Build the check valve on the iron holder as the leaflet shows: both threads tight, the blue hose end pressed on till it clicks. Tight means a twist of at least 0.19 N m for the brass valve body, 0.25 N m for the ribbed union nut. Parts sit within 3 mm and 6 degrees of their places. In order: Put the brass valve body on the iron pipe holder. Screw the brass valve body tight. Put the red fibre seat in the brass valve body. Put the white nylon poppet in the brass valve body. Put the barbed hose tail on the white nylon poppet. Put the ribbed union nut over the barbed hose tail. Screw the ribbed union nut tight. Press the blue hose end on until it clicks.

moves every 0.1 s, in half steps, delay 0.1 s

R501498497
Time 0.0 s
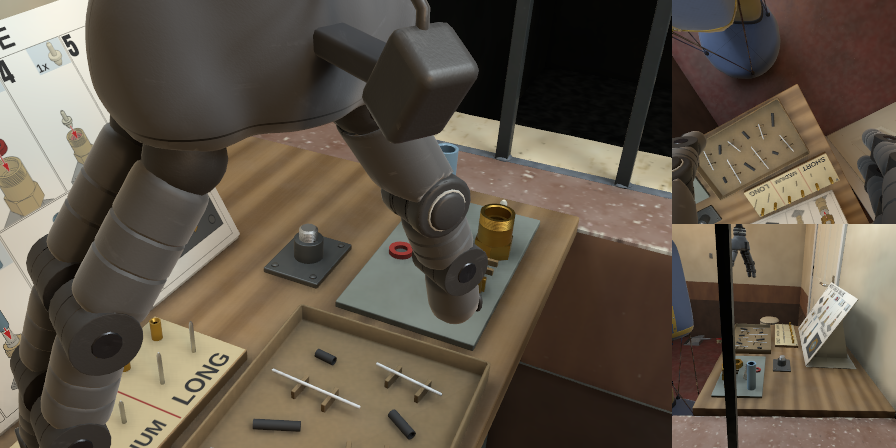C532 R495552310500600500415500448152t500408677i515590678m485590678e576447385

B498502495
B494507481
B490513464
B486518450
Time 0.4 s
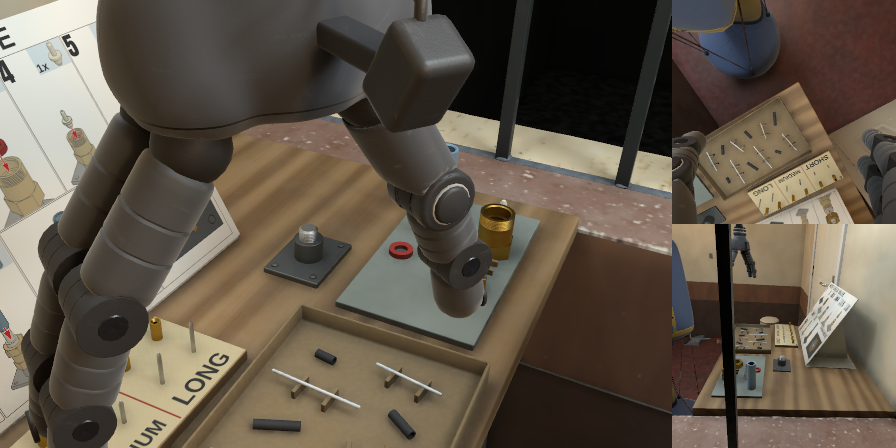C532 R496552313500600500412500453152t500408677i515590678m485590678e581447383

B483521441
B483522438
B484521442
B486517451
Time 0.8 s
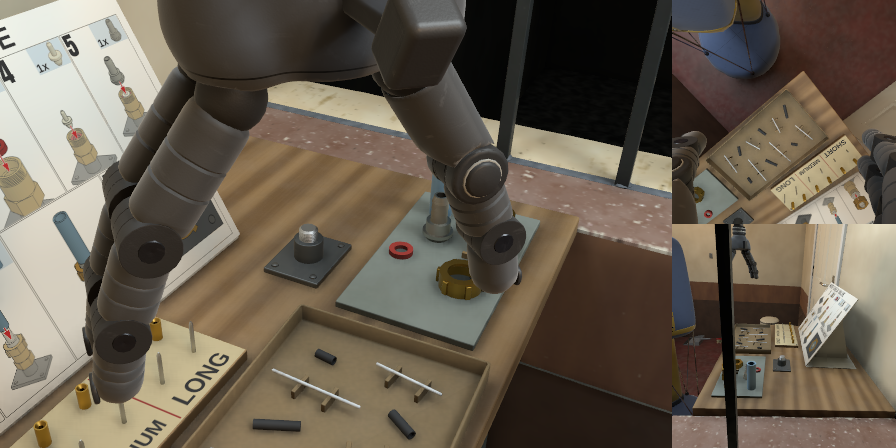C532 R499552321500600500405500469152t500408677i515590678m485590678e596447376

B490512465
B495506483
hold
hold
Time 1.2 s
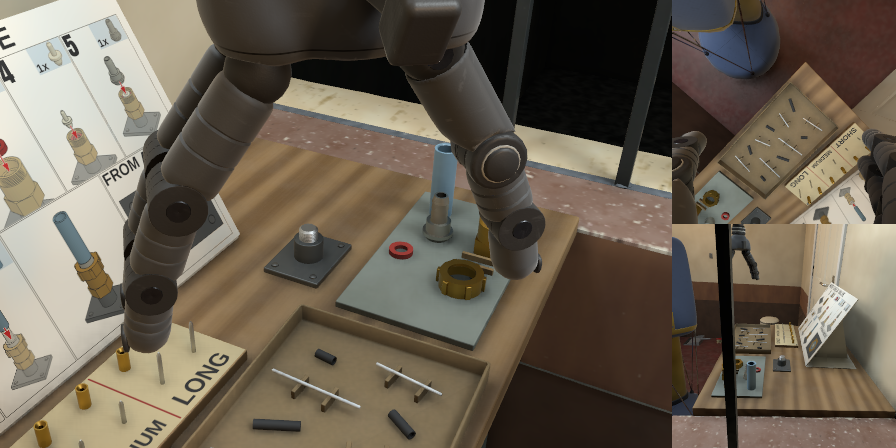C532 R501552325500600500403500475152t500408677i515590678m485590678e601447373

hold
hold
hold
hold
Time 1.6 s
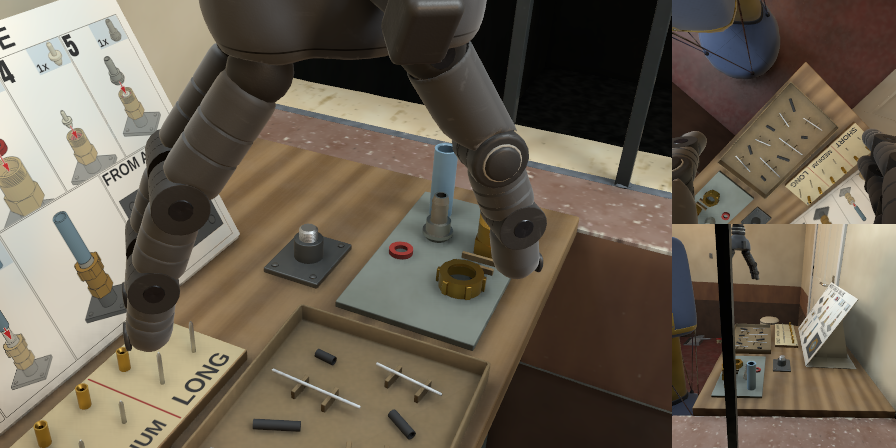C532 R501552325500600500403500475152t500408677i515590678m485590678e601447373

hold
R514500529500482500500t500506500i500494500m500494500
R528500560500462500500t500512500i500488500m500488500
R538500582500446500500t500511500i500489500m500489500
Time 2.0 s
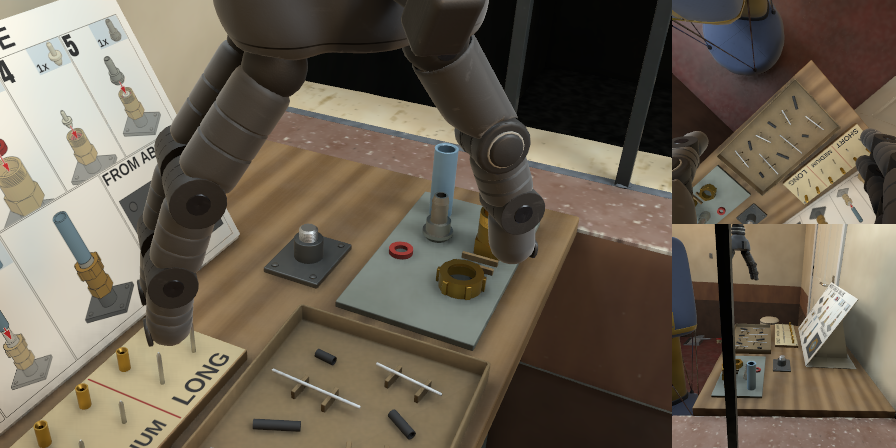C532 R503552329500600500406500466151t500412677i515586679m485586679e603447374

R543502590500436500500t500509499i500490499m500490499e569486520
R544506592500430500500t500507499i500489499m500489499e571484514
R541508590500426500500t500506500i500489500m500489500e564482507
R539508586503424501500t500506500i500488500m500488500e559474491
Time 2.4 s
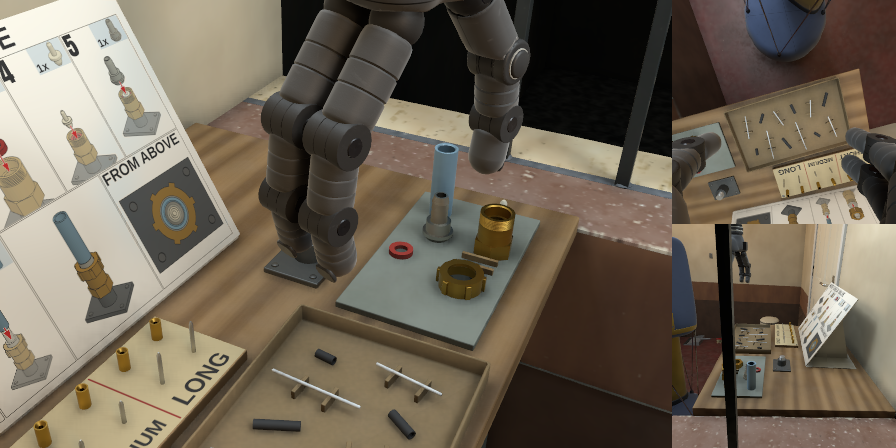C532 R513554352500600499440499420121t500426677i515569678m485569678e620443378

R539510586503422501500t500507500i500488500m500488500e553476488
R538512582503422501500t500508500i500488500m500488500e544484493
R536514581502422499500t500508500i500488500m500488500e538490498
R536516581502420499500t500509500i500488500m500488500e531490498
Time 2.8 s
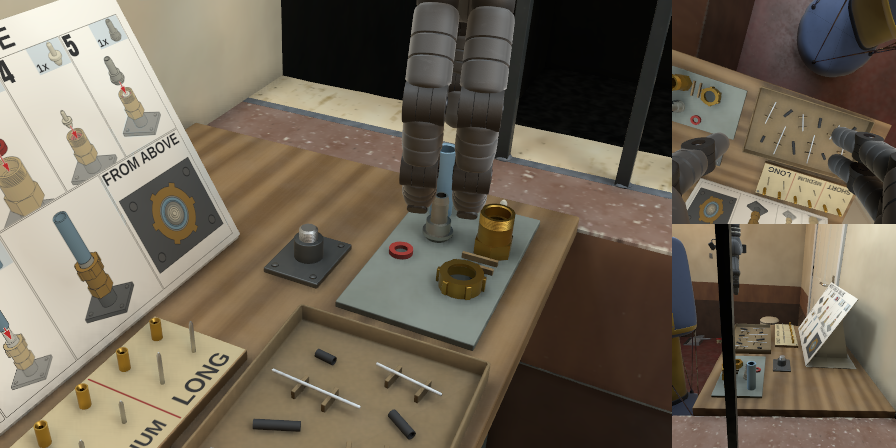C532 R522557371500600499496499400097t500435677i515554678m485554678e631439377

R533518580503420501500t500509500i500488500m500488500e529490495
R534520578503420501500t500510500i500488500m500488500e525492495
R535522577503422501500t500510500i500495500m500495500e520494498
R536524578501422502500t500510500i500495500m500495500e515496498
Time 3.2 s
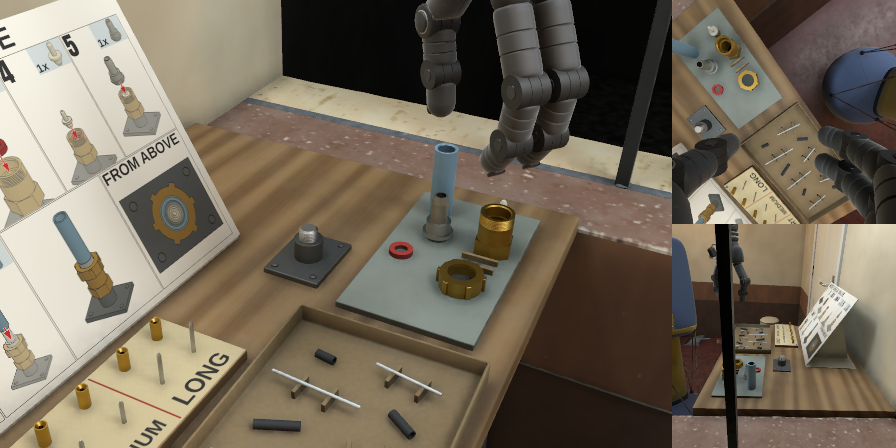C532 R529561387500600500548500412074t500445677i515542678m485542678e636438376

R536528581500420500500t500512500
R536532581503420501500t500502500i500498500m500498500
R536538581503420501500t500501500
R538544582503422501500t500503500i500498500m500498500e494506506
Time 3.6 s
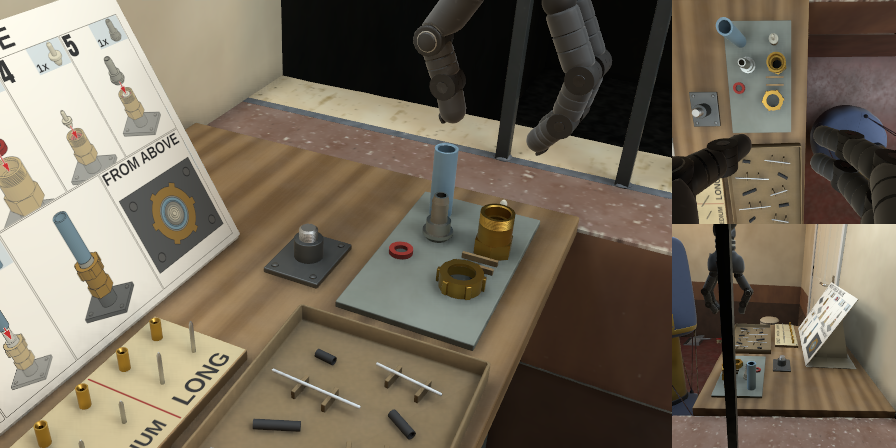C532 R537568406500600499590500456063t500454677i515539678m485539678e639437376

R536552578503426501500t500516497i500489498m500489498e501524530
R533558573503432501500t500504500i500499500m500499500e518554566
R525560559503444501500t500501500i500502500e521564576
R516556535502458499500t500496501i500505501m500505501e512556560
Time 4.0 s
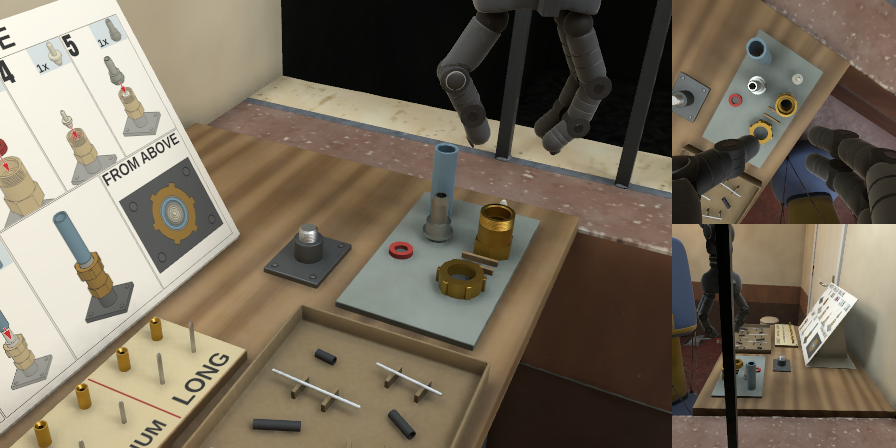C532 R546583425500600499599500514052t500461676i515536678m485536678e642446387

R505536513502476499500e503536537
R500512500e500516516
hold
hold
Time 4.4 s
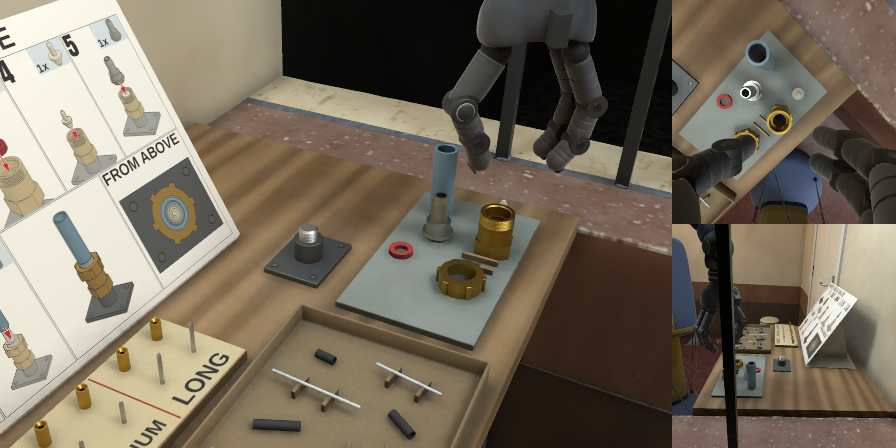C532 R547587427500600500597500524055t500460676i515538678m485538678e642451392

hold
hold
hold
R495496496
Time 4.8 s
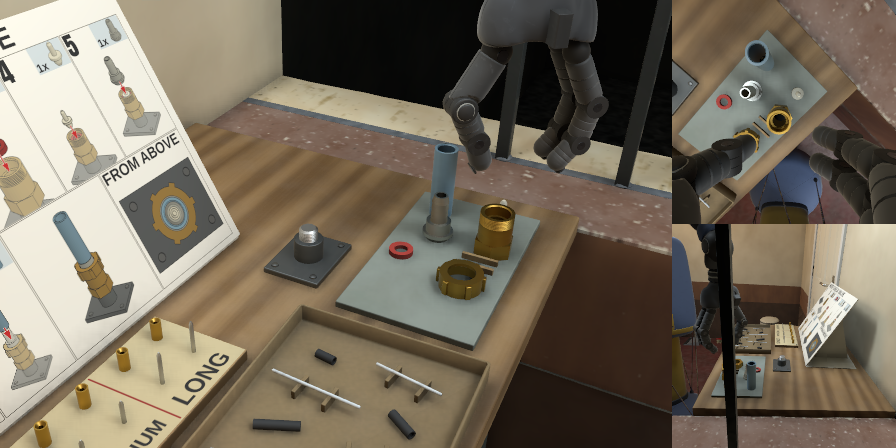C532 R547588427500600500597500524055t500460676i515538678m485538678e642451392

hold
hold
hold
R492526502
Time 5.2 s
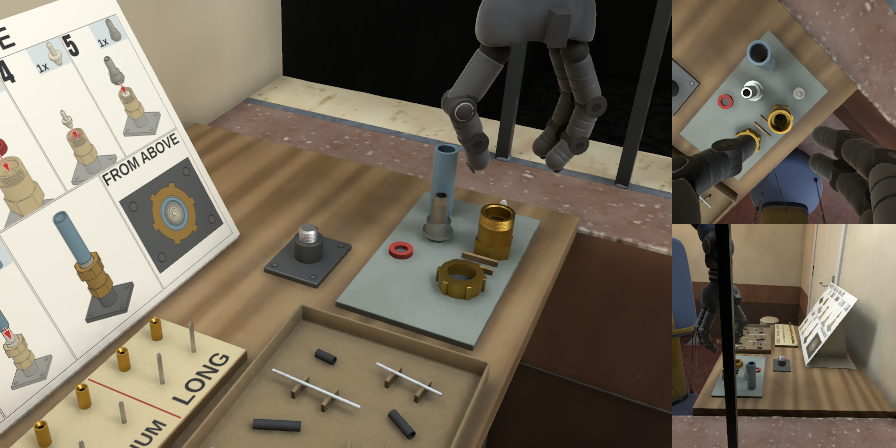C532 R546587427500600500597500524055t500460676i515538678m485538678e642451391

R485554506
R485570506e478550543
R491572501e494566554
R498558497e501558546
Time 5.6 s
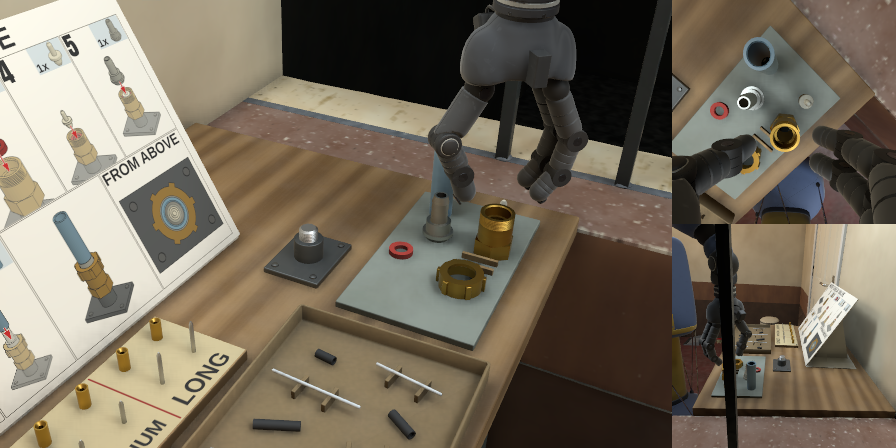C532 R544600428500600500597500524055t500460676i515538678m485538678e638457397

R500540496
R500518496
hold
hold
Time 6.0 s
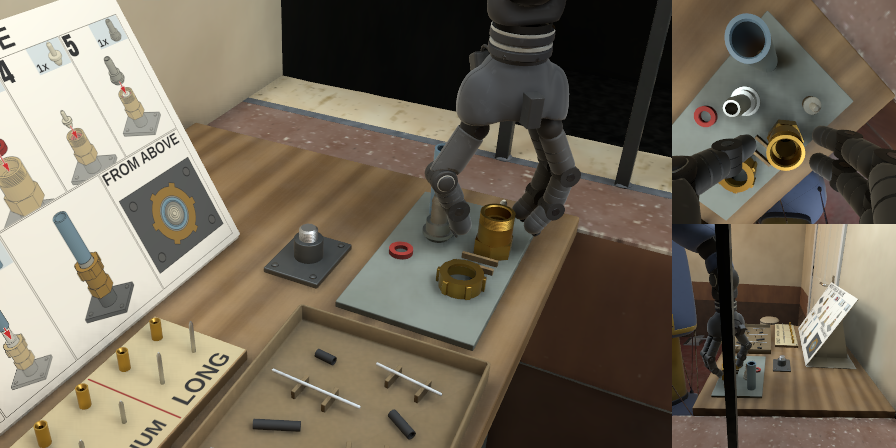C532 R544607428500600500597500524055t500460676i515538678m485538678e638465403

hold
Rt500504500i500496500m500496500
Rt500505500i500495500m500495500
Ri500495500m500495500
Rt500505500i500495500m500495500
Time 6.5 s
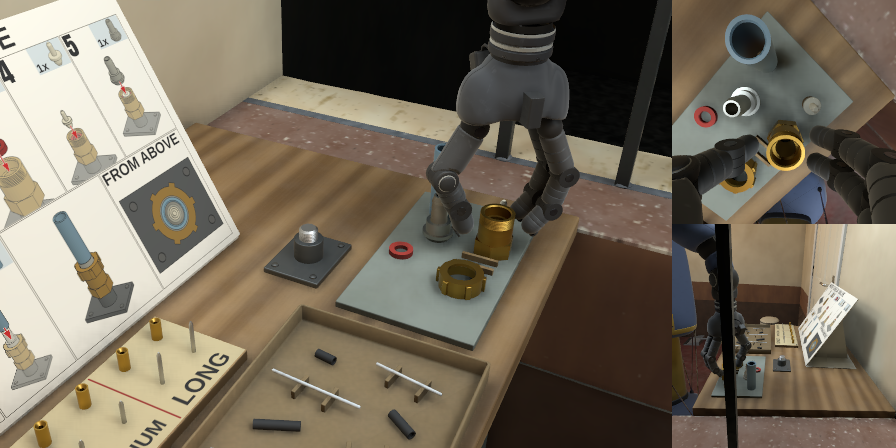C532 R544607428500600500597500524047t500464676i515534678m485534678e638465403

Rt500505500i500495500m500495500
Rt500505500i500495500m500495500
Rt500504500i500495500m500495500
Rt500504500i500495500m500495500
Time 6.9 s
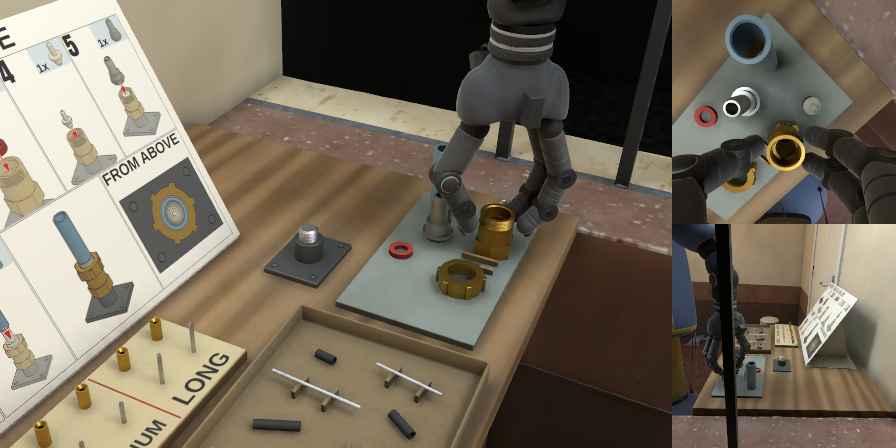C532 R544607428500600500597500524037t500469676i515529678m485529678e638465403

Rt500504500i500495500m500495500
Rt500504500i500495500m500495500
Rt500499500i500495500m500500499
Rt500503499i500498499m500497499
Rt500509497i500494498m500493498
Rt500512496i500493497m500491497
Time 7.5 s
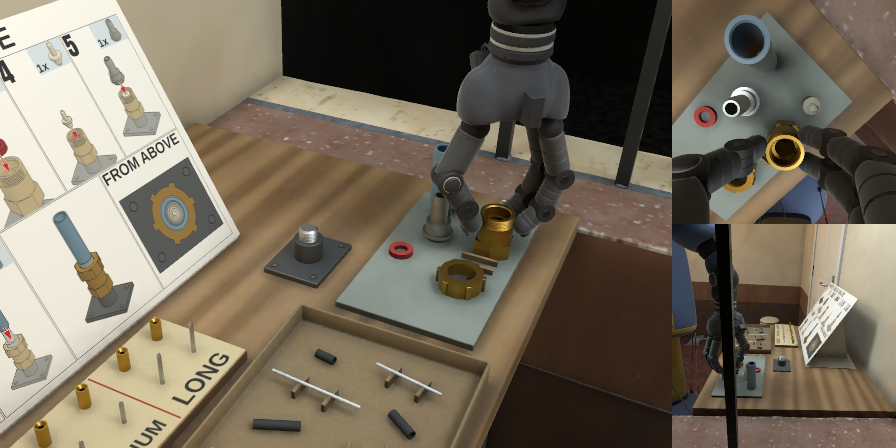C532 R544607428500600500597500524028t500474676i515523678m485524678e638465403

R499494498500498500500t500509497i500494498m500493498
R498480497500494500500t500510497i500493498m500492498
R492460498500488500500i500492498m500491498
R467438496500470500500t500512496i500491497m500490497
R440428493500448500500t500514495i500490496m500489496
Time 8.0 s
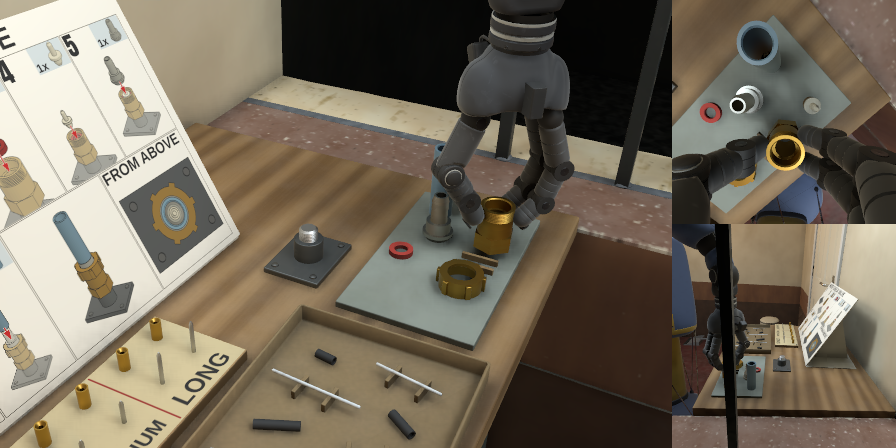C532 R542602428500600500595500532026t500474676i515522678m485524678e637461400

R414438492502432499500i500490496m500488496
R398458492502422499500e399476454
R392476493500418500500i500491497e391488455
R392486493500416500500e392500457
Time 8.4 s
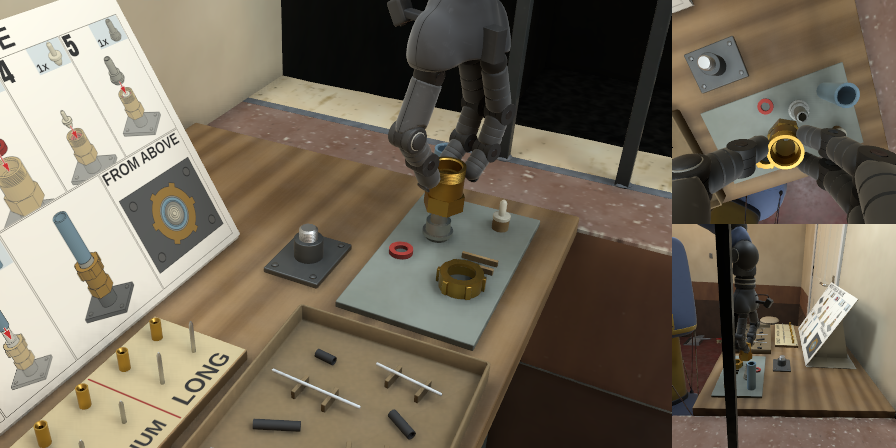C532 R523591427501600500565499576026t500475676i515522677m485524678e616454389

R391494492501420502500e394510460
R394500492499428503500e400518463
R413510493501444502500
R439518494501462502500
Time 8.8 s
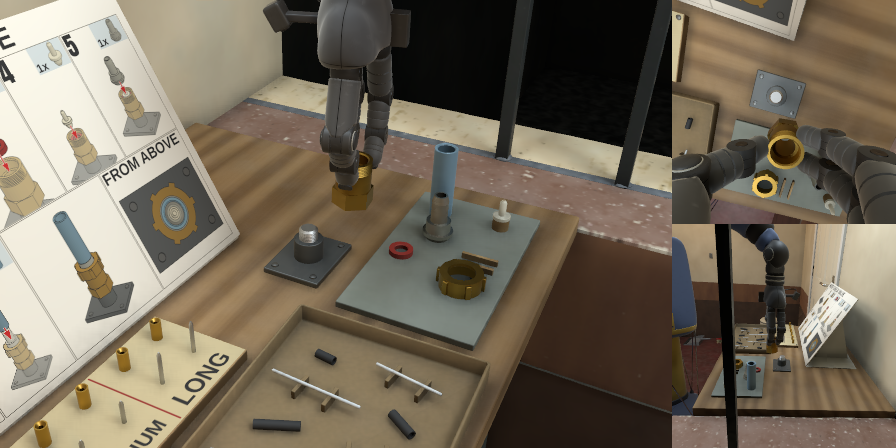C532 R500591426501600500512500599026t500475676i515522677m485524678e594457379

R468512497501480502500
hold
hold
R502494496
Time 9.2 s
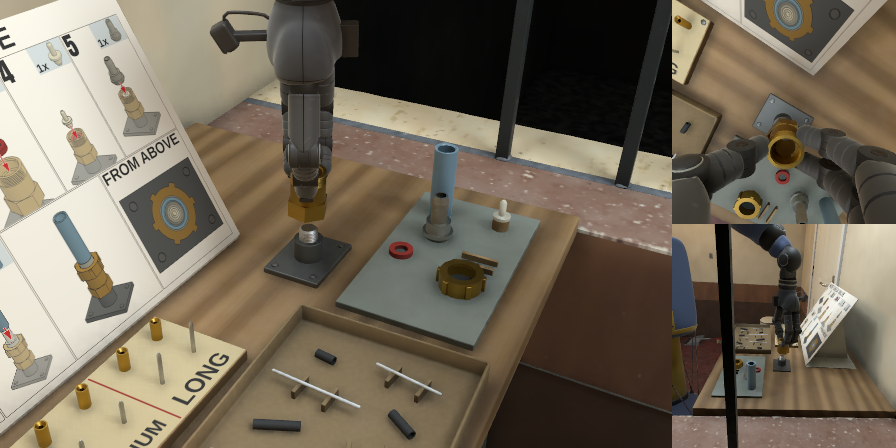C532 R494594425501600500499500600026t500475676i515522677m485524678e590459378

hold
hold
hold
R503496498
hold
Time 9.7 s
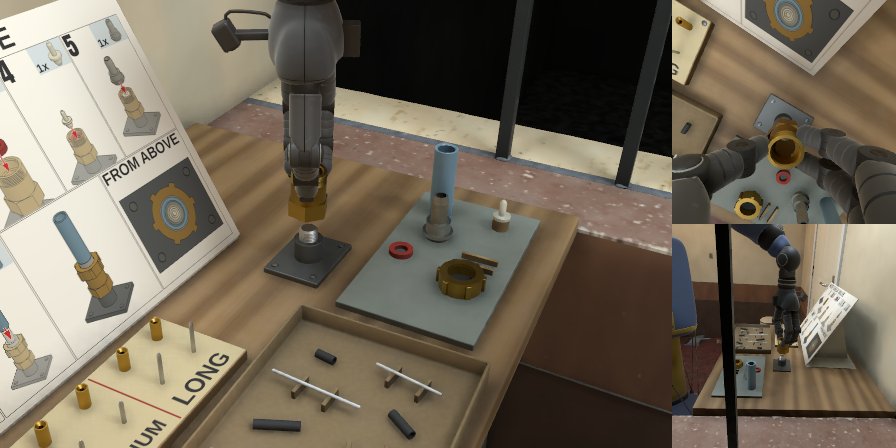C532 R494594425500600500499500600026t500475676i515522677m485524678e590458379

hold
hold
R500510496
R499522494
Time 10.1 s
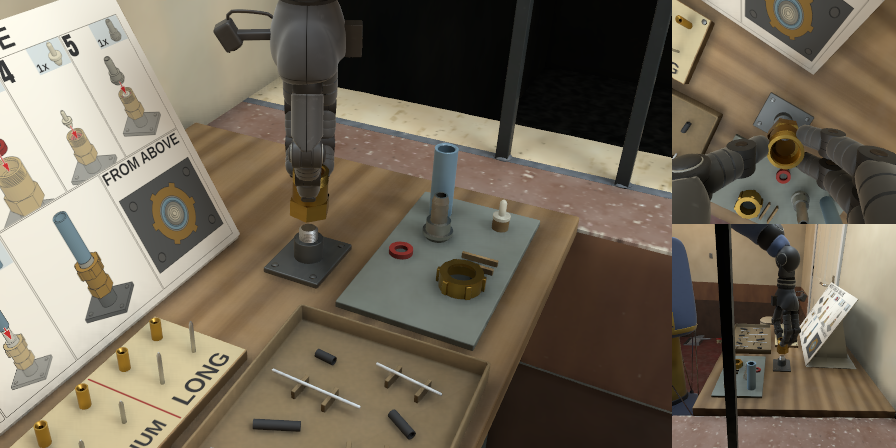C532 R494594425500600500499500600026t500475676i515522677m485524678e590458379

R499522494
R500514496
R501512497
R501510497e501520522
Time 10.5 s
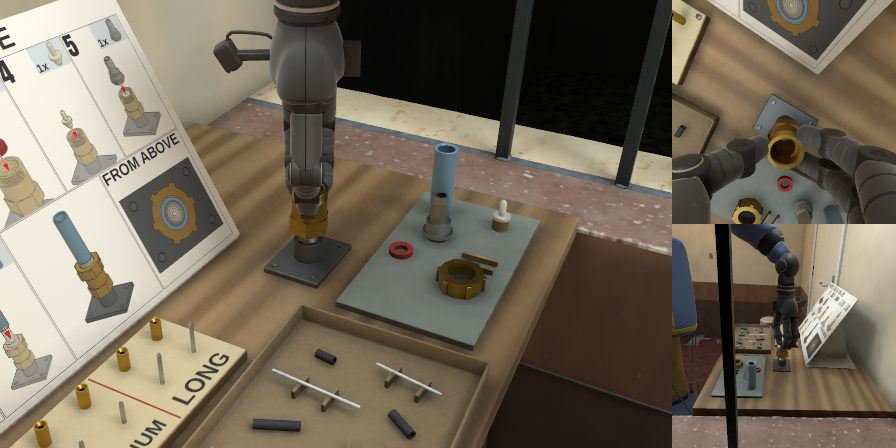C532 R494599424500600500499500600026t500475676i515522677m485524678e589461380

R501506497e503518521
Re501510509
R503500498
hold
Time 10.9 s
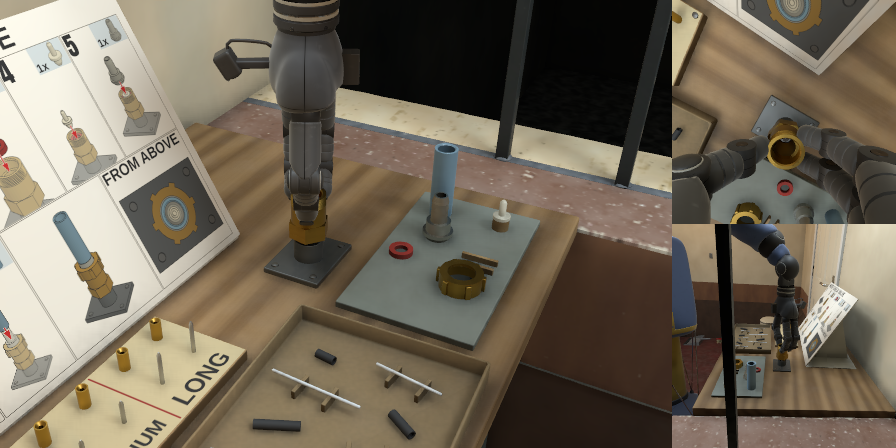C532 R494600424500600500499500600025t500475676i515522677m485524678e590463382

R503500498500504500500
R502500499500528500500
R502502499500556500500e518540547
R502502499500580500500
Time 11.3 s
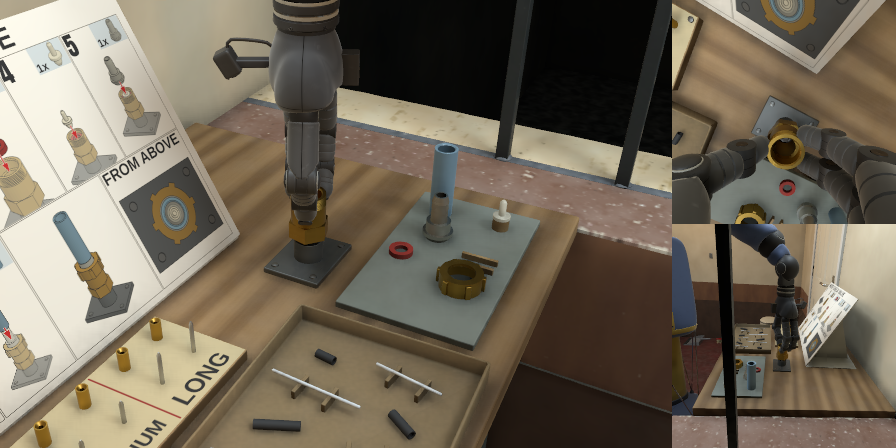C532 R493600424500600501514499599025t500475676i515522677m485524678e592466387

R502502499498598501500
R501500497500606500500
R501500497499606498500
R501502497499604498500
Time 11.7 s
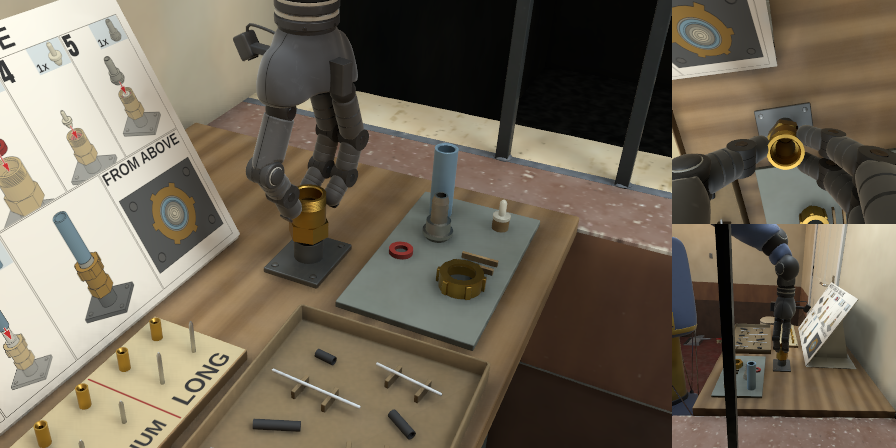C532 R493600425500600500570500571025t500475676i515522677m485524678e596472394

R500502496500604500500
R500500496500598500500
R500500496499590498500
R500502496499588498500e497528515
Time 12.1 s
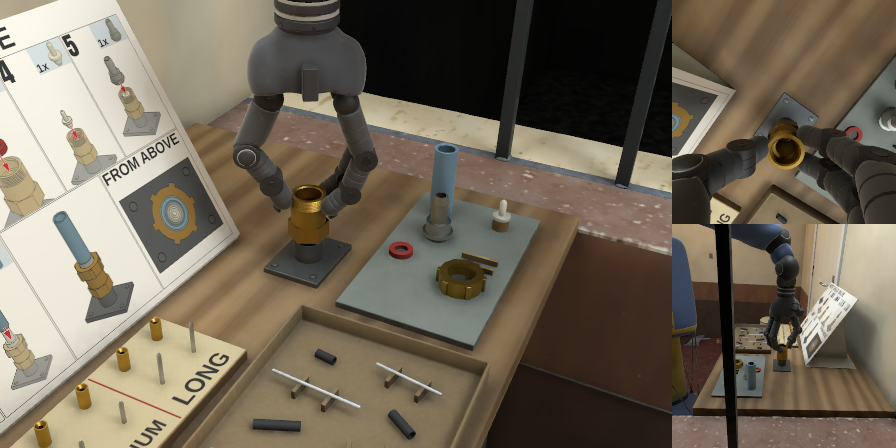C532 R493600425499600500600501494025t500475676i515522677m485524678e599483403

R500502496502594499500
R501502495502600499500
R500502496500600500500
R500502496500600500500e500540521
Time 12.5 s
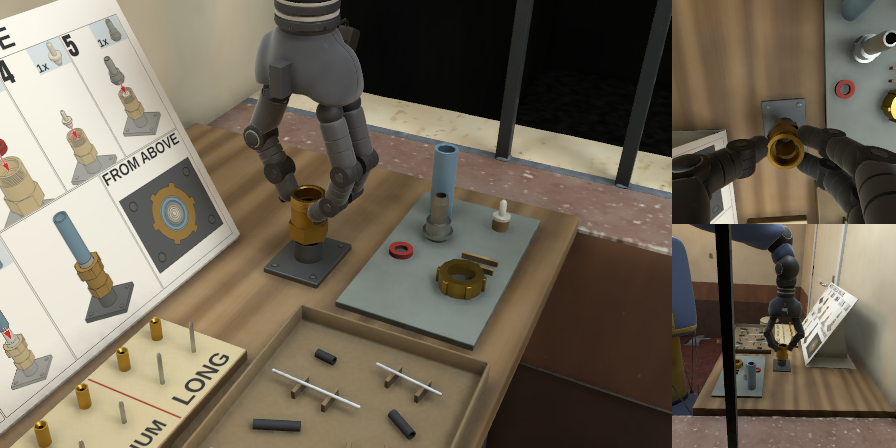C532 R494600425500600501571501429025t500474676i515522677m485523677e600490407

R500500496499600498500
R500502496499600498500
R500502496500602500500
R500502496500602500500e499536514
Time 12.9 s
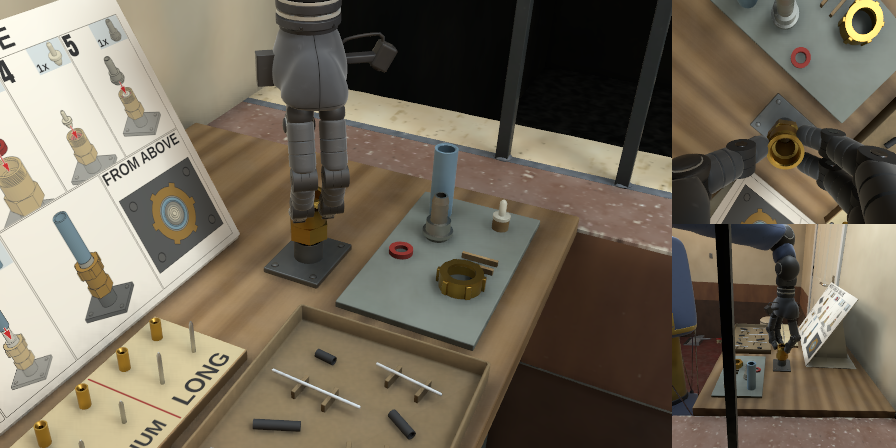C532 R494600425500600500502500400025t500474676i515522677m485523677e602498411

R500500496500598500500
R500502496500596500500
R500502496499592498500e495524507
R500500496499588498500e491510501
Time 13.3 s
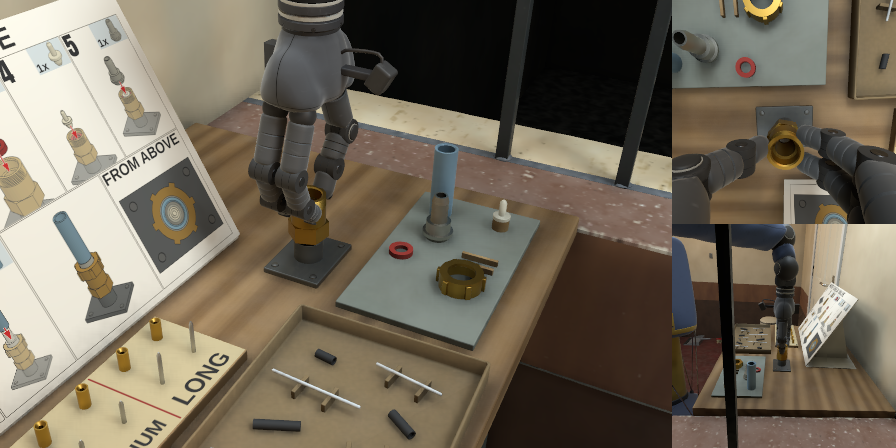C532 R494600425499600500441500419025t500475676i515522677m485524678e602502413

R500500496502584499500e494500497
R500500496500584500500e495494496
R501500497500584500500
R501500497500584500500e496516505
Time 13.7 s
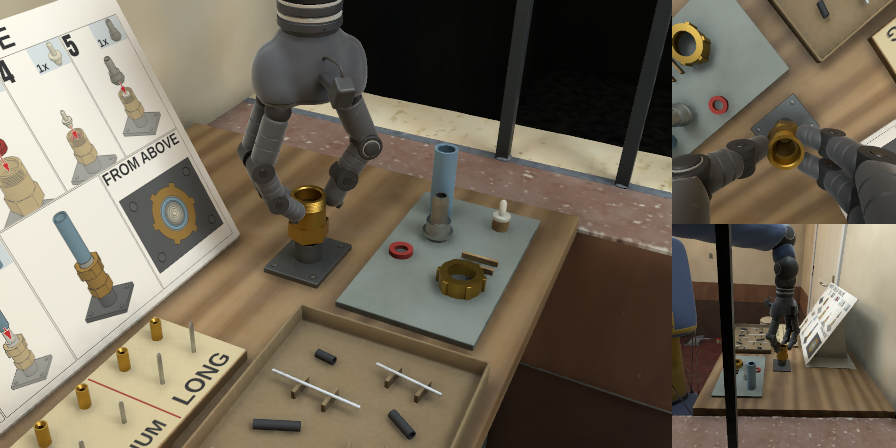C532 R494600425500600500402500480025t500475676i515522677m485524678e602502413

R501500497500584500500e495498499
R501500497500586500500
R500500496500590500500e494520506
R501500497500590500500e496508500
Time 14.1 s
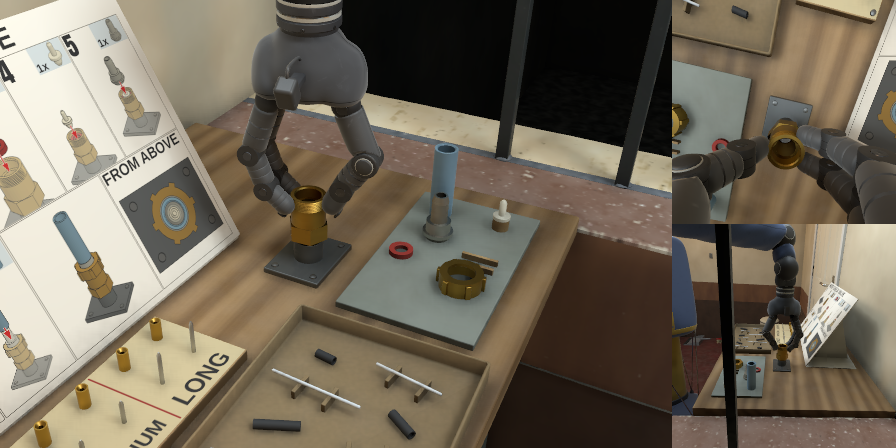C532 R494600424500600500410500545025t500475676i515522677m485524678e602504414

R501500497500580500500e495482491
R501500497500560500500e491466484
R501500497500532500500
hold
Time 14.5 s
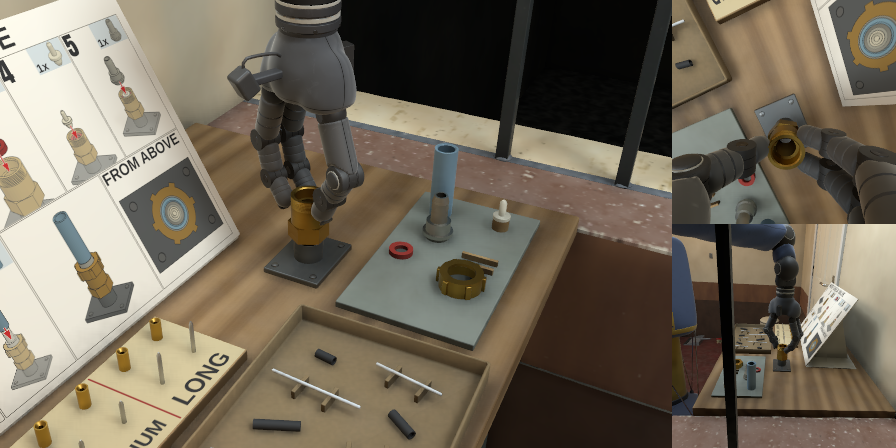C532 R494600424500600500443500582025t500475676i515522677m485524678e601499412

hold
Rt500512496i500492497e494492494
R501502497499496498500t500505498i500496499m500495498
R501500497499494498500t500499500i500501500m500501500e494492494
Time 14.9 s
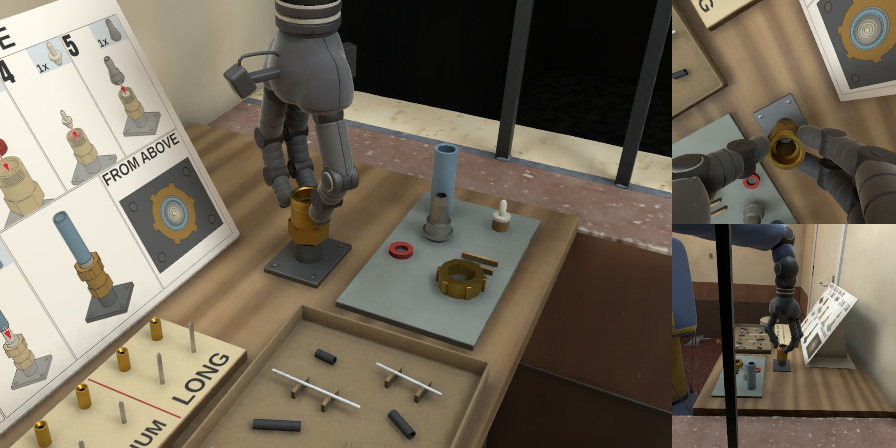C532 R494600424500600500447500585025t500475676i515522677m485524678e601497411

R502500499500490500500t500498500i500501500m500502500e498494497
R503500498500474500500t500497500i500503500m500503500e498494497
R503500498500452500500t500496500i500503500m500504500
R501498497500428500500t500494500i500507500m500506500
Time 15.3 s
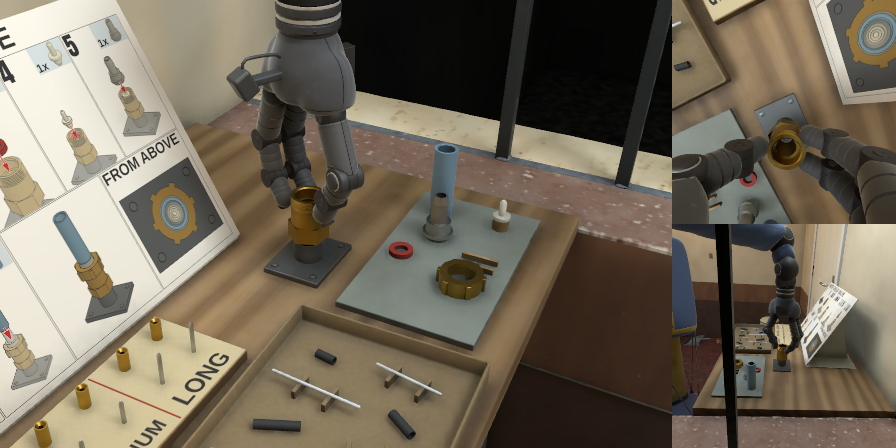C532 R494601424500600500438500579031t500473676i515525678m485526678e601495410

R501498497500410500500i500508500e493472483
R500496500500404500500t500497500i500506500
R500496500500402500500t500499501i500502500e492468479
R500498500500400500500t500499501
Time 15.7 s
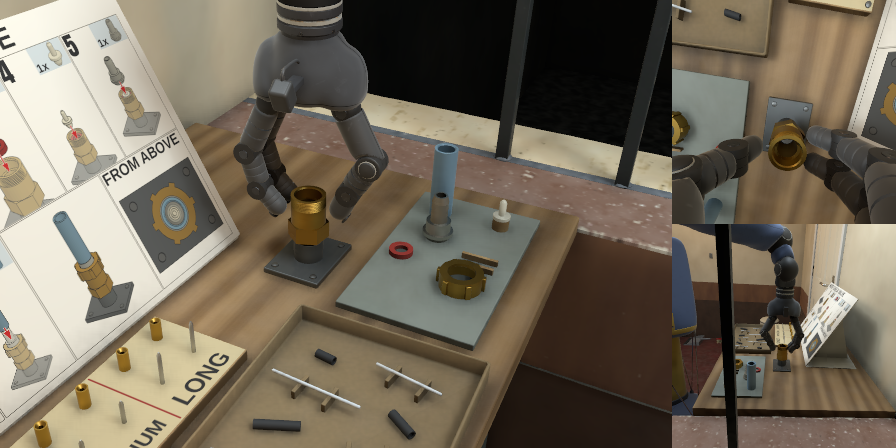C532 R494601424500600500401500517043t500467676i515533678m485532678e600487405

R500498500498398501500e489466477
R498496501498398501500
R497496499501398502500
R497498499501396502500e485466470
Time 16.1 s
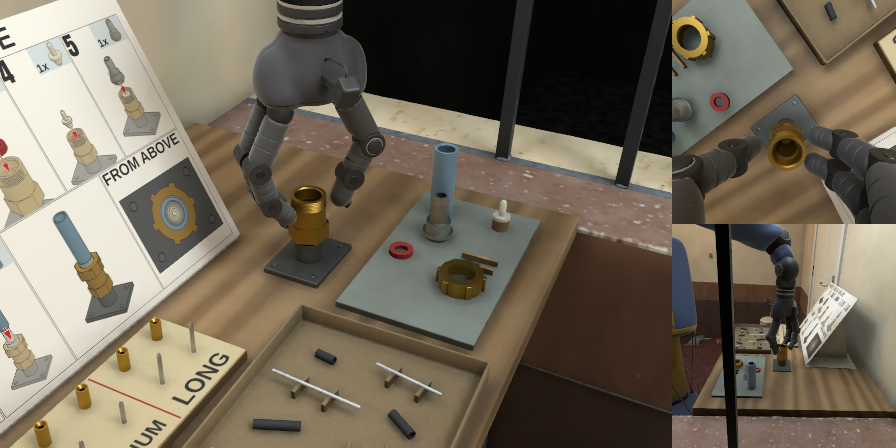C532 R494601425500600500418500443044t500466677i515533678m485532678e598479400

R497496499500396500500
R499496498500396500500
R499498498501398502500e483468466
R499498498501398502500
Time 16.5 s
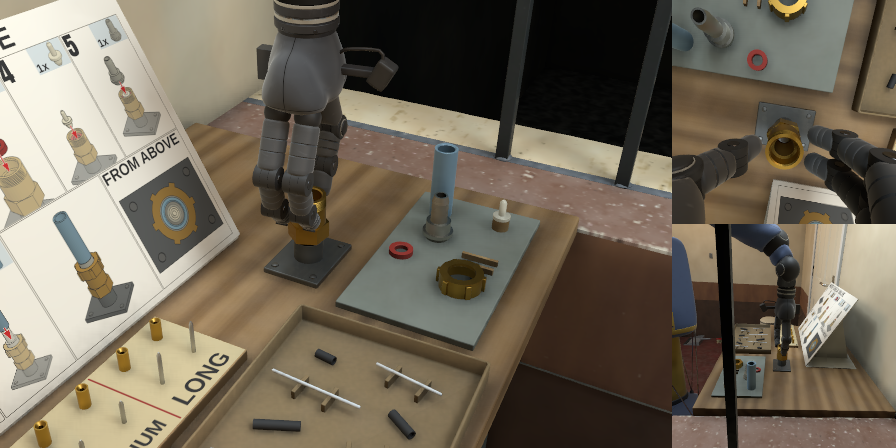C532 R494601425501600500475500403044t500466677i515533678m485532678e595472393

R498496497500396500500
R496496498500398500500e475474461
R496498498498398501500
R499498498499404503500
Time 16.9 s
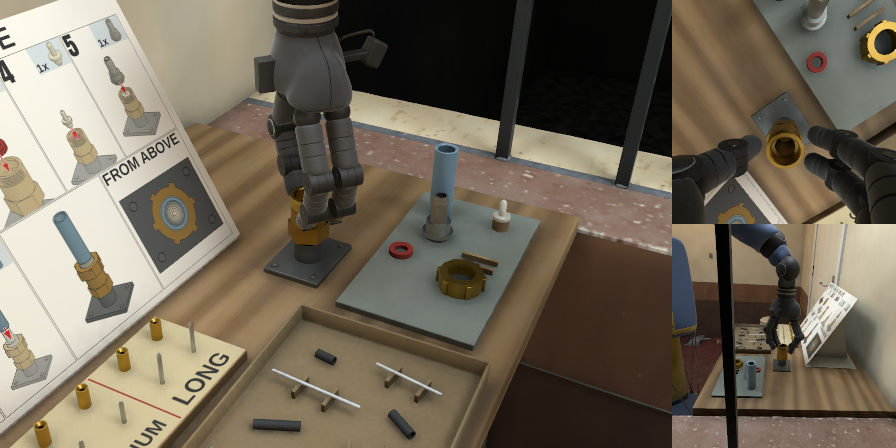C532 R493601425501600500560500420044t500466677i515533678m485532678e589463382

R501498497501412502500
R501496497501418502500
R500496496500418500500e492500493
R500498496500418500500e499506505
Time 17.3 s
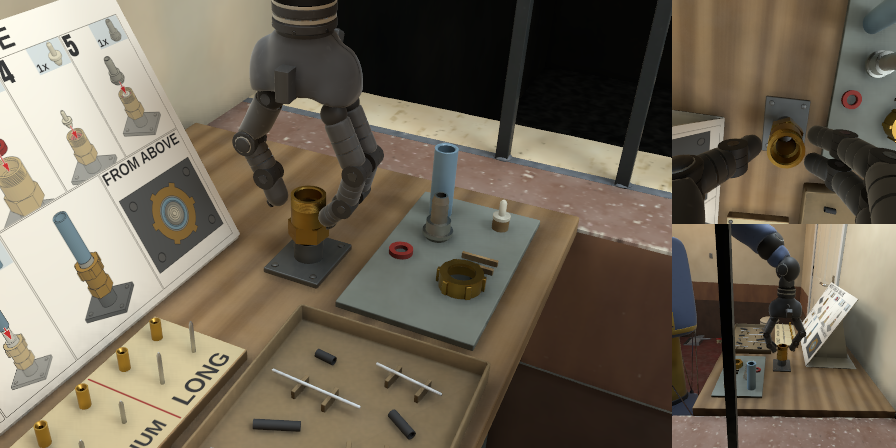C532 R493601425500600500597500475044t500466677i515533678m485532678e586460376

R501500497500424500500e503510512
R499498498500434500500e508514518
R499496498500458500500
R501496497500484500500
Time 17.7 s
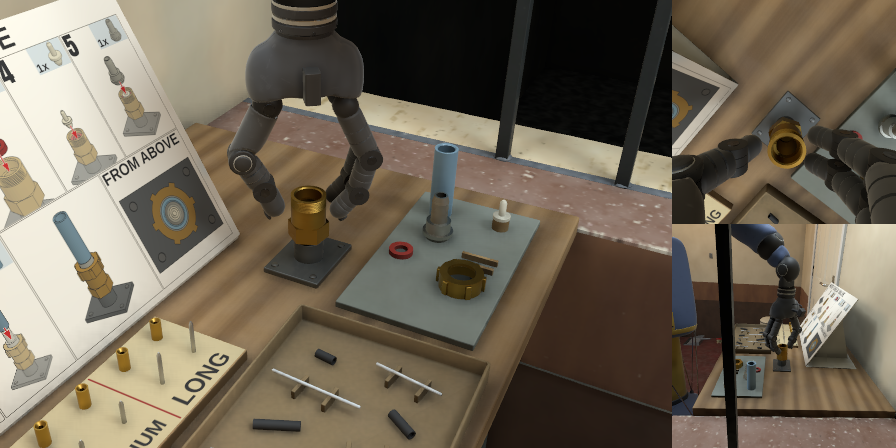C532 R493601424500600500597500525044t500466677i515533678m485532678e587461378

hold
hold
R500498500t500503500i500498500m500498500
Rt500505500i500496500m500496500
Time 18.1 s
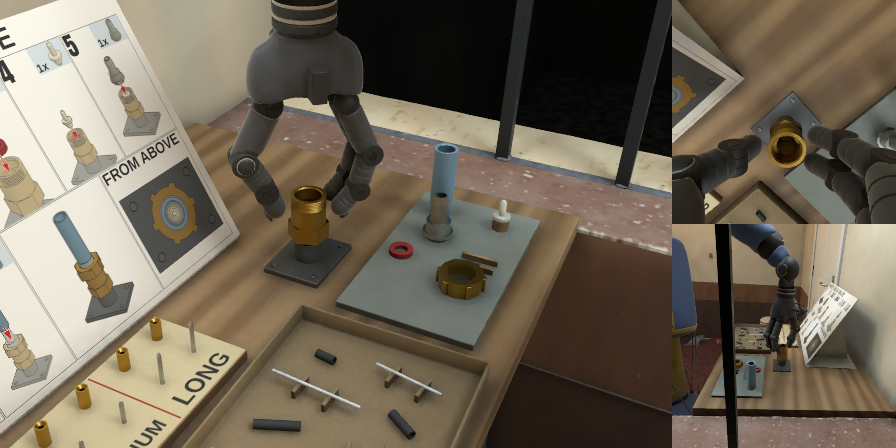C532 R493601424500600500595500532043t500467677i515533678m485532678e587461378

Rt500505500i500496500m500496500
Rt500505500i500496500m500496500
Rt500505500i500496500m500496500
Rt500505500i500496500m500496500
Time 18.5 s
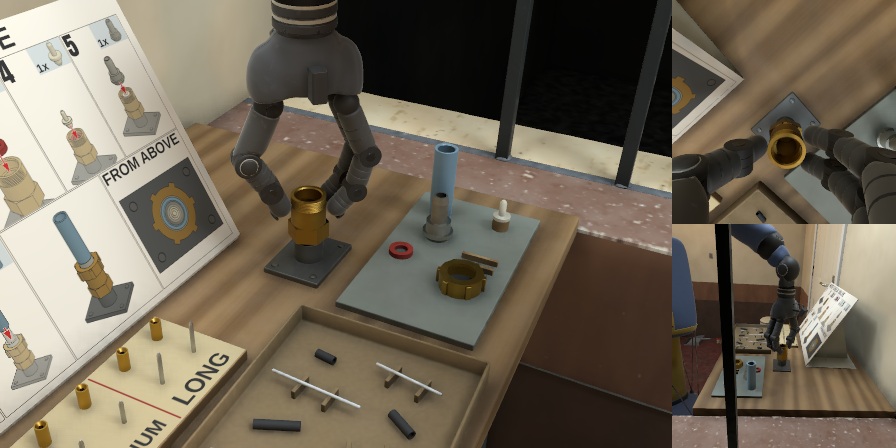C532 R493601424500600500595500531032t500473677i515528678m485527678e587461378

Rt500501500i500496500m500496500
Rt500499500i500496501m500496501
Rt500504499i500499500m500499500
Rt500517494i500490497m500490497
Rt500528488i500482493m500482493
Rt500532485i500477491m500477491
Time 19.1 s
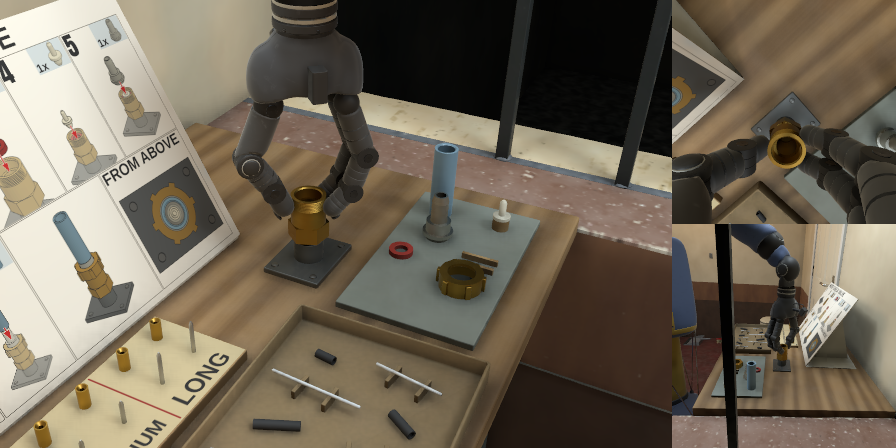C532 R493601424500600500595500531026t500476676i515525678m485524678e587461378

R501498497500502500500e504510514
R502498499500522500500i500476491m500477491e514520531
R500498500500550500500
R500498500500574500500
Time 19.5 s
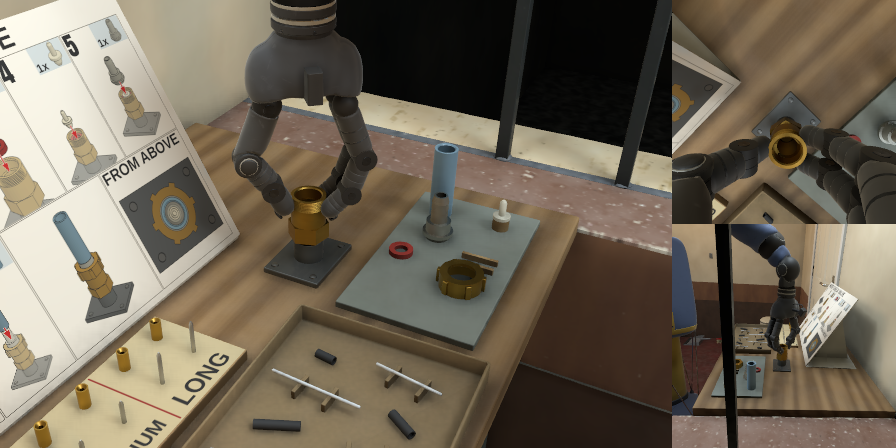C532 R493601425501600500599499513025t500477676i515525678m485523678e589463382

R500498500500592500500
R500498500501600502500
R500498500500600500500
R502498499500600500500e512540537
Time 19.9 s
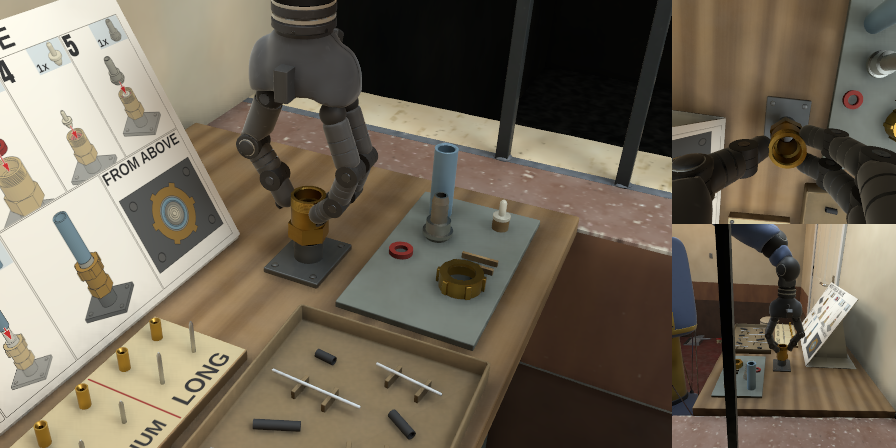C532 R493601425500600500582500443025t500477676i515525678m485523678e594471392

R501498497500600500500
R501500497500598500500
R502500499500598500500
R501498497500600500500e505540529
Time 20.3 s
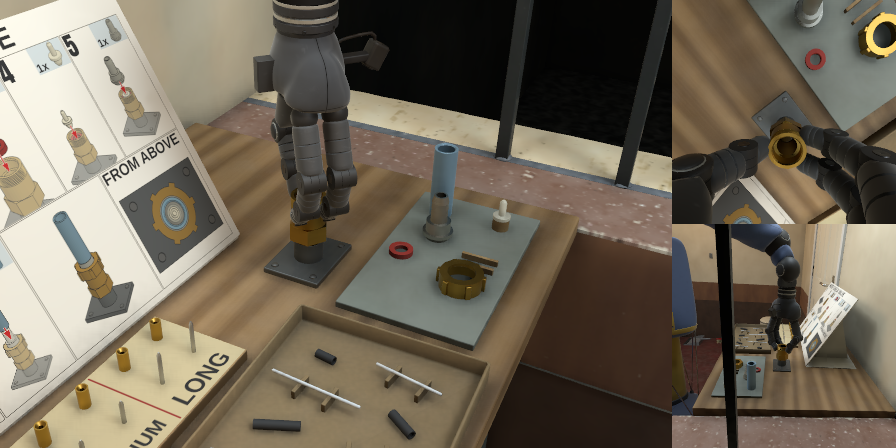C532 R493601426500600500529500404024t500477676i515524678m485523677e597477398

R501500497500600500500
R501500497502600499500
R501500497499600498500
R501500497500600500500e504540523
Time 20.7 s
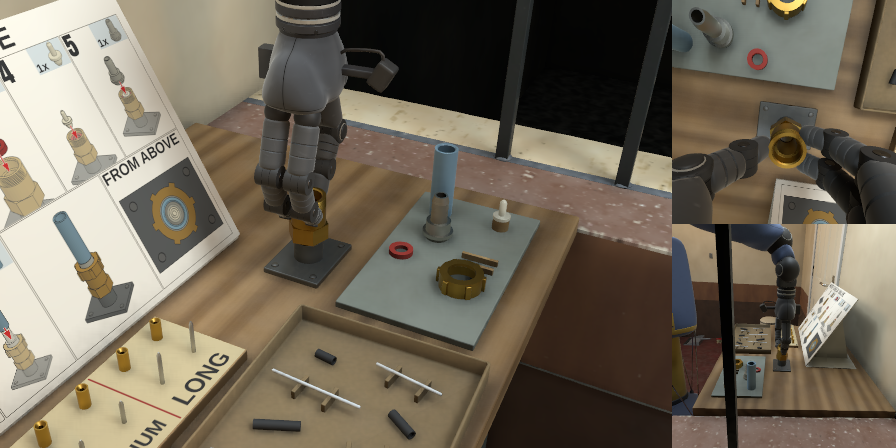C532 R494601426500600500446500416024t500477676i515524678m485523677e600488406

R501500497502600499500
R502500496502600499500
R501500497500600500500e501536518
R501500497500598500500
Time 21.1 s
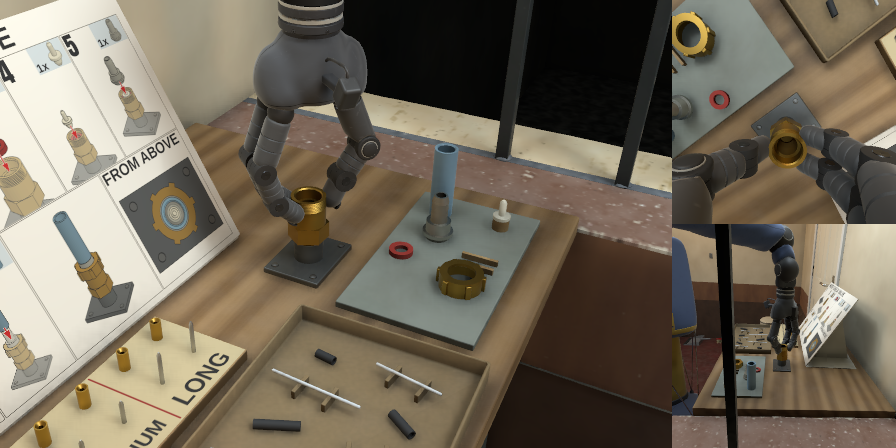C532 R494601425500600500403500477024t500477676i515525678m485523677e602495410

R500500496501596497500
R500500496501594497500
R500500496500596500500e500530512
R501500497500588500500e498504501
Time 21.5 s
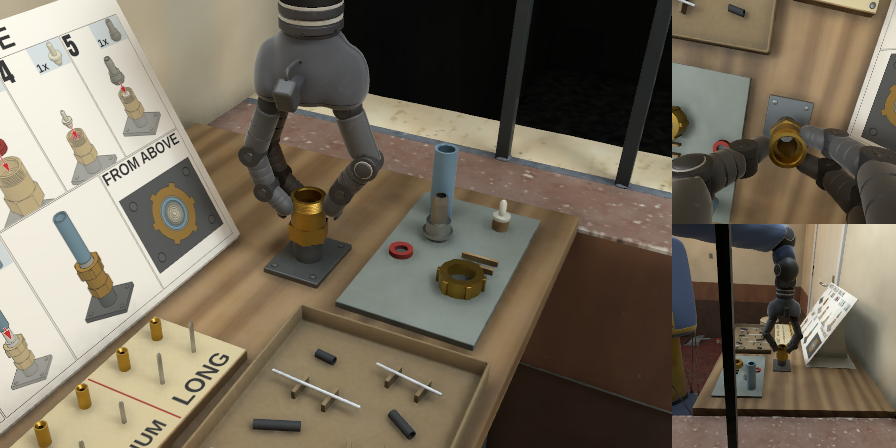C532 R495601425500600500409500540024t500477676i515525678m485523677e602501413

R501500497502574499500e492474486
R499500498502548499500e491470484
R499500498500520500500
hold
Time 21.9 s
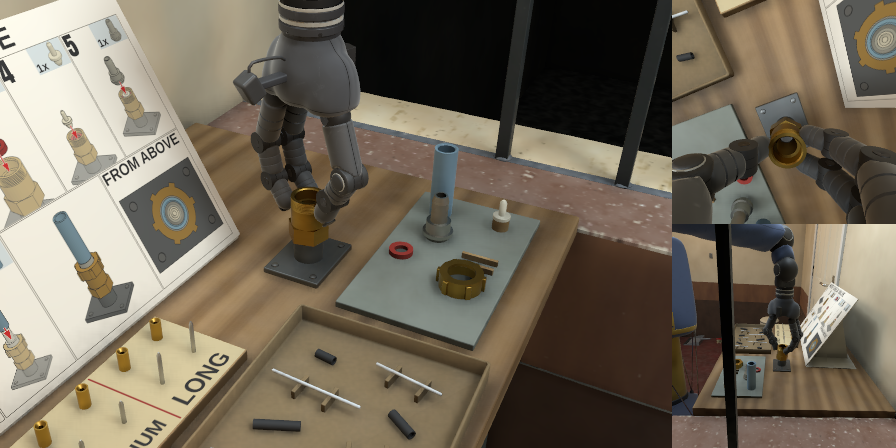C532 R494601425500600500437499578024t500477676i515525678m485523677e602497411

hold
Rt500522491i500483494m500484494e492492493
R500500500499496498500t500506498i500495499m500495499
R502500499499494498500t500499500i500501500m500501500e493490492
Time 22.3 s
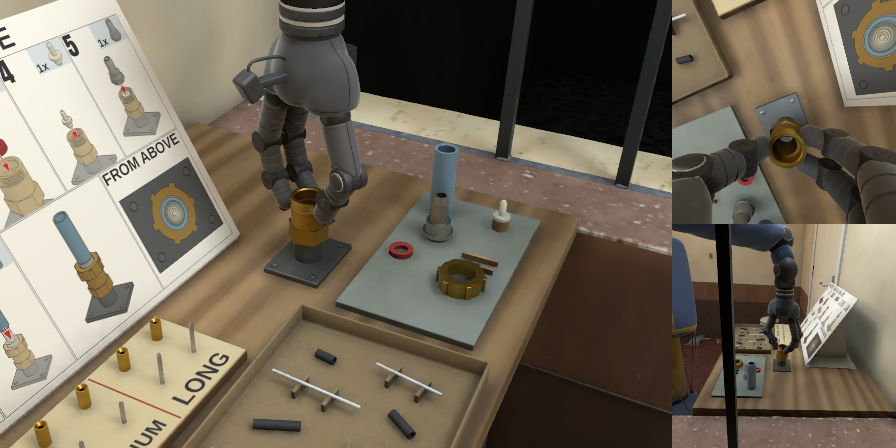C532 R494601425500600500437500578025t500476676i515525678m485523678e602496411

R502500499502490499500t500498500i500502500m500502500
R502500499502474499500t500497500i500503500m500503500
R499500498500454500500t500496500i500504500m500505500
R499498498500428500500t500493500i500506500m500507500
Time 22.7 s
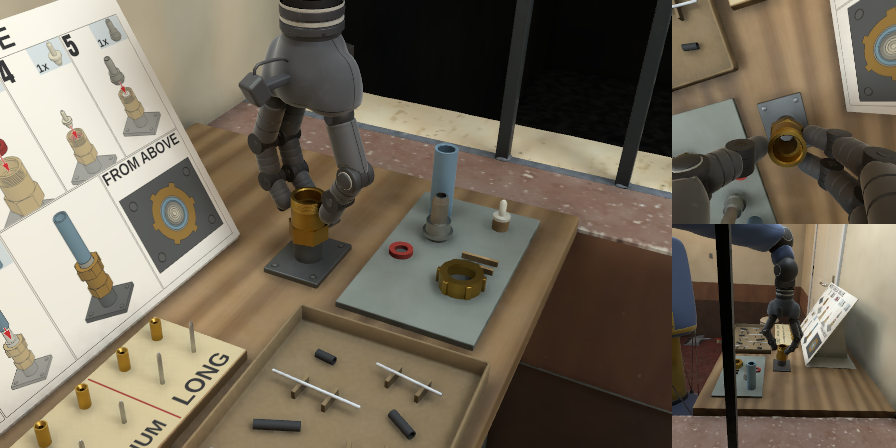C532 R495601425500600500423500564033t500472676i515529678m485526678e601493409

R499496498500410500500e491468480
R497496499500404500500i500502500m500504500
R497496499500402500500
R499498498500400500500e489468477
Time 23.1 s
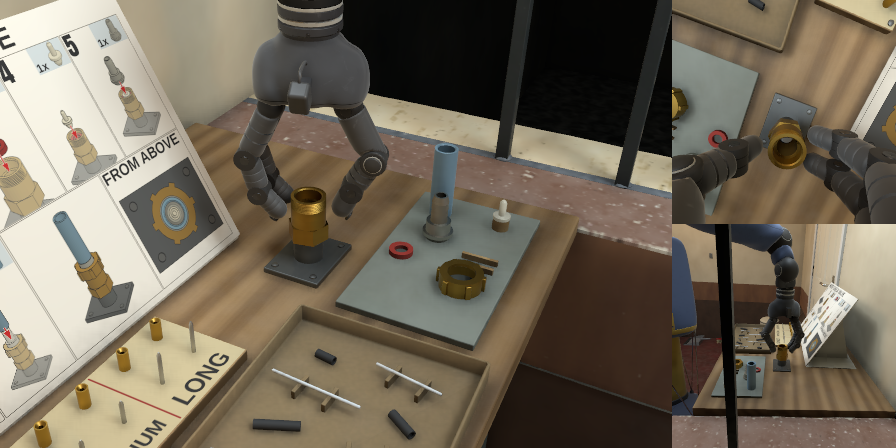C532 R494601425501600500400501497043t500467676i515533678m485532678e599486405

R499496498500398500500
R499496498500396500500e486464471
R497496499498398501500
R497496499498398501500e485466470
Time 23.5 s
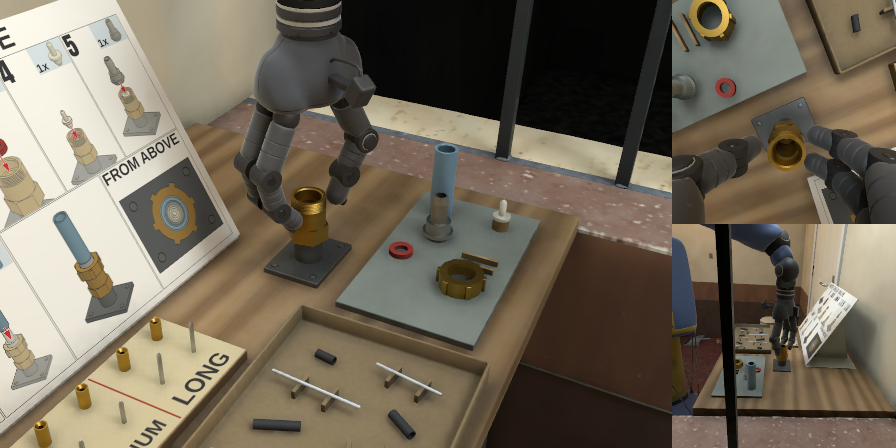C532 R494601425501600500432500427044t500466676i515533678m485532678e597477398

R497498499501398502500
R497496499501398502500e482468464
R498496497500398500500
R498498497500396500500
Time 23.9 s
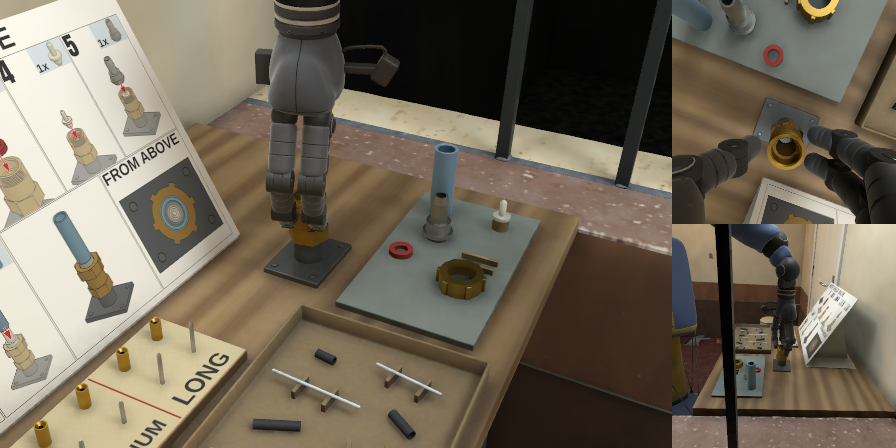C532 R494601425501600500505500400044t500466676i515533678m485532678e592469389

R499498498501396502500e479472464
R499496498499398503500
R498496497498398501500
R498498497500404500500e472480461
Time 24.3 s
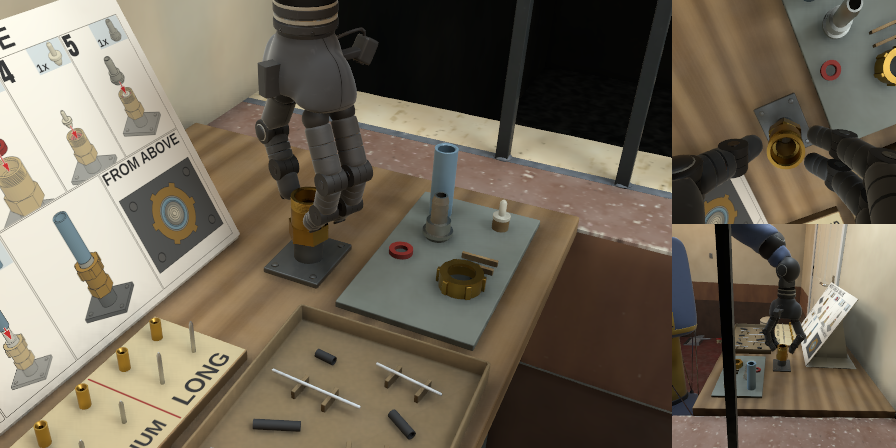C532 R493601425501600500575499433044t500466676i515533678m485532678e588462380

R500498496501414502500e484490477
R501496497501418502500e499500498
R499496498500418500500e501506506
R499498498500418500500e500506507
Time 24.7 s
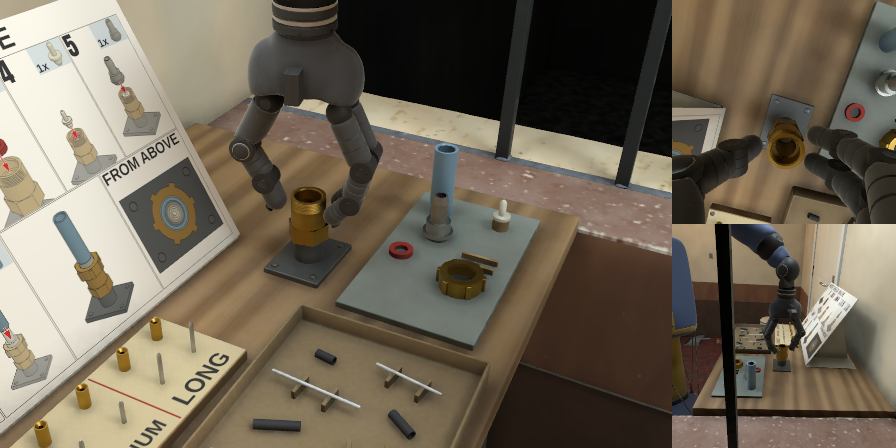C532 R493601425500600500600500493044t500466676i515533678m485532678e586460377

R500498496500424500500e506510515
R501498497500434500500e511516523
R502498499500458500500
R501498497500484500500
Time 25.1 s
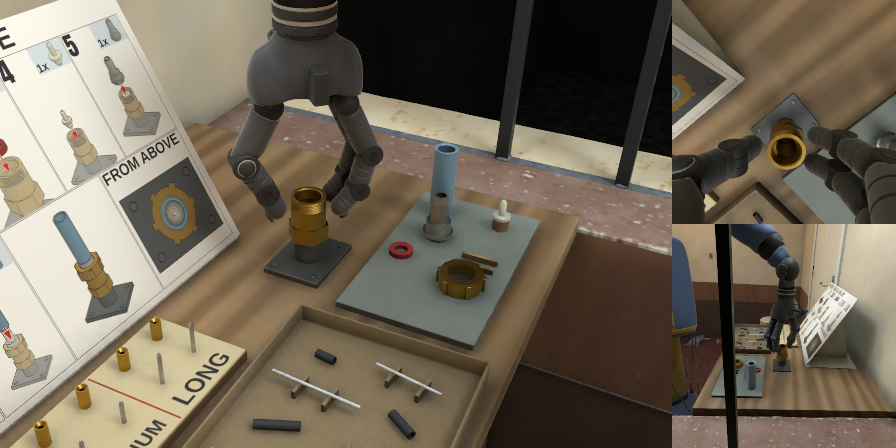C532 R493601425500600500592500540044t500466676i515533678m485532678e587461379

hold
hold
Rt500502500i500498500m500498500
Rt500504500i500495500m500496500
Rt500504500m500496500
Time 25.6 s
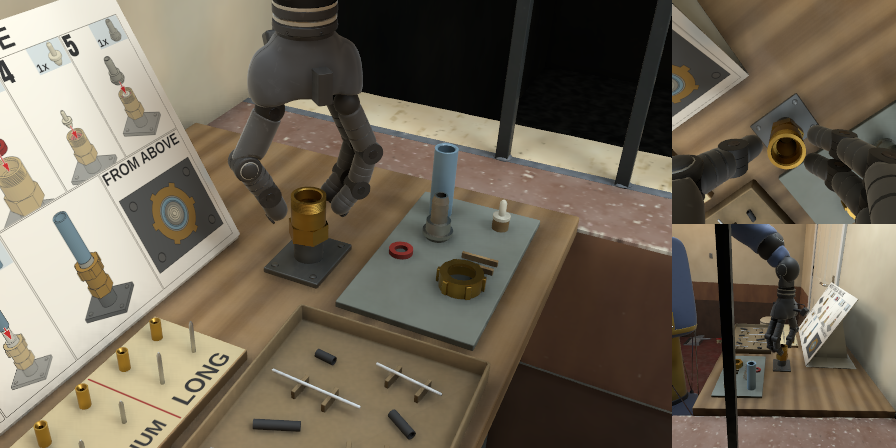C532 R493601425500600500591500541042t500467676i515532678m485532678e587461379

Rt500504500i500495500m500496500
Rt500504500i500495500m500496500
Rt500504500i500495500m500496500
Rt500504500i500495500m500496500
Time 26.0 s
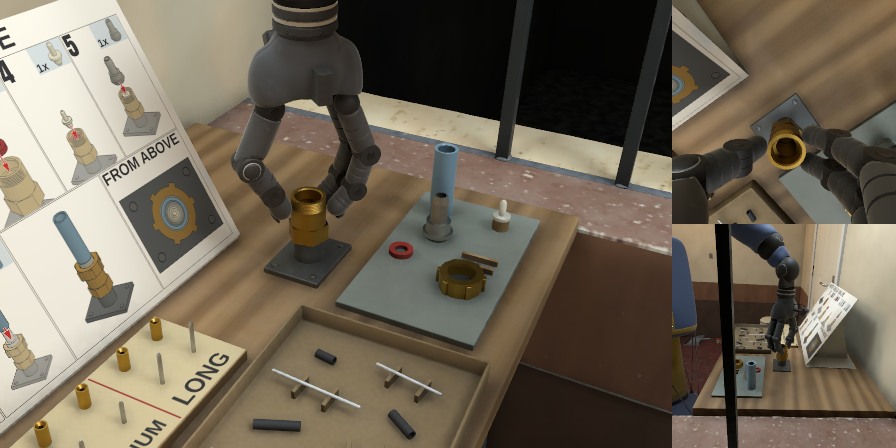C532 R493601425500600500591500541032t500472676i515527678m485527678e587461379

Rt500499500i500501500m500496500
Rt500503499i500497499m500498500
Rt500515495i500488496m500490497
Rt500523491i500481494m500484494
hold
R499498498500502500500t500521492i500482494m500484495e504512514
R499498498500522500500m500484495e514522531
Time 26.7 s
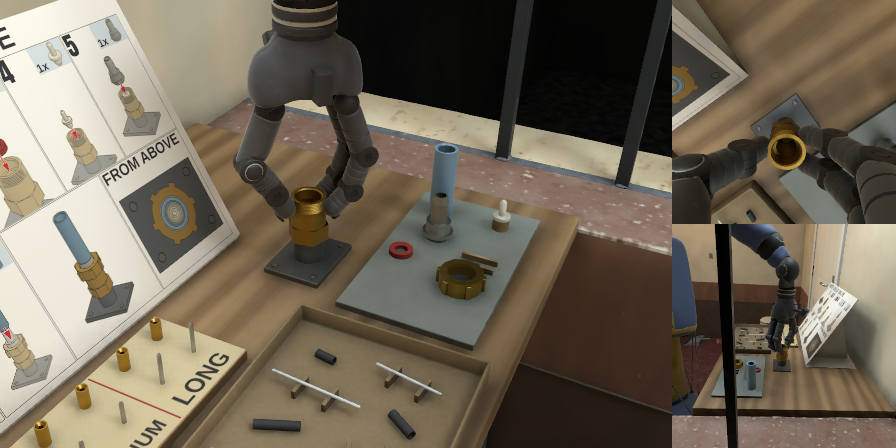C532 R493601425500600500591499541025t500476676i515524678m485524677e587461379

R500498500500550500500t500522491i500481493m500483494
R500498500500576500500t500524490i500480493m500482493
R500498500500594500500t500527488i500478491m500479492
R500498500500602500500t500529486i500475490m500477491
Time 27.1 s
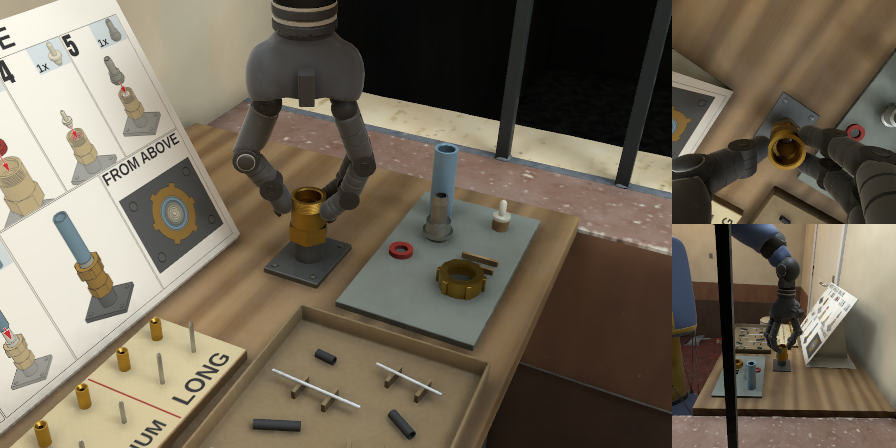C532 R493601425500600500599500488025t500476676i515524678m485523677e592468388

R499498498500602500500
R501498497500602500500e512540537
R501498497502604499500t500529487
R501498497502604499500
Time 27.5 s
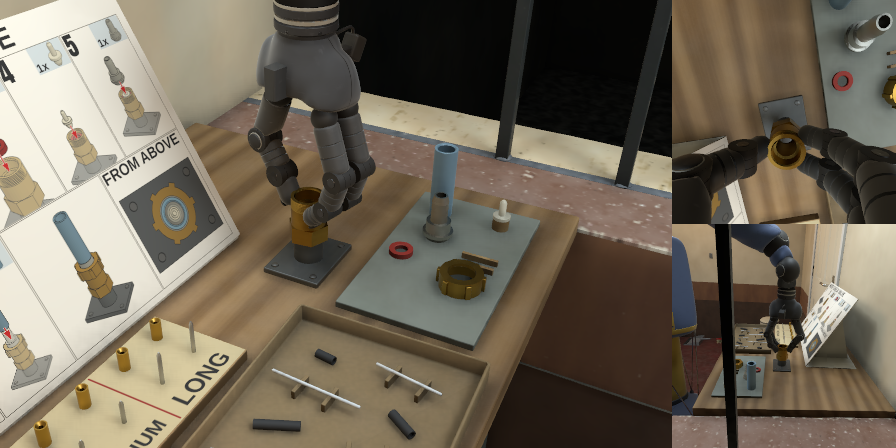C532 R493601425500600500561500421024t500476676i515523678m485523677e596476397

R501498497500602500500
R501498497500602500500e505544529
R501498497500602500500
R501498497500602500500
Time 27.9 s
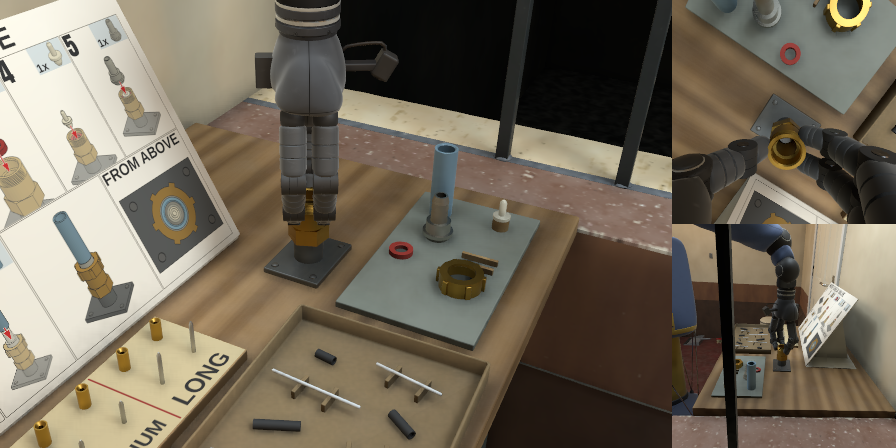C532 R494601425500600500486500401024t500476676i515523678m485523677e599485404

R501500497499600498500e499540522
R501500497499598498500
R500500496502598499500
R501500497502598499500
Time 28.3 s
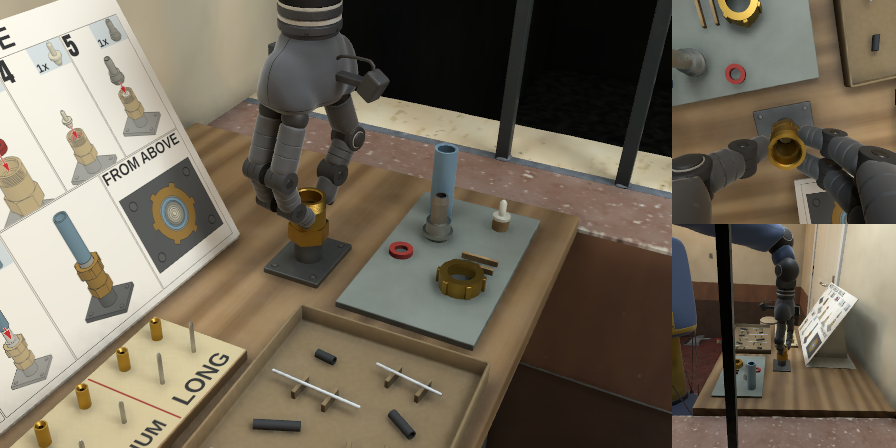C532 R494601425500600500422500438024t500476676i515523678m485523677e601493409

R499500498499598498500e496536514
R498500497499598498500
R498500497502598499500
R501500497502596499500e497530511
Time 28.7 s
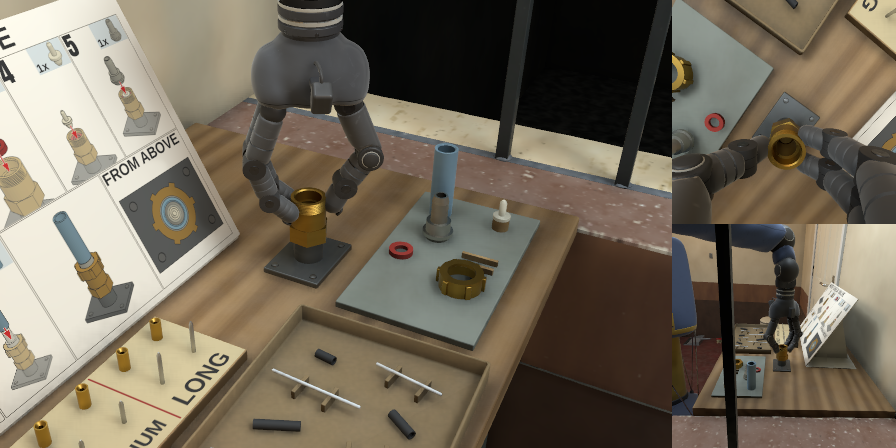C532 R494601425500600500400500508024t500476676i515523678m485523677e602501413

R501500497500596500500
R499500498500592500500e494520506
R499500498499580498500e491488492
R499500498499560498500e490466483
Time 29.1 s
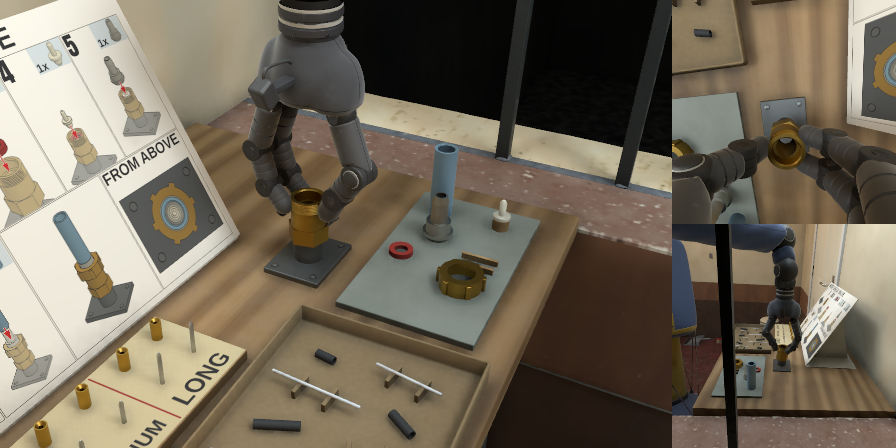C532 R494601425500600500424500565024t500476676i515523678m485523677e602504414

R499500498500532500500
hold
hold
Rt500527488i500478492m500480493e494490494
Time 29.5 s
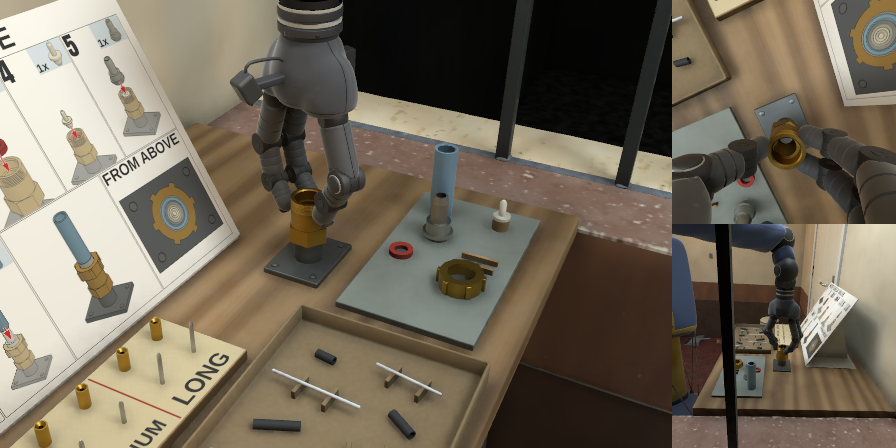C532 R494601425500600500439500579024t500476676i515523678m485523677e602499412

R500498500500496500500t500512496i500490497m500491497
R500500500502494499500t500499500i500501500m500501500
R500500500500490500500t500498500i500502500m500502500e492492493
R499498498500474500500t500498500i500503500m500503500e493488492
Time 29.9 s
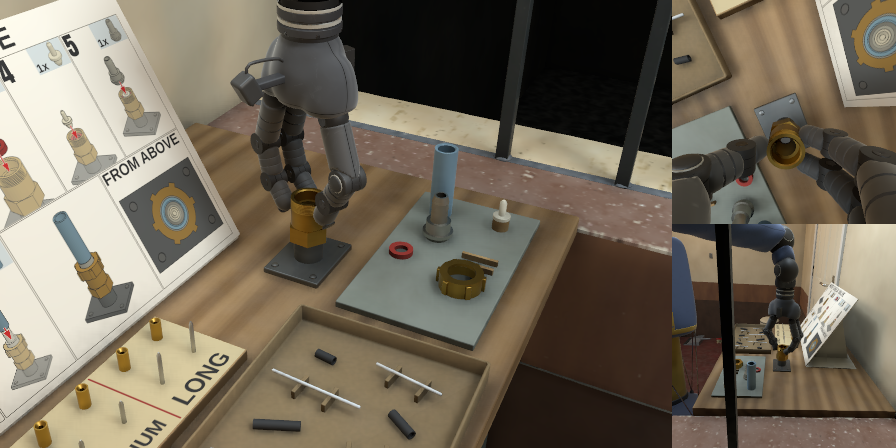C532 R494601425500600500437500578028t500474676i515525678m485524677e602497411

R501498497500452500500t500498500i500503500m500504500
R501498497500428500500t500494500i500506500m500506500
R500498500500408500500t500494500m500506501e492472482
R499496498500400500500i500504500
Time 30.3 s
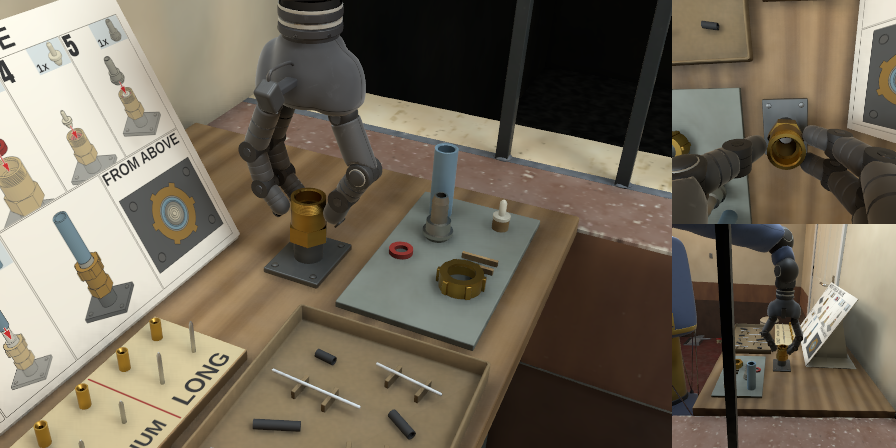C532 R494602425500600500406500535040t500468676i515531678m485530677e601491408

R499496498500402500500e490466478
R500496500500402500500
R500498500500400500500m500501500
R499498498500400500500e487466473
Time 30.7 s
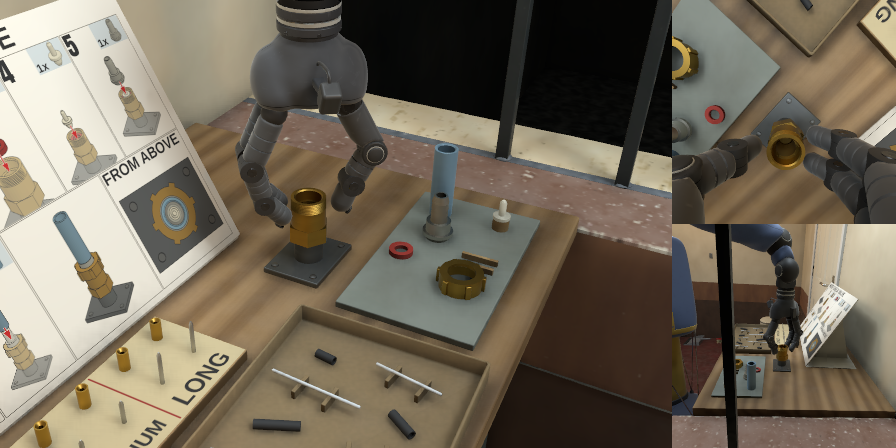C532 R494602425500600500408500460043t500466676i515532678m485532678e599483403

R499496498500400500500
R499496498501400502500e487466470
R497498499501402502500
R497496499500402500500
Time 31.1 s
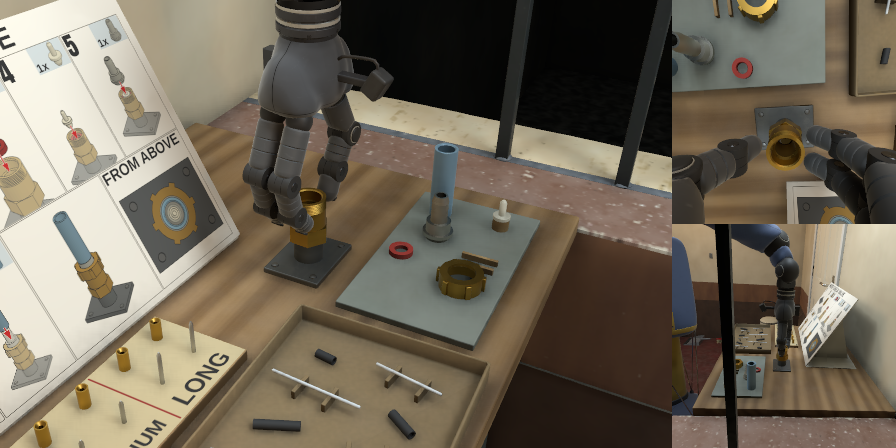C532 R494602425500600500453500412044t500466676i515532678m485532678e596476397

R497496499500400500500e480468465
R499496498498400501500
R498498497498402501500
R499498498501402502500e478472462
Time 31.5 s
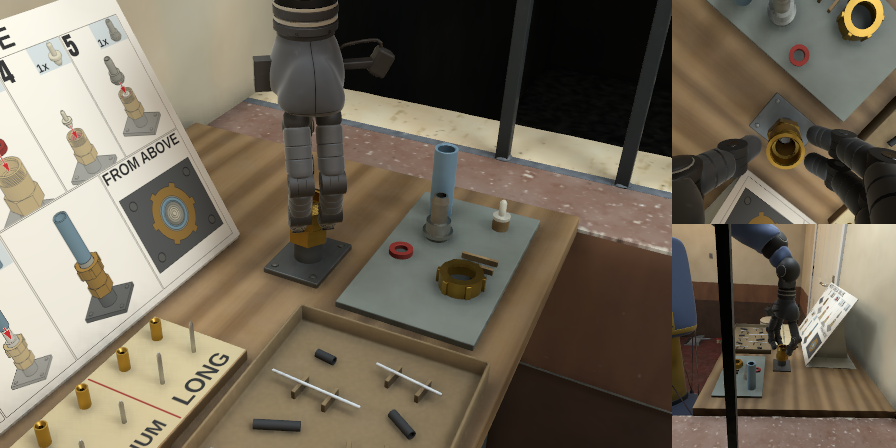C532 R494602425501600500528499404044t500466676i515532678m485532678e592469389

R499496498501400502500
R498496497501402502500
R500498496500402500500
R501498497500410500500e486492480
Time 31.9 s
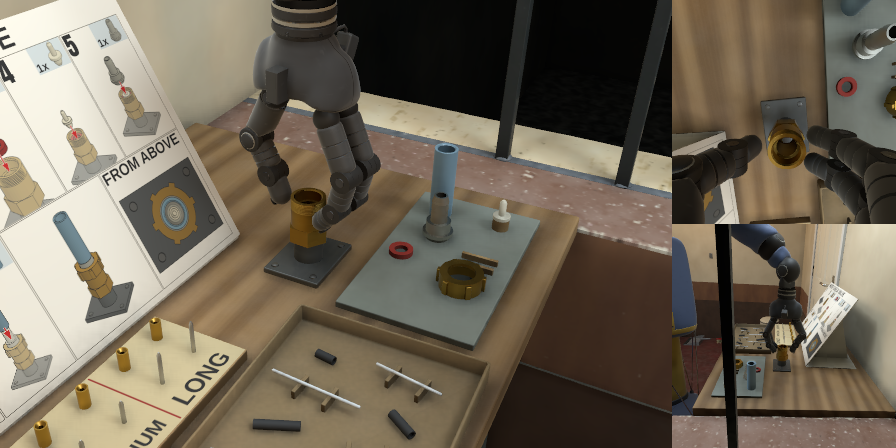C532 R493602425500600500586500450044t500466676i515532678m485532678e588462380

R499496498499418503500e497500499
R501496497498420501500e501504506
R501496497500420500500e497504502
R500498496501422502500e500508507
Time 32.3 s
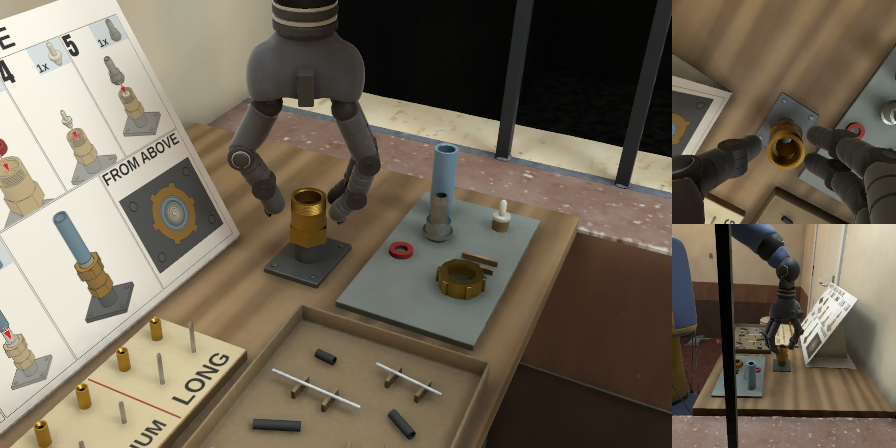C532 R493602425500600500599500512044t500466676i515532678m485532678e586460377

R500498496501428502500e508512518
R501498497500438500500e510518524
R502498499500462500500
hold
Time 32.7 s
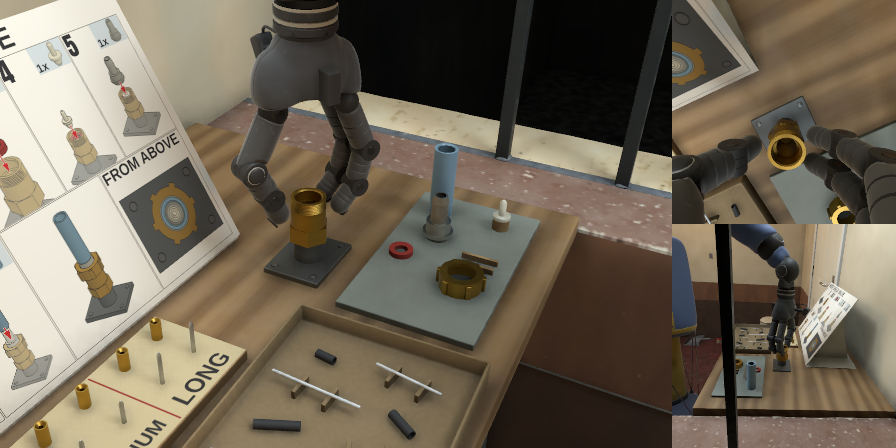C532 R493602425500600500580500560044t500466676i515532678m485532678e588462380

hold
hold
Rt500503500i500496500m500496500
Rt500504500i500495500m500495500
Rt500504500m500495500
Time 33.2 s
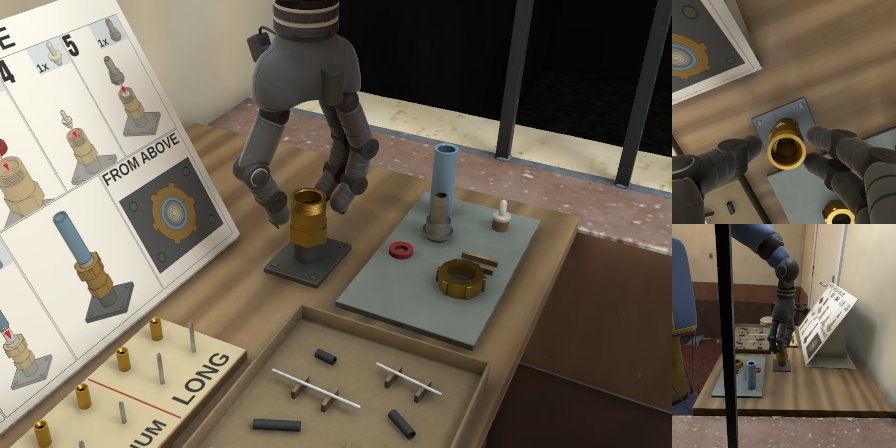C532 R493602425500600500580500561040t500467676i515530678m485531678e588461380

Rt500504500i500495500m500495500
Rt500504500i500495500m500495500
Rt500504500i500495500m500495500
Rt500504501i500501500m500499500
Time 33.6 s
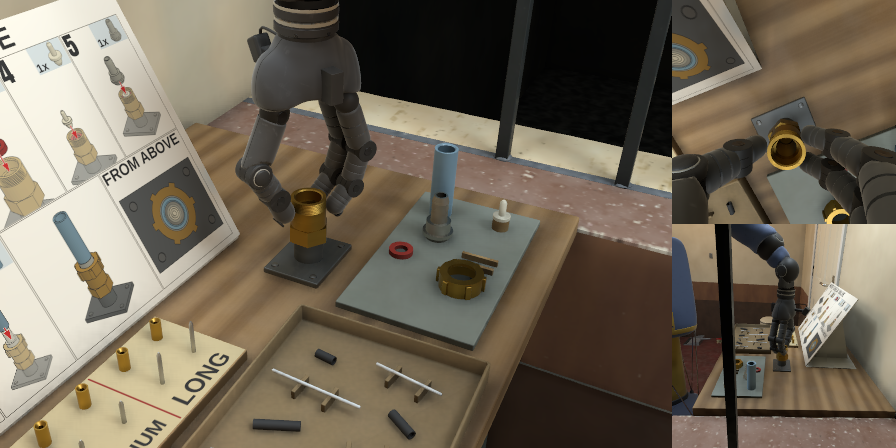C532 R493602425500600500580500560031t500472676i515526678m485526678e588461380

Rt500504499i500496499m500496499
Rt500515494i500487495m500487495
Rt500525489i500478492m500478492
R499498498500504500500e501514513
R499498498500528500500t500525489i500479492m500478492e508524530
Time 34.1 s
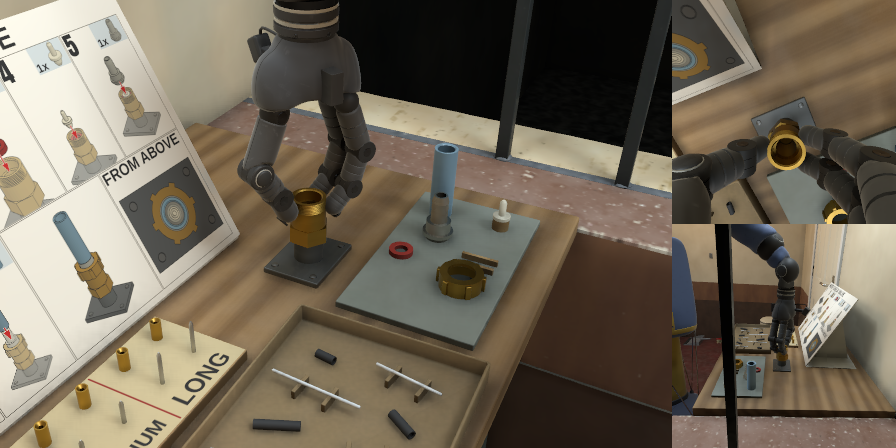C532 R493602425500600500580500560026t500476676i515524677m485524678e588461380

R499498498500556500500t500526488i500477492m500477491
R499498498500580500500t500528487i500476491m500475491
R499498498500598500500
R499498498500604500500
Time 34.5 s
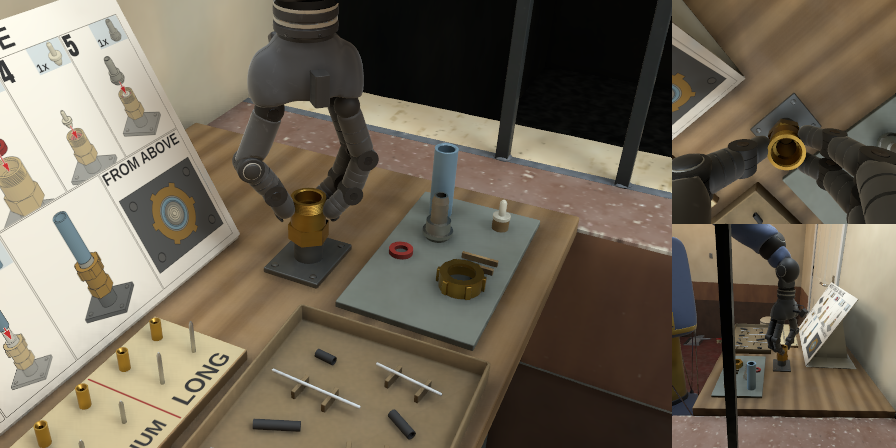C532 R493602425500600500599500517025t500476676i515523677m485523678e593468389

R499498498500606500500
R499498498499606498500
R499498498499606498500
R501498497502606499500e507542533
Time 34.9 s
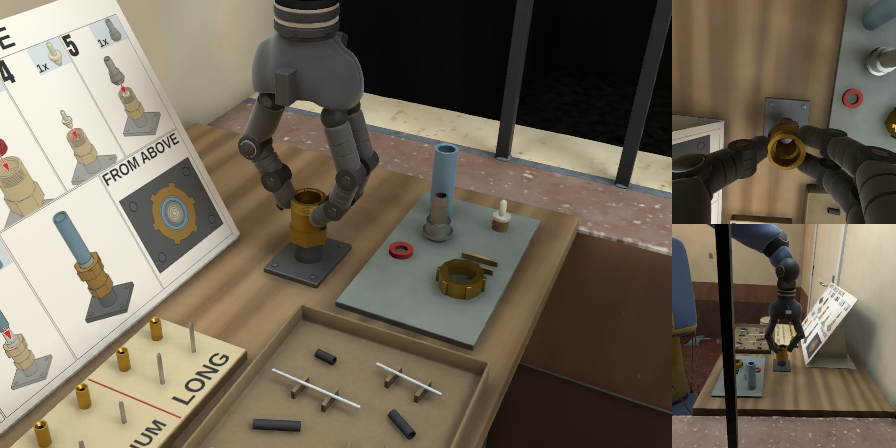C532 R493602425500600499580500440025t500476676i515523677m485523678e596477398

R501498497502606499500
R501498497500604500500
R501500497500602500500
R501500497501600497500e500540521
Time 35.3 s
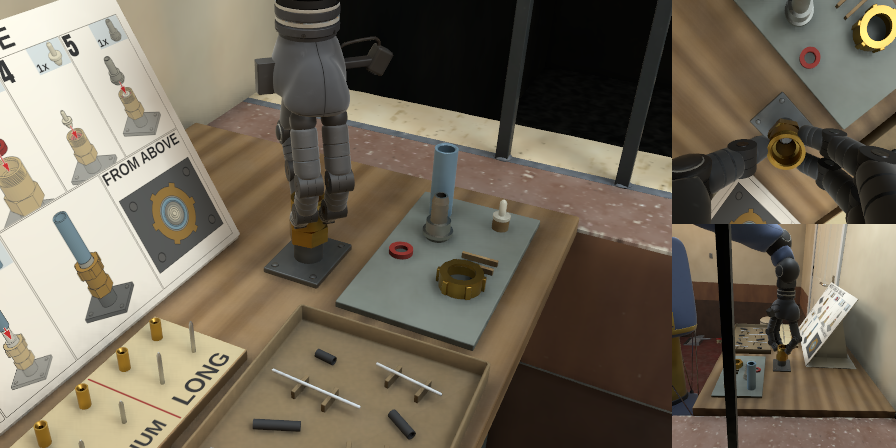C532 R494602425499600500512500401024t500476676i515523677m485523678e600486405

R501500497501600497500
R501500497502600499500
R501500497500600500500e502538520
R501500497500598500500
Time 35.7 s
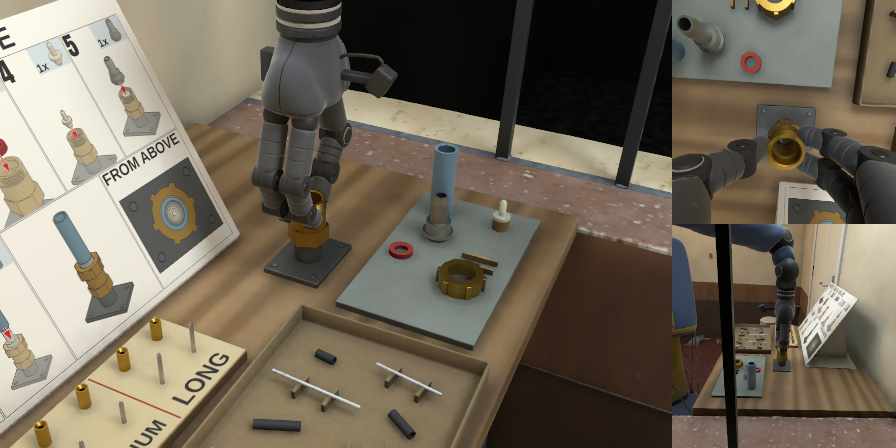C532 R494602425500600500440500420024t500476676i515523677m485523678e601494409

R501500497501596497500
R500500496499596498500
R500500496500596500500e495532512
R501500497502594499500e495512503
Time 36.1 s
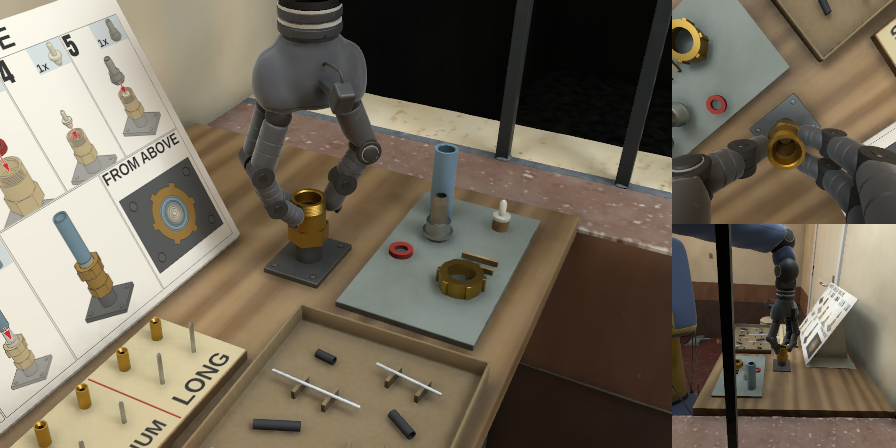C532 R494602425499600500402499482024t500476676i515523677m485523678e602501413

R500500496499586498500e490478487
R498500497499576498500e488454475
R498500497500564500500e488456475
R499498498500552500500e491466480
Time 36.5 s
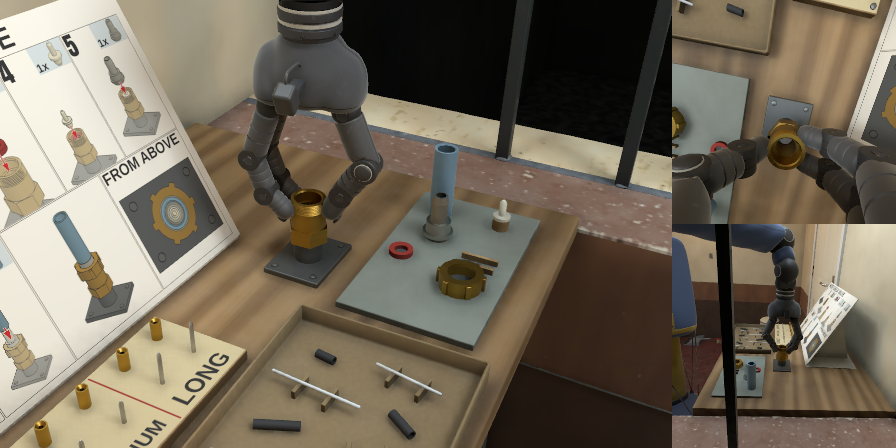C532 R494602425500600500410500543024t500476676i515523677m485523678e601493409

R499498498500542500500e493482488
R499500498500532500500
R500500500500526500500
R503500501500522500500t500529487i500480492m500475490
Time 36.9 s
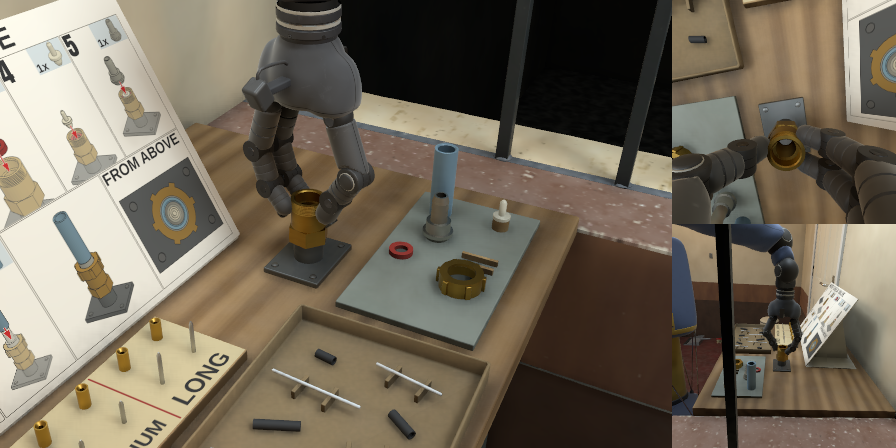C532 R494602424500600500425500567024t500476676i515521677m485523678e600491408

R503500501500518500500
R503500501500512500500
R504498502499508498500
hold
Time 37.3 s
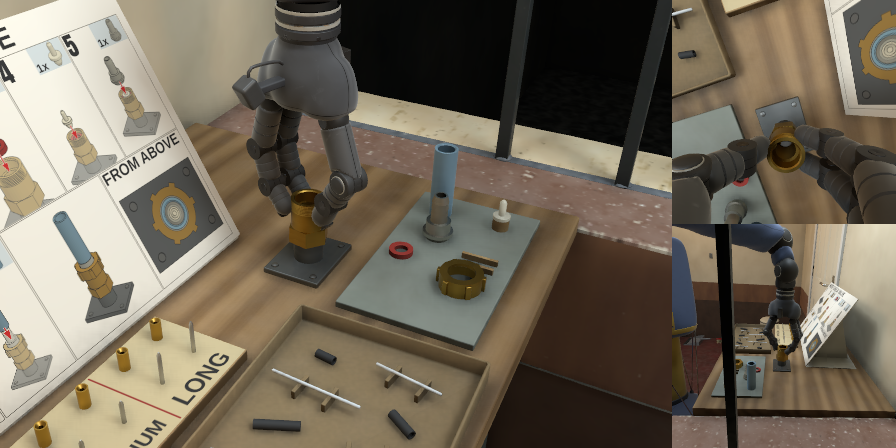C532 R493602424499600500432500574024t500476676i515520677m485525678e601492408

hold
Rt500519492i500487495m500477493
Rt500509500i500501502m500492500
Rt500478509i500523507m500524507
Rt500453507i500556505m500544506
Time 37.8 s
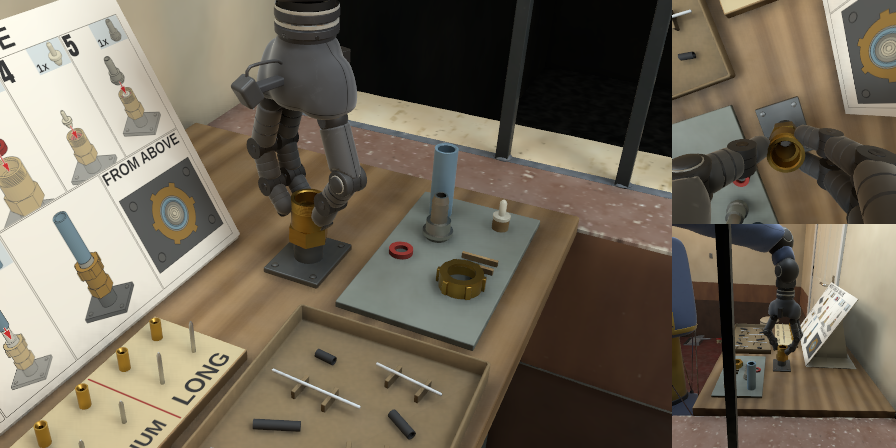C532 R494601424500600500433500574026t500474677i515521678m485525680e601492408

Rt500438498i500561499m500559498
Rt500458494i500537497
Rt500478494i500522494m500525493
Rt500492497i500511496
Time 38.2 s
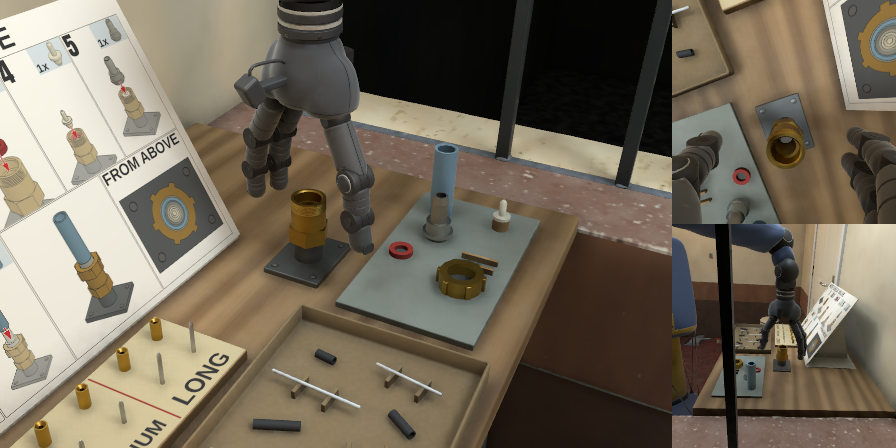C532 R494602425500600499434500575140t500417680i515579682m485580682e601492408

Rt500495498
R499492498t500504499i500496499m500495499e496490493
R499476498t500511499i500488500m500489500e493466481
R500458496500498500500t500511499i500488500m500489500e495456475
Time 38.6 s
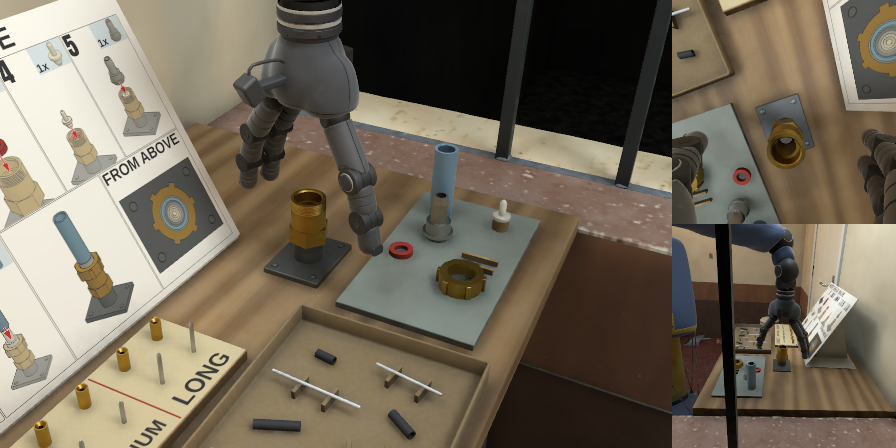C532 R494601425500600499434501575150t500413677i515585678m485585679e600488406

R501444497501490502500t500509499i500489499m500489499e498456476
R502438499501478502500t500507500i500489500m500489500
R505442501500460500500t500506500i500488500m500489500
R513452499500446500500t500506500i500488500m500488500
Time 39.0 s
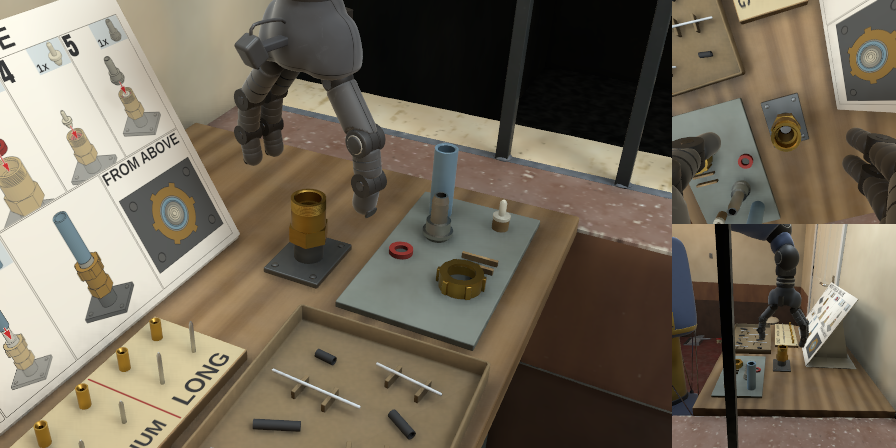C532 R494589425500600500425500566122t500426677i515570678m485570678e601478401

R523466500500440500500t500507500i500488500m500489500
R532480503500440500500t500508500i500488500m500489500e522466487
R535496500500442500500t500508500i500488500m500488500e525482499
R535508500500442500500t500509500i500488497m500488500
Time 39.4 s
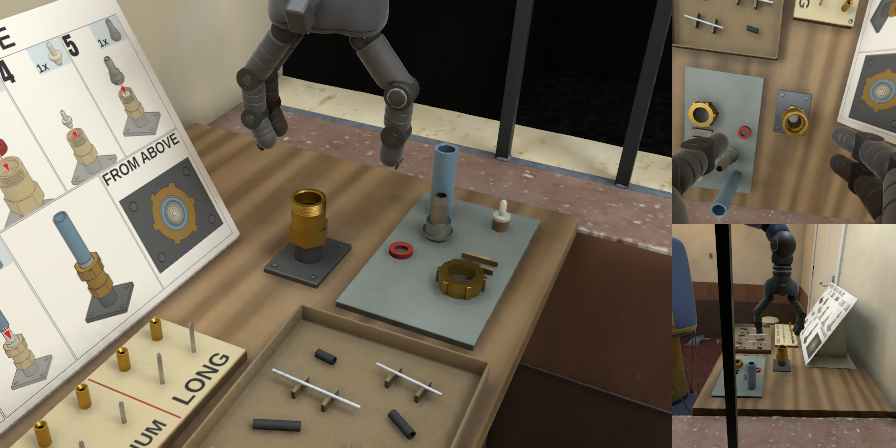C532 R500583425500600500403500526099t500434677i515555678m485557678e607470398

R532518503500440500500t500509500i500488492m500488495
R529520502500440500500t500509500i500487485m500488489
R525522499499440498500t500509500i500488486m500487483
R525524499500440500500t500509498i500490491m500489487e506490494
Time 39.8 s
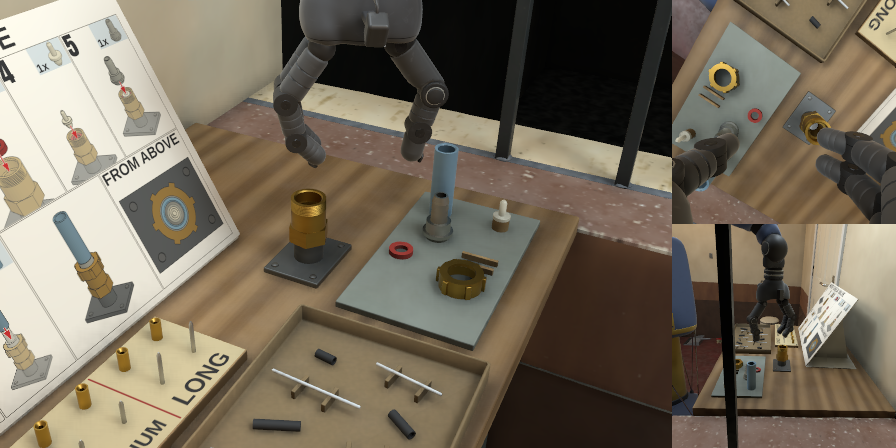C532 R507588426500600500402500479070t500445677i515537666m485540670e612468399

R523526500500442500500t500512491i500497496m500491493
R523526500500442500500t500512486i500498499m500497498
R521528500500440500500t500512485i500497500m500497500
R521530500500440500500t500510490i500497500m500498500e501494497
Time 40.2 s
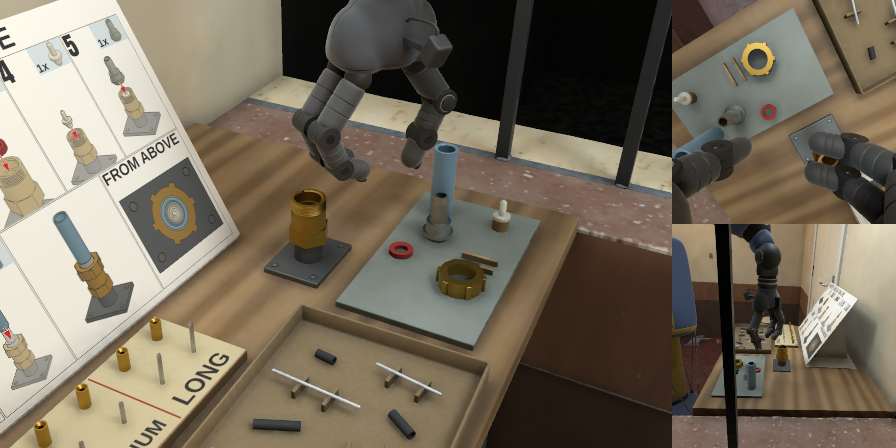C532 R513594427500600500422500438047t500461666i515531660m485530660e614466398

R521532500500442500500t500507496i500499500m500499500e500494496
R518534499501442502500t500499504i500496499m500496499e498498497
R516536500501442502500t500494504i500499500m500499500
R516536500500446500500t500500499
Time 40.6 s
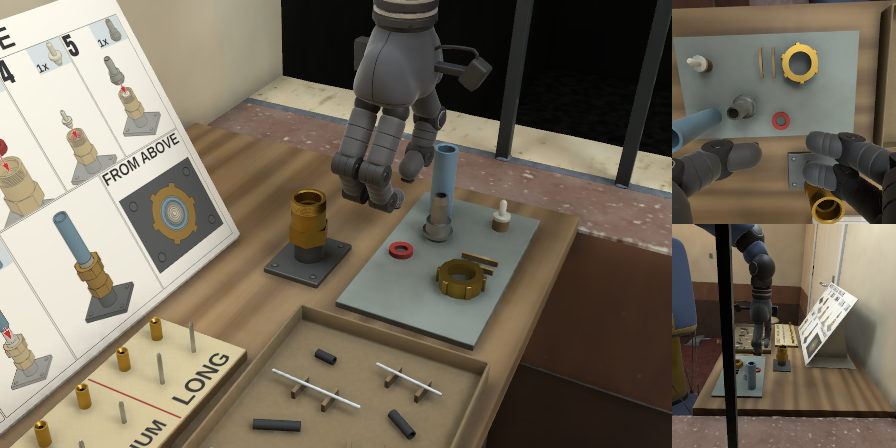C532 R517602427500600500457500410038t500467661i515527660m485527660e614464396

R511534498500458500500i500501500m500501500
R505526497500472500500e496518514
R502512499500486500500t500504499e501516513
Re500508507
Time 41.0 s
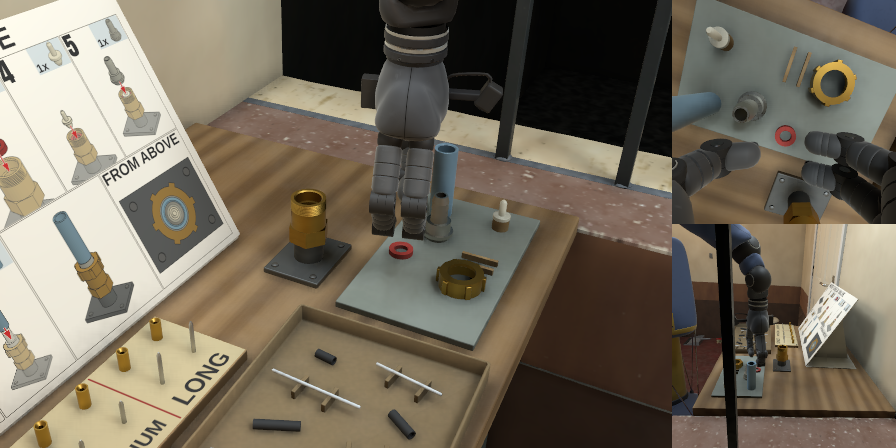C532 R519609427500600499485499401038t500468659i515528660m485528660e613466398

hold
hold
R498498497
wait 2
R496498498
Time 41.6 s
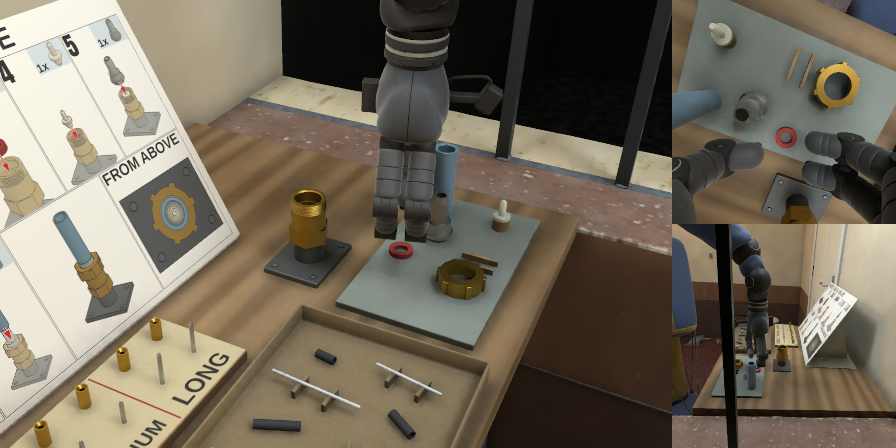C532 R519609427500600499485499401035t500470659i515528660m485528660e613466398

hold
hold
hold
R500522496
R500544493
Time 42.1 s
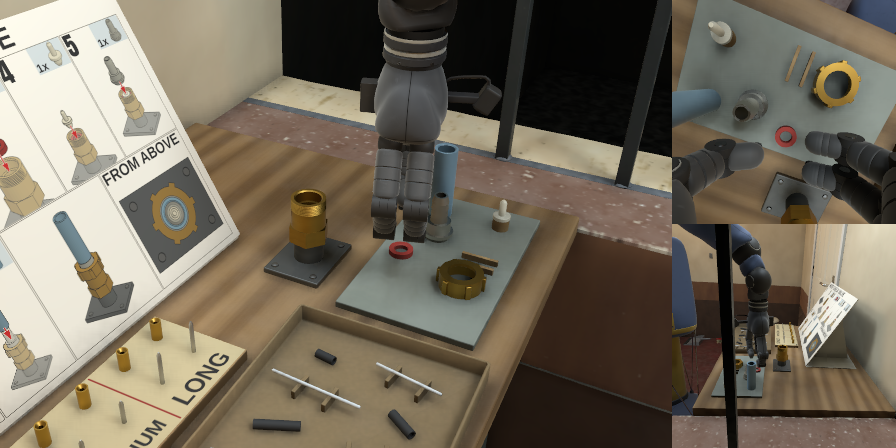C532 R519609427500600499485499401035t500470659i515528660m485528660e613467399

R499546494
R498530497
R500520496
R501514497
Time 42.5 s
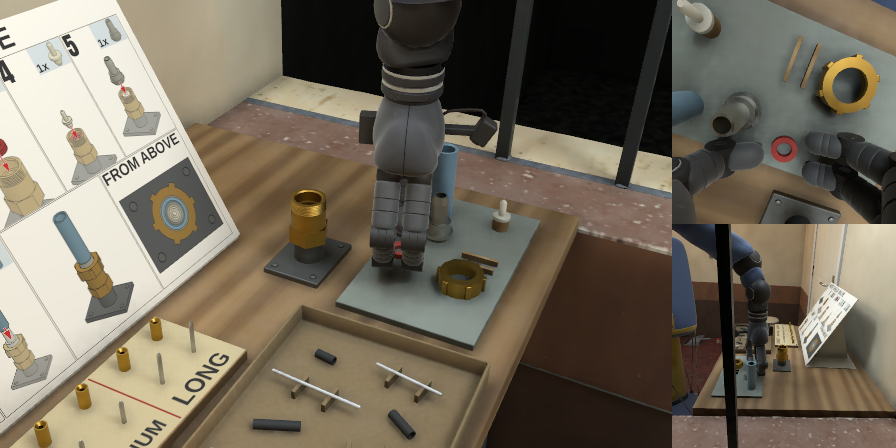C532 R519619426500600499485499401035t500470659i515528660m485528660e611472402

hold
hold
R499496498t500503500i500496500m500496500
R499490498t500504500
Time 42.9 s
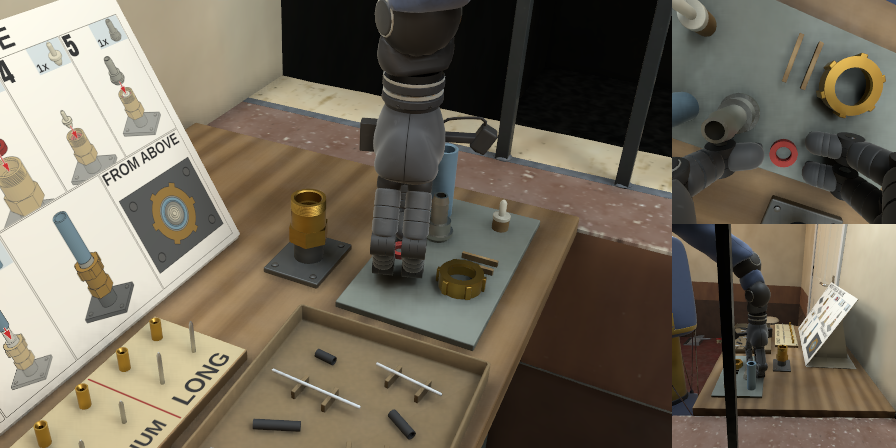C532 R519619426500600499485499401033t500471658i515527660m485527660e611472402

R499490498t500504500i500495500m500495500
Rt500503500i500495500m500496500
Rt500503500i500495500m500496500
Rt500503500i500495500m500496500
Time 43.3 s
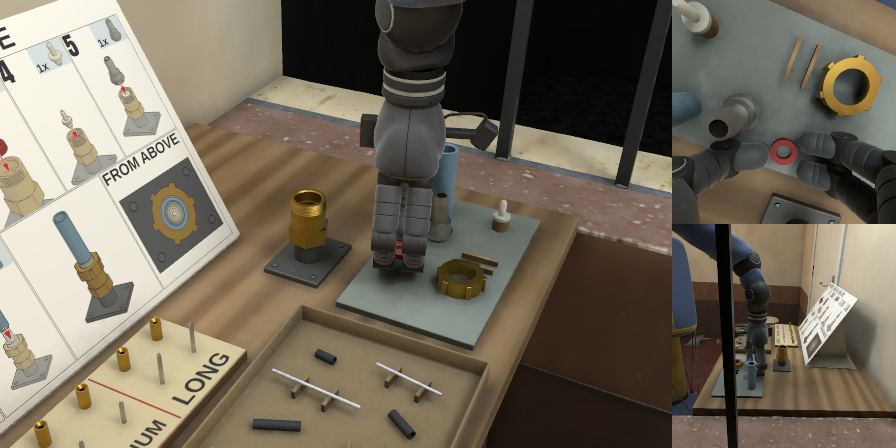C532 R519618426500600499485499401024t500475659i515522660m485522660e612472401

Rt500503500i500495500m500496500
Rt500504500i500495500m500496500
Rt500504500i500495500m500496500
Rt500504500i500495500m500496500
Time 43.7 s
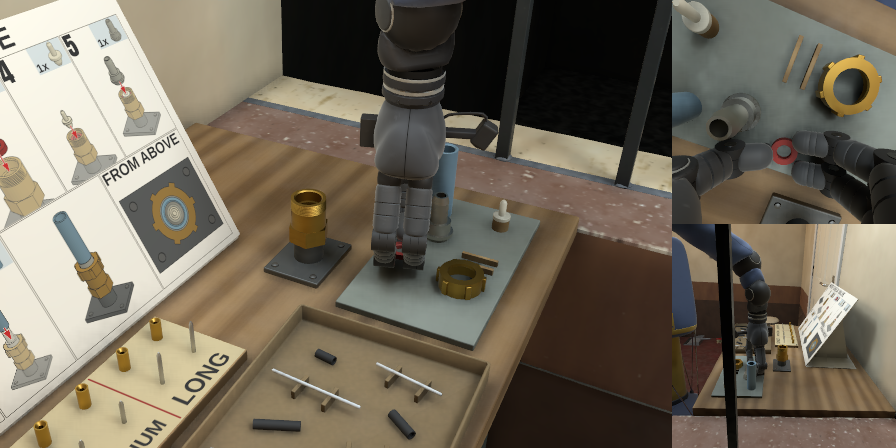C532 R519618426500600499485499401015t500479659i515516660m485518660e612472401

Rt500500499i500499500m500499500
R499496498t500502497i500498498m500498498
R497490499
R496478498503500501500t500505499i500497499m500497499
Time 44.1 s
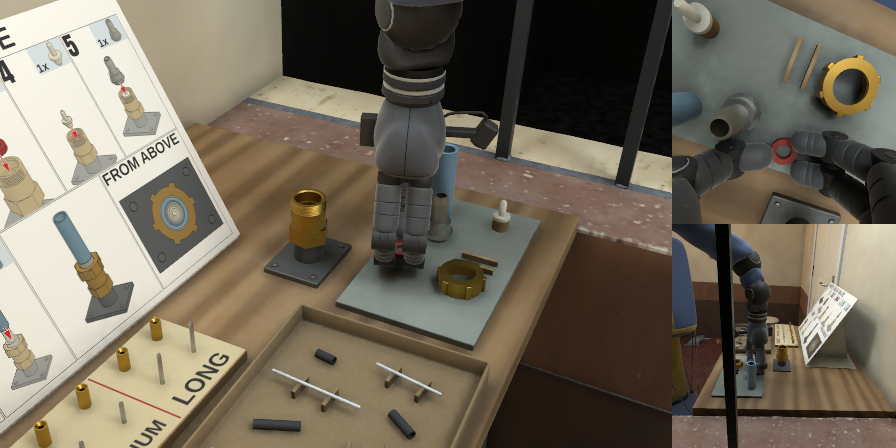C532 R519617427500600499485499401015t500479658i515516660m485517660e612471401

R495460496e498480485
R486444496t500504499i500497499e494474478
R463430496e479476473
R439426494e459482469
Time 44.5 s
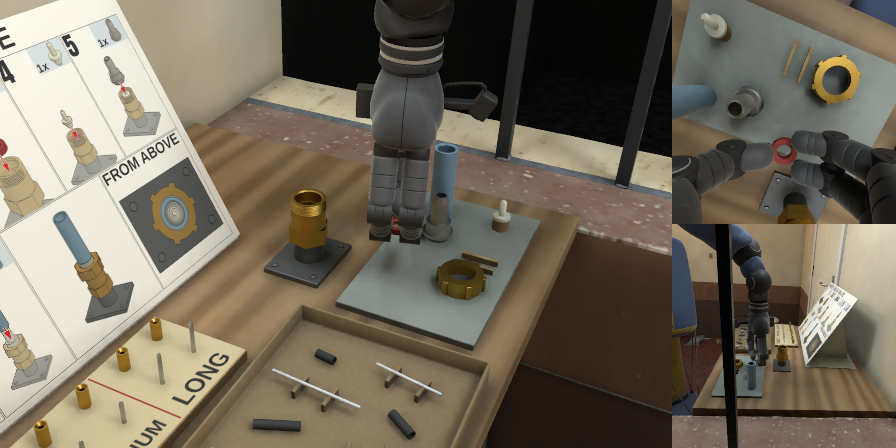C532 R517608426500600501485501401015t500479660i515516661m485517660e612467398

R419438492e437494467
R412458491e427508471
R419476492e436524486
R439486494500500500500e455536506
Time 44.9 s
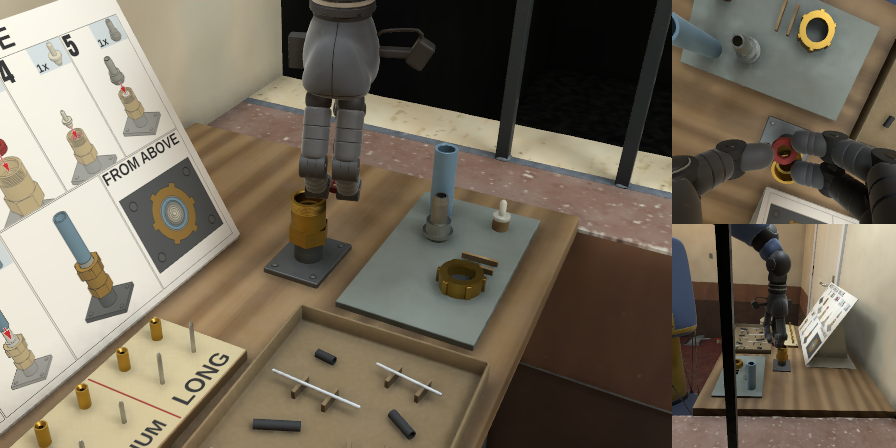C532 R497596425500600500485500401015t500479660i515516660m485517660e598465390

R469494495e478528510
hold
hold
hold
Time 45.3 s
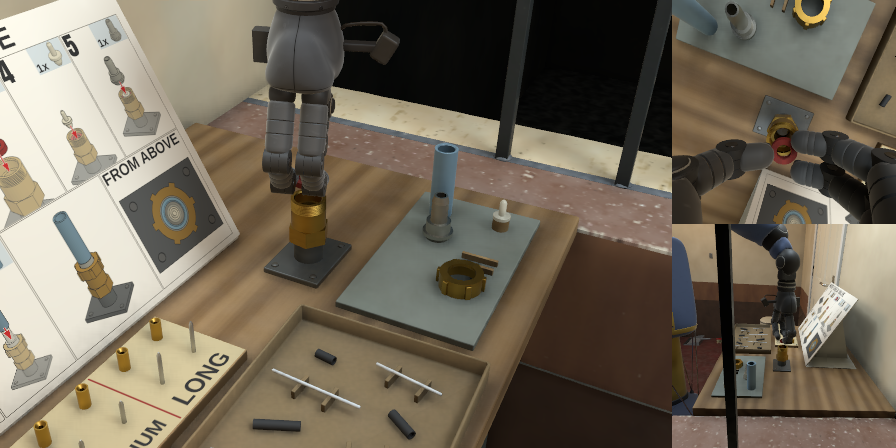C532 R493595424500600500485500401015t500479660i515516660m485517660e595468391

R499498498
hold
R502506499
R503520501
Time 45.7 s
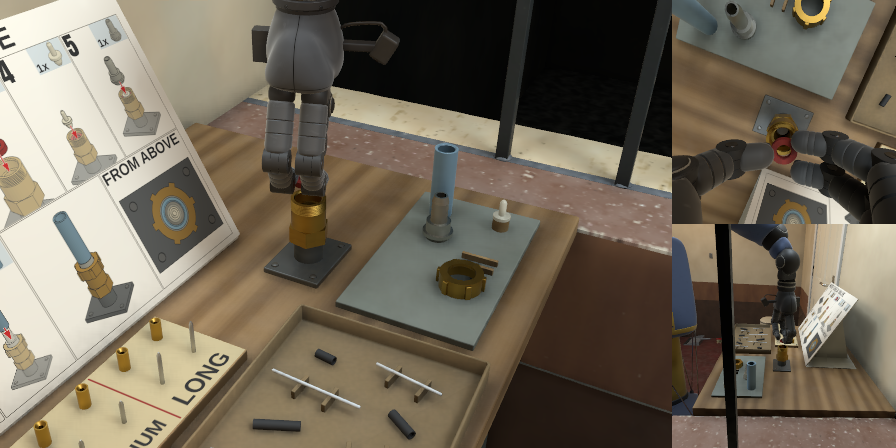C532 R493596424500600500485500401015t500479660i515516660m485517660e595469391

R503524501
R502516499
R501506497
hold
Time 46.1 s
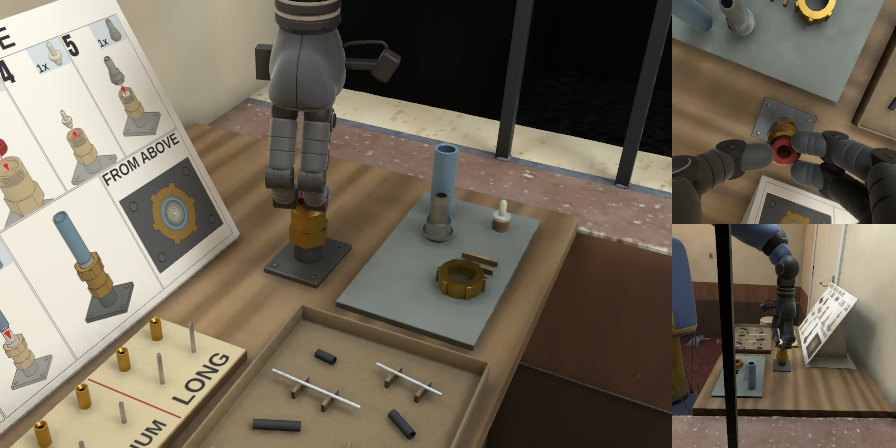C532 R494600425500600500485500401015t500479660i515516660m485517660e595471393

R499498498
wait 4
R502498499
hold
hold
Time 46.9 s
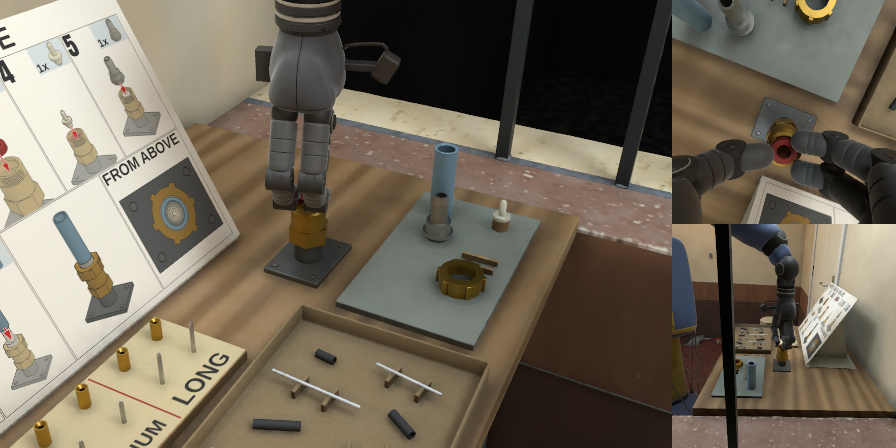C532 R494600425500600500485500401015t500479660i515516660m485517660e595471393

hold
Rt500502499i500498499m500498499
Rt500499500i500501500m500501500
Rt500498500i500502500m500502500
Rt500497500i500503500m500503500
Rt500495500i500508500m500506500
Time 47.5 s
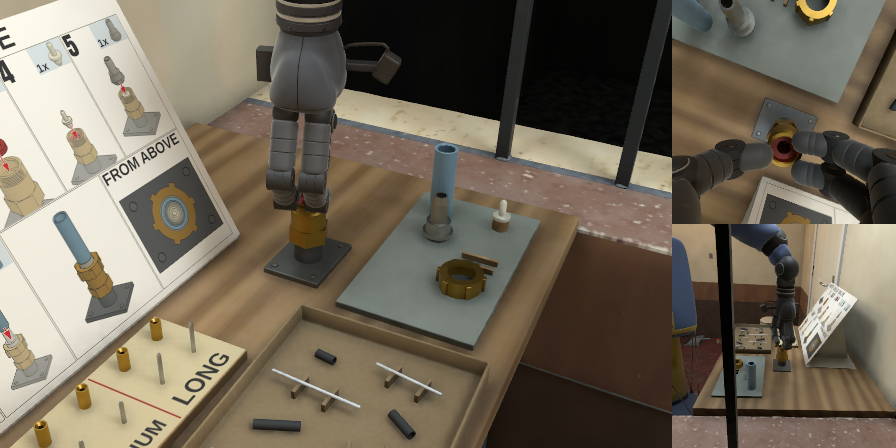C532 R494600425500600500485500401018t500477660i515517660m485519660e595471393

Rt500497500
Rt500499499i500504500
hold
hold
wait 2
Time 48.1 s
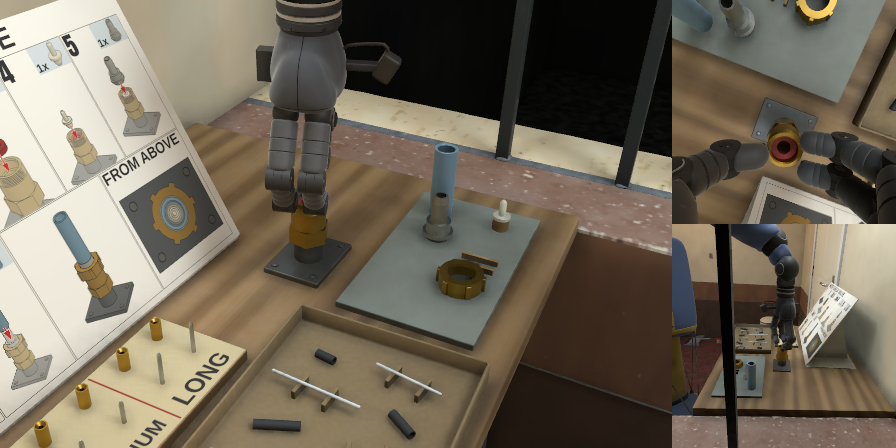C532 R494600425500600500485500401026t500475659i515523660m485524660e595471393

R513470502t500502500i500499500m500499500
R532444507t500504499i500498499m500498499
R565448516t500503500i500497500m500497500
R592472523t500502499i500498499m500499499e574470512
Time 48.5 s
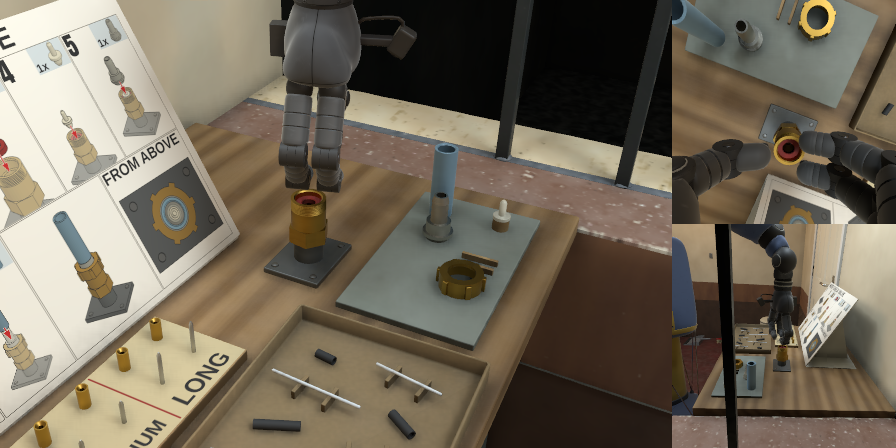C532 R502592427500600501485501401021t500478658i515522660m485522660e603465393

R603492530t500502499i500498499m500498499e582478517
R605504529t500499500i500499500m500499500e582488522
R603512526t500501500i500498500m500498500e579494524
R601518527t500499501i500500501m500500501e576498523
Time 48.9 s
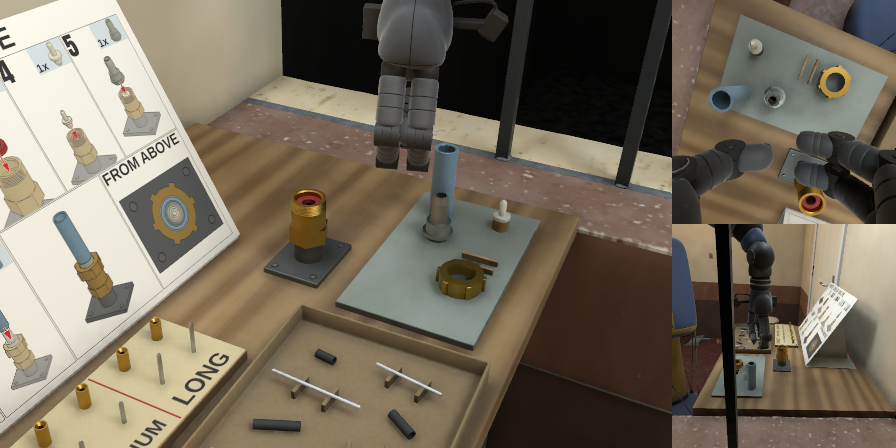C532 R525593434500600500485500401019t500479658i515520660m485520660e623461397

R597526524e573510527
R592536523i500501500e577534541
R570542517e559544542
R544542512
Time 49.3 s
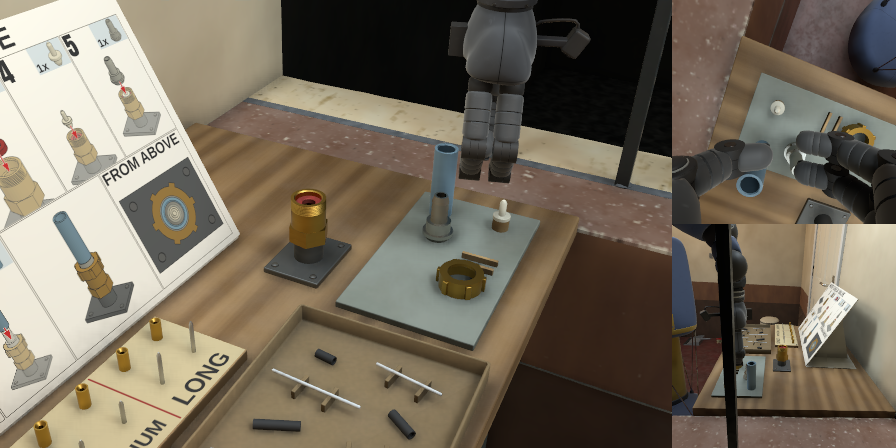C532 R544601439499600500485500401020t500478658i515520660m485521660e640466404

R518524503
R503506498
hold
hold
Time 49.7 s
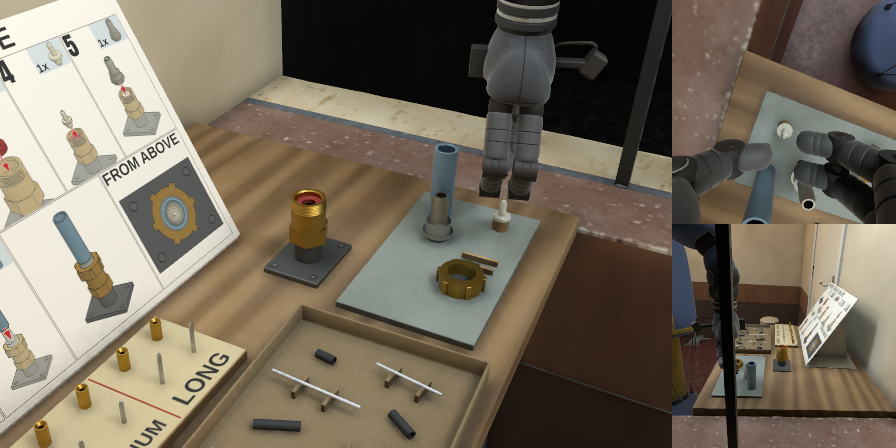C532 R547604440500600500485500401020t500478659i515520660m485521660e642467405

R499520498
R496542498
R495542496e495542528
R498528497e506546531
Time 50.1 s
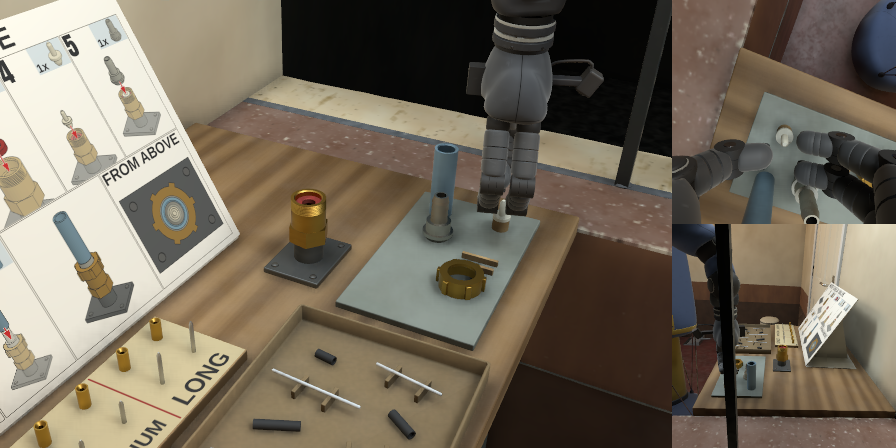C532 R547611440500600500485500401020t500478659i515520660m485521660e641473409

R501514497500500500500e508534521
hold
hold
hold
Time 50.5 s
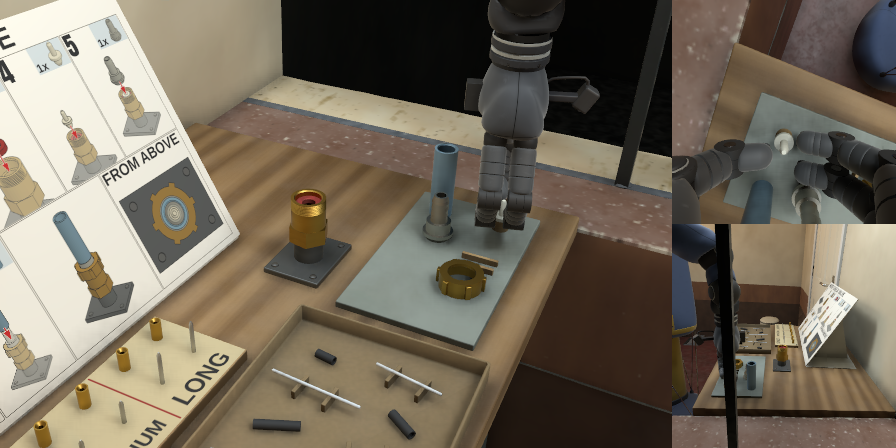C532 R547613440500600500485500401020t500478659i515520660m485521660e642476411

Rt500504500i500496500m500496500
Rt500505500i500495500m500495500
Rt500505500i500495500m500495500
Rt500504500i500495500m500495500
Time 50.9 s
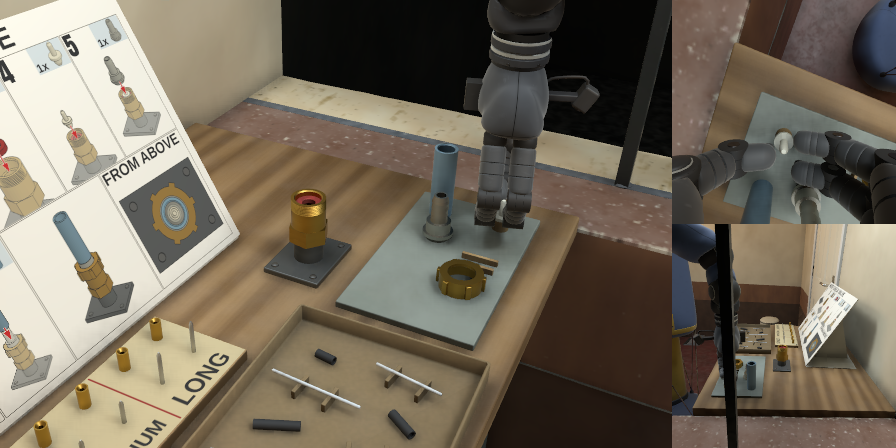C532 R547613440500600500485500401011t500483658i515516660m485516660e642476411

Rt500503500i500495500m500495500
Rt500503500i500495500m500495500
Rt500504500i500495500m500495500
Rt500504500i500495500m500495500
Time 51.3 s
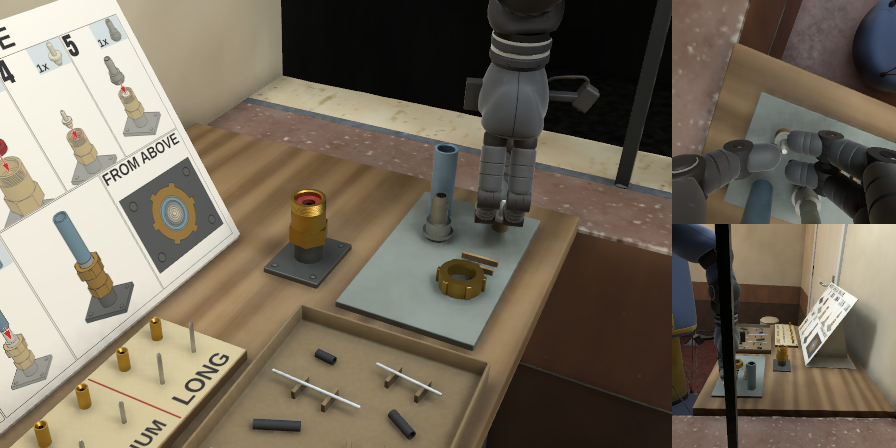C532 R547613440500600500485500401003t500486659i515511660m485511660e642476411

Rt500499500i500499500m500499500
Rt500500498i500498498m500499498
Rt500501498
R499490498t500504498i500497498m500498499
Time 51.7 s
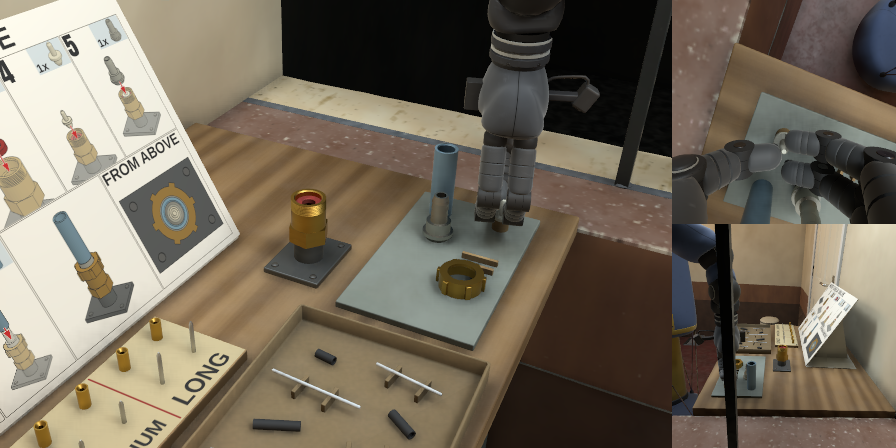C532 R547613440500600500485500401000t500487658i515510660m485508659e642476411

R499480498t500503499
R498466497i500497499
R491454496
R468442489
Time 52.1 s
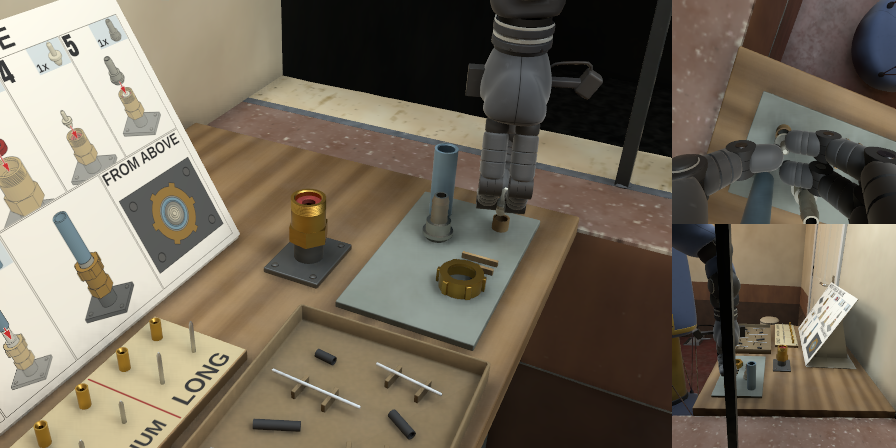C532 R546607440500600500485500401000t500488658i515510660m485507659e643473409

R443438482
R424446477e436480477
R413458474e423488480
R408468473e420498482
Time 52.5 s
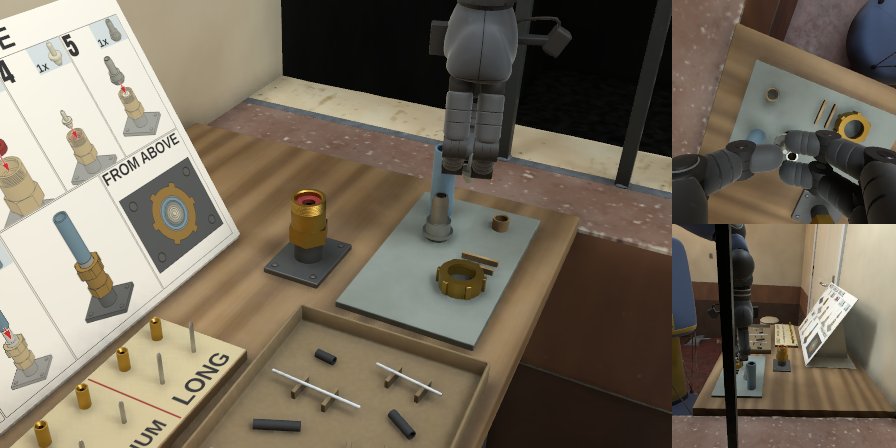C532 R533596436500600500485500401000t500488658i515510660m485507659e635469405

R408476473e418506483
R406482474e418510483
R405486472e416512482
R405490472
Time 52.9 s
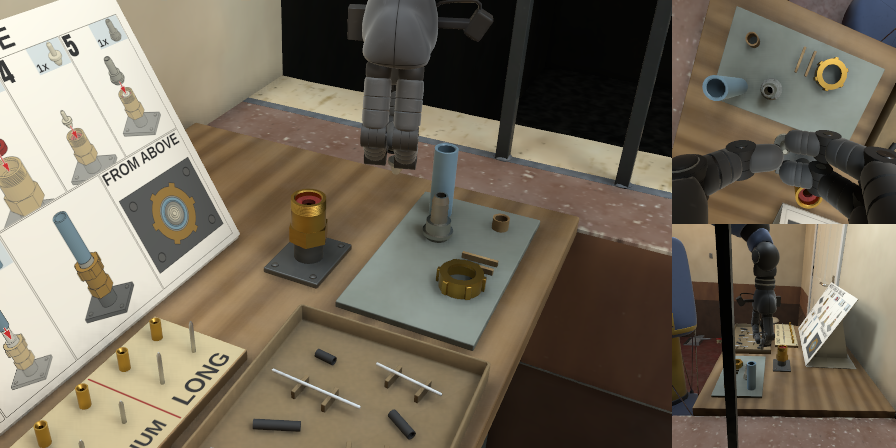C532 R513592431500600500485500401000t500488658i515510660m485507659e617468401

R409492472
R423494475
R443496482
R471498489
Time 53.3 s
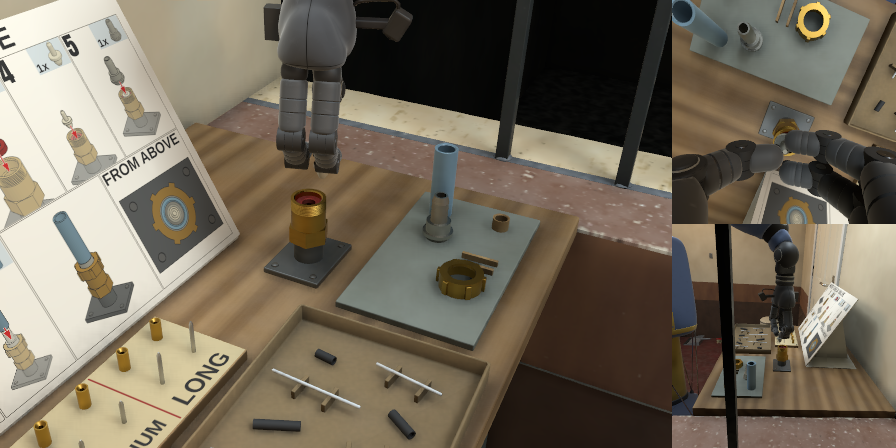C532 R493590425501600500485500401000t500488658i515510660m485507659e598472395

R491498496
hold
hold
R503520498
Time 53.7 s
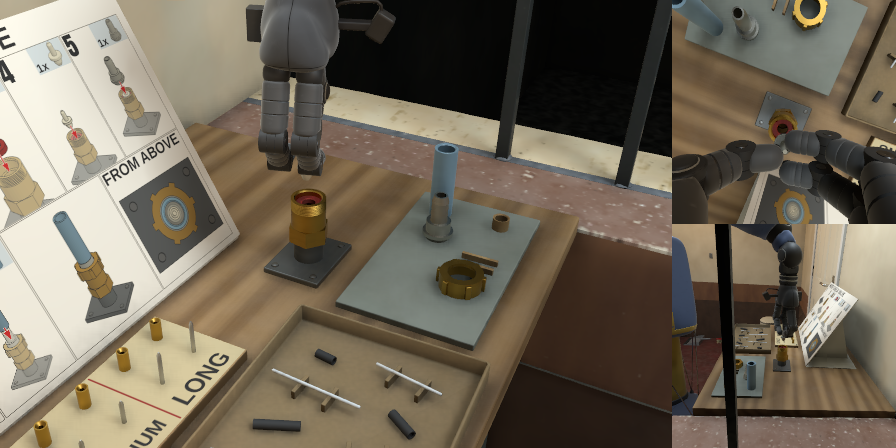C532 R492591425500600500485500401000t500488658i515510660m485507659e596472395

R504540500
R503540501e493522511
R502526499
R500516496
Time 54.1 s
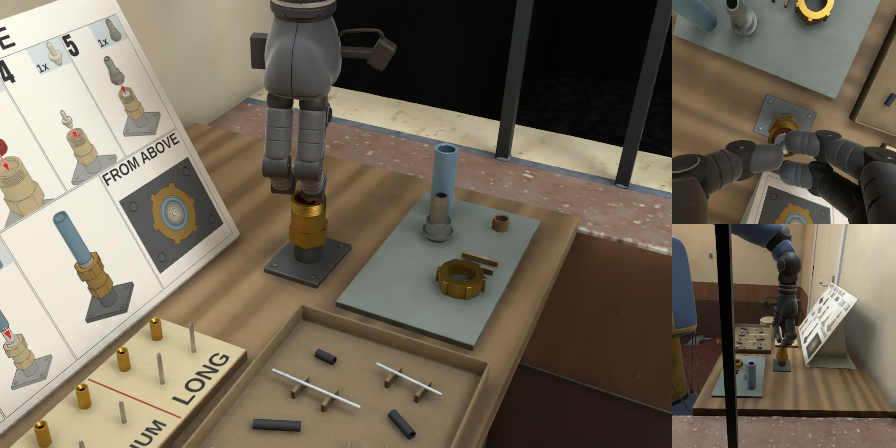C532 R493599425500600500485500401000t500488658i515510660m485507659e596476397

R500512496
Rt500502500i500496498
R499500498
hold
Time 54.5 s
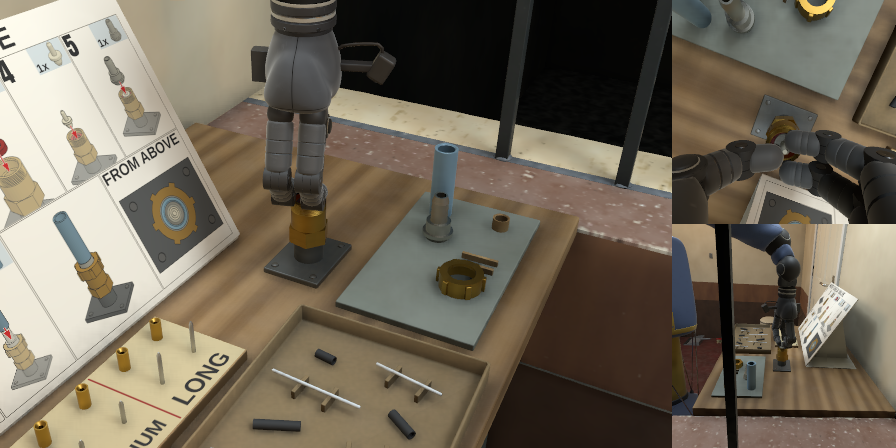C532 R493600425500600500485500401000t500488658i515510660m485507659e596477398

hold
R501498497t500501500i500497499
Ri500499500
Rt500499500i500501500m500501500
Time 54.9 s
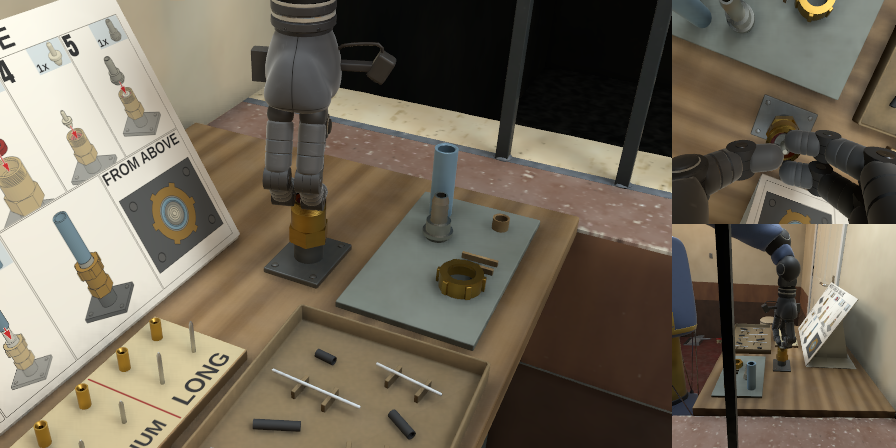C532 R493600425500600500485500401000t500488658i515510660m485507659e596477398

R499494498t500498500i500502500m500503500
R499482498t500496500i500504500m500504500
R504468500500506500500t500495500i500504500m500505500
R532464507500536500500t500488500i500512500m500514501
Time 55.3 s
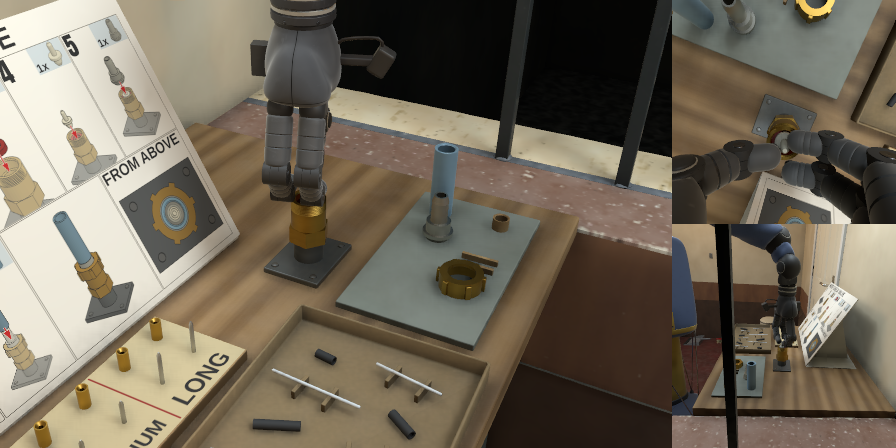C532 R493598425500600500484500401004t500485659i515513660m485510659e596476397

R559470514500568500500t500484502i500516500m500519501
R574486520500586500500t500488501e573516543
R577500520499592498500e571524542
R573508518499594498500e567534544
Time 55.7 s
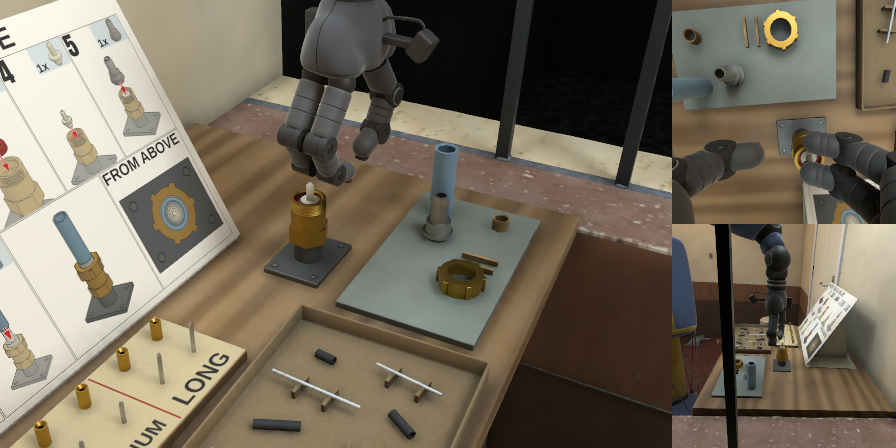C532 R508594429499600500430500429036t500469660i515528660m485528660e613477405

R570514517499596498500t500500499e567540544
R570518517499596498500e566542542
R570524517501590497500e562538536
R559528514501574497500e548518519
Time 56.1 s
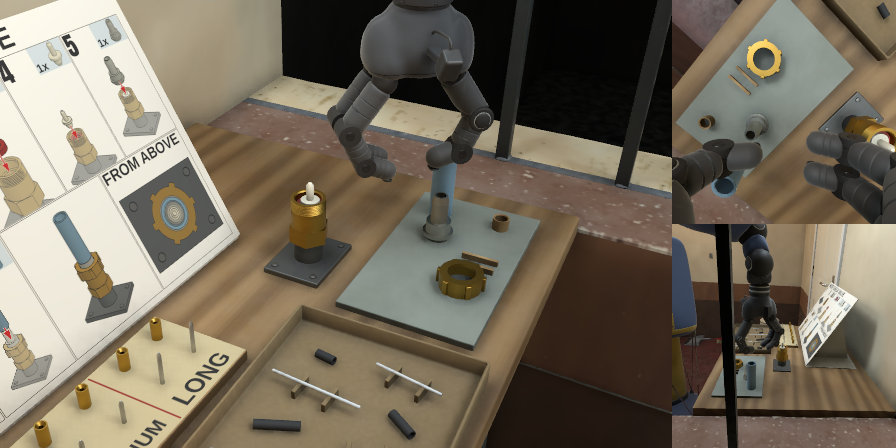C532 R524598434500600500400500493038t500469659i515529660m485529660e629485414

R544528509499556498500e533506509
R523516503499530498500
R506504499500510500500
R499498498
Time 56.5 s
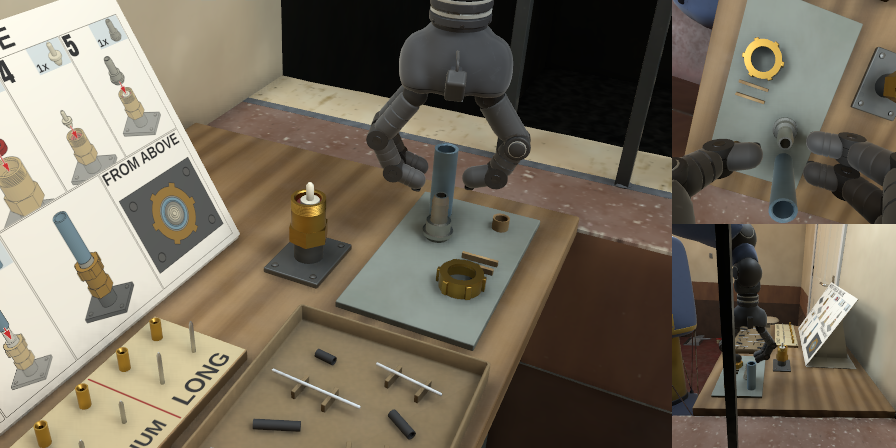C532 R530602435500600500402500520038t500469659i515529660m485529660e634486415

hold
hold
hold
R497520495
R496542493
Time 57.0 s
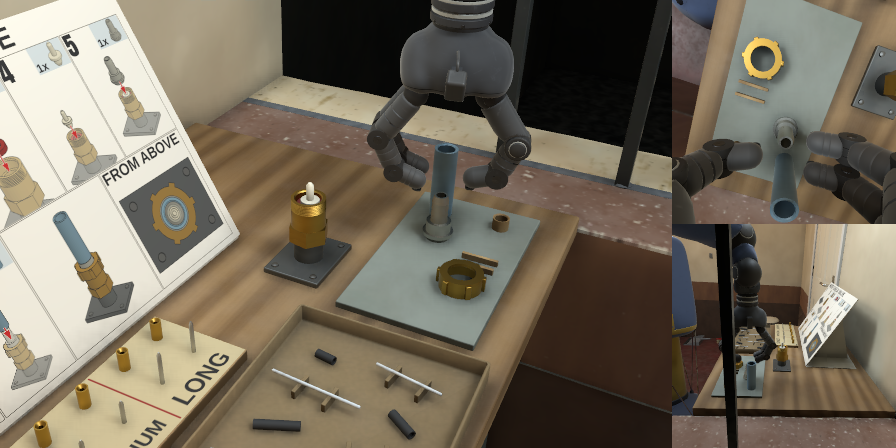C532 R530602436500600500402500520038t500469659i515529660m485529660e635486416

R497554495
R498552497e491532512
R501542497
R501528497
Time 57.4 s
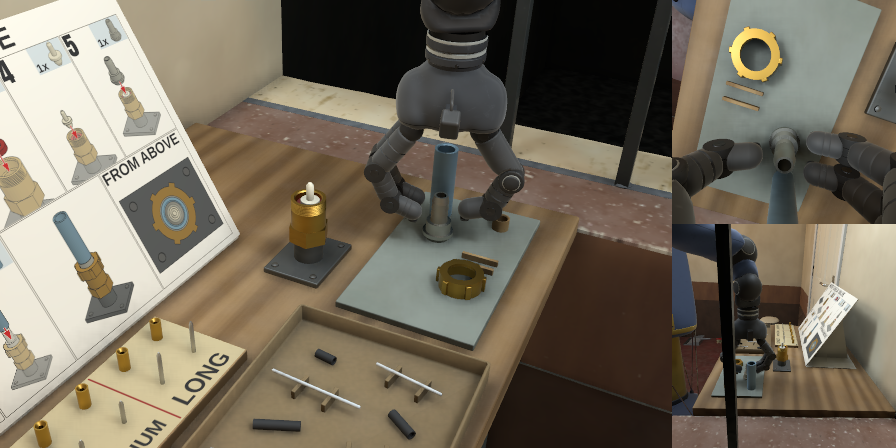C532 R530613435500600500402500520037t500469659i515529660m485529660e633492418

R499512498
hold
hold
hold
Rt500506500i500495500m500495500
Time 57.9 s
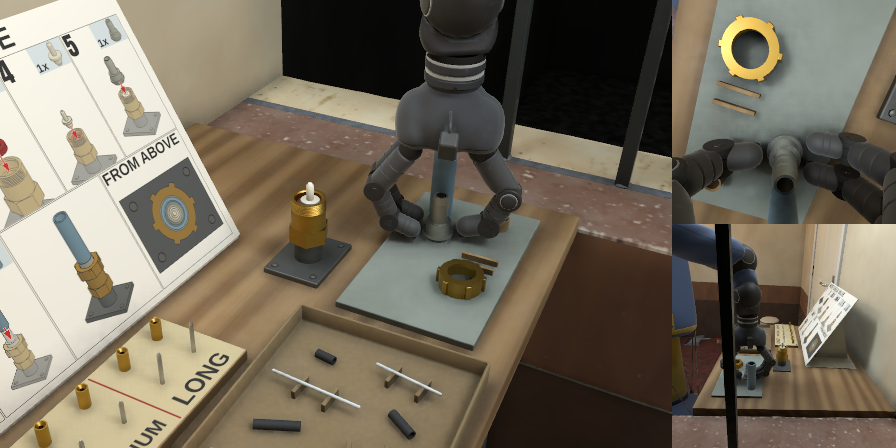C532 R530617435500600500402500520037t500469659i515529660m485529660e633495419

hold
Ri500495500m500495500
Rt500502500i500495500m500495500
Rt500502500i500495500m500495500
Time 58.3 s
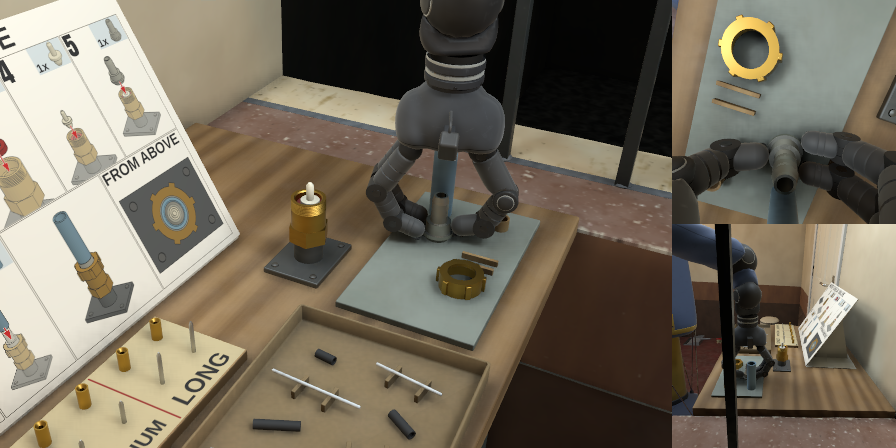C532 R530617435500600500402500520026t500475659i515524660m485523660e633495419

Rt500502500i500495500m500495500
Rt500499500i500499500m500500501
Rt500501499i500498499m500498499
Rt500504497i500496497m500497498
Rm500496498
R499492498t500503498i500497498m500497498
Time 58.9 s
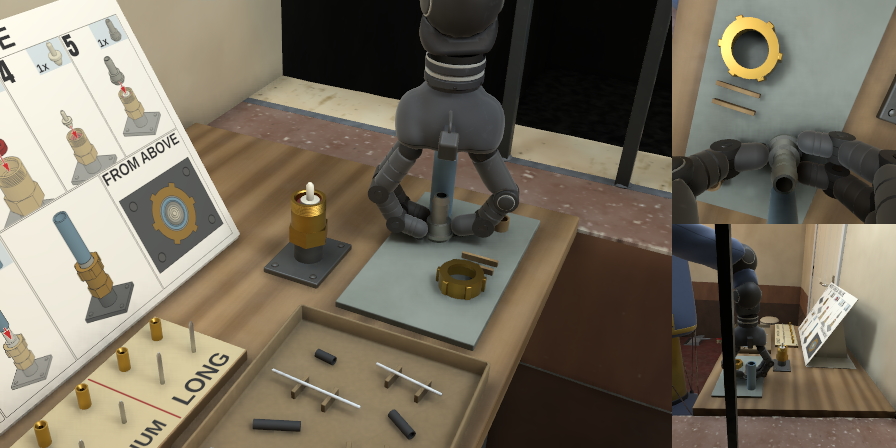C532 R530617435500600500402500520024t500475658i515521660m485521660e633495419

R499484498
R495470496
R490456494t500505498i500495498m500496498
R471442489t500506498
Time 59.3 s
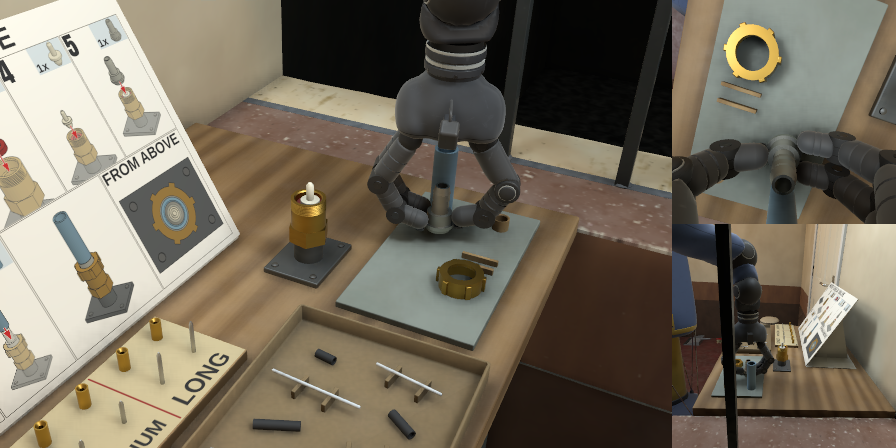C532 R529612435500600500402500520024t500475658i515521660m485521660e633492418

R443432482m500495498e448466475
R424434477t500507497i500494498e426466469
R414440476e417472465
R409450474e409462451
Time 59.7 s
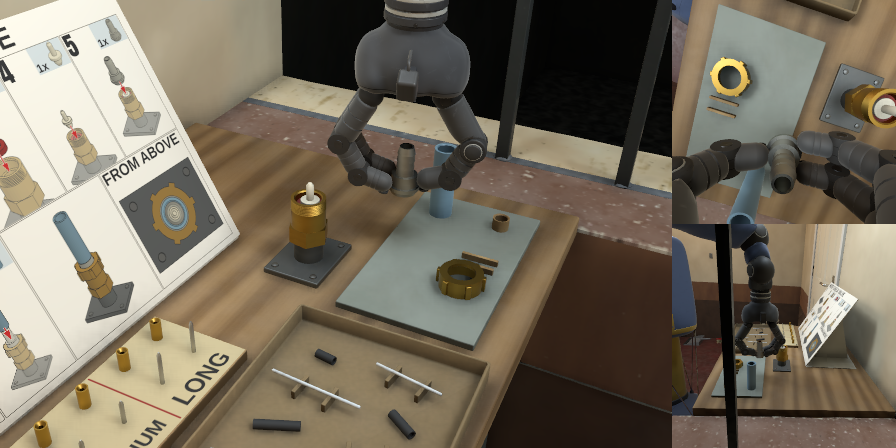C532 R514598431500600500402500520023t500475659i515521660m485521660e619484411

R408456473e407466448
R416468475e418490462
R432488479
R455498487
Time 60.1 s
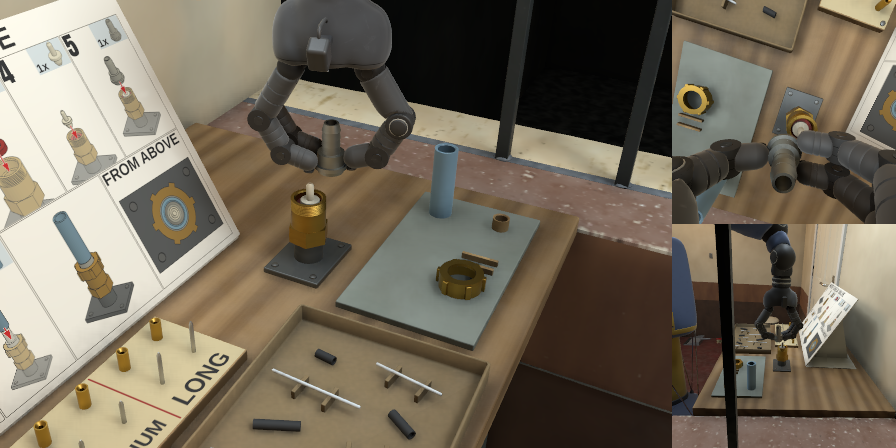C532 R496592426501600500402501520023t500475659i515521661m485521660e602480402

R482500492
hold
hold
hold
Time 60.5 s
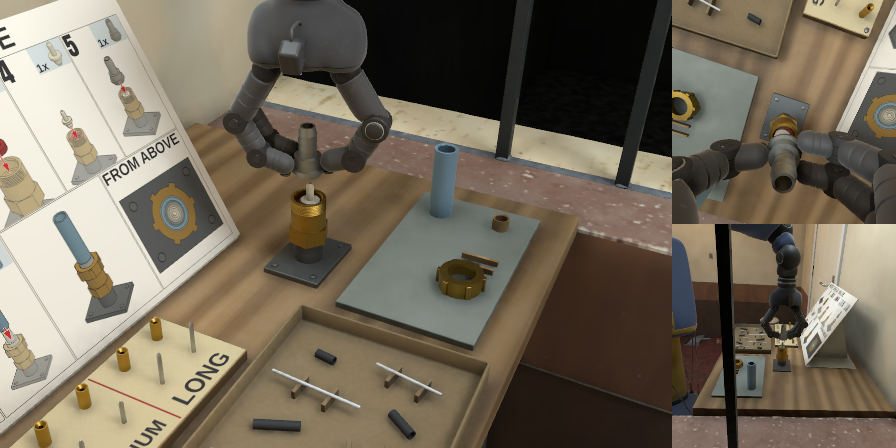C532 R494592425500600500402500520023t500475659i515521661m485521660e600480402

R499518498
R501536497
R501534497
R499520498
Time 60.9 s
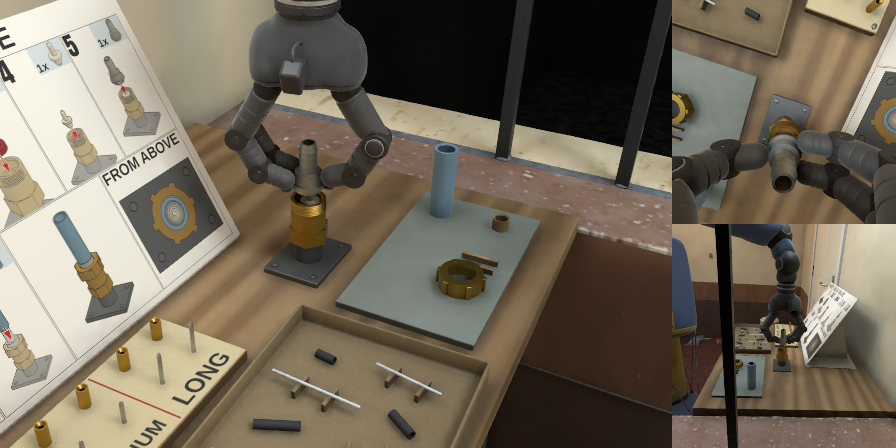C532 R494598425500600500402500520023t500475659i515521661m485521660e600483403

R499512498
R501510497
hold
R499502498
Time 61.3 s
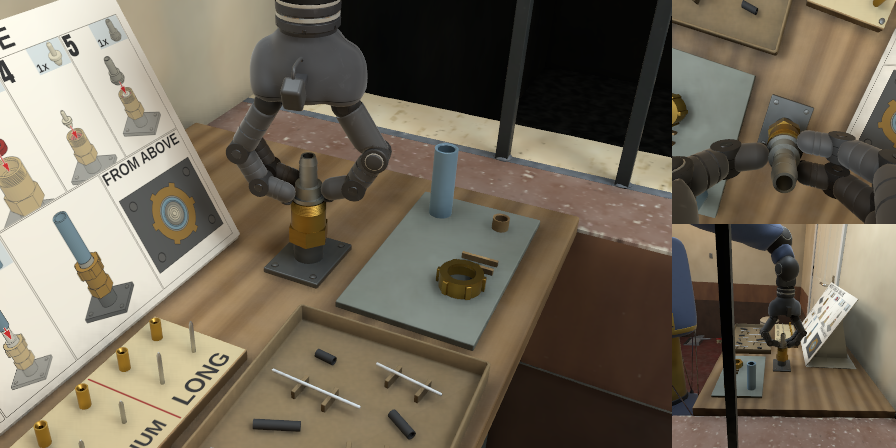C532 R494601425500600500402500520023t500475659i515521661m485521660e599486405

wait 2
Rt500504500i500497500m500497501
Rt500490512i500512512m500513513
Rt500462521i500540520m500540520
Rt500442517i500555519m500555519
Rt500448505i500557509m500558510
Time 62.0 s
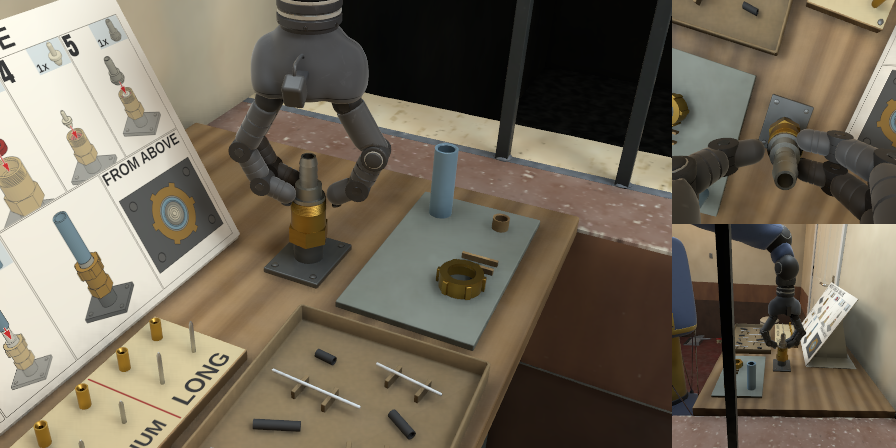C532 R494599425499600500402499520041t500462672i515527670m485526669e600485404

Ri500531498m500531498
R500494496502500499500t500487497i500515497m500514497
Ri500510498m500510498
R501496497t500497499
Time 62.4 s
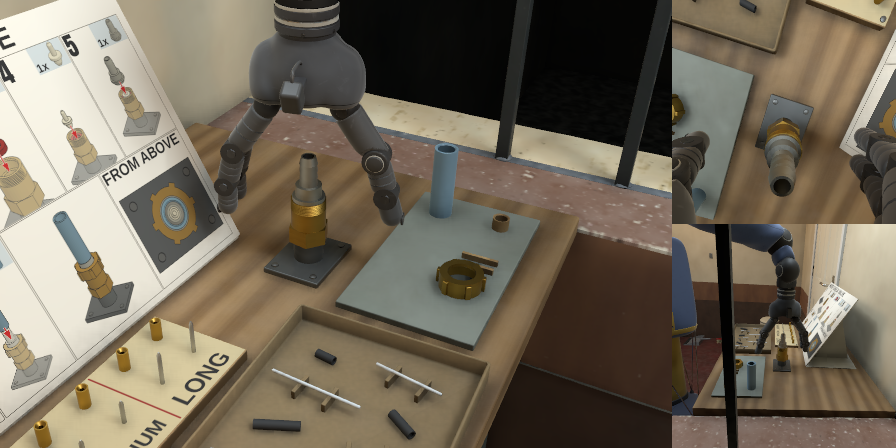C532 R494601425500600500402500520152t500409677i515585679m485585679e599486404

R500480500t500508499i500492499m500492499e496490493
R499450498t500512500i500489500e498472485
R500422496t500512499i500490499m500490499e501460478
R501406497t500510500i500490500m500489500e503456473
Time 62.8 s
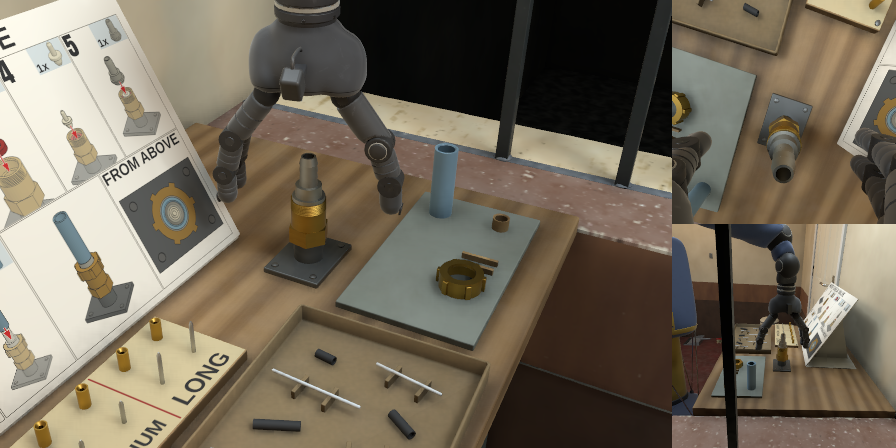C532 R494596425500600500402500520141t500416677i515580679m485580679e599482403

R511416496500480500500t500507500i500489500m500488500e509452472
R531444489499448498500t500506500i500489500m500488500e526450478
R547478485499422498500t500506500i500489500m500489500e539456487
R553506483500412500500t500507500i500489500m500488500e543466494
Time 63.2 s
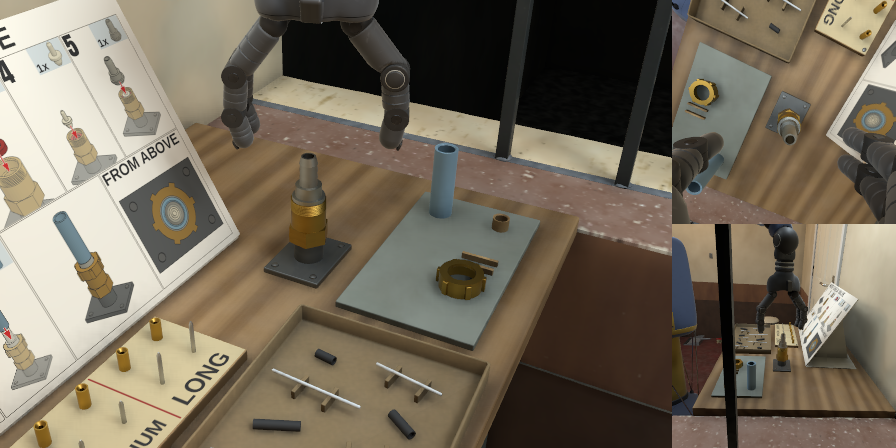C532 R497580424500600500400500501118t500427677i515568678m485567678e604470397

R552524482500408500500t500508500i500489500m500488500e539474496
R546526483498408501500t500508500i500489500m500488500e531476494
R542528485497408499500t500509500i500488500m500488500e524478490
R540528486500408500500t500509500i500488500m500489500e522478490
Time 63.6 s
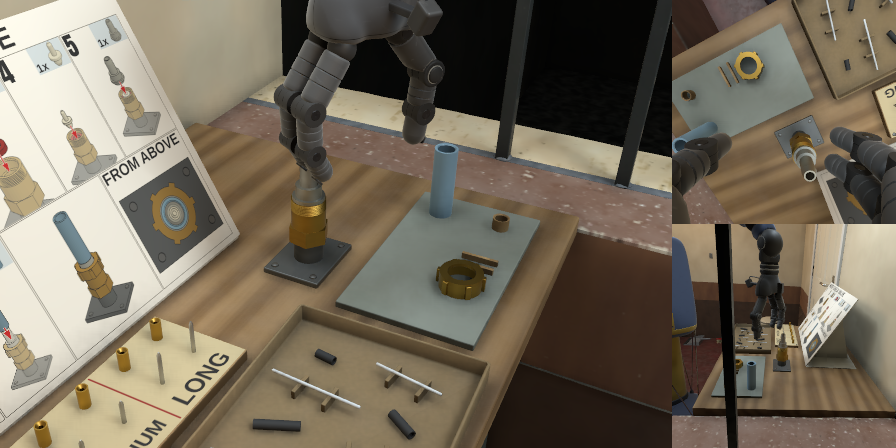C532 R508584420500600500423500436095t500436677i515555678m485553678e613463395

R539528484500408500500t500509500i500495500m500495500e519478489
R540526486500408500500t500509500i500495500m500496500e514478487
R539530484500408500500t500510500i500496500e511480487
R539532484500408500500t500501500i500498500e510482485
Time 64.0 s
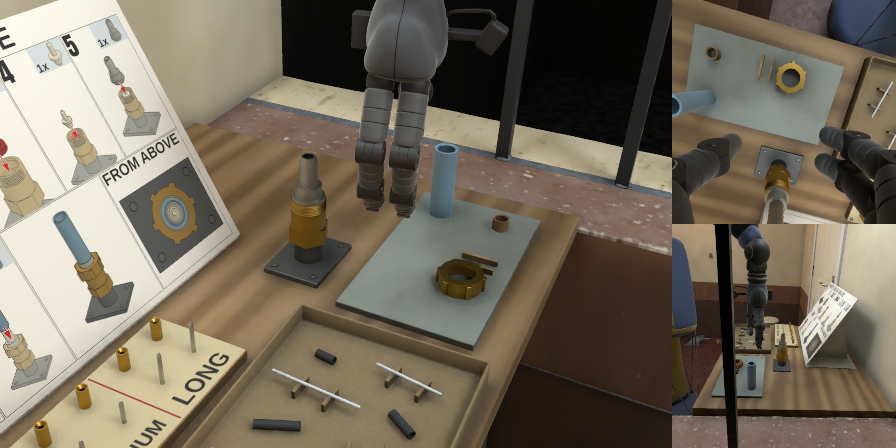C532 R519591417500600500493500400073t500449677i515544678m485543678e618455390

R542534485500408500500t500503499i500495499m500496499e508484486
R545534486500408500500t500505500i500499500m500499500e508484486
R544534484500414500500t500505500e517498506
R542534485500426500500t500501500e529516527
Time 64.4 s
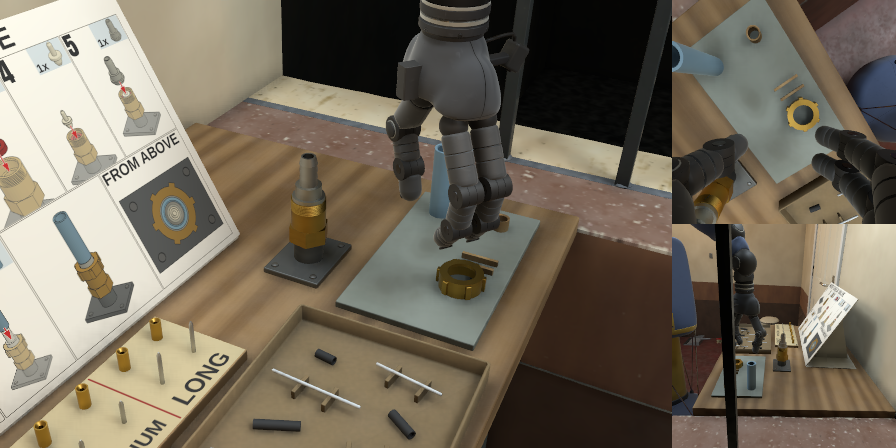C532 R528600414500600501559500419064t500454676i515541678m485541678e621452388

R531526489500448500500t500502500m500501500e526522529
R513512495499476498500e510516517
R502500496
hold
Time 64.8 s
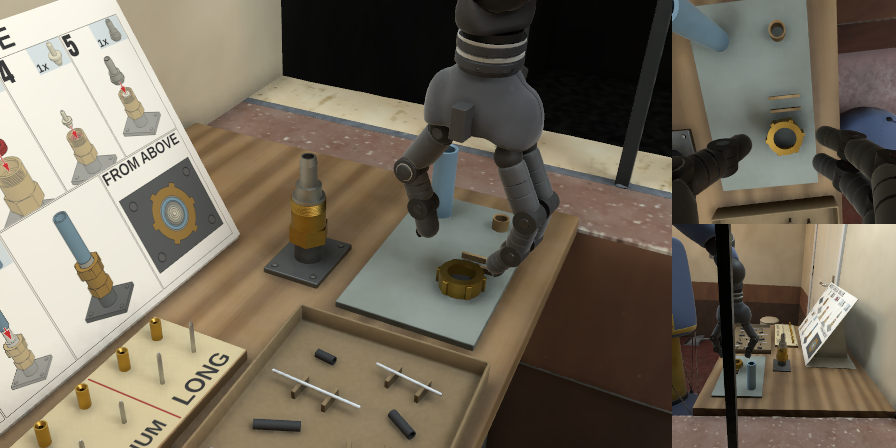C532 R534604413500600500581500442063t500456677i515542678m485541678e625454392

R498498497
hold
hold
R497498499
hold
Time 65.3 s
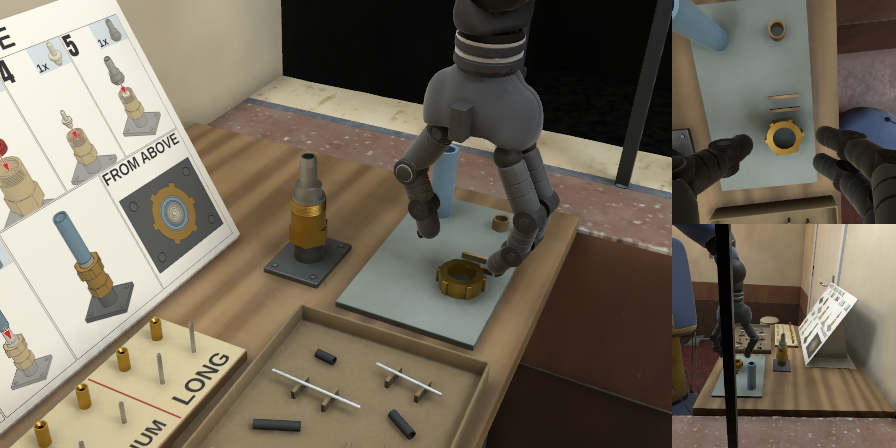C532 R534604413501600500581500442062t500457677i515542678m485542678e624454392

hold
hold
R498520497
R497540495
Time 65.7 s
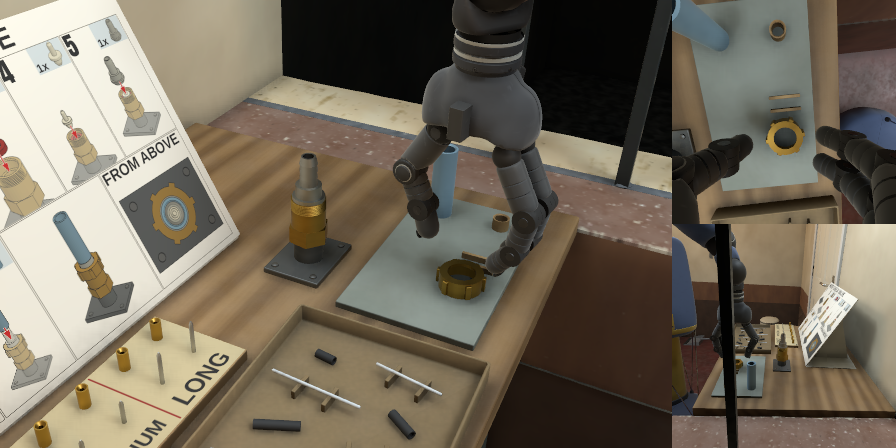C532 R533605413501600500581500442062t500457677i515542678m485542678e624454392

R498542497
R500530496501500502500
R500514496
hold
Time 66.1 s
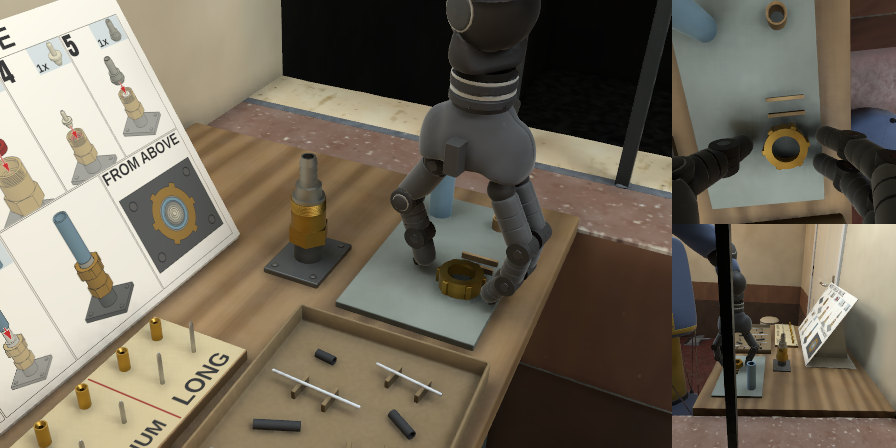C532 R533613412500600500581500442062t500457677i515542678m485542678e622460396

R499498498
hold
Rt500504500i500496500m500496500
Rt500505500i500495500m500495500
Rt500505500i500495500m500495500
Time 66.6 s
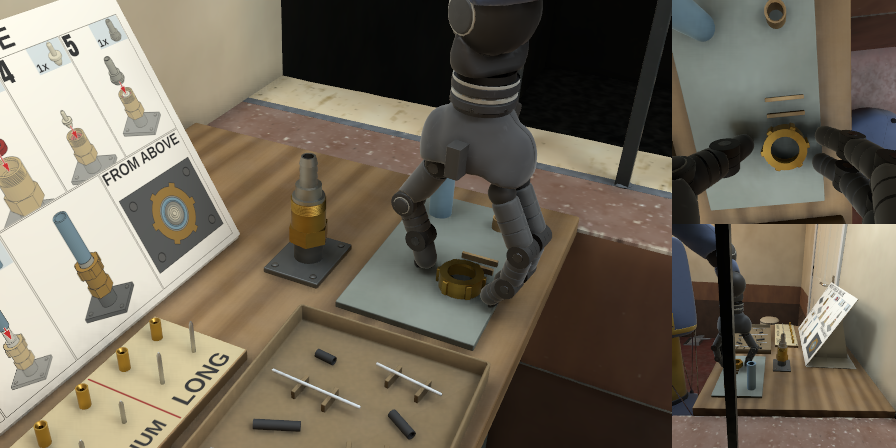C532 R533613412500600500581500442057t500460677i515539678m485539678e622460396

Rt500505500i500494500m500495500
Rt500505500i500494500m500495500
Rt500505500i500494500m500495500
Rt500505500i500494500m500495500
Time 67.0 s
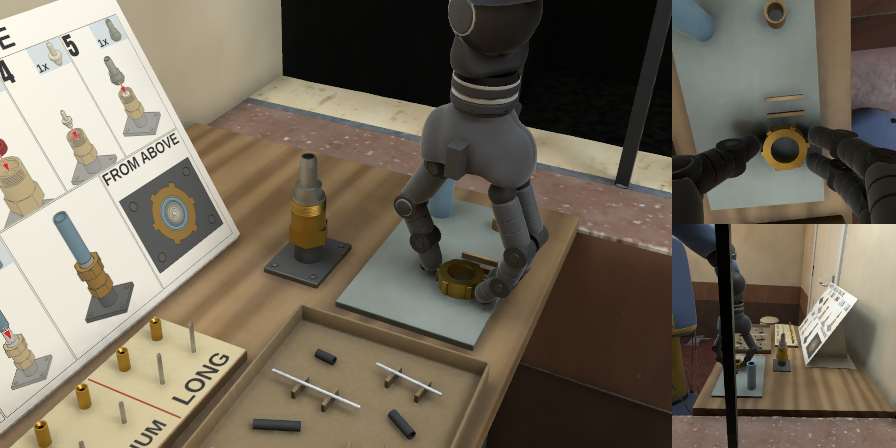C532 R533613412500600500581500442045t500466677i515532678m485533678e622460396

Rt500505500i500494500m500495500
Rt500500499i500499500m500495500
Rt500502499i500498499m500498499
Rt500507498i500495498m500496498
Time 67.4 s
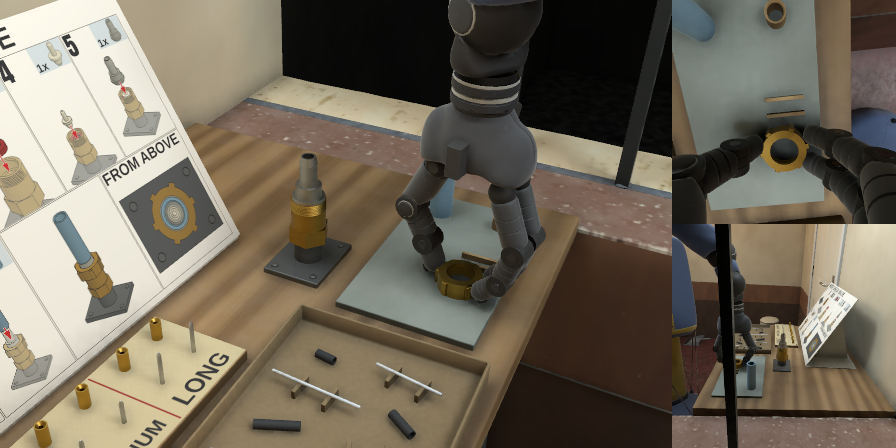C532 R533613412500600500581500442040t500467676i515529678m485530678e622460396

Rt500510498i500494498m500495498
R499494498m500494499
R497482499500496500500
R491468501500488500500m500492498e494482482
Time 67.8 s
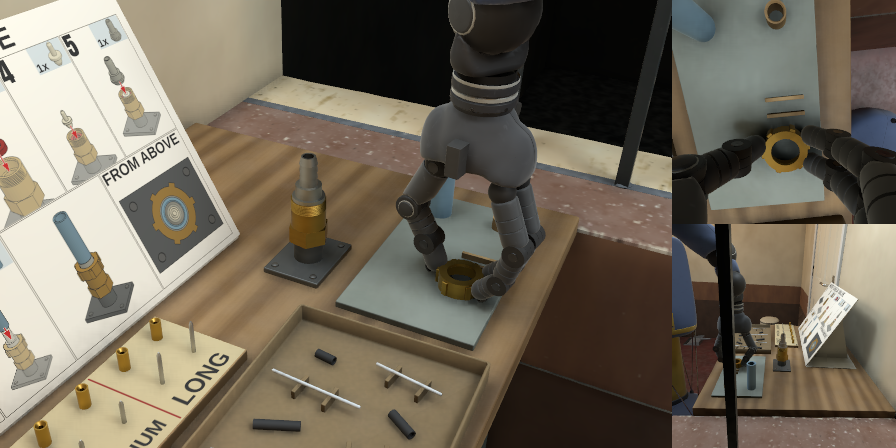C532 R533612412500600500582500443036t500470676i515526677m485531678e623459395

R474452503500462500500e492488486
R457440509500434500500t500508498i500495499m500491498e482488485
R450440513499418498500t500509498m500490498
R447444512500412500500t500510498i500494499
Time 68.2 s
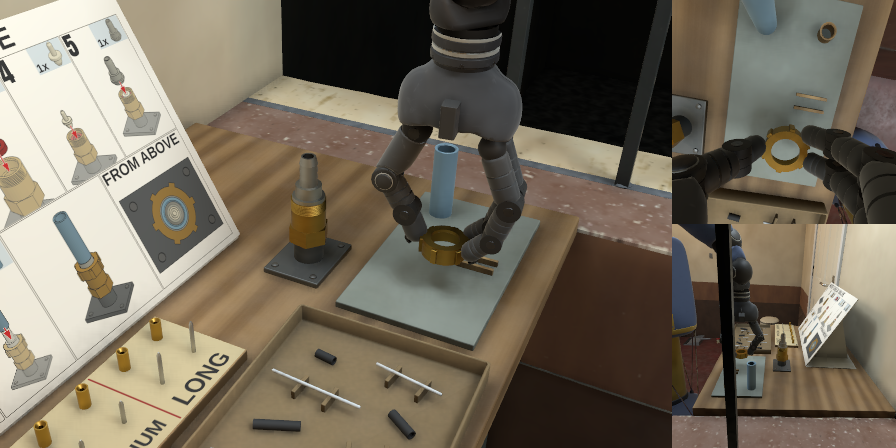C532 R525601415500600500599500483035t500470676i515526677m485530678e618454389

R447448512500412500500t500511497i500494499m500489497
R450452513500412500500i500493499e448474447
R450454513501410502500e447476445
R450454513501410502500e447480448
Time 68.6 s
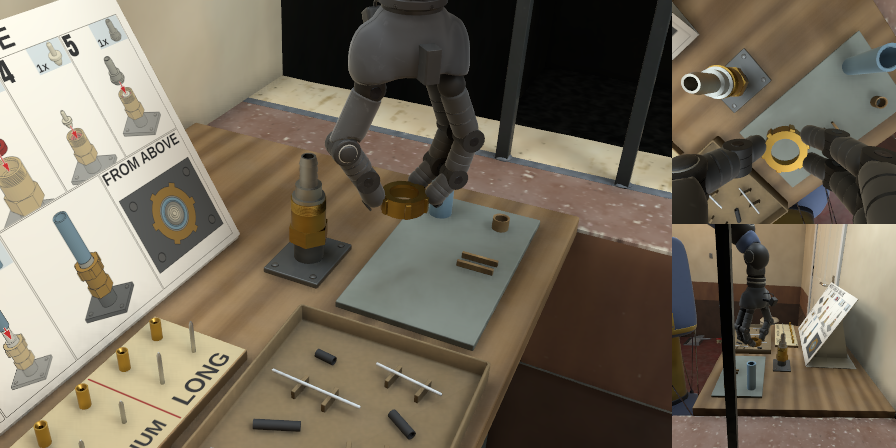C532 R516592418501600500591500542035t500470676i515526678m485530678e610449380

R449454516501412502500
R446456515501412502500
R444458514500414500500e450506469
R442462515500420500500e461522497
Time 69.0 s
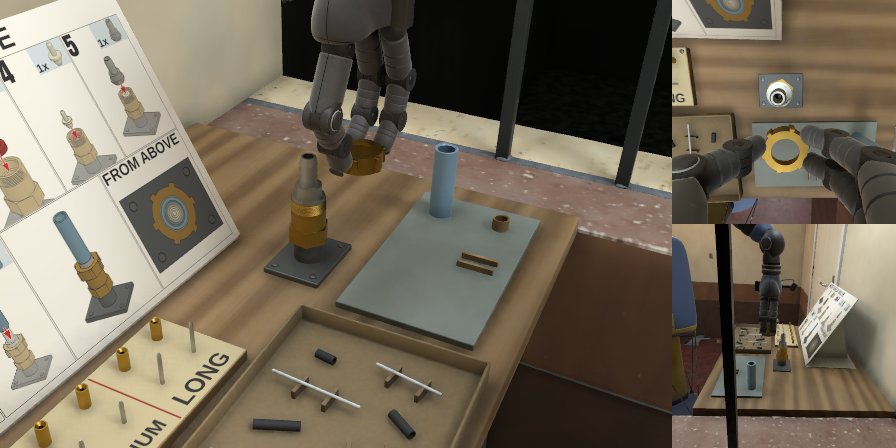C532 R504582421500600500544500590035t500470676i515525678m485530678e598444368

R446480515500432500500e469532518
R456500512501446502500e473536525
R473506506501468502500e481526518
R491502501500488500500e492512509
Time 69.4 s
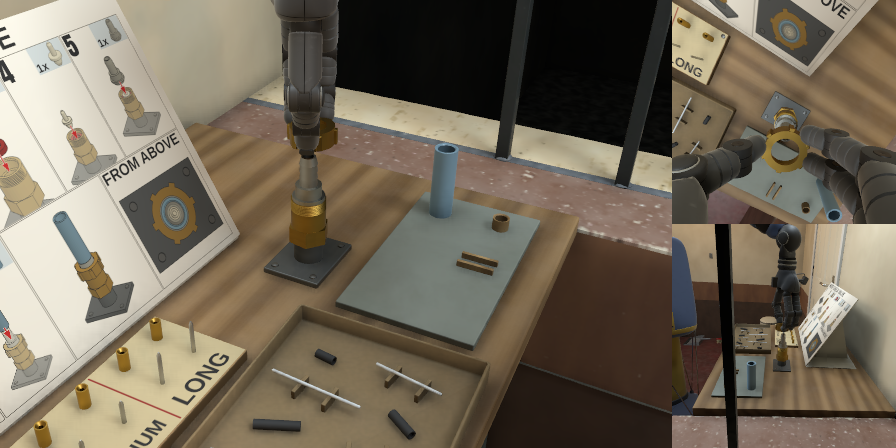C532 R493580424500600500496500600035t500470676i515525678m485530678e590451369

hold
hold
hold
hold
R499528498e496522521
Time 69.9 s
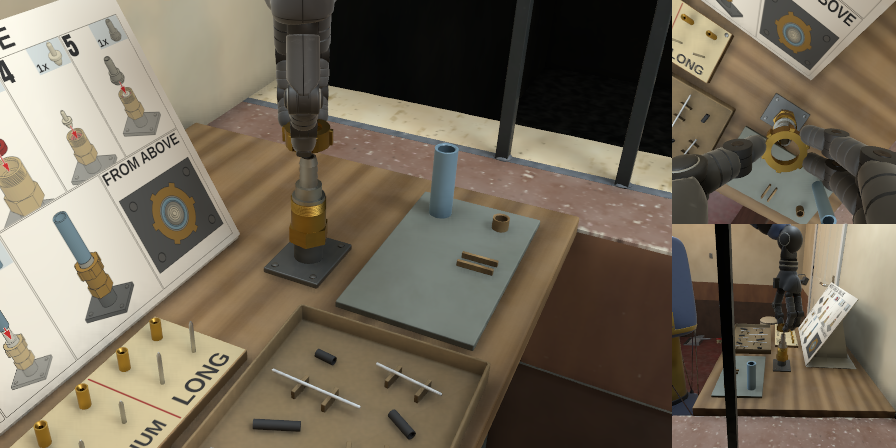C532 R493580424500600500495500600035t500470676i515525678m485530678e590451370

R499556498e496542544
R499562498e495542542
R500550500
R500532496
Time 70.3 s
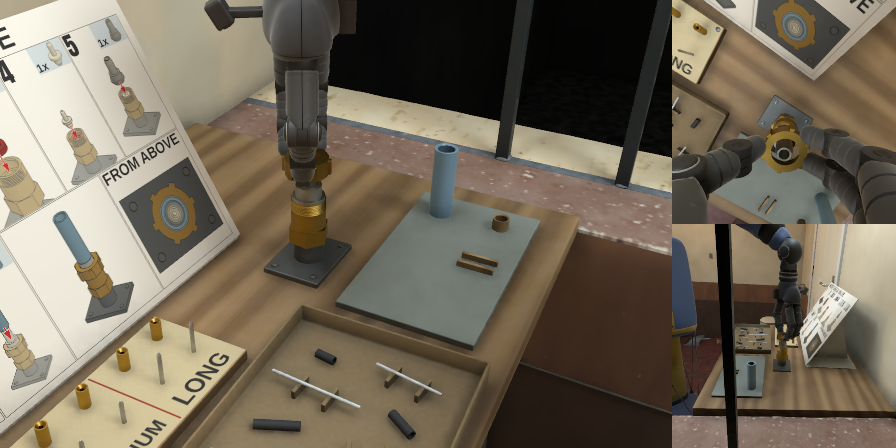C532 R492591425500600499495501600035t500470676i515525678m485530678e589458377

R501520495
R501514497
R502514499
hold
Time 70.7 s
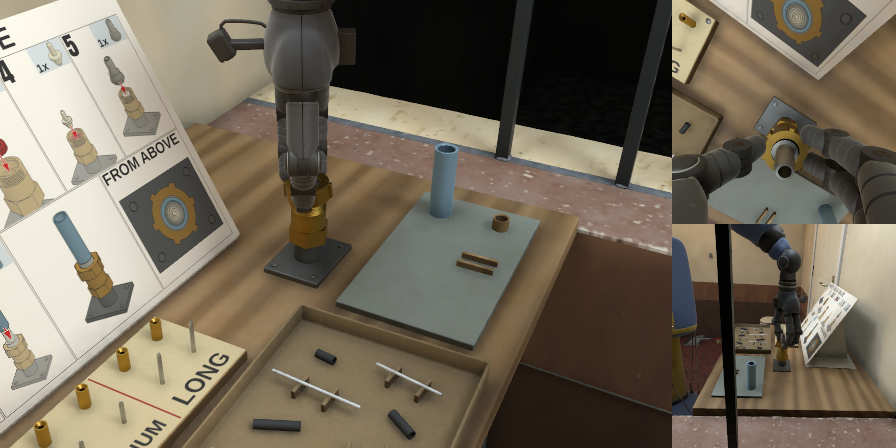C532 R492596424500600500495500600035t500471676i515525678m485530678e588460378

hold
hold
R500500500500528500500e513528534
R498500501500558500500
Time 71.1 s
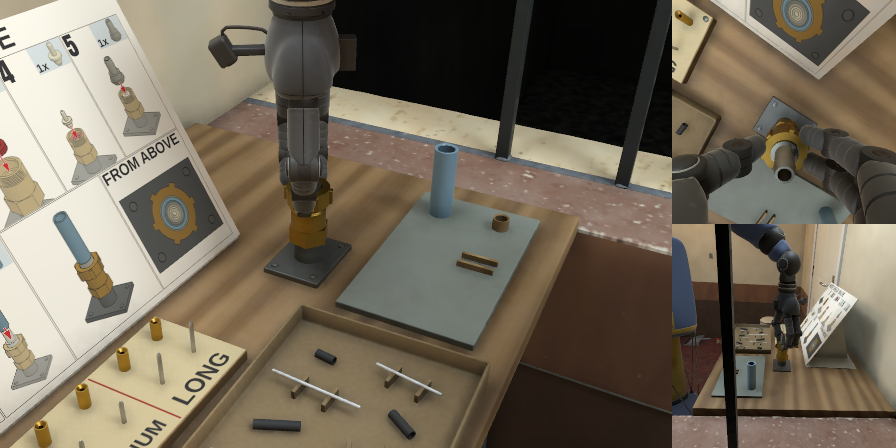C532 R493597424500600500498500600034t500470676i515525678m485530678e590461381

R499500503500582500500
R499500503502598499500
R499500503502604499500
R502500503500606500500t500512497i500496499
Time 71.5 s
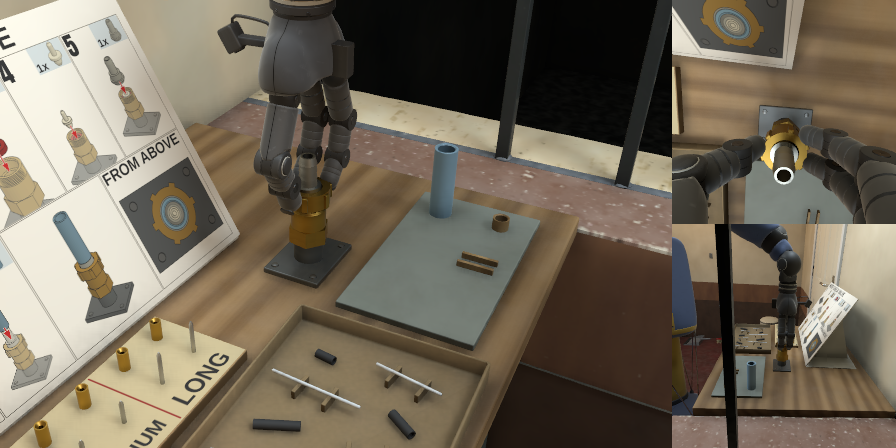C532 R492597425500600500559500581034t500470676i515524678m485530678e594469390

R504500502500606500500
R503500501500604500500
R504500500500604500500
R504500500499604498500
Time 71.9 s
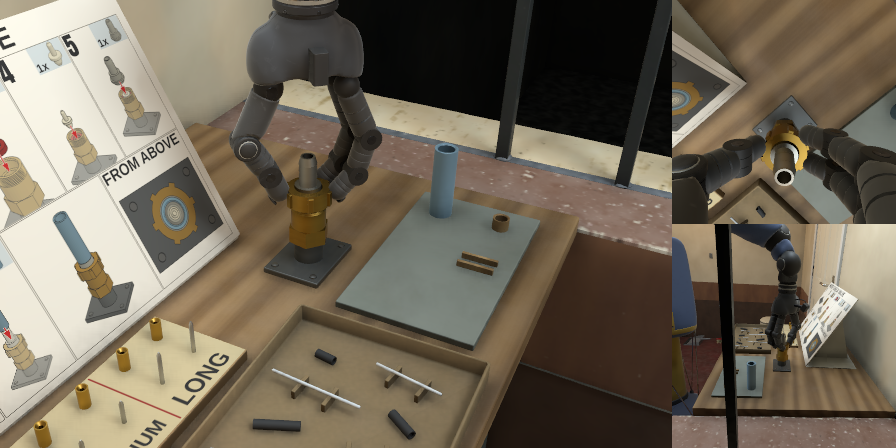C532 R493597426500600500597500523034t500471676i515524678m485530678e597475397

R503500498499596498500e501532522
R504500495502586499500
R504500495502584499500
R504500495500592500500
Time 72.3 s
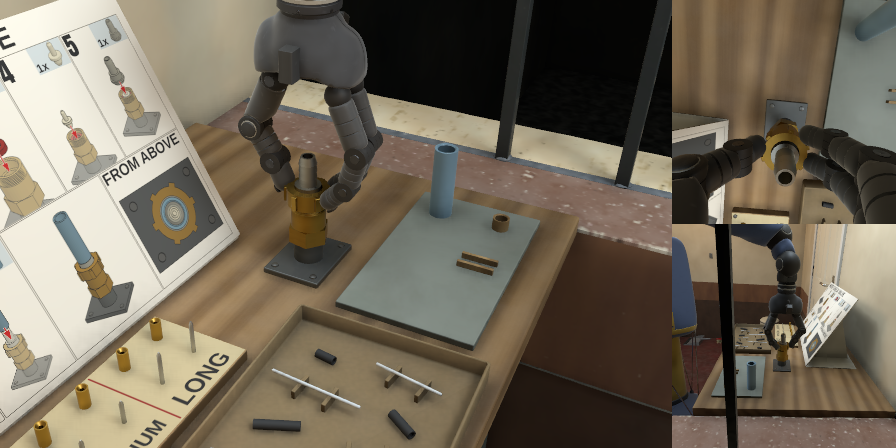C532 R494597426500600500584500445034t500470677i515524678m485530678e600484404

R503500494500598500500e501538522
R501500495499598498500
R500500493499598498500
R500500493500598500500
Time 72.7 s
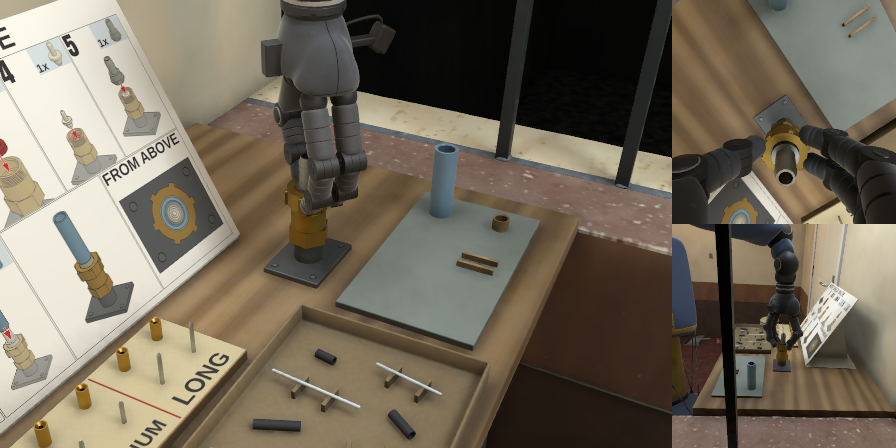C532 R495597426500600500525500403034t500471677i515524678m485530678e602491409

R500500493500596500500e499532514
R498500492499594498500
R498500492501594497500
R496500493502590499500
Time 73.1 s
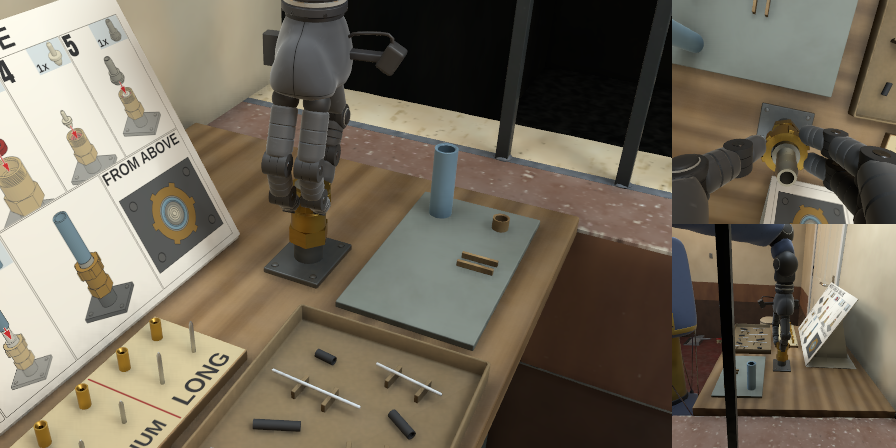C532 R495597425500600500461500408034t500471677i515524678m485531678e603496411

R494500494500586500500e494520506
R495500496500584500500e494510501
R495498496500584500500e493496495
R495498496500584500500e490494494
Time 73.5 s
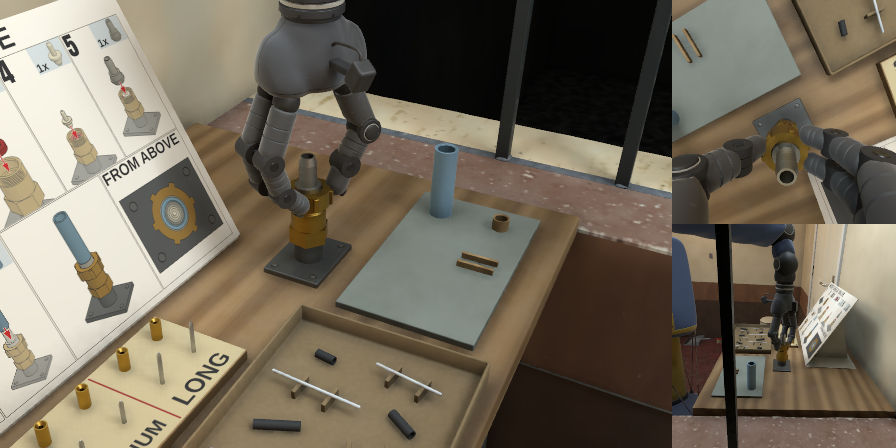C532 R495597424500600500408500460034t500471677i515525678m485531678e602499412

R494498497500586500500
R494500497500592500500e492524507
R495500499500594500500e492516502
R493498500502594499500e490508499
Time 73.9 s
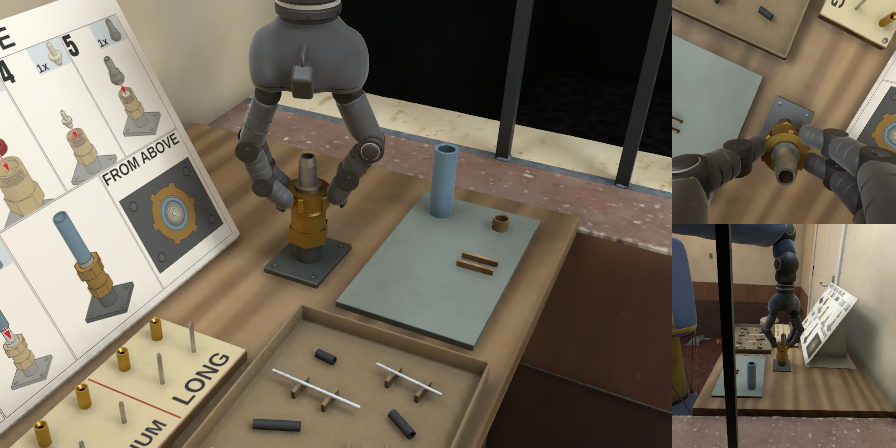C532 R494597424500600500402500518034t500471677i515525678m485530678e602501413

R493498500502590499500e492494493
R496500500500578500500e494470485
R497498499500556500500e494464482
R498498501501526502500
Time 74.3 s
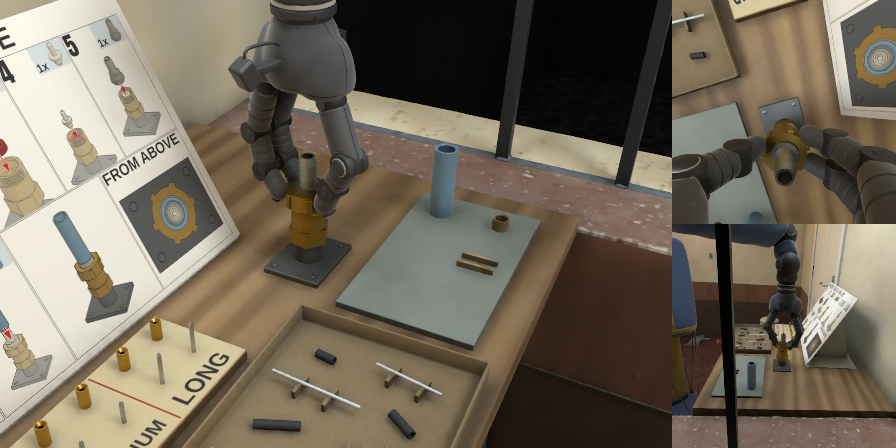C532 R493597424500600500438500579034t500471677i515524678m485530678e600496410

hold
hold
R499498498500498500500t500509497i500497499m500490498e492492493
R499498498500496500500t500504499i500499500m500496499e491484489
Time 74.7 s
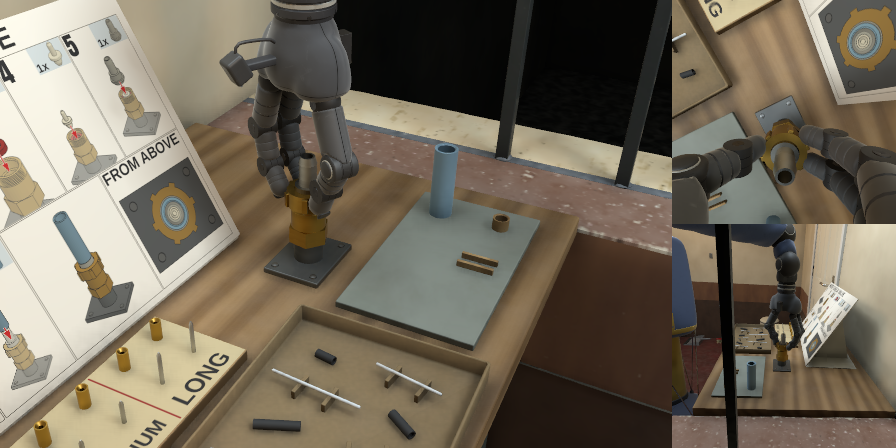C532 R493597424500600500444500583034t500471677i515524678m485530678e600495409

R499498498502494499500t500499500i500501500m500501500
R499498498500490500500t500498500i500502500m500502500
R499498498500474500500t500497500i500503500m500503500
R502498499500454500500t500496500i500504500m500504500
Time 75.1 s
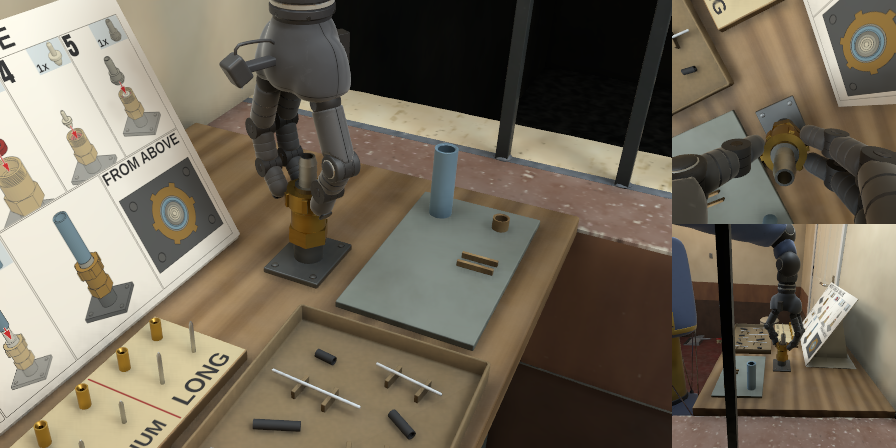C532 R493597424500600500440500580038t500469677i515526678m485532678e600493408

R503496498500430500500t500491500i500512500m500508500e501480490
R506496499500410500500t500491499m500505500
R504496500500402500500e496466481
R502498499500400500500t500499500
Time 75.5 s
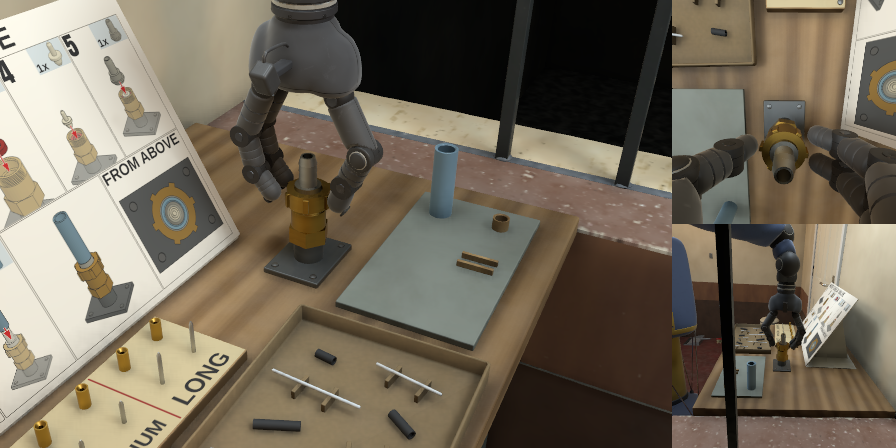C532 R494597424501600500405500532056t500459676i515537678m485539678e600486405

R502498499501400502500t500502500e494466478
R501498502498402501500
R501496502500400500500e489468474
R500498500500398500500
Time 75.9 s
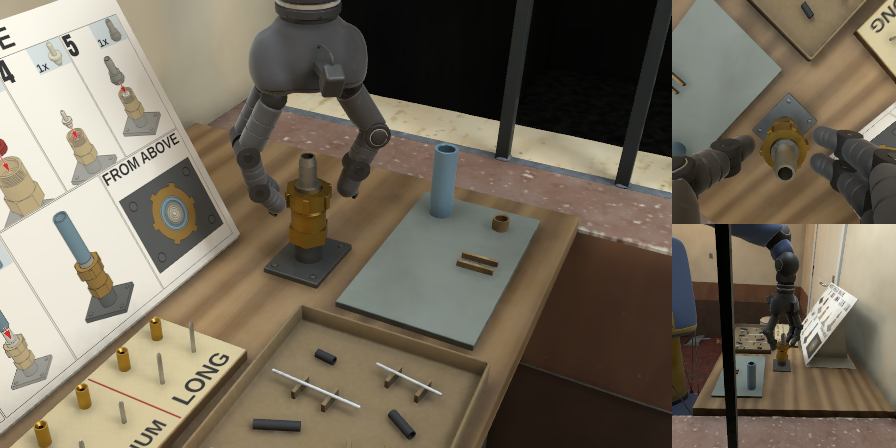C532 R494597425500600500410500457056t500459676i515538678m485539678e598478399

R500496500500396500500e486464469
R500496500501396502500
R500496500501398502500e485466467
R500496500498398501500
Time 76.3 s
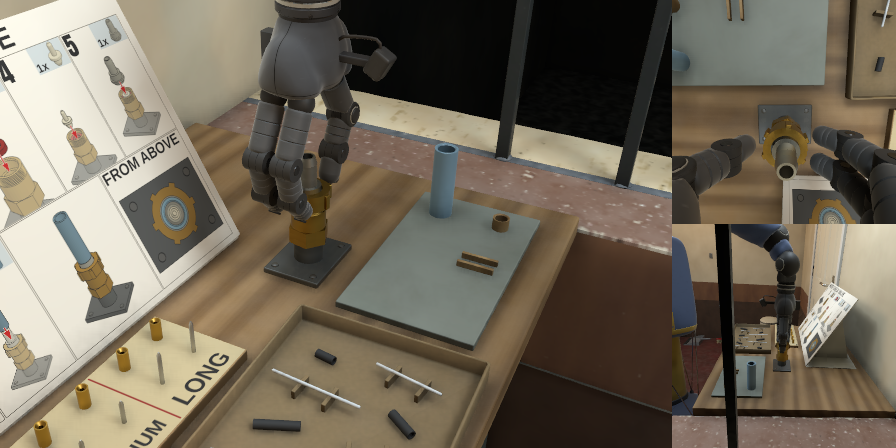C532 R494597425500600500459501409056t500460676i515538678m485539678e596471394

R499496498500396500500
R499498498500396500500e477472460
R497496499500396500500
R497496499501398502500
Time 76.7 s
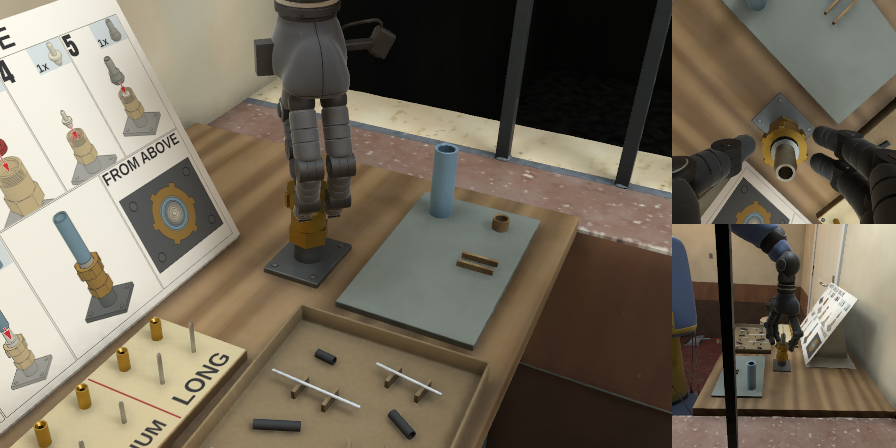C532 R494597425501600500546500411056t500460676i515538678m485539678e590462382

R499498498499404503500e479480464
R499498498498410501500
R499496498500416500500e487496486
R499496498501418502500e501504506
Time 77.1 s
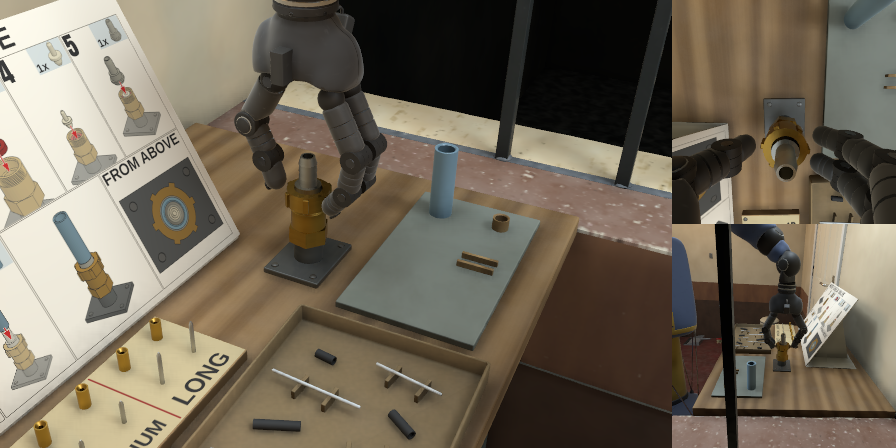C532 R493597425501600500593499464056t500460676i515538678m485539678e586458375

R500498500501418502500e504508511
R499498498500418500500e502510511
R498496497500418500500e498506504
R500498496500416500500e497504502
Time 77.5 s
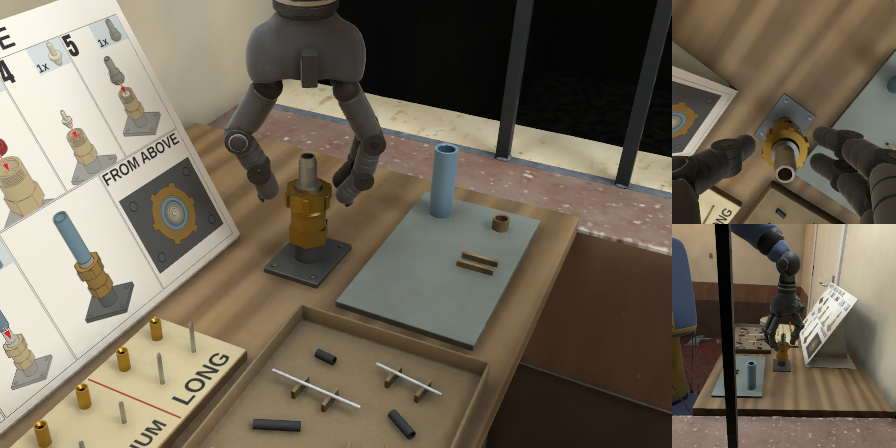C532 R493597425500600500596500526056t500460676i515538678m485539678e587458376

R500498496500416500500e499506505
R500498496500418500500e497504502
R501498497500424500500e501508509
R501498497500432500500e508514521
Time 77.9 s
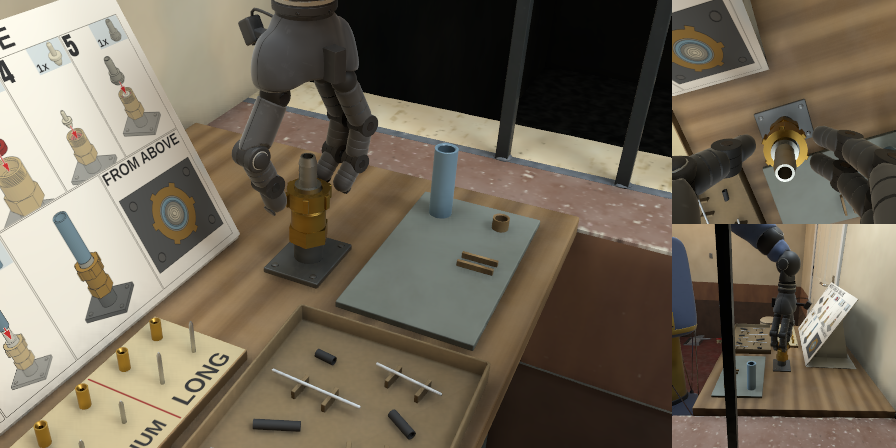C532 R493597425500600500567500574056t500460676i515538678m485539678e587458375

R501498497500454500500e507514519
R501498497500482500500
hold
hold
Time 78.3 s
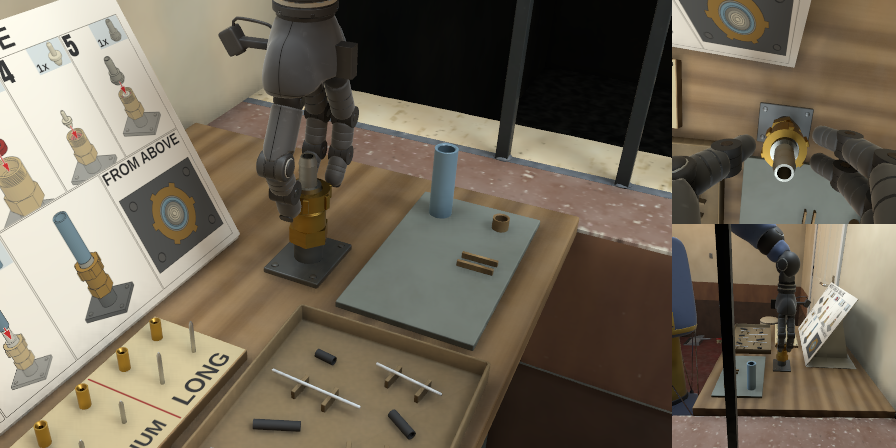C532 R493597425500600500538500593056t500460676i515538678m485539678e588459378

hold
hold
hold
R502496499
hold
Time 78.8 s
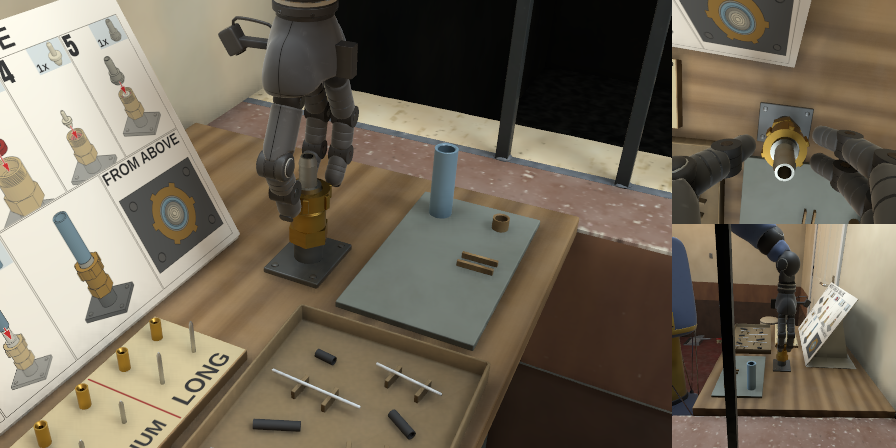C532 R493597425500600500538500592056t500460676i515538678m485539678e588459378

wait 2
Rt500504500i500495500m500495500
hold
Rt500505500i500495500m500495500
Rt500504500i500495500m500495500
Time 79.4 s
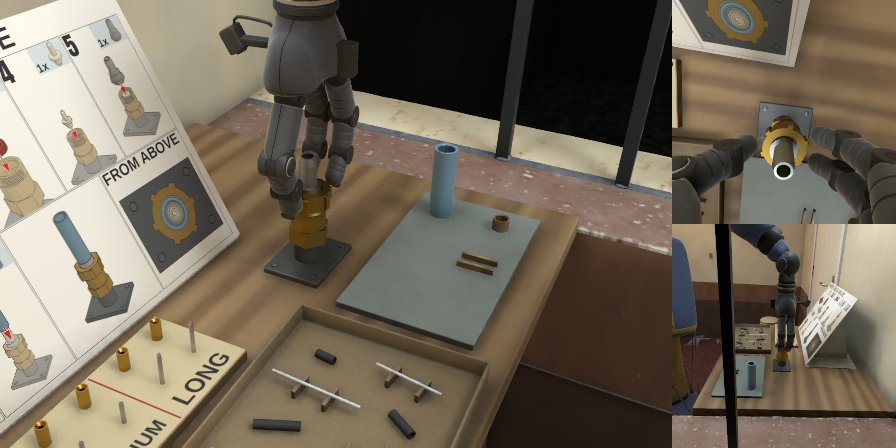C532 R493597425500600500538500592049t500463676i515534678m485535678e588459378

Rt500504500i500495500m500495500
Rt500504500i500495500m500495500
Rt500501500i500501500m500495500
Rt500505499i500496499m500497499
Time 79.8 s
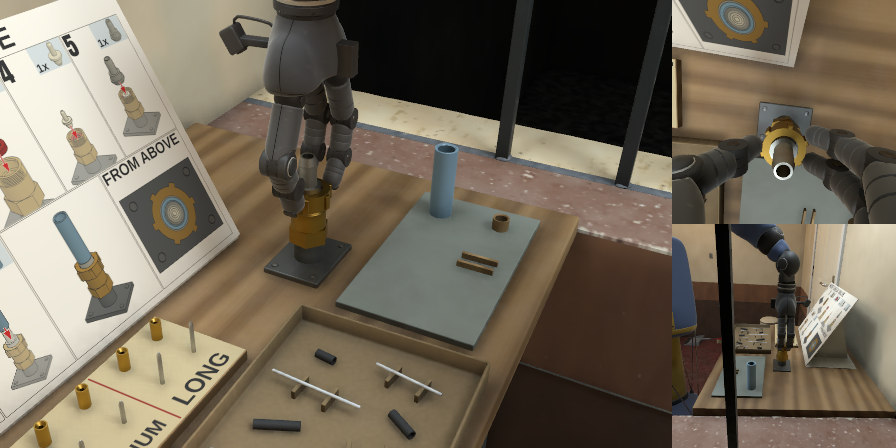C532 R493597425500600500538500592041t500467676i515531678m485530678e588459378

Rt500512496i500490497m500492497
Rt500519494i500485496m500486496
R501498497500508500500m500486496e504512514
R501498497500532500500t500518495i500486497m500485496e511522531
R503498498500560500500t500518495i500488497m500483496
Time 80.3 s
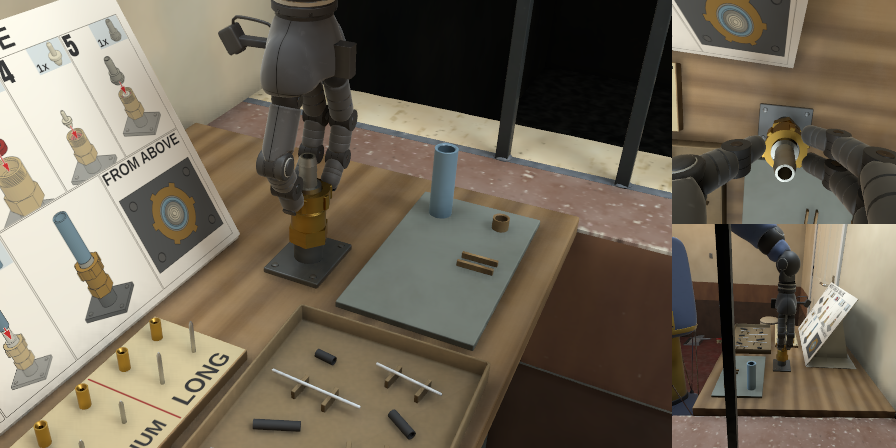C532 R493597425500600500548500588035t500470676i515526677m485529678e590461380

R503498498500584500500
R503498498500600500500
R504500495499604498500
R504498495499604498500
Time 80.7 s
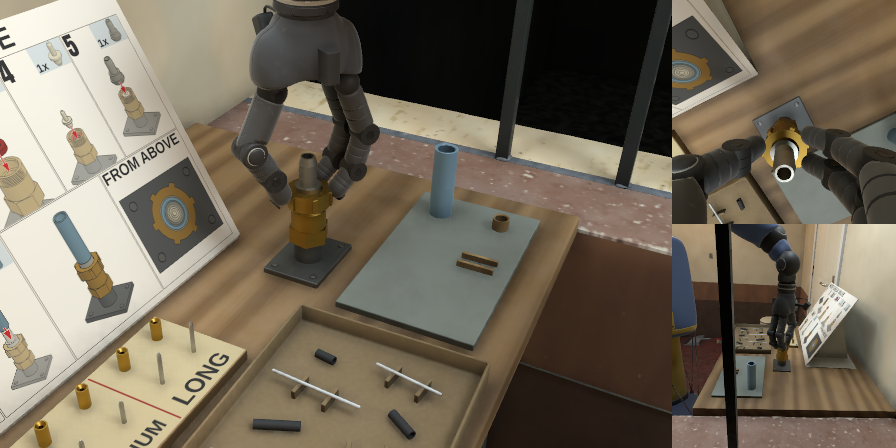C532 R493597425500600500589500545035t500470676i515526677m485529678e593465387

R504500495500604500500
R503500494500604500500
R501500495499604498500e505542532
R500500493499606498500
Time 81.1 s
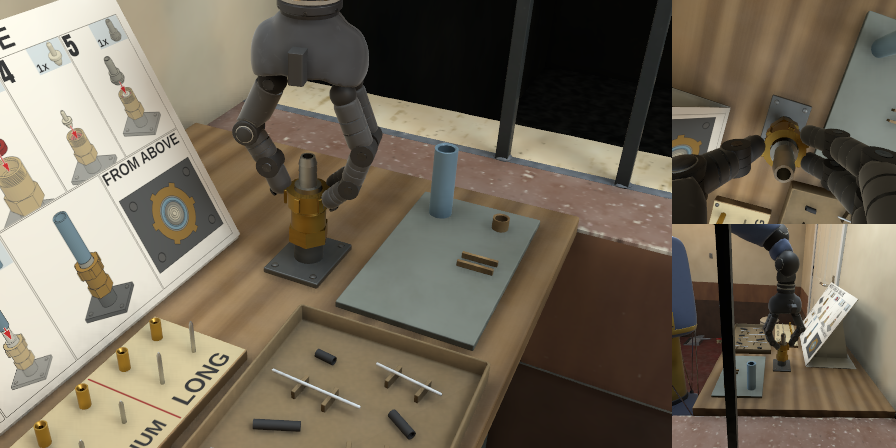C532 R494597426499600500595501468035t500469676i515525677m485528678e598474396

R500500493501606497500
R499500494499604498500
R499500494500604500500
R499500494500604500500e500542523
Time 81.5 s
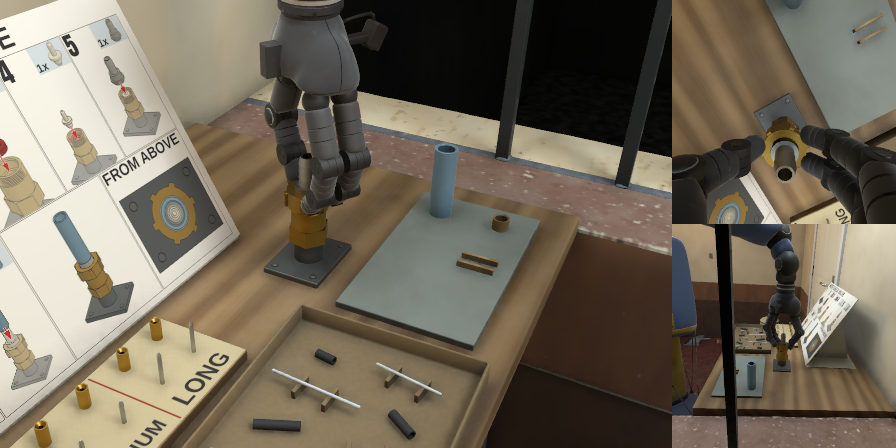C532 R494597425500600500543500410035t500469676i515525677m485528678e600482403

R497500495499602498500
R495500496499600498500
R496500498499598498500
R496500498502598499500e495536515
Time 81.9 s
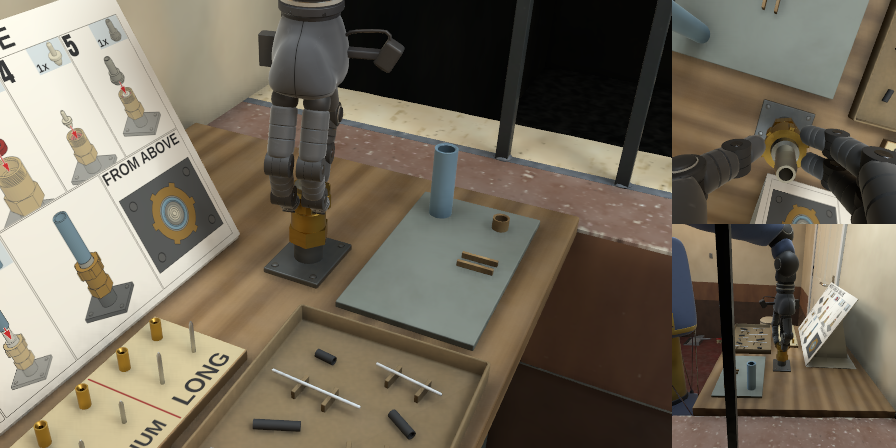C532 R494597425500600500468500405035t500470676i515525677m485528678e601490408

R496500498502600499500
R496500498500600500500
R496502500500600500500e495532512
R496500500500600500500
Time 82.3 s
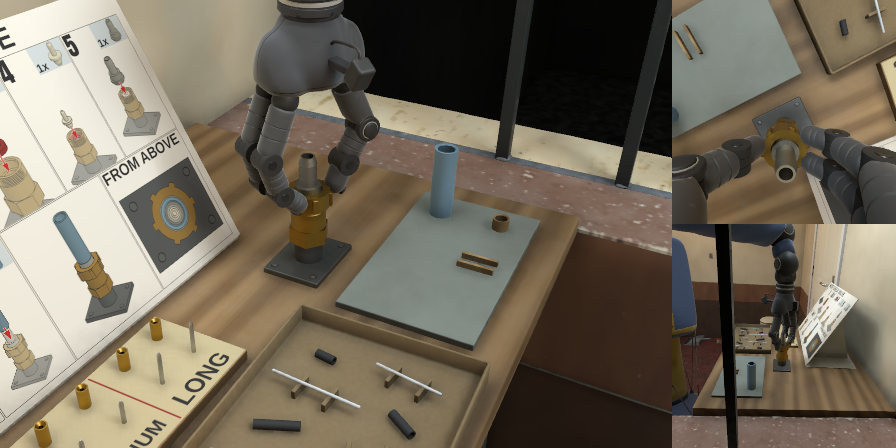C532 R494597424500600500408500461035t500470676i515525677m485528678e602499412

R497500499502598499500t500519494i500490498m500484495e492524507
R497500502500596500500e492514502
R498500501500596500500e496506500
R499500503502596499500e496506500
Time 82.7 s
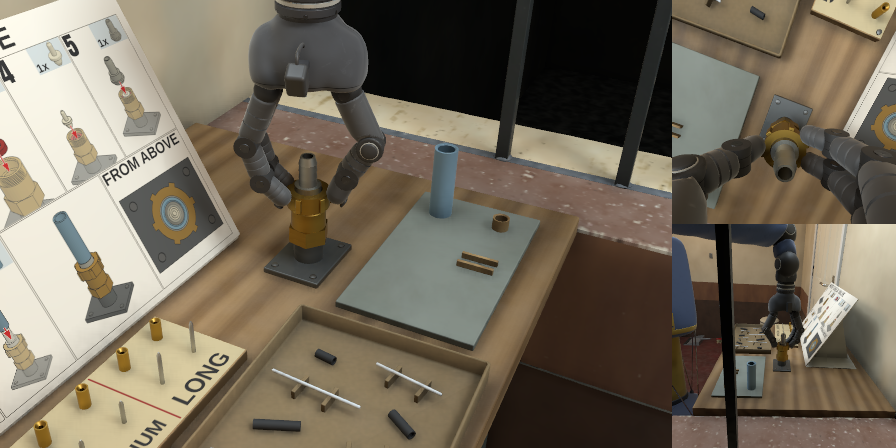C532 R494597424500600500406500533035t500470676i515525678m485528678e602501413

R499502503502590499500e495494496
R501500502500578500500e496470486
R501500502500556500500e495466484
R504500502500528500500
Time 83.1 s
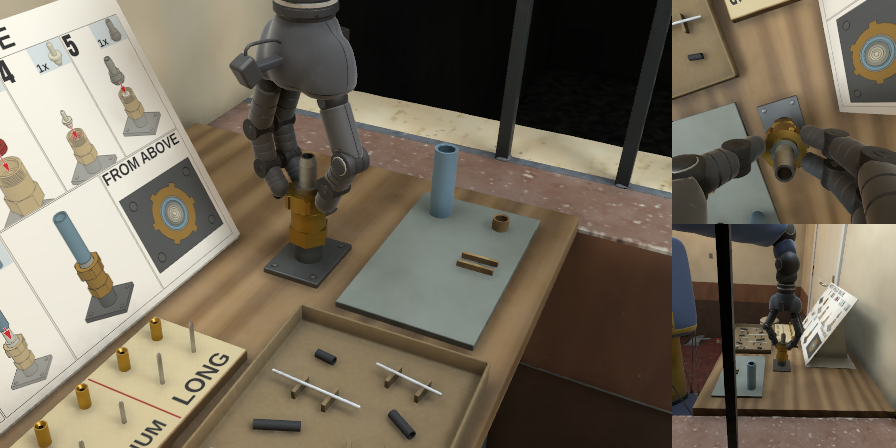C532 R493597424500600500438500578035t500470676i515525678m485528678e601496410

R504500502
hold
hold
Rt500510497i500495498m500491497e494492494
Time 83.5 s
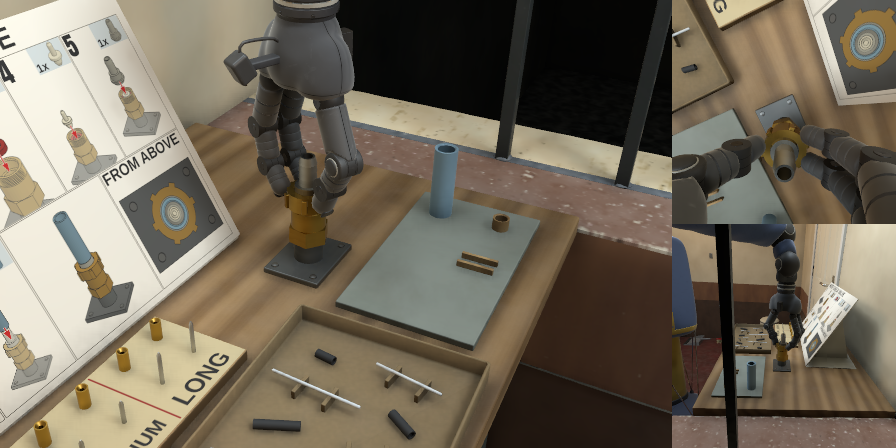C532 R493597424500600500441500580035t500470676i515525678m485528678e601496410

R503500501502498499500t500501500i500499500m500499500
R503500501502496499500t500499500i500501500m500501500
R504500502500492500500t500498500i500503500m500502500e495494496
R504500500500476500500t500497500i500504500m500504500
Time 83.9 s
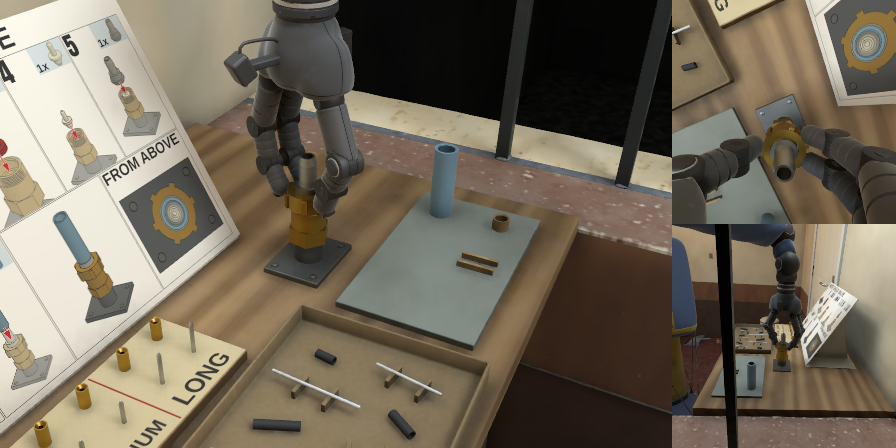C532 R493597424500600500438500578039t500467677i515527678m485530678e601493409

R504498500500454500500t500494500i500510500m500507500
R503498498500428500500t500492500i500512500m500508500
R501498497500410500500t500493500i500509500m500505500e492472482
R501498497500404500500t500498500i500503500
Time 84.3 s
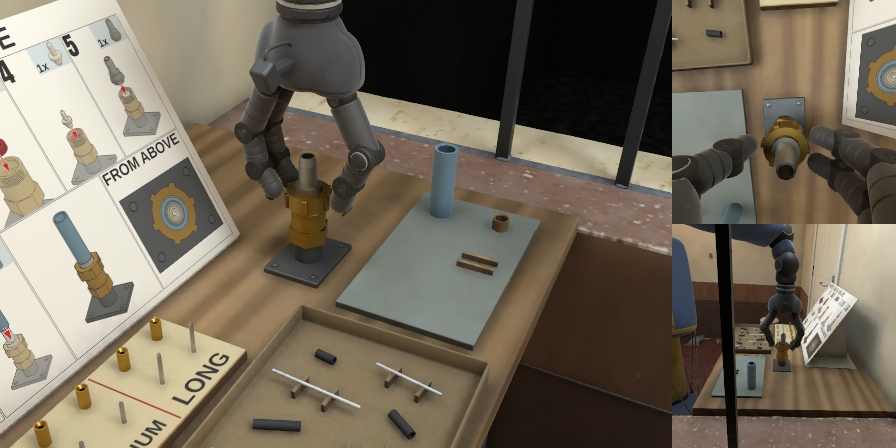C532 R494597424500600500411500546055t500460677i515537678m485537678e601490408

R501496497500402500500t500501500
R502496499500400500500t500502500e491466477
R500496500500400500500
R499496498501398502500e488464472
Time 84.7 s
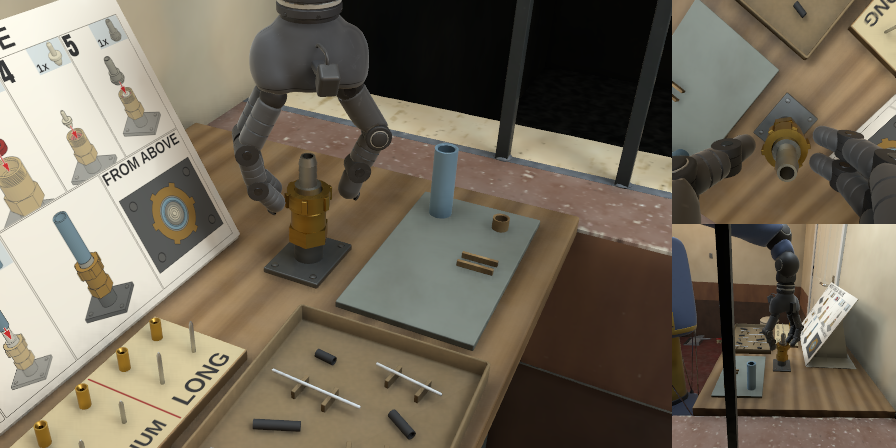C532 R494597425501600500404500472056t500459677i515539678m485538678e599482402

R500498500501398502500
R500496500500398500500
R500498500500398500500e484466468
R500498500500396500500
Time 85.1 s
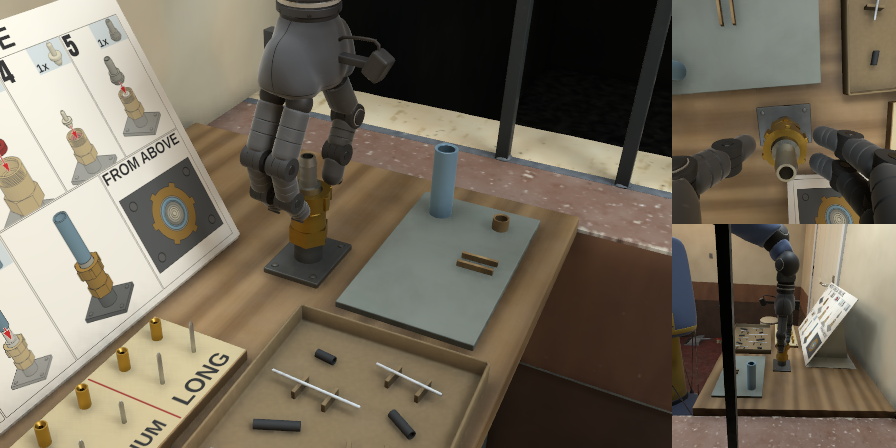C532 R494597425501600500461500408056t500460677i515539678m485538678e596471394

R500496500500398500500
R499498498499398503500e482472464
R499498498499398503500
R499494498501398502500
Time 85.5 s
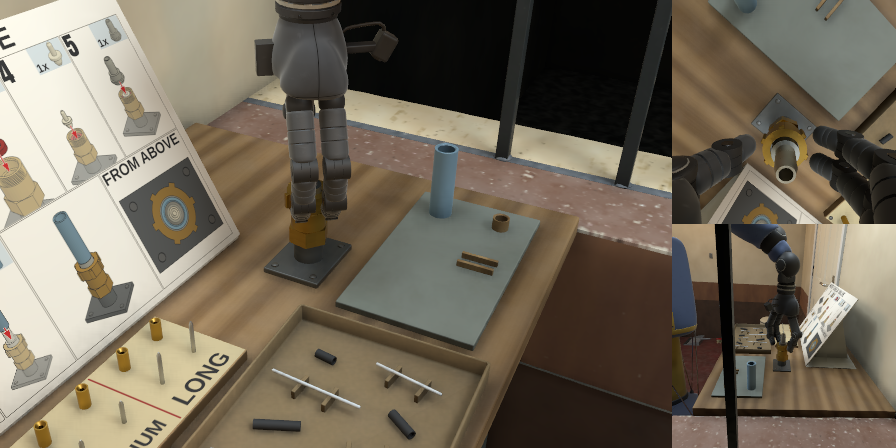C532 R494598425500600500529500404056t500460677i515539678m485538678e593465387

R497496499501398502500
R499498498500404500500
R499498498500414500500e474484464
R499498498500418500500e486494485
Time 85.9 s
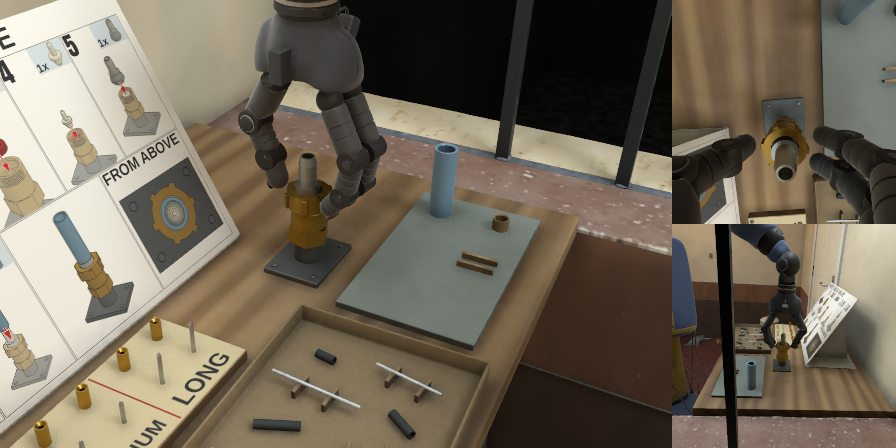C532 R494597425501600500590499457056t500460677i515539678m485538678e587458376

R499496498501418502500e497502502
R499498498499418503500e499506505
R499498498500418500500e500508507
R498496497500418500500e498506504
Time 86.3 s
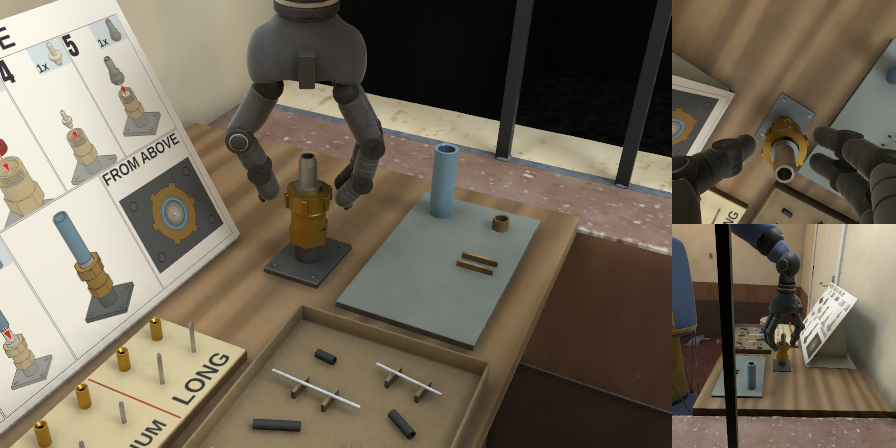C532 R494597425500600500598500520056t500460677i515539678m485538678e587458376

R498498497500418500500e497504502
R500498496500418500500e500508507
R500498496500420500500e498506504
R501498497500424500500e498506504
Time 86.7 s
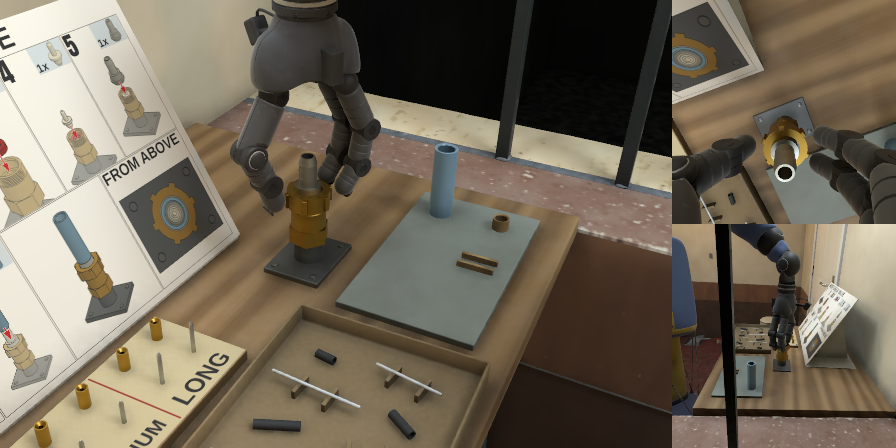C532 R493597425500600500568500574056t500460677i515539678m485538678e587458375

R501498497500432500500e504512514
R499498498500458500500e506512518
R500498500500486500500
hold
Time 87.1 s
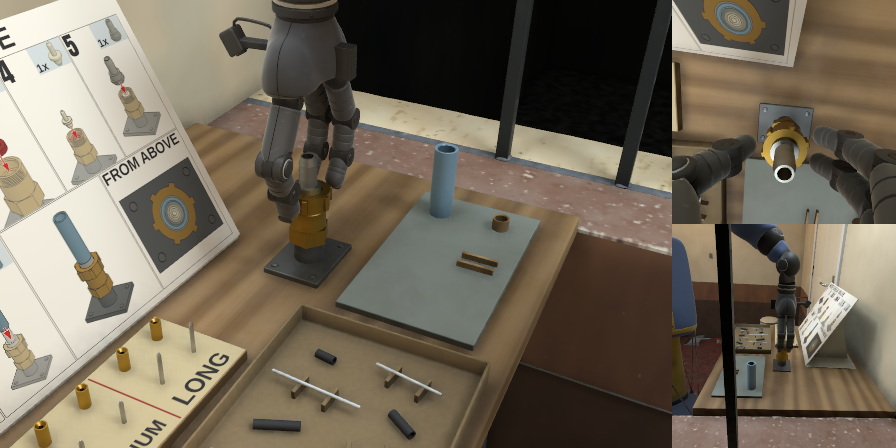C532 R493597425500600500540500592056t500460677i515539678m485538678e588459377

hold
Rt500503500i500498500m500497500
Rt500505500i500495500m500495500
Rt500505500m500495500
Rt500505500i500495500m500495500
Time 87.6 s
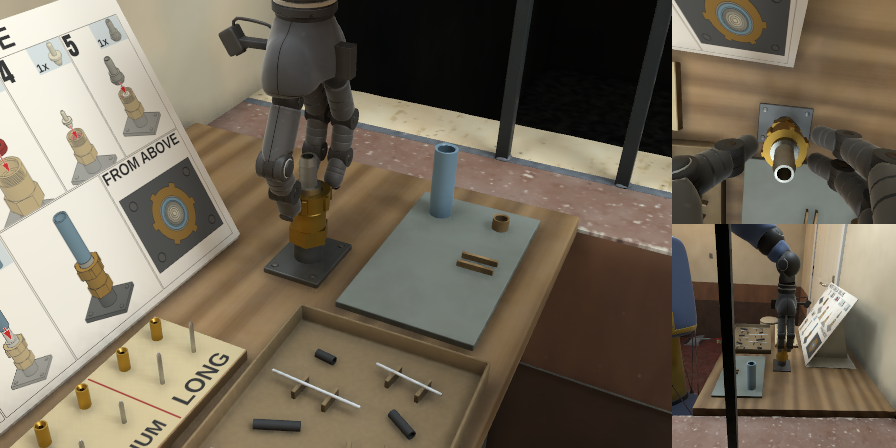C532 R493597425500600500540500592048t500464677i515535678m485534678e588459377

Rt500505500i500495500m500495500
Rt500505500i500495500m500495500
Rt500501500i500495500m500495500
Rt500501500i500499500m500499500
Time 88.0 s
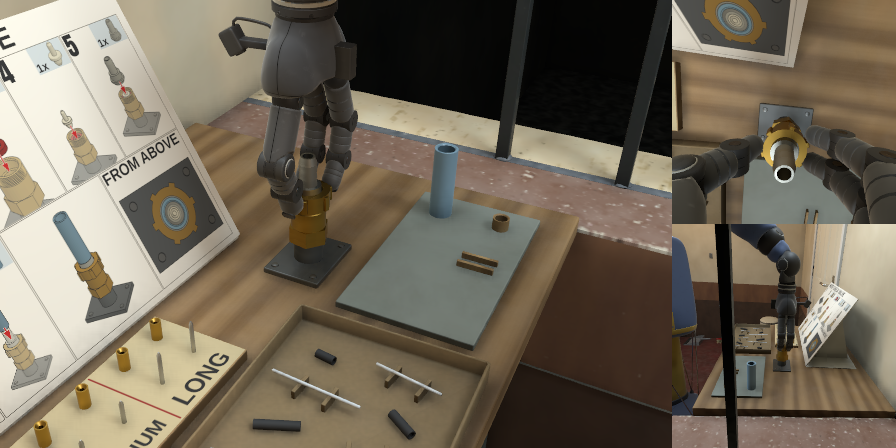C532 R493597425500600500540500592040t500467677i515530678m485530679e588459377

Rt500508498i500496499m500495499
Rt500516495i500491497m500489496
Rt500521493i500486496m500484495
R502498499500522500500m500484495e509518523
R503496498500550500500t500519493m500482495
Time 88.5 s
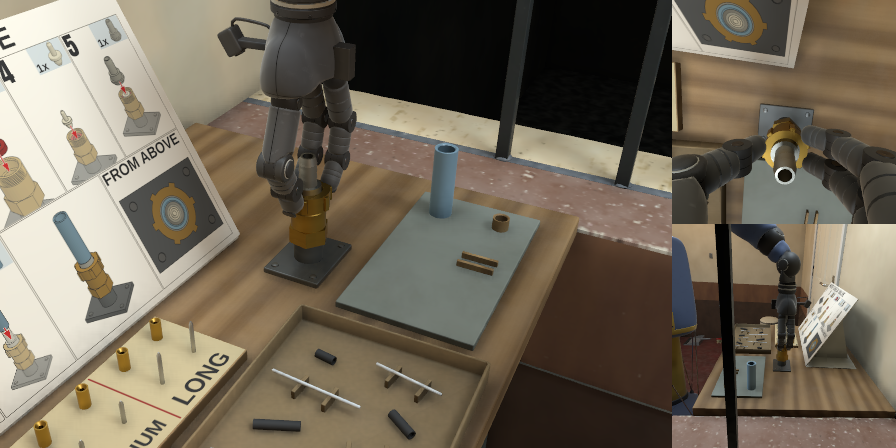C532 R493597425500600500542500591034t500471676i515526677m485530678e588459377

R504498500500576500500t500519494
R503498498500594500500
R503496498500602500500
R505498497499604498500
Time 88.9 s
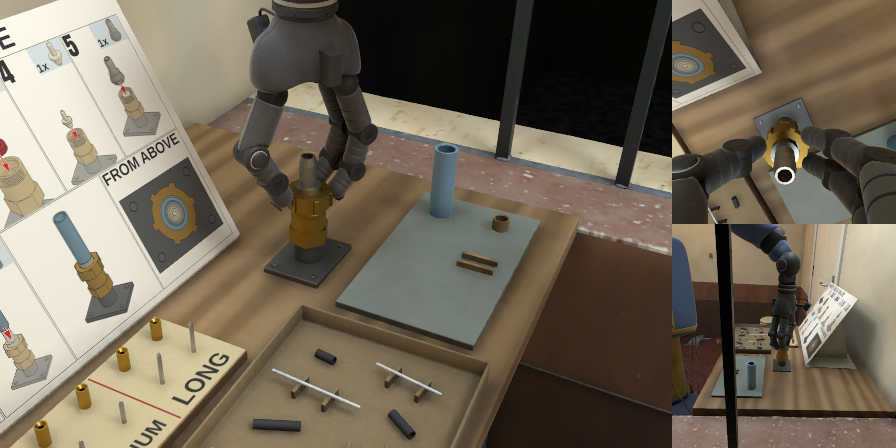C532 R493597425500600500586500551034t500471676i515526677m485529678e592464385

R505498497499604498500
R504498495502604499500
R503498494502604499500
R503498494499604498500
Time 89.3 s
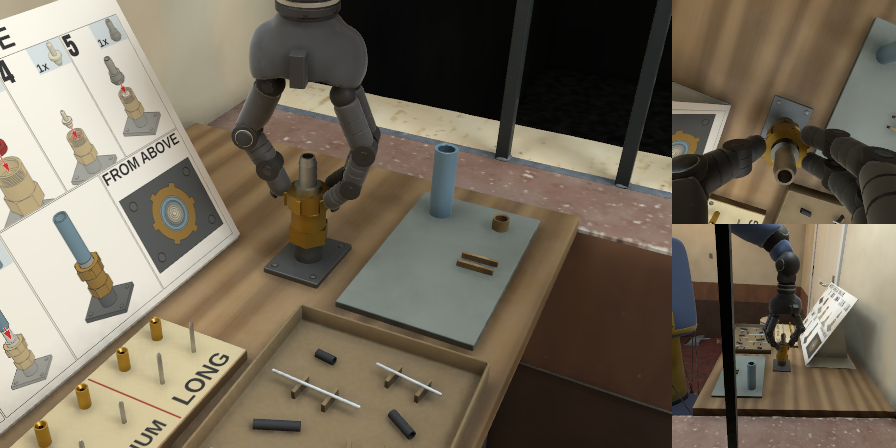C532 R494597426500600501593501465034t500470676i515525677m485529678e598474397

R501498495499602498500
R501498495499602498500e504540528
R500500493500604500500
R500500493500604500500
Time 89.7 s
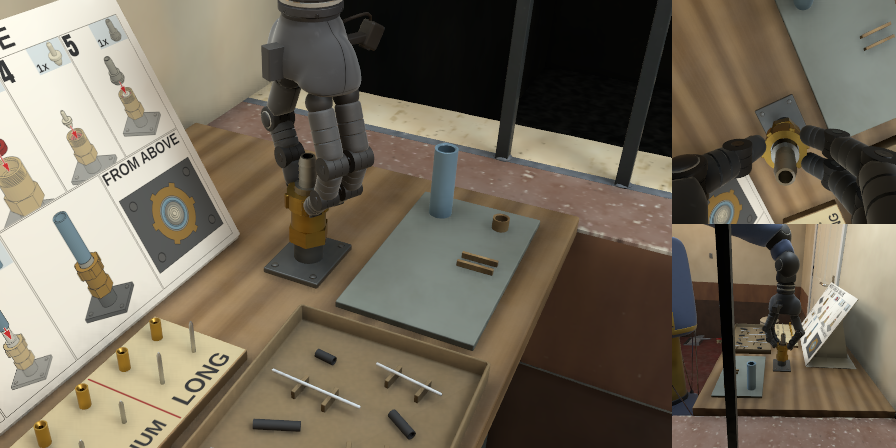C532 R494597425500600500541500409034t500470676i515525677m485529678e600483403

R499498494499602498500
R499500494499600498500e494538517
R497500495500598500500
R497500495502598499500
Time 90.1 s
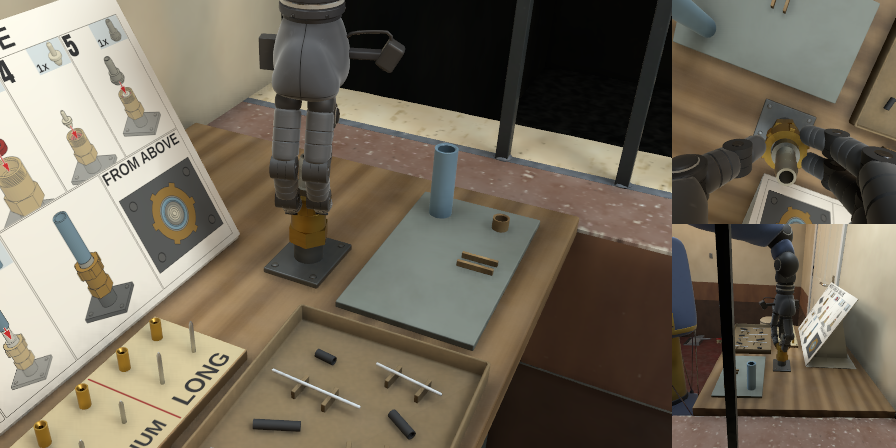C532 R495597425500600500466500406034t500470676i515525677m485529678e602491408

R497500495499598498500
R495500496499598498500e494536513
R496500498500598500500
R496500498502598499500
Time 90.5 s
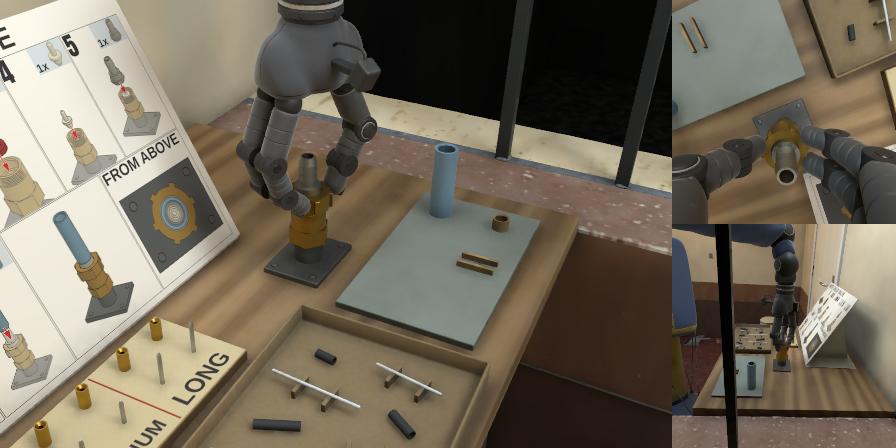C532 R494597424500600500411500454034t500471676i515525677m485529678e602498412

R495500499502598499500e491530508
R495500499500596500500e493518504
R496500500500594500500e494512501
R498500501500594500500e491508501
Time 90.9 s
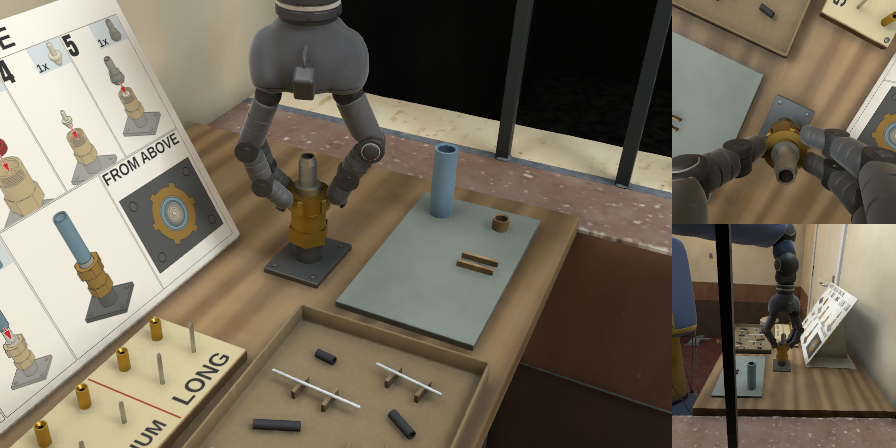C532 R494597424500600500401500517034t500471676i515525677m485529678e602501413

R498500501502592499500e495502499
R498500501502582499500e494480490
R499500503500568500500e494462482
R501498502500540500500
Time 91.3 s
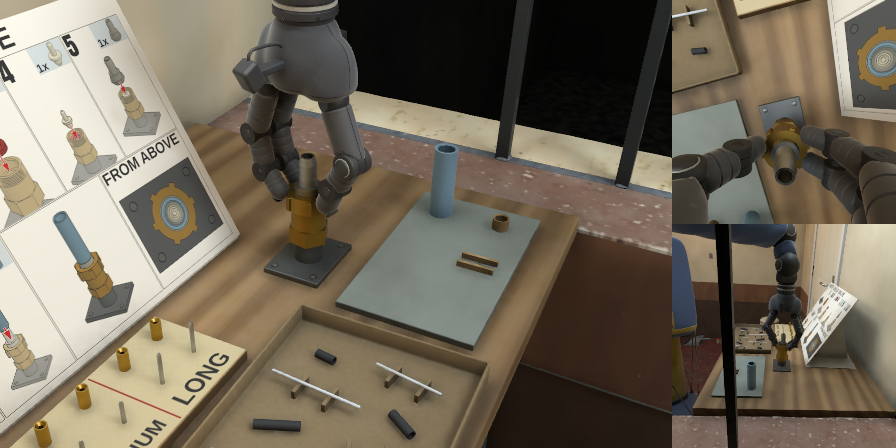C532 R493597424500600500432500573034t500471676i515525677m485529678e601500412

Ri500492498
hold
hold
Rt500510497i500496499m500491498e497492495
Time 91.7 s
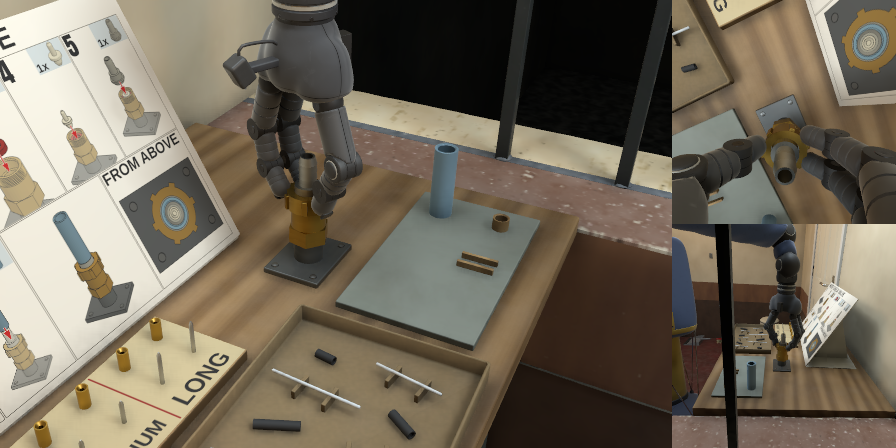C532 R493597424500600500440500580034t500471676i515525677m485529678e601496410

R503500501500498500500t500499500i500499500m500499500e497484490
R503498501500496500500t500498500i500501500m500501500
R503498501500490500500t500498500i500503500m500503500
R503500501500474500500t500497500i500504500m500503500
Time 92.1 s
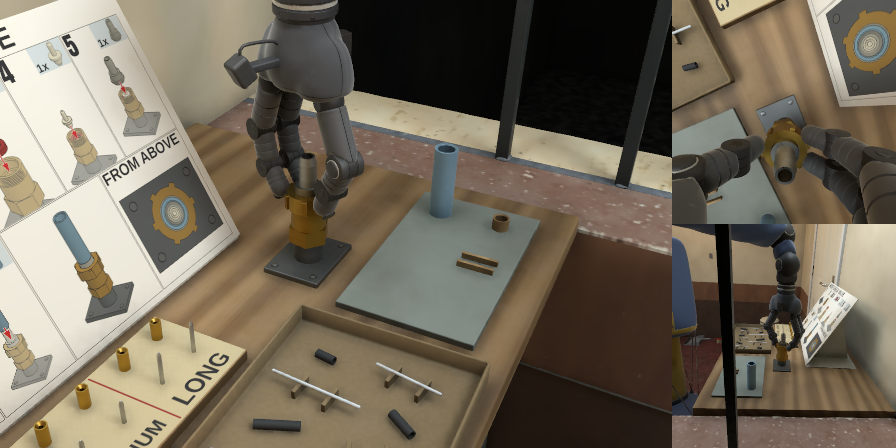C532 R493597424500600500438500579038t500468677i515527677m485531678e601494409

R502498499500454500500t500493500i500509500m500508500
R502498499501430502500t500492500i500511501e496476489
R502498499501412502500t500493500i500508501
R502496496500404500500t500498500
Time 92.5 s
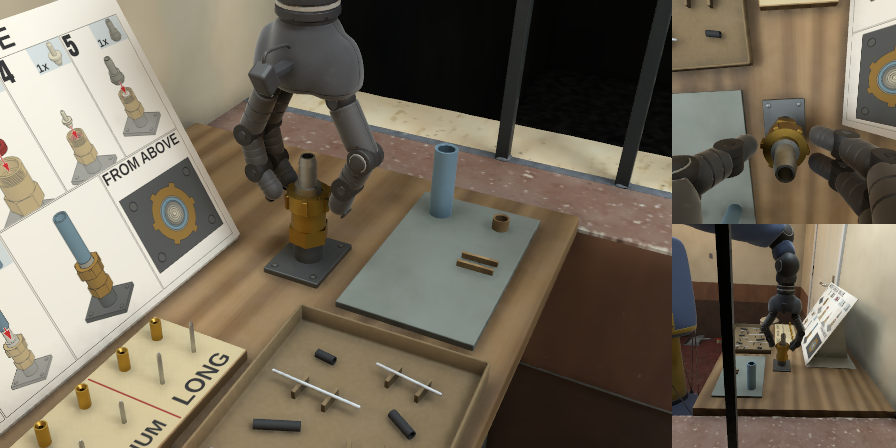C532 R494598424500600500408500538056t500459677i515538678m485538678e601488407

R501496497500404500500i500501500e490468478
R500498500500404500500
R500496500500404500500t500501500
R502498499501404502500e489466474
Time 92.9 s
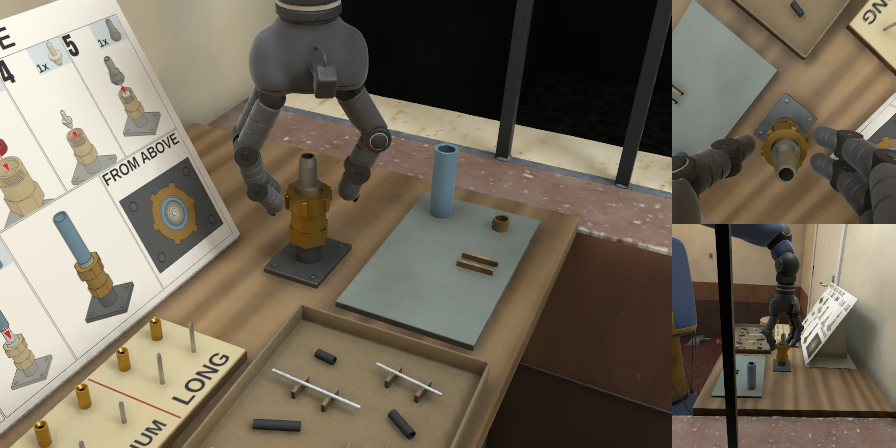C532 R494598425501600500403500474057t500459677i515538678m485539678e599482403

R500496500501404502500
R500496500500404500500
R500496500500404500500
R499498498500404500500e485470470
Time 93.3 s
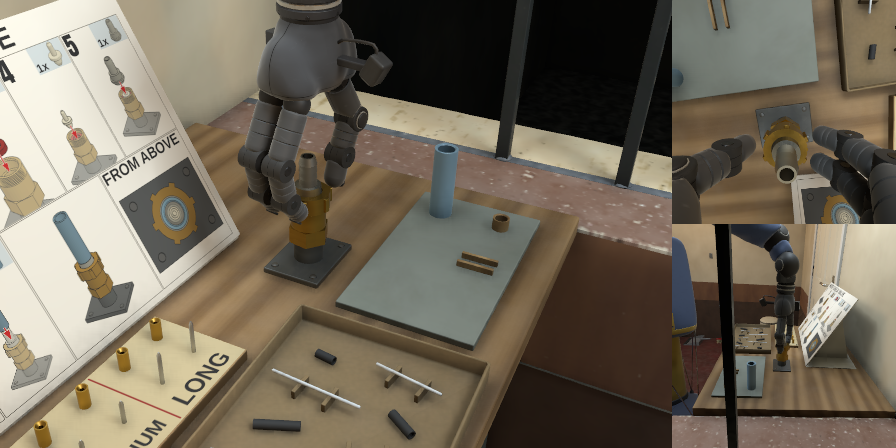C532 R494598425501600500454500411057t500460677i515538678m485539678e597473395

R499498498500404500500
R499496498500404500500e483470466
R500496500499404503500
R498496501499404503500e482474464
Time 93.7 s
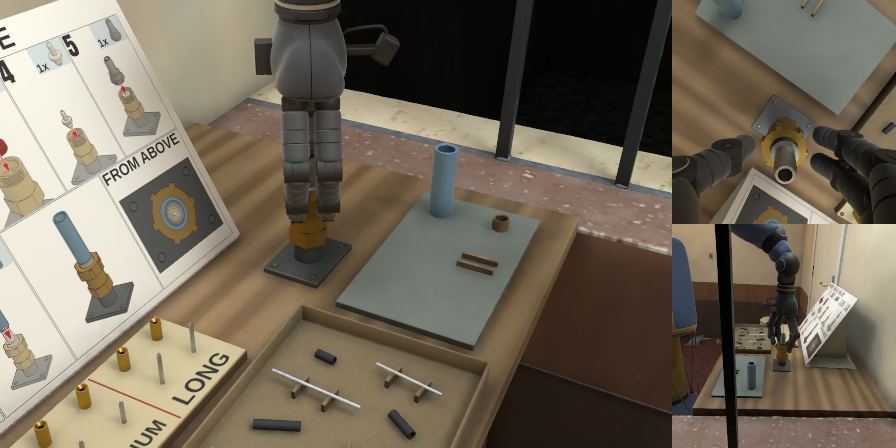C532 R494598425500600500527500404057t500460677i515538678m485539678e593465387

R500498500500404500500
R498496497500404500500
R496496498501406502500
R499498498501412502500
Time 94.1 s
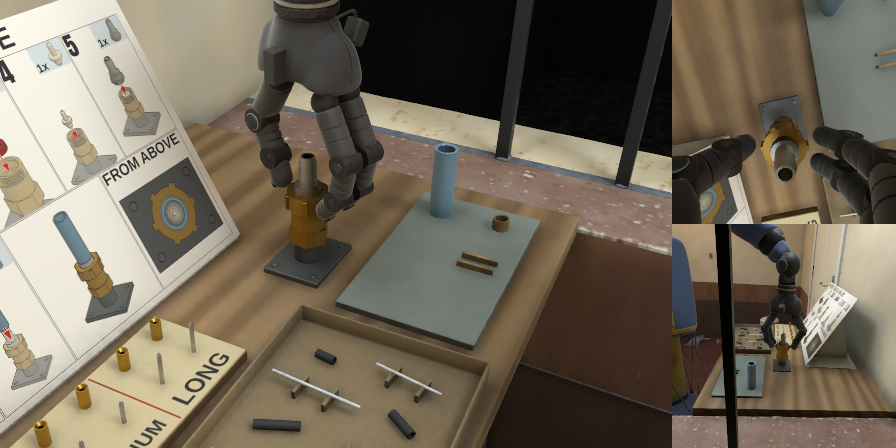C532 R494598425501600500585500447057t500460677i515538678m485539678e588459378

R499498498500416500500e487496486
R499498498498424501500e499506505
R499498498498432501500e507512519
R499498498500452500500e507514519
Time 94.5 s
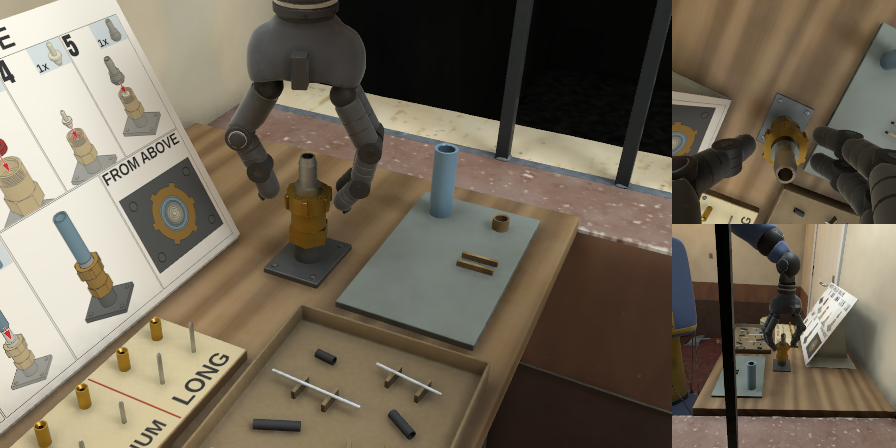C532 R494598425500600500600500497057t500460677i515538678m485539678e587458376

R501498497500480500500
hold
hold
Rt500501500i500499500m500498500
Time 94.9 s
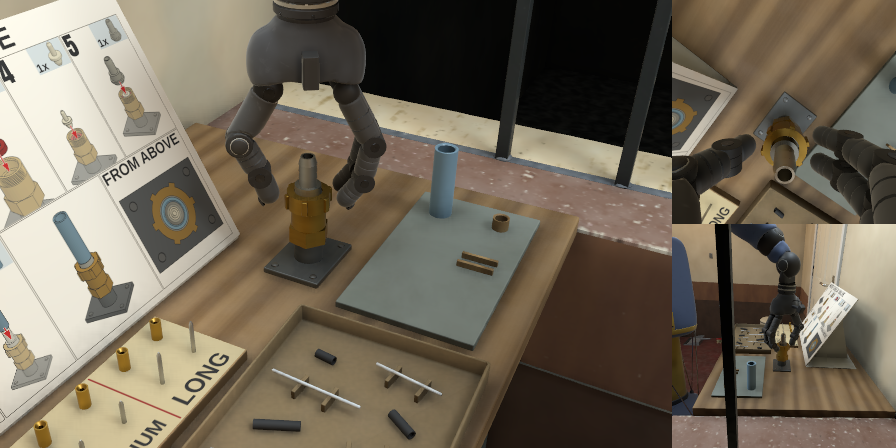C532 R494598425500600500599500513056t500460677i515538678m485539678e588459378

Rt500505500i500495500m500494500
Rt500505500
Rt500505500i500495500m500494500
Rt500506500i500495500m500494500
Rt500506500i500495500m500494500
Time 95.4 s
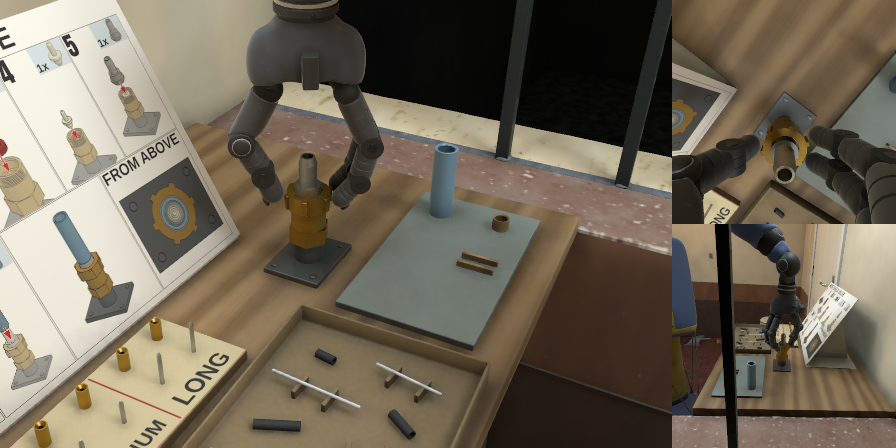C532 R494598425500600500599500512046t500464677i515534678m485533678e588459378

Rt500501500i500495500m500494500
Rt500508498i500495499m500494498
Rt500520493i500486496m500485495
Rt500531487i500478492m500477491
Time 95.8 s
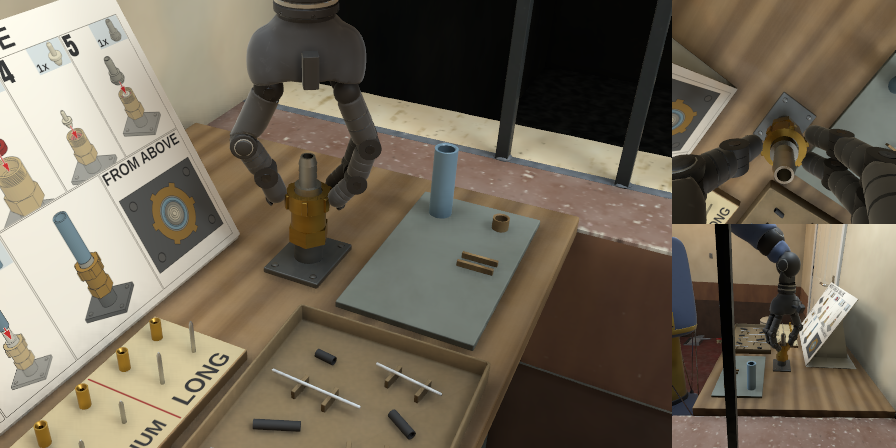C532 R494598425500600500599500512038t500468677i515529678m485529678e588459378

Rt500531487i500478492m500475491
R500496496500516500500t500531487m500473490e510518524
R500496496501544502500i500481494e527540558
R501498495500568500500e534554570
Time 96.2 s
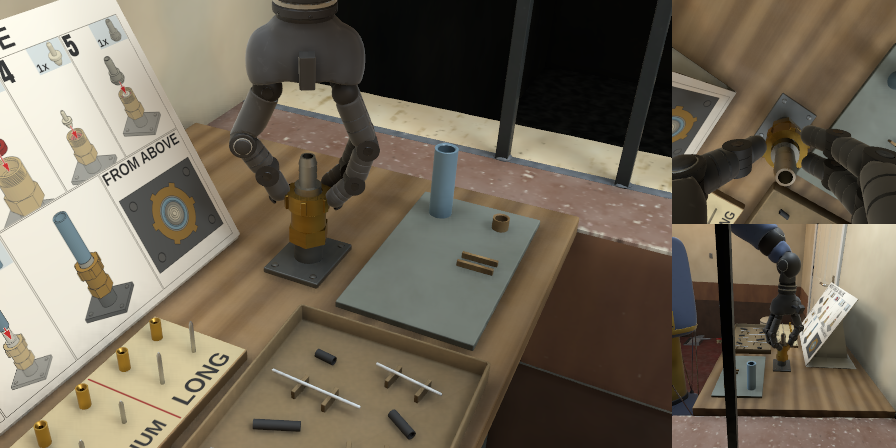C532 R493598426500600500600500503034t500471676i515526677m485529678e589461380

R501496495500586500500e530562571
R501496495500594500500
R501498495500596500500
R499498494499598498500
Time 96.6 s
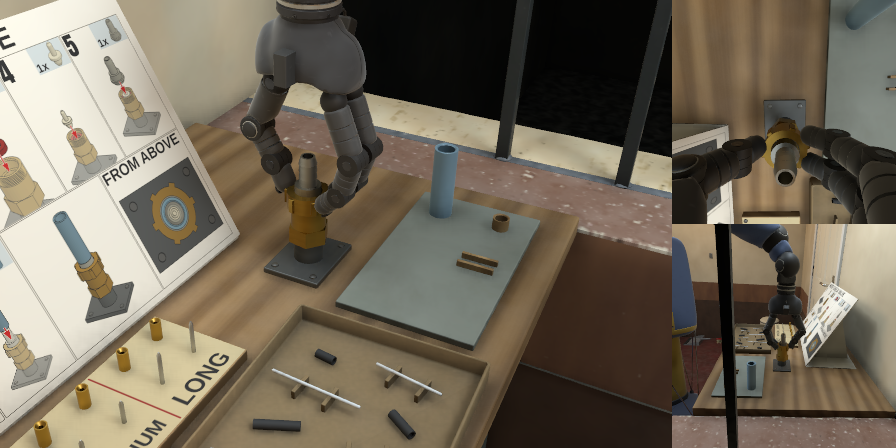C532 R494598426499600500575500434034t500471676i515525677m485529678e597473396

R499498494499598498500
R499498494500592500500
R499498494502586499500e500532521
R497498495501584497500e494522510
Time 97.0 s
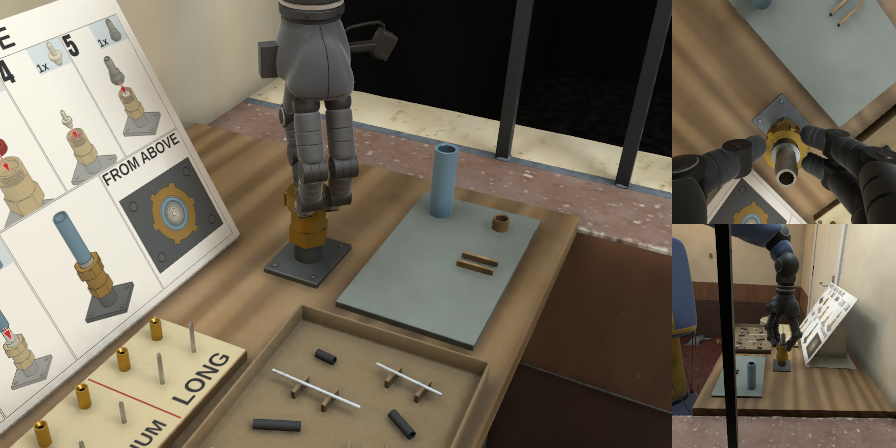C532 R494598425500600500515500401034t500471676i515526677m485529678e600481402

R497498495500588500500
R497498495500594500500
R496498498500596500500e497538518
R496498498500596500500
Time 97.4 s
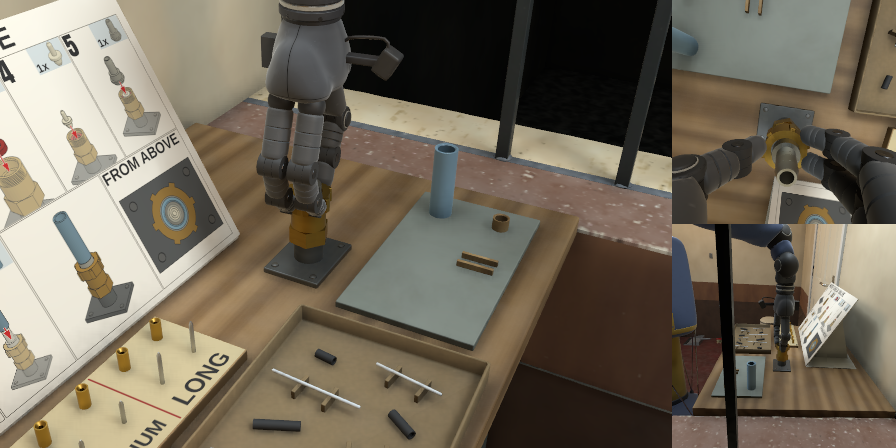C532 R495598425500600500448500414034t500471676i515526677m485529678e601487406

R496498498502596499500
R495498499502594499500e492524509
R495498499500588500500e489484488
R496498500500580500500e487460473
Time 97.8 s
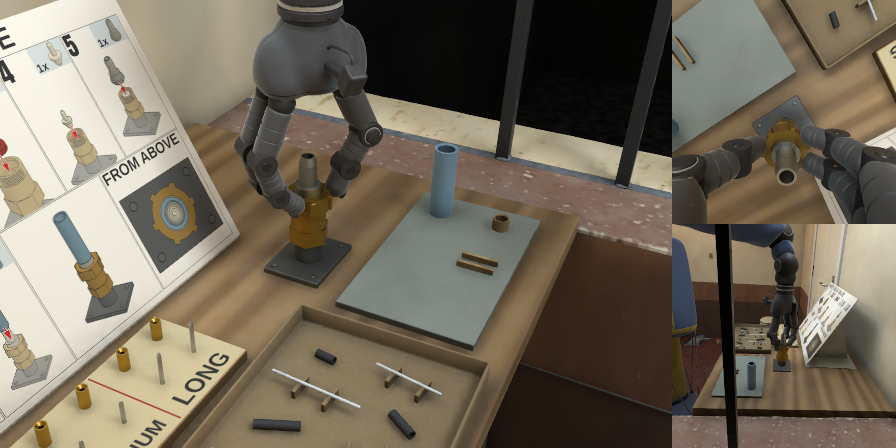C532 R494598424500600500408500461034t500471676i515525677m485529678e601492409

R496498500502566499500e486466476
R498498501500554500500e492488491
R498498501500544500500
R498498501500534500500
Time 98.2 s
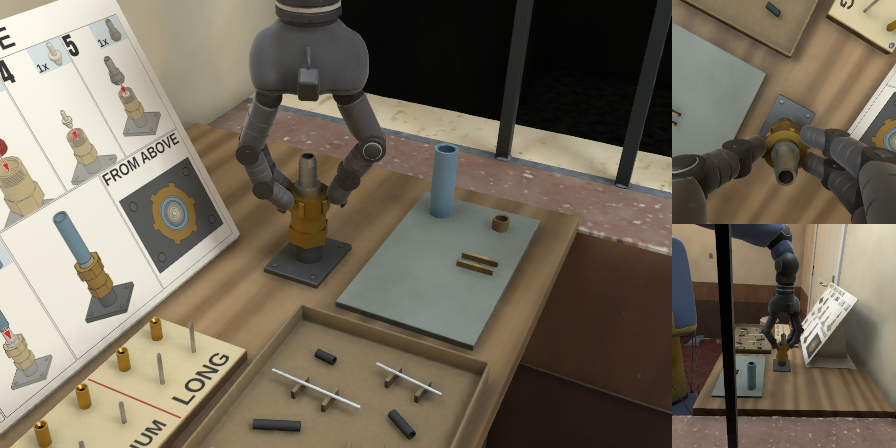C532 R494598424500600500400500506034t500471676i515525677m485529678e600485404

R499498503500526500500
R500498504502522499500
R500498504502520499500i500484495m500472490e494500497
R500498504500516500500
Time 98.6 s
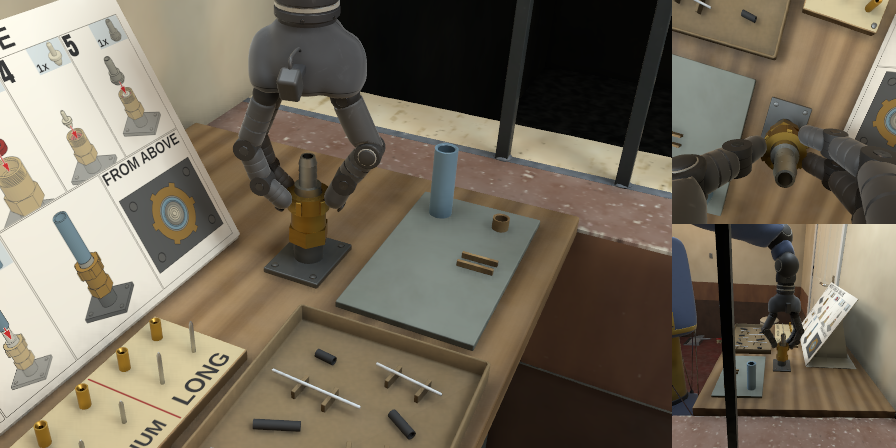C532 R494598424500600500403500525033t500471676i515523677m485529678e600486405

hold
hold
Rt500520493i500491497m500481494
R501496506502504499500t500505499i500498499m500495499
Rt500499500i500501500m500501500
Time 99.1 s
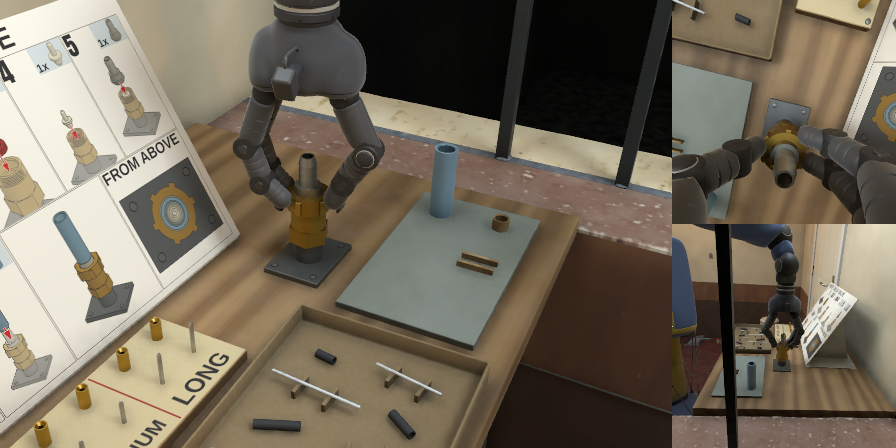C532 R493598424500600499404500528033t500470676i515523677m485530678e600486405

R503494505t500498500i500502500m500502500e498496497
R503482505t500497500i500503500m500503500
R503464505t500495500i500508500m500504500
R502440503t500492500i500514500m500507500e498456473
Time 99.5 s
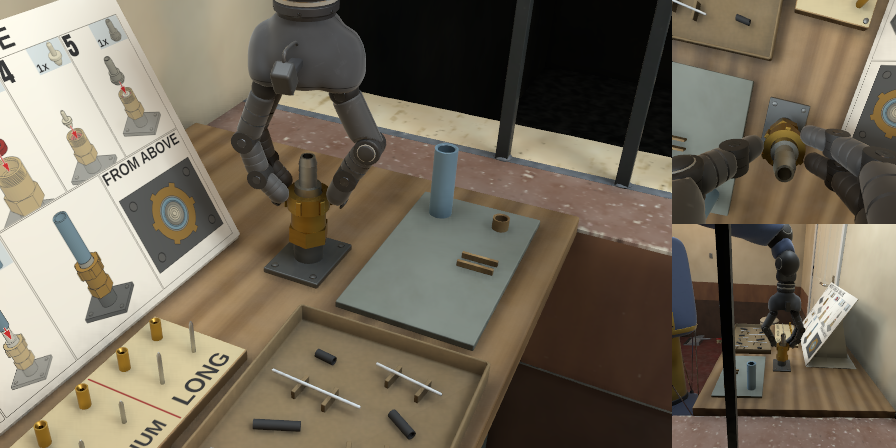C532 R494595424500600500404500528040t500467676i515526677m485533678e600485404

R504422500t500495500i500512501m500505500e500436461
R524430509t500497500i500507501e519450477
R548458527e542474501
R569488543e557492518
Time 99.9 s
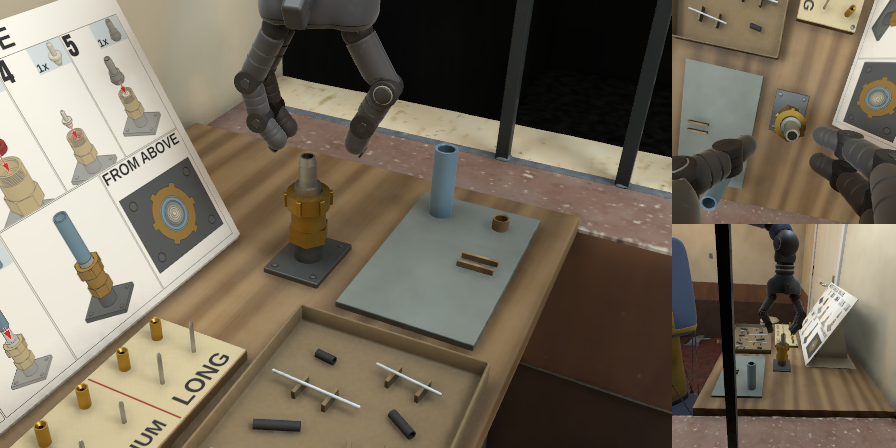C532 R499581428500600500404500529055t500461676i515539678m485538678e606472399

R581508548e564502527
R584518549e568508530
R582520545e567510528
R579520544e562510524
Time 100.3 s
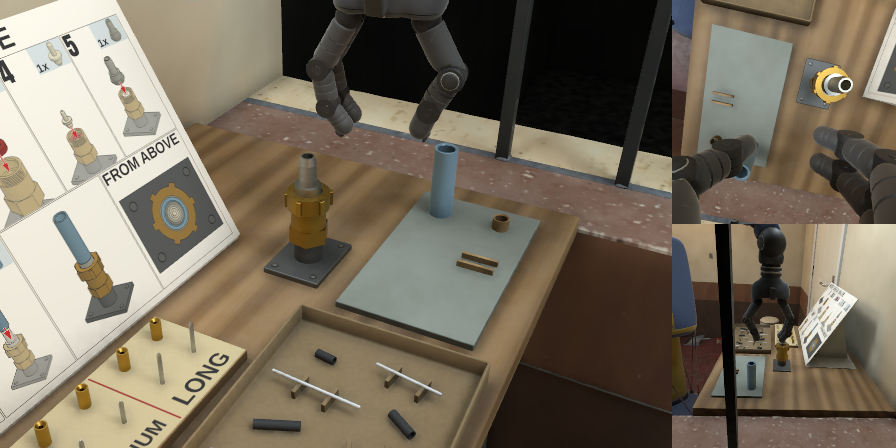C532 R517585439500600500404500529055t500461676i515539678m485538678e621472405

R576520544e559512521
R563518537e548512519
R548514527e533510513
R524504514
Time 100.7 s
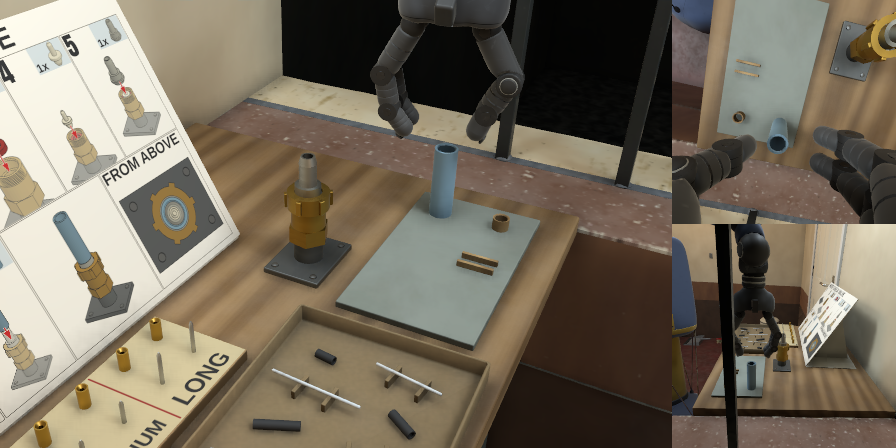C532 R532589447500600500404500529055t500461676i515539678m485538678e633474409

hold
hold
R498498497
R499504498t500503501i500496500m500496500
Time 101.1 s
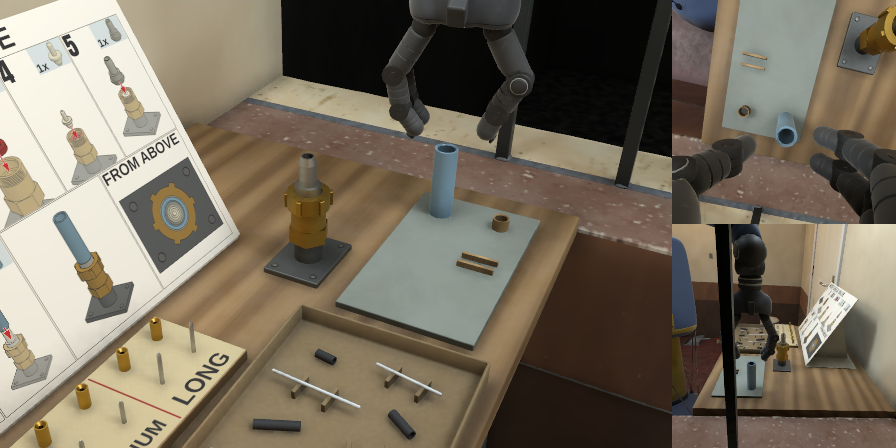C532 R533589448500600500404500529055t500461676i515539678m485538678e633474409

R498526497t500504501i500495500m500495500
R497552495t500504500i500495500m500495500
R497568495t500501500i500499500m500499500e494540522
R498570497t500508498i500494499m500494499e494540522
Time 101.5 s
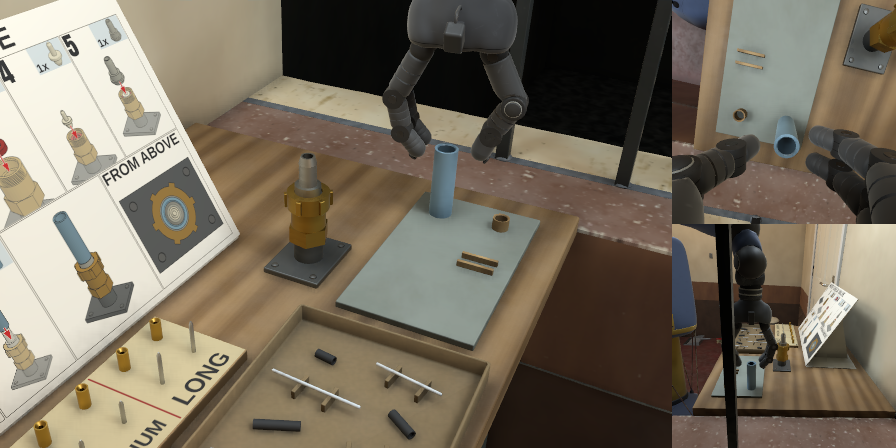C532 R533599448500600500404500529047t500464677i515534678m485534678e632480412

R501554497t500503500i500498500m500498500e495536519
R498536497t500508498i500494499m500493499e498528513
R498516497t500498501i500500501m500501501
Rm500501500
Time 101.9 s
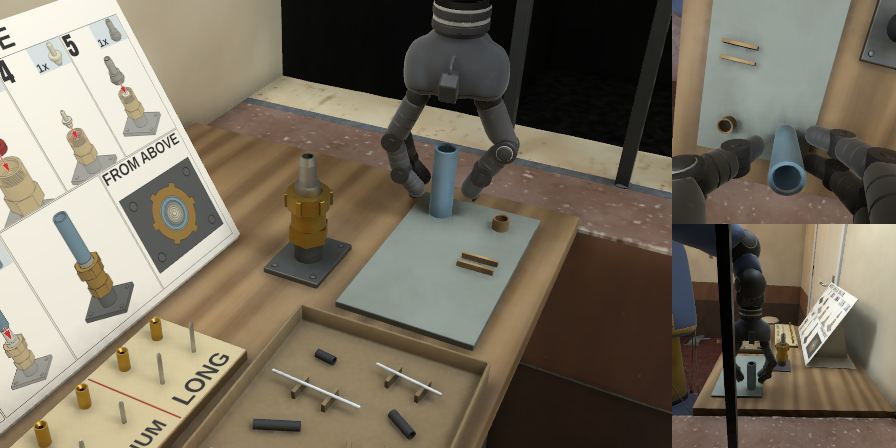C532 R532609448500600500404500529036t500471676i515530678m485529678e632485414

hold
Ri500501500
Rt500504500i500495500m500496500
Rt500505500i500494500
Rt500505500m500495500
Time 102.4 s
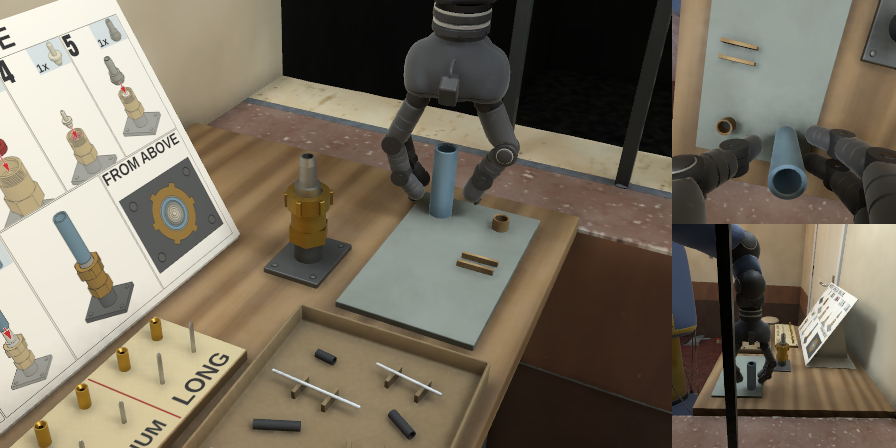C532 R532609448500600500404500529037t500469677i515529678m485529678e632485414

Rt500505500i500494500m500495500
Rt500505500i500494500m500495500
Rt500505500i500494500m500495500
R499498498t500505500i500494500m500495500
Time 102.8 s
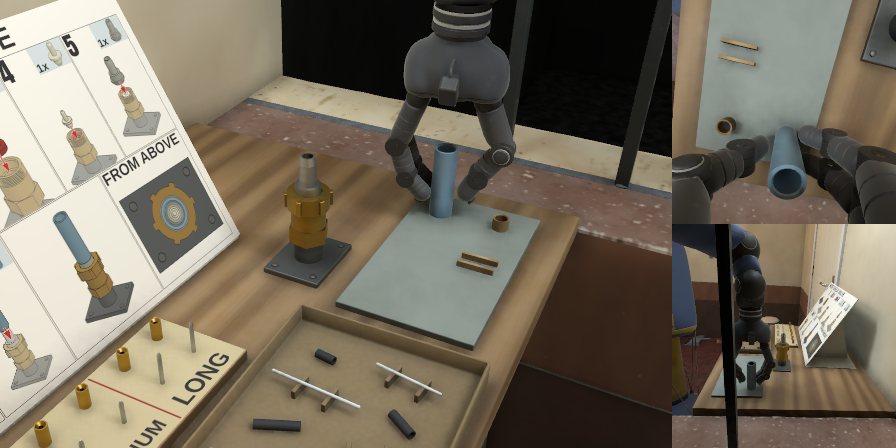C532 R532609448500600500404500529024t500476677i515522678m485523678e632485414

Rt500505500i500494500m500495500
Rt500505500i500494500m500495500
Rt500502499i500498499m500499500
Rt500506497i500495497m500496498
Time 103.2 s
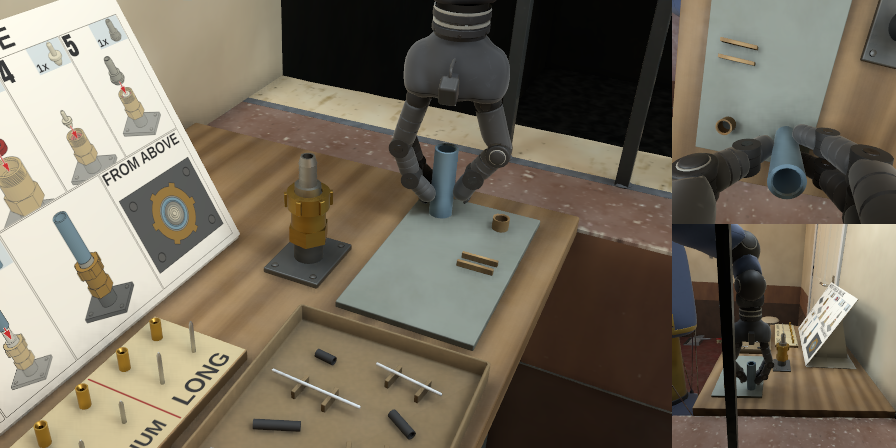C532 R532609448500600500404500529018t500479677i515518679m485520679e632485414

Rt500510496i500493496m500494497
R499496498t500510496i500492497m500493497
R499482498
R498466497
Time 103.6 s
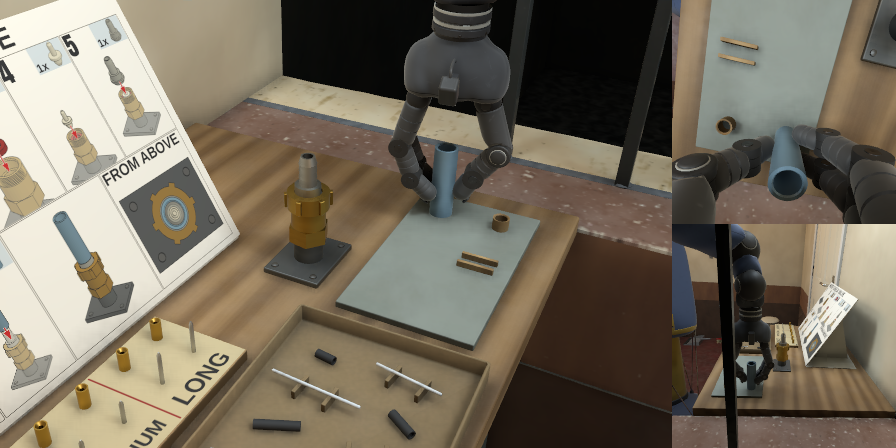C532 R533608448500600500404500529016t500480676i515517678m485519678e632485414

R492444493
R481430488e489468481
R460430475e470466476
R441440462e451474475
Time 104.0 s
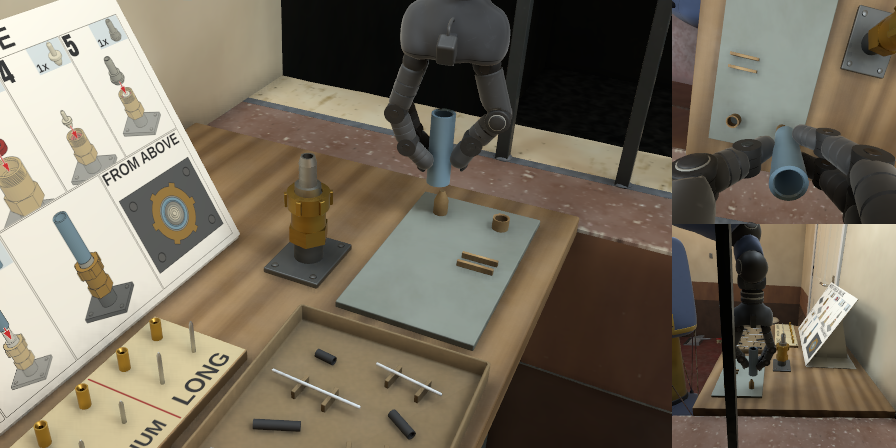C532 R528594445500600500404500529016t500480676i515518678m485519678e630477410

R429448458e441482474
R427454457e438486473
R426456455e437488472
R425456454e436490470
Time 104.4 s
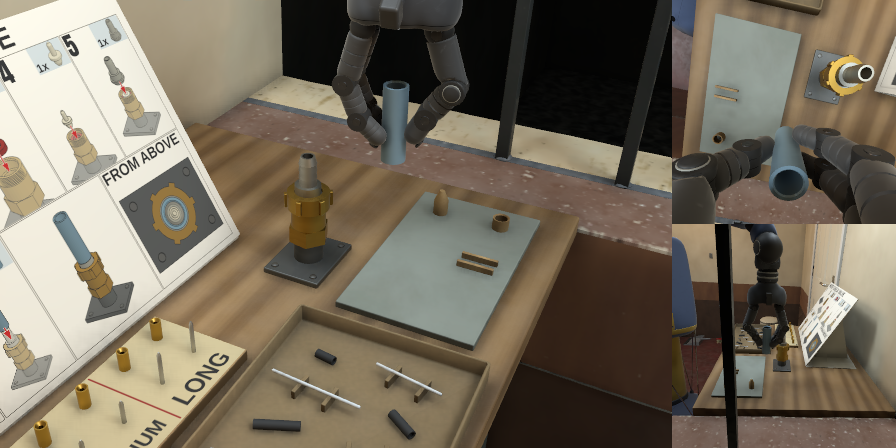C532 R513584436500600500404500529016t500480676i515518678m485519678e617472403

R425462454e434492469
R427464454e436494470
R438470462e448498475
R455478471e460500479
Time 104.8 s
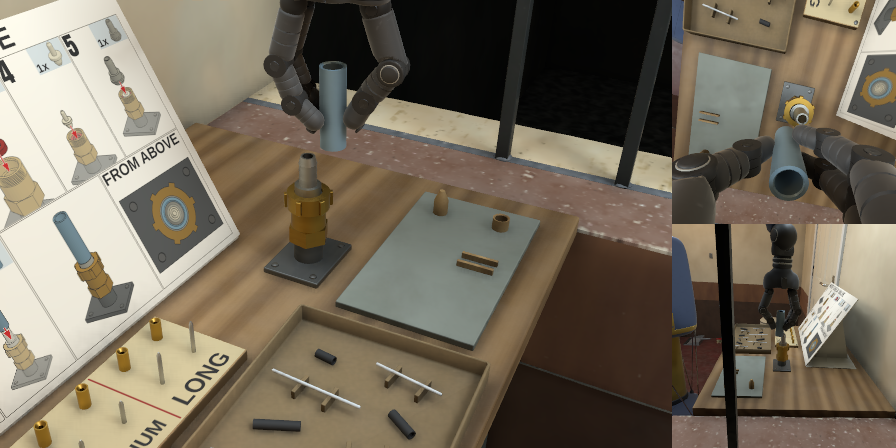C532 R499577427500600500404500529016t500480676i515518678m485519678e606470398

R477488484
hold
hold
hold
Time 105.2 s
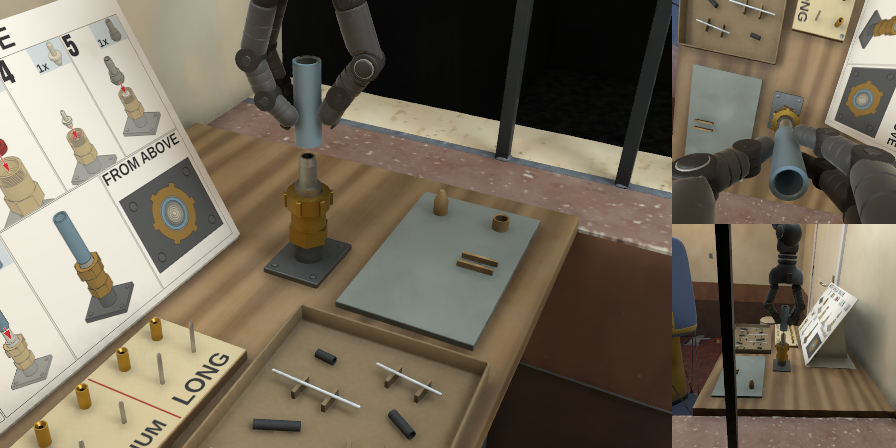C532 R494575425500600500404500529016t500480676i515518678m485519678e601470395

R498510497t500512496i500490497m500491497
R497524495t500521491i500482493m500484494
R498526497t500529485i500476489m500477490
R499520498t500529485i500476489m500477490
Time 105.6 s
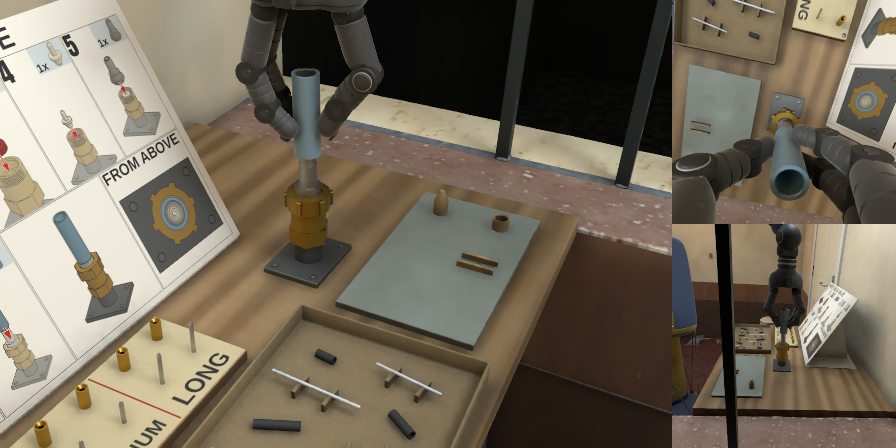C532 R494580424500600500404500529014t500481676i515517678m485519677e600472396

R501518497i500476489m500477490
R501518497
R499518498
R499518498
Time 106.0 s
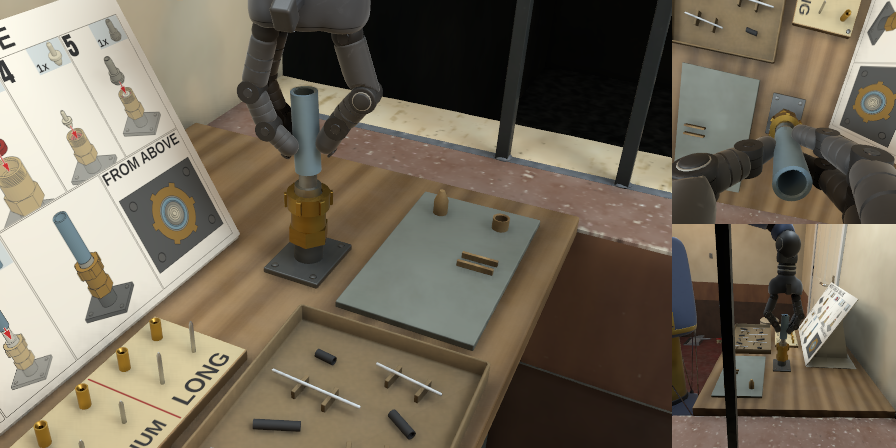C532 R494584425500600500404500529013t500482675i515517678m485519677e600475398

R501510497
hold
R499498498
hold
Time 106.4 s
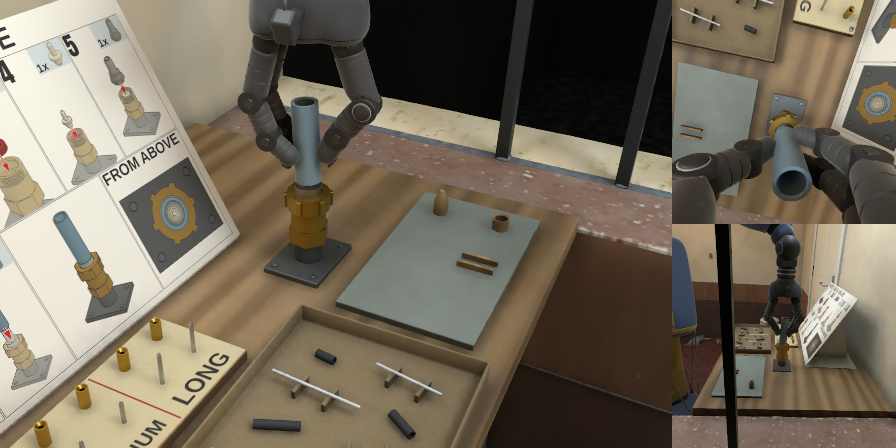C532 R494586424500600500404500529013t500482675i515517678m485518677e600476399

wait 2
R499504498
R499510498
R499512498
R499510498
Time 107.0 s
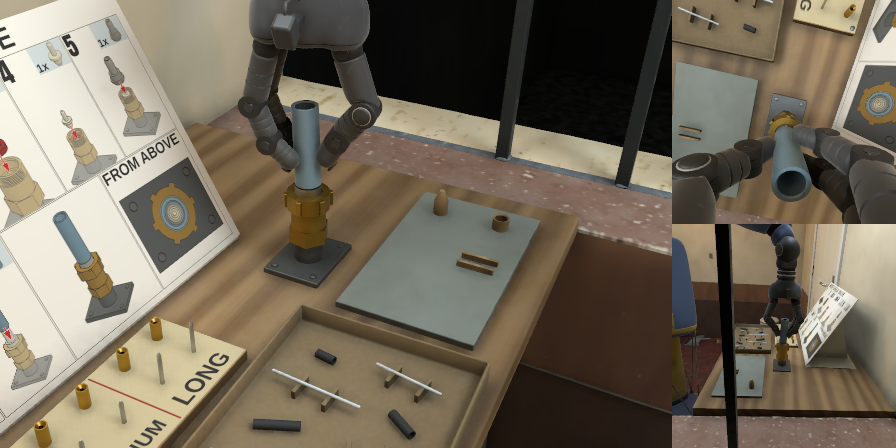C532 R494587424500600500404500529013t500482675i515517678m485518677e600476399

R499514498
R499518498e495508503
R499520498
R499522498
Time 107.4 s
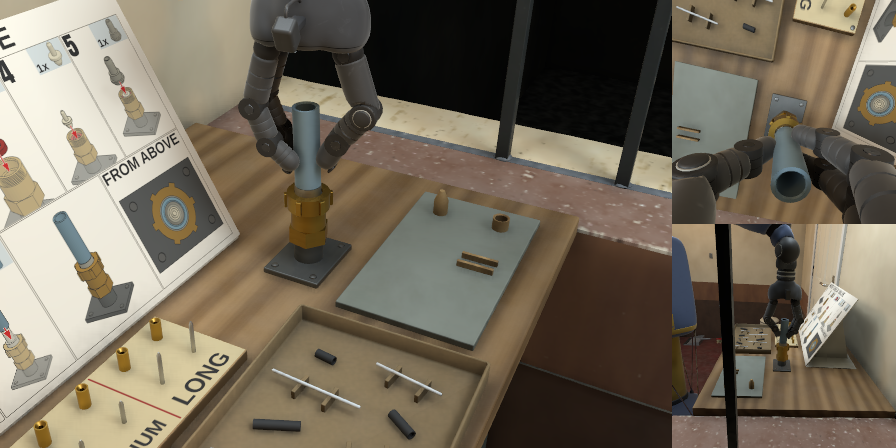C532 R494587424500600500404500529013t500481675i515516677m485518677e600476400

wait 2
R499512498
R499506498
R499502498
R499496498
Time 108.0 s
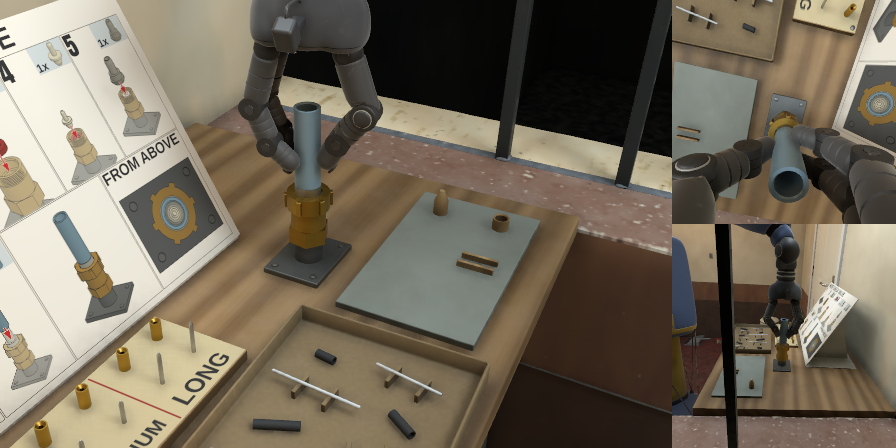C532 R494587424500600500404500529013t500481675i515516677m485518677e600476399

R499494498
R499490498
hold
hold
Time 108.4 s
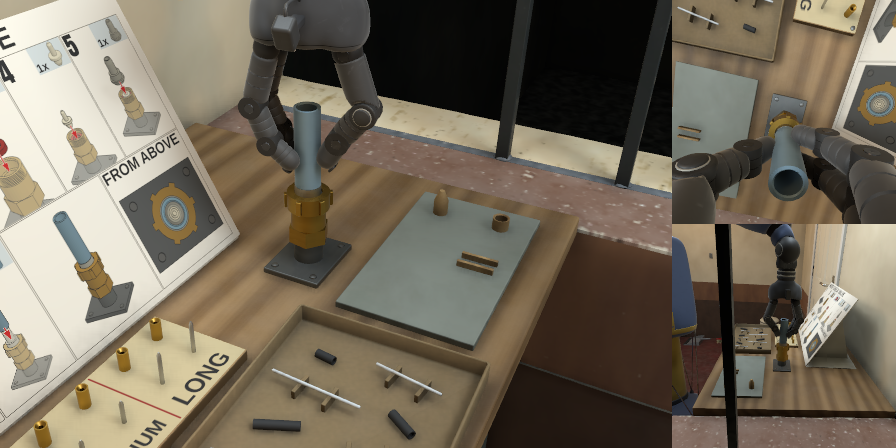C532 R494587424500600500404500529014t500481676i515516677m485518677e600476399

R499494498t500523490i500482493m500483494
R499498498t500508497i500494498m500494498
Rt500499500i500501500m500501500
Rt500498500i500502500m500502500
Rt500498500i500503500m500503500
R499496498t500497500i500504500m500504500
R499482498t500487500i500515500m500513500
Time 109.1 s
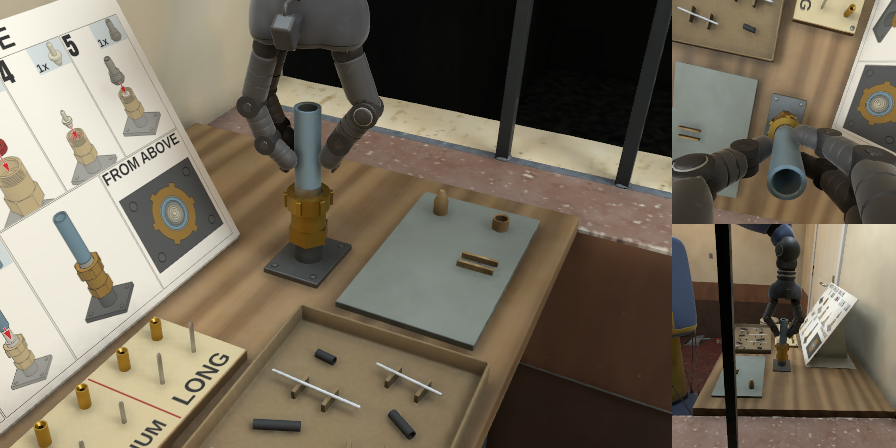C532 R494587424500600500404500529019t500478676i515519678m485520677e600476399

R501464497t500480500i500521500m500519500
R500438496t500485500i500517500e501472478
R501416495t500492500m500509500e501460469
R508408486500500500500e508450465
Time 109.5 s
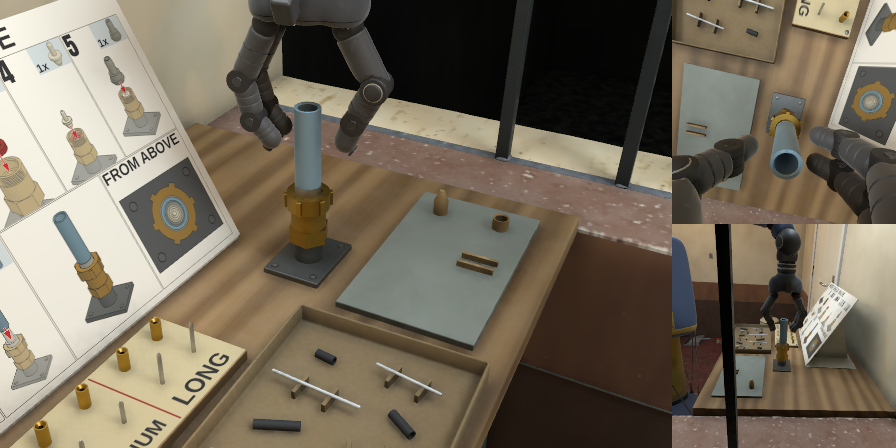C532 R494579425500600500404500529054t500460676i515537678m485537678e601472397

R517414474e518436455
R527440463e527446466
R530466460e531468486
R519486477
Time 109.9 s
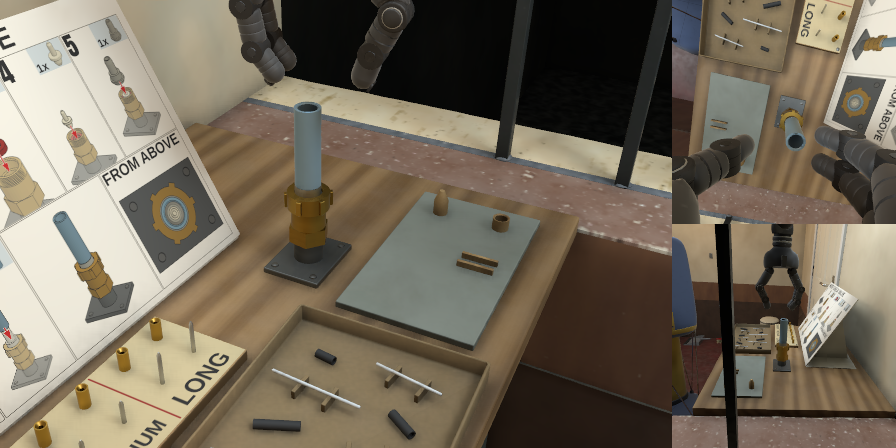C532 R499561418500600501404500529059t500458676i515540678m485540677e608457388

R505496493
hold
hold
hold
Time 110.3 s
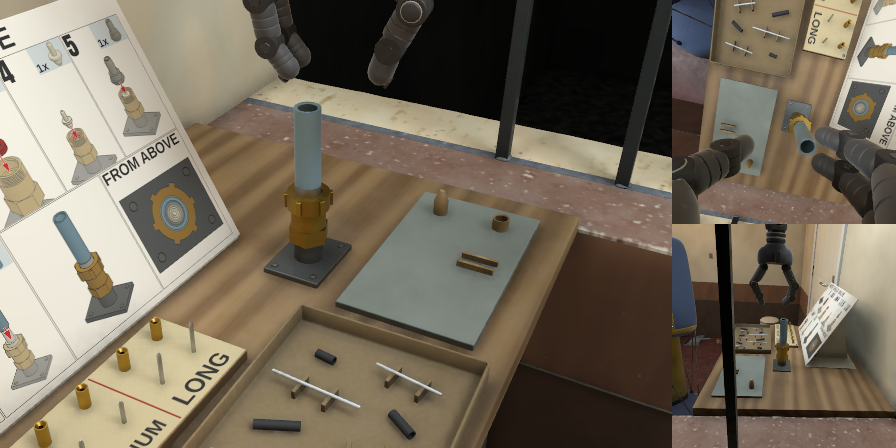C532 R500561417500600500404500529059t500458676i515540678m485540677e608457388

hold
hold
R498498497
hold
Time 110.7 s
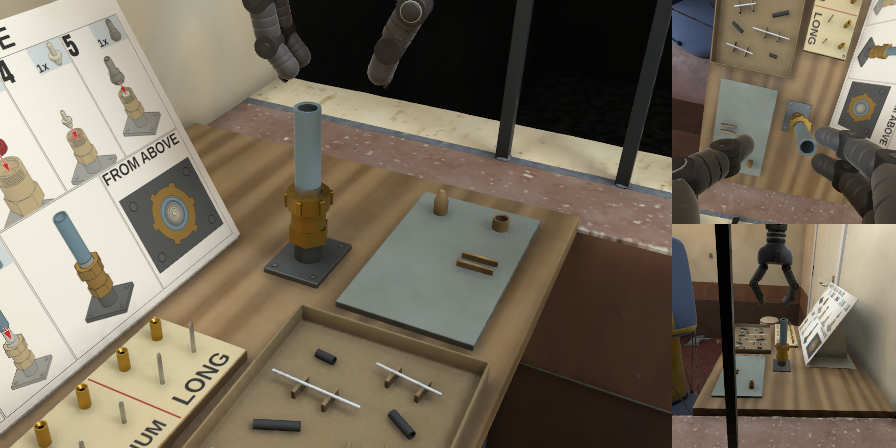C532 R500561417500600500404500529059t500458676i515540678m485540677e608457388

hold
hold
hold
hold
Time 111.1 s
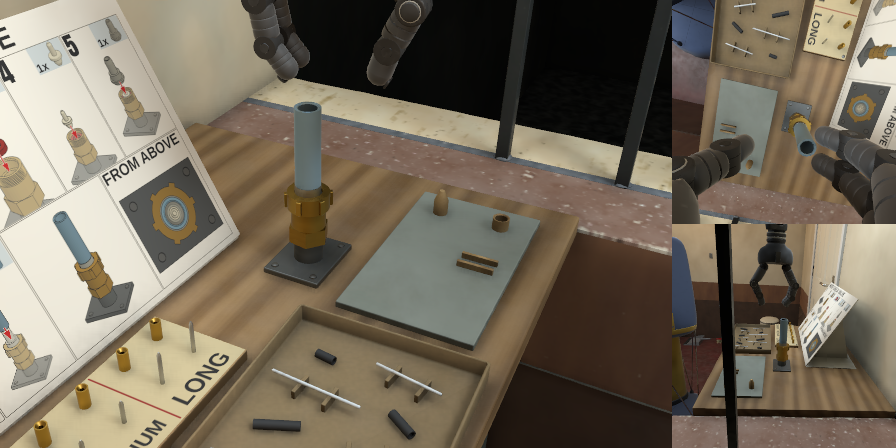C532 R500561417500600500404500529059t500458676i515540678m485540677e608457388

done
